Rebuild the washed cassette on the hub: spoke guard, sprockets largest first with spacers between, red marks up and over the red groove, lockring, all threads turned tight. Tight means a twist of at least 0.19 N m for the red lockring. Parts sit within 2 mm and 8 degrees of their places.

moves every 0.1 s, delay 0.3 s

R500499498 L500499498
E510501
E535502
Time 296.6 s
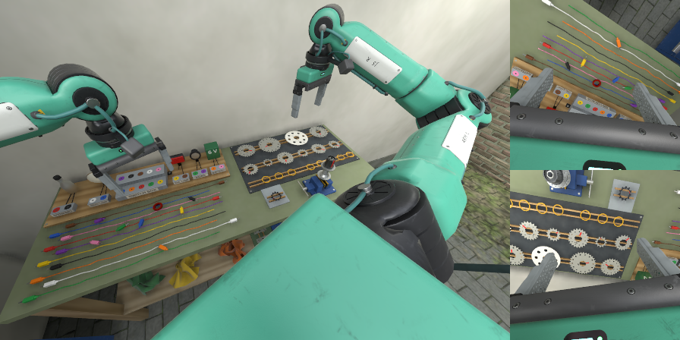C547 R541572384500600499424499435110e616555343 L431586319500600500425500434110e371528248 E459548

E569504
E599506
E616507
E615507
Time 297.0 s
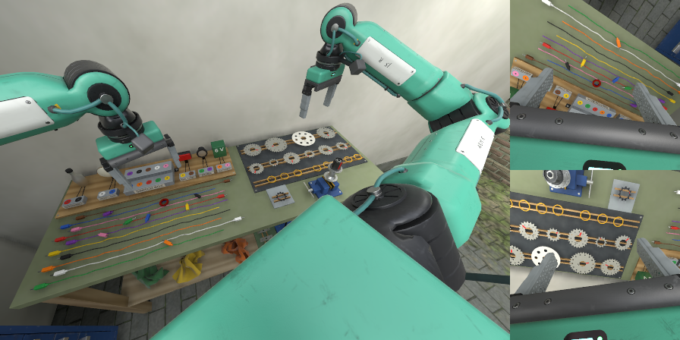C548 R553572380499600499420499441110e624555334 L438586324500600500420500440110e373528258 E464548

E596505
E562503
hold
hold
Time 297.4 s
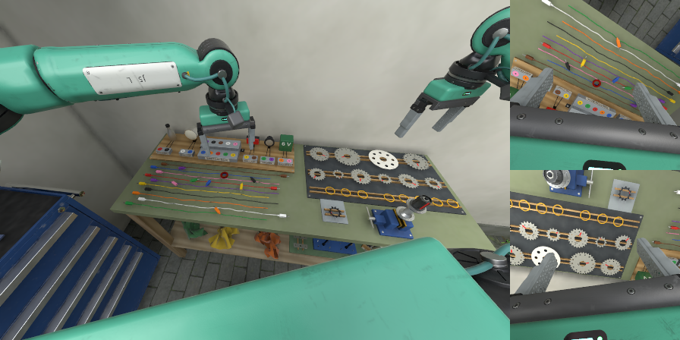C549 R615572340499600500401499484110e658555266 L487585343500600500401500483110e399528313 E491550

hold
hold
hold
hold
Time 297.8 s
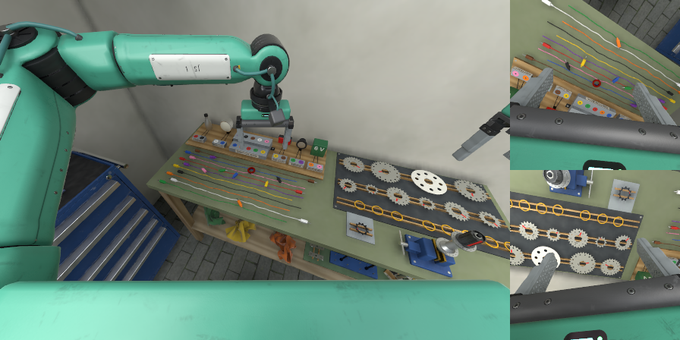C550 R630571320499600500400499499110e661554241 L504585343500600500400500499110e413528328 E500550

hold
B500497499
B500490496
B500483493
B501475490
B501468487
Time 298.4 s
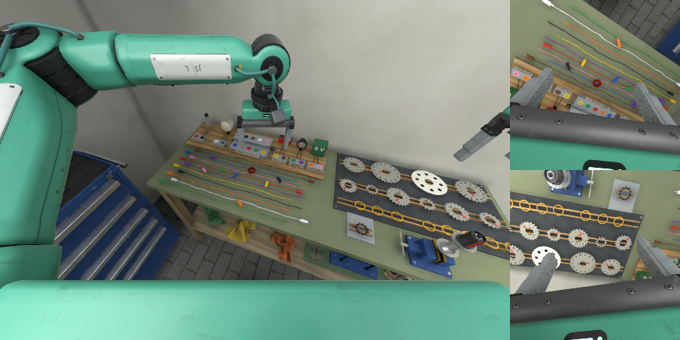C550 R631571320499600500400499500110e661554241 L505585343500600500400500499110e413528328 E500550

B500462484
B500456481
B501450479
B501446478
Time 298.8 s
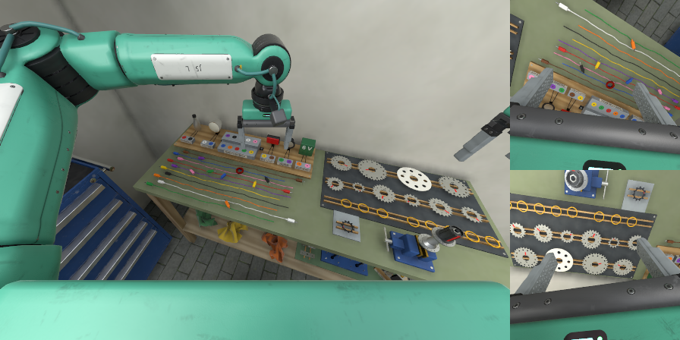C550 R631571320499600500400499500110e660554241 L505585343500600500400500499110e411528328 E500550

B500442476
B500439474
B500436473
B500435473
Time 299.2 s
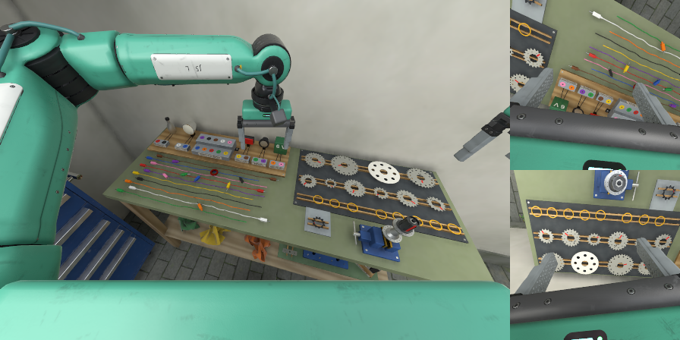C550 R631571320499600500400499500110e658554242 L505585343500600500400500499110e410528327 E500550

B500434473
B500434473
B500435473
B500438473
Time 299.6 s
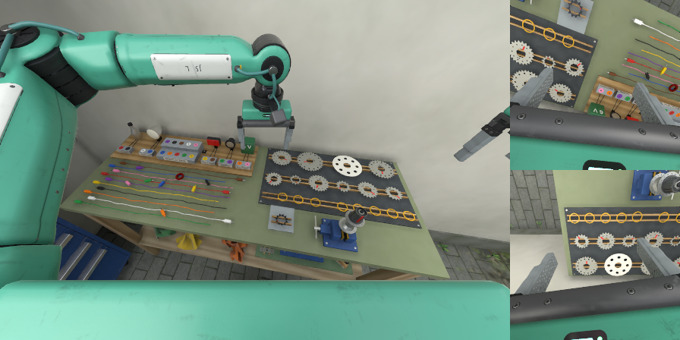C550 R631572320499600500400499500110e657554242 L505585343500600500400500499110e408528327 E500550

B500440474
B501444477
B501448479
B500453480
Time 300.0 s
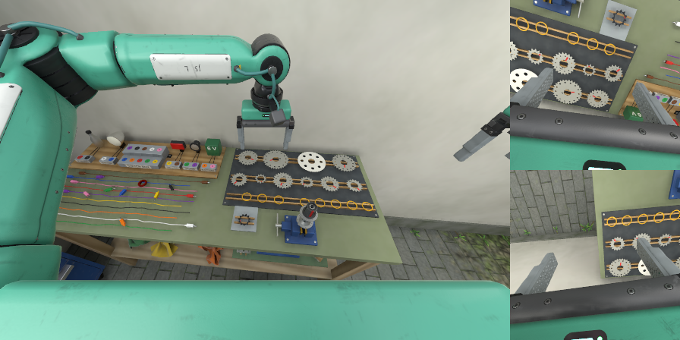C550 R630572320499600500400499500110e657554242 L504585343500600500400500499110e408528327 E500550

B500458482
B500465485
B501472488
B501479491
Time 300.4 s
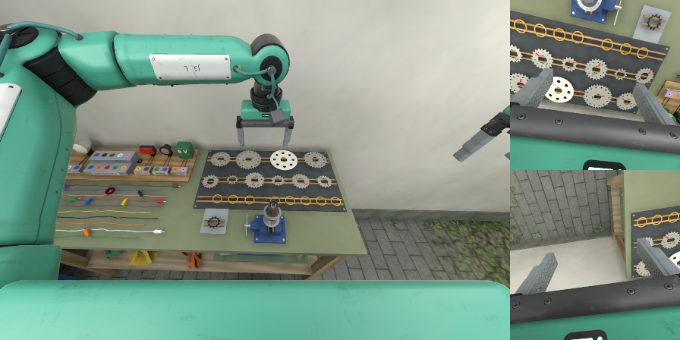C550 R630572320499600500400499500110e658555242 L504585343500600500400500499110e409528327 E500550

B500486495
hold
hold
hold
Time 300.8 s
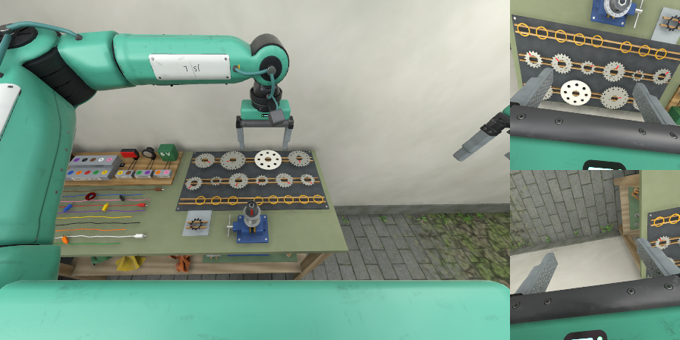C550 R630572320499600500400499500110e659555242 L504585343500600500400500499110e411528328 E500550

hold
hold
hold
hold
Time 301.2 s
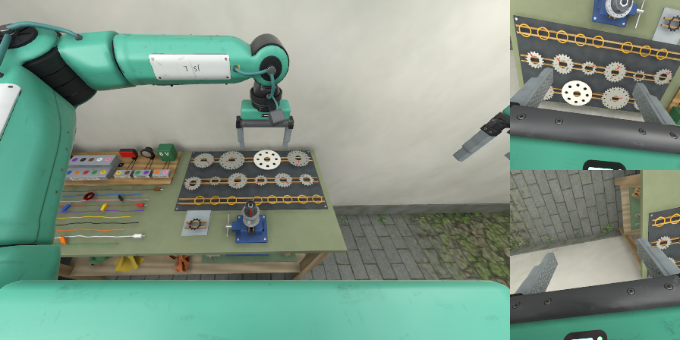C550 R630571320499600500400499500110e662555241 L504585343500600500400500499110e413528328 E500550

hold
hold
hold
hold
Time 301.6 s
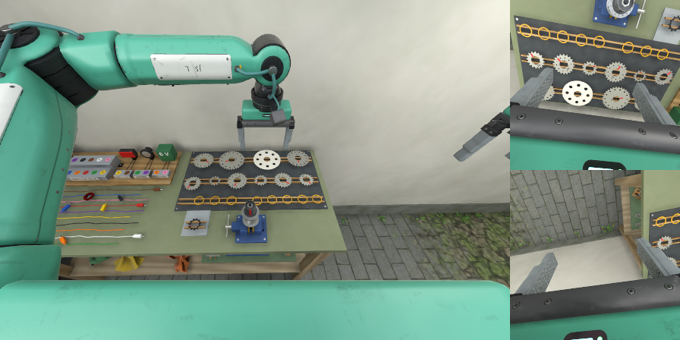C550 R630572320499600500400499500110e661554241 L505585343500600500400500499110e413528328 E500550

R500503498e500506503 L499503499e502504501
R499510498e500514503 L499510499e502511501
R499517498e500520503 L499517499e501519501
R499523499e500520500 L499523499e501524501
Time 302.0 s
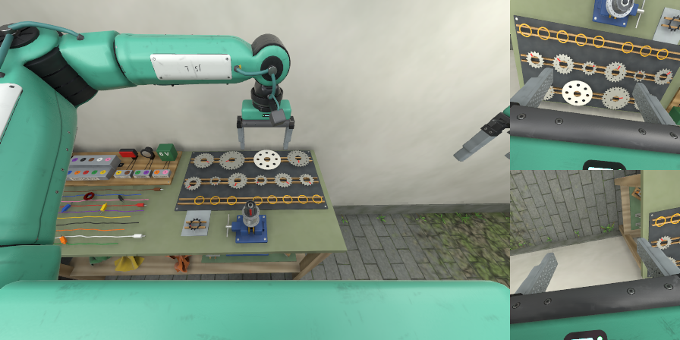C550 R630571320499600500400499500110e661554241 L505585343500600500400500499110e413528328 E500550

R499525499e500520499 L499525499e501524501
R499522498e500522501 L499523498e501523501
R499519497e500524502 L499520498e501522501
R499519498e500525503 L499519499e501522501
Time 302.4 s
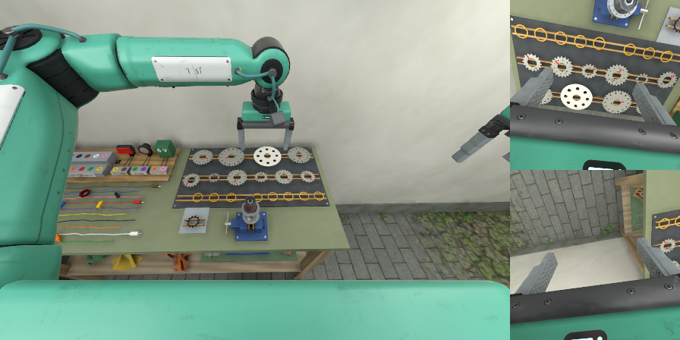C550 R630573320499600500400499500110e661552240 L505587343500600500400500499110e413527328 E500550

R499519498e500526504 L498519499e501521500
R499516499e500529507 L499516499e501520500
R499510499e500527509 L499510499e502515500
hold
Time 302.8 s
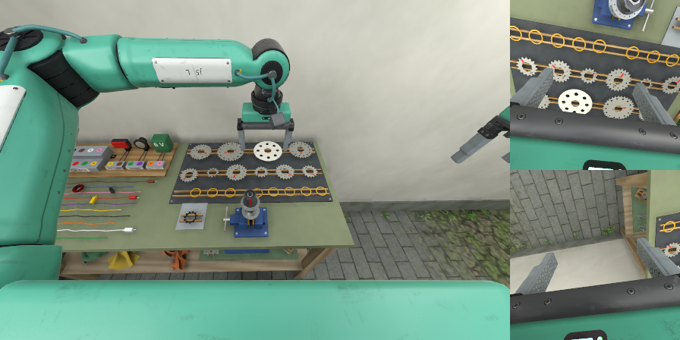C550 R630573320499600500400499500110e661552239 L505587343500600500400500499110e413527329 E500550

hold
hold
hold
hold
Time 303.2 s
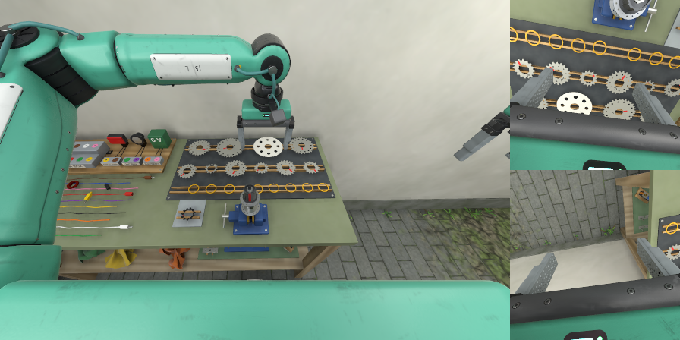C550 R630571320499600500400499500110e661555241 L505585343500600500400500499110e413528328 E500550

R496500500500501500460e500506506 L498501498499499499460
R493499502500502500460e499506509 L497502496498497499460e499502500
R492498503500502500465e499504511 L496502496497497499460e497505500
R492497504500502500500e499503511 L496502496497497498460
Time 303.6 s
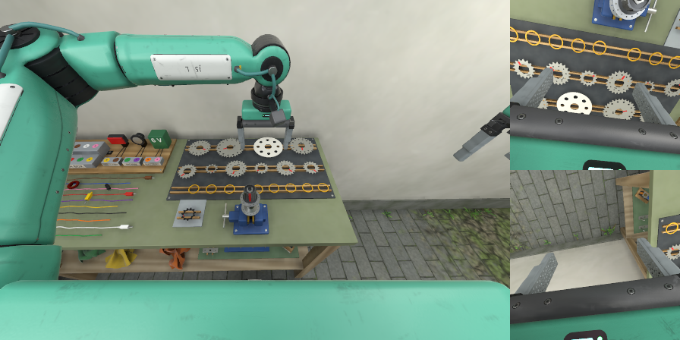C550 R630572320499600500400499500110e661555241 L505585343500600500400500499110e413528328 E500550

R490497505500503500500e499501512 L496503496497496498460e497504500
R484497508500505500500e498499517 L494505493494493497477e491510500
R478496511501506500500e497500524 L491507490491490496500
R472495516500508500500e495498530 L489508489489488495500e491509499
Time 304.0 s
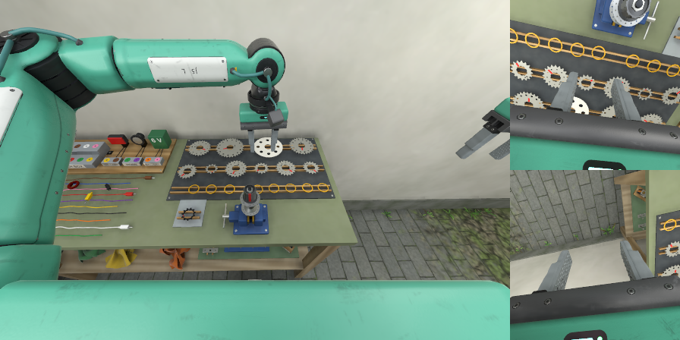C550 R627572322499600499400499503067e661556244 L504587342503600495400502494036e411530328 E500550

R468495519500509500500e494497534 L489509487488487495500e483518498
R466495520501510500500e492497537 L490508486488486496500e481522498
R465496520500510500500e490497538 L490507486487486496500e482519497
R465496520500510500500e488497538 L491505487487487496500
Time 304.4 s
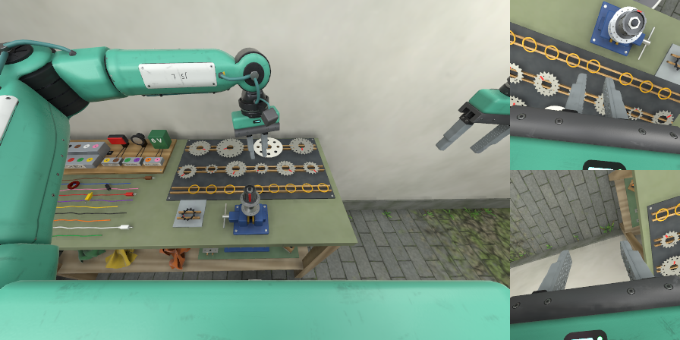C550 R618570328499600499401499514067e660556253 L500590338510598483403506478024e406533328 E500550

R466496520500510500500e487492535 L491506487488487497500
R465497520500510500500e487488532 L491504487488486497500
R465497520501509500500e487483528 L492503488487486497500
R465498520501509500500e485482528 L492503488487487497500
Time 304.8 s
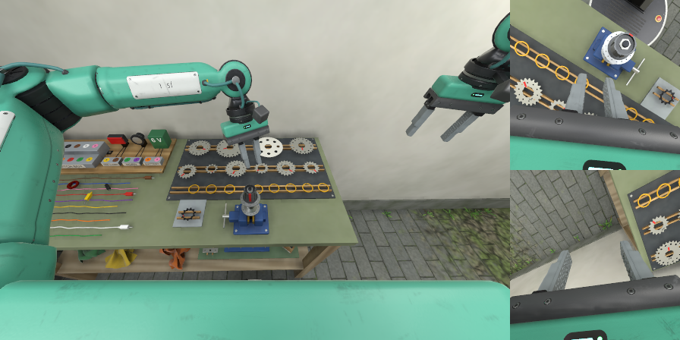C550 R603568337499600499404500528067e656554269 L497593332520592468409505458024e397540326 E500550

R466498520501510500500e483485529 L492503488487487498500
R466499520500510500500e481486530 L492501489487487498500
R466500520500510501500e480484528 L492501490486487498500
R465499521501510501500e478488529 L493501490486487499500
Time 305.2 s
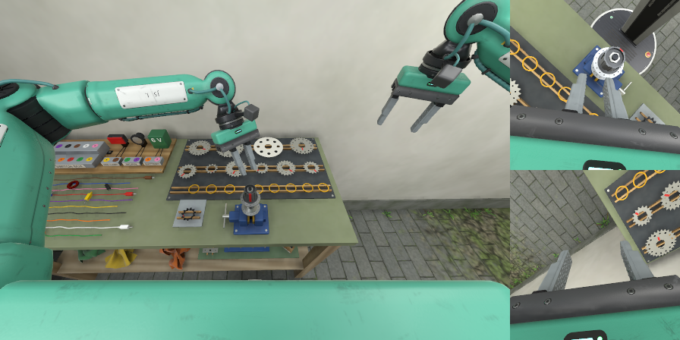C550 R589568346500600500409500542067e650547282 L494595327532584456420499440024e389546323 E500550

R466499520501509500500e476492530 L493500490486487499500
R466499520501509500500e474492530 L493499491487487499500
R466499520500510500500 L493499491487488499500
R466499520500510500500 L493498491486488500500
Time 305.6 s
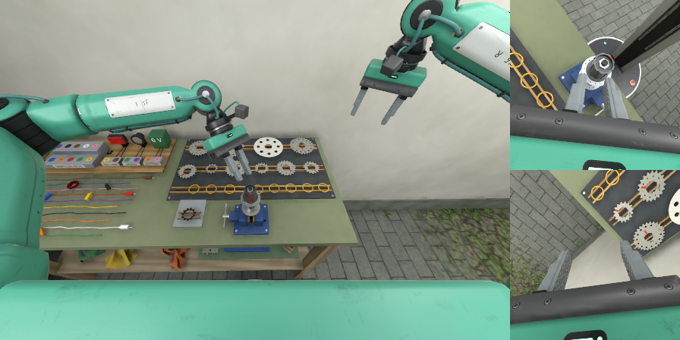C550 R574568356499600500417500555067e641541294 L491596323543573447434486427024e382552319 E500550

R466500520501510500500 L493498493485488500500
R466502520501510500500 L494498494485488500500
R467505519501509500500 L494498494486488500500
R469511518501509500500 L493497494486488500500
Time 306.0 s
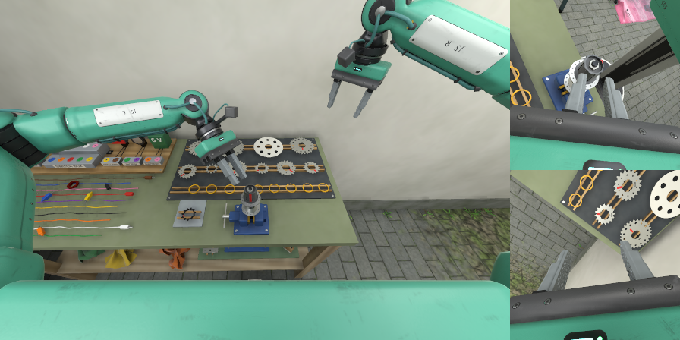C550 R560568365500600499426500567067e630538306 L488595320554561442448471420024e375556314 E500550

R471516517500510500500 L494497494486488500500
R475521516500510500500 L494497495485489500500
R477525514501510500500 L494497497485489500500e488504488
R480529512501510501500e483511512 L494497497485489501500
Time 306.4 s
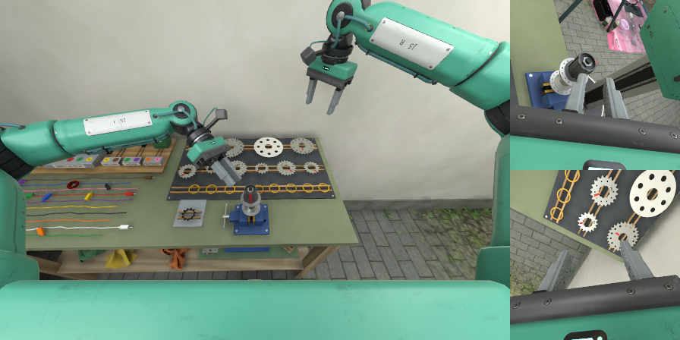C550 R546571373500600500436500577067e619537316 L486594318565548441463453420024e369560308 E500550

R483533509501509501500e486512510 L494497497485489501500
R485534508501509500500 L493497498485489501500
R485534508500510500500 L493497498485490501500
R485533509500510500500 L493497499484490500500
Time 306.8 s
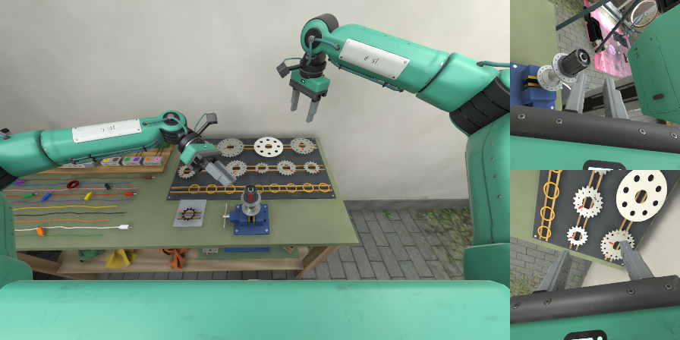C550 R536583380500600500449500586067e610541322 L483593316574536443476435428024e363562302 E500550

R485535509501509500500 L493497500484490500500
R485535508501509500500 L493498500484490501500
R485534508500510500500 L493498500484490501500
R486534509500510500500 L492498500484490500500
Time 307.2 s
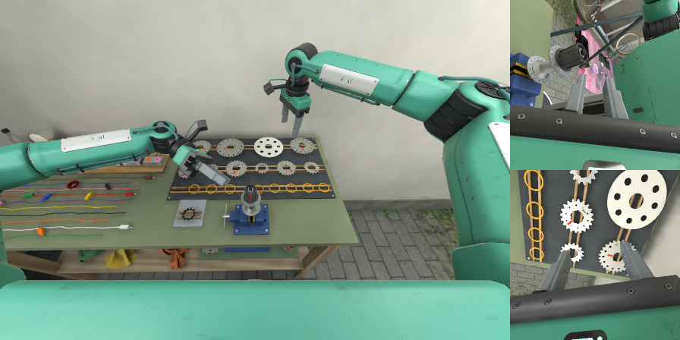C550 R530598384500600499462501592067e604547326 L480592316583523449487419442024e358564296 E500550

R485534508501510500500 L492498501484490500500
R485533508501510500500 L492498502484491501500
R486531508501510501500 L492499501484491501500
R488529507501509501500 L491499502484491500500
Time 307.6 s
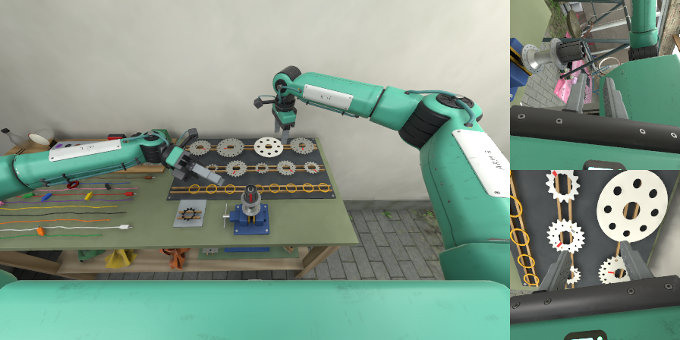C550 R523614388500600499476501597067e596555329 L476592317590513458495408462024e353566289 E500550

R490526506500508500500 L491499503484491500500
R492520505500507500500 L492499502486492500500
R493516504501506500500 L494500501489494500500e495498491
R497509502501504500500 L497500500493496500500e498498496
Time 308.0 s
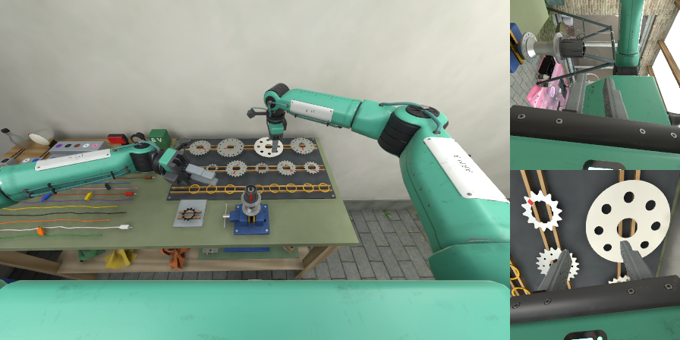C550 R517627392500600500490500600067e589562332 L472592318595504468499401485024e349567282 E500550

L500499500
R501499499
hold
hold
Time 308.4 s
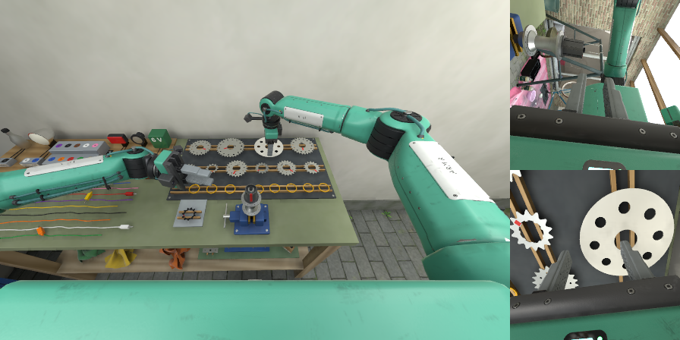C550 R514633394500600500498500600067e584566333 L470592319597500476500400500024e347566277 E500550

hold
hold
R502498498 L502499498
hold
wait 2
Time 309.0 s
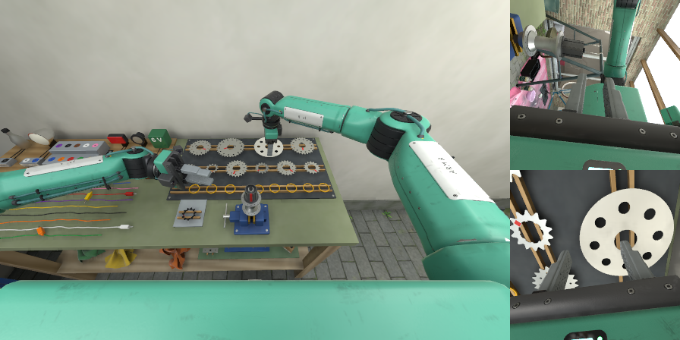C550 R514633394500600500498500600067e584566333 L470592319597500476500400500024e347566277 E500550

R501505501
R501511503
R502514504
R502512504
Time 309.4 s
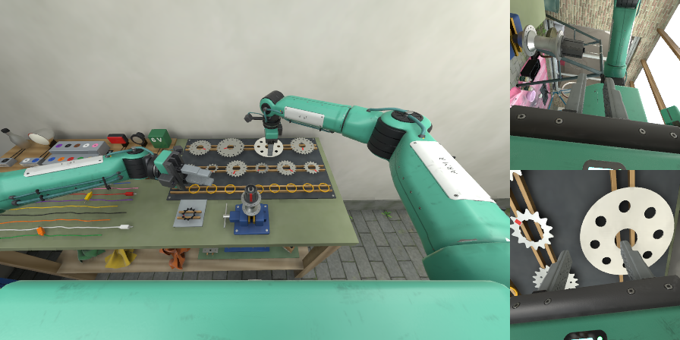C550 R514633394500600500498500600067e584566333 L470592319597500476500400500024e347566277 E500550

R502510502
R501507500
R501503499
hold
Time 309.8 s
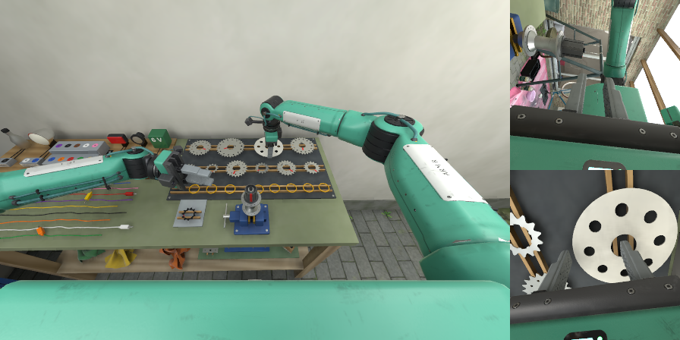C550 R515639396500600500498500600067e582569333 L470592319597500476500400500024e347566277 E500550

hold
R500499501500500500480
R500499502
R501499501 L501499499
hold
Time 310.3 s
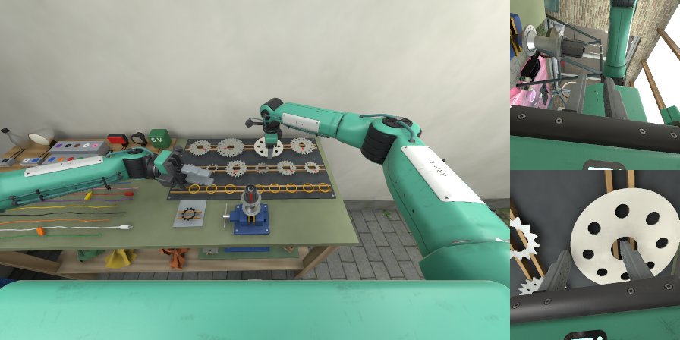C550 R515641396500600500498500600067e582570333 L470592319597500476500400500024e347566277 E500550

hold
R501499499
R501499499500501500490
R501498498
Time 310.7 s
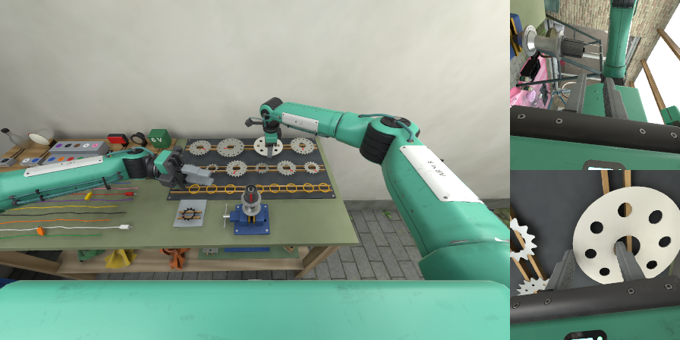C550 R515641397500600500498500600054e581570333 L470592319597500476500400500024e347566277 E500550

R499490493
R498480485
R494470471
R493467463
R491467460e516480497
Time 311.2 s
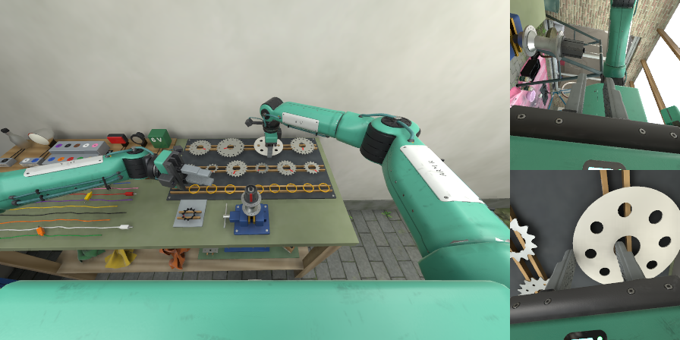C550 R515640396500600500499500600054e582569332 L470592319597500476500400500024e347566276 E500550

R491468458499500501500
R491468457
R491468457
R491467457
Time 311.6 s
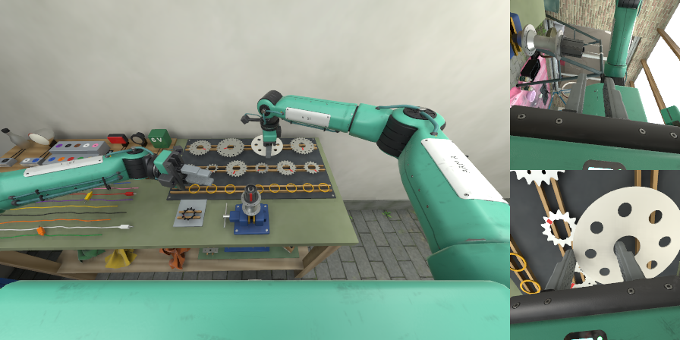C550 R511627383501600501499499600054e589562332 L470591319597500476500400500024e347566277 E500550

R490468457
R490468457
R491468457
R491468456
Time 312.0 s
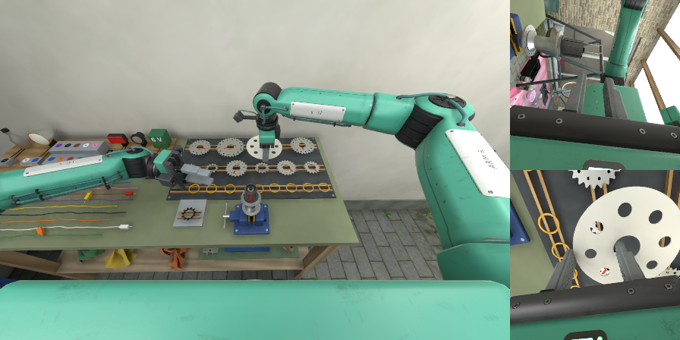C550 R508613364500600500499500600054e594554330 L470591319597500476500400500024e347566277 E500550

R491470455
R490474454
R489477452e492483501
R489484450499500501500
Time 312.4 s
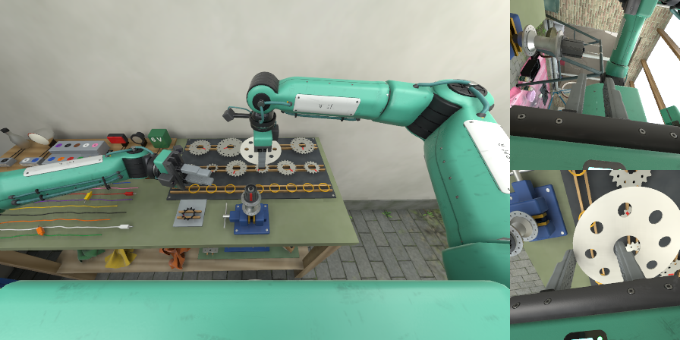C550 R504600346500600500498500600054e595547330 L470591319597500476500400500024e347566277 E500550

R489490449
R489496450
R490498454
R493501464
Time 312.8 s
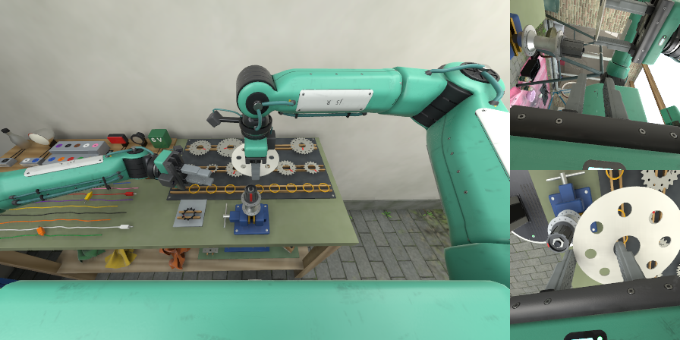C550 R499591326500600500498500600054e592540330 L470592319597500476500400500024e347566277 E500550

R496503476
R498502488
hold
hold
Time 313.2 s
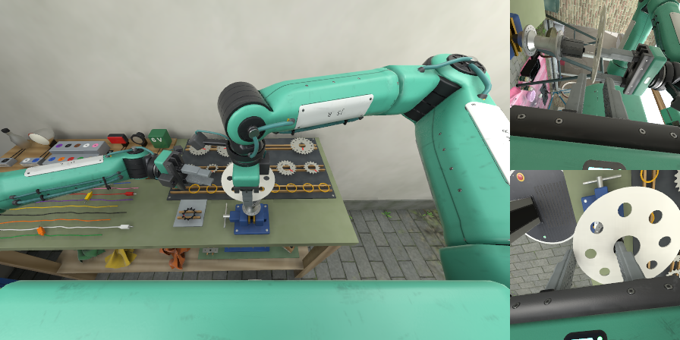C550 R495591307500600500498500600054e585538332 L470592319597500476500400500024e347566277 E500550

hold
hold
L510499500
L520500502
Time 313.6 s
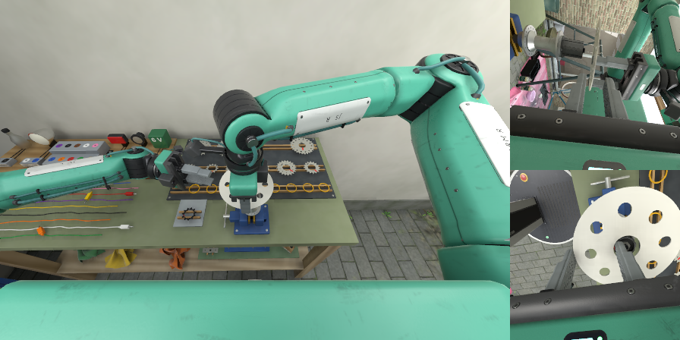C550 R494591304500600500499500600054e583538332 L470592319597500476500400500024e347566277 E500550

R502500499 L525500500
L524500496
L518499494
L512499495
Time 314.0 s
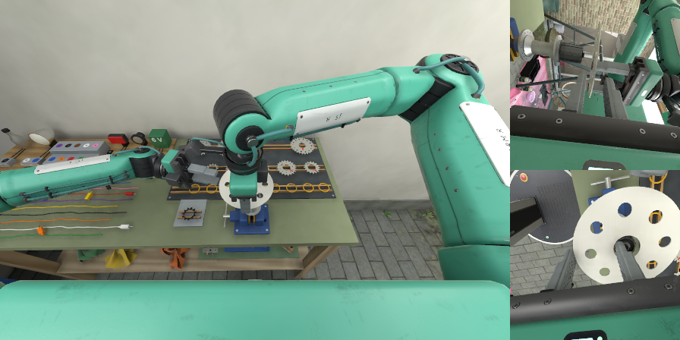C550 R494591304500600500498500600054e583538332 L475592320597500476500400500024e349567281 E500550

L506499497
L503500498
hold
R501499499
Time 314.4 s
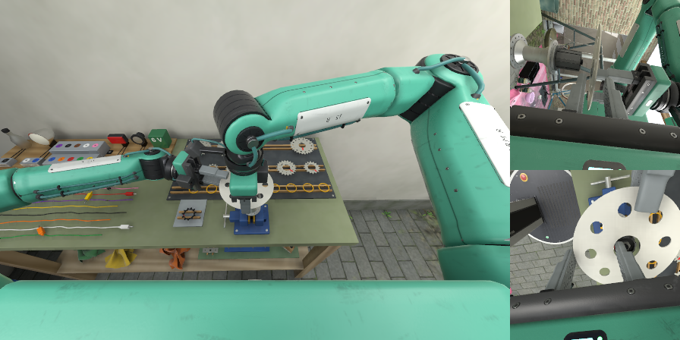C550 R494591304500600500498500600054e583538332 L482592318597500476500400500024e352569285 E500550

L501499499500500500476
hold
hold
hold
hold
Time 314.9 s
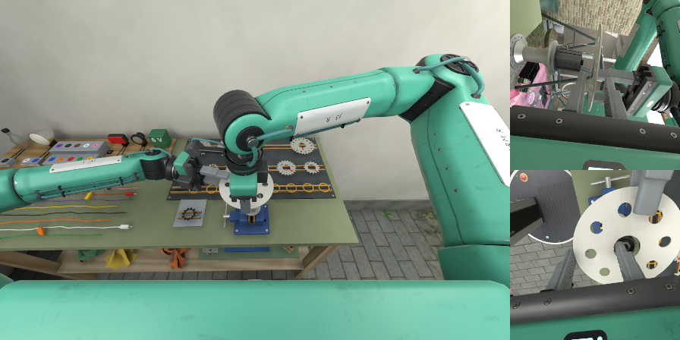C550 R494591304500600500499500600054e583538332 L482592318597500476500400500016e352569286 E500550

hold
R501500499500500500510
R501499499500500500507
hold
hold
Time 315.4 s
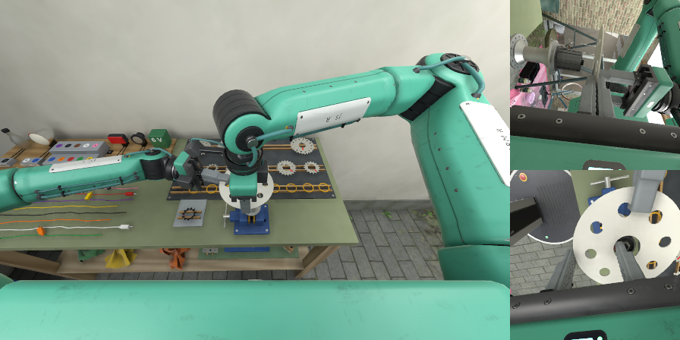C550 R494591304500600500498500600054e583538332 L482592318597500476500400500001e352569286 E500550

R501498499 L501501499
R501496499 L501504499
R501495496 L501506499
R501496491 L502505498
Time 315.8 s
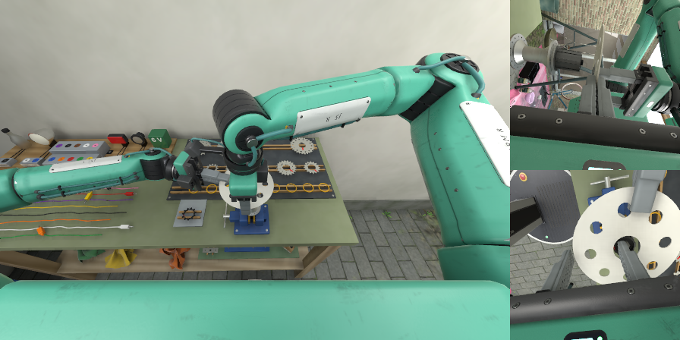C550 R494591304501600500498500600061e583538332 L482592318597500476500400500001e352569286 E500550

R501496487 L502504498
R502497486 L502502498
R502498488
hold
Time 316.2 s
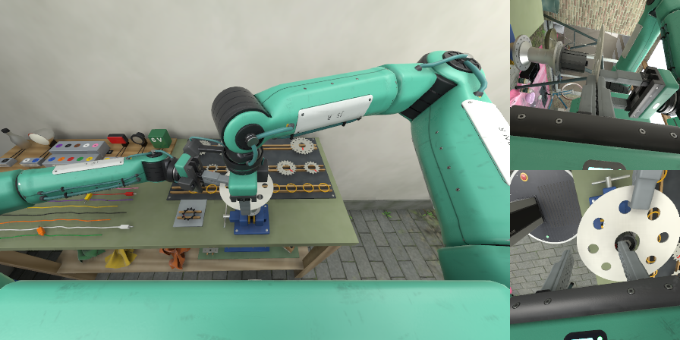C550 R494590303500600500498500600061e582537332 L482594318597500476500400500001e352571286 E500550

hold
hold
hold
L506504501
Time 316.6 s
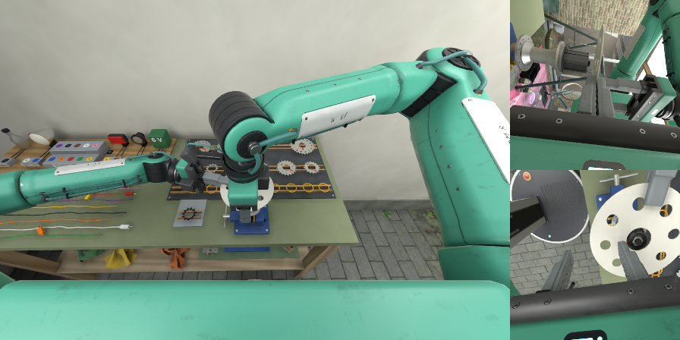C550 R495589299500600500498500600061e581536332 L482595318597500476500400500001e352571286 E500550

L510509502
L508508501
L504505500e503500505
L501502500
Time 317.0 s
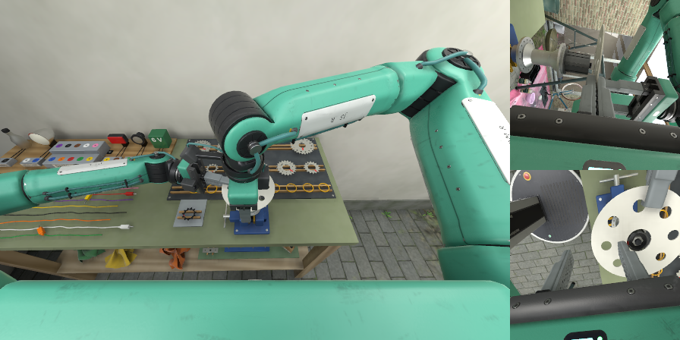C550 R495589299501600500498500600061e581536332 L484596319597500476500400500001e353571287 E500550

L501501501
L501500499
L501500497
L502499498
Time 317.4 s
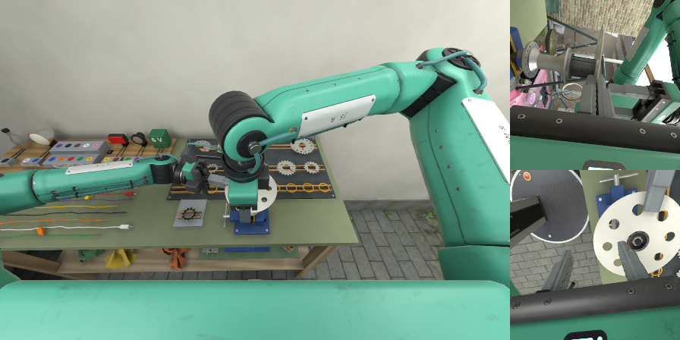C550 R495589299501600500498500600061e581536332 L485598319597499476499400500001e354572289 E500550

L502499501
L501499500
L500500498
L501500498
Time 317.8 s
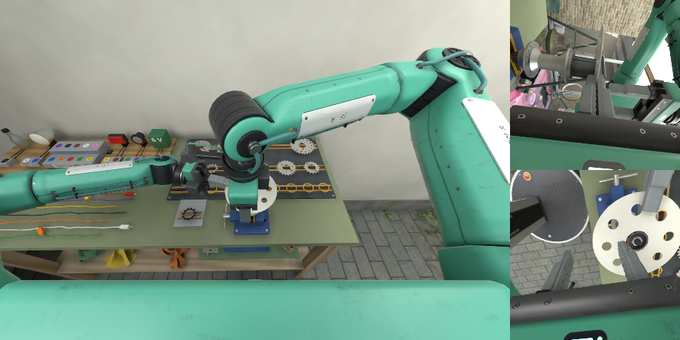C550 R495589299501600500498500600061e581536332 L485599319597500476500400500001e354573289 E500550

L504499500
L503499500
L501499499
L501500499
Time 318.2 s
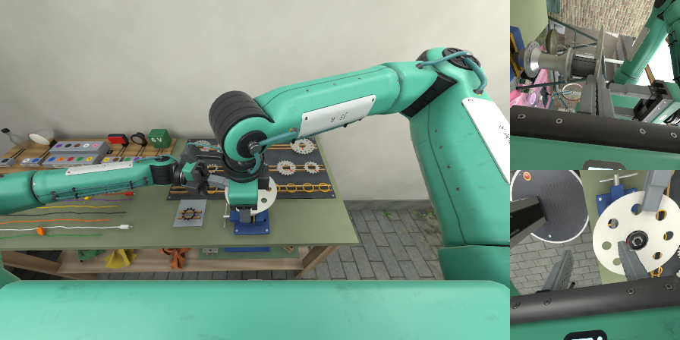C550 R495589299501600500498500600061e581536332 L485599319597500476500400500001e354573289 E500550

hold
hold
hold
R498498510500500500503 L501504499
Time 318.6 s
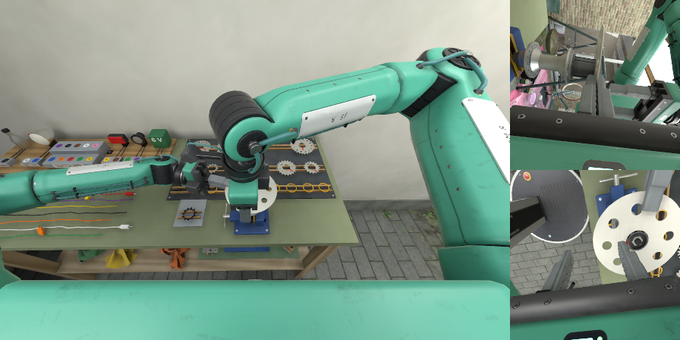C550 R495589299500600500498500600061e581536332 L485599319597500476500400500001e354573289 E500550

R494496523e503500500 L501509499
R491494537e503501500 L501512499
R489493547e501503501 L501512499
R488494551e497505502 L501512499
R488495552e493503502 L501511499
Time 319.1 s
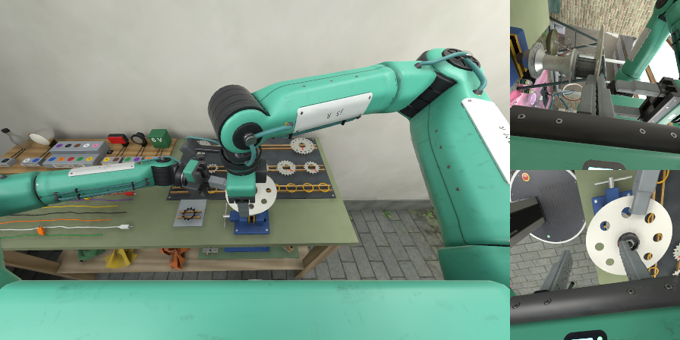C550 R493588304501600500498500600064e581536332 L485601319597500476500400500001e355574289 E500550

R488497552 L501509499
R489498549 L501505499
R493499530
L501501499
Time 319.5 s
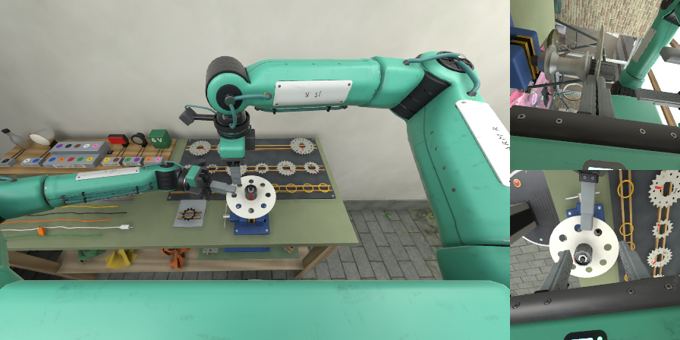C550 R487586325500600499498501600064e580537332 L485607319597500476500400500001e356577289 E500550

R501499499
hold
L501499499500500500500
hold
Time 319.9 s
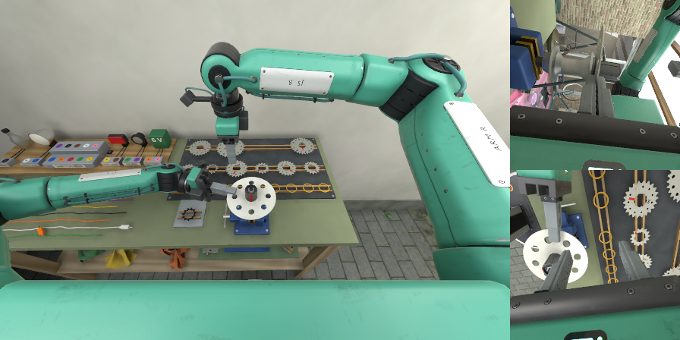C550 R484586339500600499498501600064e577538333 L485608319597499476499400500001e356577289 E500550

hold
hold
R496499521 L501500499500500501513
R490499544
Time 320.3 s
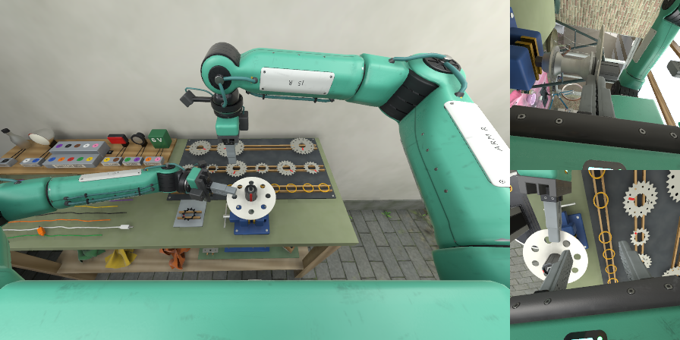C550 R484586339500600500498500600064e577538333 L485608319597498476498400500001e356578289 E500550

R487501553 L498500501500500501500
R487504552 L493500502
R489511549501500500500 L489499502
R490520546 L486499502
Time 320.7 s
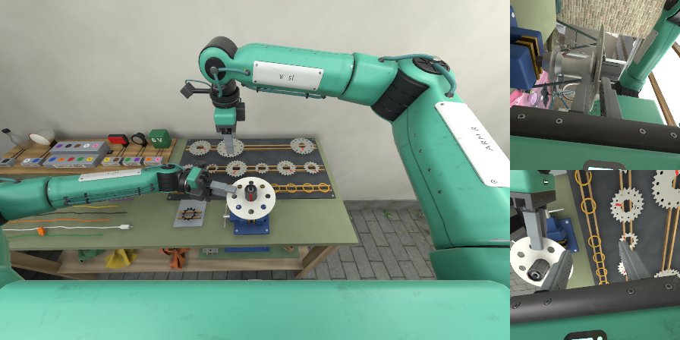C550 R481586351500600499498501600064e573539334 L485608319597499476499400500014e356577289 E500550

R491531539 L484499503
R492541532501500500500 L483498504
R494546527 L489491502
R496548524 L494485500
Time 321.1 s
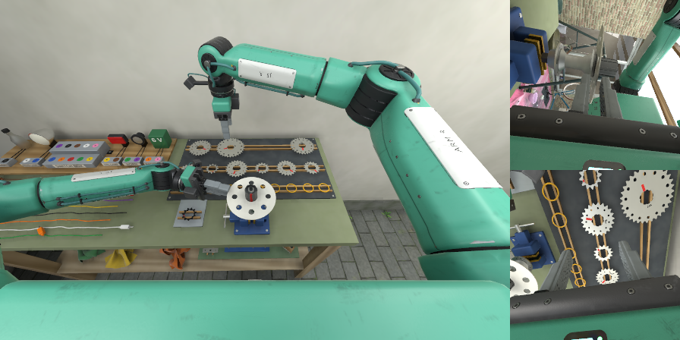C550 R475592372500600499498501600064e562543335 L479608320597500476500400500014e354576287 E500550

R496549522 L498482499
R495549522 L499482499
R495547521 L498481499
R496544519 L497482499
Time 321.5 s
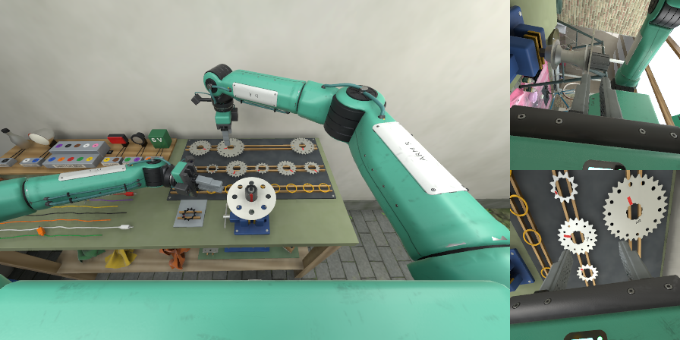C550 R472612384500600499499501600064e553553335 L475604321597500476500400500014e351574283 E500550

R497534515 L498482499
R498522509501499500500 L499483499e498491499
R500510504 L499489499
R501503500501500500500
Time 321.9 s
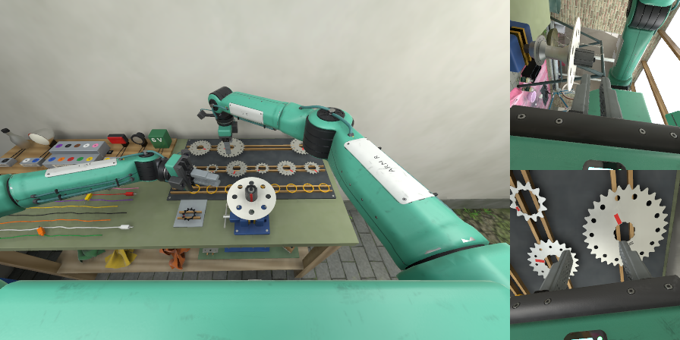C550 R470631393500600499499501600064e542565333 L473597321597500476500400500014e350570281 E500550

L501499499
hold
R501500499
R501506499
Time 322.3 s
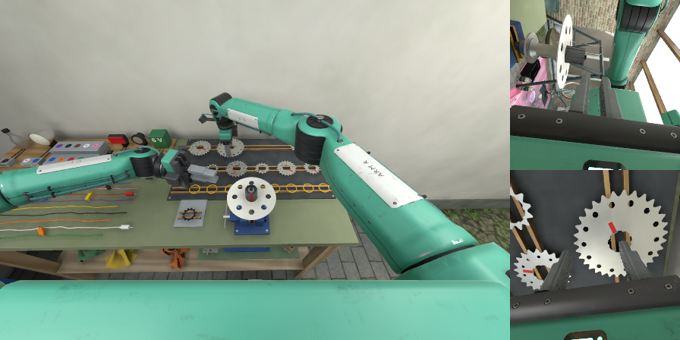C550 R469636395500600500498500600064e537568331 L473593322597500476500400500014e349568280 E500550

R500513499
R501513499
R501508498
hold
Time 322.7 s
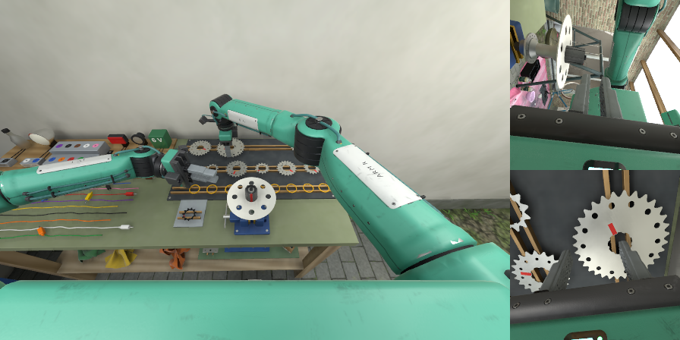C550 R469638395500600500498500600064e537569331 L473593322597500476500400500014e349568281 E500550

hold
hold
R501499499
hold
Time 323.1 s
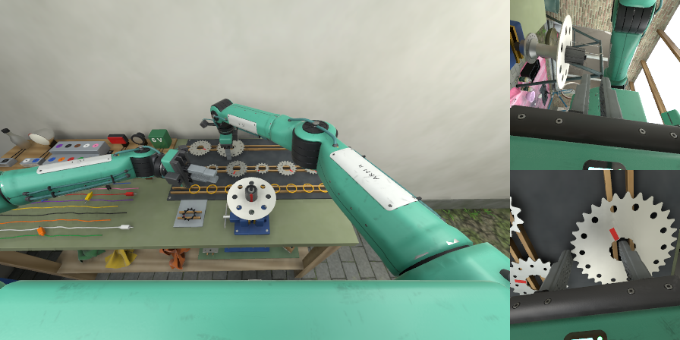C550 R469642395500600500498500600064e535571331 L473593322597500476500400500014e349568280 E500550

hold
R501499500500500500482
R501499501
hold
R502498498
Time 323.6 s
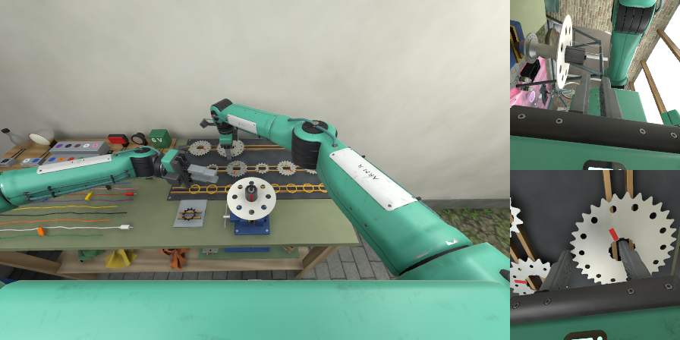C550 R469642395500600500498500600064e535571330 L473593322597500476500400500014e349568280 E500550

hold
R502498498500500500491
hold
R501497497
R503490493501496500500
R506481486500492500500
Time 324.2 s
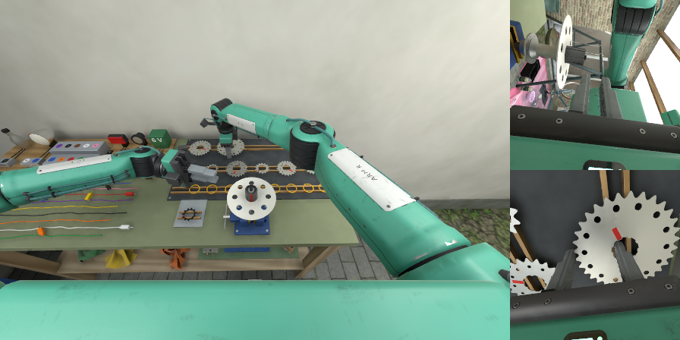C550 R469642396500600500498500600052e534571330 L473593322597500476500400500014e349568280 E500550

R510471473499487500500
R515465467500485500500
R517465463500485501500
R518467461499485500500
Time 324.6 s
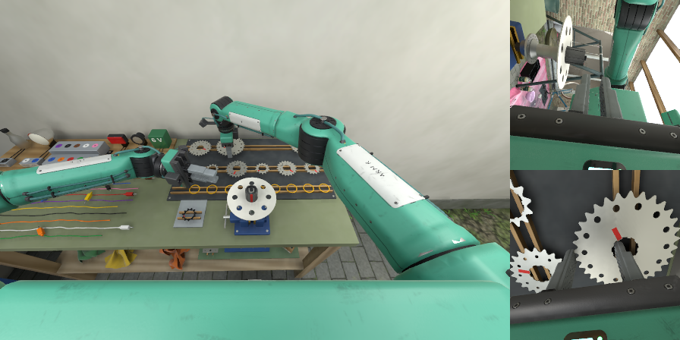C550 R471637392500600500490500600052e540569331 L473593321597500476500400500014e349568280 E500550

R518468461499484500500
R517467461499484500500
R517467460499484500500
R517467460500484500500
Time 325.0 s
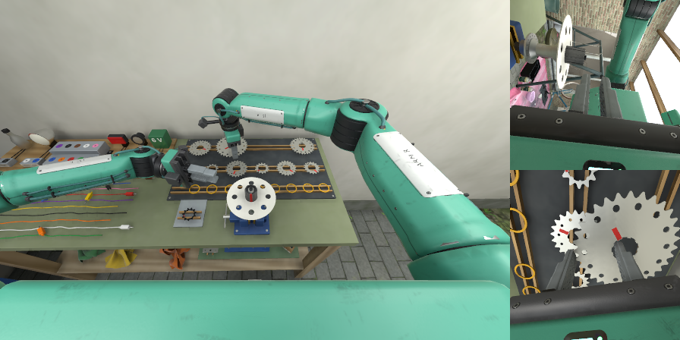C550 R478623377500600500468500595052e559561335 L473593322597500476500400500014e349568280 E500550

R518468460500484500500
R517467461500484500500
R517468460499484500500
R518469460499485500500
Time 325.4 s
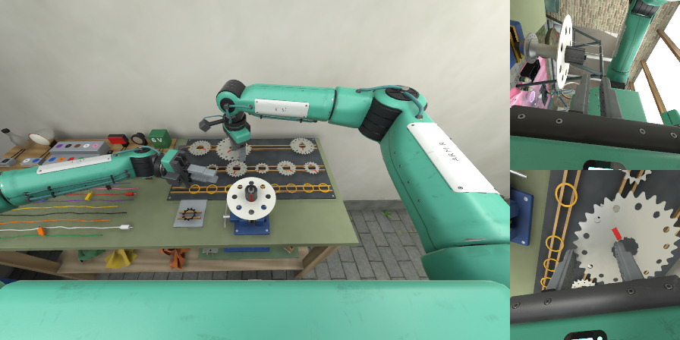C550 R485610360500600501446500584052e573553335 L473593322597500476500400500014e349568280 E500550

R519472458500485500500
R519476456500484500500
R520483454499484500500
R520489452499484500500
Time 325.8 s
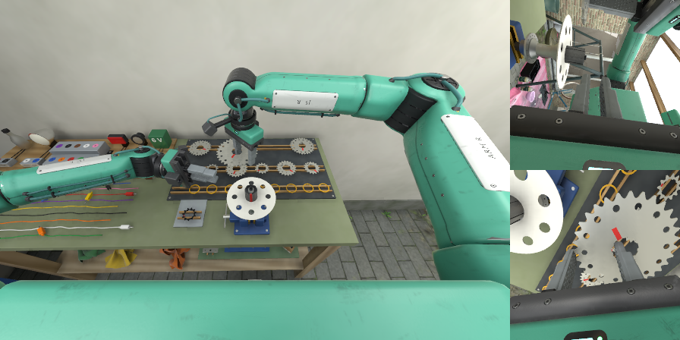C550 R492597343500600500428500570052e584546333 L472593322597500476500400500014e349568280 E500550

R520495454500484500500e516496494
R519498458500484500500e514496494
R514501467499487500500e510500496
R509502478499490500500e507505499
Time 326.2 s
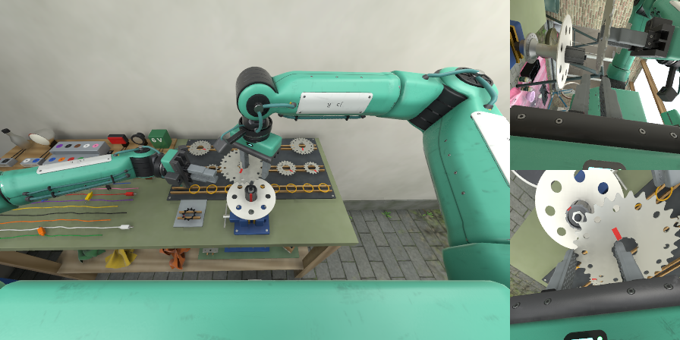C550 R500591324500600500414500551052e592543330 L472593322597500476500400500014e349568281 E500550

R505501489500494500500e504505500 L501499499
Re502502500
R501500498
hold
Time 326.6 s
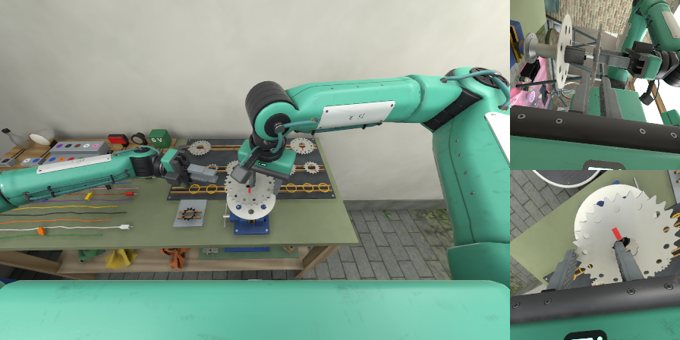C550 R506592312500600500406500534052e597543329 L472593322597500476500400500014e349568281 E500550

hold
hold
L513499497500500500510
L524499495
L528499494
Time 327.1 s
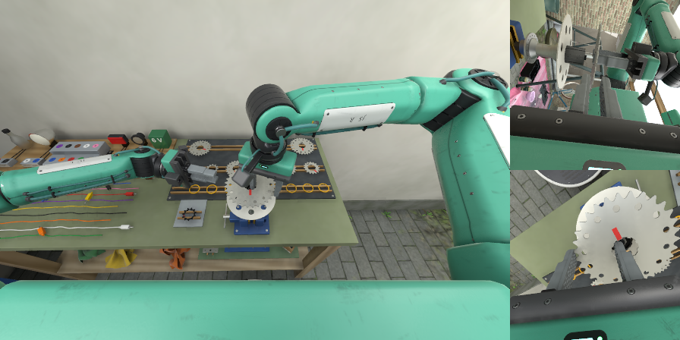C550 R506593312501600500406501534052e597543329 L472593322597500476500400500014e349568281 E500550

L525499493
L519499494
L512499496
L506499497
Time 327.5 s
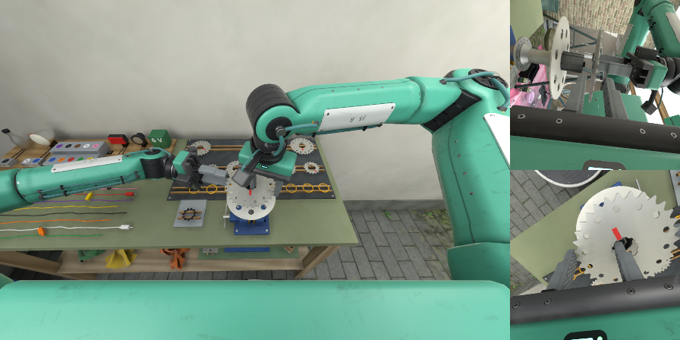C550 R506593312500600500406501534052e597543329 L481593320597500476500400500024e352570285 E500550

hold
hold
L501499499500500500476
hold
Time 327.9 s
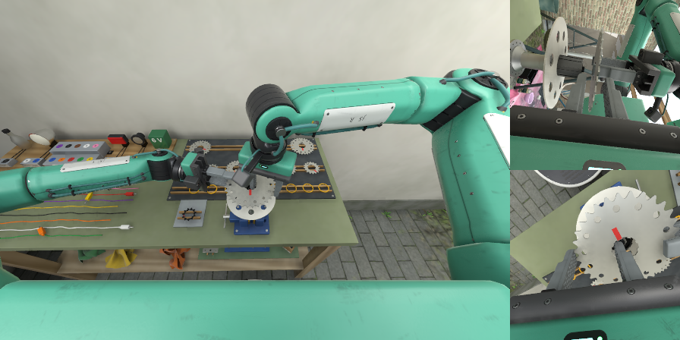C550 R506593312500600500406500534052e597543329 L486593319597500476500400500024e354571289 E500550

hold
hold
hold
hold
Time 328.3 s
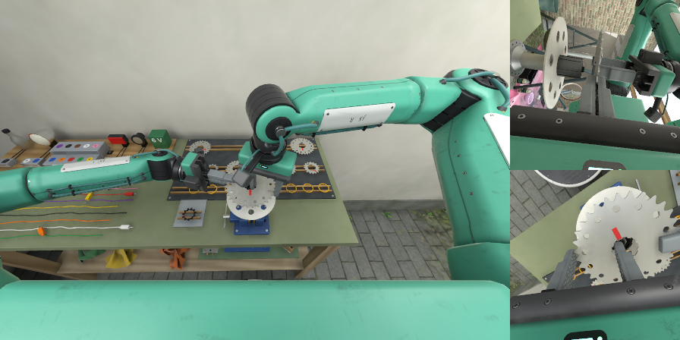C550 R506593312501600500406501534052e597543329 L486593319597500476500400501001e354571289 E500550

R501499499500500500510
R501499499500500500507
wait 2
R501498498 L501501499
R501496498 L501503499
R503495498 L501505498
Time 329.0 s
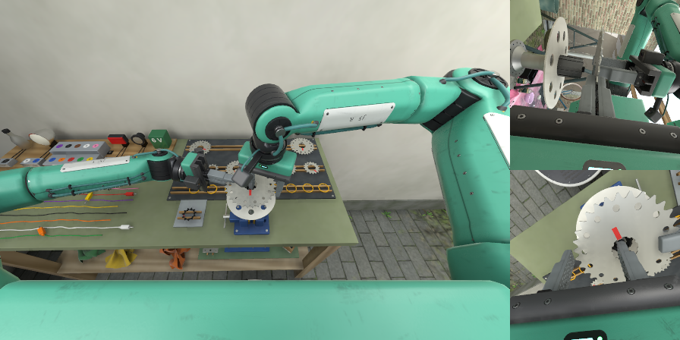C550 R506593312501600500406501534059e596543329 L486594319597500476500400500001e354571289 E500550

R507495497 L501505498
R511496495 L501504499
R514497494 L501502499
R512498496
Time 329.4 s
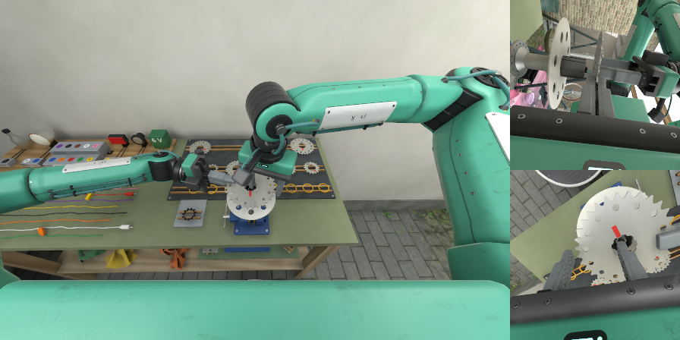C550 R506592312501600500406501534059e597542328 L486595319597500476500400500001e354572289 E500550

hold
hold
R500499499
hold
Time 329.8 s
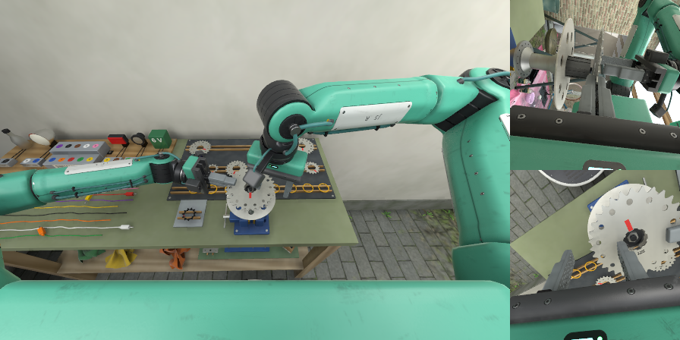C550 R511590310501600500406500534059e601542327 L486597319597500476500400500001e354573289 E500550

L501501499
L501505499
L501506499
L501503501
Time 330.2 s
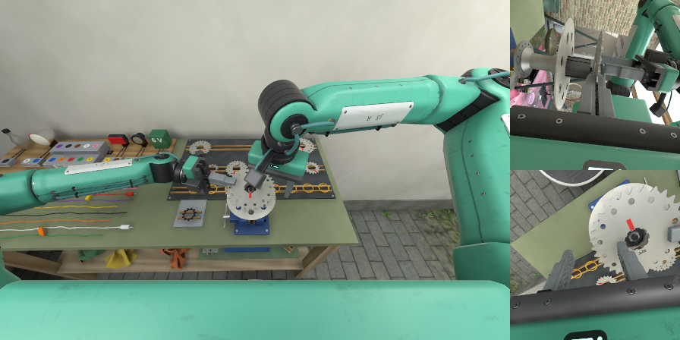C550 R511590310501600500406501534059e602542326 L486597319597500476500400500001e354573289 E500550

L501500500
L501500497
R501500499
L502500500e502498504
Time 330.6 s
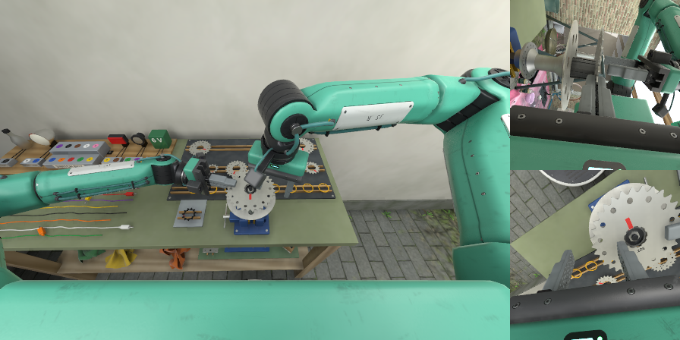C550 R511590310501600500406501534059e602542327 L486599319597499475499400501001e355574289 E500550

Le502496505
L500500499
hold
L502499499
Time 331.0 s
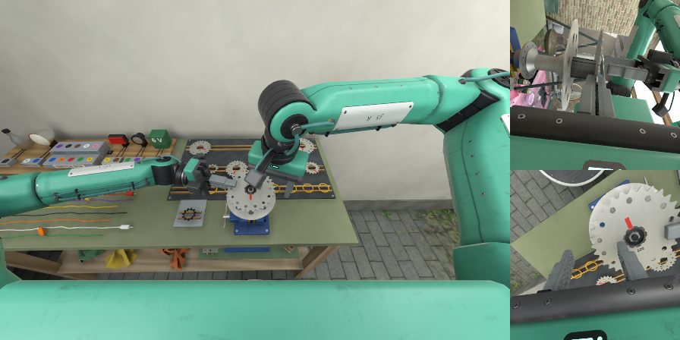C550 R511590310501600500406501534059e602542327 L486599319597499476499400500001e355574289 E500550

L503499499
L501499499
L500500499
hold
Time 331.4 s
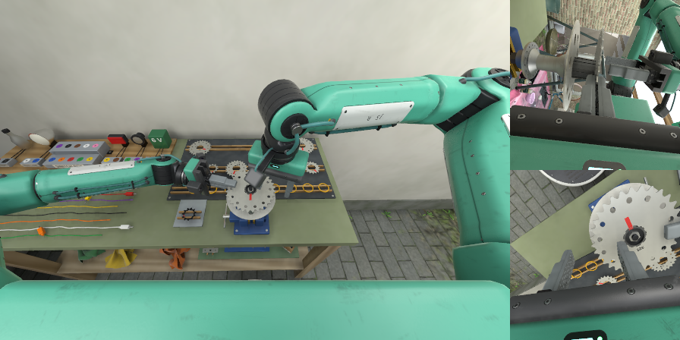C550 R511590310501600500406501534059e602542326 L486599319597500476500400500001e355573290 E500550

hold
hold
R507496508500500500490 L501503499
R514492519 L501508499
R521491531 L501511499
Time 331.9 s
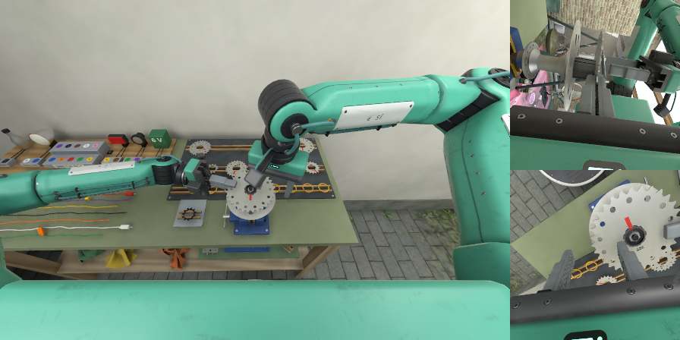C550 R511590310501600500406501534059e602542326 L486599319597500476500400500001e355573289 E500550

R526493539 L501511499
R529499542e527507486 L501508499
R528505539e523506487 L501504499
R518505524e512506493
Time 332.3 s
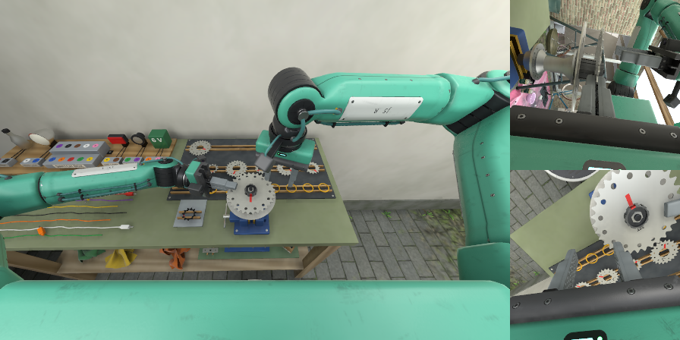C550 R516588318501600500406501534049e608543324 L486602319597500476500400500001e355575290 E500550

Re504503498 L500500499
R500499499
hold
R500499499
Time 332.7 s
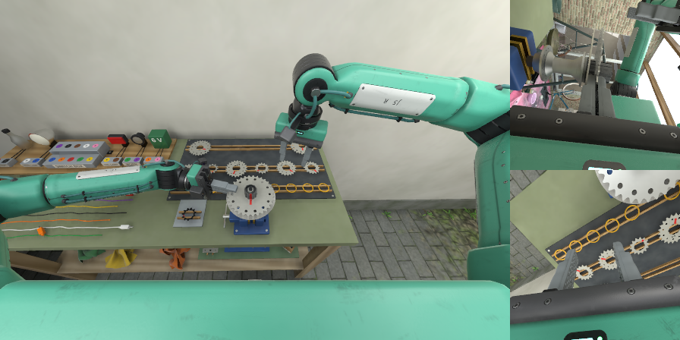C550 R526589334500600499406500534049e617545318 L486605319597500475500400500001e355576290 E500550

hold
R500500499
R499500499
hold
hold
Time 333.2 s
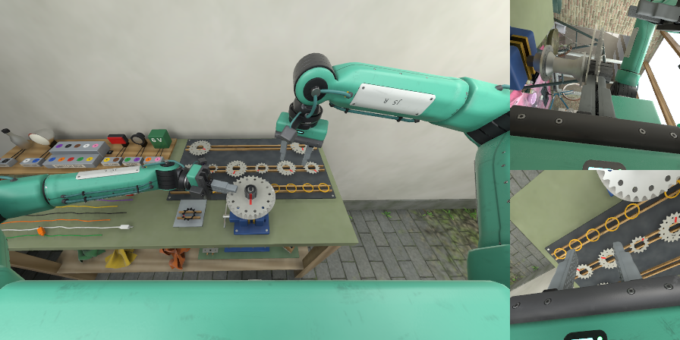C550 R526589334500600500406500534049e617545319 L486605319597500476500400500001e355576290 E500550

hold
R506515507 L501498499500500500510
R511531514 L500497499500500500507
R512540514500499500500 L497497500
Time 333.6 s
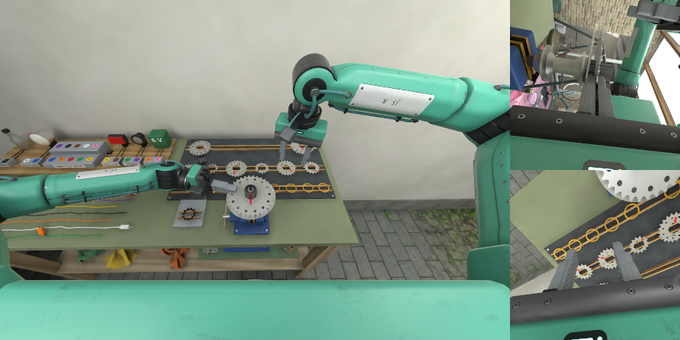C550 R526589334500600500406500534049e616545319 L486605319597500476500400500001e355576290 E500550

R509541511 L493499501
R506541508 L488499503
R505542507 L484500503
R505542506e502519498 L481500504
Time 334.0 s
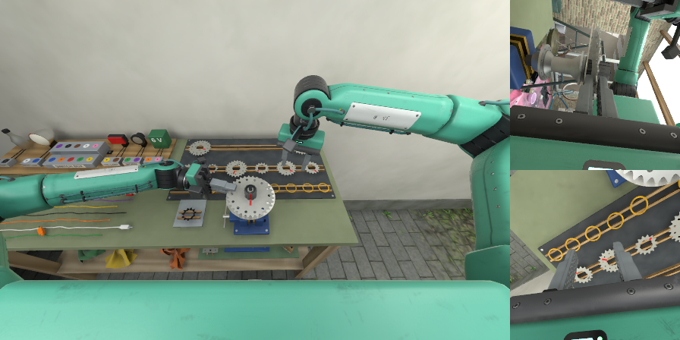C550 R529602339500600500406500533049e619552318 L485604319597500476500400500007e355576289 E500550

R505541506e502516498 L481498504
R505537506e501517498 L484489502
R505533505 L490479500
R504526503 L493473499
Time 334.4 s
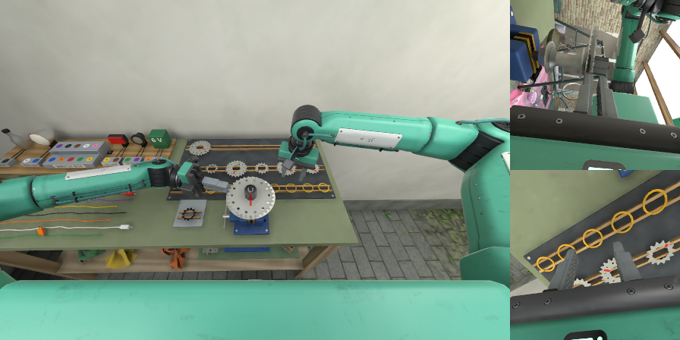C550 R531621343500600500406500533049e620561317 L478604321597500476500400501007e353575286 E500550

R503518502 L494475499
R502508501501499500500 L496484499
hold
hold
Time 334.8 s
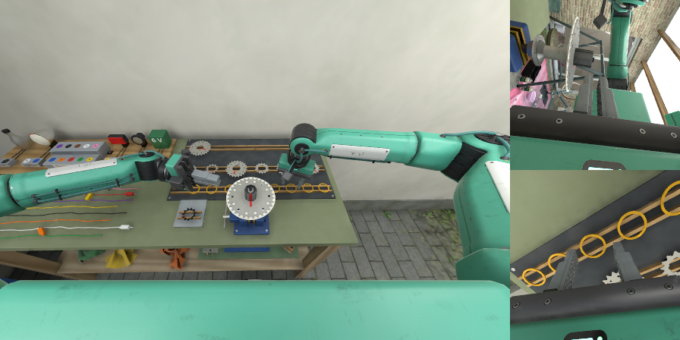C550 R533634345500600499406500533049e620568316 L473596321597500476500400500007e349570282 E500550

R500499499
R500500499 L501499499
R502503499
R503507500 L501499499
R504509500
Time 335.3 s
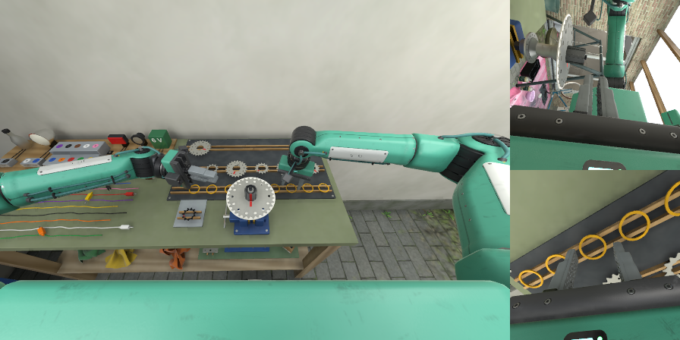C550 R533636346500600500405500532049e621569316 L473594322597500476500400500007e349569280 E500550

R503509500
R502507500
R501506499
hold
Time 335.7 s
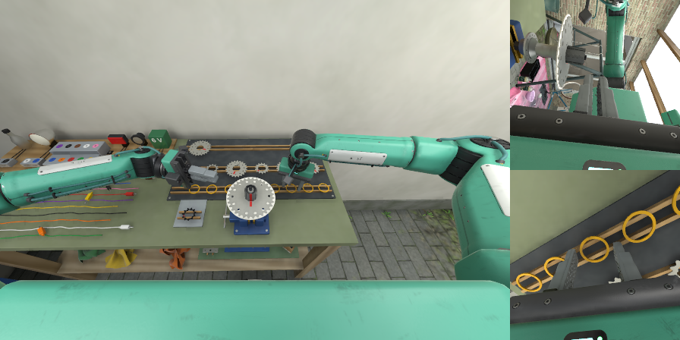C550 R534639346500600500405500533049e621570315 L473594322597500476500400500007e349569280 E500550

hold
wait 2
R500501499500500500487
hold
hold
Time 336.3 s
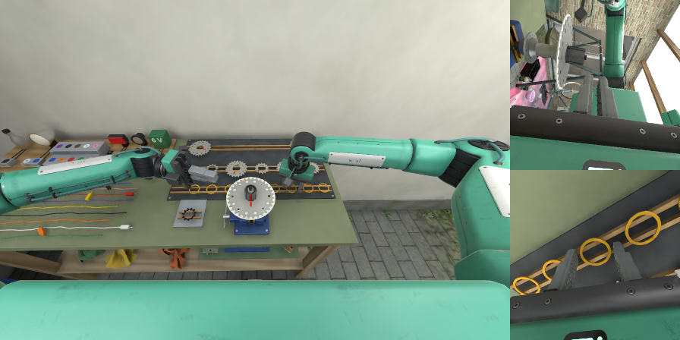C550 R535641346500600500405500533049e621572315 L473594322597500476500400500007e349569281 E500550

hold
R498496497500502500494
R494487494500505500500
R489473491500508500500
R484461486500511501500
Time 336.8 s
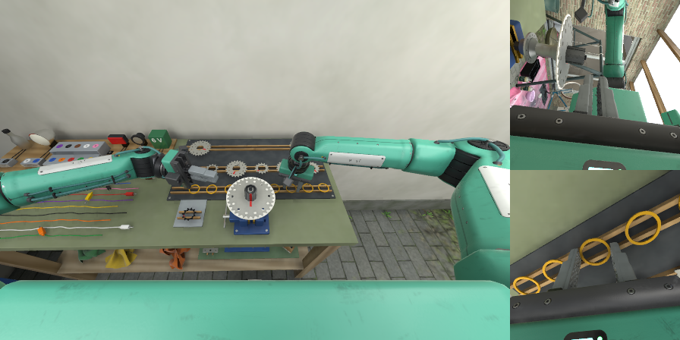C550 R535641346500600500405500533041e621572315 L473594322597500476500400500007e349569281 E500550

R481455484500513501500
R480454483499513500500e488480511
R480454484499513500500e485476512
R481454484500513500500 Le501497503
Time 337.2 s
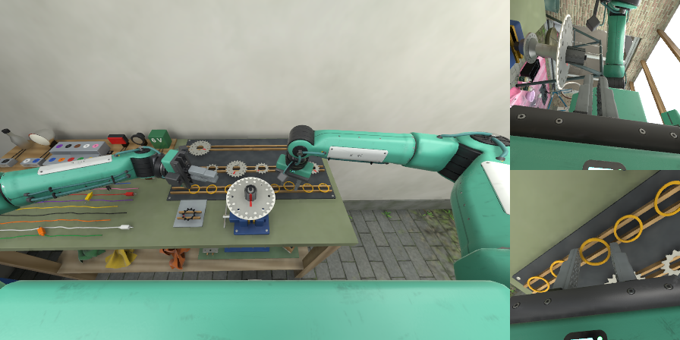C550 R530631343500600500410500543041e619568317 L473594322597500476500400500007e349569280 E500550

R480455482500513500500
R478456481500512500500
R474462478500512500500
R469470475500513500500
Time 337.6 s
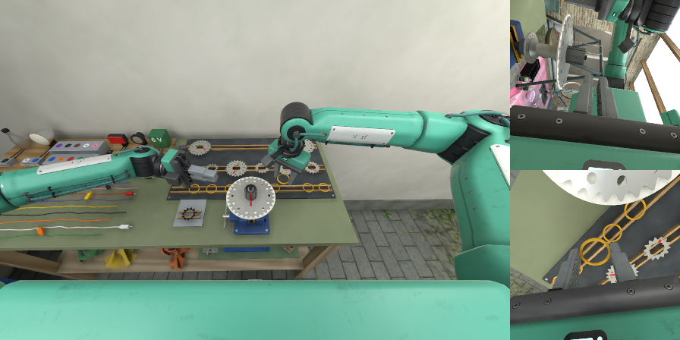C550 R522611336500600500420500560041e614558321 L473593322597500476500400501007e349568281 E500550

R466481472500513500500
R465493471499513501500
R470501474499512501500
R480506481500510501500
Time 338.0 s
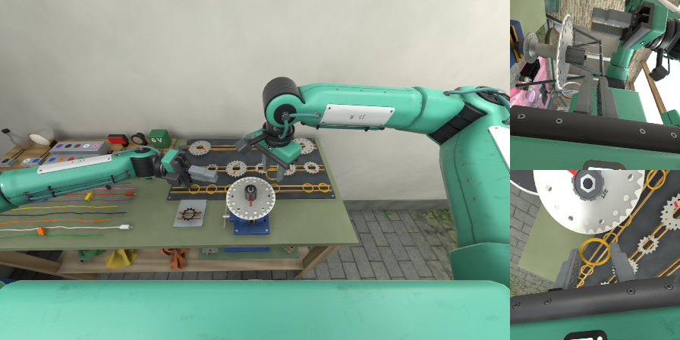C550 R510595326501600500433500574041e602549327 L473593322597500476500400500007e349568281 E500550

R490506489500506501500
R497503495
hold
hold
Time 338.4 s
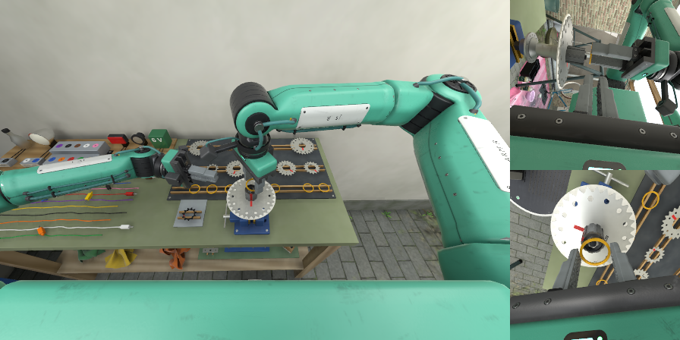C550 R498594316501600500447500585041e589547332 L473593322597500476500400500007e349568281 E500550

hold
R501503501496500496500
R501505501492500494500
R501504499493500496500
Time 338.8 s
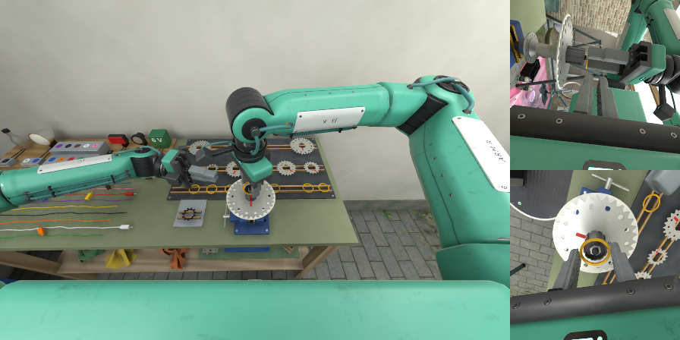C550 R497595315500600500448500586041e588547332 L473593322597500476500400500007e349568281 E500550

R503502497499500499500
R503501496505500503500
R501500498509500506500e507494497
R501499499506500504500
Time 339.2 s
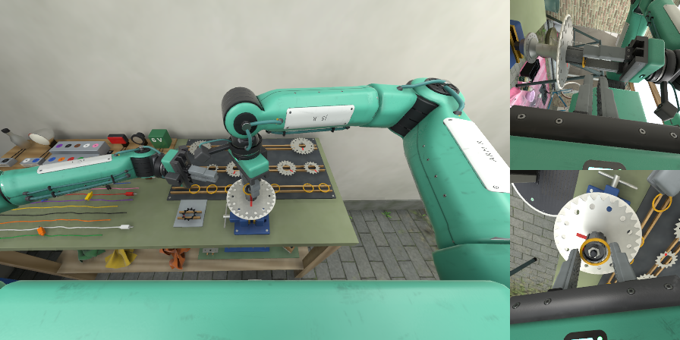C550 R497597315506599491449511585041e585549332 L473593322597500476500400501007e349568281 E500550

hold
R500499499500500500500
hold
hold
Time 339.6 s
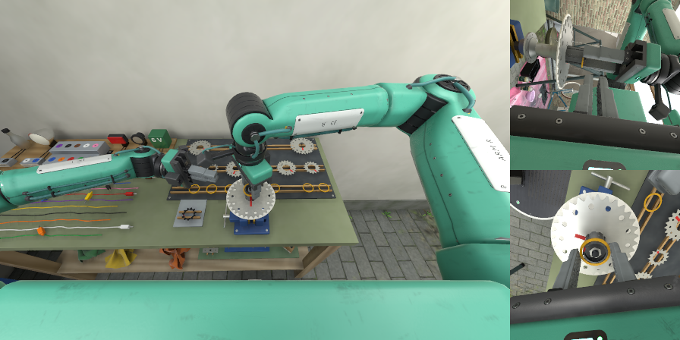C550 R497597315501600500449500586041e587547332 L473593322597500476500400500007e349568281 E500550

R501500499
hold
R502500499
hold
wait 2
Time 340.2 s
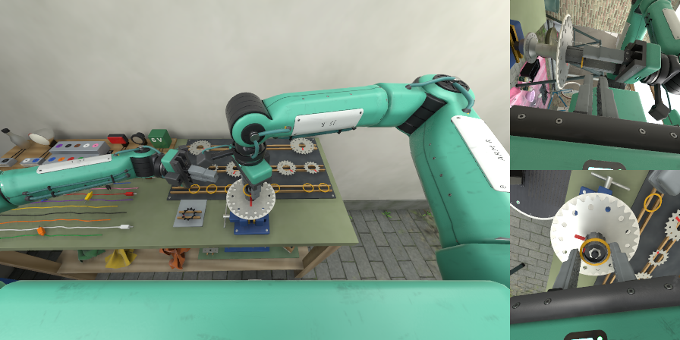C550 R497598315501600500448500586041e587547332 L473593322597500476500400500007e349568281 E500550

R501506499
R501513499
R501516499
R501515499
R501511498
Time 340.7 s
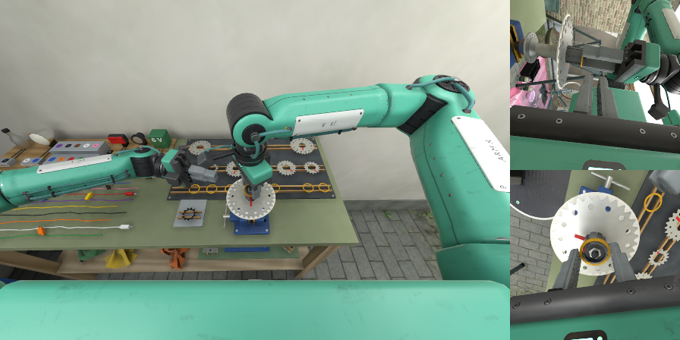C550 R497599315501600500449500586041e588547332 L473593322597500476500400500007e349568281 E500550

R501506498
R501502499
hold
hold
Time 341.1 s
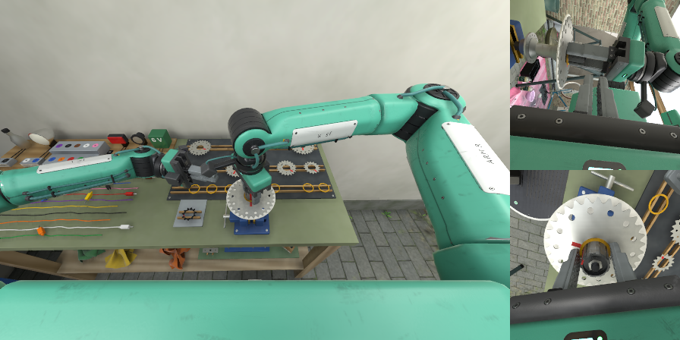C550 R497605315501600500449500586041e588551332 L473593322597500476500400500007e349568281 E500550

R501499499
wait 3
R501500499500500500515
hold
hold
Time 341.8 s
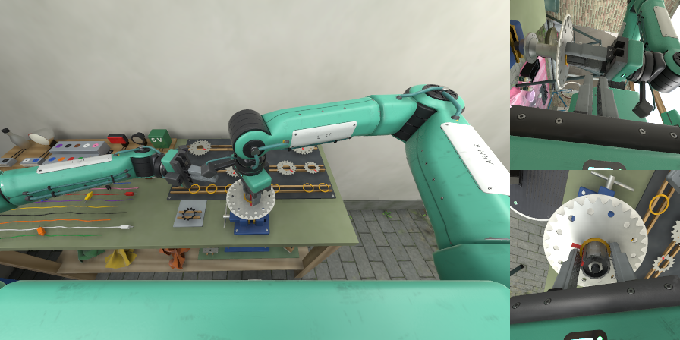C550 R497605315501600500449500586041e588551332 L473593322597500476500400500007e349568281 E500550

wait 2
R502499499
R502494499501501500500
R501484499501502500500
R502473502500504500500
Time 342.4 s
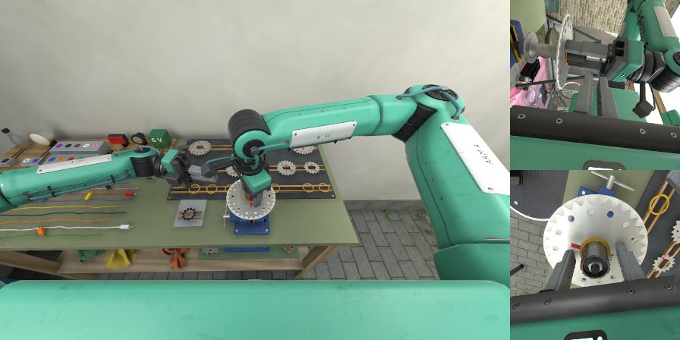C550 R497605315501600500449501586056e588551332 L473593322597500476500400500007e349568281 E500550

R508465509500505500500
R516470519500506500500
R524489531500506500500
R530508539500506500500
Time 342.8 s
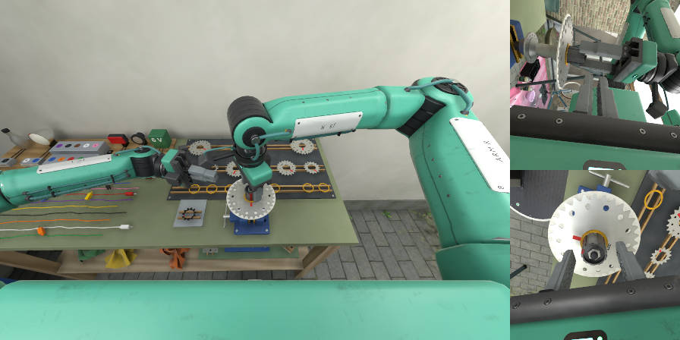C550 R498597316501600500452500588056e588548332 L473593322597500476500400500007e349568281 E500550

R531518541500506500500
R530521540500506500500
R530521539501506500500
R530521538501506500500
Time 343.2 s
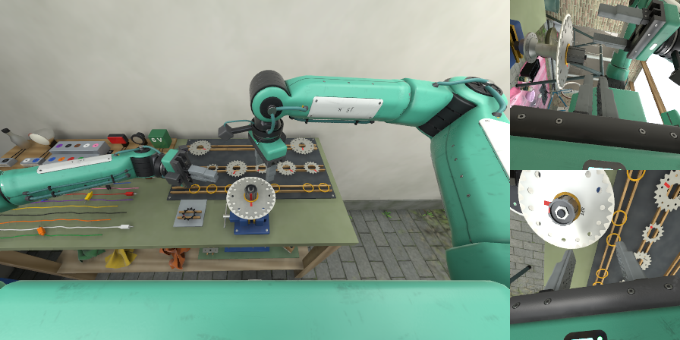C550 R508595331501600500460500592056e598546328 L473593322597500476500400500007e349568281 E500550

R530521538501506500500
R530522539501506500500
R530522539500507500500e510508495
R529521539500507500500
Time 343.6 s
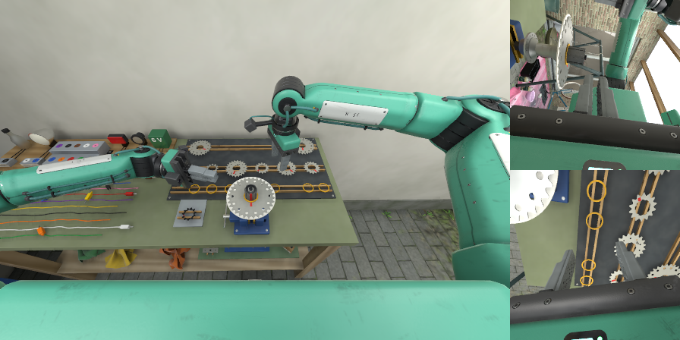C550 R520604348500600500469500595056e608553324 L473593322597500476500400500007e349568281 E500550

R529521539501506500500
R530522539501506500500
R529521539501506500500
R529521539501506499500
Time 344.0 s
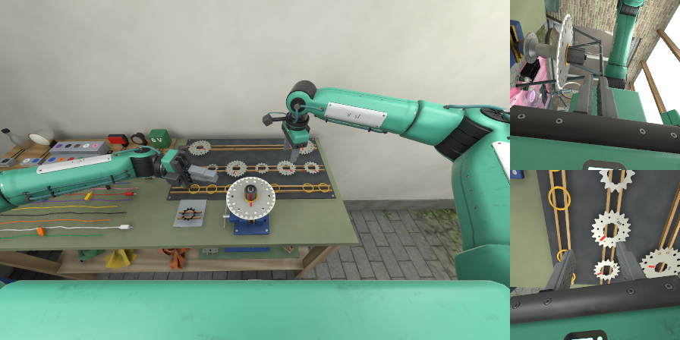C550 R532614366500600499478501598056e614557321 L473593322597500476500400500007e349568281 E500550

R529521539501506499500
R528522537500506500500
R526523534500506500500
R521523529501506500500
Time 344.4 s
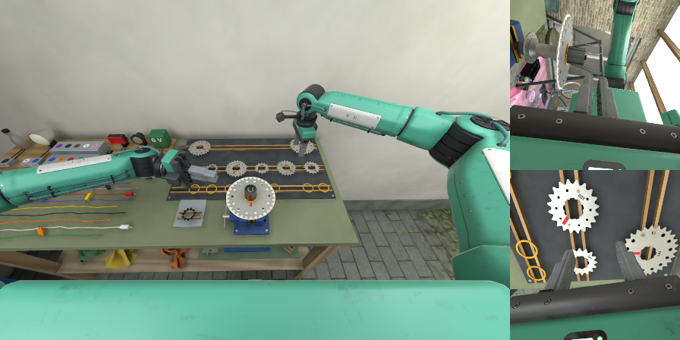C550 R544623383500600500487500599056e614562321 L473593321597500476500400500007e349568281 E500550

R514520519501505500500
R507513510501503500500
R503506503
hold
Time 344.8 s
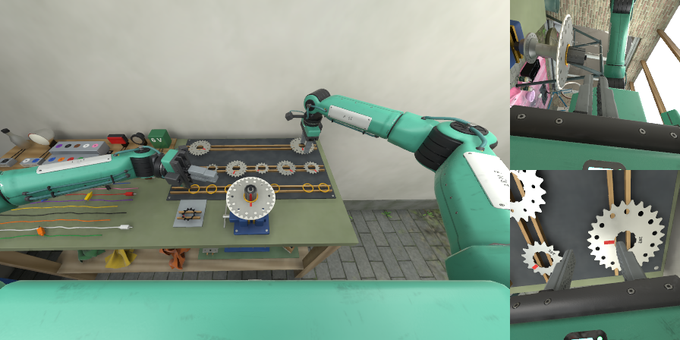C550 R555634397500600499496501600056e610567322 L473593321597500476500400500007e349568280 E500550

hold
hold
hold
R499498499
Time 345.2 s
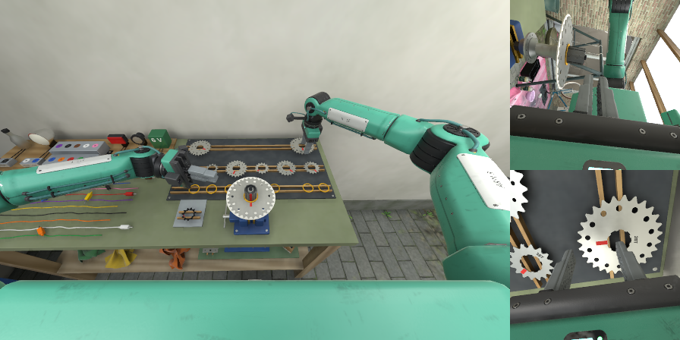C550 R556636399500600500498500600056e609569323 L473593321597500476500400500007e349568281 E500550

hold
R499498499
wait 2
R500506499500500500495
R499512498
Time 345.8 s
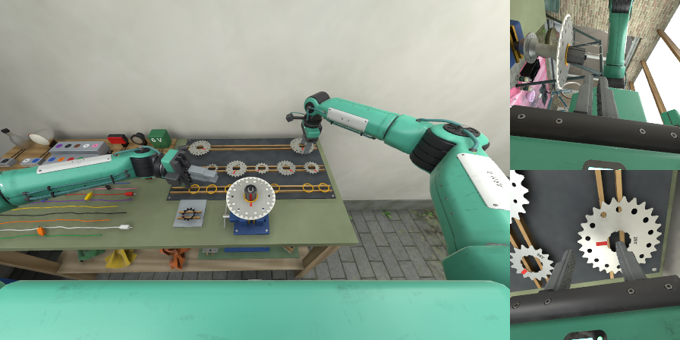C550 R555636399500600500498500600056e609568323 L473593321597500476500400500007e349568281 E500550

R499512498
R500508499
R501504499
hold
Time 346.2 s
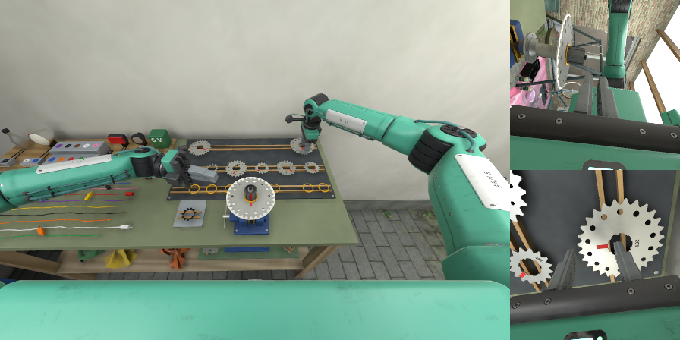C550 R555639399500600500498500600051e608570323 L473593321597500476500400500007e349568281 E500550

hold
hold
hold
R500499499500500500487
hold
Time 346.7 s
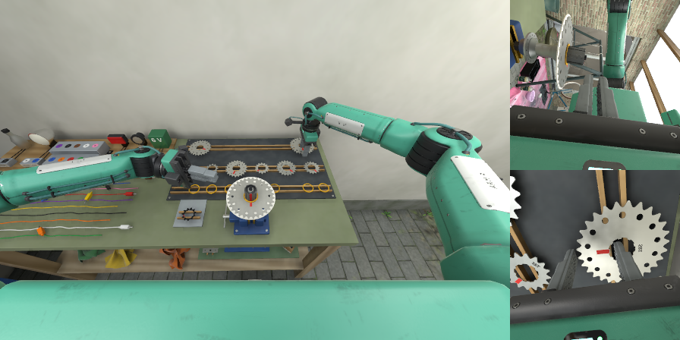C550 R555641399500600500498500600051e608571323 L473593321597500476500400500007e349568281 E500550

hold
hold
hold
R501499499500500500490
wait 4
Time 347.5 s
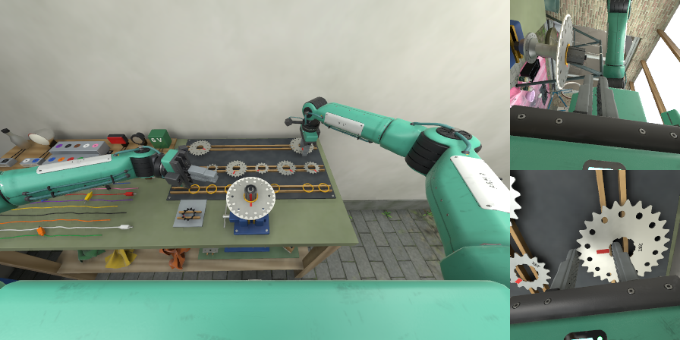C550 R555641399500600499498501600045e607571323 L473593321597500476500400500007e349568281 E500550

R498494496
R495486490
R489478480
R482472470501499501500
R477471464
R475473461
R475475460499499500500e505488498
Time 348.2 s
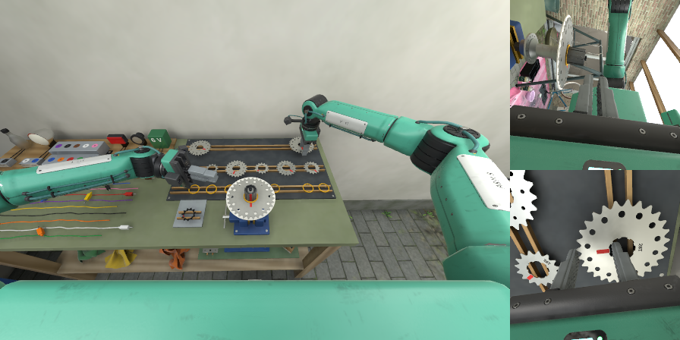C550 R553636395500600500498500600045e610569322 L473593321597500476500400501007e349568280 E500550

R474475459e503488499
R474475459e501490500
R475475459500499500500e498490502
R475475460e496489503
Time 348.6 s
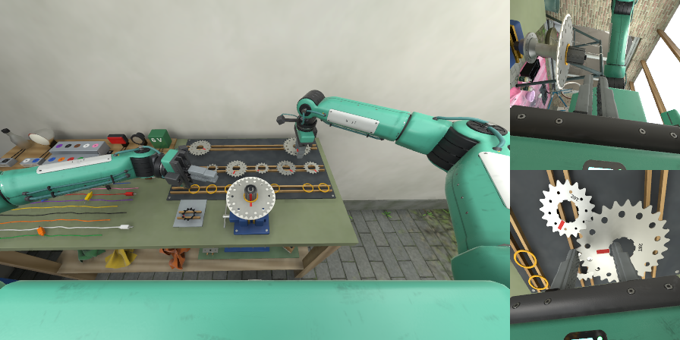C550 R543625379500600500497500600045e615563320 L473593321597500476500400500007e349568281 E500550

R474475460499499501500e494491504
R474475460e492490506
R475476459e490490506
R474475459500499500500e486488508
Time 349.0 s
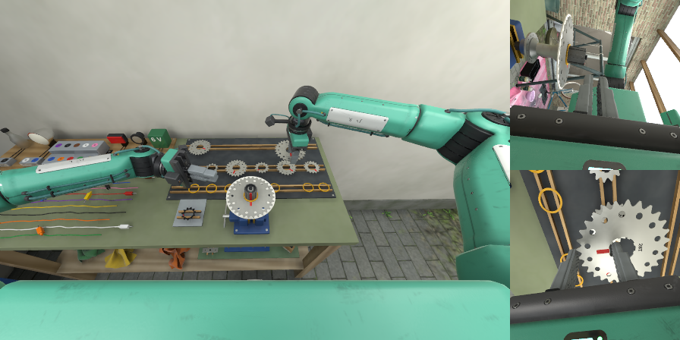C550 R532615362501600500495500600045e615558320 L473593321597500476500400501007e349568281 E500550

R474475459e483487509
R475476459500499500500e482487509
R475476459e481486509
R474476459499499501500
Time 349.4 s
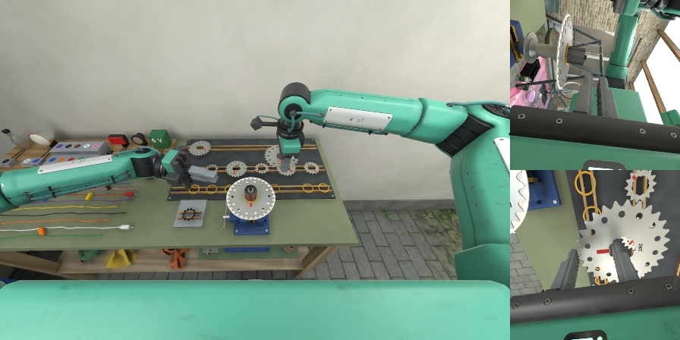C550 R521606344500600500494500600045e611554323 L473594321597500476500400500007e349568281 E500550

R474479458
R475485458500499500500
R475492459500499500500
R479497465500499501500
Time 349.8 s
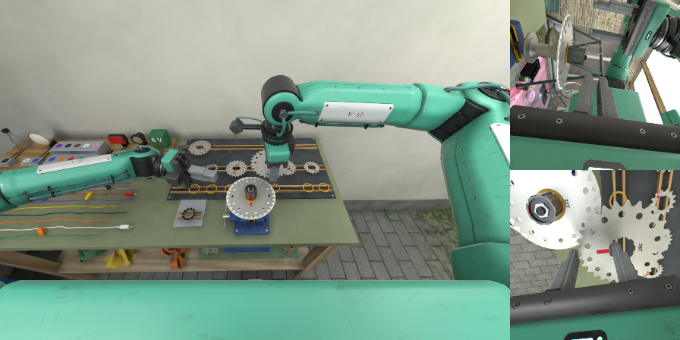C550 R510595327500600500493500600045e602547327 L473593322597500476500400501007e349568281 E500550

R485501474
R493502485
R498501494
hold
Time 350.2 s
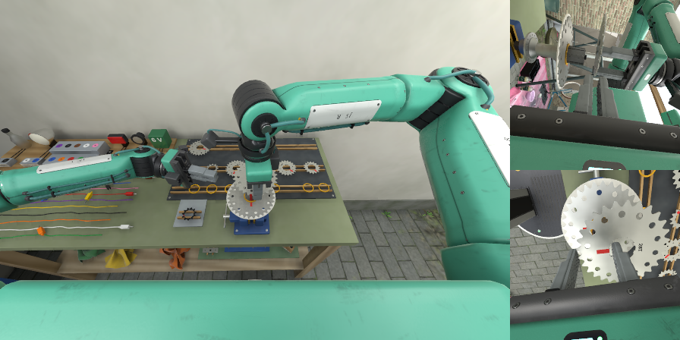C550 R500591310501600500492500600045e590543331 L473593322597500476500400500007e349568281 E500550

R501499499
R501499499500499500500
hold
R501499499500500500500
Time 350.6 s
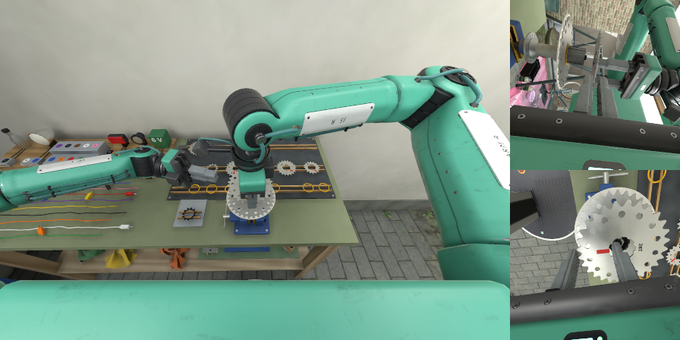C550 R497592307500600500491500600045e586543332 L473593322597500476500400500007e349568281 E500550

hold
hold
R502500499
hold
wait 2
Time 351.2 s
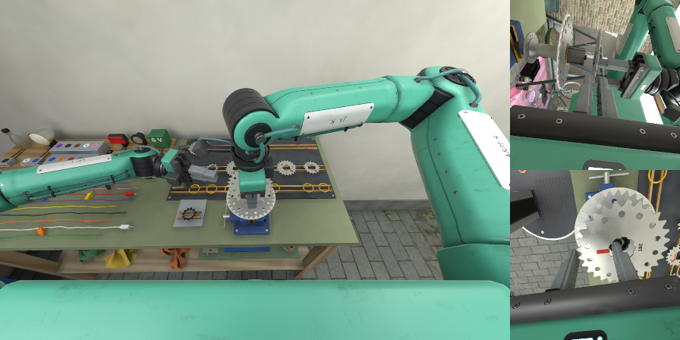C550 R497592307500600499491501600045e586543332 L473593322597500476500400500007e349568281 E500550

L516499496501500500517
L529500494
L532500493
L526500493
L519499494
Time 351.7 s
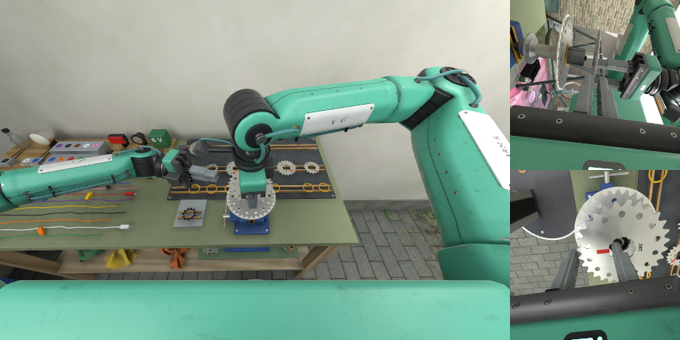C550 R498592307500600499491501600045e587543332 L475593321597500476500400500012e350568282 E500550

L512499495
L506499497
hold
hold
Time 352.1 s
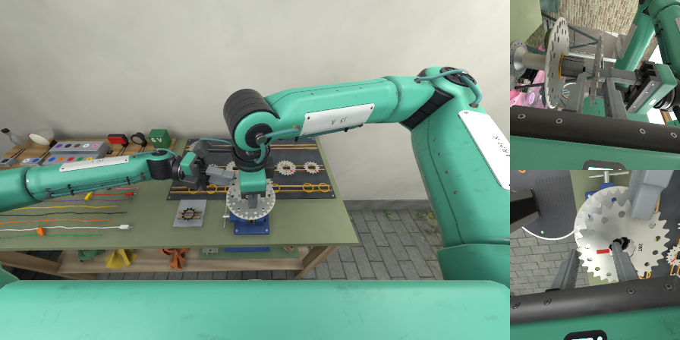C550 R498592307500600499491501600045e586543332 L486593319597500476500400500024e354571289 E500550

L501499499500500500476
hold
hold
hold
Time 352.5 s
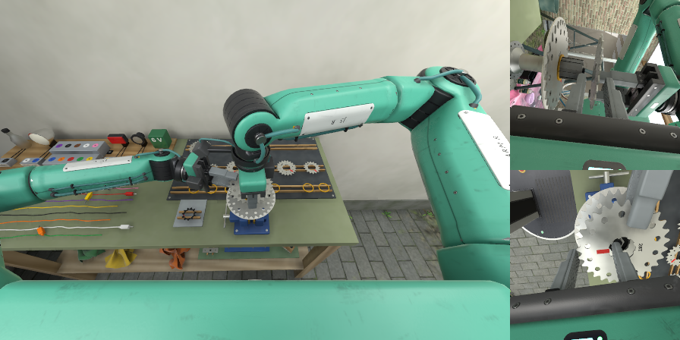C550 R498592307500600499491501600045e586543332 L487593319597500476500400500024e355572290 E500550

hold
hold
R501499498500500500510
R501498498500500500507
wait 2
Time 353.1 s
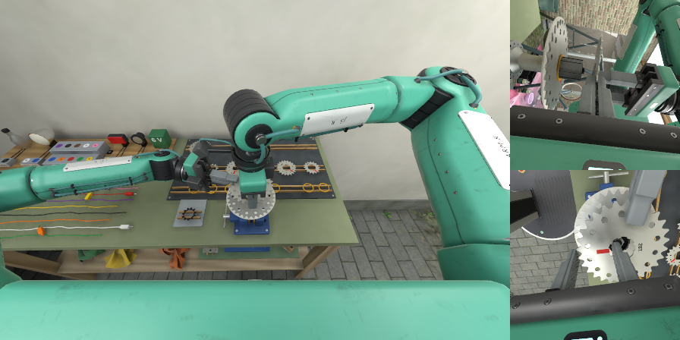C550 R498592307500600500491500600045e586543332 L487593319597499475499400500001e355572290 E500550

R501499499 L501501499
R501497499 L501503499
R501495497 L502504499
R502495492 L502504498
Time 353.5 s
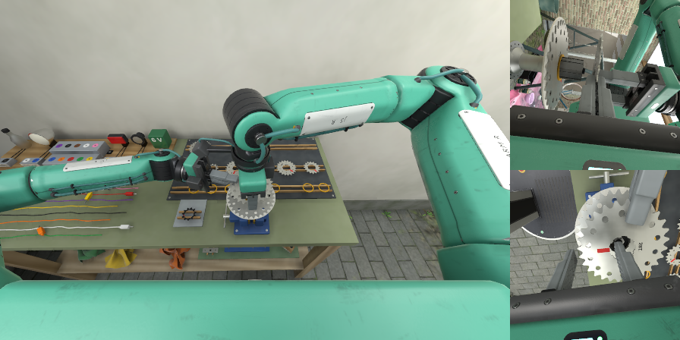C550 R498592307500600500491500600052e586543332 L487593319597500476500400500001e355572290 E500550

R503496488 L501503498
R503497486 L501502498
R502498488
hold
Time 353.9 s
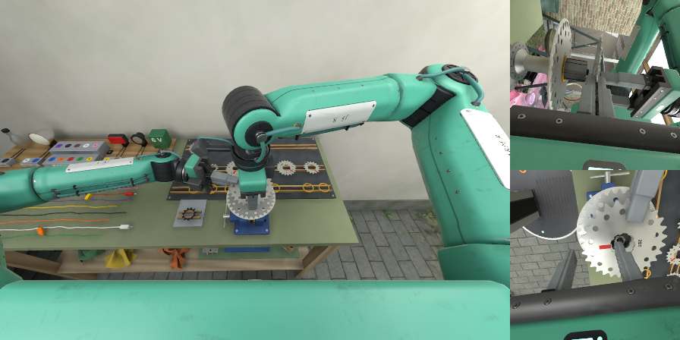C550 R498591305500600500491500600052e586542332 L488595318597500476500400500001e355572290 E500550

R501499497
hold
hold
L501503499500501500500
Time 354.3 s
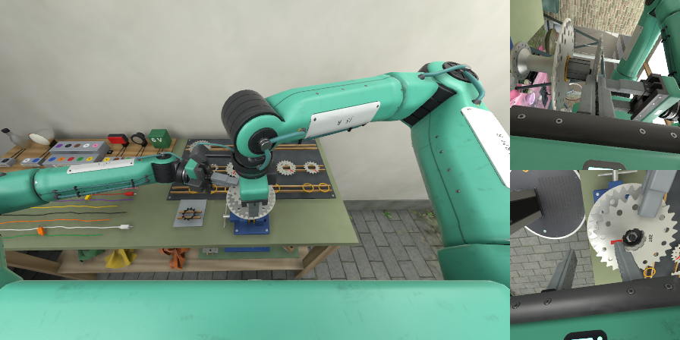C550 R498590301500600500491500600052e585541332 L488596318597500476500400500001e355573290 E500550

L501507500
L501505501500501500500
L501501501
L500500498
L500500496e500496501
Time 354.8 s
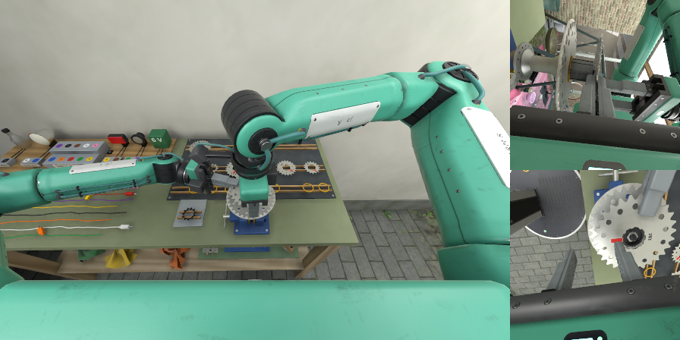C550 R498590301500600500491500600052e585541332 L488598319597500475500400500001e356574291 E500550

L502500498e501496503
L503500501e503500504
L501500500
L499500498
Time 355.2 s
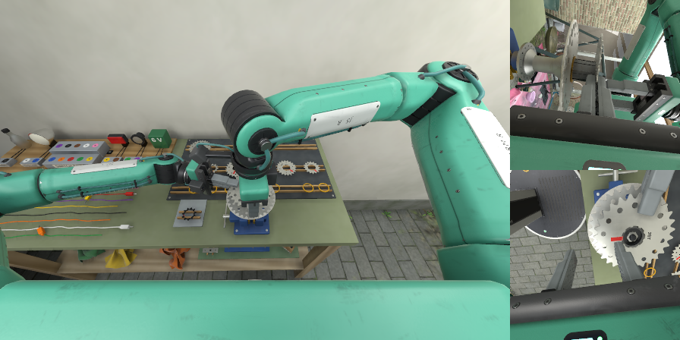C550 R498590301500600500491500600052e585541332 L487598318597499474499400500001e356573291 E500550

L501499499
L503499500
L502499500
L501500499
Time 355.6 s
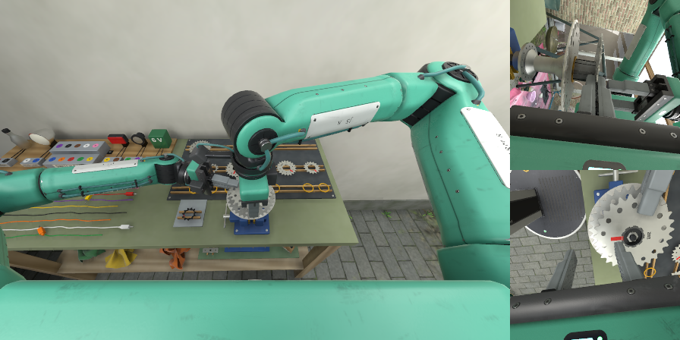C550 R498590301500600500491500600052e585541332 L487599318597500474500400500001e356573291 E500550

hold
hold
hold
L501506499
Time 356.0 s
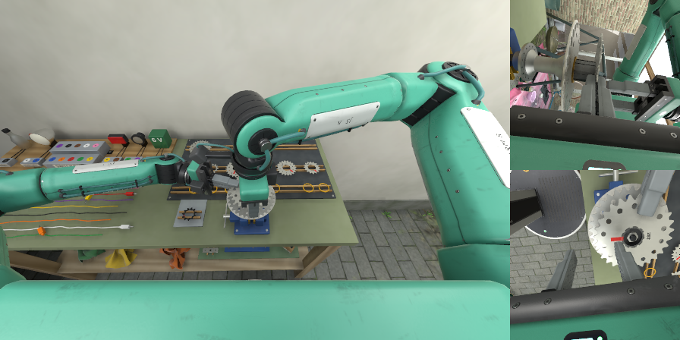C550 R498590301500600500491500600052e585541332 L488599319597500474500400500001e356573291 E500550

L501512499
L501511499
L501506500
L501502500
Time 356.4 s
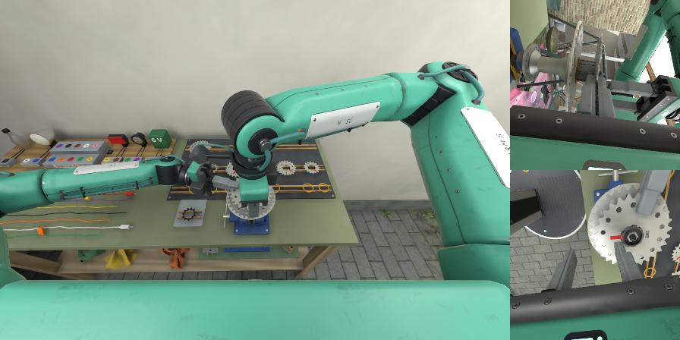C550 R498590301500600500491500600052e585541332 L488601318597500474500400500001e356574291 E500550

hold
hold
R509497507500500500497 L501498499500500500510
R519495515 L500497500500500500507
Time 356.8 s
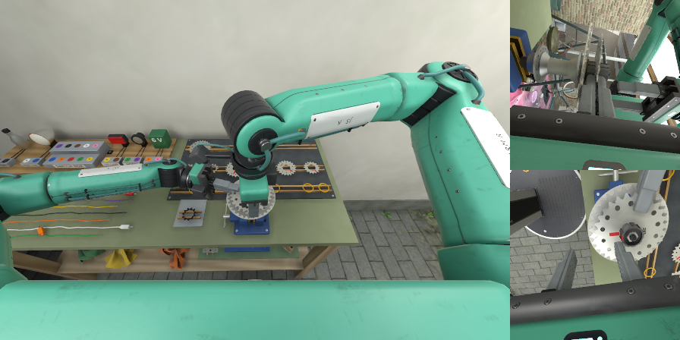C550 R498590301500600500491500600052e585541332 L488604319597500474500400500001e357576292 E500550

R530493523500499500500 L498498500
R538492529500498500500e546502483 L494499501
R541494533 L489499502
R541495534501499500500 L485499503
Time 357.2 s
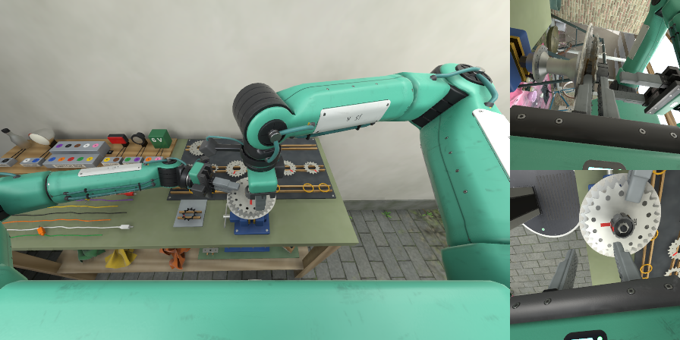C550 R503589306500600500491500600049e590542331 L487603319596500474500400500007e357576291 E500550

R541497534 L483499504
R540501533500498499500 L483499504501500500500
R540508532500498499500 L489498505504501501500
R537517530 L496498507509502501500e502493505
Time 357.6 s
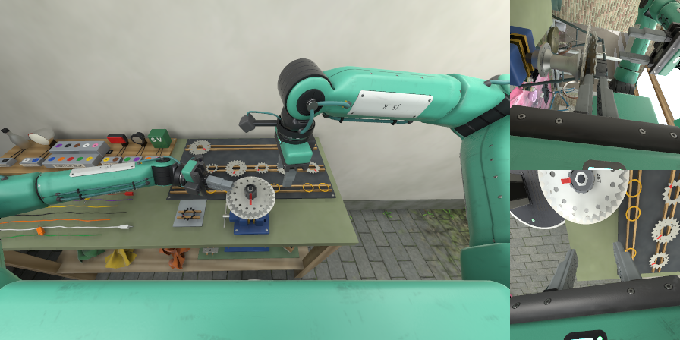C550 R520586320500600500488500599049e610543322 L482603320597500474500400500007e354574289 E500550

R532529526501499500500 L500498509514503502500
R526539520501498500500 L500499511517504503500
R520545514 L499501512518504503500
R515548511500499500500 L498501512518505503500
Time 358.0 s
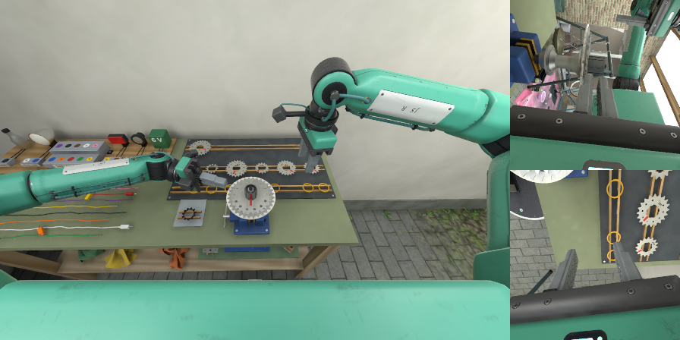C550 R536592334500600499486501599049e624549314 L478603323596504472501400491007e353573287 E500550

R513549510500498500500 L497503513517505503500
R513549510e505518494 L497505514517505503500
R513546509501499500500e504517495 L497507515518505504500e509495512
R512542508501499500500e503517495 L496508515518506504500e508493512
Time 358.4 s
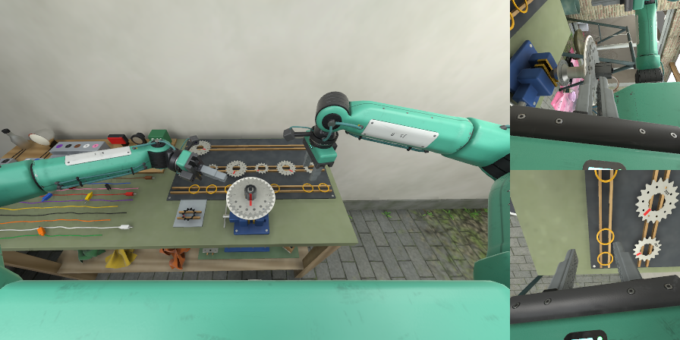C550 R544612341500600499484501599049e631560308 L477603329593516468504407465007e355570291 E500550

R510532506501498500500 L495508515517507504500
R507521504 L495510514515506504500
R503510502 L497505509510504503500
hold
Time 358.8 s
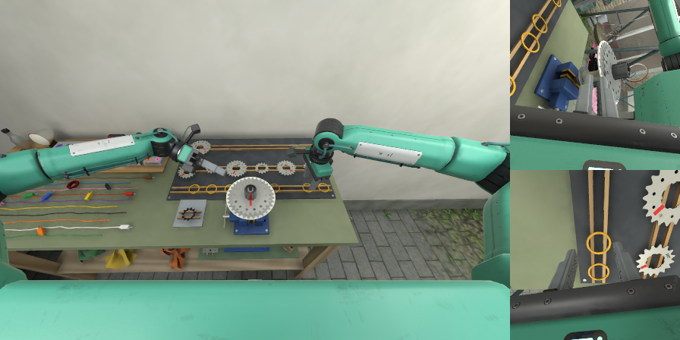C550 R549631345500600499482501598049e633567305 L475607336589530466505419441007e357567295 E500550

L500500499
hold
hold
hold
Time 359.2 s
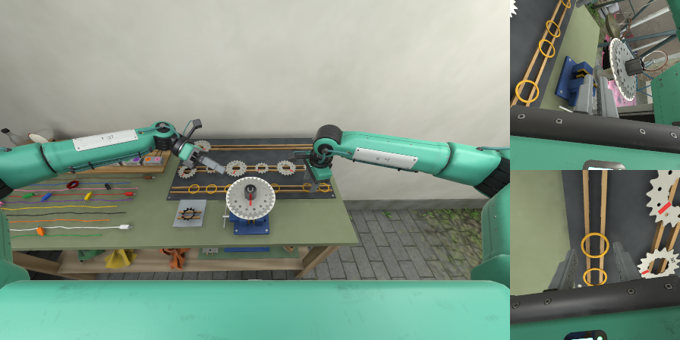C550 R551635346500600500481500598049e633569305 L474609339586537466504427432007e359566298 E500550

R499499499 L499499499
hold
R499499499
hold
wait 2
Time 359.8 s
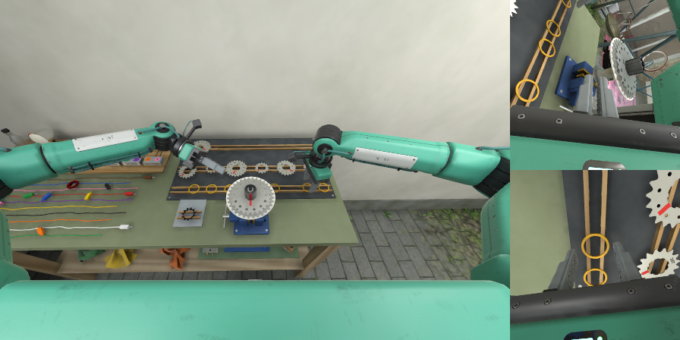C550 R550635346500600500481500598049e633569305 L474609339587537466504427432007e359566297 E500550

R501507499 L497505507507503501540
R502514499 L494510515514506503540
R502514499 L494512519516507505540
R501508500 L494511517515507505540
R501503499 L496506510510505503540
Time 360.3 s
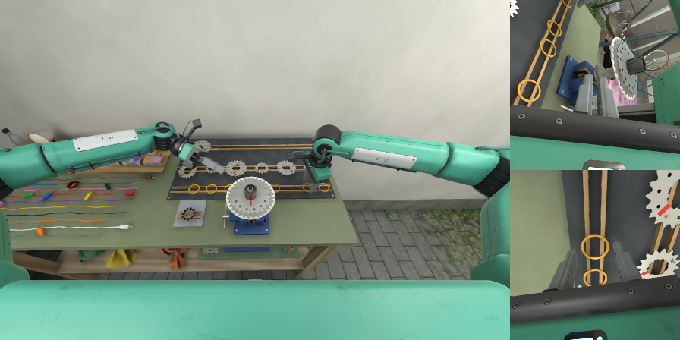C550 R550636347500600500481500598049e633570305 L473610340586538466503429429017e360566298 E500550

L498501503504502501533
hold
hold
hold
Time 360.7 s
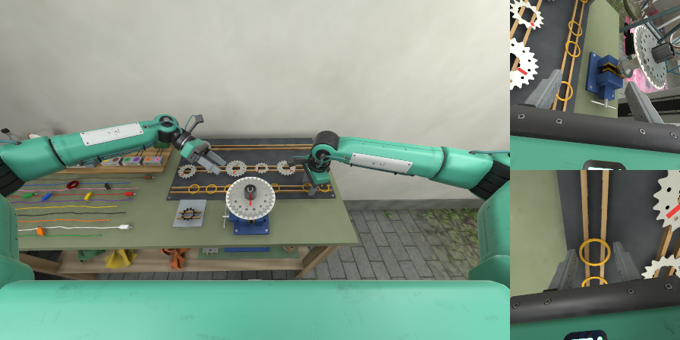C550 R551641347500600500481500598049e633572304 L470614347580550467499445416096e363566301 E500550

hold
R500499499500500500487
hold
hold
hold
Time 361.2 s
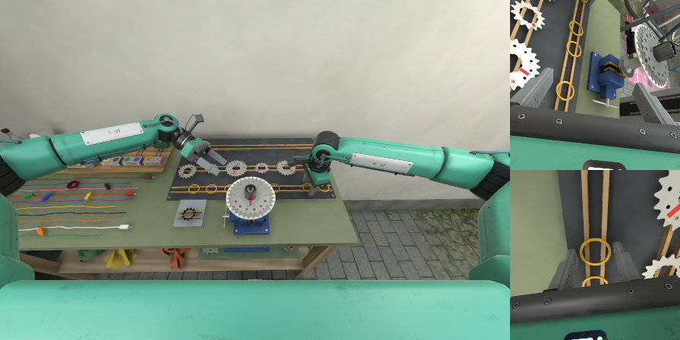C550 R551641347500600500481500598049e633572304 L470614348580550467499446416110e363566302 E500550

R498495498500500500493 L498502503503502502500
R494489496500500500504 L494508512510506504500
R489482493 L492511518514508505500e511495512
R484476490 L490512521515509506500e512493513
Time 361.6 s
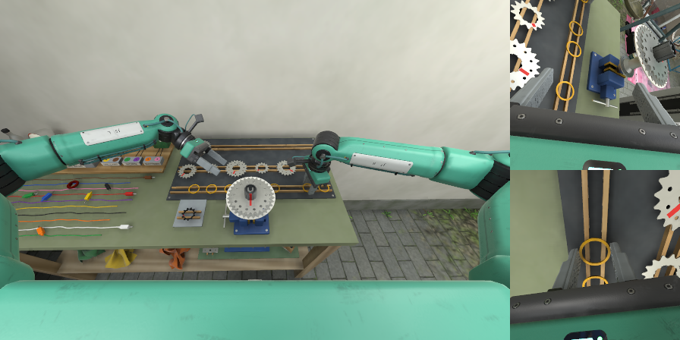C550 R551640346500600500481500598041e633572304 L470615348579551467499446416110e363566302 E500550

R480471489 L489512522515509506500
R477470487 L488511522515510507500
R476469486 L487510522514510507500
R475469485 L487509523514510508500
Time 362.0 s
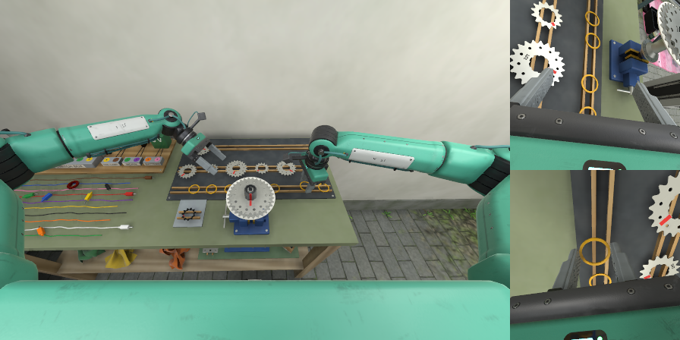C550 R545632343500600500481500598041e631569306 L466620356571563469492463407110e366564305 E500550

R475470485 L487509523514510508500
R475470485 L486508524513511508500
R475470485 L484508524512511509500
R475470485e481484515 L484507525512511509500
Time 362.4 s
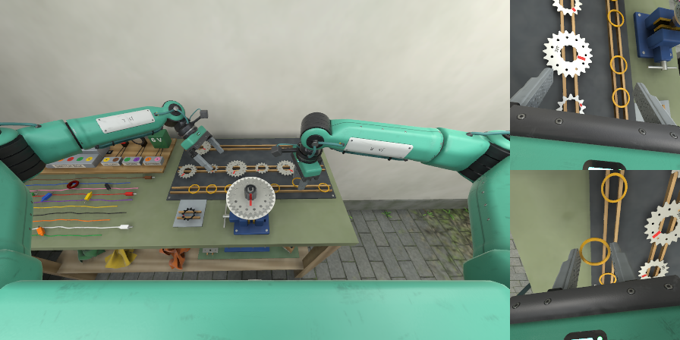C550 R535619338500600500481500598041e626565312 L461624366559576474480482404110e371562310 E500550

R475470485e479483515 L484507525512511509500
R475470485 L483507525512511510500
R473473484 L482507525511511511500
R471476483 L481506526511511511500
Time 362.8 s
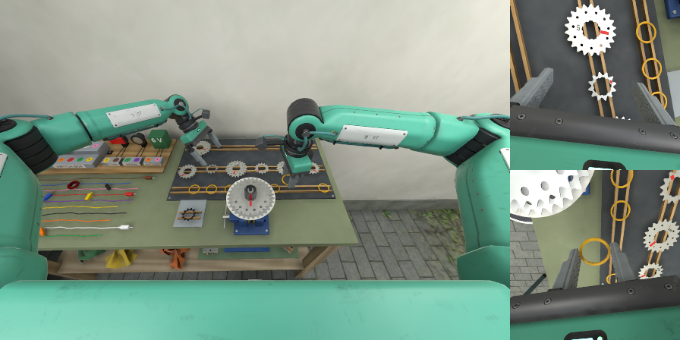C550 R524607331500600500481500598041e617560319 L454629377545587479465496406110e376561314 E500550

R470481482 L481507526510511511500
R469486481500501501500 L480507526509511512500e519495512
R470492482 L479508526509511512500e519495512
R473498483e473496510 L479508525508512513500
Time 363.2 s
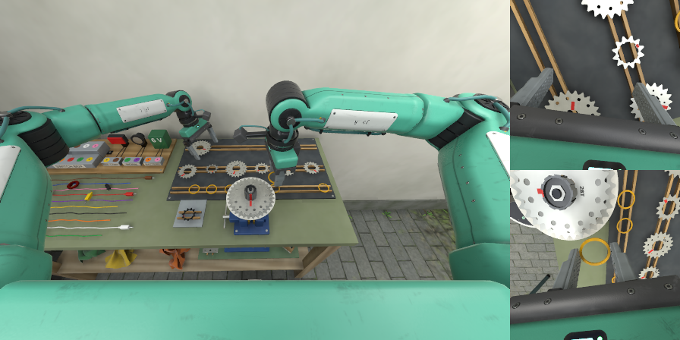C550 R512596324501600500481500598041e606553325 L445632389528595488450503414110e381558318 E500550

R478503486e476497507 L481508523507511512500
R484505489 L485506519506508510500
R491505493 L490505511504505507500
L496500505
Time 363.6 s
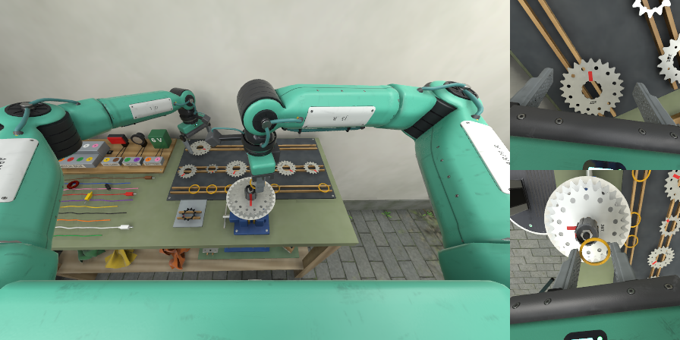C550 R500594317500600500481500598041e592549330 L436636400508600496435502424110e389556322 E500550

hold
hold
L501499498
hold
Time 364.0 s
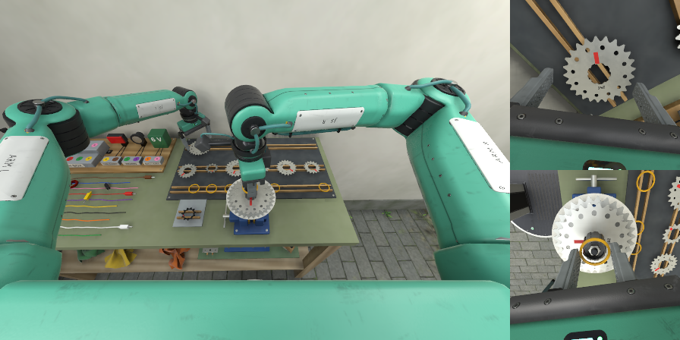C550 R496595315500600500482500598041e587548332 L432637405501600500430500429110e392556324 E500550

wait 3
R502503499494500499500 L500502498
R502506500489500498500 L500505496
R502505499492500499500 L500507496
R502502496 L500507496
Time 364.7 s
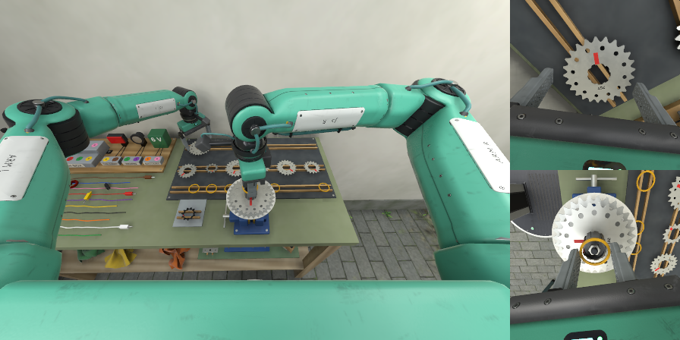C550 R496595315500600500482500598041e587548332 L433637405501600500430500429110e392556324 E500550

R502500495506499501500 L500506496500501501500
R501500497510499502500 L500505496
R501500498507500501500 L501504497500500500500
L501503498
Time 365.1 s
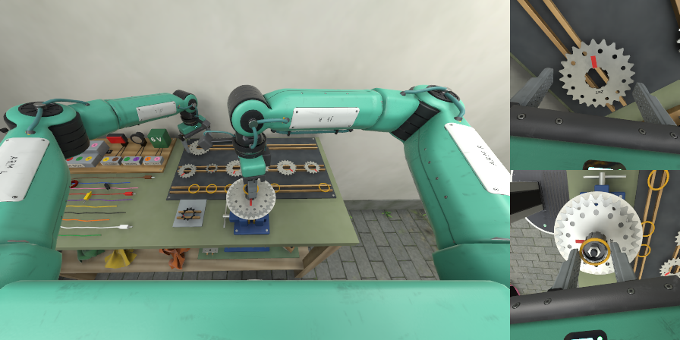C550 R497596315501599490482510598041e588552332 L432640403501600500430500429110e392557324 E500550

R501499499 L501502499
hold
hold
hold
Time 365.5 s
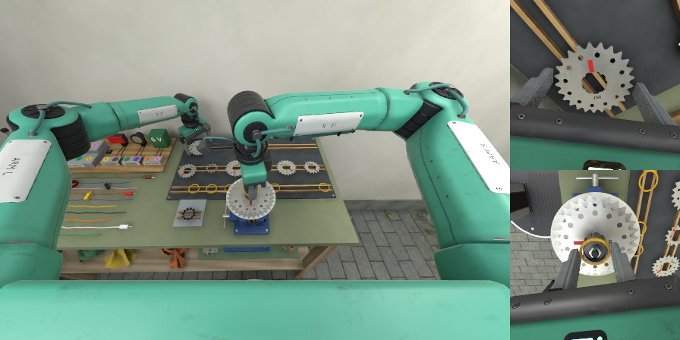C550 R497597315500600499481501598041e588550332 L432643403500600500430500429110e392558324 E500550

R501499499501500500500
hold
L501497499
hold
hold
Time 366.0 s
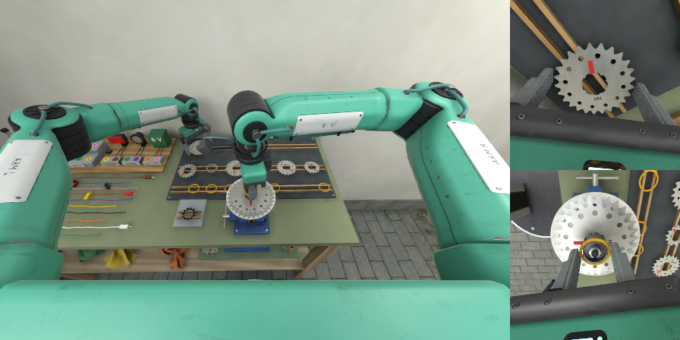C550 R497597315500600500481500598041e588550332 L432643403500600500430500429110e392558324 E500550

hold
R501505498 L501499499500500500485
R501511498
R501513498
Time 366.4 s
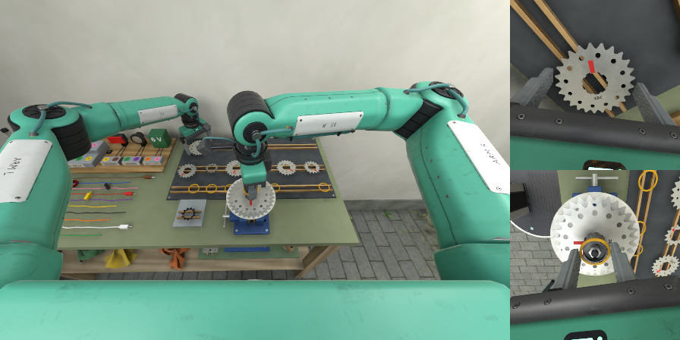C550 R497597315500600500481500598041e588550332 L432643403500600500430500429110e392558324 E500550

R501513498
R501510498
R501506499
hold
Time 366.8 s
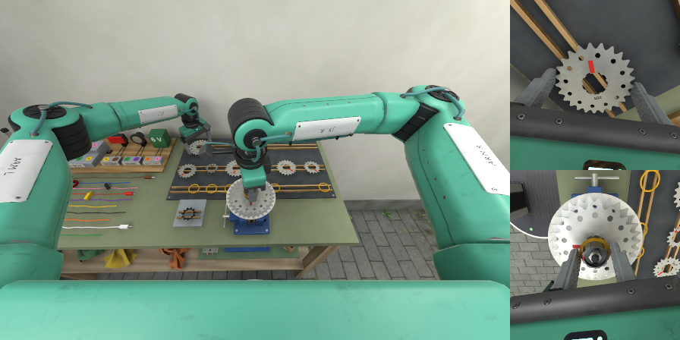C550 R497601315500600500481500598041e588552332 L432643403500600500430500429103e392558324 E500550

hold
R501500498
hold
R501500498500500500510
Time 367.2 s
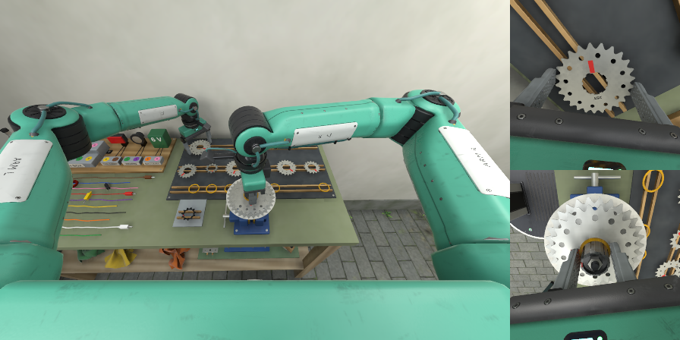C550 R497604315500600500481500598041e588554332 L432643403500600500430500429103e392558324 E500550

R501499498500500500508
hold
hold
L501497498500501500500
L504490493500504500500
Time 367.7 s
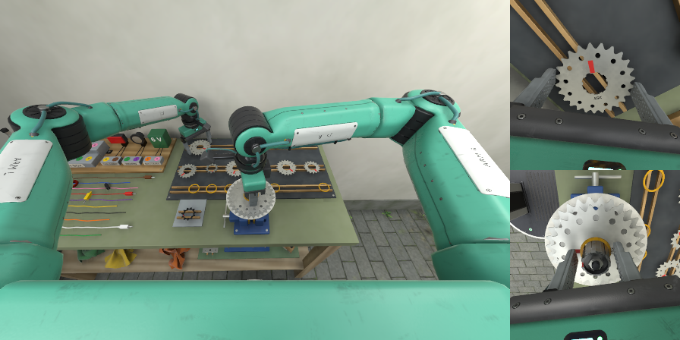C550 R497604315500600500481500598049e588554332 L432643403500600500430500429103e392558324 E500550

R501496499 L509481487500507500500
R501488499 L516474477500509500500
R502479500 L522469468500512500500
R509472502 L525469463500513501500
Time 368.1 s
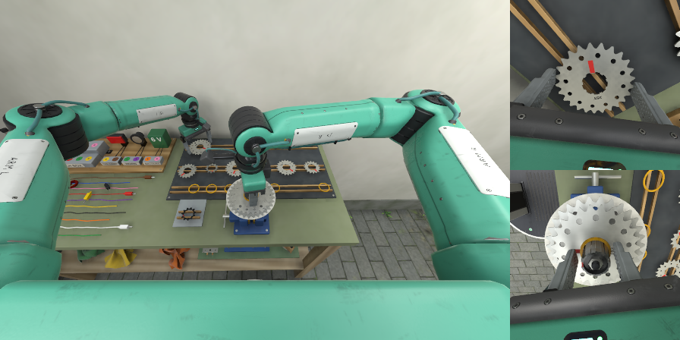C550 R497604315500600500481500598049e588554332 L434640401500600500427500432103e391557323 E500550

R517473506 L526471462500513501500e492481494
R527486511 L527472462500513500500e494482495
R535503514 L528472462499514500500e497483496
R539515516 L527473461499514500500e499485497
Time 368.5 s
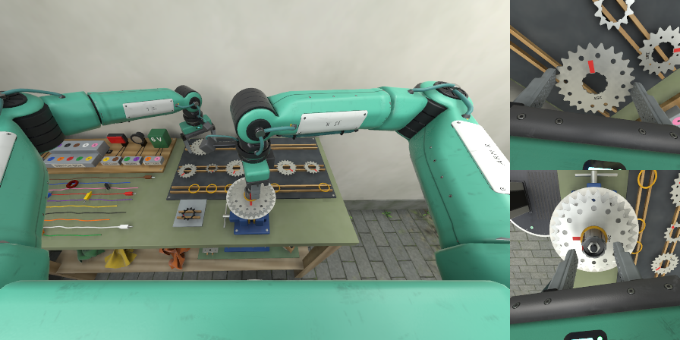C550 R499594316500600500481500598049e589550331 L443629388500600501416500446103e385550320 E500550

R540520516 L527471462499513500500e501485498
R539523516 L527471462499513500500e503485499
R539525515 L527472461499513500500e503486499
R539524516 L527472461500513500500e505486500
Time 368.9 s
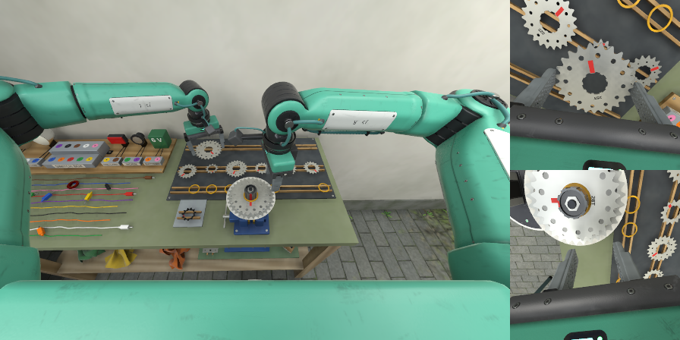C550 R513597323499600500481500598049e604551326 L454618372500600500407500464103e382542317 E500550

R539524516 L527472461500513500500e508484501
R538524516 L527474461499514500500
R538524516 L528477461499514500500
R538525516 L528481460500513500500
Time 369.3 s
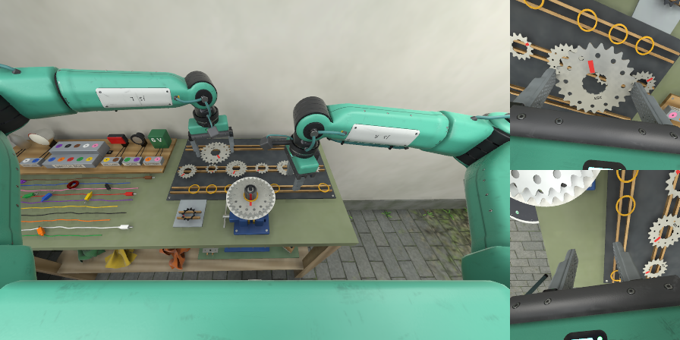C550 R530608330499600499481500598049e620558317 L466605356500600500402500482103e383535317 E500550

R538525516501500499500 L529485458500513500500
R537524515 L529490456499513500500e521490508
R536524514 L529495457499513500500e524490509
R534525513 L528498459500513500500
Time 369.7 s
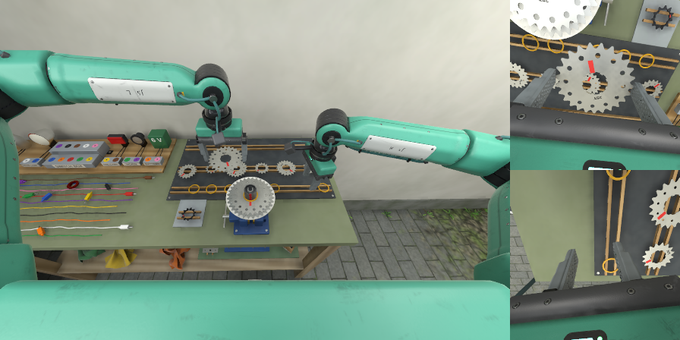C550 R546619338499600499481500598049e632563306 L478596340500600500400500503103e388529318 E500550

R529524512 L526500462500513499500
R520520509 L519502470499511499500
R511514505 L512504481499508500500
R504507502500499499500 L505503490500505500500
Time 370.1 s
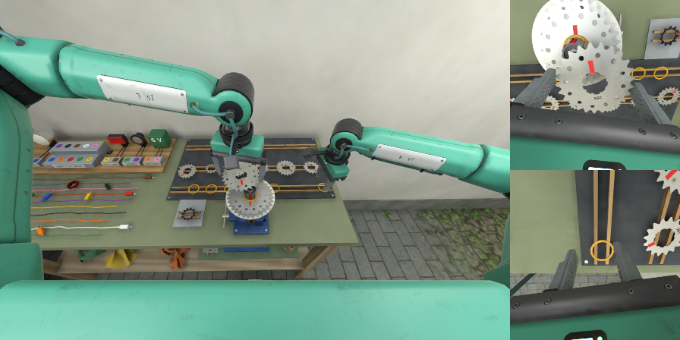C550 R562630344500600500481500598049e640567297 L490594322500600500403499522103e398524322 E500550

hold
hold
hold
hold
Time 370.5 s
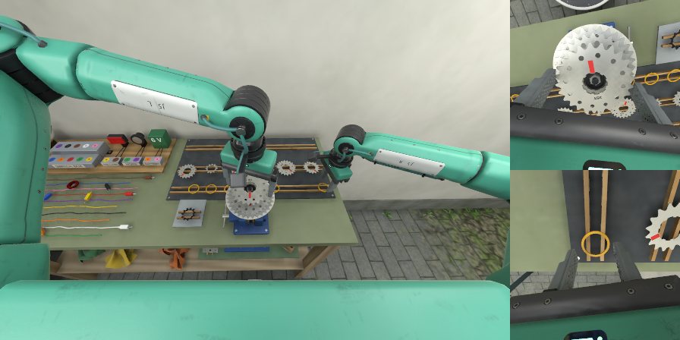C550 R566635347500600500481500598049e642569294 L495596315500600500406500533103e405525325 E500550

hold
R498499499
L498500500
R498498499
L498499499
hold
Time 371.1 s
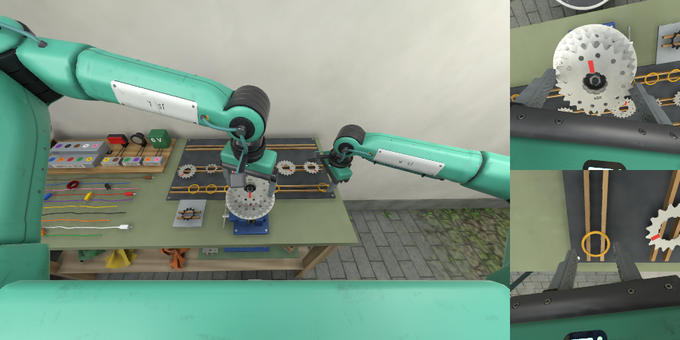C550 R566635347500600500481500598049e642569294 L495596315500600500405500533103e405525325 E500550

hold
R499503499 L498502499498500494500
R499507499 L498505500497500490500
R498509499 L497505500497500492500
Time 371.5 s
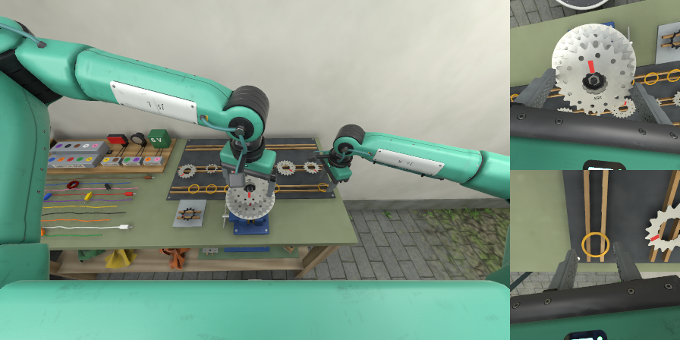C550 R566635347500600500481500598049e642569294 L495596315500600500405500533103e404525325 E500550

R498508499 L499503499
R500506499 L502502498
R500504499 L504501497501500501500
R500502499 L502501497502500506500e516490504
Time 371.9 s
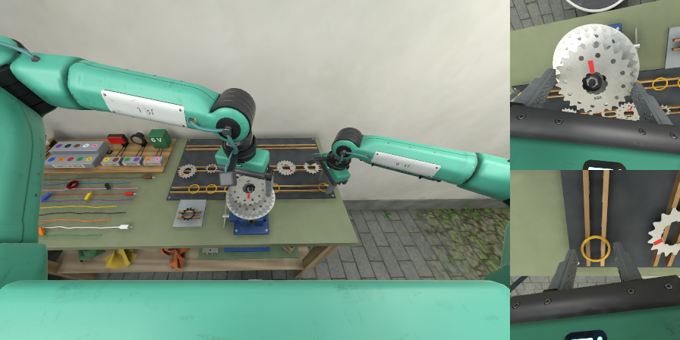C550 R566638347500600500481500598049e642570294 L495598316510599496406511532103e398530323 E500550

R499502499 L501501498503500509500
L499501499502500507500
hold
hold
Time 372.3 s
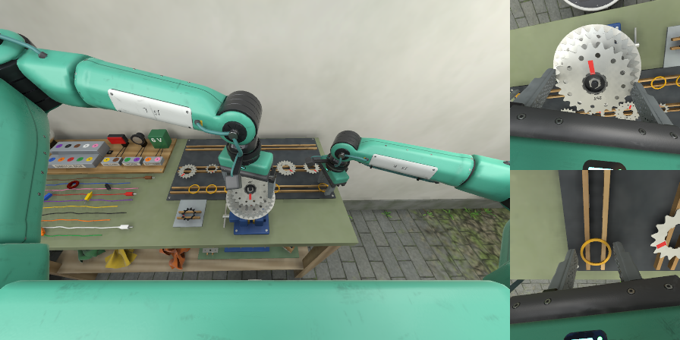C550 R566641347500600500481500598049e641571294 L495599315504600499405505532103e401529324 E500550

hold
hold
R500499499500500500487 L499505499
L499510499
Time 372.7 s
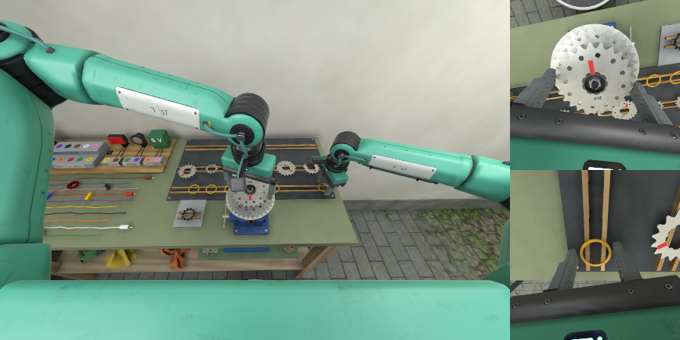C550 R566641347500600500481500598049e641571294 L495599315500600499405500532103e405526325 E500550

L499513499
L499512499
L499508499
R499499499500500500493 L499505499
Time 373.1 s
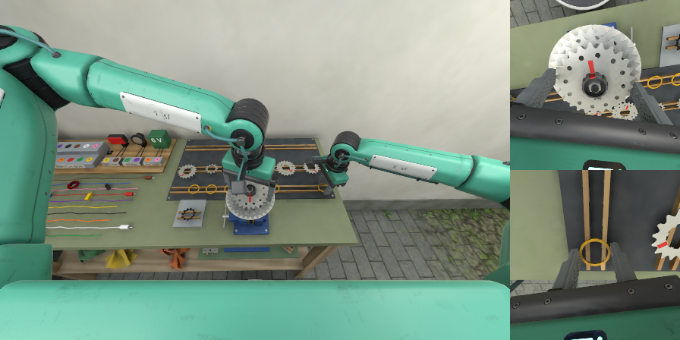C550 R566641347500600500481500598041e641571294 L495602315500600499405500532103e405528326 E500550

R499499499500500500504
hold
hold
hold
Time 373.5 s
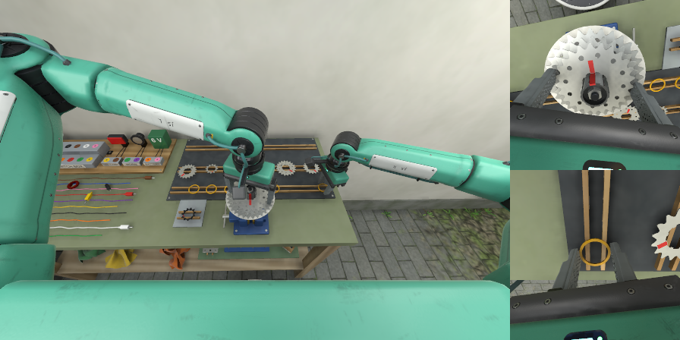C550 R566641347500600500481500598041e641571294 L495606315500600499405500532103e406530327 E500550

hold
hold
L499500499501500500510
hold
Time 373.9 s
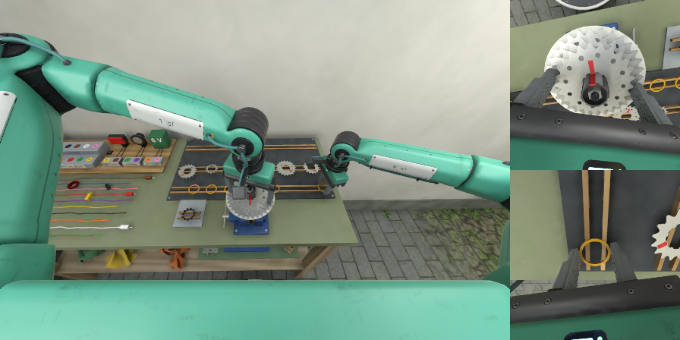C550 R566641347500600500481500598041e641571294 L495606315500600499405500532103e406530327 E500550

L499499499500500500500
R495493497 L499498498
R489484494 L499498499
R478474490 L498491499
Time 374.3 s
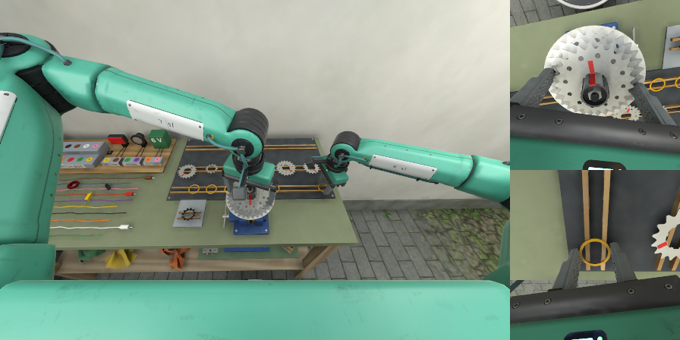C550 R566641347500600500481500598041e641571294 L495606315500600500405500532110e406530327 E500550

R467468486e488489518 L498482499
R460466483 L493473501
R457467481 L486467505e482484488
R457467481 L474473512e471489484
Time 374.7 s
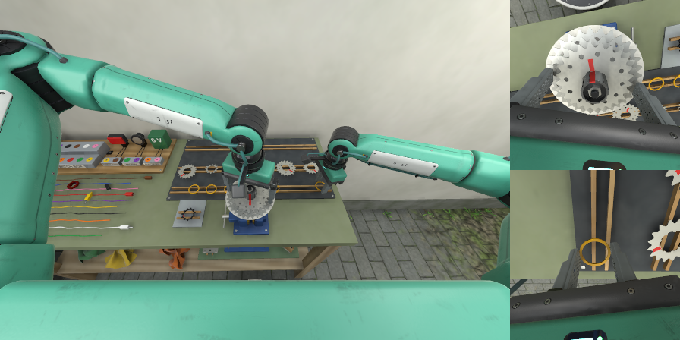C550 R559633344500600500481500598041e640570296 L495603315500600500405500532110e405530326 E500550

R457467481 L462487518e460501482
R457468481 L455500521e457513482
R456468481 L455508522e458515481
R457469481 L457516521e464518482
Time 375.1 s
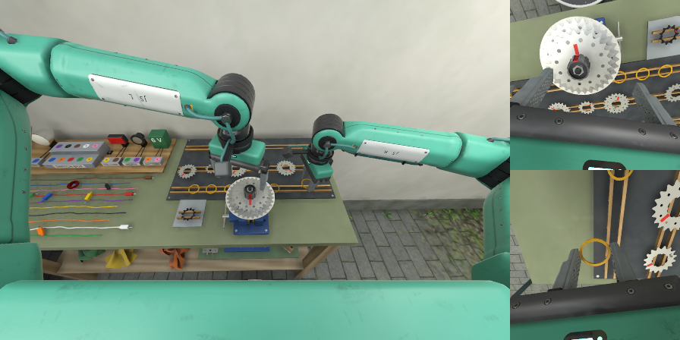C550 R542619336500600500481500598041e631565307 L487592320500600500405500532110e397524321 E500550

R458468480500500501500 L461523519e468520484
R458469480 L465529517e473522486
R458470480 L468534516e478523488
R457476481 L471537515e480522489
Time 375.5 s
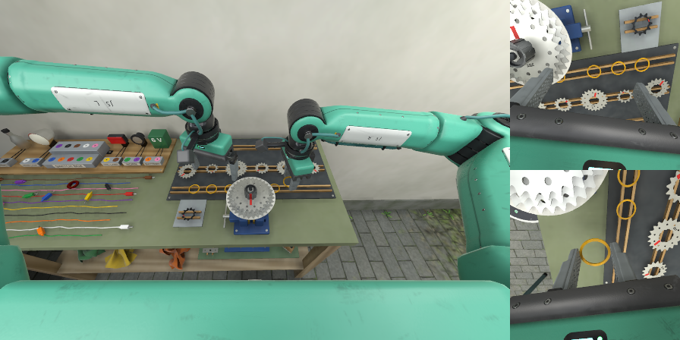C550 R524606328501600500480500598041e617559319 L468597329500600499405501532110e380529313 E500550

R457483481 L472539514e483522490
R464494483 L472539514e486523491
R475503487 L472538514e486520490
R488507492 L481528510
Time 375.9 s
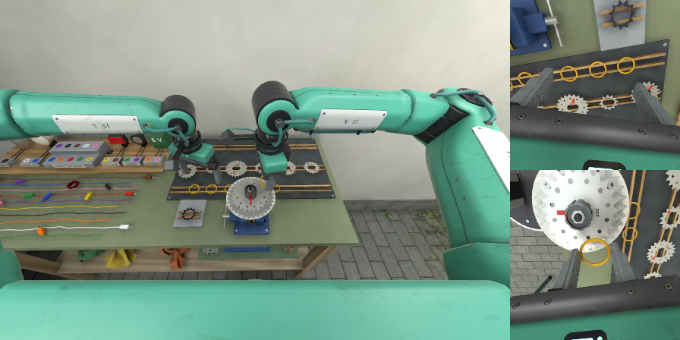C550 R505594320501600500480500598041e599552328 L455613336500600499405500532110e370539307 E500550

R497503497 L493512504
R501500499
hold
hold
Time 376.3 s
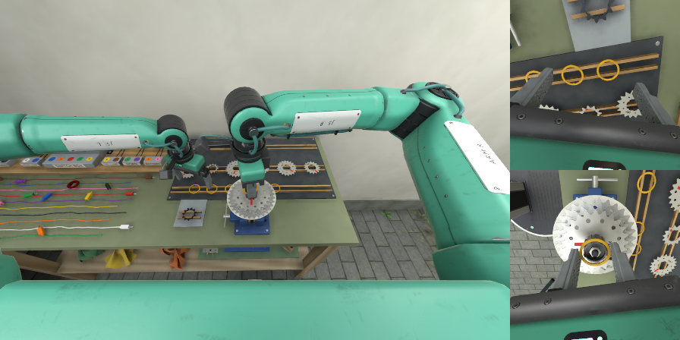C550 R496595315501600500480500598041e587550332 L445627341500600499405500532110e365547303 E500550

hold
hold
R503499499 L502498499
hold
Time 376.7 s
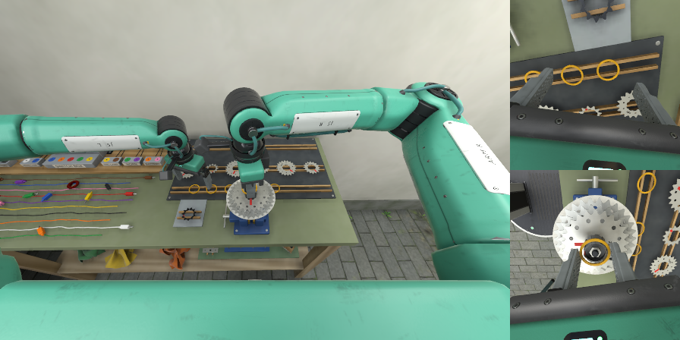C550 R496596315500600500480500598041e586551333 L445627341500600500405500532110e364547303 E500550

R502500499
hold
hold
R501502500494500499500 L496507501500500500460
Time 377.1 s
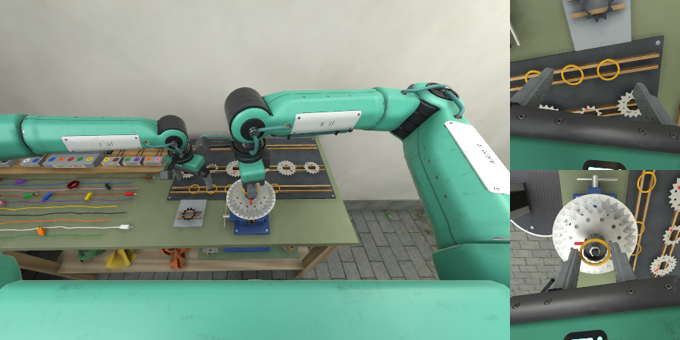C550 R496595315500600500480500598041e586551332 L445627341500600500405500532110e364547303 E500550

R502504501489500498500 L491514504500500500460
R502504499491500499500 L489518506500500500460
R502502496498500500500 L490517505501500500464
R501500495506500501500 L493512503
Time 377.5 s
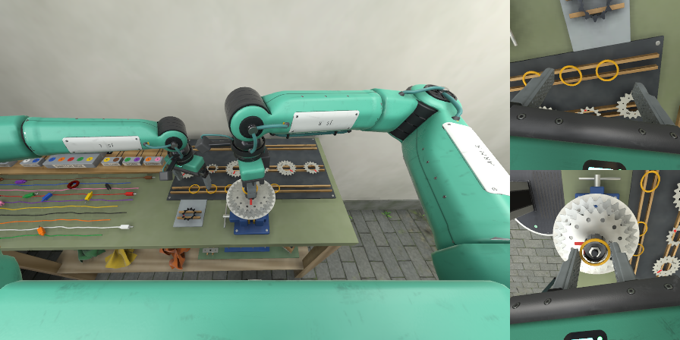C550 R496596316501600494480506598041e586552333 L444629342500600500405500532096e364548303 E500550

R501500497510500502500 L495508501
R501499499507499502500 L496507501500500500500
L497506501
R501500500501500500500 L499503501
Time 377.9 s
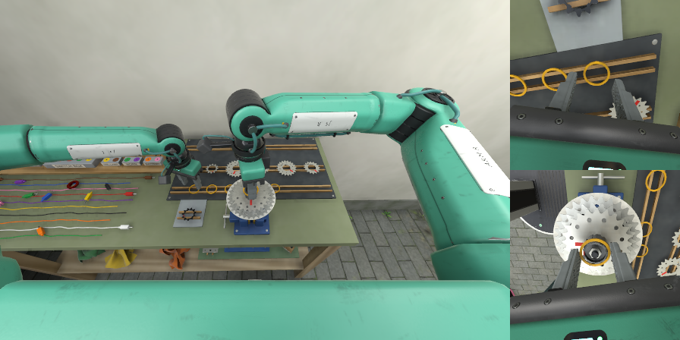C550 R497597315501600495480505598041e587553332 L440635344500600500405500533049e362551301 E500550

hold
hold
R501499499
R501500499 L501500499
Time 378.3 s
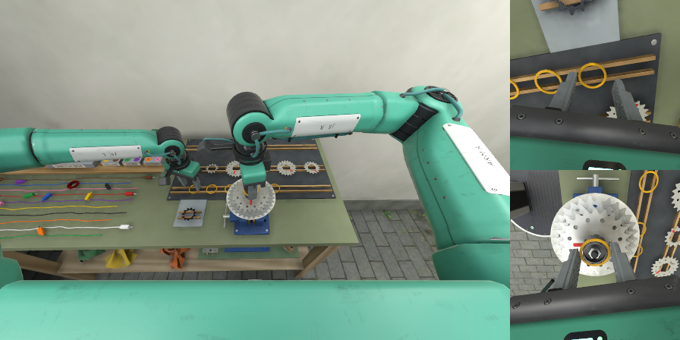C550 R497598315500600499480501598041e587552332 L438638344500600500405500533049e362553301 E500550

R501504499 L502504499
R501508499 L503508498
R501510499 L503509498
R501510499 L502508499
R500507498 L502505499
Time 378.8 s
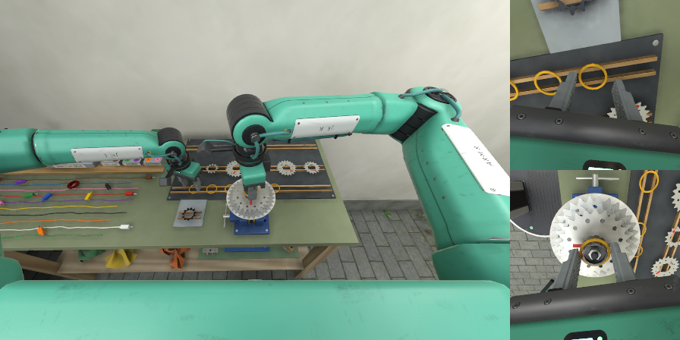C550 R497599316500600500480500598041e587553332 L439639344500600500405500533049e362553301 E500550

R500505499 L501503499
R501502499 L501501499
hold
hold
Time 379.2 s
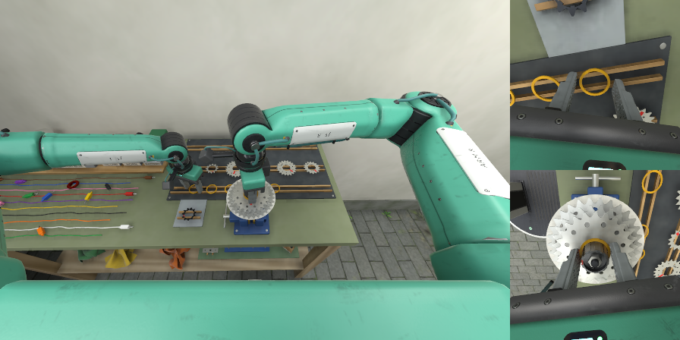C550 R496603315500600500480500598041e587555332 L439643344500600500405500533049e363555302 E500550

R501499499500500500540 L501501499500500500487
R501499499500500500540
R501499499500500500540
R501499499500500500525
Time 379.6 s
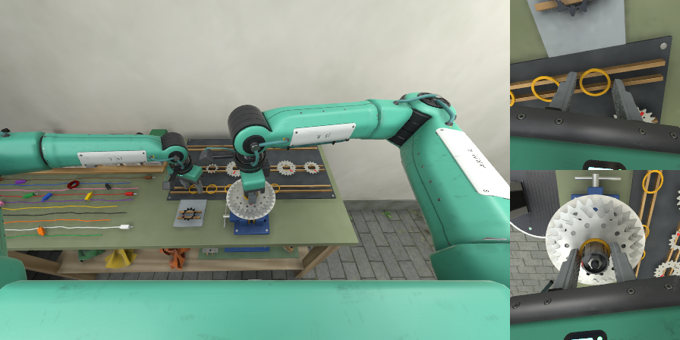C550 R496603315500600500480500598043e587556332 L439643344500600500405500533048e363555302 E500550

L500501499500500500493
L500501499500500500504
hold
R500499500
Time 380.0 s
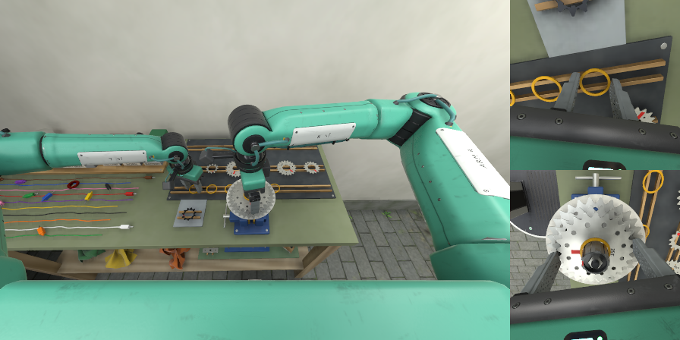C550 R497603315500600499480501598100e587556333 L439643344500600500405500533041e363555302 E500550

R500496500
R501487499
R500477501
R497471512
R493472525
R489484538e493489501
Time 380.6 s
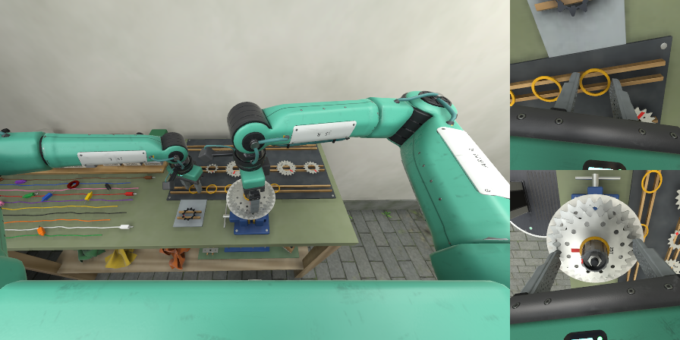C550 R496601316500600500480501598100e587554332 L439643344500600500405500533041e363555302 E500550

R487497547e489497502 Le501498503
R486511548
R487521546501500500500
R489530541
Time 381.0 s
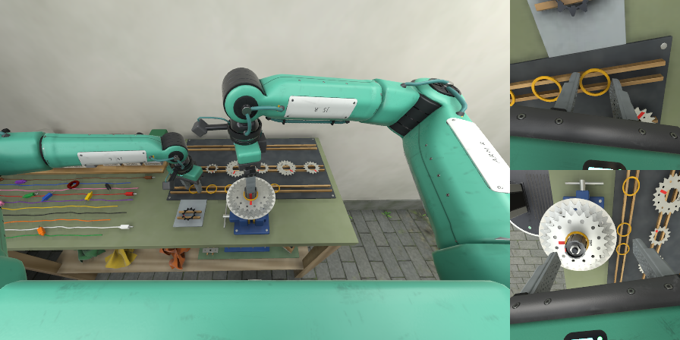C550 R493591326500600499480501598100e585548333 L439643344500600500405500533041e363555303 E500550

R490536536
R491541532
R491543531
R492545530
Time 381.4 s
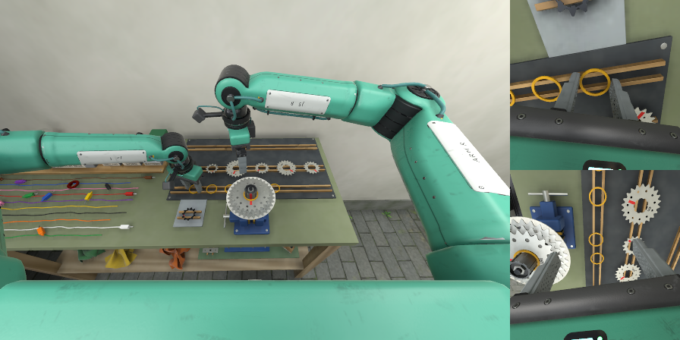C550 R487598346500600499480501598100e579552334 L439643344500600500405500533041e363554303 E500550

R492544529
R492543527
R493540524
R495531518501500500500
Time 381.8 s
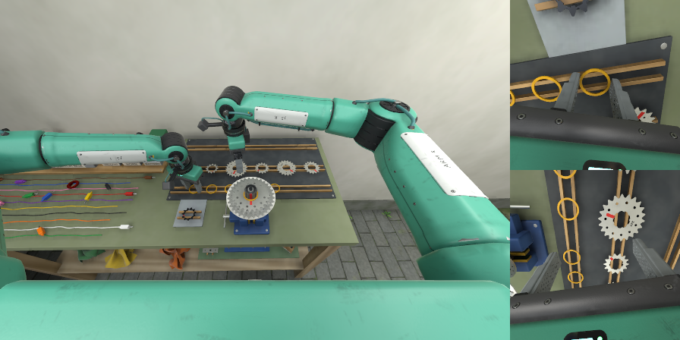C550 R483616360500600499480501598100e572562335 L439643344500600500405500533041e363554302 E500550

R497521511
R499511505
hold
hold
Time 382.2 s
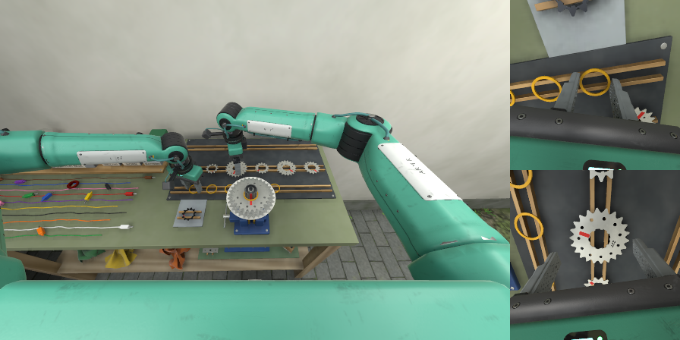C550 R480633370500600499480501598100e565570334 L439643344500600500405500533041e363554302 E500550

hold
R500507497501499500500
R499513496
R499513496
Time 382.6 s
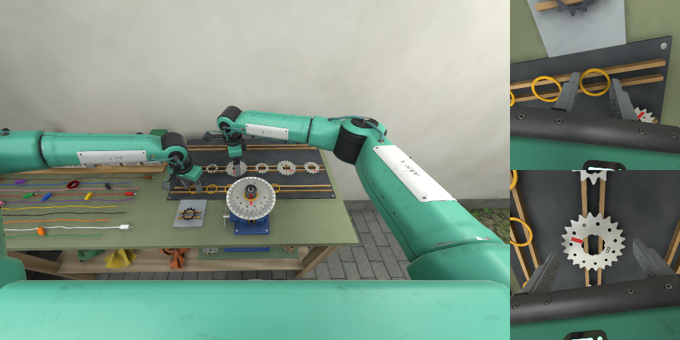C550 R479636372500600499480501598100e564571334 L439643344500600500405500533041e363554303 E500550

R500508498
hold
hold
hold
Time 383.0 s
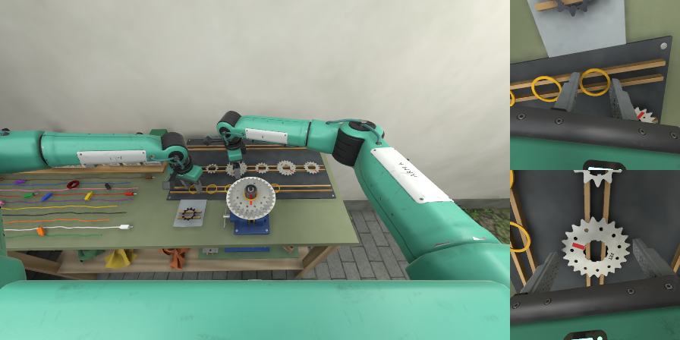C550 R479640371500600500479500598100e564574334 L439643344500600500405500533041e363554303 E500550

R501499499500500500483
hold
hold
hold
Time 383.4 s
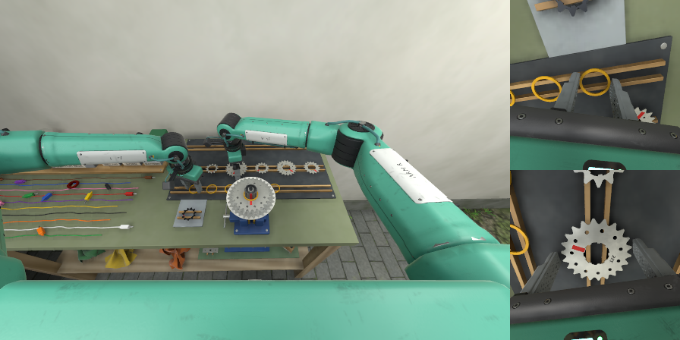C550 R479641371500600500480500598100e563574334 L439643344500600500405500533041e363554303 E500550

R502494497500499500500
R503485493500498500500
R504473487500497500500
R506462482500496500500
R507455479500495500500
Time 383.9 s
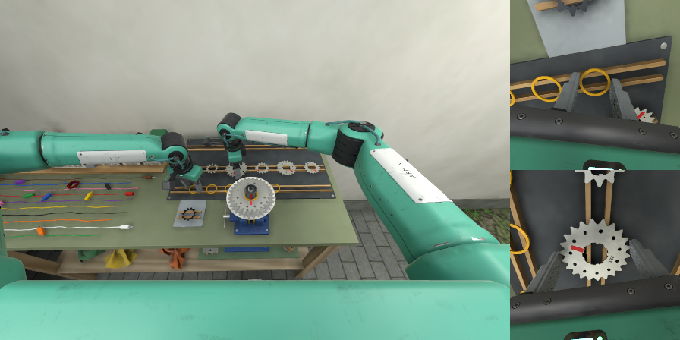C550 R479640370500600500479500598091e564574334 L439643344500600500405500533041e363554302 E500550

R507452478499494500500
R507452478499494500500
R507452478499495500500
R508454475500495500500
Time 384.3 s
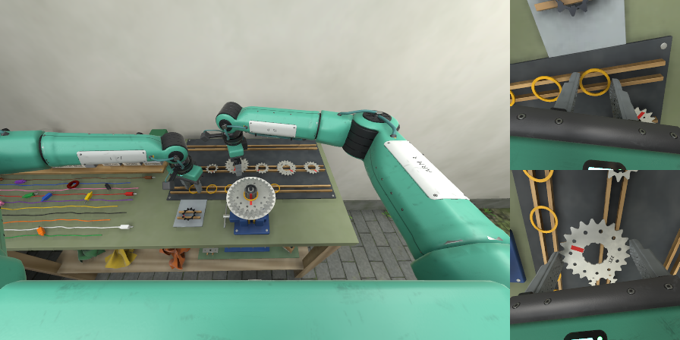C550 R481626364500600501473499596091e570566335 L439643344500600500405500533041e363554303 E500550

R509457472500495500500
R511463466499495500500
R513471459499495500500
R514481454499495500500
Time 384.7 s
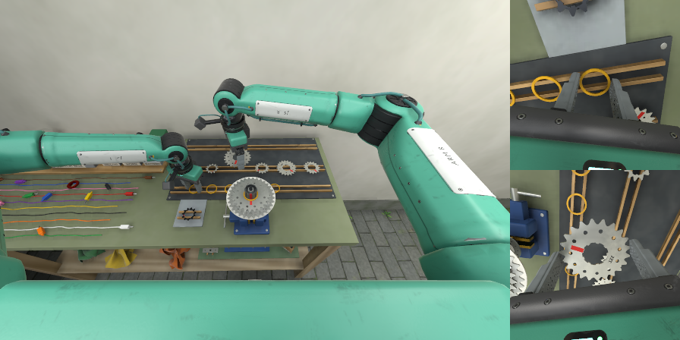C550 R484606354500600501465500594091e575556335 L439643344500600500405500533041e363554303 E500550

R515490452499494500500
R515497452500494500500
R514501453500495500500
R512504461499495500500
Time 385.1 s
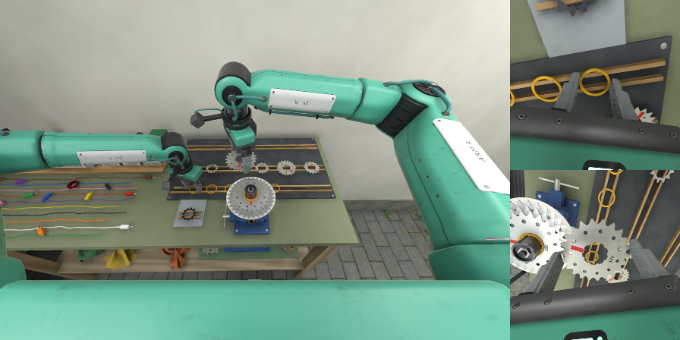C550 R489593337500600500458500591091e581550334 L439643344500600500405500533041e363554303 E500550

R508508473499496500500
R504508485499497500500
hold
R501500498
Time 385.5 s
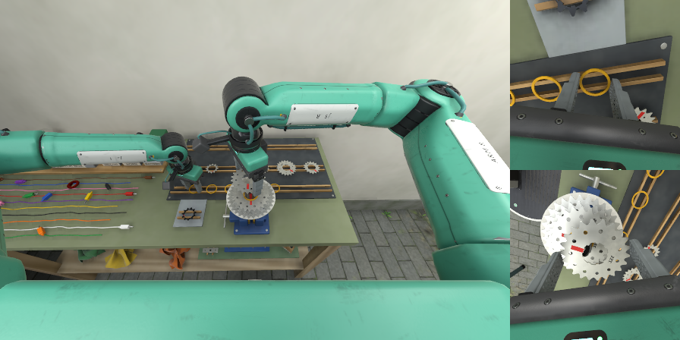C550 R495593319500600501450499587091e586550333 L439643344500600500405500533041e363554303 E500550

hold
hold
R501502500495500497500 L504494497500498500500
R501505501491501495500 L508487495500496500500
R501505499493501496500 L513480493500494500500
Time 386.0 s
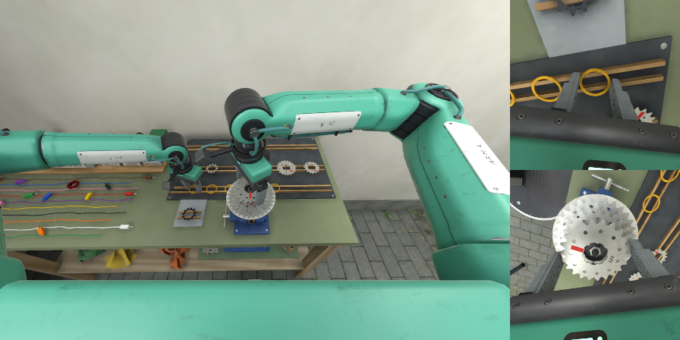C550 R496596315500600500448500586091e586551333 L439643344500600500405500533041e363554303 E500550

R503502495499500499500 L517476490500493500500
R503501495505499503500 L520473488500492500500
R502502496509500505500 L523471487500492500500
R502502497506500504500 L524471487500492501500
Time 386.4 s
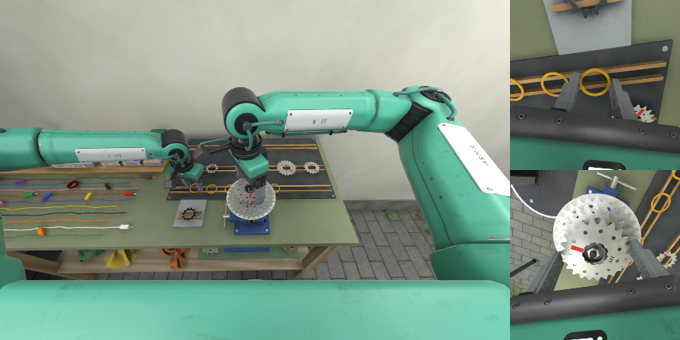C550 R496597315505599491449510586091e585553333 L442638342501600500404501527041e364553303 E500550

R501500499 L523474488500492500500e514485511
L514484492500495500500e509490507
L505494496
L501499499
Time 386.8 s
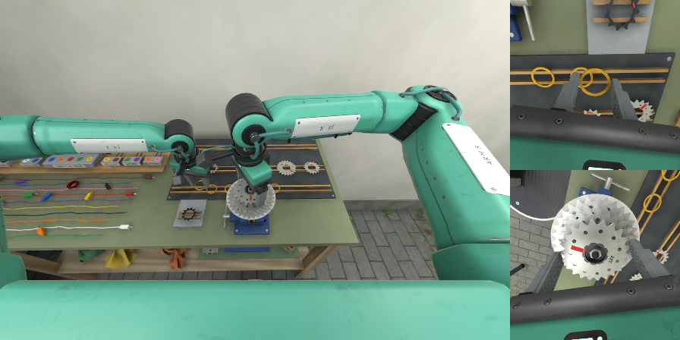C550 R496598315500600501449499586091e587552332 L451626338500600500401500516041e367548306 E500550

hold
hold
hold
hold
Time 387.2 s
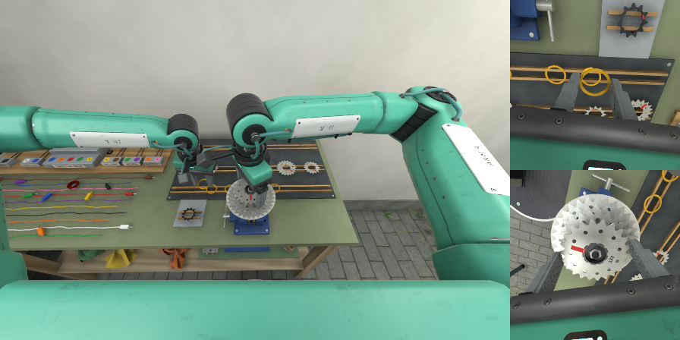C550 R496598315500600500449500586091e587552332 L455622336500600500401500511041e369545308 E500550

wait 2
R502504498
R502508498
R502510498
R502513498
R501511498
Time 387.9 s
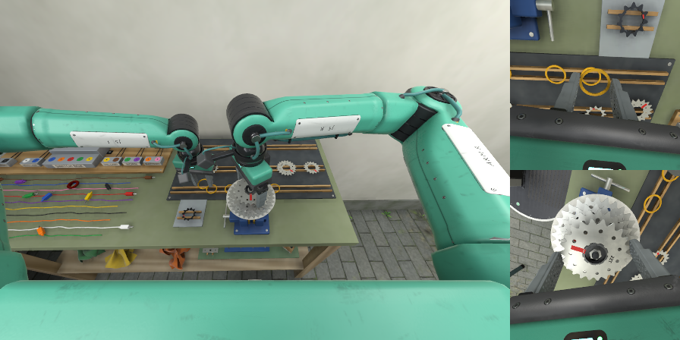C550 R496598315500600500449500586091e587553332 L455622336500600500401500511041e370545308 E500550

R501505498
R501502498
hold
hold
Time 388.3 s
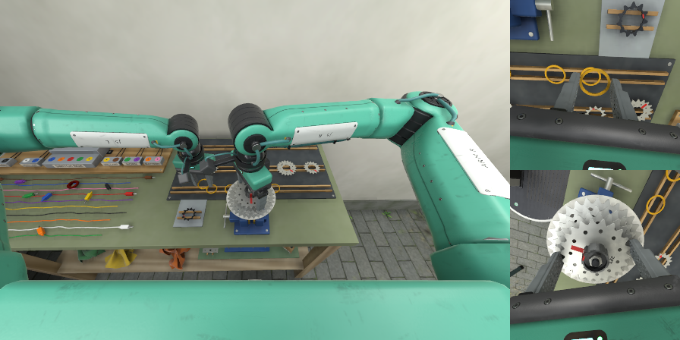C550 R497603315500600500449500586091e587555332 L455623336500600500401500511041e370545308 E500550

R501500498500500500510
R501499498500500500509
hold
R501499499
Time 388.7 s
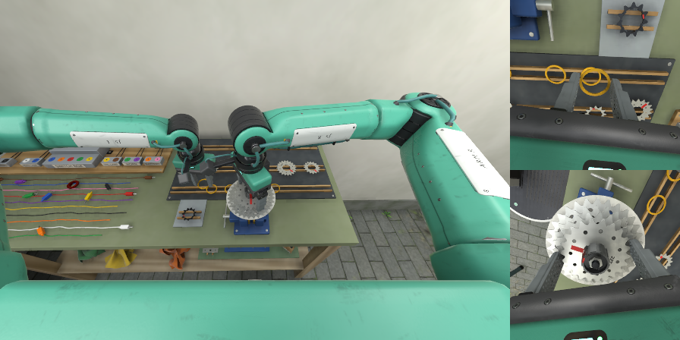C550 R496603315500600500449500586091e587556332 L455622336500600500401500511041e370545308 E500550

hold
R501499499
R501496499
R501486499500499500500
R502476501
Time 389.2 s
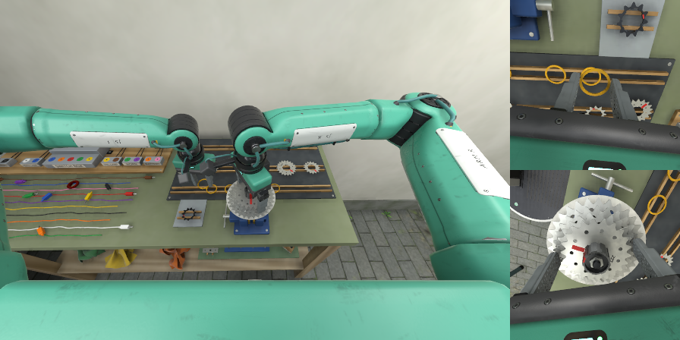C550 R497603315500600500449500586100e587556332 L455622336500600500401500511041e369545308 E500550

R507473511500498500500
R515479522500497500500
R522498531500497500500
R526518537501498500500 L503496498500499500500
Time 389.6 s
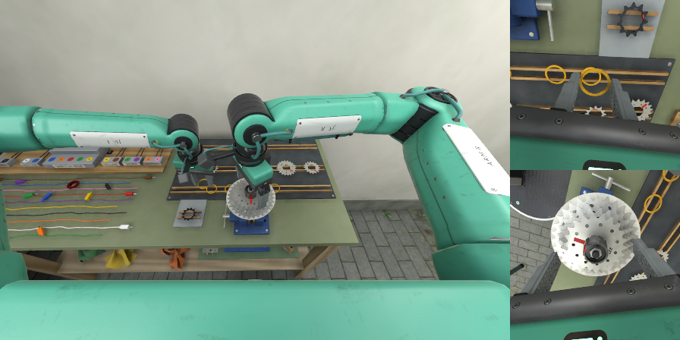C550 R497596316500600500448500585100e587553332 L455622336500600500401500511041e370545308 E500550

R527529538501498500500 L514484492500495500500
R526530537500497500500 L526470486500491500500
R526530537500497499500e521514491 L532463483500489500500
R526531537501497499500 L533462482499489500500
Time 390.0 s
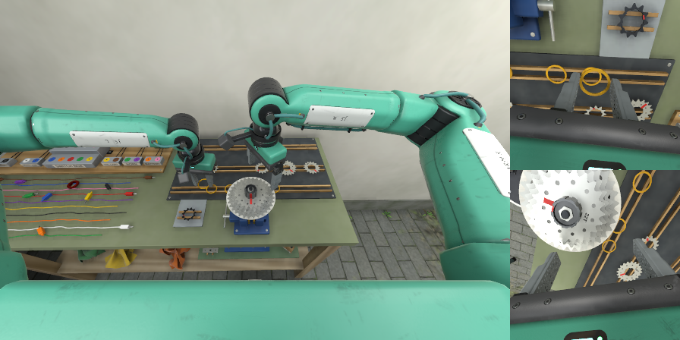C550 R506598330500600500444500583100e597553329 L455621336500600500400500510041e370545308 E500550

R525531537501497500500 L533463481499489500500
R525531537501497500500 L533466481500489500500e528476513
R525531537 L536471480500489500500e532477514
R524530536500498500500 L539477479500489500500e536480515
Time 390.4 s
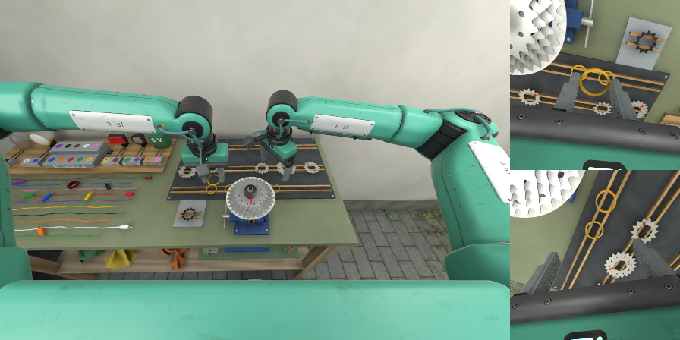C550 R516612347500600500440500580100e606560325 L469606329500600500400500494041e377538313 E500550

R524531534500497500500 L540488479500489499500e539485515
R521530530501497500500 L537497480500489499500
R514525521501498499500 L528504484500490499500
R507518512501498499500 L518506489500493500500
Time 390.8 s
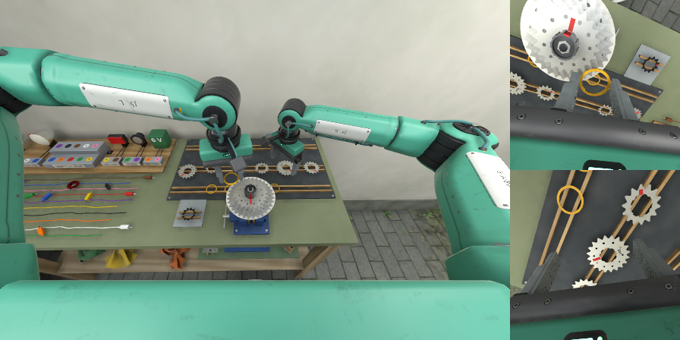C550 R527625363500600499438501578100e610566323 L485595321500600500403500477041e391527319 E500550

R502509505 L507505494500496500500
hold
L499499499
hold
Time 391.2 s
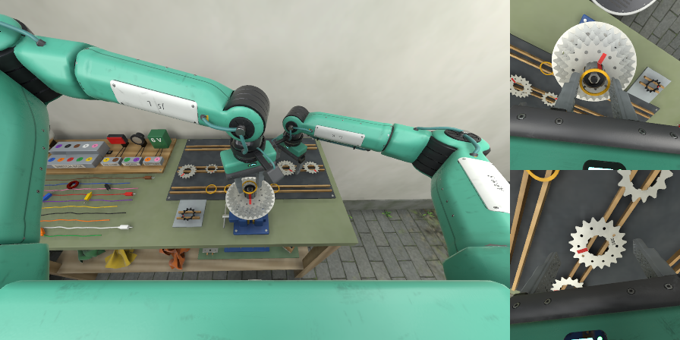C550 R532636372500600500435500576100e610571322 L495596315500600500406500465041e405524324 E500550

hold
hold
R499499499 L499500499
R498498500
hold
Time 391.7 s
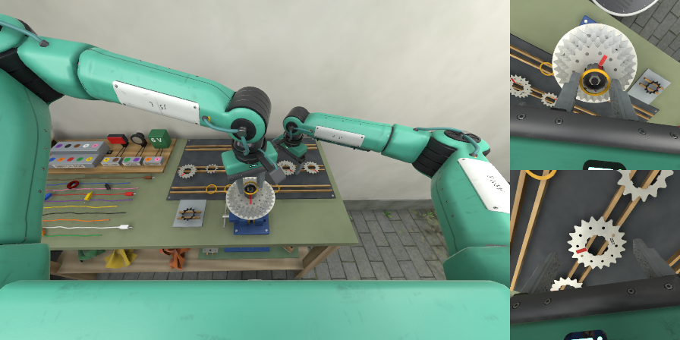C550 R532636372500600500435500576100e610571322 L496596315500600500407500464041e406524324 E500550

hold
hold
R500503499500501500492 L498502499502500494500
R499507499500502500500 L498505499504500489500
R498509499500502500500 L500504499503500492500
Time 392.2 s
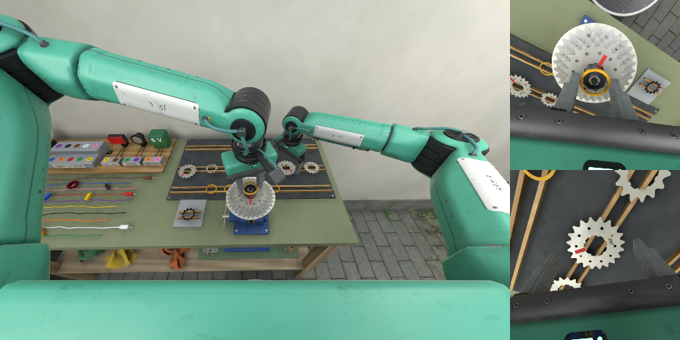C550 R532635372500600500435500576100e610571322 L495597315500600500407500464041e406524325 E500550

R499508499500502500500 L503502500
R501506499 L503501500498500505500
R501504499 L501500499497500510500
R500503499 L500499499498500507500
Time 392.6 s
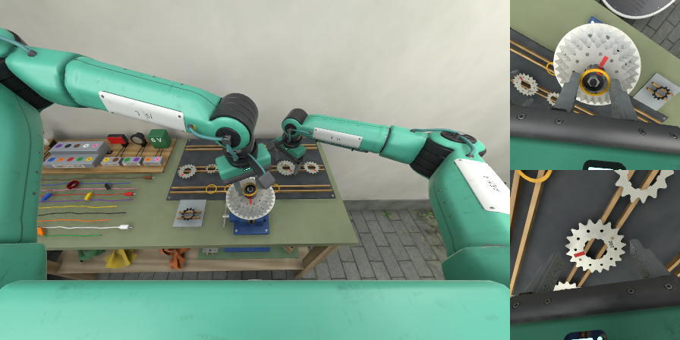C550 R532638372500600500437500577092e610573322 L495598315510599504407511464041e400527323 E500550

R500502499 L499499499
L499499499500500500500
hold
R500500499
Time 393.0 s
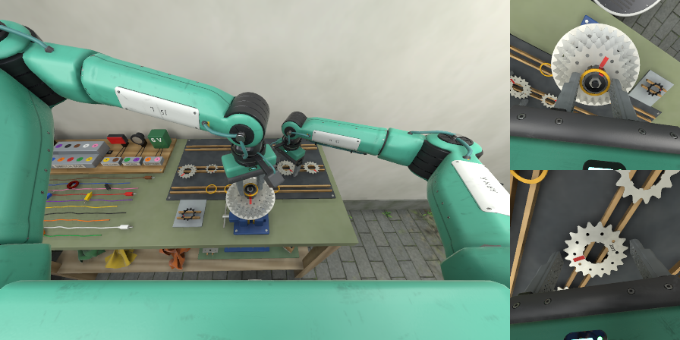C550 R532641372500600500438500578092e609574322 L495599315500600500407501464041e405526325 E500550

hold
hold
hold
R499498499500500500482 L499504498
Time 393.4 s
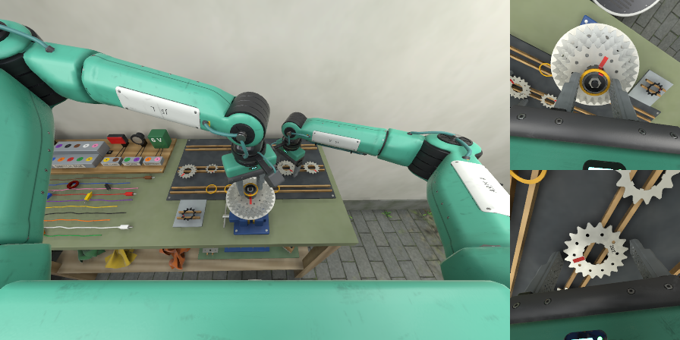C550 R532641372500600500437500578092e609574322 L496599315501600500407501464041e405526325 E500550

L499508499
R500499499 L500509499
L500509499
L500507499
L499504499
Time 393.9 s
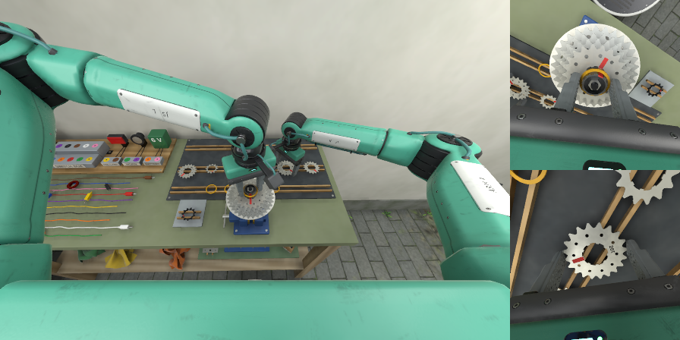C550 R532641372500600500437500578083e609574322 L495600315501600500407501464041e405527325 E500550

hold
L500500499
Le500498500
hold
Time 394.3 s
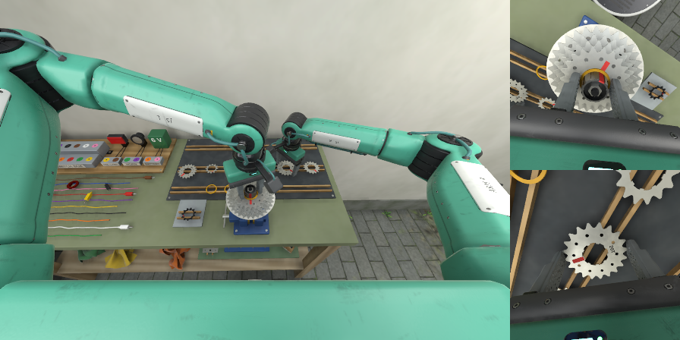C550 R532641372500600500437500578083e609574322 L495604315500600500407500464041e406529326 E500550

hold
L499500499500500500540
L499499499500500500540
L499499498500500500531
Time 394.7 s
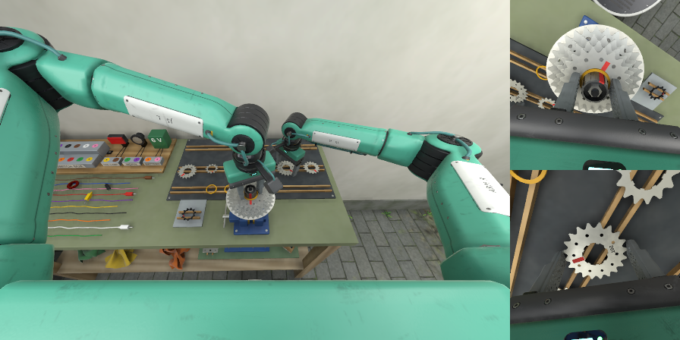C550 R532641372500600500438500578083e609574322 L496604316501600500407501464041e406528326 E500550

hold
L500499499
hold
R499498498 L500496499
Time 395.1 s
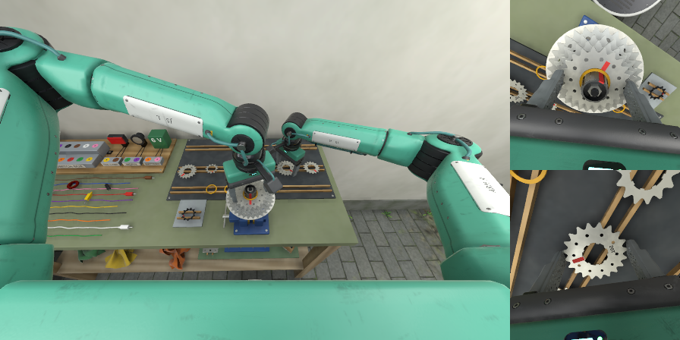C550 R532641372500600500437500578083e609574322 L495604315500600500407500464084e406528326 E500550

R496490494500503500500 L499488499500499500500
R493480489500507500500 L498479500500497500500
R487470480501511500500 L489474506500495500500
R482463473500513500500 L479476514500494500500
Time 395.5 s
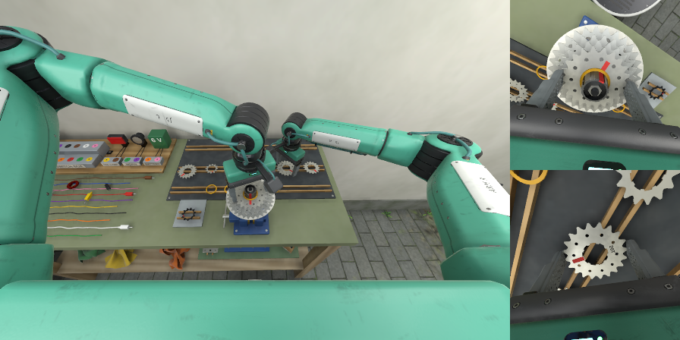C550 R532641371500600500438500578083e609574321 L495603315500600500407500464084e406528326 E500550

R479461469500513500500 L469492521500494500500
R478462468499513500500 L463511526500495500500e464512487
R479463468499513500500 L462521528500495500500e464515487
R479462468499514501500 L463523527500494500500
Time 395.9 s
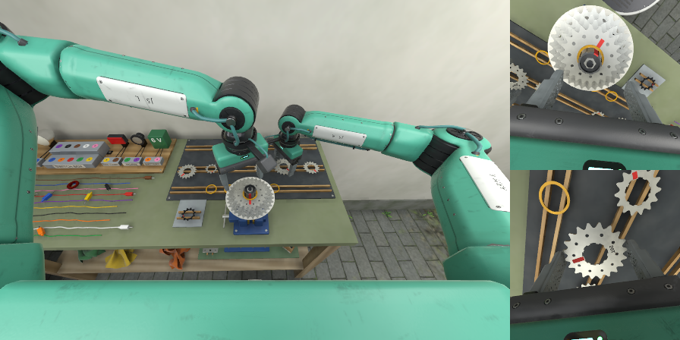C550 R526628363500600500452500588083e610570322 L489593320501600500410501457084e400524322 E500550

R479462468500514501500e489480507 L464523526501494500500
R479463467500513500500e486480508 L464523526501494500500
R479464466500513500500 L464523527500494500500
R478466465499513500500 L464524527500494501500
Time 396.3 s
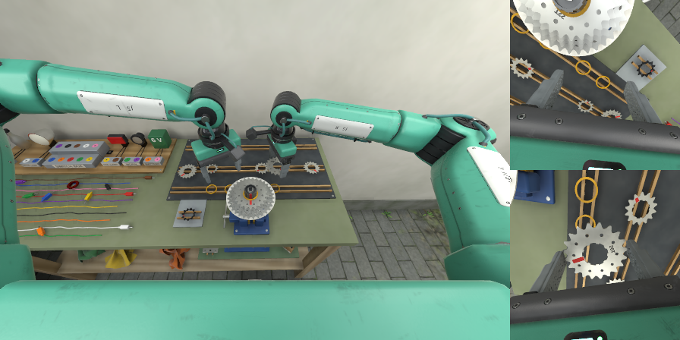C550 R517612349500600500470500596083e608564324 L473602332501600500414500450084e385530316 E500550

R477472463499514500500 L464524526501494501500
R475478461499514500500 L464523526501494500500
R474488460500513501500 L464523526500494500500
R476498462500513501500 L464524527500495500500e489512492
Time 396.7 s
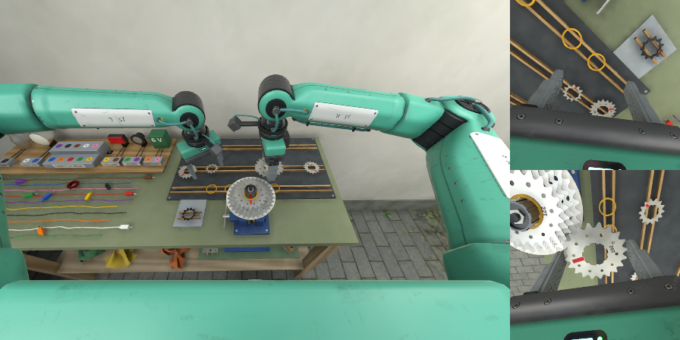C550 R508597334500600500490500599083e601555328 L458613344500600500418500442084e374538311 E500550

R483506471499511500500 L465523527501495500500e491510493
R490509482499509500500 L468521525501494501500
R496506491 L481513515
hold
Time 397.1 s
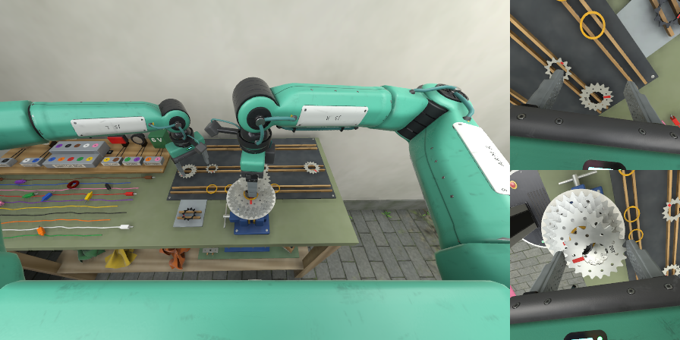C550 R498594318500600500510500600083e590551331 L442624356501600499423500436084e368545306 E500550

L501498499
hold
hold
hold
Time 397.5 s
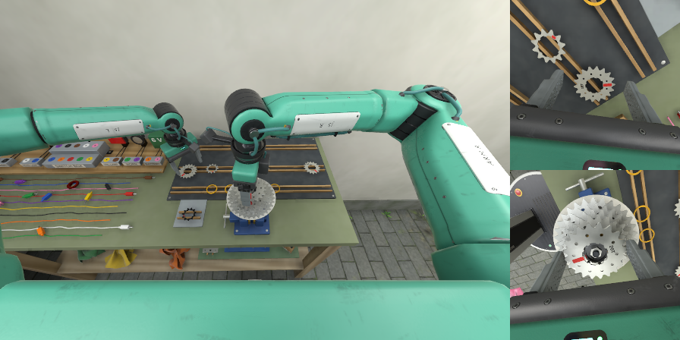C550 R496596315500600499515501599083e586552332 L434629361500600500426500433084e366547304 E500550

R501500500 L502499499
R502500499
L502498499
hold
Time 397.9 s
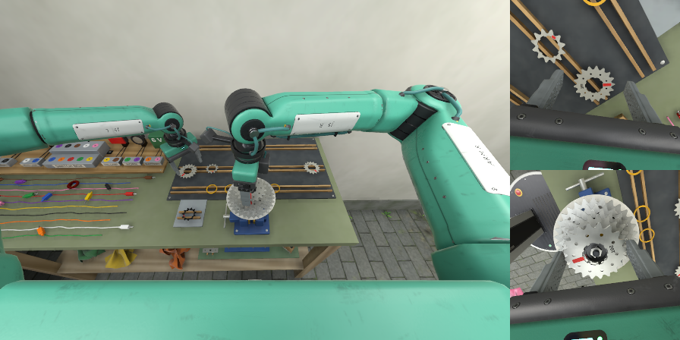C550 R496596315500600499515501599083e587552332 L434629361500600500426500432084e366547304 E500550

hold
hold
R502502501495500501500 L495505503500499500500
R502505501490501502500 L489511508500497500500
R502504499492501502500 L487513510500497500500
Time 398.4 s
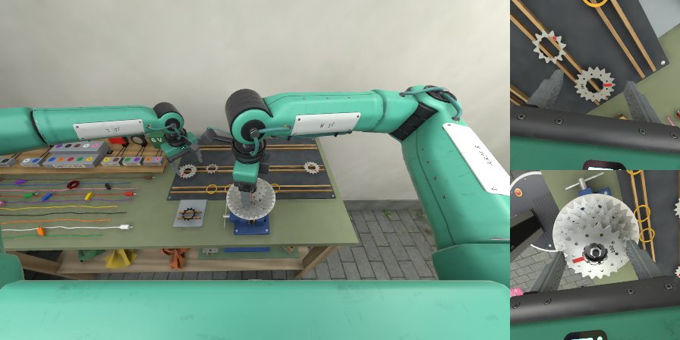C550 R496596315500600499515501599083e587552332 L435629361500600500426500432084e366547305 E500550

R501502496498500501500 L488512509500497500500
R500502495506499499500 L490510506
R500502496510499498500 L494507504501498500500
R501503497507500499500 L496506502
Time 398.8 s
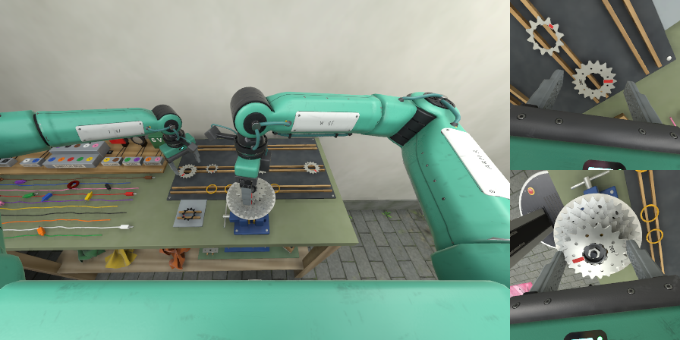C550 R496597316498599490516510598083e589556332 L431633364500600500428500430084e365549304 E500550

R501501499 L497506502500498500500
L499504501
hold
R501499499 L501498499
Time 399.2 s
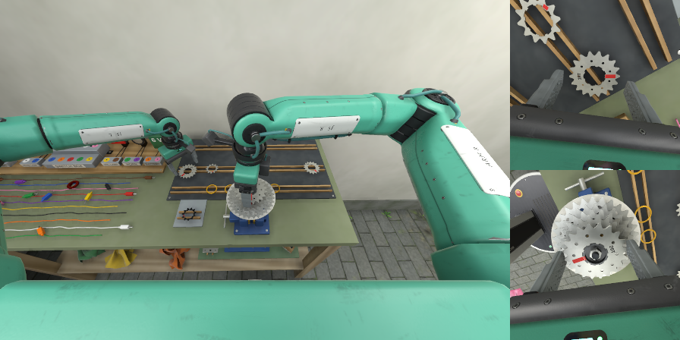C550 R496598315499600500516500599083e587553332 L427637366500600500430500428084e365552304 E500550

hold
hold
hold
R501505499 L502506499
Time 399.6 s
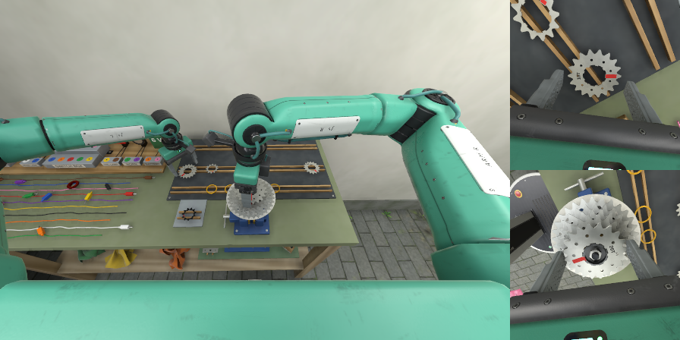C550 R496598315499600499516501599083e587553332 L427638367500600500431500427084e365552304 E500550

R501511499 L502512499500501500500
R502510499 L502512498
R501506499 L501508498
R501502499501500500500
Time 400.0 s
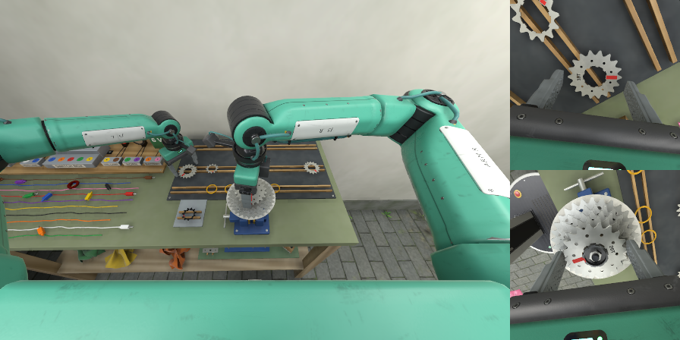C550 R496600315499600500516500599083e587554332 L427640367500600500431500427084e365553305 E500550

hold
hold
R501499499500500500510 L501500500500500501483
R501499499500500500509
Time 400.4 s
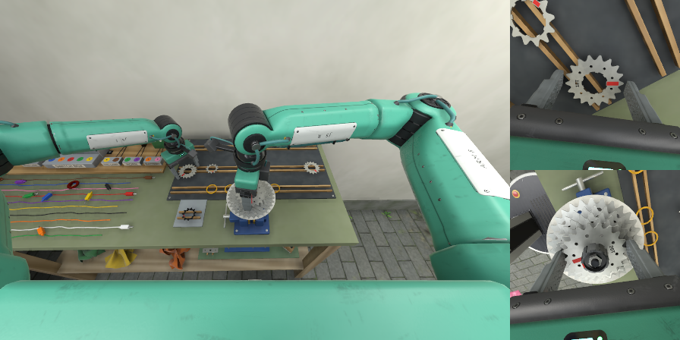C550 R496602315499600500516500599083e587556332 L427643367501600500431500428084e366554305 E500550

L500500499
L500500499500500500500
hold
R501498499
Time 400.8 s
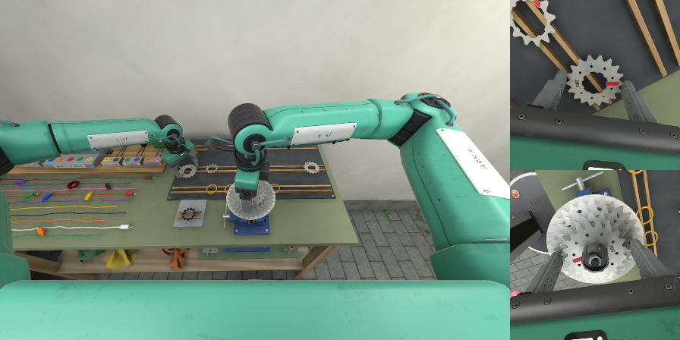C550 R496602316500600500516500599092e587556332 L427643367500600500431500428075e366554306 E500550

R501494499500502500500e501495500
R501487499500507500500e500490499
R501479502500512500500e501486499 Le501500502
R502472507500515500500
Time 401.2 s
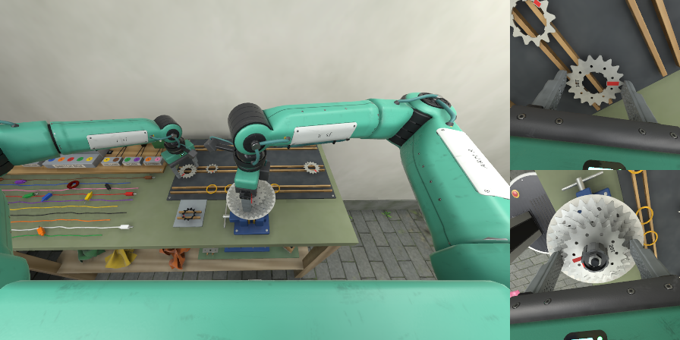C550 R496602315500600500516500599092e587556332 L427643367500600500431500428075e366555305 E500550

R505474518500517500500 L503497498500499500500
R508487530500518500500 L506492495500498500500
R509496538500518500500 L509486493500497500500
R510499541500518500500 L512484491500497500500
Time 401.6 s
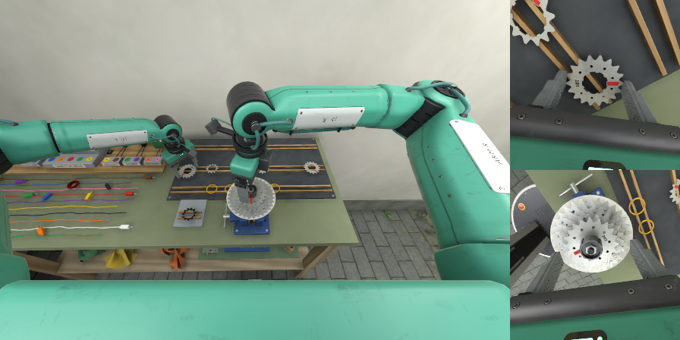C550 R497592318500600500534500594092e588549332 L427643367500600500431500428075e366554305 E500550

R510501540500518500500 L514483488500496500500
R509505539501518500500 L518481485500495500500
R509513536501518500500 L520480484500495500500
R508522530500518500500 L522481483500495500500
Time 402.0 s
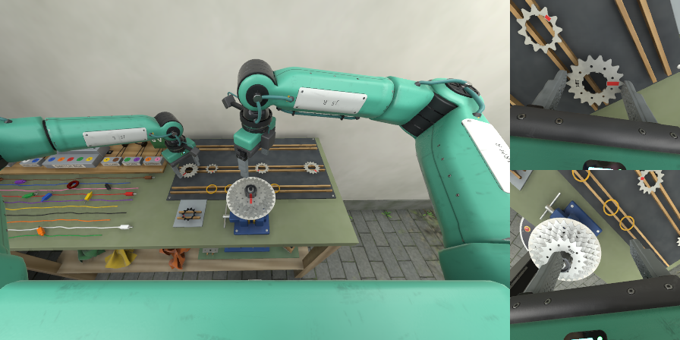C550 R500591335500600500558501581092e592548331 L431638364500600500434500425075e366552305 E500550

R506531521500518500500 L522481483500495500500
R503537512501518500500 L522482483499495500500e509488507
R502540503501518500500 L518486486499496500500e509491507
R501541498501518500500 L509493493500498500500
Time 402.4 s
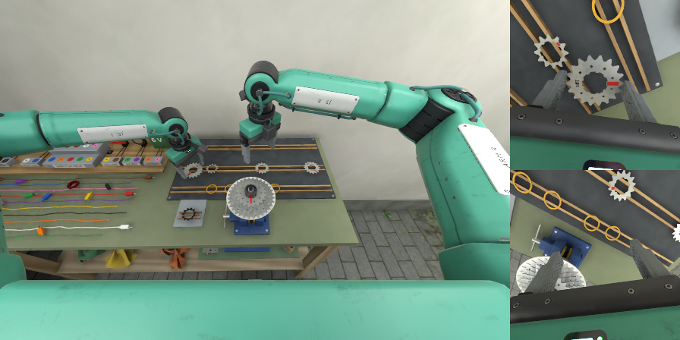C550 R503598349500600499578501562092e594551330 L439630357500600501440501420075e366549305 E500550

R500541496501518500500
R499541495500518500500e499520499 L500499499
R499538494500518500500
R500533492500518500500
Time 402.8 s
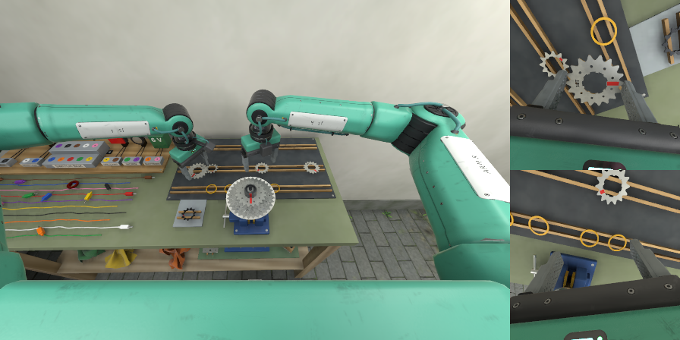C550 R503615351500600500592500539092e594560330 L445625353500600500444500417075e368545307 E500550

R500526491500516501500
R499518492500513501500
R499509494500509500500
R500503496
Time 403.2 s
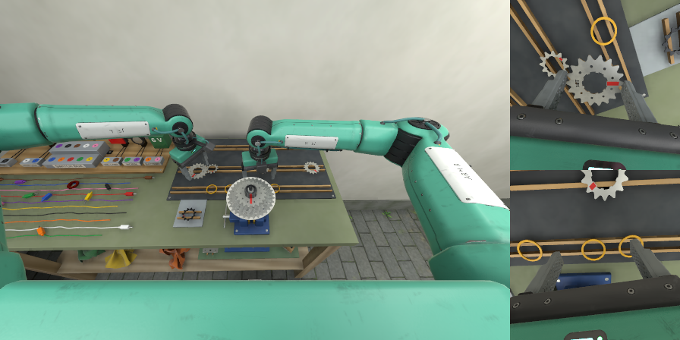C550 R503632349500600500599500512092e593569330 L445626353501600500444500417075e369545307 E500550

hold
hold
hold
hold
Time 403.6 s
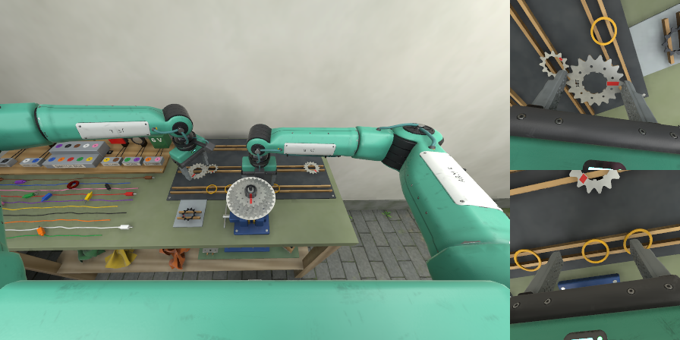C550 R503636347500600499600500501092e593572329 L445626353501600500444500417075e369545307 E500550

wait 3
R501501497501500500460
R501504495501500500460
R500506494500500500460
R500506495
R500505495
R500505495
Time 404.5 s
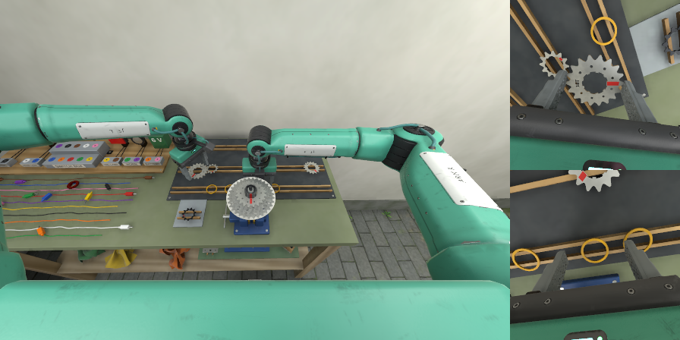C550 R503636346500600500600500502067e594573329 L445626353501600500444500417075e369545307 E500550

R500506497
R500506498
R501503499
hold
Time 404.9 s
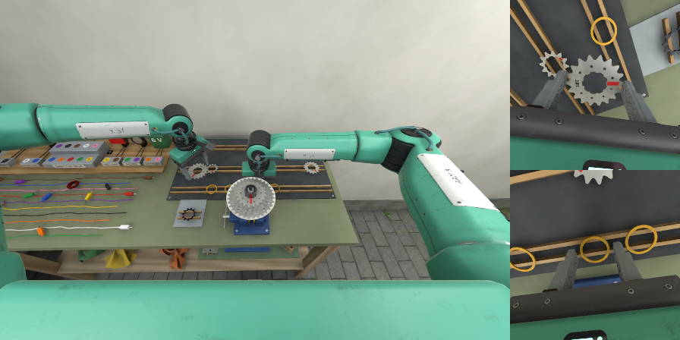C550 R502639345500600500600500502049e593574329 L445626353501600500444500417075e369545307 E500550

hold
R501500499500500500487
hold
hold
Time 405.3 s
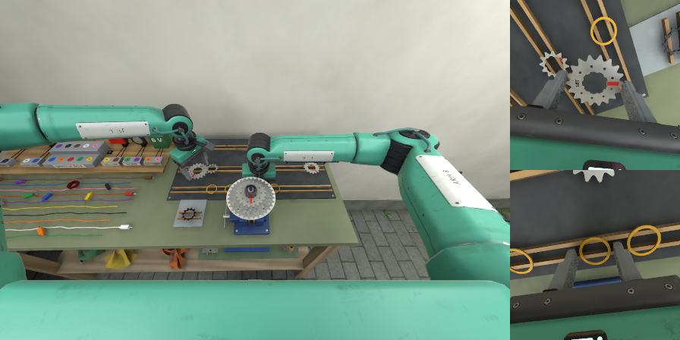C550 R502641344500600500600500502049e593575329 L445626353501600500444500417075e369545307 E500550

hold
R501499500
R501492503500500500493
R502481507500500500504
R502468508
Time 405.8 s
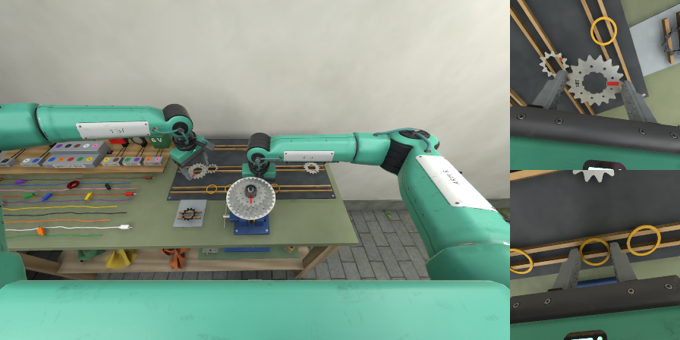C550 R502641344500600500600500502041e593575329 L445626353501600500444500417075e369545307 E500550

R502459507
R502453505
R501452503
R501452501500496500500
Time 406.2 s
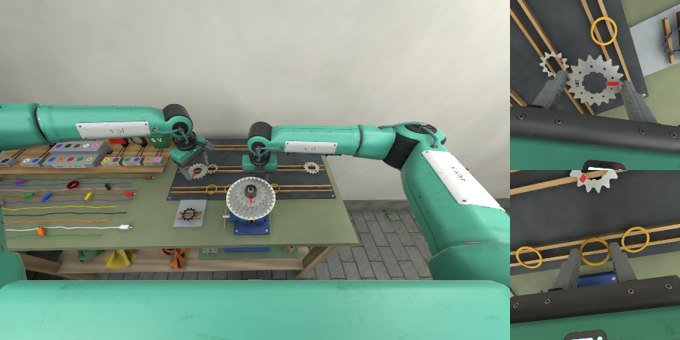C550 R503631347500600500600500502041e594571329 L445626353501600500444500417075e368545307 E500550

R501452499500491500500
R500453493500487500500e498473501 Le501500501
R497457485500484500500
R495466472500482500500
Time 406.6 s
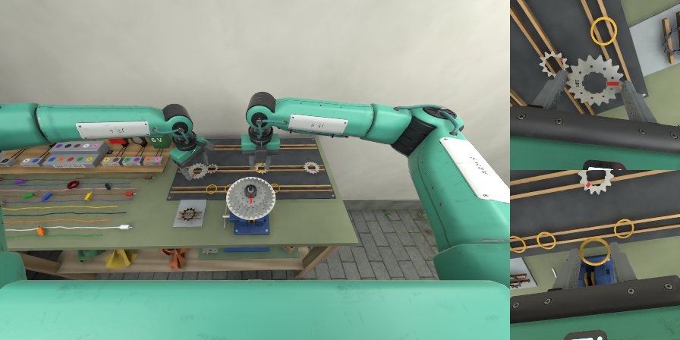C550 R503611349500600500600500506041e594561330 L445626353501600500444500417075e369545307 E500550

R493477462500482500500
R492488455500482500500
R492496453499482500500
R493501456499482500500
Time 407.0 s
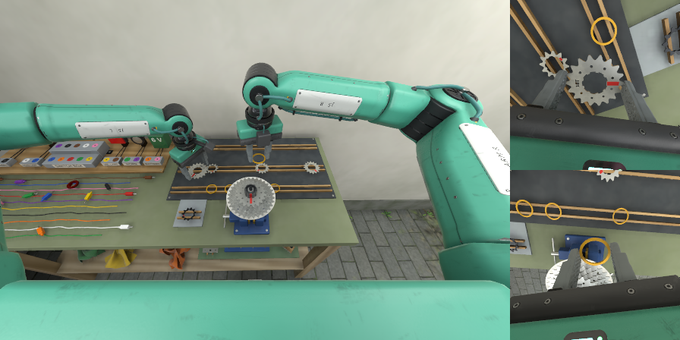C550 R502594340500600500595500530041e594551330 L445625353501600500444500417075e369545307 E500550

R493502461499483500500
R495504470500486500500
R497506481500489500500
R499504490
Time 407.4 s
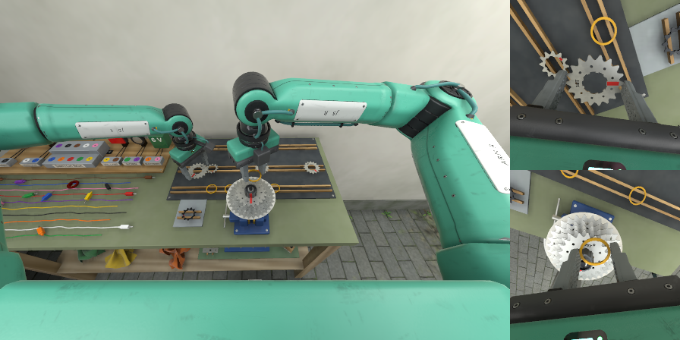C550 R498593322500600500584500555041e590549331 L445625353501600500444500417075e369545307 E500550

R501501496499498500500
hold
hold
R501501502497500505500
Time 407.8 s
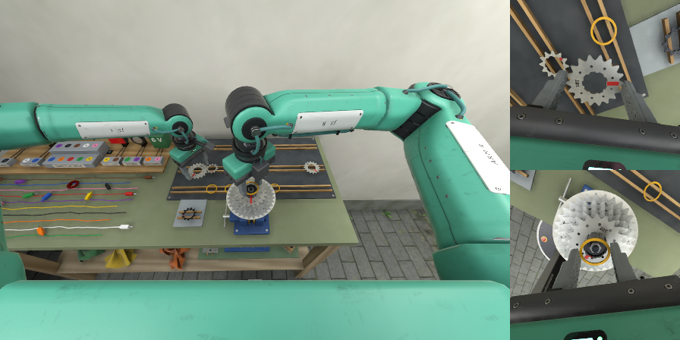C550 R497595315501600500576500565041e587551332 L445626353501600500444500417075e369545307 E500550

R501502504495500509500
R503503503496500507500
R502503500
R498502497
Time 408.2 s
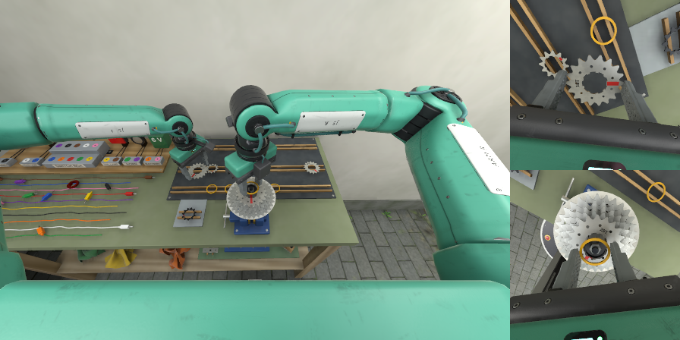C550 R497595316496600496575505565041e589552332 L445626353501600500444500417075e369545307 E500550

R496501495500500499500
R498501497504500495500
R500500499507500493500
R500500499505500495500
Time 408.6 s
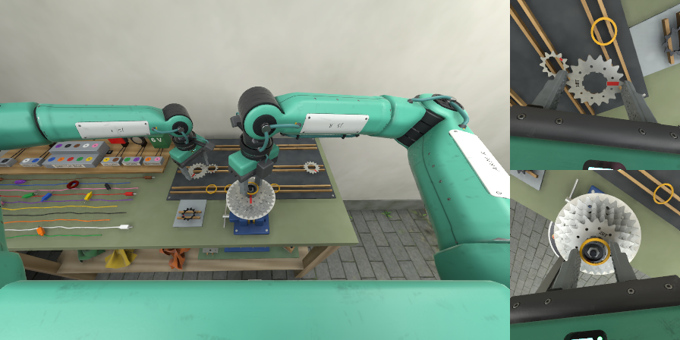C550 R497597316492600494575510565041e592556331 L445625353501600500444500417075e369545307 E500550

R501499500
hold
hold
hold
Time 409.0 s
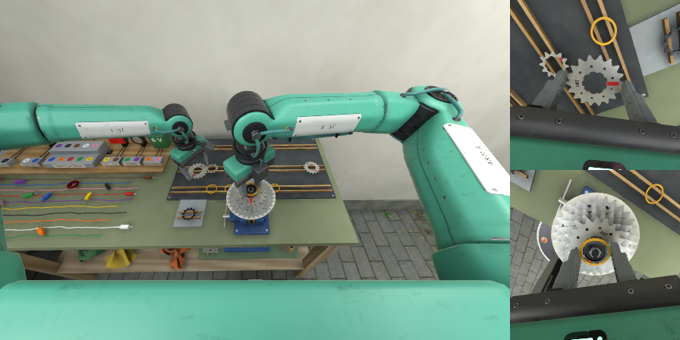C550 R497597315500600500575500566041e587552332 L445625353501600500444500417075e369545307 E500550

R501506500
R501511499
R501511499
R501506499
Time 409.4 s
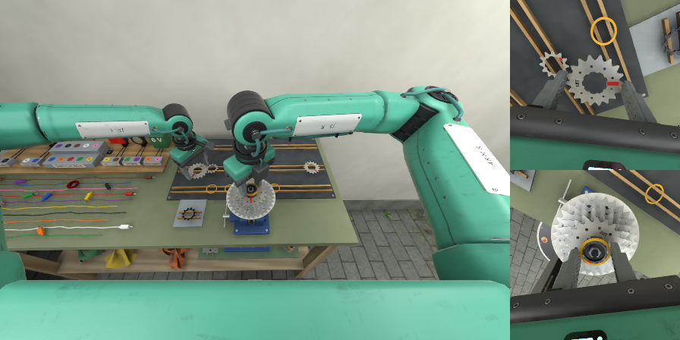C550 R497597316500600500575500566041e587552332 L445625353501600500444500417075e369545307 E500550

R501502499
hold
hold
R501499499500500500535
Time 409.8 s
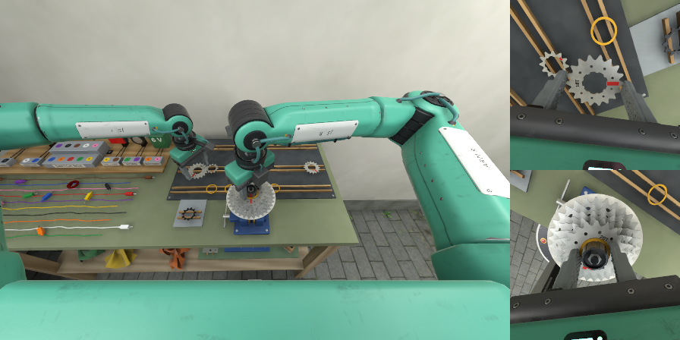C550 R497601316500600500575500566041e588555332 L445626353501600500444500417075e369545307 E500550

hold
hold
hold
hold
hold
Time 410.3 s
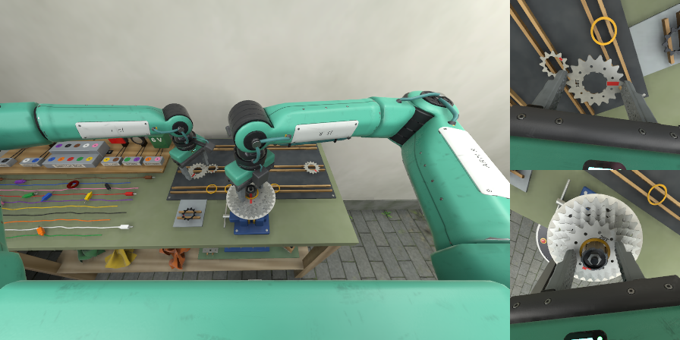C550 R497601316500600500575500566064e588555332 L445626353501600500444500417075e369545307 E500550

hold
R500498499
R500492499500499500500
R501483499501496500500
R508477505501493500500 L509492493500498500500
R518475514500490500500 L524481482500494500500
R529481523500488500500 L535473474500492501500
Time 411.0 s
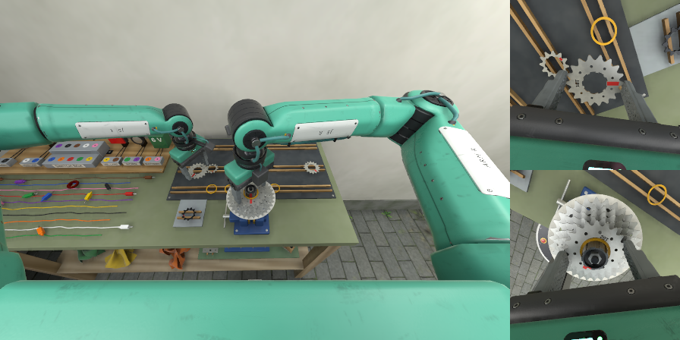C550 R496600316500600500575500566076e587554332 L445626353501600500444500417075e369545307 E500550

R537493530500488500500 L539471471500492501500
R539504533500489499500 L538471471500491500500
R538511532500489499500 L536471471500491500500
R536517530500488499500 L536471471500491499500
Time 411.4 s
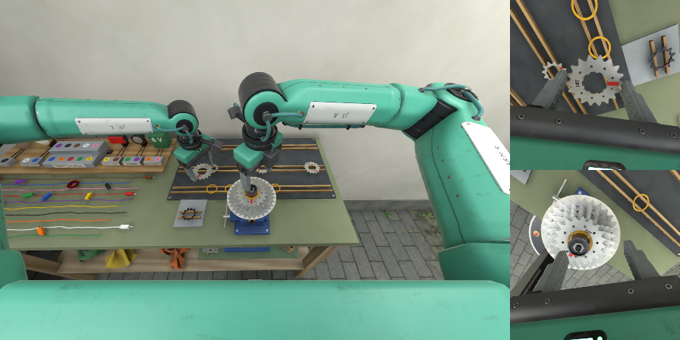C550 R503591322500600501565500576076e595550330 L454619347500600500450500413075e372541310 E500550

R535522529501488500500 L536472471500491499500e527478512
R534525528501488500500 L537472472499492500500
R533527527500488500500 L538473471499492500500
R532529527500488499500 L538479471500491500500
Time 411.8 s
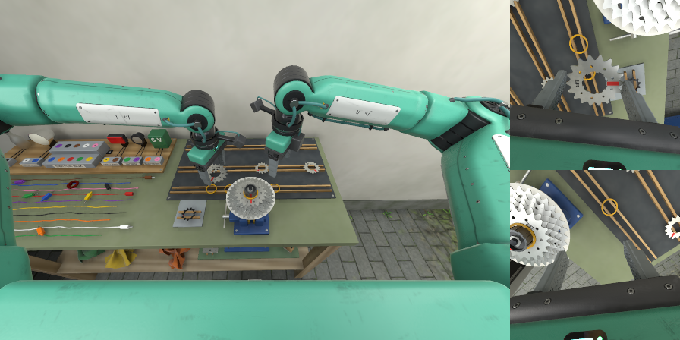C550 R519595336500600500551500586076e610555323 L469607335500600501462501407075e381534315 E500550

R532529527501489499500 L537488471500491500500
R531529527501489500500 L531497475500492499500
R531529527500488500500 L522504482500494499500
R524522520500491499500 L511506489500496499500
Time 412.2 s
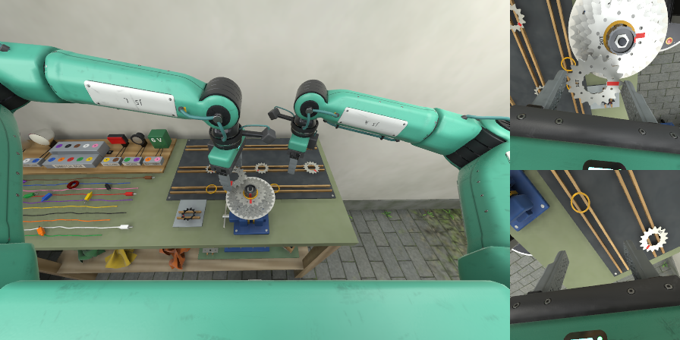C550 R533607348500600500535501594076e620561317 L485596323500600500475500403075e394524320 E500550

R511510509501496499500 L503503495
R501500501501499500500 L499500499500499500500
hold
L499499499
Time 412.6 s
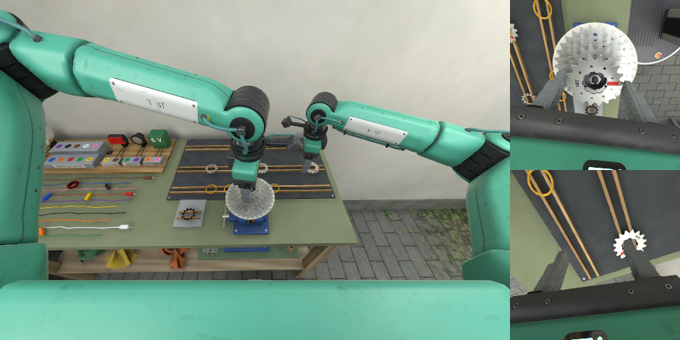C550 R545619360500600499520501598076e625566312 L496597316500600500484500401075e405522324 E500550

hold
hold
R498499499 L498499499
R497499499
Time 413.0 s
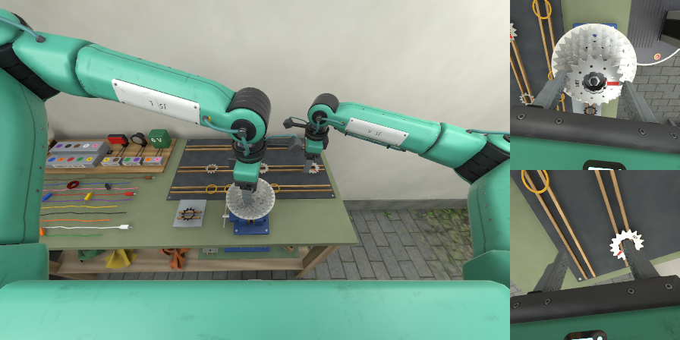C550 R546619360500600500519500598076e626567312 L496597315500600500485500401075e406522324 E500550

hold
hold
hold
R510508508500496500500 L500502498506500499500
R519518516500492500500 L499505498511500498500e502492498
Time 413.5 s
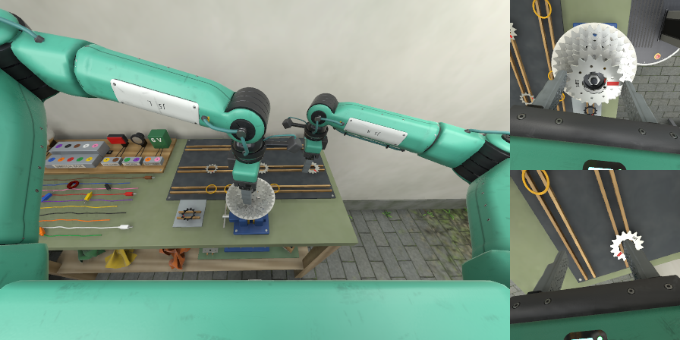C550 R545619360500600500519500598076e625567312 L496597315500600500485500401075e406522324 E500550

R522522518500491500500 L500504500508500498500e501494498
R520522517500491499500 L501502502502500499500
R518520515500492499500 L500502503495500501500
R515519513500492500500 L500502502490500501500
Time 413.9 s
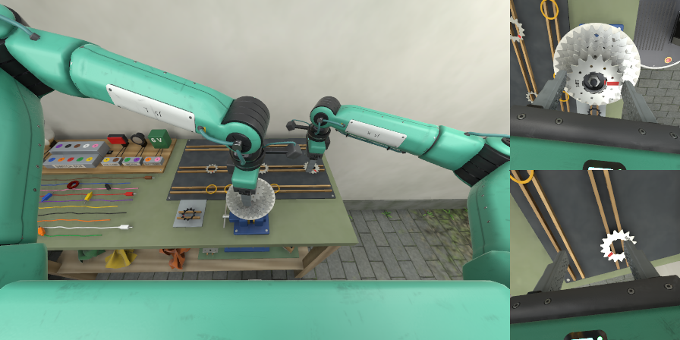C550 R551625365500600500511500599076e626568311 L496598315502599510485510402075e406521323 E500550

R511516509500493500500 L500502501493500501500
R507511505501495500500 L499501499
R502505501501497500500
R500501500
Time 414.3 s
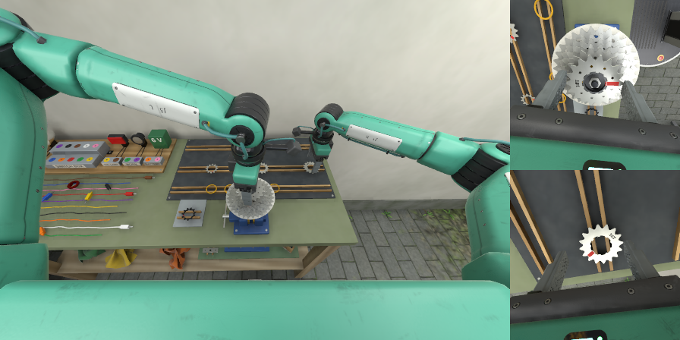C550 R558634372500600499499501600076e627571310 L496599316501600500485501401075e406522324 E500550

hold
hold
R499505499 L499504499
R498512500 L499509499
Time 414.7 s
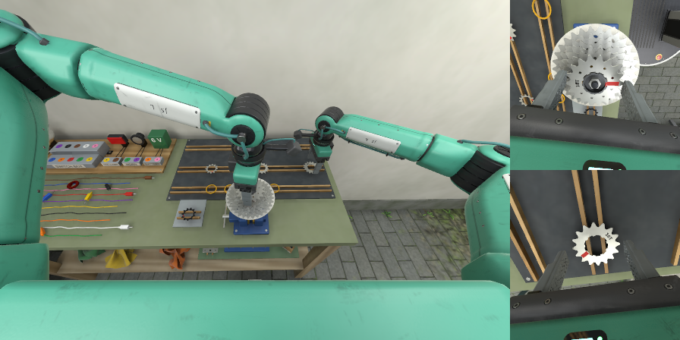C550 R559636373500600500495500600076e627572309 L496599316501600501485501401075e406523324 E500550

R498512500 L499509499
R499507499 L500505499
R499503499
L499500499
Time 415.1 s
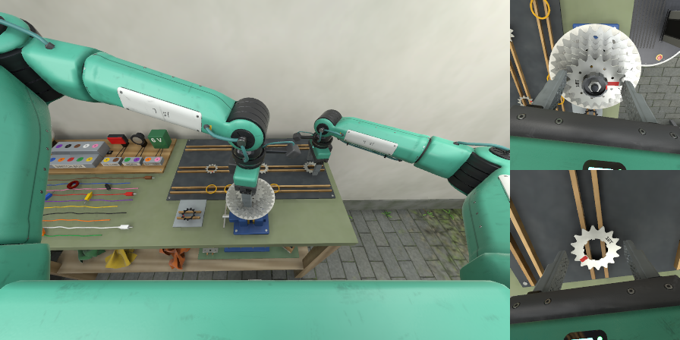C550 R559640373500600500495500600076e627574309 L496602316501600501485501401075e406524325 E500550

hold
hold
R499499499500500500483 L499500499500500500510
L499499499500500500509
hold
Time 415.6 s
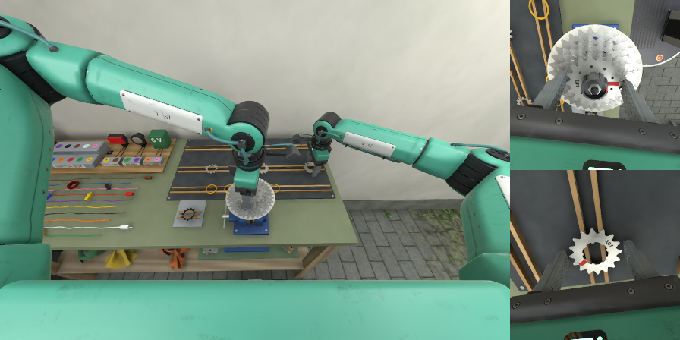C550 R559641373500600500495500600076e626575310 L496603316501600501485501401075e406525325 E500550

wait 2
L499498499
L499493499500498500500
L500483499500494500500
L495477505500489499500
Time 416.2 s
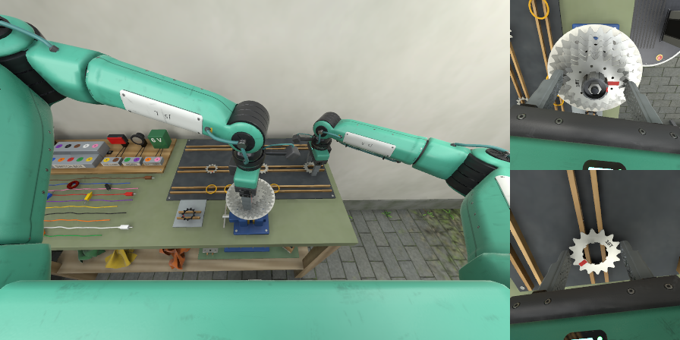C550 R559641373500600500495500600067e626575309 L496603316500600501485501401084e406525325 E500550

L485476517500485499500
R498496497 L476482528500484500500e474494487
R495491495500502500500e499494502 L471491535500484500500e474500488
R492486493500503500500 L469499538500483500500e474506490
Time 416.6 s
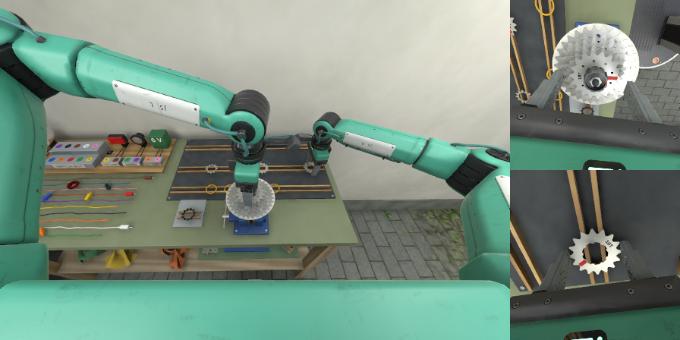C550 R559641373500600500495500600067e626575310 L495597317501600501494501400084e404522323 E500550

R491484492500503500500 L469506538500483500500
R488483490500503500500 L472515535500483500500
R485481487500504500500 L477527529500483500500
R483479484500505500500 L484538519500483501500
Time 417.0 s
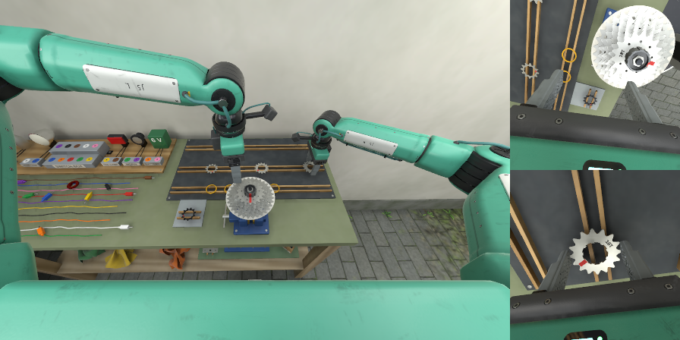C550 R557638371500600500498500600067e627572310 L484592331501600500518500402084e393521318 E500550

R482479483500505500500 L491545510501483501500
R482480483500504500500 L497548503501484500500e505520509
R481480483500504500500 L499549500501484500500
R481480483500505500500 L500547500500483500500
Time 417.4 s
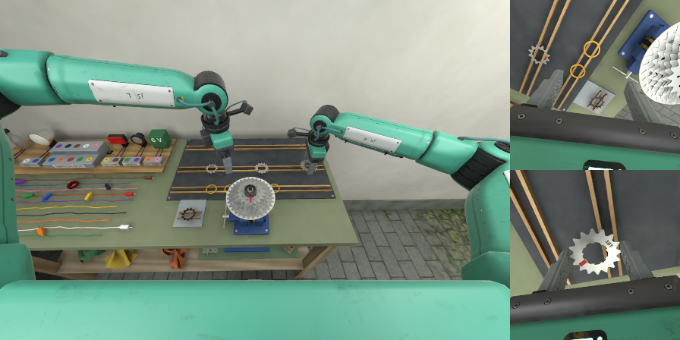C550 R552630366500600500504500600067e627570310 L474604344500600499543499410084e387528317 E500550

R481481483500505500500 L500545499500483500500
R481481483499504500500 L500538499501485500500
R481480483499504501500 L500526499501488500500
R486484486500504500500 L499514499500492500500
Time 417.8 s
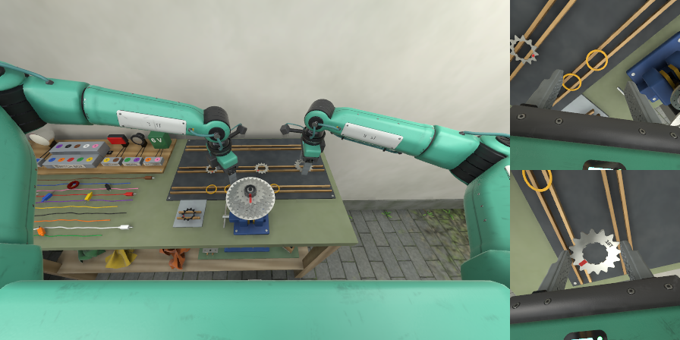C550 R544622359500600500510500599067e624567313 L473625345500600500564500423084e389538321 E500550

R493492492 L500505499500496499500
hold
L500499499
hold
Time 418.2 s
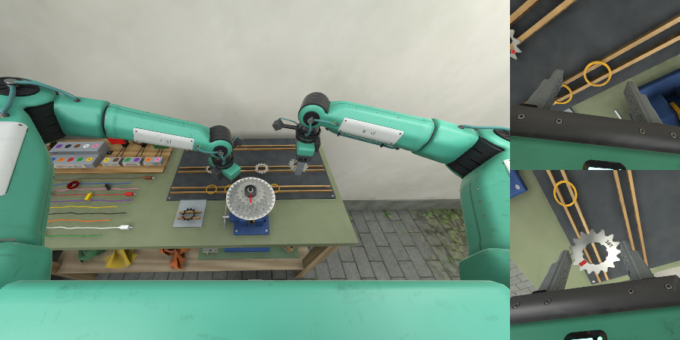C550 R537615352500600500517500599067e622565315 L473638345500600500577500436084e391545323 E500550

hold
hold
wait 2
L501503499500500500465
L502506499e506502503
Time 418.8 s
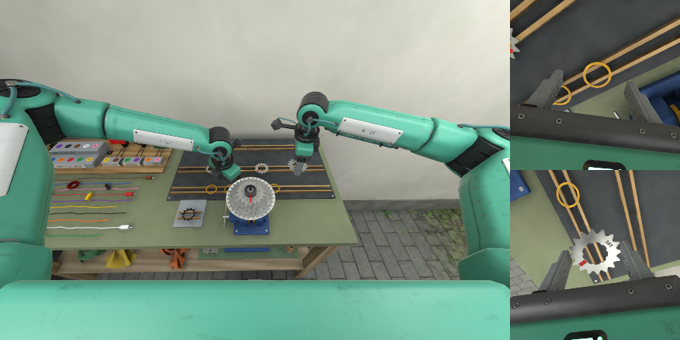C550 R536615352500600500517500599067e621565315 L473638345500600500578499437084e391545323 E500550

L502508498
L502508498
R500499499 L501507498
L500506499
hold
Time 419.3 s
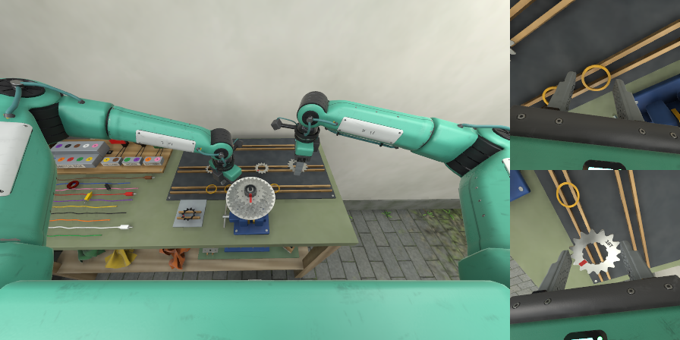C550 R536614352500600500517500599067e621565315 L474640345500600500578499437049e392546324 E500550

L500501499
hold
hold
L500500499500500500487
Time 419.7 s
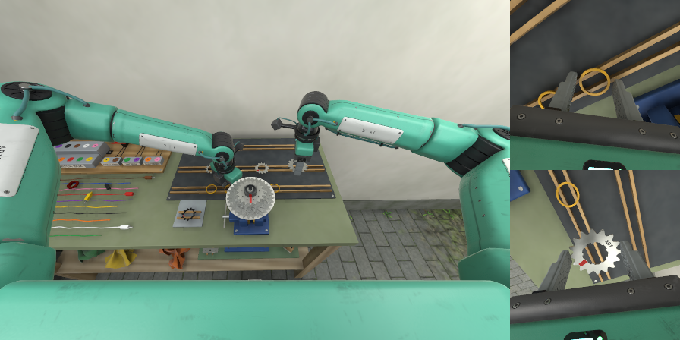C550 R536614352500600500517500599067e621565315 L474643345500600500578500437049e393547324 E500550

hold
hold
hold
L500494499500502500500
L500483499500505500493
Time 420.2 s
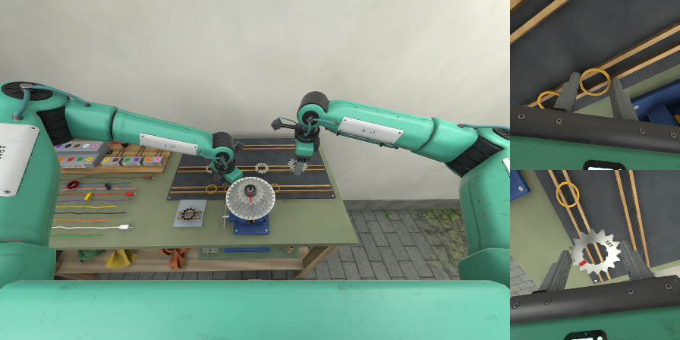C550 R536614352500600500517500599067e621565315 L474643344500600500578500437041e393547324 E500550

L500468499501508500504
L499455498500511500500
L499448499500512500500e495472492
L499446499500513500500
L501445497500513500500
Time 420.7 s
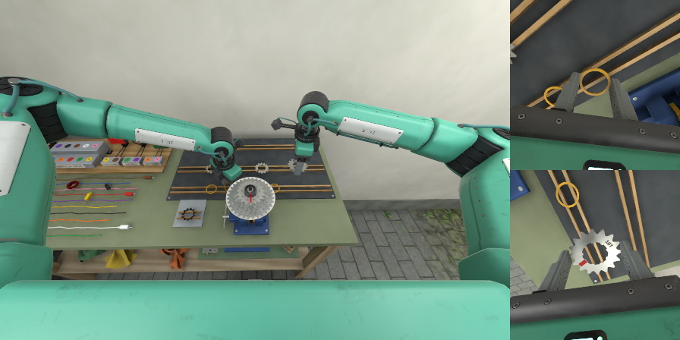C550 R536614352500600500517500599067e621565315 L474636344500600500573500432041e392544323 E500550

L503446494499513501500
L509451487499513501500
L517459477500513500500e509479498
L524472467500513500500e516482502
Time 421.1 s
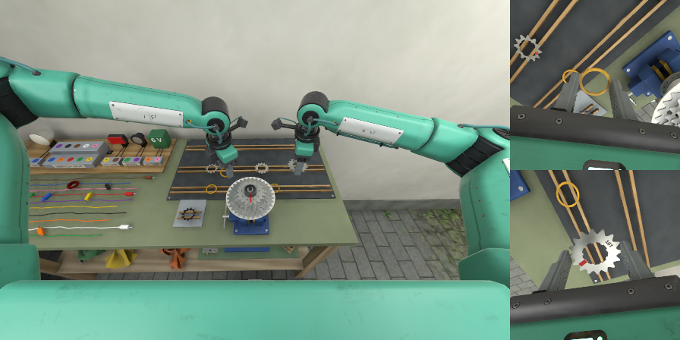C550 R536614352500600500517500599067e621565315 L474613344501600500559500419041e388532319 E500550

L529486459499512500500e522487506
L530496457499512500500
L529500459500513500500
L524503466500512500500
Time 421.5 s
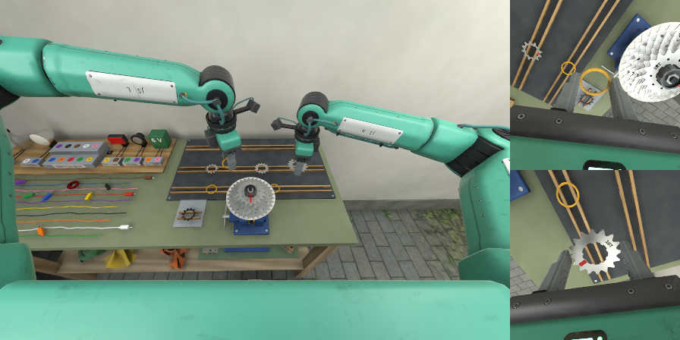C550 R536615352500600500517500599067e621565315 L481596336500600500542500409041e392522318 E500550

L517506476499509500500
L509506486499506499500
L503503494500503499500
hold
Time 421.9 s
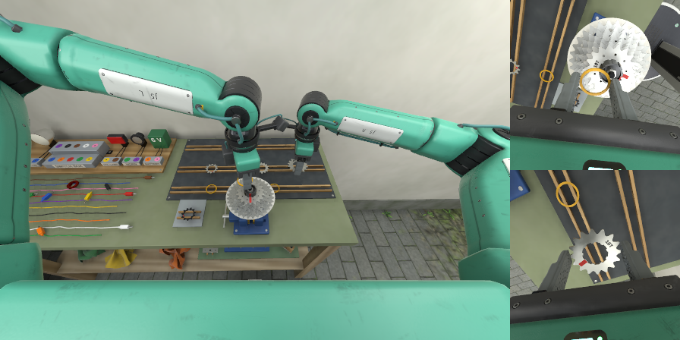C550 R536614352500600500517500599067e621565315 L493595319499600500524500403041e403519322 E500550

hold
hold
L499503498506500501500
L499506498511500502500
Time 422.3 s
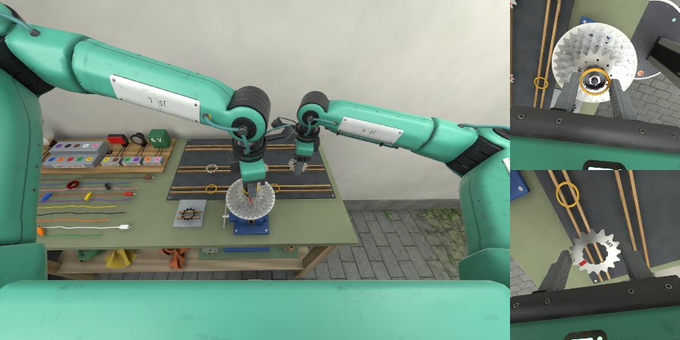C550 R536614352500600500517500599067e621565315 L496596316500600499519499402041e406520323 E500550

L499504500508500502500
L499501502
L499500502495500499500
L499500500490500498500
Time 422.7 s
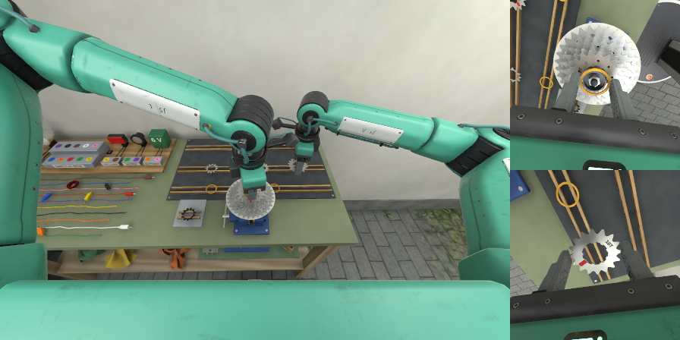C550 R536614352500600500517500599067e621565315 L496598315498600509519509402041e408518323 E500550

L499500499493500498500
L499500499498500499500
hold
hold
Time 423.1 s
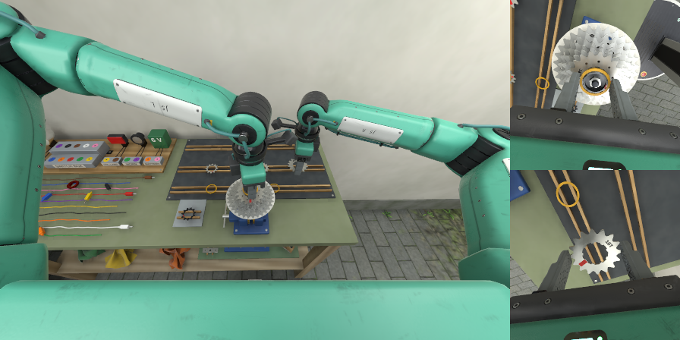C550 R536614352500600500517500599067e621565316 L496599316499600500519500402041e407520324 E500550

hold
L500504499
L500508499e502502502
L499507499
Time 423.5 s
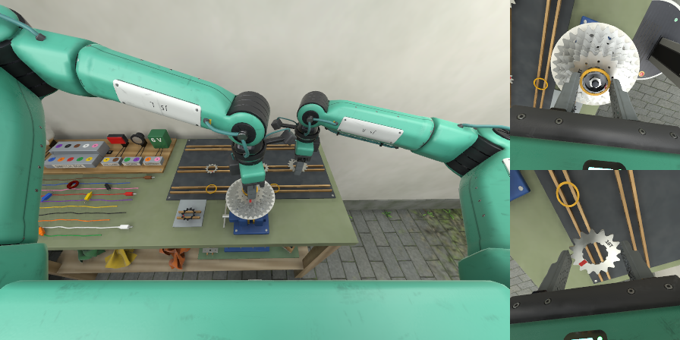C550 R536614352500600500517500599067e621565316 L495599316500600500519500402041e406521324 E500550

L499504499
hold
hold
L500500499
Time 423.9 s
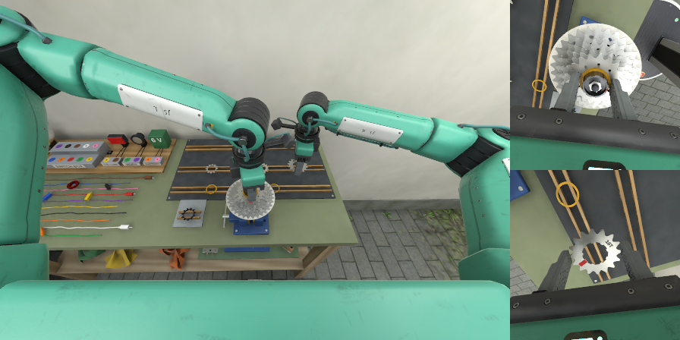C550 R536614352500600500517500599067e621565315 L495602316500600500519500402041e407522324 E500550

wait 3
L499499499500500500510
L499499499500500500508
hold
hold
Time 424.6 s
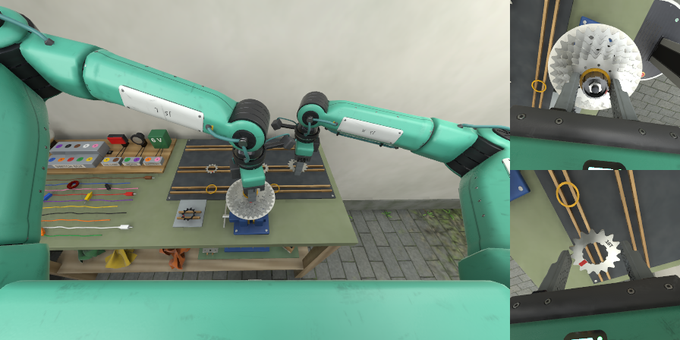C550 R536614352500600500517500599067e621565315 L496602316500600500519500402041e407522324 E500550

hold
L500498499
L500492499500501500500
L499483498500502500500
L492479503500503500500
L480480512500505500500
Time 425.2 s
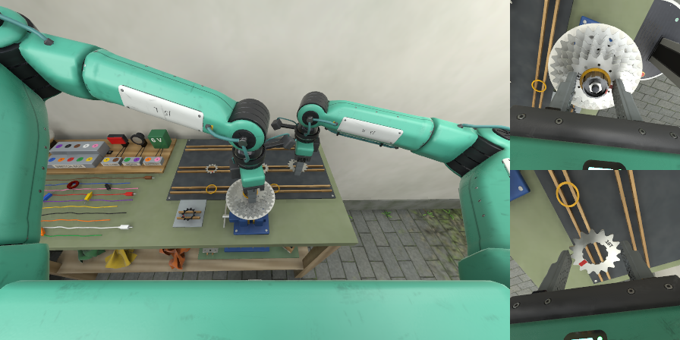C550 R536614352500600500517500599067e621565315 L495602316500600500519500402049e407522324 E500550

L471488520500505500500
L465499524500505500500
R492492493500502500500 L465510524500506500500
R479478481500505500500 L467519523500506500500e471518491
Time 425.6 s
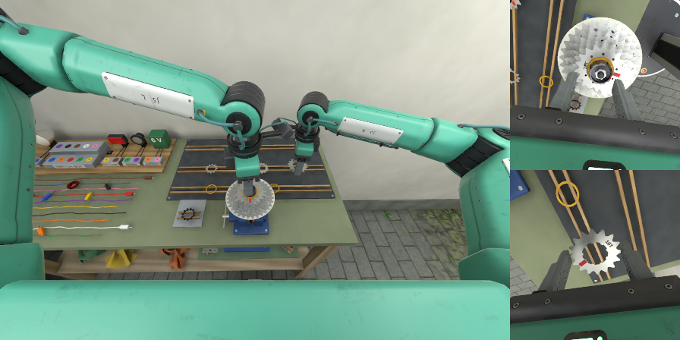C550 R536614352500600500517500599067e621565315 L492594318500600500514500401049e401520321 E500550

R469468472500507500500 L470527520500506500500e477519493
R467466470500508500500 L473533517501506500500e481522495
R466469470500508501500 L476538516501505500500e485524497
R465471469500508501500e472484516 L479539515500505500500
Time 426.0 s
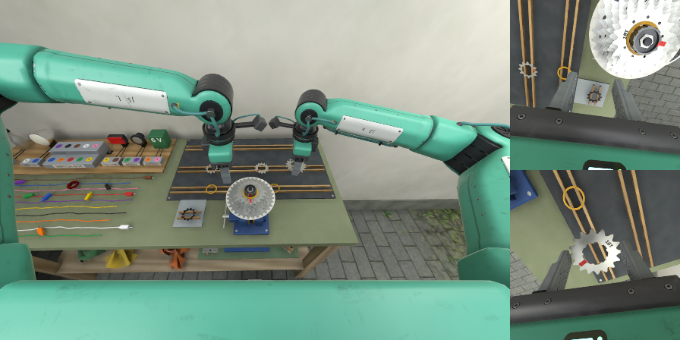C550 R532610349500600500520500598067e619563317 L478598329500600499506499400049e387526316 E500550

R464476467499508500500e468483517 L480540514500506500500
R462483465499508500500e464487517 L481540514501506500500
R462491464500508501500e464492515 L482538513501506500500
R463497465500508501500 L483536512500505500500
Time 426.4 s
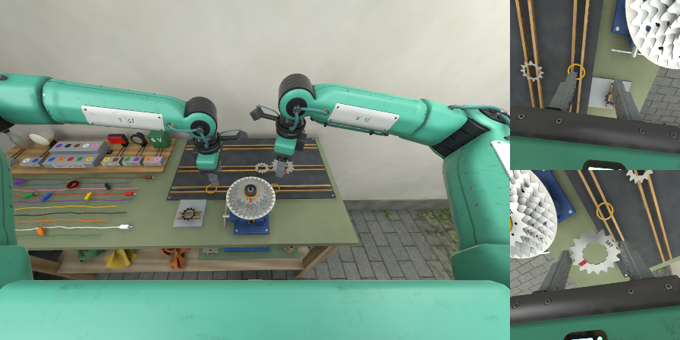C550 R518597336500600501532500595067e609556324 L467614336500600499497499400049e380535315 E500550

R470502471499507500500 L486529509500504500500
R479507480499506500500 L490521507501504500500
R489508489500504501500 L495513504501503500500
R497504495
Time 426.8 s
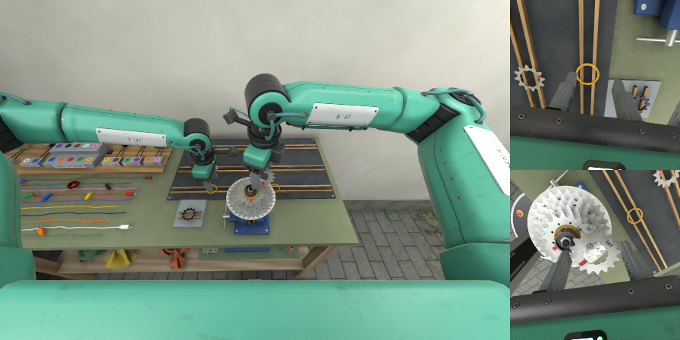C550 R502593321500600500543500590067e593552330 L459631342500600499488499401049e377545314 E500550

hold
hold
L500499499
L500499499
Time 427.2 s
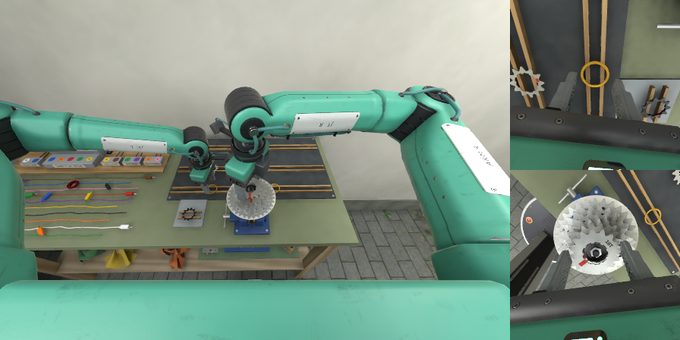C550 R496596316500600500549500587067e586552332 L456638344500600500484500401049e376548313 E500550

hold
hold
R502499499 L502499499
hold
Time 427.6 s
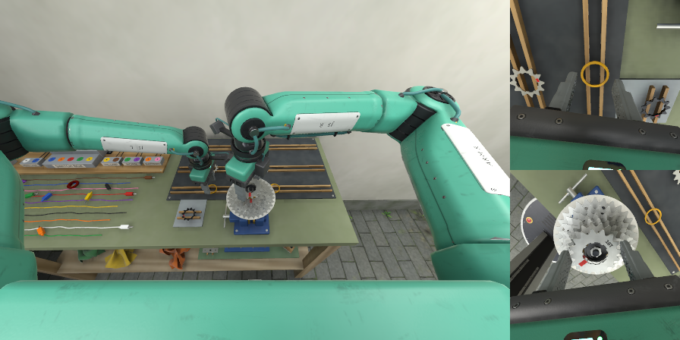C550 R496596316500600500549500587067e586552332 L456638344500600500484500401049e375548313 E500550

R501499499 L501499499
hold
R501500499499500500500
R502503500495500503500 L501502499
R502505500492500505500 L501506499
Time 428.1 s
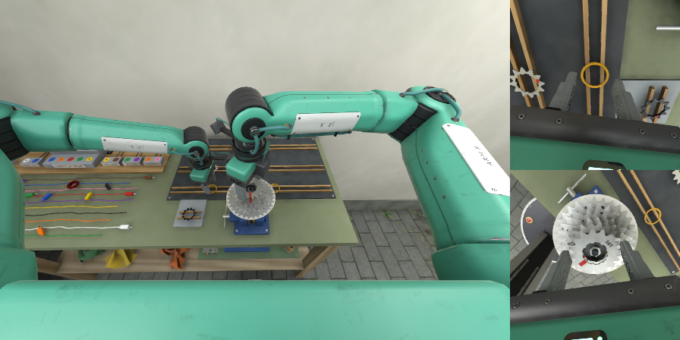C550 R496595316500600500549500587067e587553332 L456638344500600500484500401049e375548314 E500550

R501504498494500504500 L501508499
R500502495 L501508499
R499501496505500498500 L500506498
R499502496509500495500 L500504498
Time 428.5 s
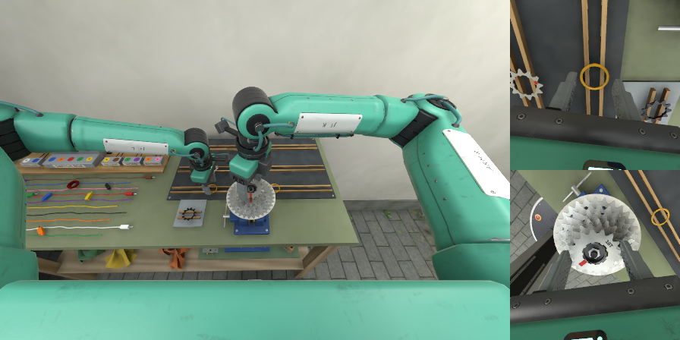C550 R496597316495600492548509587068e589556332 L456640344500600500484500401049e376549314 E500550

R500502497506500496500 L500502499
R501501499 L501502499
L501501499
hold
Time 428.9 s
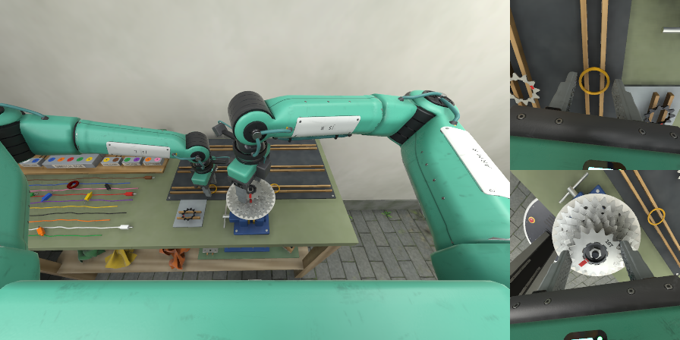C550 R496598315499600500549501587067e587554332 L456642344500600500484500401049e376551314 E500550

R500499499501500500500
hold
L501499500500500500487
R501502499
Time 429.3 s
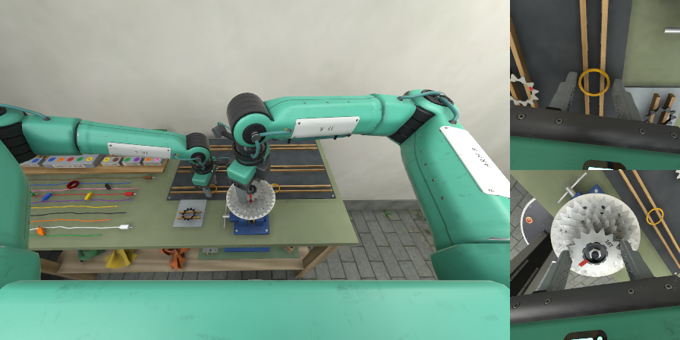C550 R496598315500600500549501587067e587554332 L456643344500600500484500401049e376551314 E500550

R501505499
R500505499
R500504499 L500499499
L500499499500500500493
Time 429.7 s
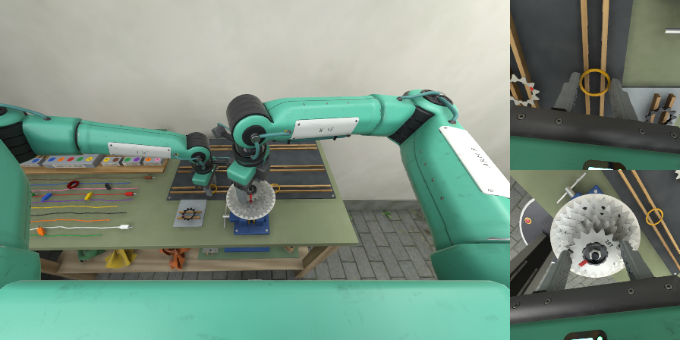C550 R496599315500600500549500587067e587554332 L456643344500600500484500401041e376551314 E500550

L500499499500500500504
hold
hold
hold
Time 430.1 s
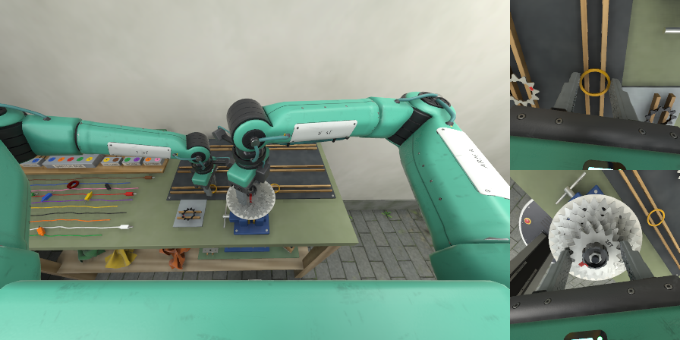C550 R496600316500600500549500587067e587555332 L456643344500600500484500401041e376551314 E500550

hold
R501500499500500500510
R501499499500500500509
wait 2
L502496498
R500498499 L505490496
R501492499 L508483493500501500500
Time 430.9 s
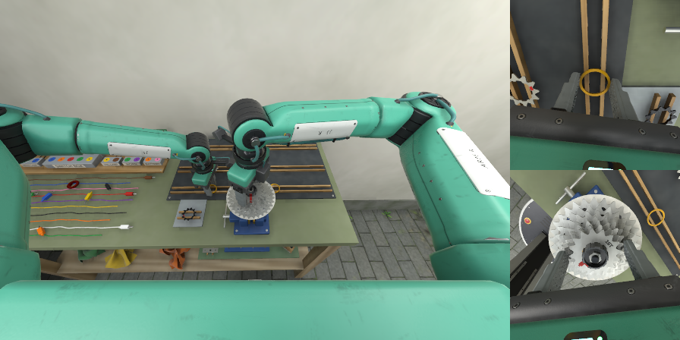C550 R496600316500600500549500587076e587555332 L456643344500600500484500401041e376551314 E500550

R501481499500499500500 L511476490500502500500e504486502
R509476507500498500500 L514469489
R522479520 L516464488500502501500
R532489532500498500500 L517463487
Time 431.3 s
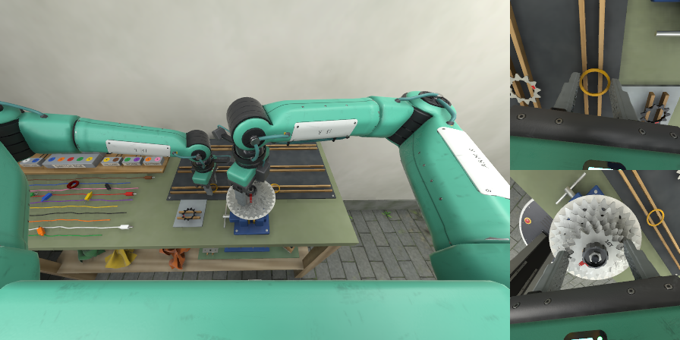C550 R496599316500600500549500587076e587555332 L458639343500600500484500401041e377550314 E500550

R535500538500498500500 L518463486500502500500
R532512539500498500500 L518463486e509480502
R527522539501498499500 L517462486500502500500e511478502
R520530537501498499500 L517463486e512479502
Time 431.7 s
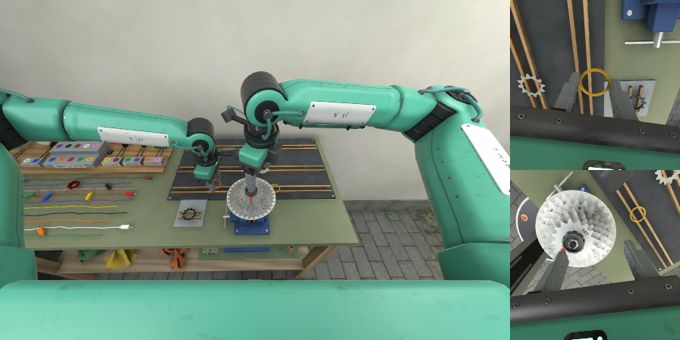C550 R504591324500600500546500589076e596551330 L464625339500600500481500402041e379542316 E500550

R512536536500498500500 L518464485499502500500
R504538536500497500500 L521467484
R498539536 L524472481500502500500
R492539535501498500500 L527478479500502500500
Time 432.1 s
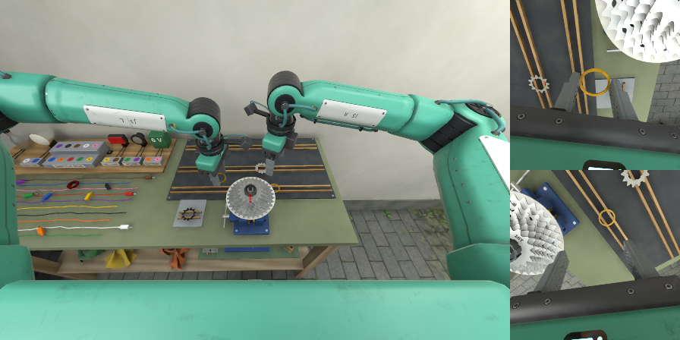C550 R515600341500600500544500590076e606557325 L471609333500600501479501402041e383532316 E500550

R486538534501498500500 L529484478
R483537532501498500500 L529492478500501500500e528489510
R482536529501497500500 L527499479500502500500
R484531523 L522503482
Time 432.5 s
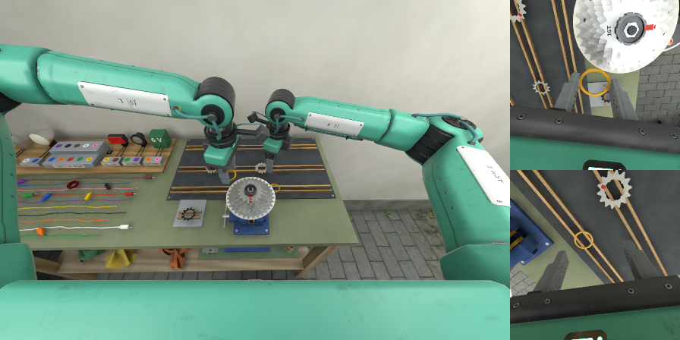C550 R515617357500600499541501591076e603566326 L482596326500600500476500403041e391525318 E500550

R488523515502499500500 L516505486500501499500
R492513507501499500500 L510505491500501499500
R495504502501499500500
hold
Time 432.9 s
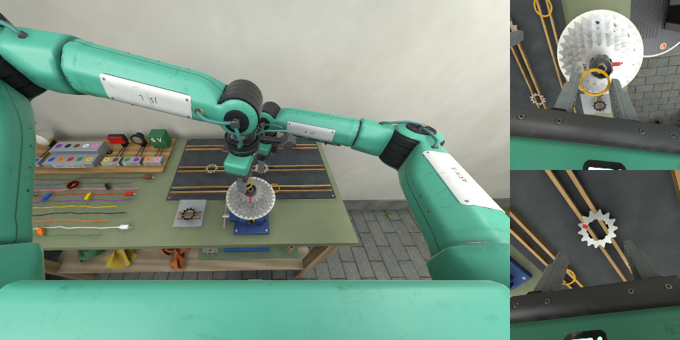C550 R508632370500600499538501593076e592573329 L493595317500600500474500403041e403521322 E500550

R500499499
hold
R500501499500500500492 L500501499503500499500
R499504498500499500500 L500504498508500498500
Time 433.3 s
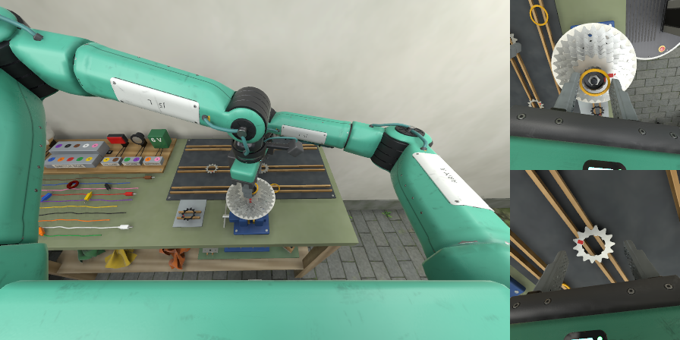C550 R506636372500600500537500593076e589574330 L496596315500600500473500404041e406522324 E500550

R499507498 L500505499509500498500
R499508498500498500500 L500503501505500499500
R499507498 L501501503499500500500
R499505499 L501501501492500502500
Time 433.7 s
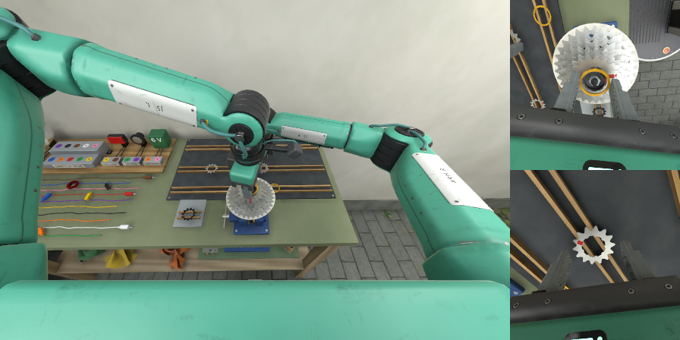C550 R506637372500600500536500593068e589575330 L496597315502600505473506404041e406521323 E500550

R500503500 L500500500491500502500
R500503500 L500500499
hold
R500500498
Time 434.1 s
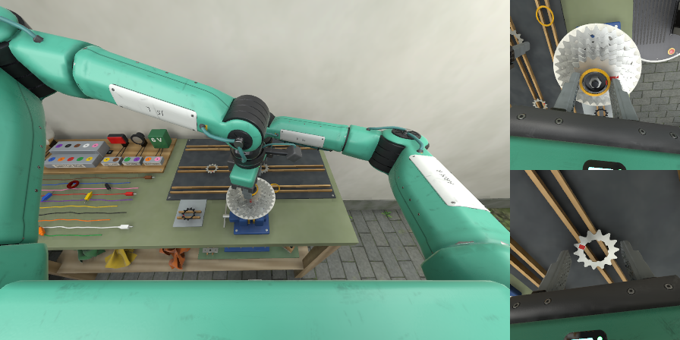C550 R506640372500600500535500594068e588576330 L496599316501600504473504404041e406522324 E500550

hold
L500500499500500501500
hold
hold
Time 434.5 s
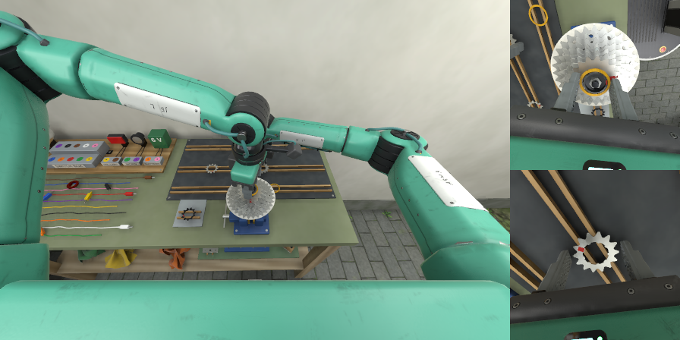C550 R506641372500600500535500594068e588577330 L496599316501600500473500404041e406523324 E500550

R500499499500500500482 L500503499
L500506499
L500505499
hold
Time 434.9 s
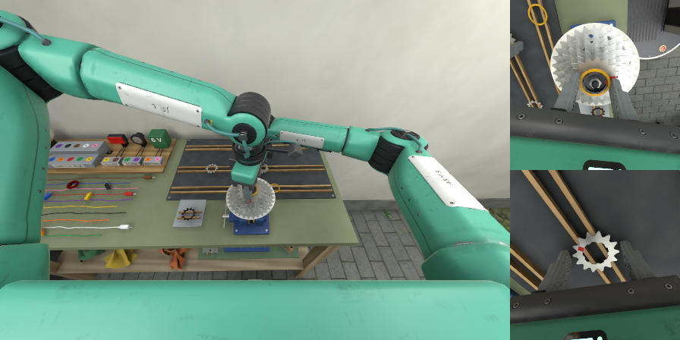C550 R506641372500600500535500594068e588577330 L496599316500600500473500404041e407523324 E500550

hold
hold
hold
L500499499500500500519
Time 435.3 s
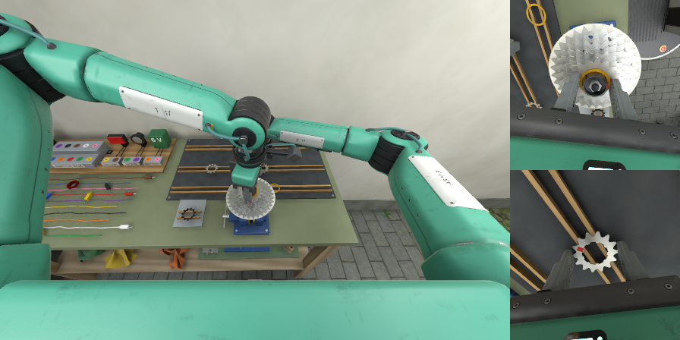C550 R506641372500600500535500594059e588577330 L496601316500600500473500404041e407524325 E500550

hold
hold
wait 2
L500498499
L500493499e499495498
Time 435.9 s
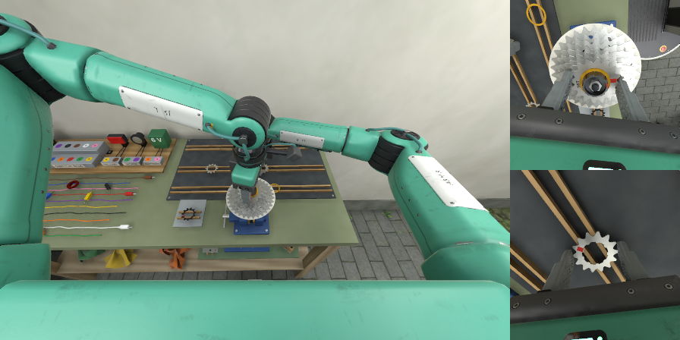C550 R506641372500600500535500594059e588577330 L496601316500600500473500404060e407524325 E500550

L500487499
L497484501
L493486506
L487491512
L482496517
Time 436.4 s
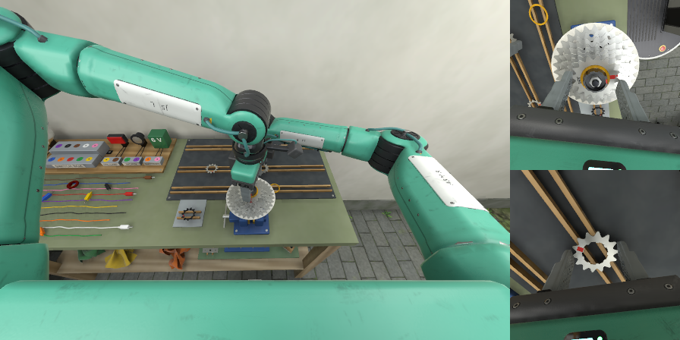C550 R506641372500600500535500594059e588577330 L496597316500600500473500404060e406522324 E500550

L479502521
L478508522
L477513522
L477515522e479511494
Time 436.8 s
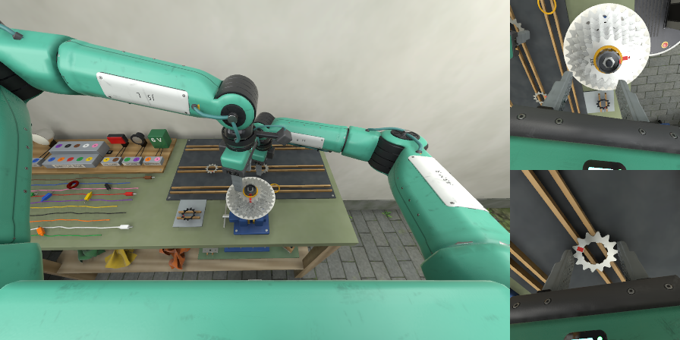C550 R506641372500600500535500594059e588577330 L490594322500600500473500404060e400522321 E500550

L478515522
L479515522
L479516522
L478516522
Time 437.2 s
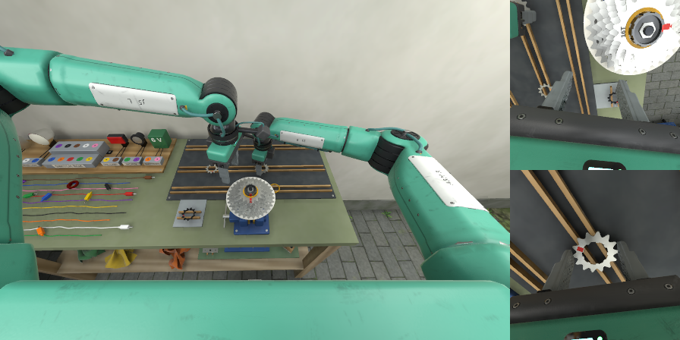C550 R506641372500600500535500594059e588577330 L480600332500600500473500404060e391527319 E500550

L478516521
L478516522
L479516522
L479515522
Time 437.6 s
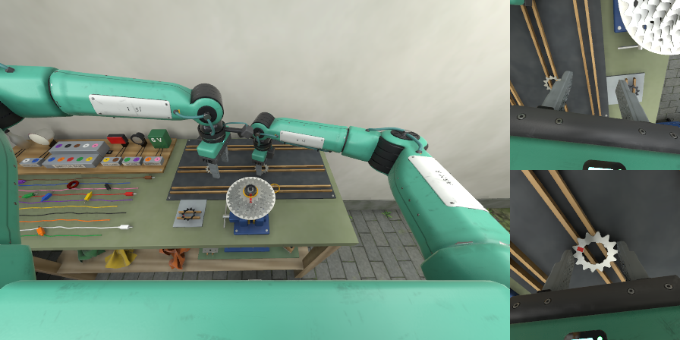C550 R506641372500600500535500594059e588577330 L470608342500600500473500404060e384533317 E500550

L479515522e491508496
L479515522
R500493496500498500500 L479515522
R499484490500494500500 L479517521
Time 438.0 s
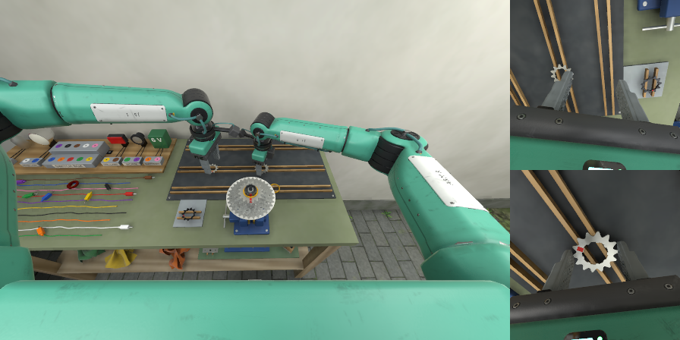C550 R506641372500600500535500594059e588577330 L460615352500600499473499404060e379538314 E500550

R497471483500490500500 L480517520
R496460476500486500500 L481517519
R496453471500484500500 L484516516
R495452469500484500500 L487514513
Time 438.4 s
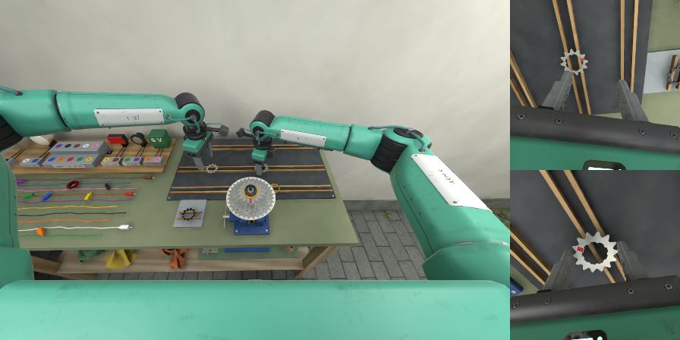C550 R505637369500600500529500596059e589576329 L451623361500600499473499404060e376542313 E500550

R495452468499484500500 L490512510
R495452468499483500500 L492511507
R495454467499483500500 L496508504
R494456464499484500500 L499503501
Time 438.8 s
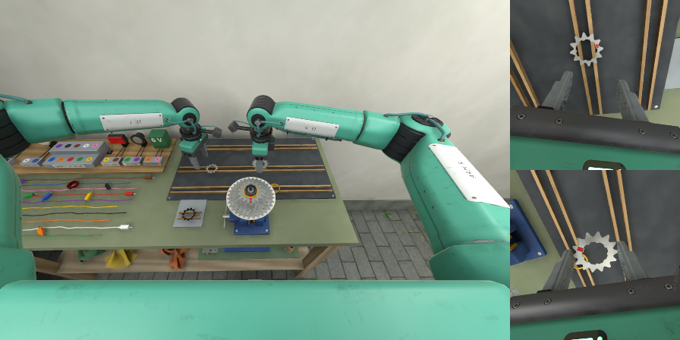C550 R503617357500600501506499600059e592567330 L444630368500600500473499404060e375547313 E500550

R493463459499484500500
R492472453500484500500
R491483450500484500500e492488502
R491494449499483500500e489495503 Le501500501
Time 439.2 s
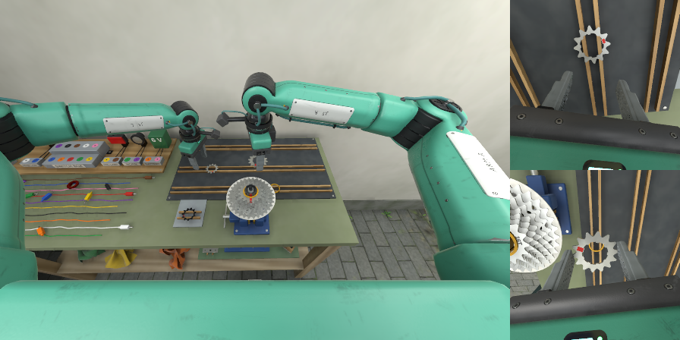C550 R501598342500600500481500598059e593557331 L442633370500600500473499404060e375549313 E500550

R492502456499485500500 L500499499500500499500
R495507469499488500500
R498509482499492500500
R499504493
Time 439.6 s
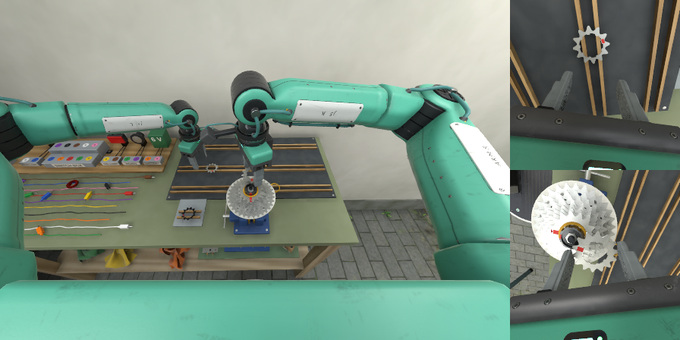C550 R497593322500600500457500590059e589552332 L442633370500600500473500404060e375549313 E500550

R500500498500499500500
R501499499
hold
hold
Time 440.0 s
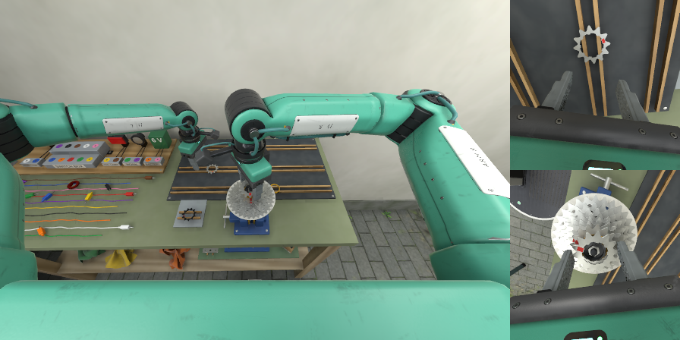C550 R496596315501600500449500586059e586554332 L442633370500600500473500404060e375549313 E500550

R501503499495500498500 L507497499
R501506499491501495500 L512497500
R502505498493501496500 L515500500
R503502496499500499500 L516504499
R503501495505500503500 L516507499
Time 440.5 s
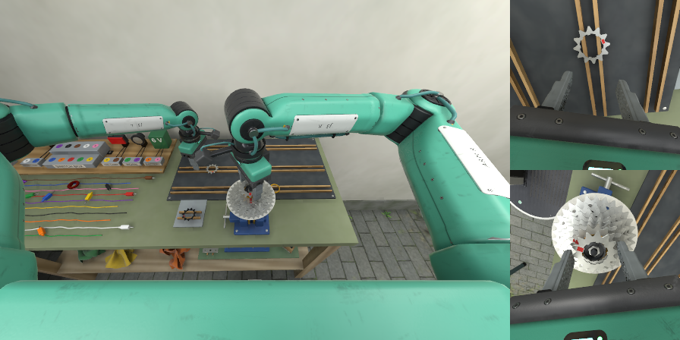C550 R496597315502600497448503586059e586555333 L443633370500600500473500404060e375549314 E500550

R503501496508500505500 L515508499
R502502497506499504500 L511508498
R501501499 L506507499e509502506
L503504499
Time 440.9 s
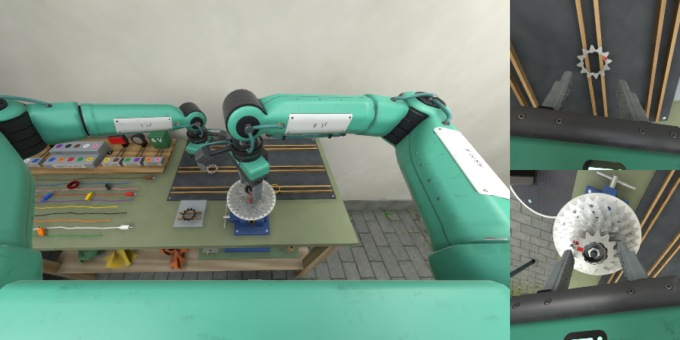C550 R497598315503600495449506586059e586555332 L449635370500600500473500404060e380550316 E500550

hold
hold
hold
R501502499 L500507499500497500500
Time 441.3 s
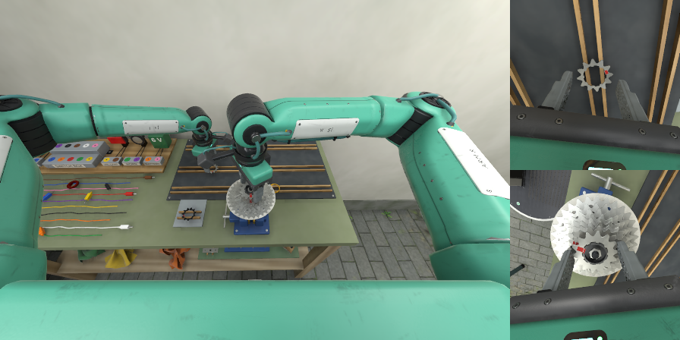C550 R497598315500600500448500586059e587555332 L452638370500600500473500404060e382550318 E500550

R501505499 L500514499500495500500
L500514499
L501508499
hold
L500500499
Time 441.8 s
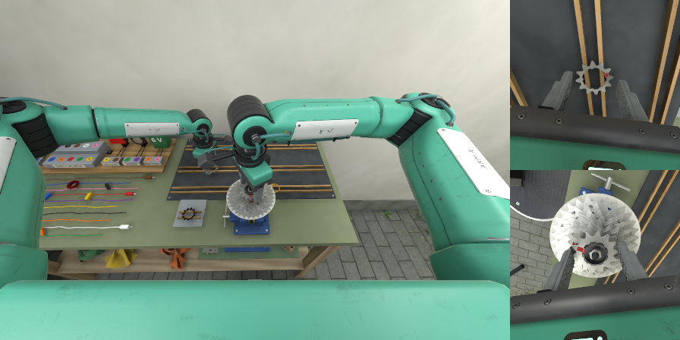C550 R497599315500600500448500586060e587556332 L452641370500600500477500403060e383552319 E500550

hold
hold
R501499499500500500500
hold
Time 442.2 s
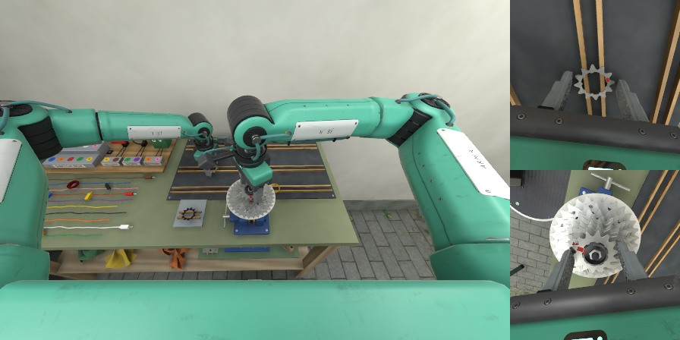C550 R497599315500600500448500586059e587556332 L452643370501600500478500403060e383553319 E500550

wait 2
R501499499500500500510 L501499499500500501483
R501500499500500500509
R500501499
R500501498
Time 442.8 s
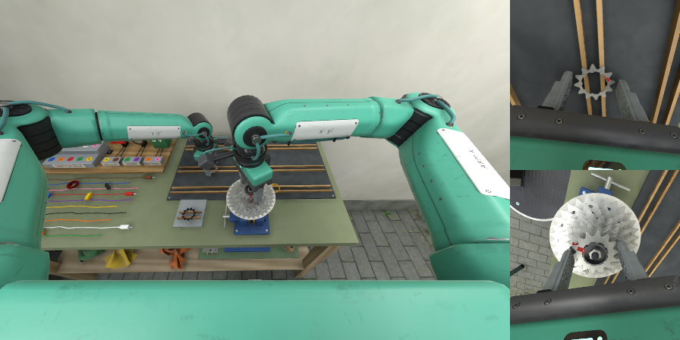C550 R497599315500600500448500586059e587556332 L452643370501600500478500403060e383553319 E500550

hold
R501498499
R501497499500501500500
R501490499500502500500
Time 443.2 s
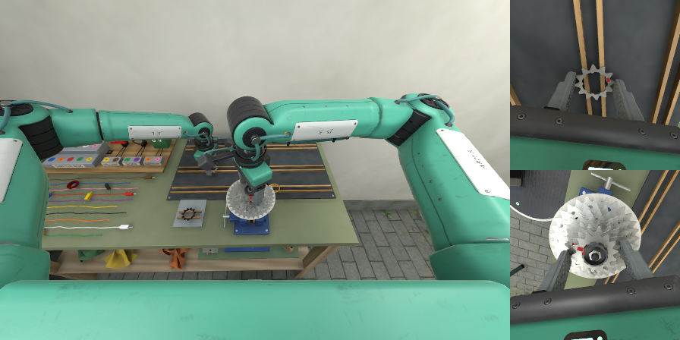C550 R496599315500600500448500586068e587556332 L452643370500600499477499403051e383553319 E500550

R502481501500503500500
R510479513500504500500
R520483527500506500500
R527492537500506500500 L503495497
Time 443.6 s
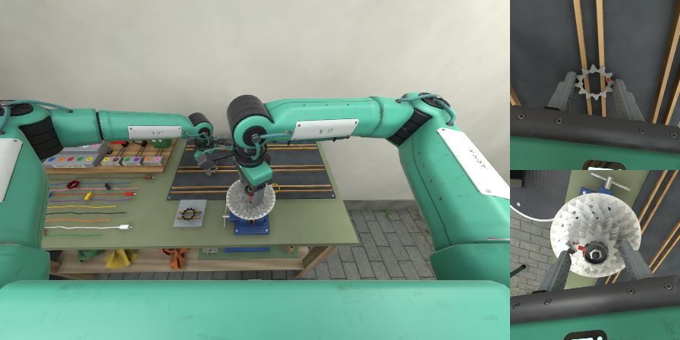C550 R497597315500600500450500586068e587555332 L452643370500600499477499403051e383553319 E500550

R530502540500506500500 L504490495501501500500
R528516536501506500500 L505487493
R523529529501506499500 L505487492500501500500
R516540521500506499500 L507485490499502500500
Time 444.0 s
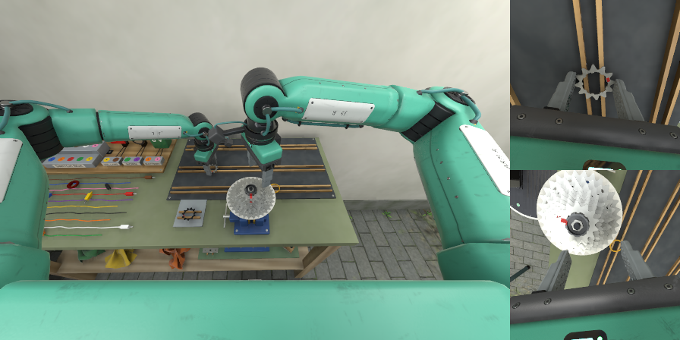C550 R504591325500600500456500590068e595552330 L452643370500600499477499403051e383553319 E500550

R510547514500507500500 L510482487499502500500
R507550508501507500500 L511481485500502500500
R506550505501506500500 L511481484500502500500
R506547506501506500500 L508486489500502500500
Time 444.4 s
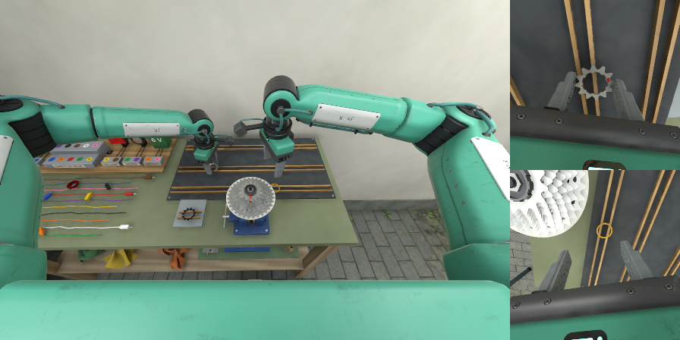C550 R513602339500600499465501594068e604559326 L455637367500600500475500403051e382550318 E500550

R506544507501506500500
R506535507500505500500 L501499499
R505523506500504500500
R503511503501503500500
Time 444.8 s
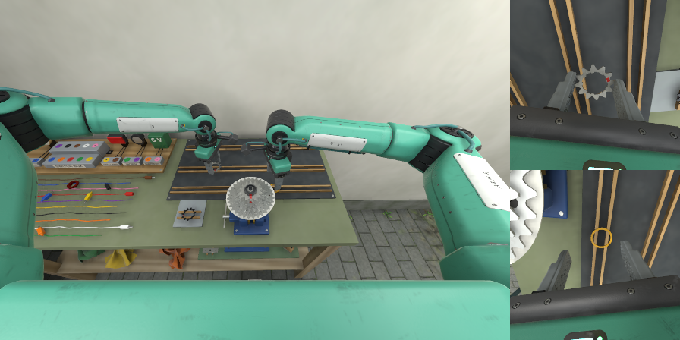C550 R516624343500600500475500597068e606571324 L459630362500600500473500404051e382546318 E500550

hold
hold
hold
hold
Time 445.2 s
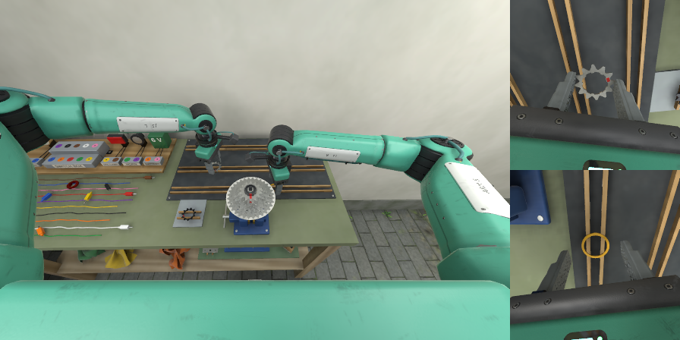C550 R518635346500600500481500598068e607576322 L459630361500600500472500404051e382546318 E500550

hold
R501503500500500500481
R501507500
R501508499
R501508499
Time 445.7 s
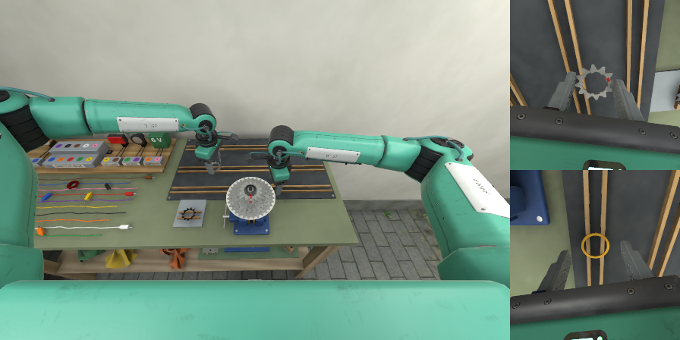C550 R518635346500600500481500598068e607576322 L459630362500600500472500404051e382546318 E500550

R501508499
R500506498
R500503498
hold
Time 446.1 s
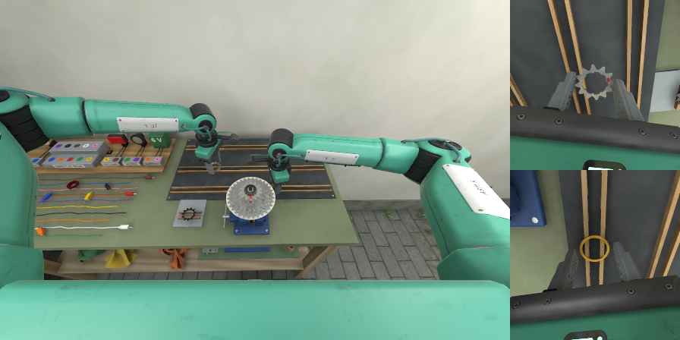C550 R518639346500600500481500598049e607578322 L459630362500600500472500404051e382546318 E500550

hold
hold
R500499500500500500487
hold
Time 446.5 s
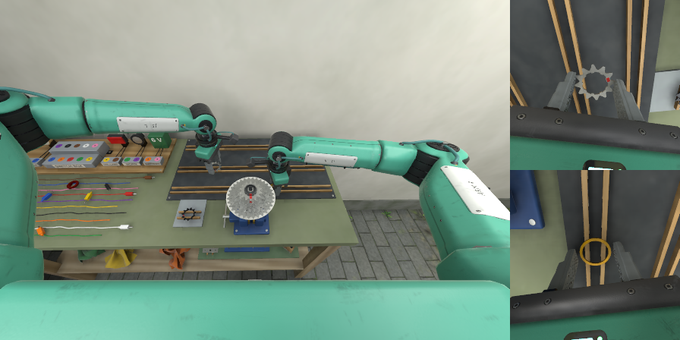C550 R518641346500600500481500598049e607579322 L459630362500600500472500404051e382546318 E500550

hold
hold
R499494497
R497485494500500500493
R495473492500500500504e497485505
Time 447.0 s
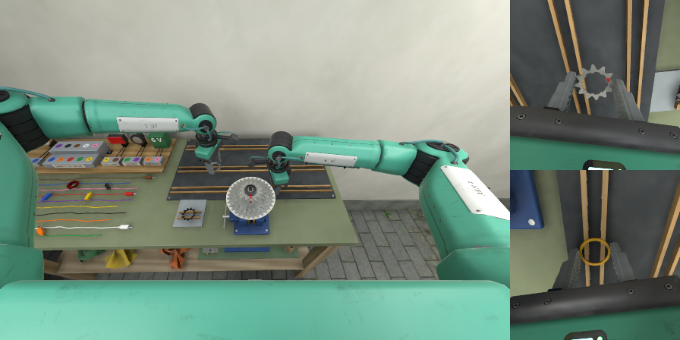C550 R518641346500600500481500598041e607579322 L459630362500600500472500404051e382546318 E500550

R494461490
R494452491
R494449492
R495449493
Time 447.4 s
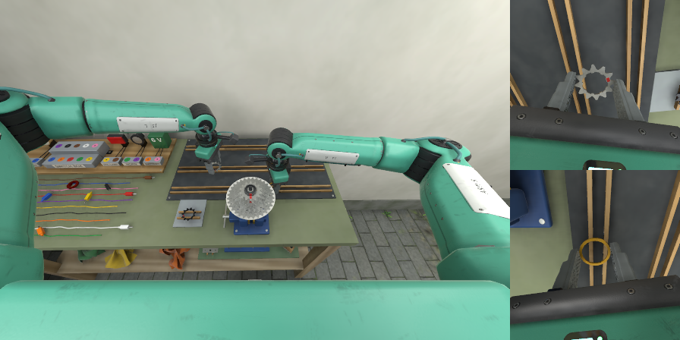C550 R517635344500600500481500598041e607576322 L459630362500600500472500404051e382546318 E500550

R495450493
R492452488
R488455482
R482464474
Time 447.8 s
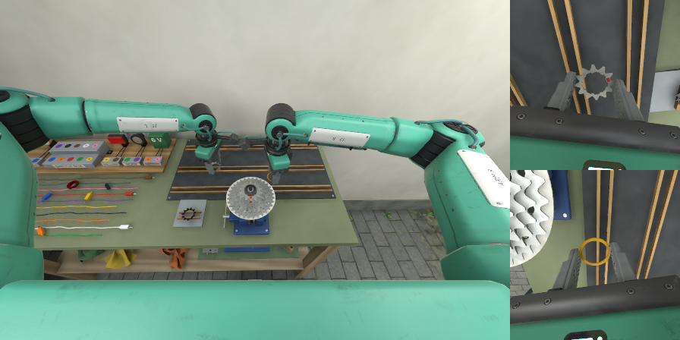C550 R514614341500600500481500598041e606565325 L459630362500600500472500404051e382546318 E500550

R476478466
R474490462
R474497462e473494509
R478502468499500501500 Le502498501
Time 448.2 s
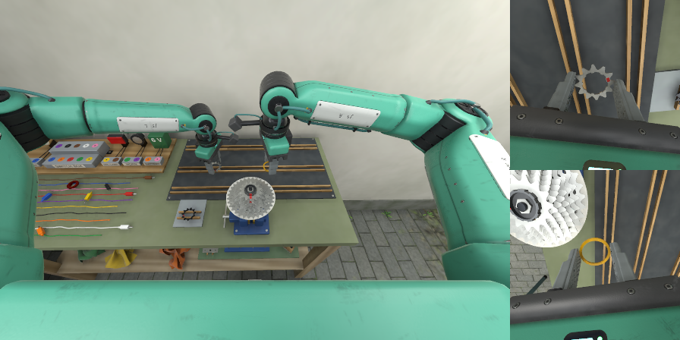C550 R509595333501600500481500598041e600556328 L459630362500600500472500404051e382547318 E500550

R485506478
R493506487
R498504494
hold
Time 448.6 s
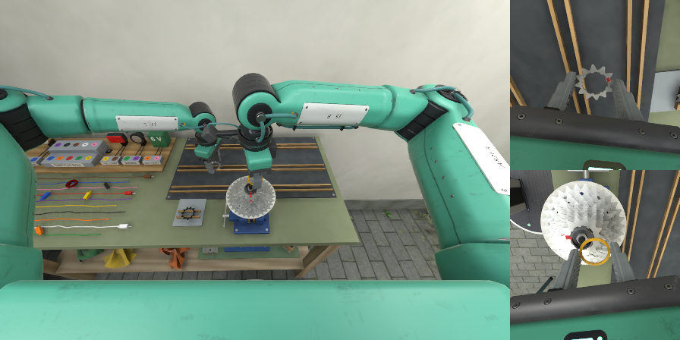C550 R499592318501600500481500598041e589551332 L459629362500600500472500404051e382545318 E500550

hold
hold
R501503500495500499500
R501506500491500498500
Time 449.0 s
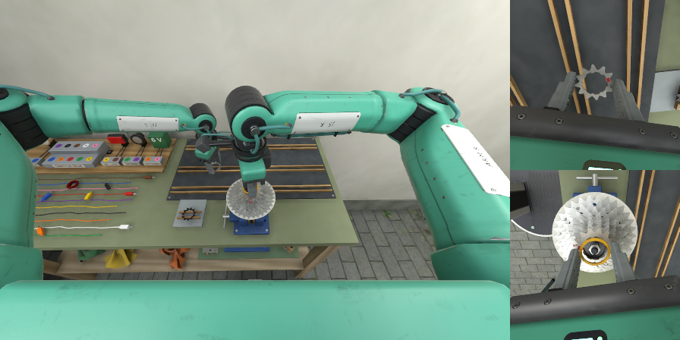C550 R497595315500600500481501598041e586553332 L459630362500600500472500404051e383546318 E500550

R501505498493500499500
R501502496
R501500496505500501500
R500499498510500502500
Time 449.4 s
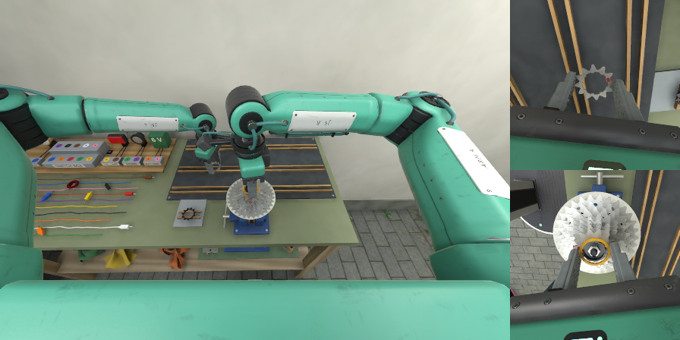C550 R497597316502600491481509598041e586555332 L459630362500600500472500404051e383545318 E500550

R500499498508500501500
R501499499
hold
hold
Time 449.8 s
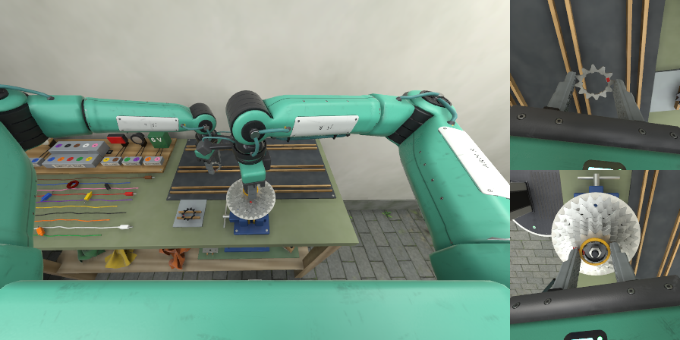C550 R497597315500600500481500598041e586555332 L459630362500600500472500404051e382545318 E500550

hold
R500502499
R500503499
R501502499
R501500499
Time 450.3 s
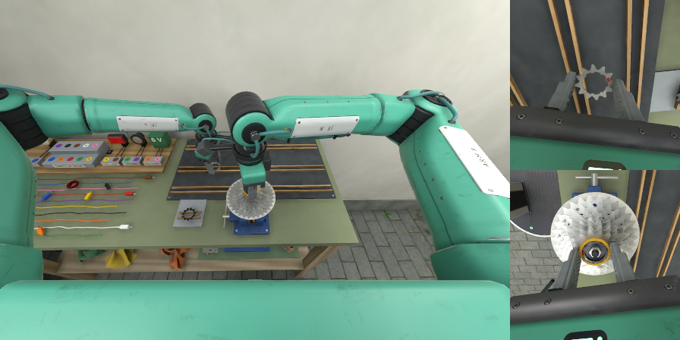C550 R497597315501600500481500598041e586554332 L459630362500600500472500404051e382545318 E500550

hold
hold
R500499499500500500510 L507488490500501500500
R500499499500500500508 L515477481500503500500
R501498498 L518472477500504500500
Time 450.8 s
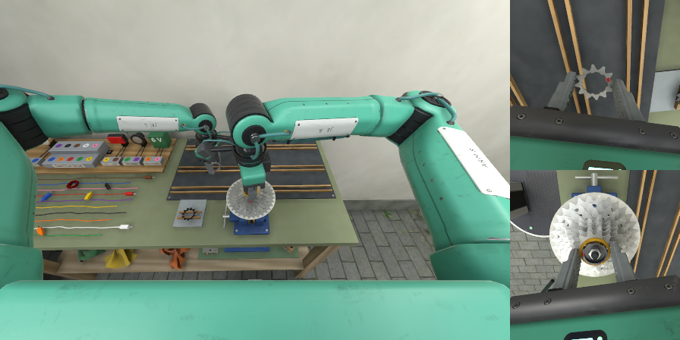C550 R497598315501600500481500598041e586555332 L459630362500600500472500404051e383546318 E500550

R502496498 L518473476500503500500
R502487499 L517474477500503500500
R503477500 L517474478499503500500
R513467500 L518474477499503500500
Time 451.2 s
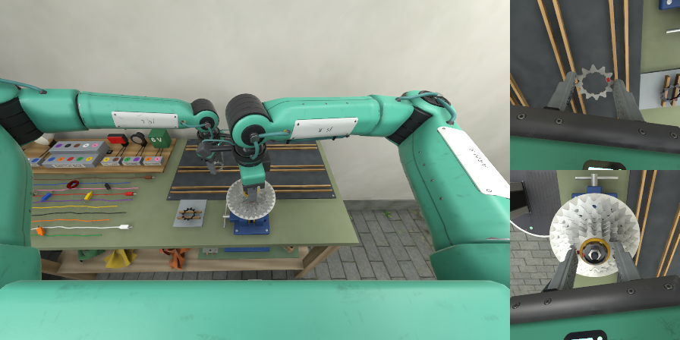C550 R497598315501600500481500598049e586555332 L464622356500600500469500405051e383542318 E500550

R526463500e528468489 L518474477500503500500
R539470499e542471483 L518474477500504500500
R548480498e549488479 L519475476500504500500
R552489499e552501476 L520477475500503500500
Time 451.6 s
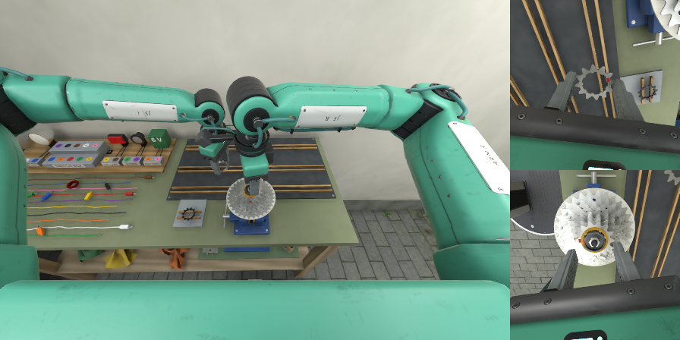C550 R499589315501600500481500598049e589550332 L471611346500600500465500406051e386536318 E500550

R553493500 L520478475499503500500
R552494500 L520481474499503500500
R552494499 L520485473500503500500e518486504
R552494499 L520491472500503500500
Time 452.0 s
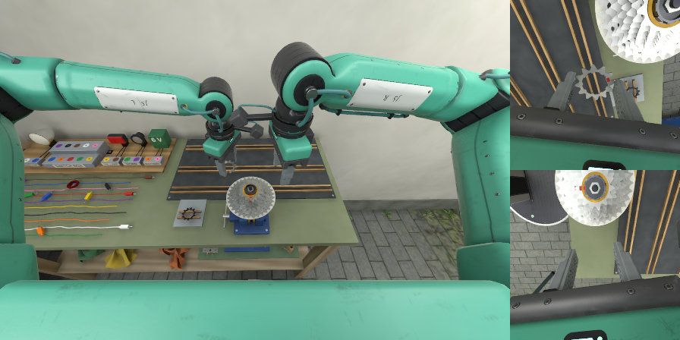C550 R518580316500600501481499598049e608542323 L479601337500600500460500408051e390529319 E500550

R552495499 L520497473500503500500
R550499500 L518501476500503500500
R544504499 L515503480500503500500
R531509499 L511505484499503500500
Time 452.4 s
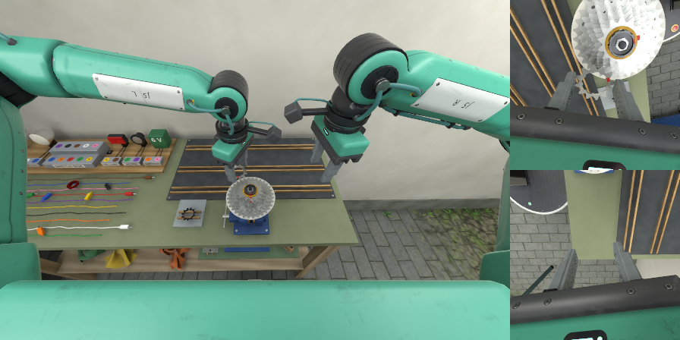C550 R540578316500600501481499598049e630545308 L488595326500600500456500410051e397524321 E500550

R517511499 L507506488
R506507500 L502504494500501499500
L499501498
hold
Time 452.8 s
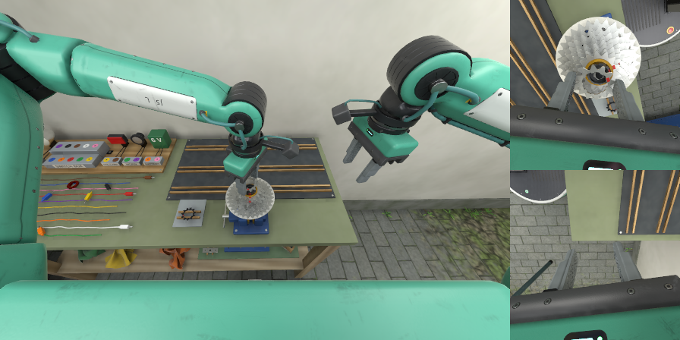C550 R559579316500600500481500598049e644550292 L495596317500600499452499412051e404523324 E500550

R499499498
hold
hold
R498499499
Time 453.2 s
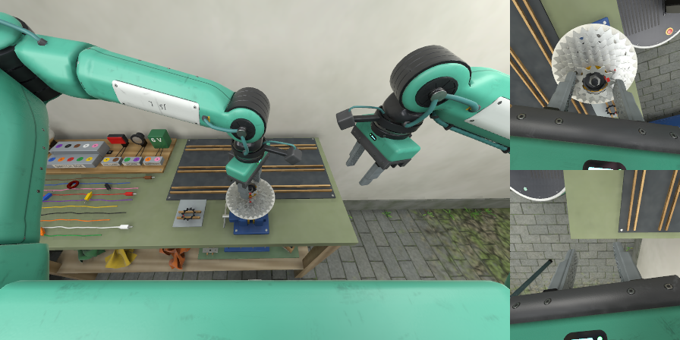C550 R561581316500600500481500598049e646551289 L496597316501600499451500413051e405524324 E500550

R497499499
Re499497501
hold
hold
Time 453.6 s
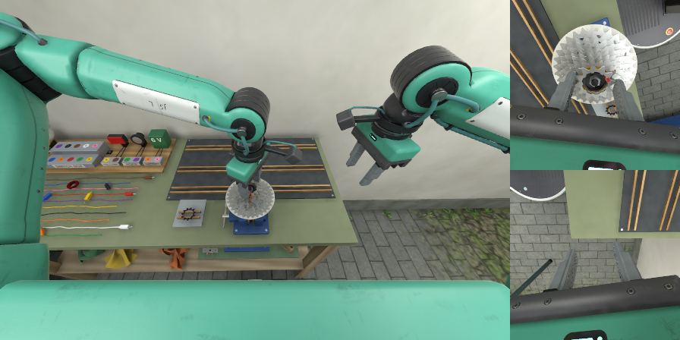C550 R561581316500600500481500598049e646551289 L496597316501600499451500413051e405524324 E500550

hold
L498503498505500497500
L497506498510500495500
L498504500
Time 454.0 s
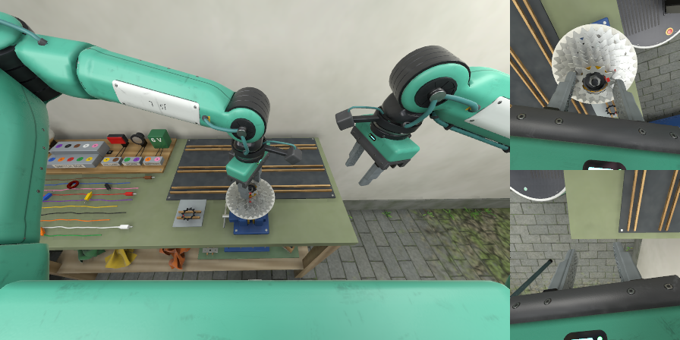C550 R560581316500600500481500598049e646550289 L496597316501600499451500413051e405524324 E500550

L500501502
L501501502496500503500
L500502501492500505500
L500503500494501503500
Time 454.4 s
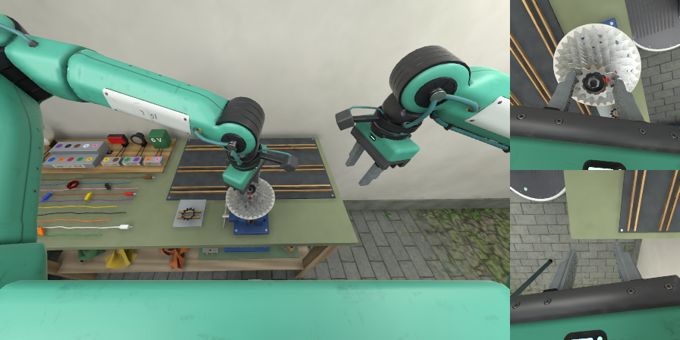C550 R560581316500600500481500598049e646551290 L495599316505600508451510413051e404523324 E500550

L499502499498500501500
L499501499
L499500499500500500500
hold
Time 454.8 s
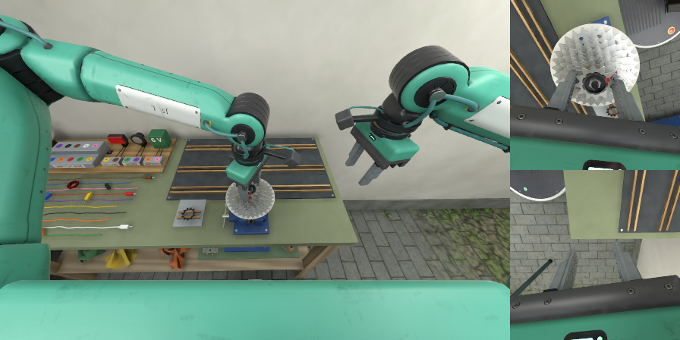C550 R560581316500600500481500598049e646551289 L495599316500600500451500413051e405525325 E500550

hold
hold
hold
L498499499
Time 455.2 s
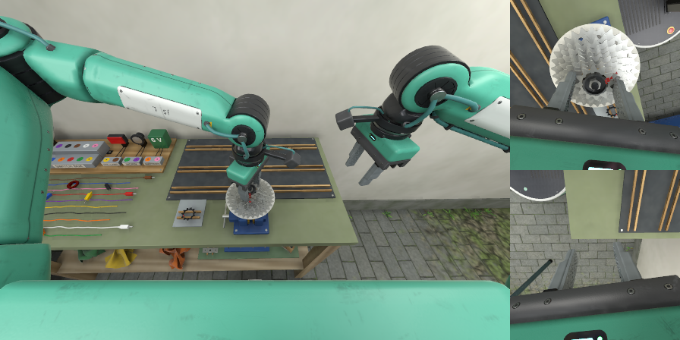C550 R560581316500600500481500598049e646550289 L495600316500600499451499413051e406525325 E500550

hold
hold
L498500499500500500510
L498499499500500500509
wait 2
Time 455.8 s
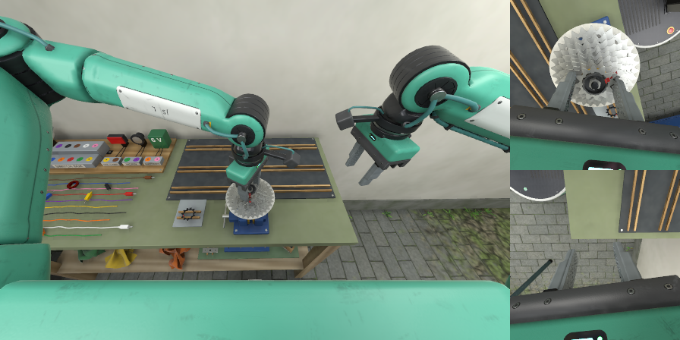C550 R560581316500600500481500598049e646550289 L495600316500600499451500413051e405525325 E500550

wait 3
L499498499
L499496499e500494498
L497487499e497491496
R499499498 L492479498500501500500
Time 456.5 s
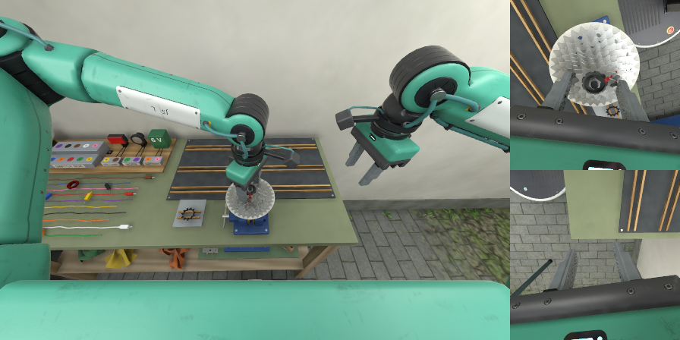C550 R560581316500600500481500598049e646550289 L495600316500600499451499413060e405525325 E500550

L474482499500502500500
L456493500500503500500
L449509501
L451523502500502500500e454519480
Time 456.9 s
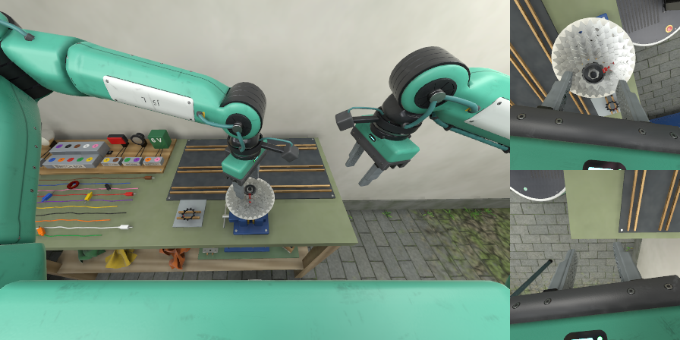C550 R560582316500600500481500598049e646551289 L493594316500600500450500413060e403522323 E500550

L457533501500502500500e460522481
L461537501500502500500
L462538501500502501500
L462539501501503501500
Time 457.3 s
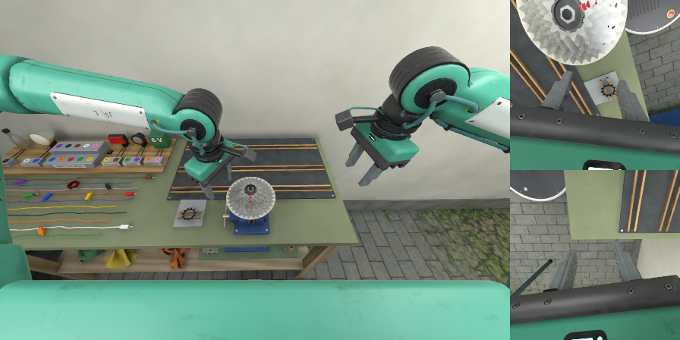C550 R561581316500600500481500598049e646551289 L472600317501600500447500415060e384527315 E500550

L463540501
L463539501500502500500e474523477
L466538501500502500500e475519477
L469536500500502500500
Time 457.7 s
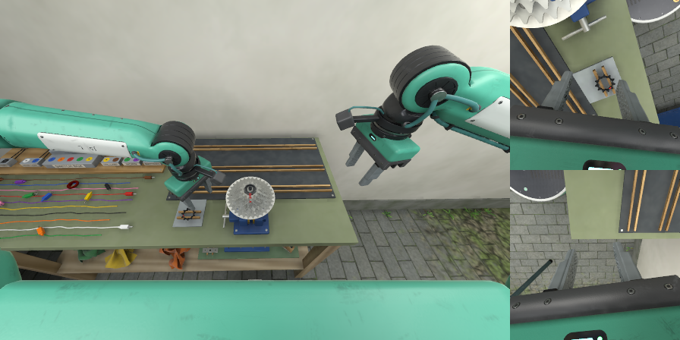C550 R561581316500600500481500598049e646550289 L456617317500600500444500417060e368538306 E500550

L478529500501502500500
L486520500
L494509500500501501500
L498502499
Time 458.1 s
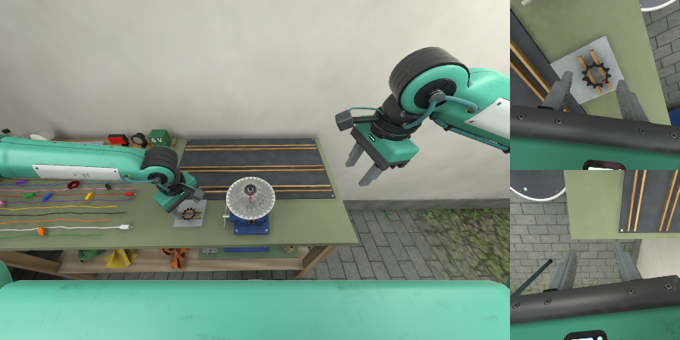C550 R561582316500600500481500598049e646551289 L442634318500600499441500419060e358548296 E500550

hold
hold
hold
hold
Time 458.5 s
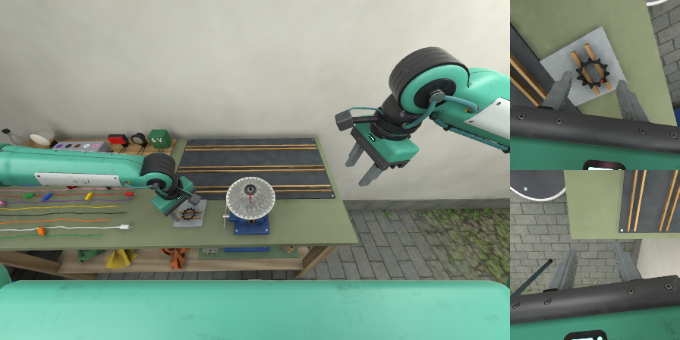C550 R561582316500600500481500598049e646551289 L439637318500600500440500420060e356551294 E500550

L501499499
hold
L501500499
hold
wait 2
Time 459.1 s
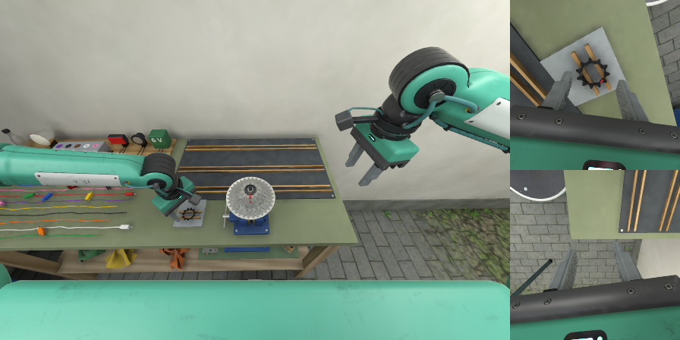C550 R561582316500600500481500598049e646551289 L440637318500600500440500420060e356551294 E500550

L502506500500499500496
L503512500
L502512500
L501508500
hold
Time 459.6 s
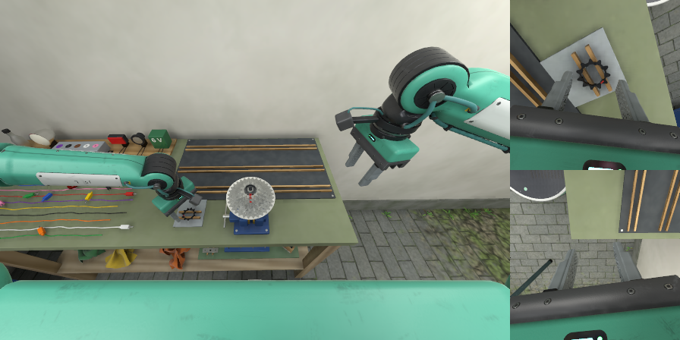C550 R561582316500600500481500598049e646551290 L440639318500600500441500419056e356552295 E500550

L500500499
hold
hold
L500500499500499500482
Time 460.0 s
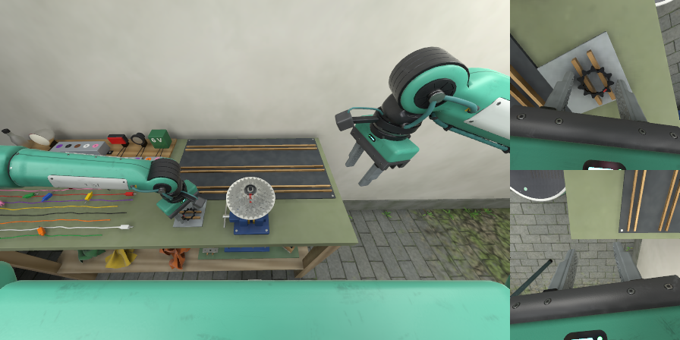C550 R561582316500600500481500598049e646551289 L441643318500600500441499419056e358554296 E500550

hold
hold
hold
L502495499501498500500
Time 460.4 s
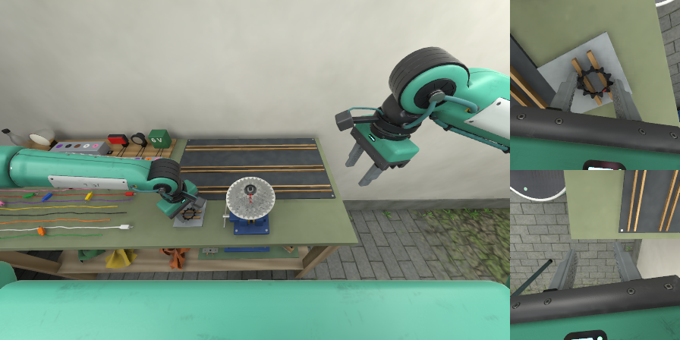C550 R561582316500600500481500598049e646551289 L441643318500600500442499419048e357554296 E500550

L507488498501493500500
L514478498500488500500e507490509
L521469498500484499500e514484514
L527464498500482500500
L530463497500482500500
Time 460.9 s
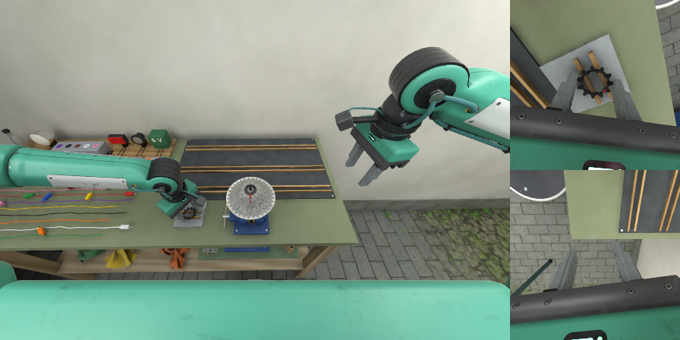C550 R561582316500600500481500598049e646551289 L442640318500600500446500416047e358553297 E500550

L530464497499482500500
L530463497500481499500
L530463498500481499500e524477517
L529463497500482500500
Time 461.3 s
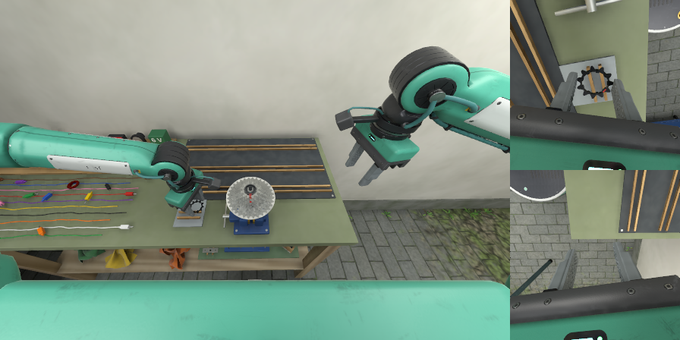C550 R561582316500600500481500598049e646551289 L453626318500600500469500405047e365546304 E500550

L530464497500482500500
L532465497500481500500
L534468497500481500500
L536472497500481499500e536476513
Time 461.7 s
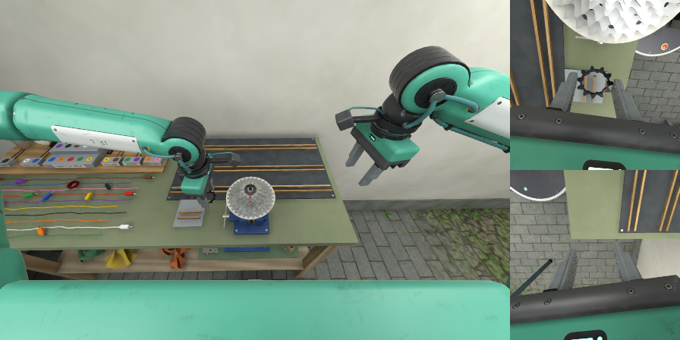C550 R561581316500600500481500598049e646551289 L466610317500600500496500400047e375536312 E500550

L538481497500482499500
L538492497500482500500
L532501498500483500500
L522505499500486499500
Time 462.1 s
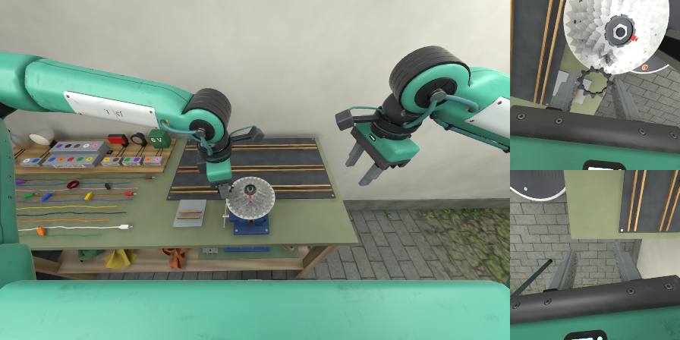C550 R560581316500600500481500598049e646551289 L480596316500600500525500403047e389526318 E500550

L512505498500491499500
hold
L499500499500499500500
hold
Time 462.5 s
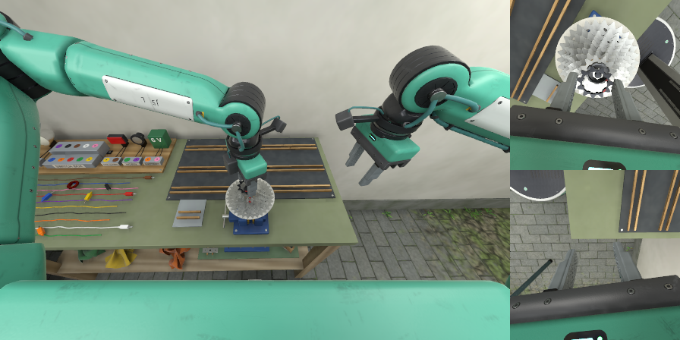C550 R560581316500600500481500598049e645550289 L494595316500600499548500412047e403522323 E500550

L499499499
hold
hold
hold
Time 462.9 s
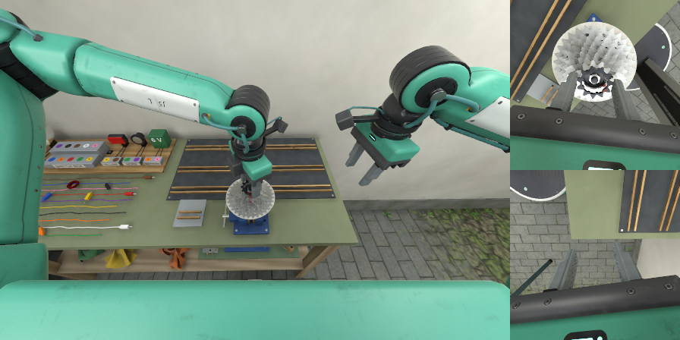C550 R560581316500600500481500598049e646550289 L495596316500600499551499414047e405522324 E500550

L498499498
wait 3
L500503499506499502500
L501506500510499505500
L500505501508500504500
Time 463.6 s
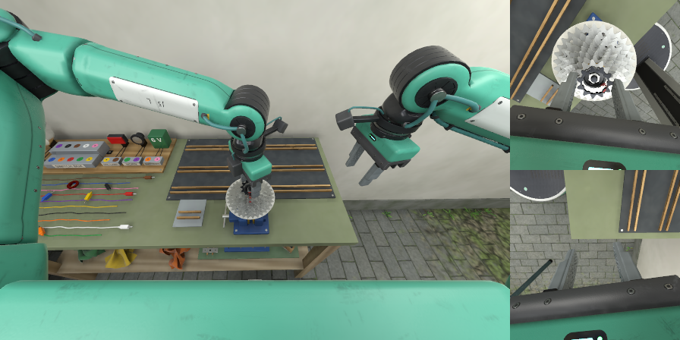C550 R560581316500600500481500598049e646550289 L495596316500600499551499414047e405522324 E500550

L498502502502500501500
L497501502496500497500
L497502502492500495500
L498502501494500496500
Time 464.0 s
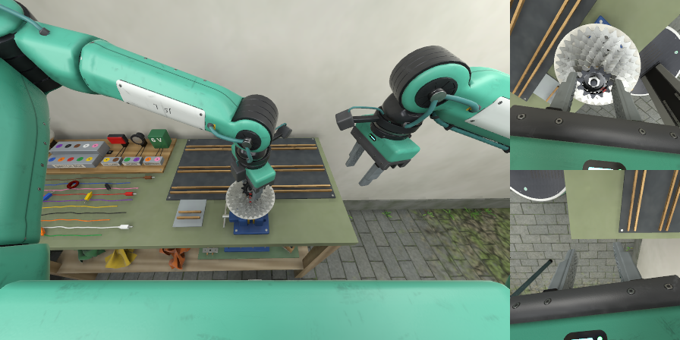C550 R560581316500600500481500598049e646550290 L496598316495600509551510415047e410519324 E500550

L500501499498500498500
hold
hold
hold
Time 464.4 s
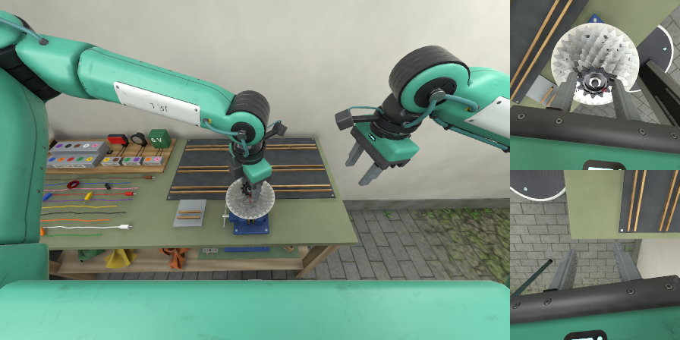C550 R560581316500600500481500598049e646551290 L495598316500600500551500414047e406523325 E500550

hold
L499499499500500500510
L499499499500500500509
hold
hold
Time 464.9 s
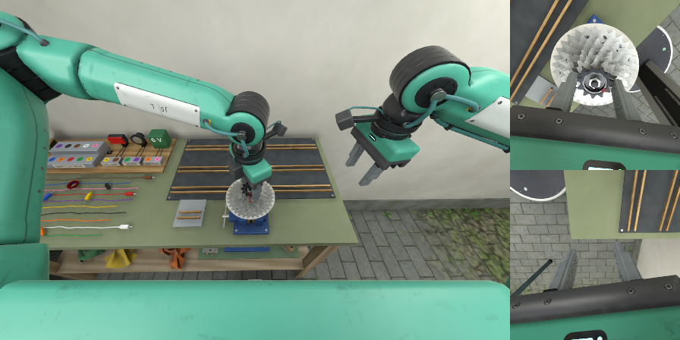C550 R560581316500600500481500598049e646551289 L496599316501600500551500414047e406523325 E500550

L499499499
L499498499
hold
L499498499
L496493499
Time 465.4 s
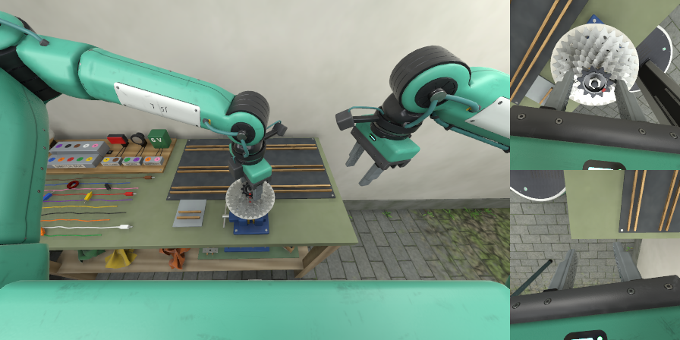C550 R560581316500600500481500598049e646550289 L496598316500600500551500414056e405523324 E500550

L493483500500501500500e491491494
L480481503500503500500e478493489
L462489506500504500500e460502483
L448498509500504500500e448510478
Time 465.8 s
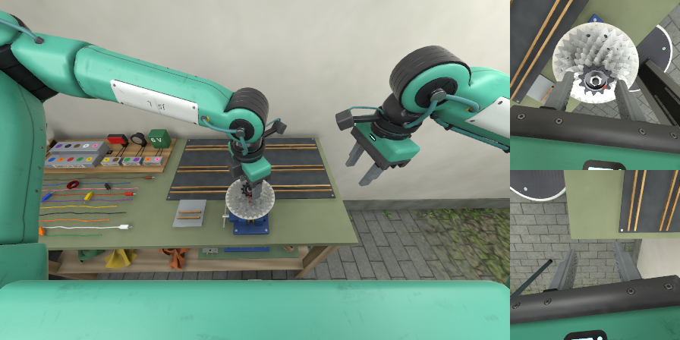C550 R560581316500600500481500598049e646550289 L495596316500600500551500414056e405523324 E500550

L444503510500504500500e446513474
L446507510500504500500
L447509509500504500500
L447510509500504501500
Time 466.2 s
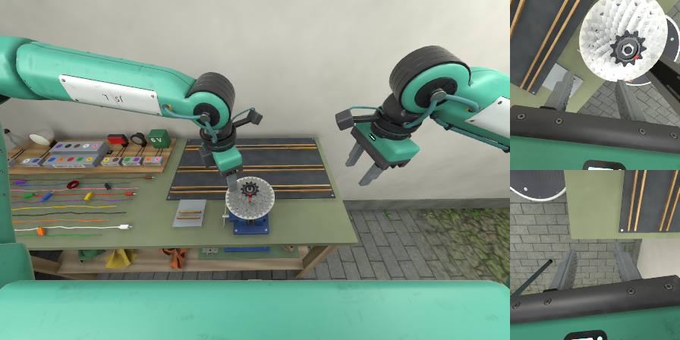C550 R560581316500600500481500598049e646551289 L478593320501600500546500411056e389523317 E500550

L447511510500504501500e460518466
L447511510500504500500e463517463
L447511510500504500500e466518462
L447511509500504501500e470519463
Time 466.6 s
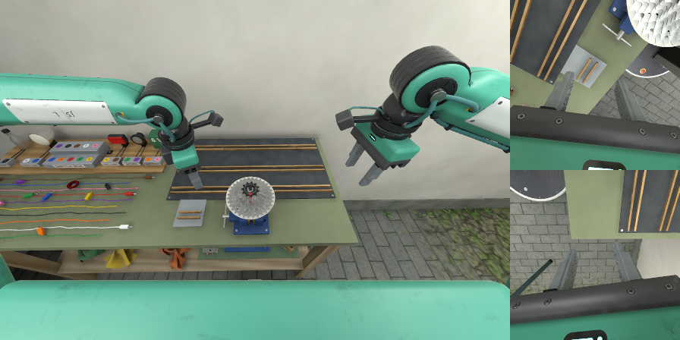C550 R561581316500600500481500598049e646551289 L455597324501600500541500409056e368531303 E500550

L448511510501504501500e474517463
L448511510501504500500
L448511510500504500500
L447511509500504501500
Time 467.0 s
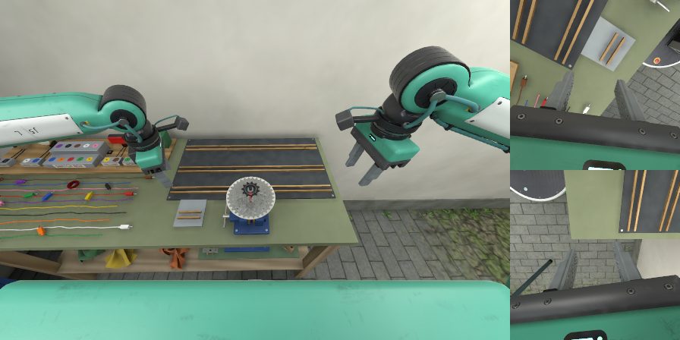C550 R561581316500600500481500598049e646551289 L432602328501600500535499406056e353539286 E500550

L448510510500504501500
L448510510500504500500
L448511510501504500500
L448511510501504501500e494506479
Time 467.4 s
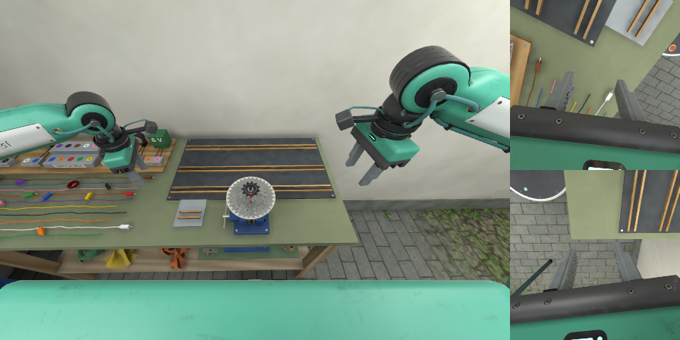C550 R561581316500600500481500598049e646551289 L409607333501600500529500404056e344546270 E500550

L448510510500504501500e496504485
L448510510500504501500e497504487
L449511509500504500500
L449510510501504500500
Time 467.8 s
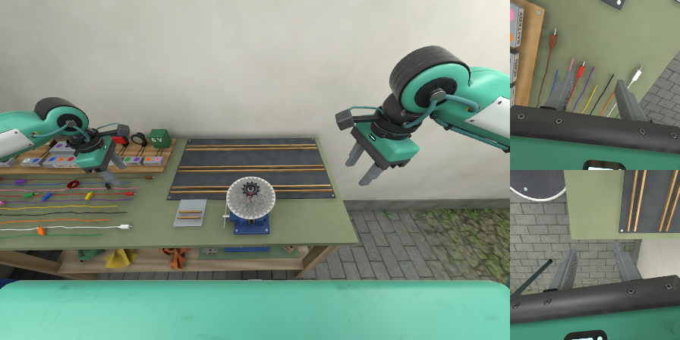C550 R561581316500600500481500598049e646551290 L387613337501600500523500403056e340551259 E500550

L448510510501504501500
L448510510500504501500
L449510510500504501500
L449510510501504501500
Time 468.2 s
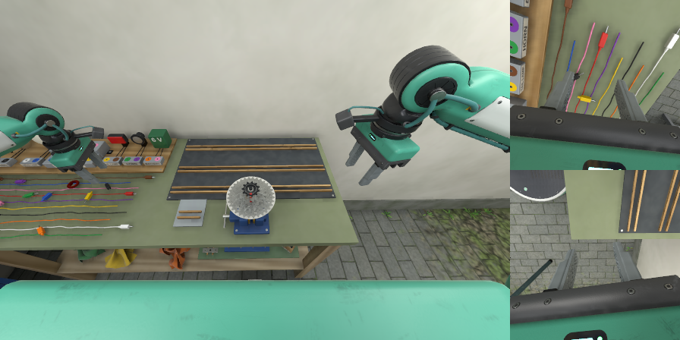C550 R561581316500600500481500598049e646551290 L364618342501600500517500402056e339553253 E500550

L449510510501504500500
L449511510501504500500e504497516
L449513511501504501500
L455518510501504501500
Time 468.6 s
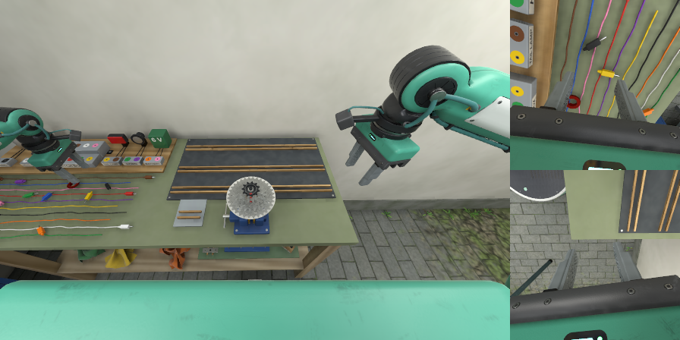C550 R561581316500600500481500598049e646551290 L341623346501600500511500401056e339554254 E500550

L465528507500504501500
L476531505500504501500
L488526503500503501500
L496516502501502501500
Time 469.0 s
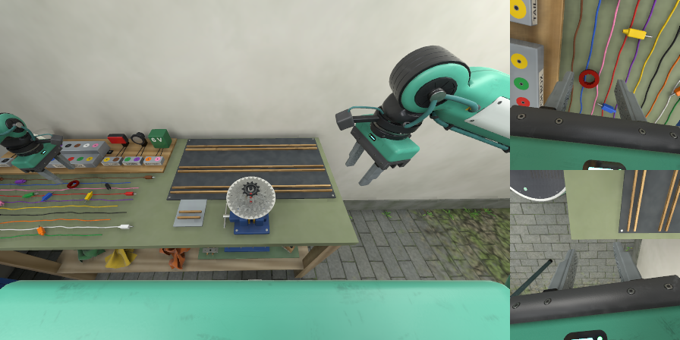C550 R561581316500600500481500598049e646551290 L320631350501600500505500400056e340554261 E500550

hold
hold
hold
hold
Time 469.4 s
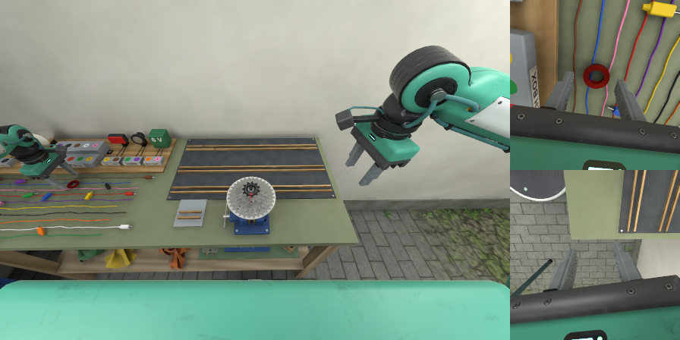C550 R561581316500600500481500598049e647551289 L314641351500600500501500400056e342556267 E500550

hold
hold
L503498500
hold
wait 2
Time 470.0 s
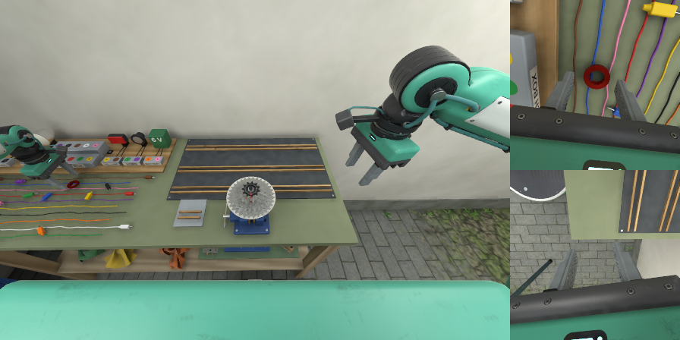C550 R561581316500600500481500598049e646551289 L314641351500600500501500400056e342556267 E500550

L500506497500500500495
L500512495
L500511496
L500507498
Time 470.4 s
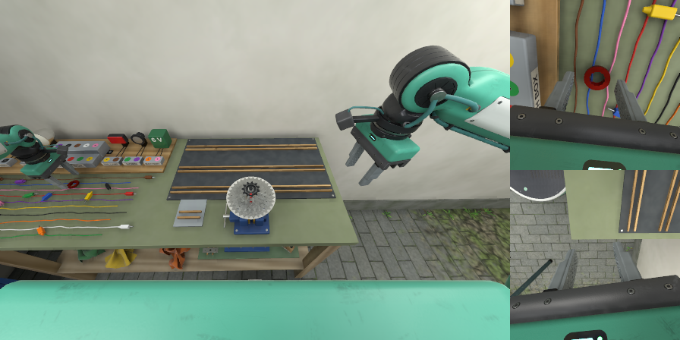C550 R561581316500600500481500598049e646551290 L315640351500600500501500400056e342556267 E500550

hold
hold
L501499499
L501499499
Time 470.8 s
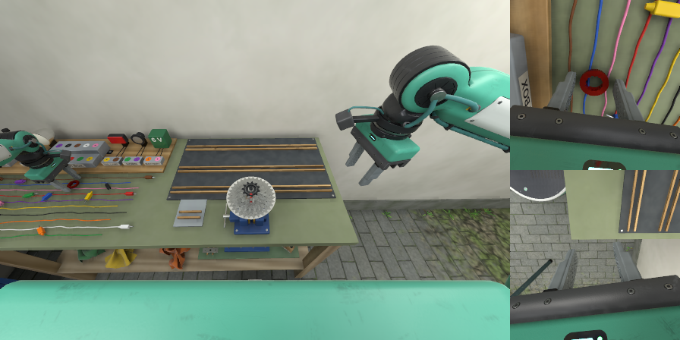C550 R561581316500600500481500598049e647551290 L315645350500600500501500400051e342558267 E500550

hold
hold
L501498499500500500481
hold
hold
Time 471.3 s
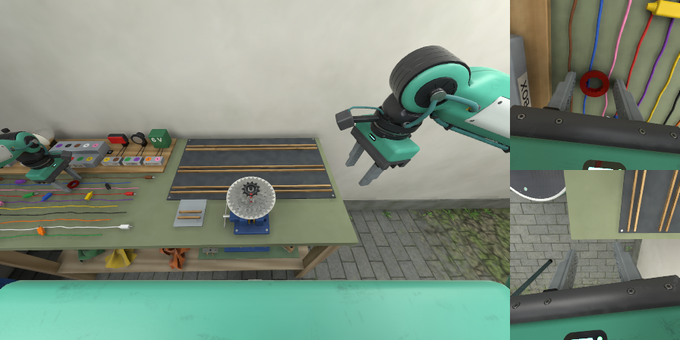C550 R561581316500600500481500598049e646551289 L315646350500600500501500400051e342558268 E500550

hold
L502492499500499500500
L505482498500497500500
L514471496500495500490
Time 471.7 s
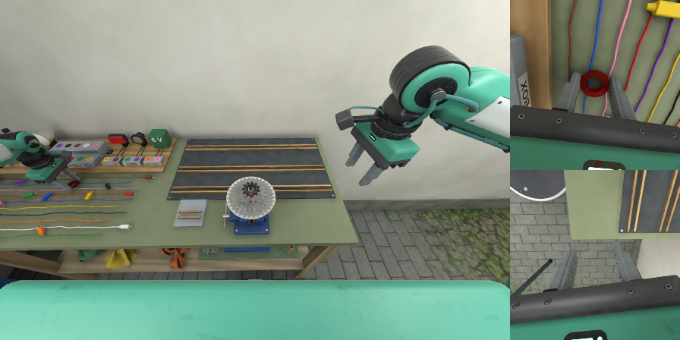C550 R561581316500600500481500598049e646551289 L315646350500600500501500400039e342558268 E500550

L527464493500493500500
L538466491500493500500
L547475489500492500500e497493483
L551483488499492500500
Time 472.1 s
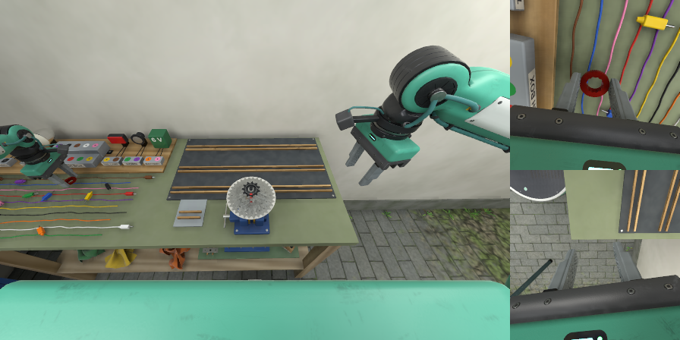C550 R561581316500600500481500598049e647551289 L319637350500600500507500400039e341556264 E500550

L552486489499492499500
L552487489500492499500
L553486489500492499500
L553486488500492500500
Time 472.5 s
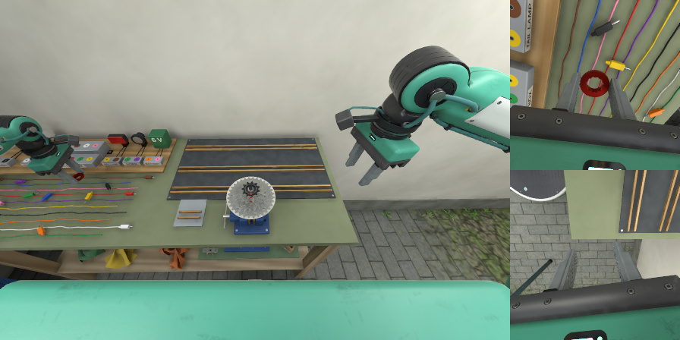C550 R561581316500600500481500598049e646551290 L339627346499600500518500402039e339554255 E500550

L553485488499492500500
L553486489499492499500
L553486489500492499500
L553486489500492499500e503492512
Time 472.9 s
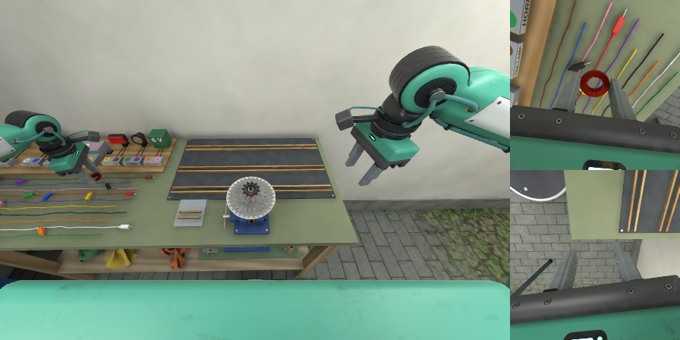C550 R561581316500600500481500598049e646551290 L361622341499600500530501405039e338554252 E500550

L553485489500492500500
L552486489499492500500
L552487488499492499500
L552486489500492499500
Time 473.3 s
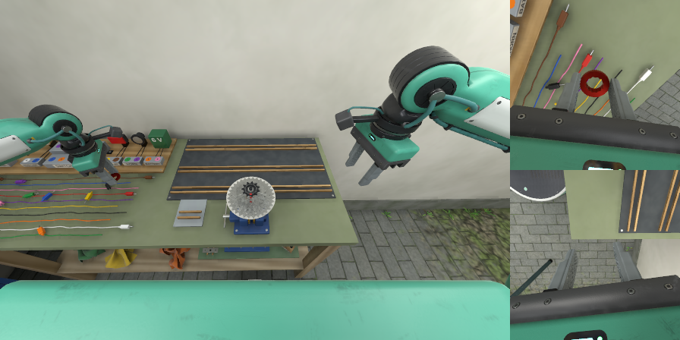C550 R561581316500600500481500598049e646551290 L384616337500600500542500409039e339552255 E500550

L552486489500492500500e511485530
L552486489500492500500
L552485489500492500500
L552486488500492499500
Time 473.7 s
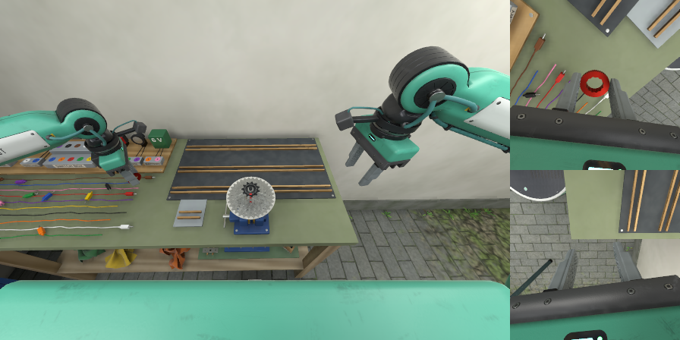C550 R561581316500600500481500598049e646551290 L406610333500600500552500415039e342549265 E500550

L552486489500492499500
L552486489500492500500e527482541
L552486489500492500500e530478540
L552486489500492499500e533479538
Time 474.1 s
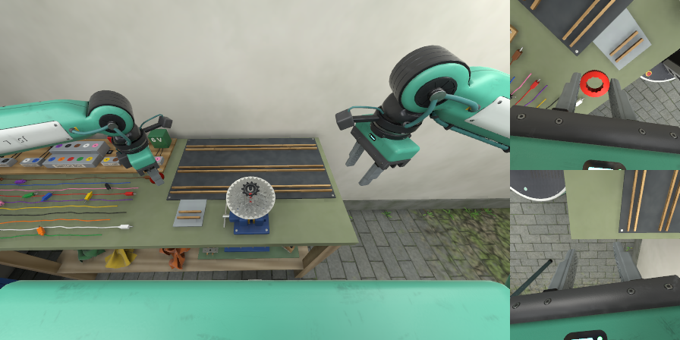C550 R561581316500600500481500598049e646550290 L428604329500600500562500422039e348542279 E500550

L552487488500492499500e536481537
L552488488500492500500
L552489489500491500500
L552491489500491499500
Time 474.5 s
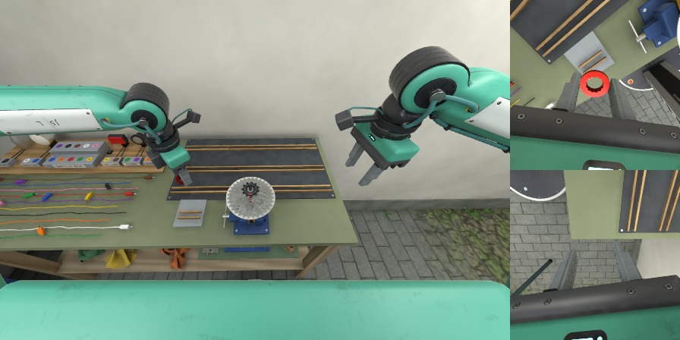C550 R561581316500600500481500598049e646551289 L451599325500600500571500430039e361533296 E500550

L552494488500492499500e551486530
L551497488500492499500e552485526
L549499489500492500500
L541501491500493500500
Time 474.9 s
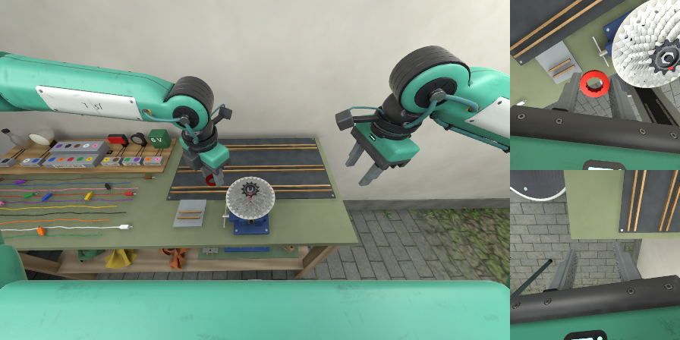C550 R560581316500600500481500598049e646550289 L474594320500600500580500439039e380526312 E500550

L529504494500494499500
L516504496500496499500
hold
L499500498
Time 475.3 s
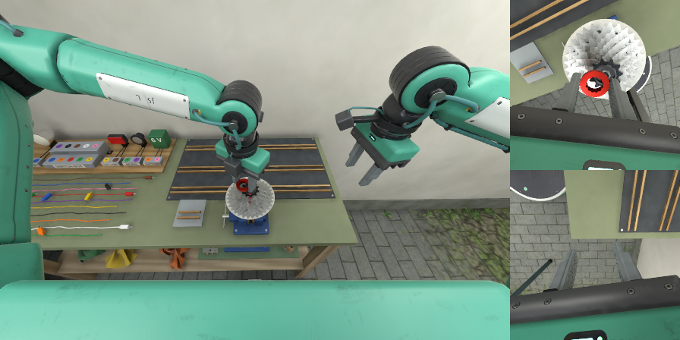C550 R560582316500600500481500598049e645551289 L493595316499600500586501449039e401520322 E500550

hold
hold
hold
hold
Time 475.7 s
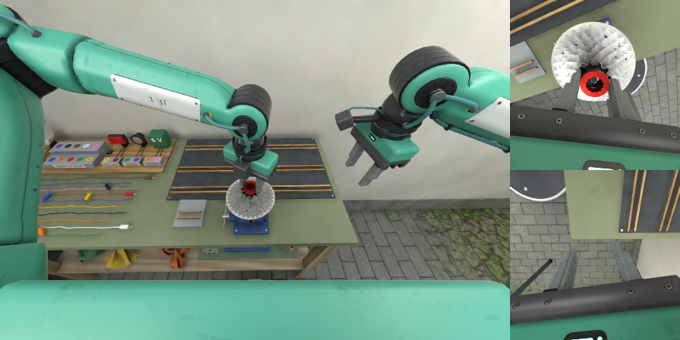C550 R560581316500600500481500598049e646551289 L496596316500600500587500451039e406521324 E500550

L497500499
hold
hold
hold
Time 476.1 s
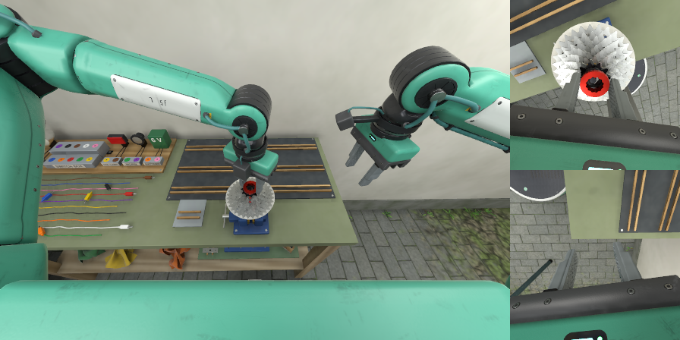C550 R560581316500600500481500598049e646551289 L496596316500600500587500451039e406521324 E500550

L499501499
L498502500
L498503500
L499504499501504500500
L499503498501522500500
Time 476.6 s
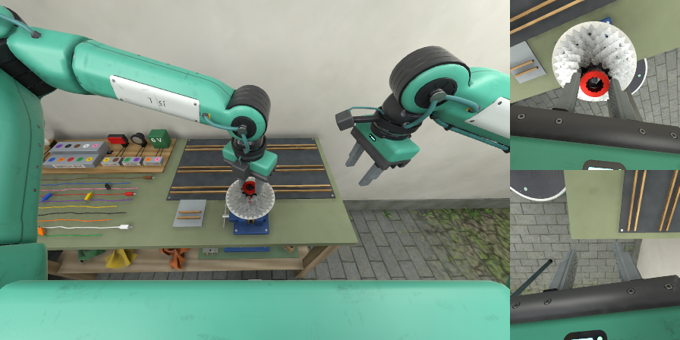C550 R560581316500600500481500598049e646551289 L495596316500600500587500451039e406521324 E500550

R499499499 L499502499500542500500
L499502499499553500500e498514504
L499502499499555500500
L499502499500555500500
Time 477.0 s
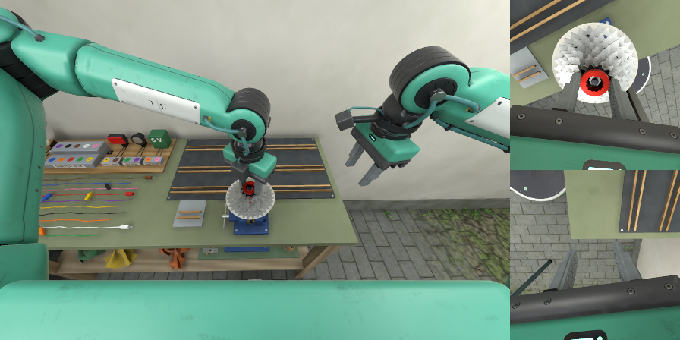C550 R560581316500600500481500598049e646551289 L495597316500600501580501440039e406522324 E500550

L499502499500555500500
L499502499499555500500e499512503
L499502499499555500500
L499502499500555500500
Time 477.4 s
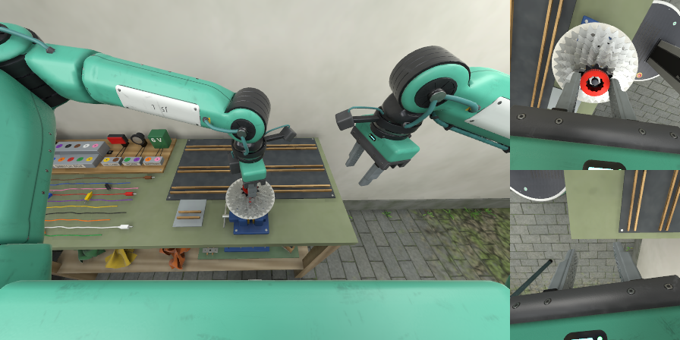C550 R560581316500600500481500598049e646551290 L495597316500600500513500401039e405528326 E500550

L499502499500555500500
L499502499500555500500e500510502
L499502499500555500500
L499502499500555500500
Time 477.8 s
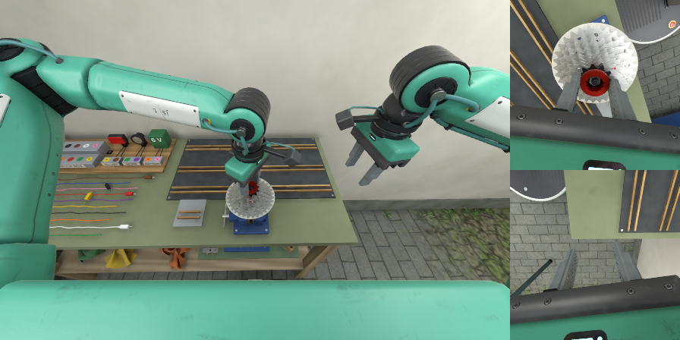C550 R560581316500600500481500598049e646551290 L495597316500600500437500422039e404533327 E500550

L499502499500555500500
L499502499500555500500e501510502
L499502499500555501500
L499502499500555501500
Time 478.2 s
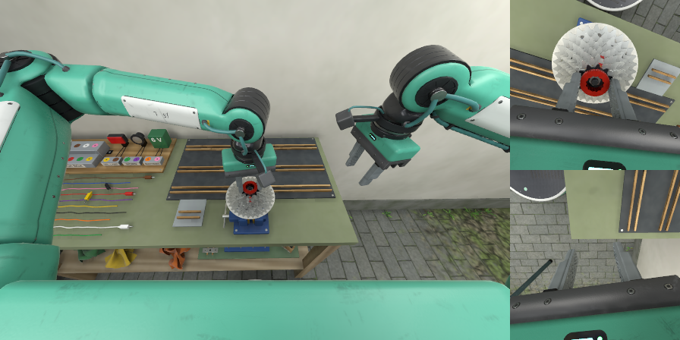C550 R560581316500600500481500598049e646550290 L495597316500600500400500492039e404537328 E500550

L500502499500555500500
L500502499500555500500e501508501
L500501499500551500500
L500500499500532500500
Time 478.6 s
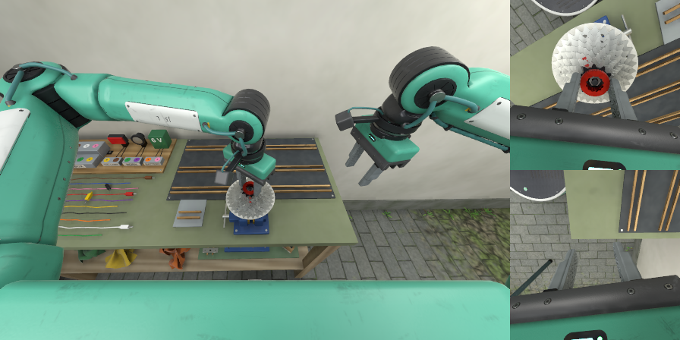C550 R560582316500600500481500598049e646551289 L495598316500600500426500567039e404541329 E500550

L500499499500512500500
hold
L500498499
hold
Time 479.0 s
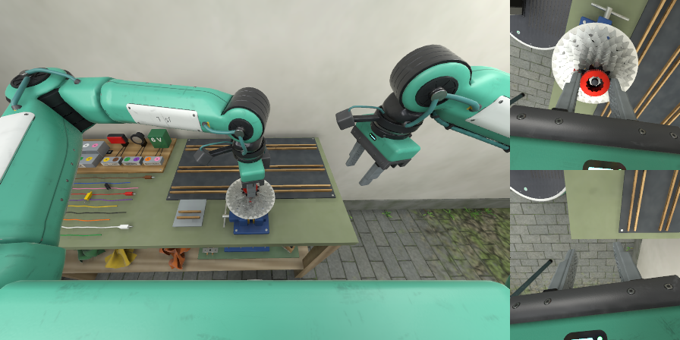C550 R560581316500600500481500598049e646550289 L495597316500600500483500599039e404543329 E500550

hold
L499499499
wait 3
L499499499500500500510
L499499499500500500509
hold
hold
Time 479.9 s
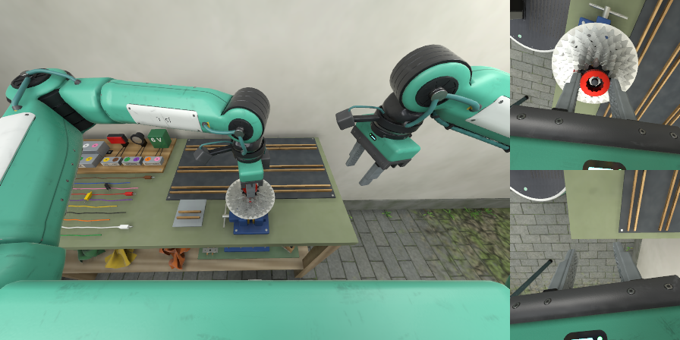C550 R560581316500600500481500598049e646550289 L495597316500600500485500599039e404543329 E500550

L499499499500492500500
L500499498500472500500
L500499498500454500500
L499499499500447500500
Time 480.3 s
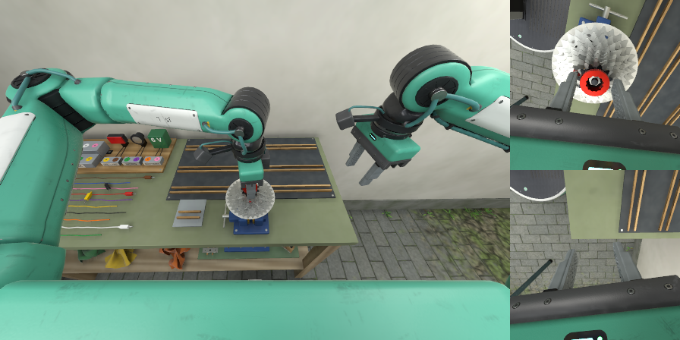C550 R560581316500600500481500598049e646550289 L495597316500600500484500599048e404543329 E500550

L499499499501446499500e498491498
L499499499501446499500
L499499499500446500500e499490498
L499499499500446500500
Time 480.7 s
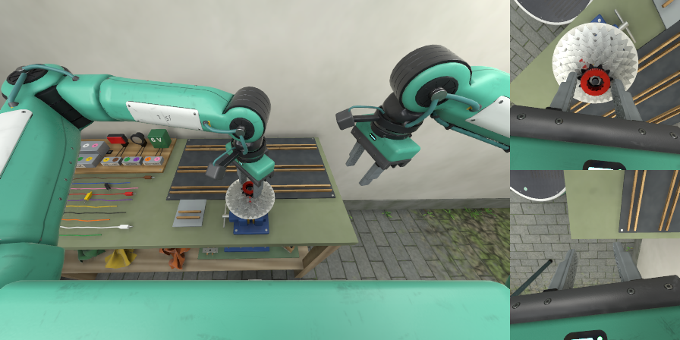C550 R560581316500600500481500598049e646550289 L495597316500600500426500567048e404541329 E500550

L499499499500446500500
L499499499500447499500e499489497
L499499499500446499500
L499499499500446500500
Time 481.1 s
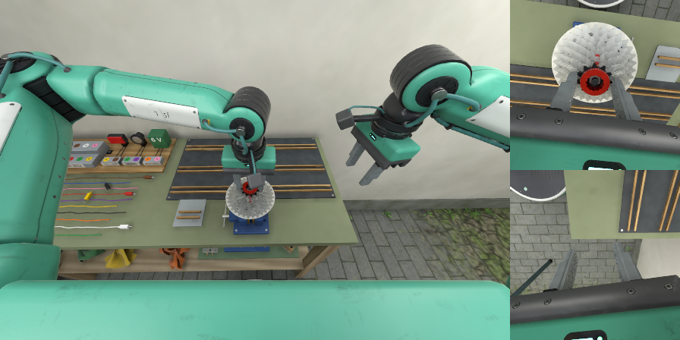C550 R560581316500600500481500598049e646550289 L495597316500600500400500493048e404537328 E500550

L499499499500446500500
L499500499501446500500
L499500499501446500500e501488497
L499499499500446500500
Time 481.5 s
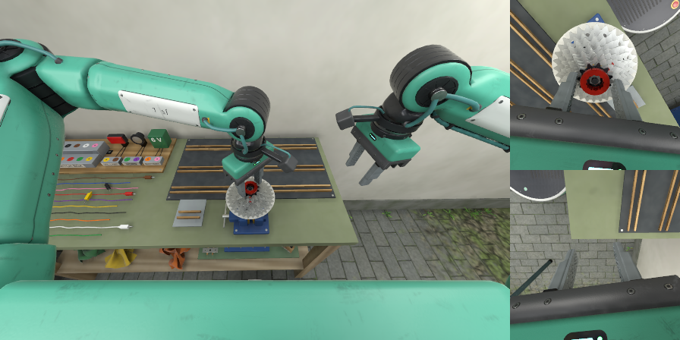C550 R560581316500600500481500598049e646550289 L495597316500600500435500424048e404532327 E500550

L499499499500446499500
L499499499501446499500e501488496
L499499499500446500500
L499499498500447500500
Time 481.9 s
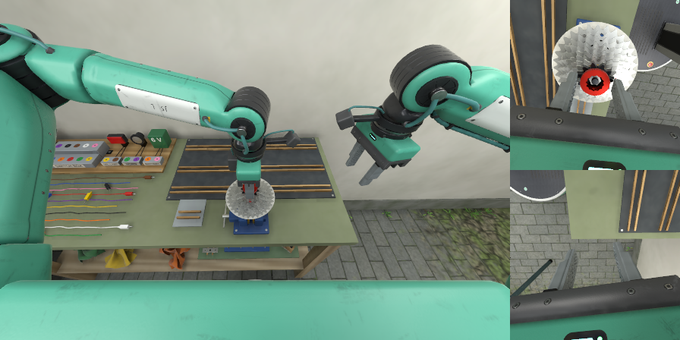C550 R560581316500600500481500598049e646550289 L495597316500600500511500401048e405527326 E500550

L499499499500447500500e502486495
L499499499501446500500
L499499499501446500500
L499499499500446500500
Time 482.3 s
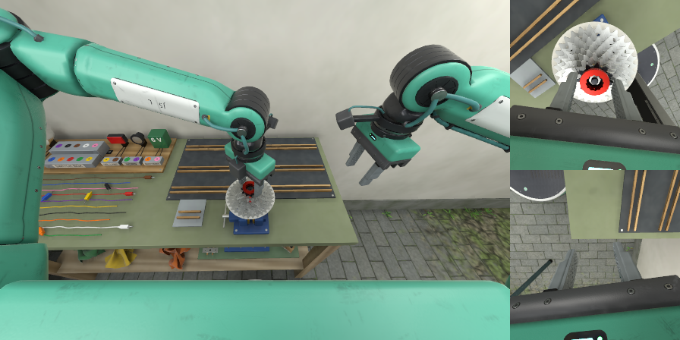C550 R560581316500600500481500598049e646550289 L495597316500600500579500438048e405522324 E500550

L499499499500446499500
L499499499500446500500e505484494
L499499499500455500500
L499499499501475500500
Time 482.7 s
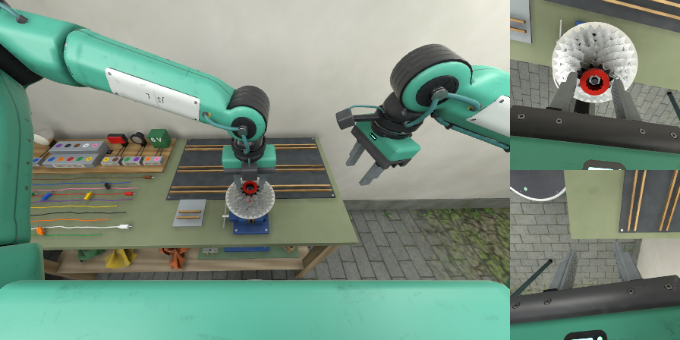C550 R560581316500600500481500598049e646550289 L495596316500600500599500515048e407515322 E500550

hold
hold
L499500499500500500484
hold
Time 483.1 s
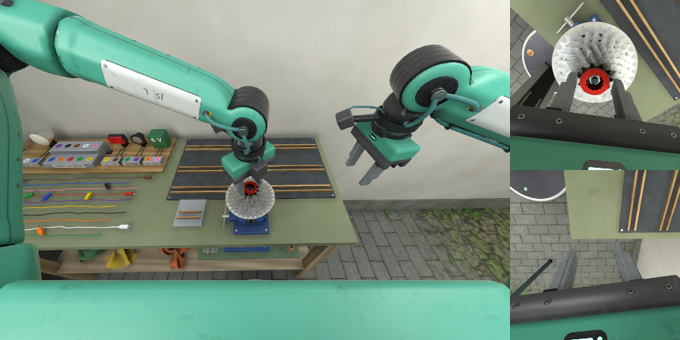C550 R560581316500600500481500598049e646550290 L495596316500600500578500562048e408510319 E500550

hold
hold
L499499499500502500500
L499499499500518500490
L499499499500537500500
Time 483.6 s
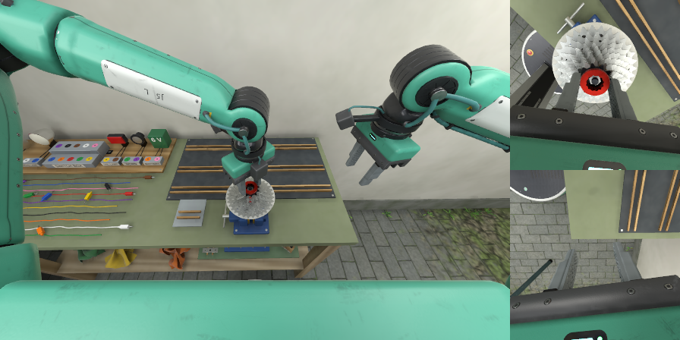C550 R560581316500600500481500598049e646550289 L495597316500600500578500562039e409510319 E500550

L499499499499548500500e495515506
L499499499499551500500
L499499499500551500500
L499499499500551500500
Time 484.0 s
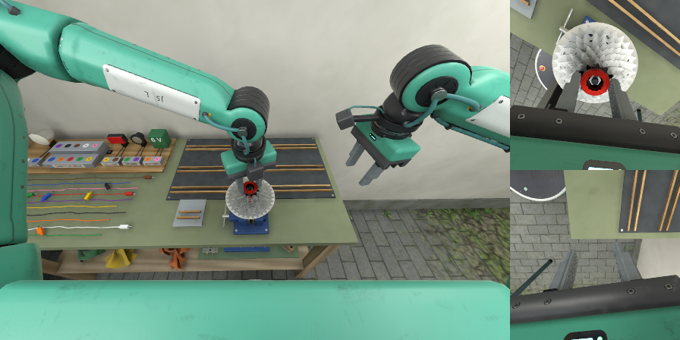C550 R560581316500600500481500598049e646550289 L495596316500600500595500530039e408512320 E500550

L499499498500551500500e498513505
L499499498500551500500
L499499498500551500500
L499499498500551500500
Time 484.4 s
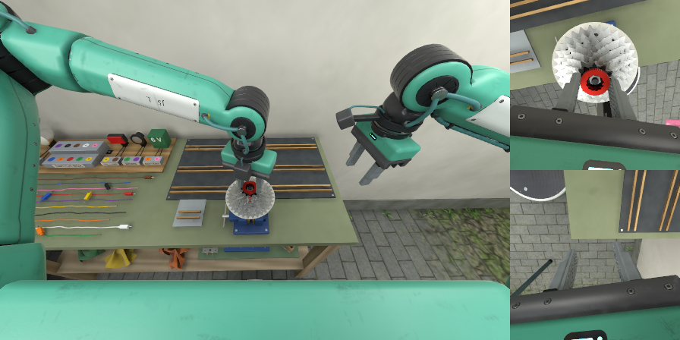C550 R560581316500600500481500598049e646550289 L495596316500600500590500456039e406519323 E500550

L499499499500551500500e499511503
L499499499500551500500
L499499499500551500500
L499499499500551500500
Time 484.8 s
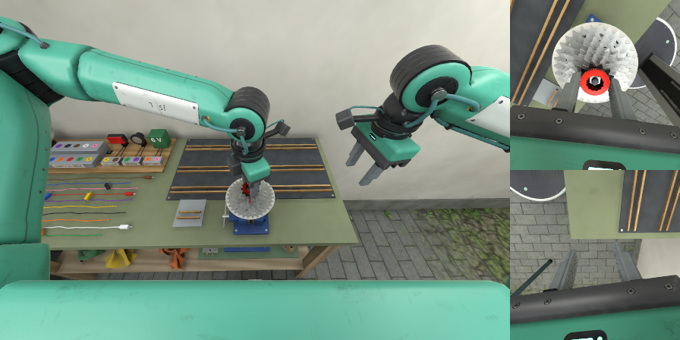C550 R560581316500600500481500598049e646550289 L495597316500600500535500406039e405525325 E500550

L499499499500551500500e499511503
L499499499500551500500
L499499499500551500500
L499499499500551500500e500510502
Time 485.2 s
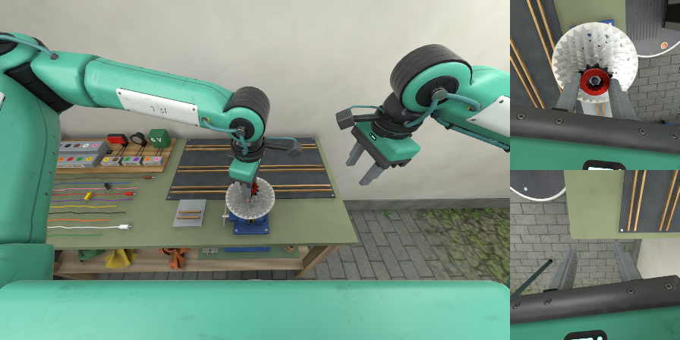C550 R560581316500600500481500598049e646550289 L495597316500600500460500408039e404530326 E500550

L499499499500551500500
L499499499500551501500
L499499499500551501500e501508502
L499499499500551500500
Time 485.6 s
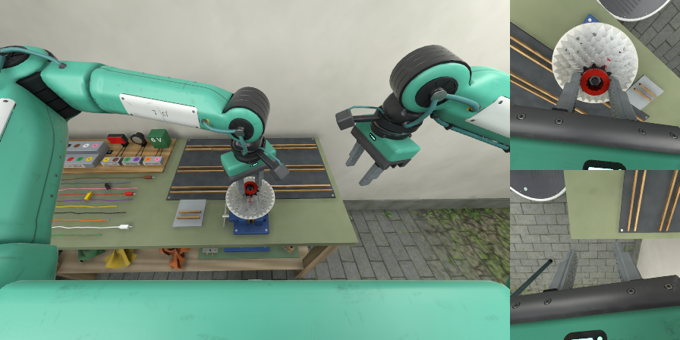C550 R560581316500600500481500598049e646550289 L495597316500600500408500461039e404534327 E500550

L499499499500551500500
L500499499500551500500
L500499499500551500500e501508502
L500499499500550500500
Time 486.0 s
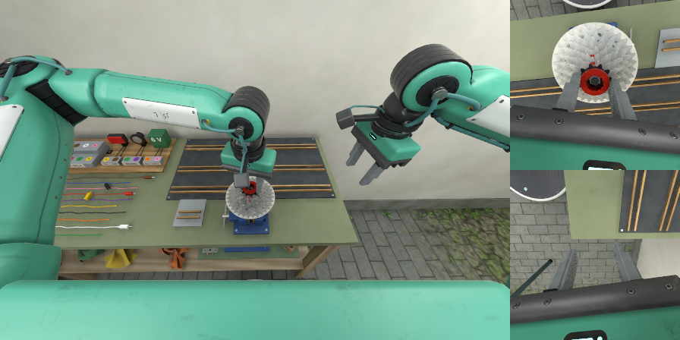C550 R560581316500600500481500598049e646550289 L495596316500600500406500535039e404538328 E500550

L500499499500534500500
L500499499500514500500
hold
hold
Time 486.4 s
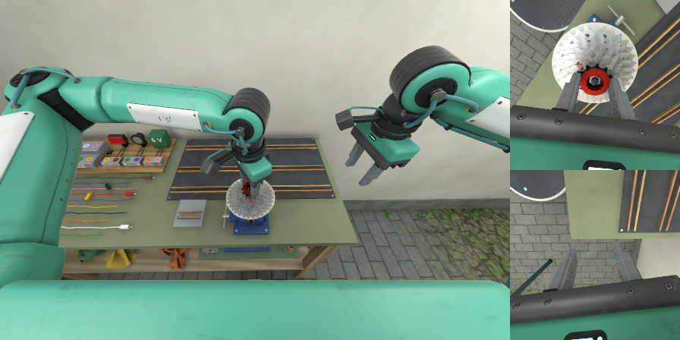C550 R560581316500600500481500598049e646550289 L495597316500600500453500588039e404543329 E500550

L500499499501499500510
L500499499501499500509
L500499499500500500500
hold
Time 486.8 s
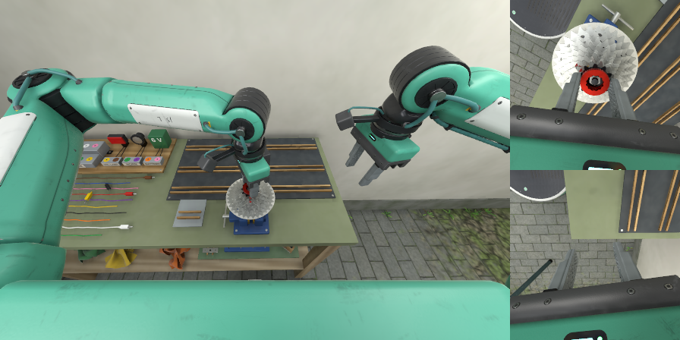C550 R560581316500600500481500598049e646551289 L495597316500600500459500591039e404543329 E500550

L498499498500491499500
L498499498500470499500e498495498
L499499499500453500500
L499499499500447500500
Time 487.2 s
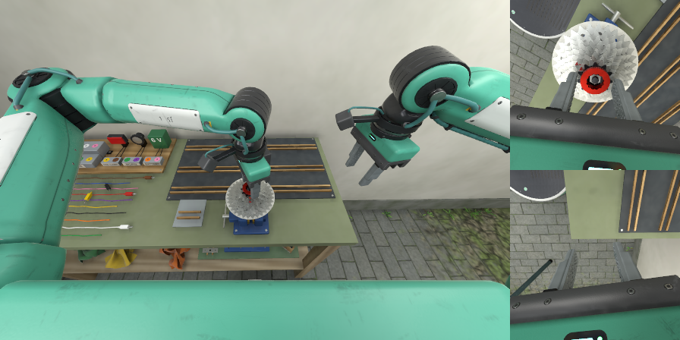C550 R560581316500600500481500598049e646551289 L495597316500600500457500590048e404543329 E500550

L499500499500446500500e499491498
L499500499500445500500
L499499499501445500500
L499499499501446500500
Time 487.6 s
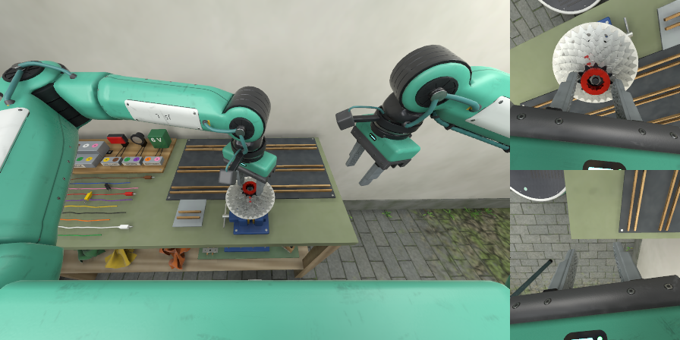C550 R560581316500600500481500598049e646550289 L495597316500600500410500544048e404540328 E500550

L499499499500446499500e499490497
L499499499500446499500
L499500499500445500500
L499499499500445500500
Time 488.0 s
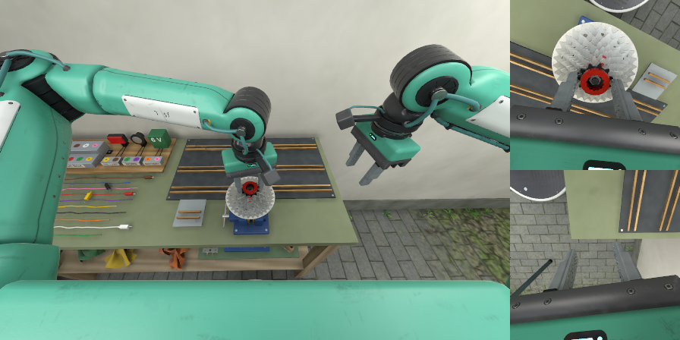C550 R560581316500600500481500598049e646550289 L495597316500600500407500464048e404536328 E500550

L499499499501446500500e500488497
L499499499501446500500
L499499499500446500500
L499500500500445499500e500488496
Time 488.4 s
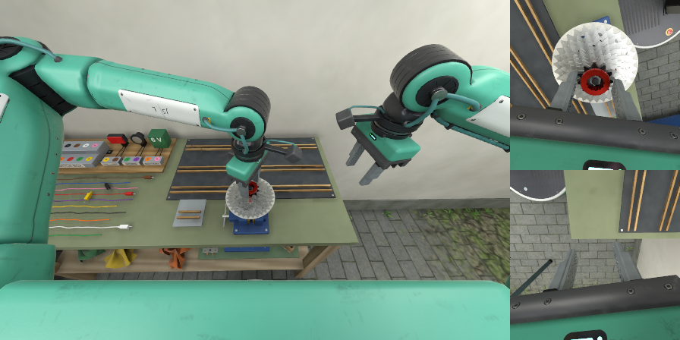C550 R560581316500600500481500598049e646550289 L495597316500600500462500407048e404531327 E500550

L499500499501445499500
L499499498501446500500
L499499499500446500500
L499499500500445500500e502486496
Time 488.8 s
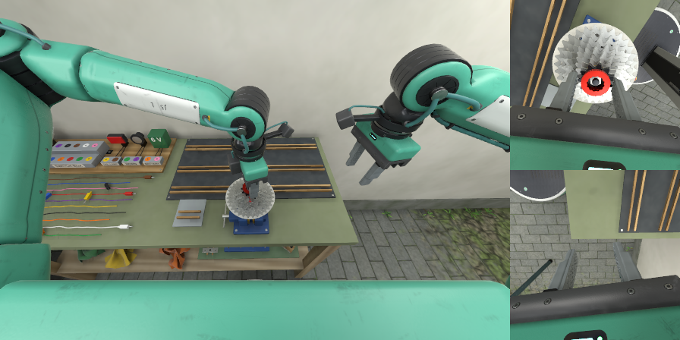C550 R560581316500600500481500598049e646550289 L495597316500600500541500409048e405526325 E500550

L499499499500445500500
L499499499501446500500
L499500499501446500500
L499499499500446499500e504484493
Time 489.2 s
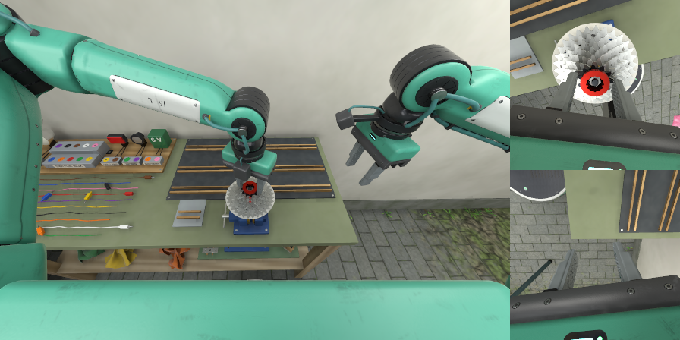C550 R560581316500600500481500598049e646551289 L495597316500600500595500468048e406520323 E500550

L499499499500454499500
L499499499500474500500
hold
hold
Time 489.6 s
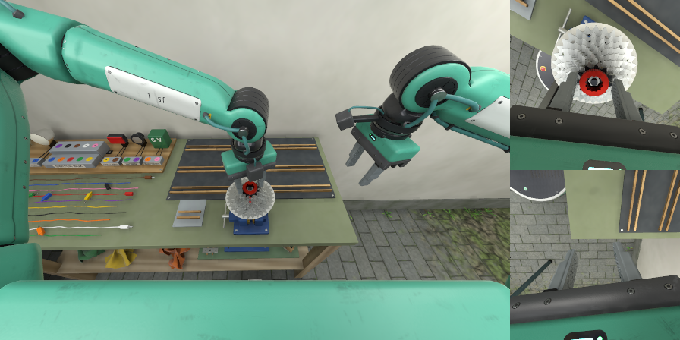C550 R560581316500600500481500598049e646550289 L495597316500600500589500545048e407513321 E500550

L499499499500501500484
hold
hold
hold
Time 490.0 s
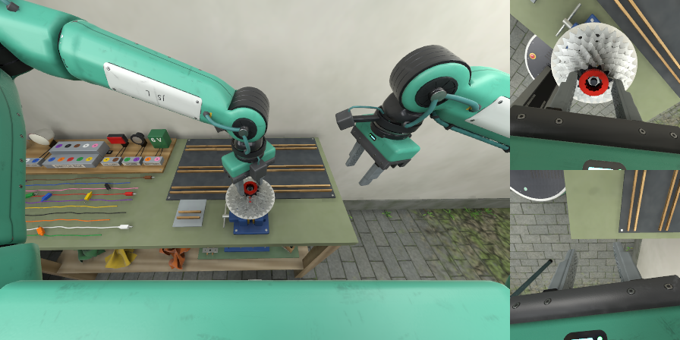C550 R560581316500600500481500598049e646550289 L495597316500600500582500557048e408511320 E500550

L500499500501501499500
L500499499501517499500
L500499499500537500490
L500499499500548500500
L500499499500551499500
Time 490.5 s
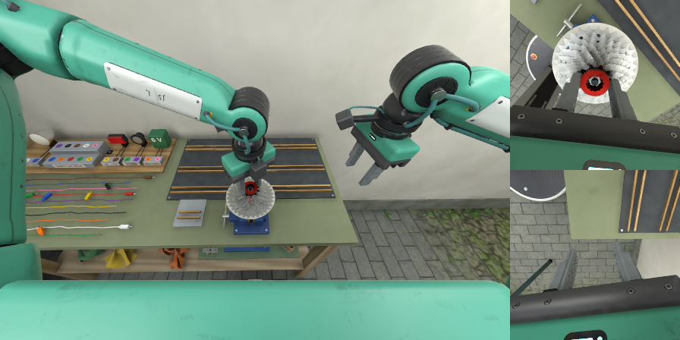C550 R560581316500600500481500598049e646550289 L495597316500600500583500556039e408511320 E500550

L500499499500552500500e496514505
L499499499500551500500
L499499499500551500500
L499499499500551500500
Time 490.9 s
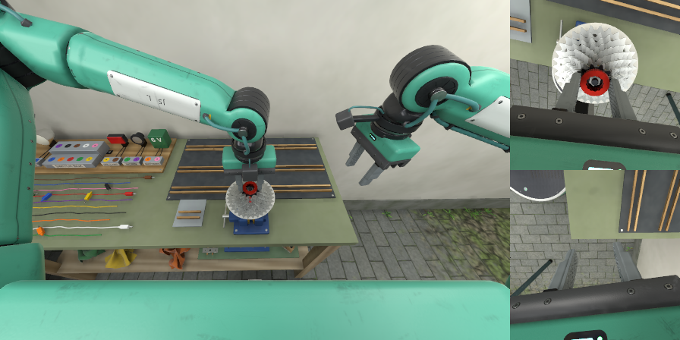C550 R560581316500600500481500598049e646550289 L495597316500600500600500496039e406517322 E500550

L499499499500551500500e497513504
L499499499500551500500
L499499500500551500500
L499499500499551500500e498511503
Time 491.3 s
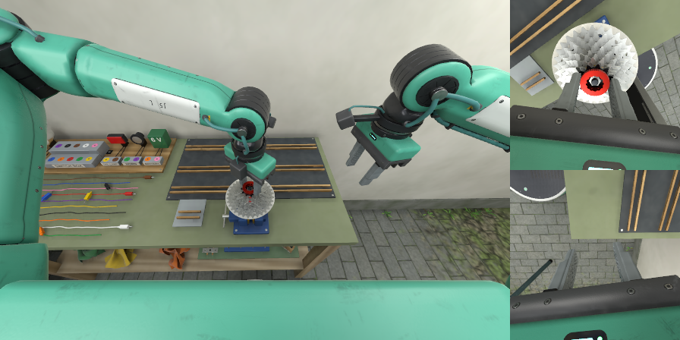C550 R560581316500600500481500598049e646550289 L495597316500600500569500428039e405523324 E500550

L499499500500551500500
L499499500500551500500
L499499500500551500500
L499499500500551500500e499509502
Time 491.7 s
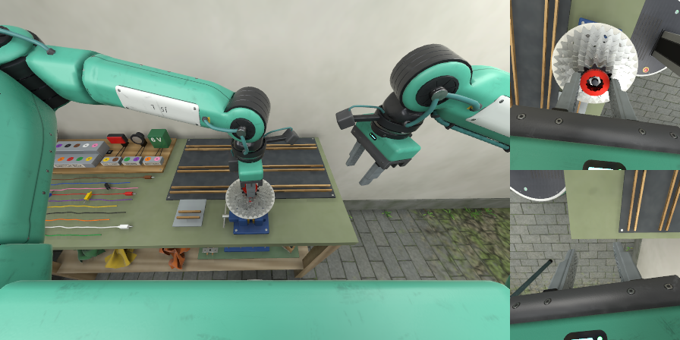C550 R560581316500600500481500598049e646550290 L495597316500600500501500400039e405528326 E500550

L499499500500551500500
L499499501500551500500
L499499501500551500500
L499499501500551500500e500509502
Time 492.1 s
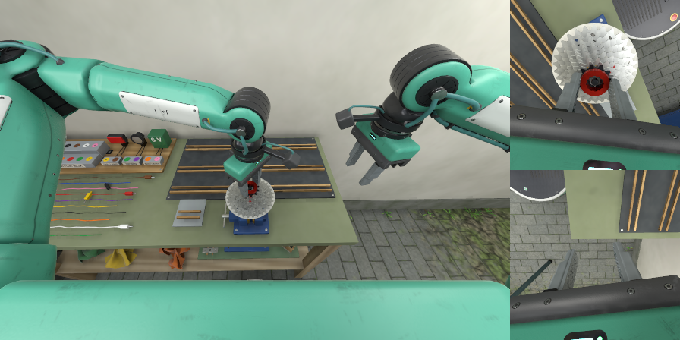C550 R560581316500600500481500598049e646550290 L495597316500600500431500427039e404533327 E500550

L499499501501551500500
L500499501501551500500
L500499501501551500500e501506501
L500499501500550500500
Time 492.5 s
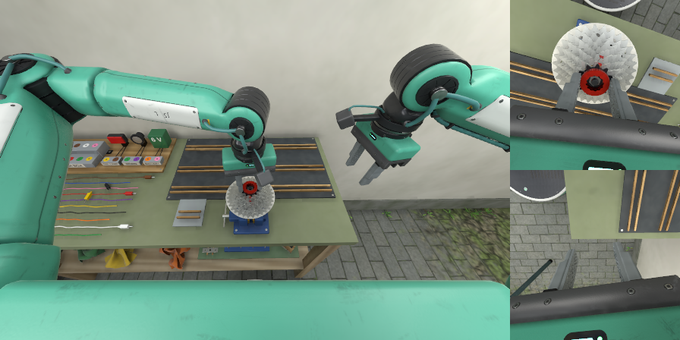C550 R560581316500600500481500598049e646550290 L495597316500600499400500495039e404537328 E500550

L500499500500550500500
L500499500501550499500
L500499500501534499500e499505501
L500499500500514500500
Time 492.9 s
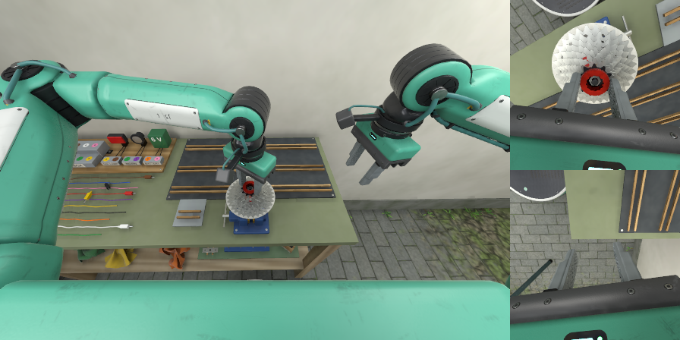C550 R560581316500600500481500598049e646550290 L495597316500600499424500565039e404540329 E500550

L500499500500503500500
hold
L499499499500500500500
hold
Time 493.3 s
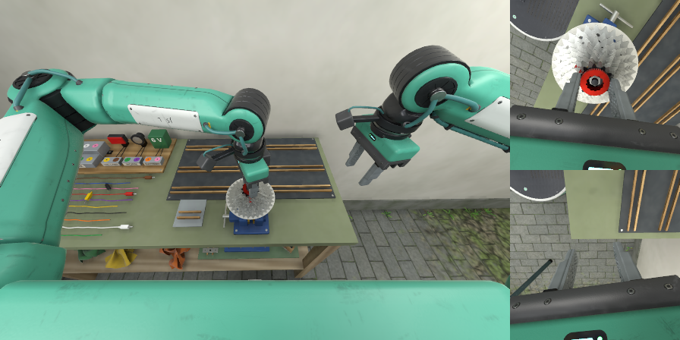C550 R560581316500600500481500598049e646551290 L495598316500600500464500593039e404544329 E500550

hold
hold
L499499499500500500500
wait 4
L499499499500500500510
L499499499500500500509
hold
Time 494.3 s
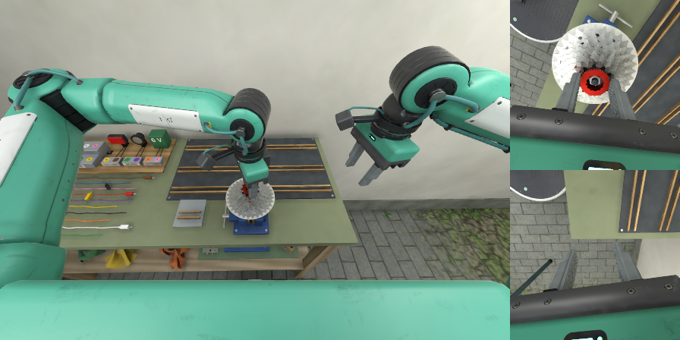C550 R560581316500600500481500598049e646551289 L495597316499600499465500594039e404543329 E500550

hold
L499500499501489499500
L500500499501468499500
L500499500500452499500
L500499500500447500500
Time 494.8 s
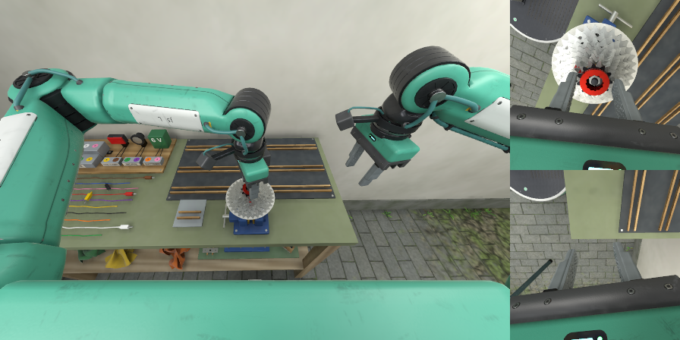C550 R560581316500600500481500598049e646551289 L495597316499600499465500594049e404543329 E500550

L499499499500446500500e500490498
L499499499501446500500
L499499499501446500500
L499499499500446499500
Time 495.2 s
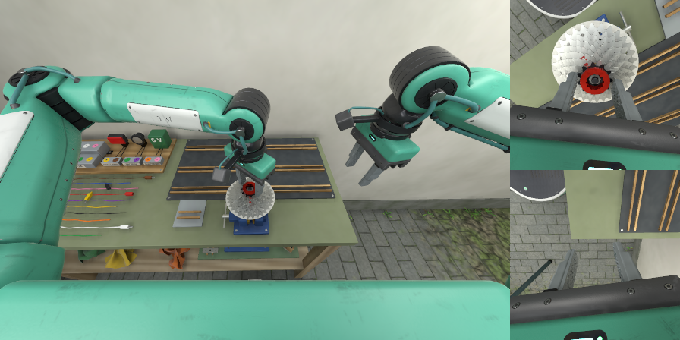C550 R560581316500600500481500598049e646551289 L495597316500600500417500556048e404542329 E500550

L498499499500446499500e498490497
L498499499500446500500
L499499499500446500500
L500500499500446499500
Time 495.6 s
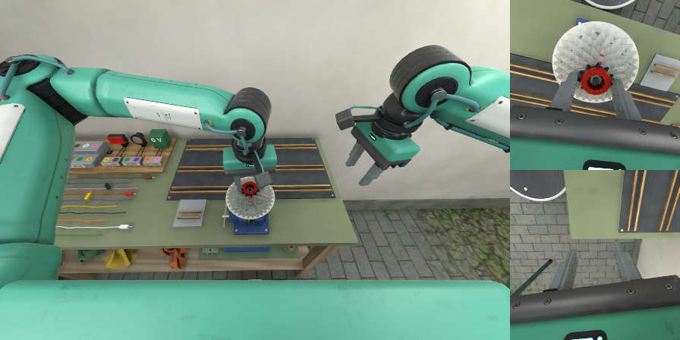C550 R560581316500600500481500598049e646550289 L495597316500600500402500479048e404537328 E500550

L499499499501446499500
L498499499501446500500e501488497
L499499498500447500500
L500499499500447500500
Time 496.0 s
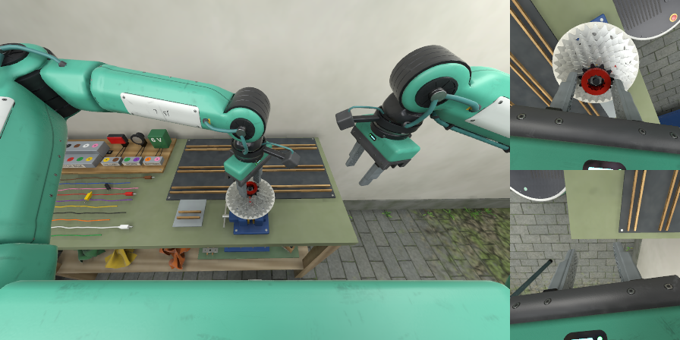C550 R560581316500600500481500598049e646550289 L495597316500600500447500415048e404533327 E500550

L499500499500446500500e501488497
L499499499500446499500
L499499499501446500500
L499499499501446500500
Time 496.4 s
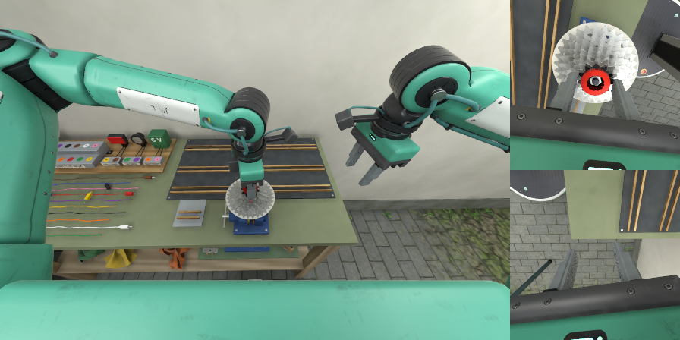C550 R560581316500600500481500598049e646550289 L495597316500600500524500403048e405528326 E500550

L499499499500446500500e502487496
L499499499500446499500
L499499499500446500500
L498499498500446500500
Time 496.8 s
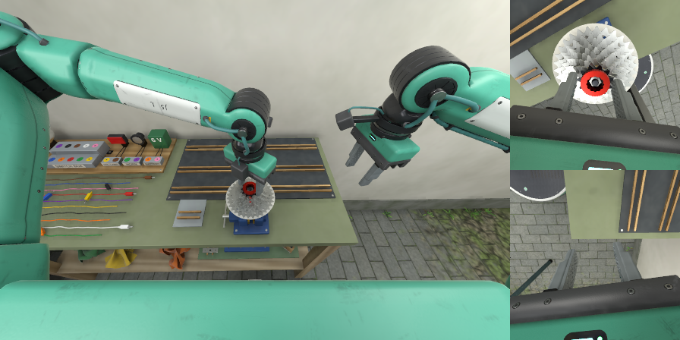C550 R560581316500600500481500598049e646551289 L495597316500600500587500451048e406523324 E500550

L499500499501446500500e504483494
L499500499501447500500
L499499499500457500500
L499499499500477500500
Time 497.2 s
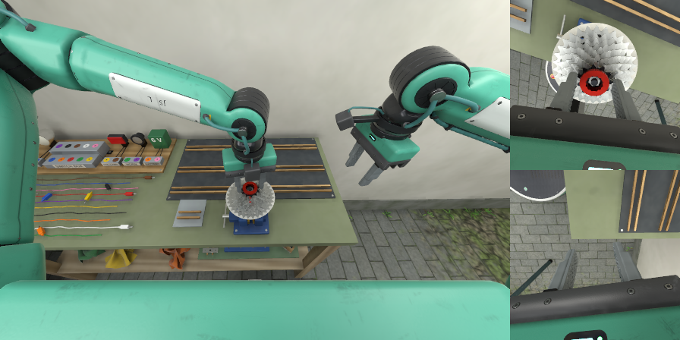C550 R560581316500600500481500598049e646551289 L495597316500600500596500529048e406517322 E500550

hold
hold
hold
L499499499500500500482
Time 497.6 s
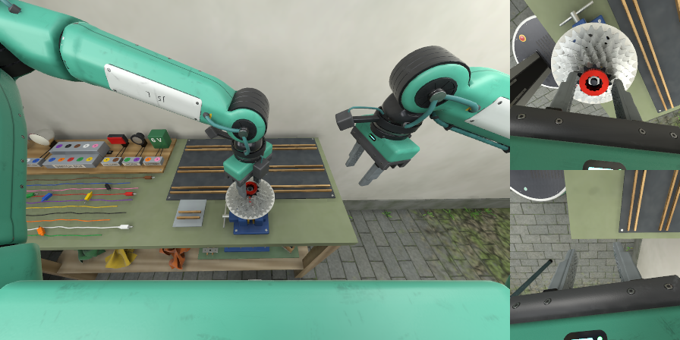C550 R560581316500600500481500598049e646551289 L495597316500600500563500578048e408511320 E500550

hold
hold
hold
L500499500500510499500
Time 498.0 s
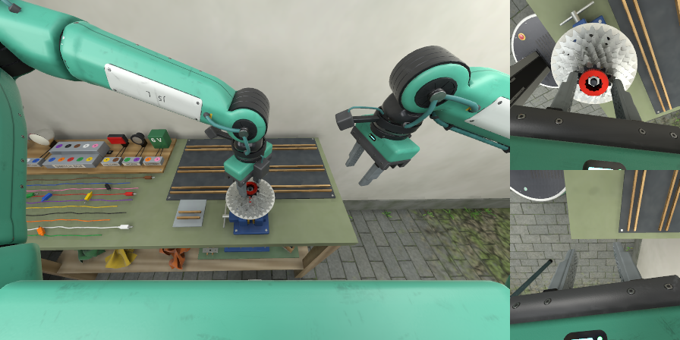C550 R560581316500600500481500598049e646551289 L495597316499600500562501578039e408511320 E500550

L500499500500530499500
L500499500500545499500
L500499499500551499500e496514505
L500499499501552499500
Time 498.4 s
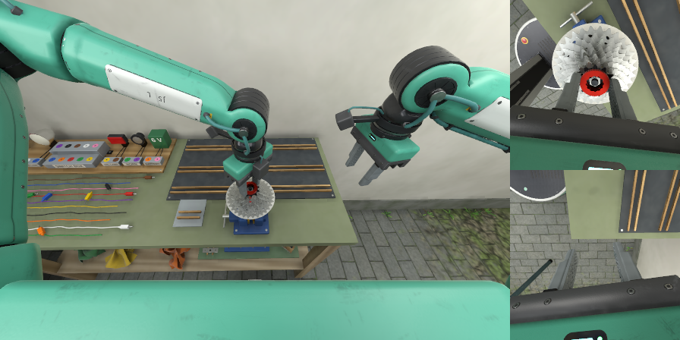C550 R560581316500600500481500598049e646551290 L495597316500600499571501571039e408512321 E500550

L499499499501551500500
L499499499500551500500
L499499499499551500500
L499499499500551500500e497513504
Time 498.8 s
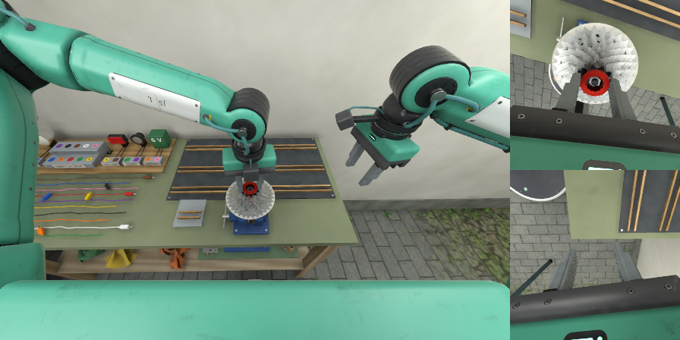C550 R560581316500600500481500598049e646550289 L495597316500600500600500504039e406518322 E500550

L499499499500551500500
L499499499500551500500
L498499499500551500500e497511503
L498499500500551500500
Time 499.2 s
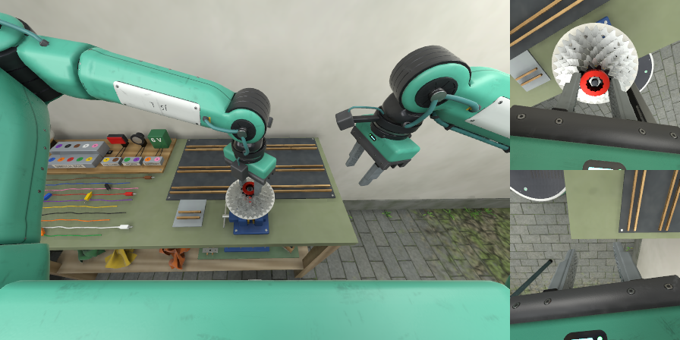C550 R560581316500600500481500598049e646550289 L495597316500600500575500434039e405524325 E500550

L498499500500551500500
L498499500500551500500e498510502
L498499500500551500500
L498499500500551501500
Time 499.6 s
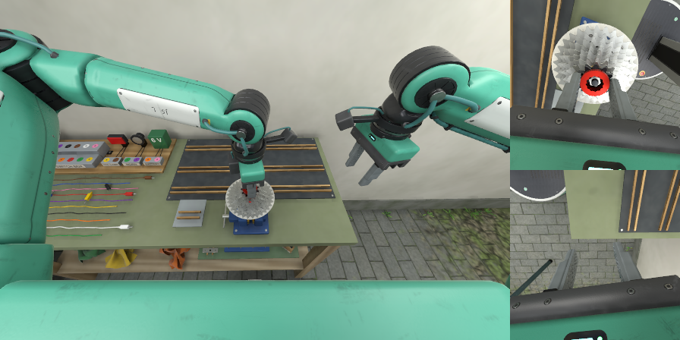C550 R560581316500600500481500598049e645551290 L495598316500600500508500400039e404529326 E500550

L498499501500551501500
L498499501500551501500e500508502
L498499501500551501500
L499499501500551501500
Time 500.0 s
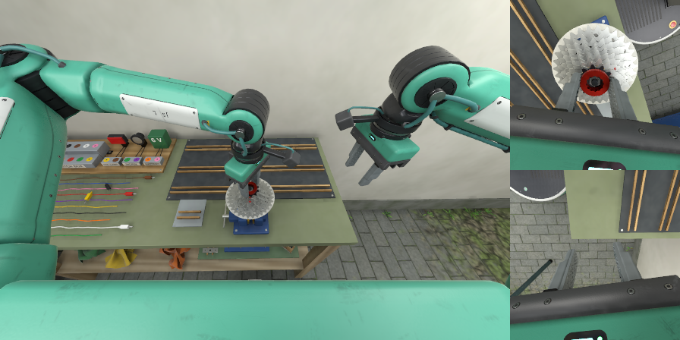C550 R560581316500600500481500598049e646551290 L495598316500600500437500422039e404534327 E500550

L499499501500551500500
L499499501500551500500e500506501
L499499501501551500500
L499499501501547500500
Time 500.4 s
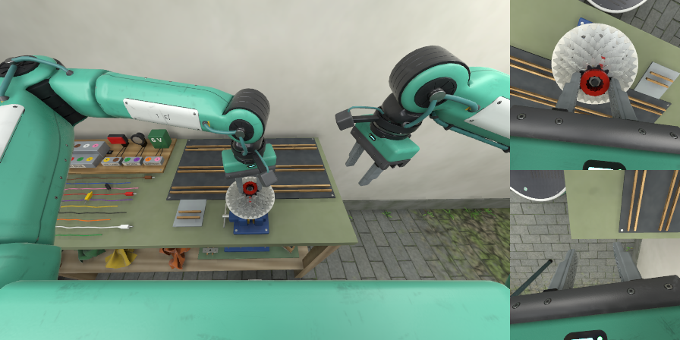C550 R560581316500600500481500598049e646551290 L495598316500600499401500487039e404538328 E500550

L500499501501540500500
L500499501501532500500
L500499501501524500500
L499499500500516500500
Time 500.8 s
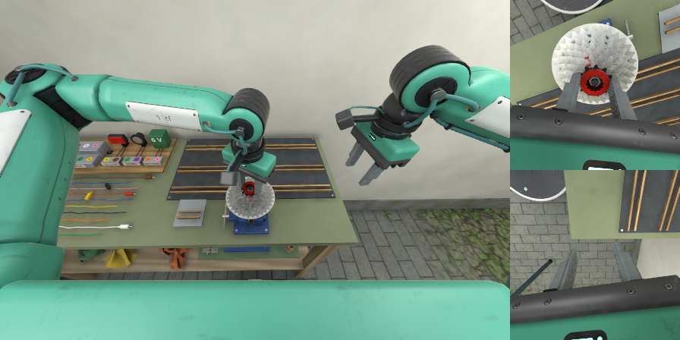C550 R560581316500600500481500598049e646550290 L495597316500600499417500555039e404541329 E500550

L498499499500508500500
Le500496499
hold
L498499499
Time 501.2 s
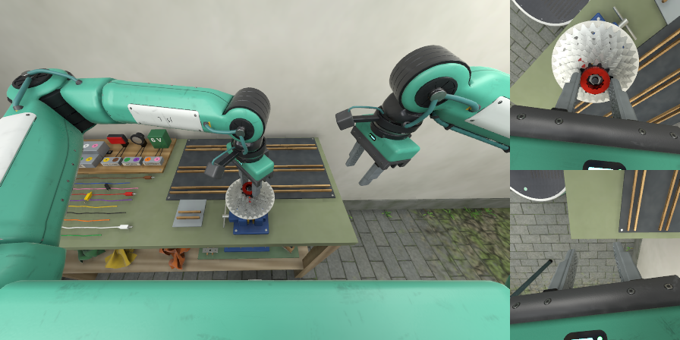C550 R560581316500600500481500598049e645550289 L495597316500600499437501578039e404543329 E500550

L498499499500503500500
L498499499501509500500
L498499499501511501500
L498499499500507501500
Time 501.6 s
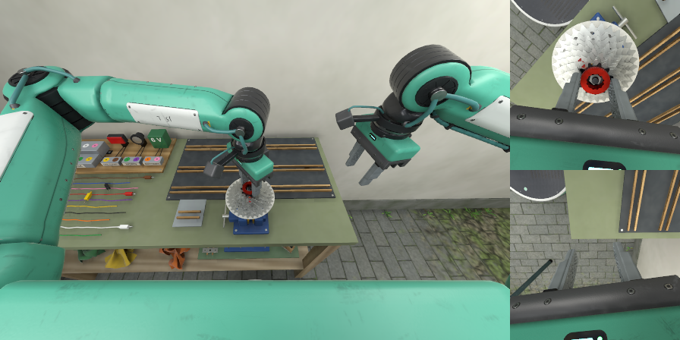C550 R560581316500600500481500598049e645550290 L495597316500600500439501579039e404542329 E500550

hold
hold
L498499499500506500500
L498499499500510500500
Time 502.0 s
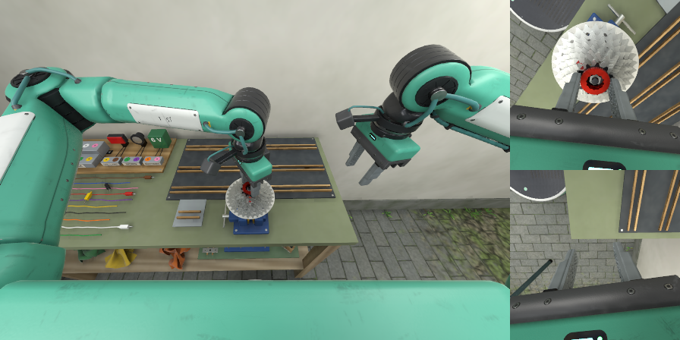C550 R560581316500600500481500598049e645550290 L495597316500600500448500585039e404543329 E500550

hold
hold
hold
L499499499500500500500
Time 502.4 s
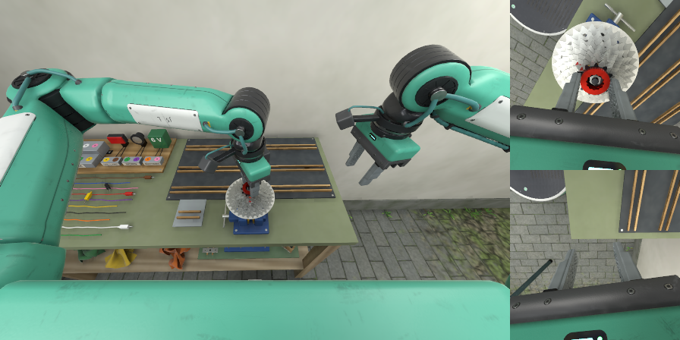C550 R560581316500600500481500598049e645550290 L495597316500600500455501589039e404543329 E500550

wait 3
L499499499500500500513
L499499499500501500500
L499499500
L499499499
L499499498501500500500
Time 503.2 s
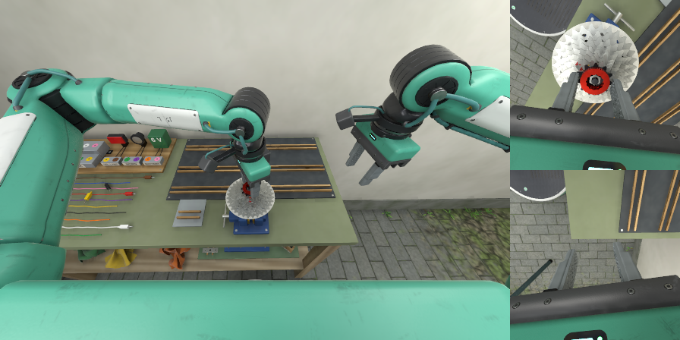C550 R560581316500600500481500598049e646550289 L495597316500600500455500589051e404543329 E500550

L499498498
L499495499
L499487499
L497476499
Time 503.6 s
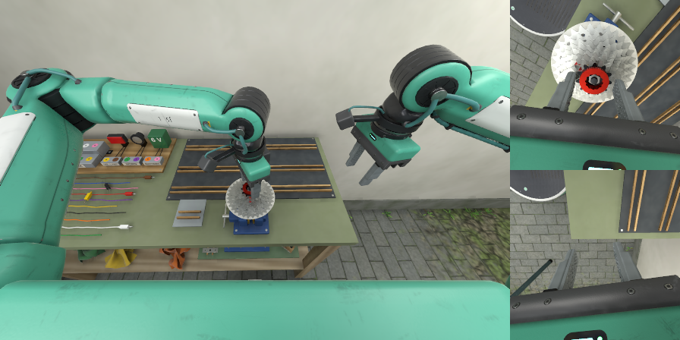C550 R560581316500600500481500598049e646550289 L495597316500600500456500590052e404543329 E500550

L495464498
L490457498
L481457498
L472464498e474484485
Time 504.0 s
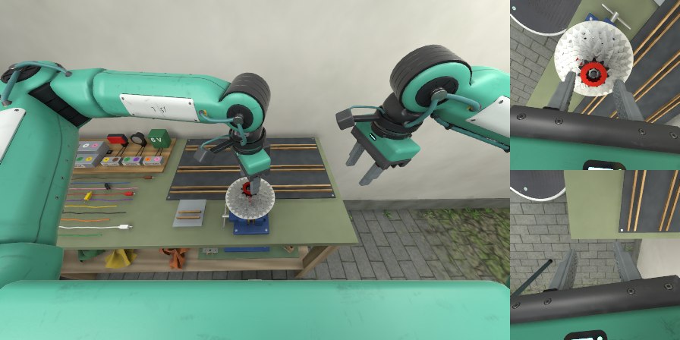C550 R560581316500600500481500598049e646550289 L495589316500600500456500590052e404540328 E500550

L462474498e465491481
L456484498e460500479
L457494497e460507479
L464503498e467509481
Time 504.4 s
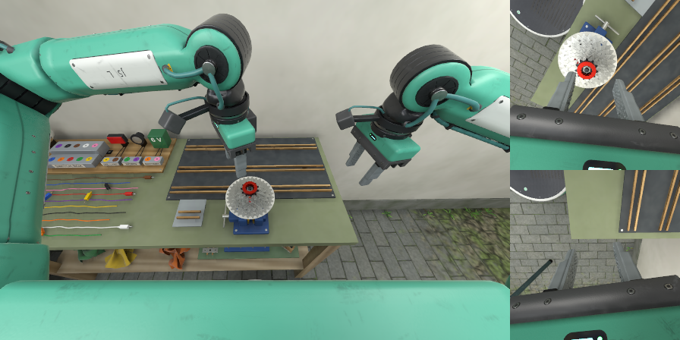C550 R560581316500600500481500598049e646550289 L486573316500600501456500590052e397532324 E500550

L476508499
L487509499
hold
hold
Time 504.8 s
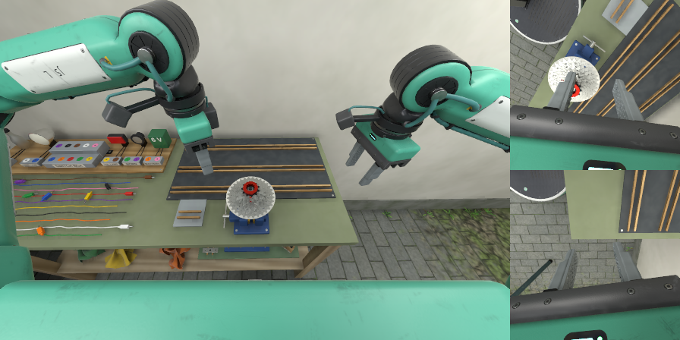C550 R561581316500600500481500598049e646550289 L469572315500600500456500590052e380533315 E500550

L500499498
hold
hold
hold
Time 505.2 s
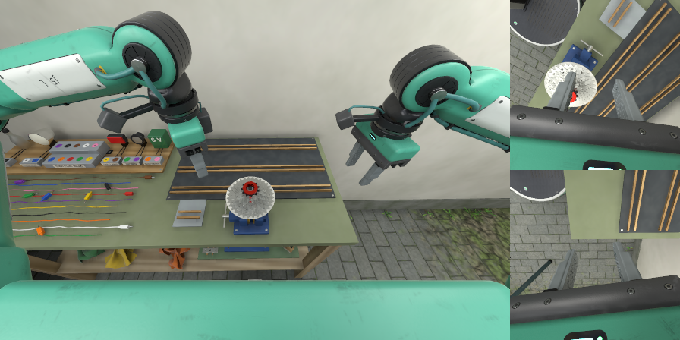C550 R560581316500600500481500598049e646550289 L467574315500600500456500590052e377535313 E500550

hold
hold
hold
hold
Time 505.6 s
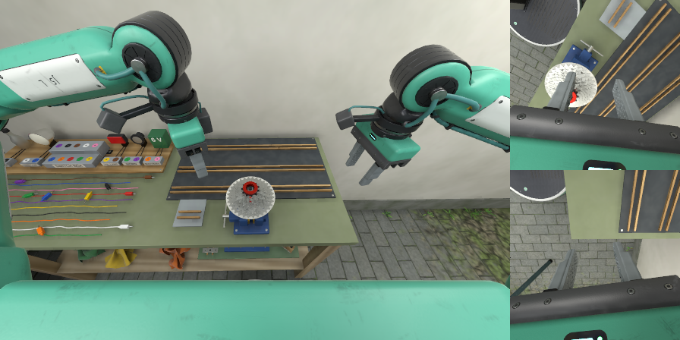C550 R561581316500600500481500598049e646550289 L467574315500600500456500590052e377535313 E500550

hold
hold
hold
hold
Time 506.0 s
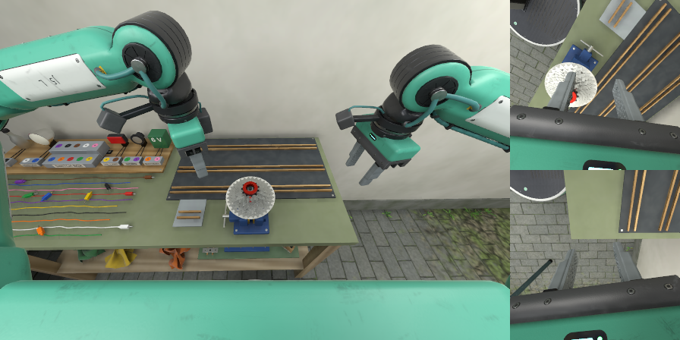C550 R560581316500600500481500598049e646550289 L467574315500600500456500590052e377535313 E500550

done
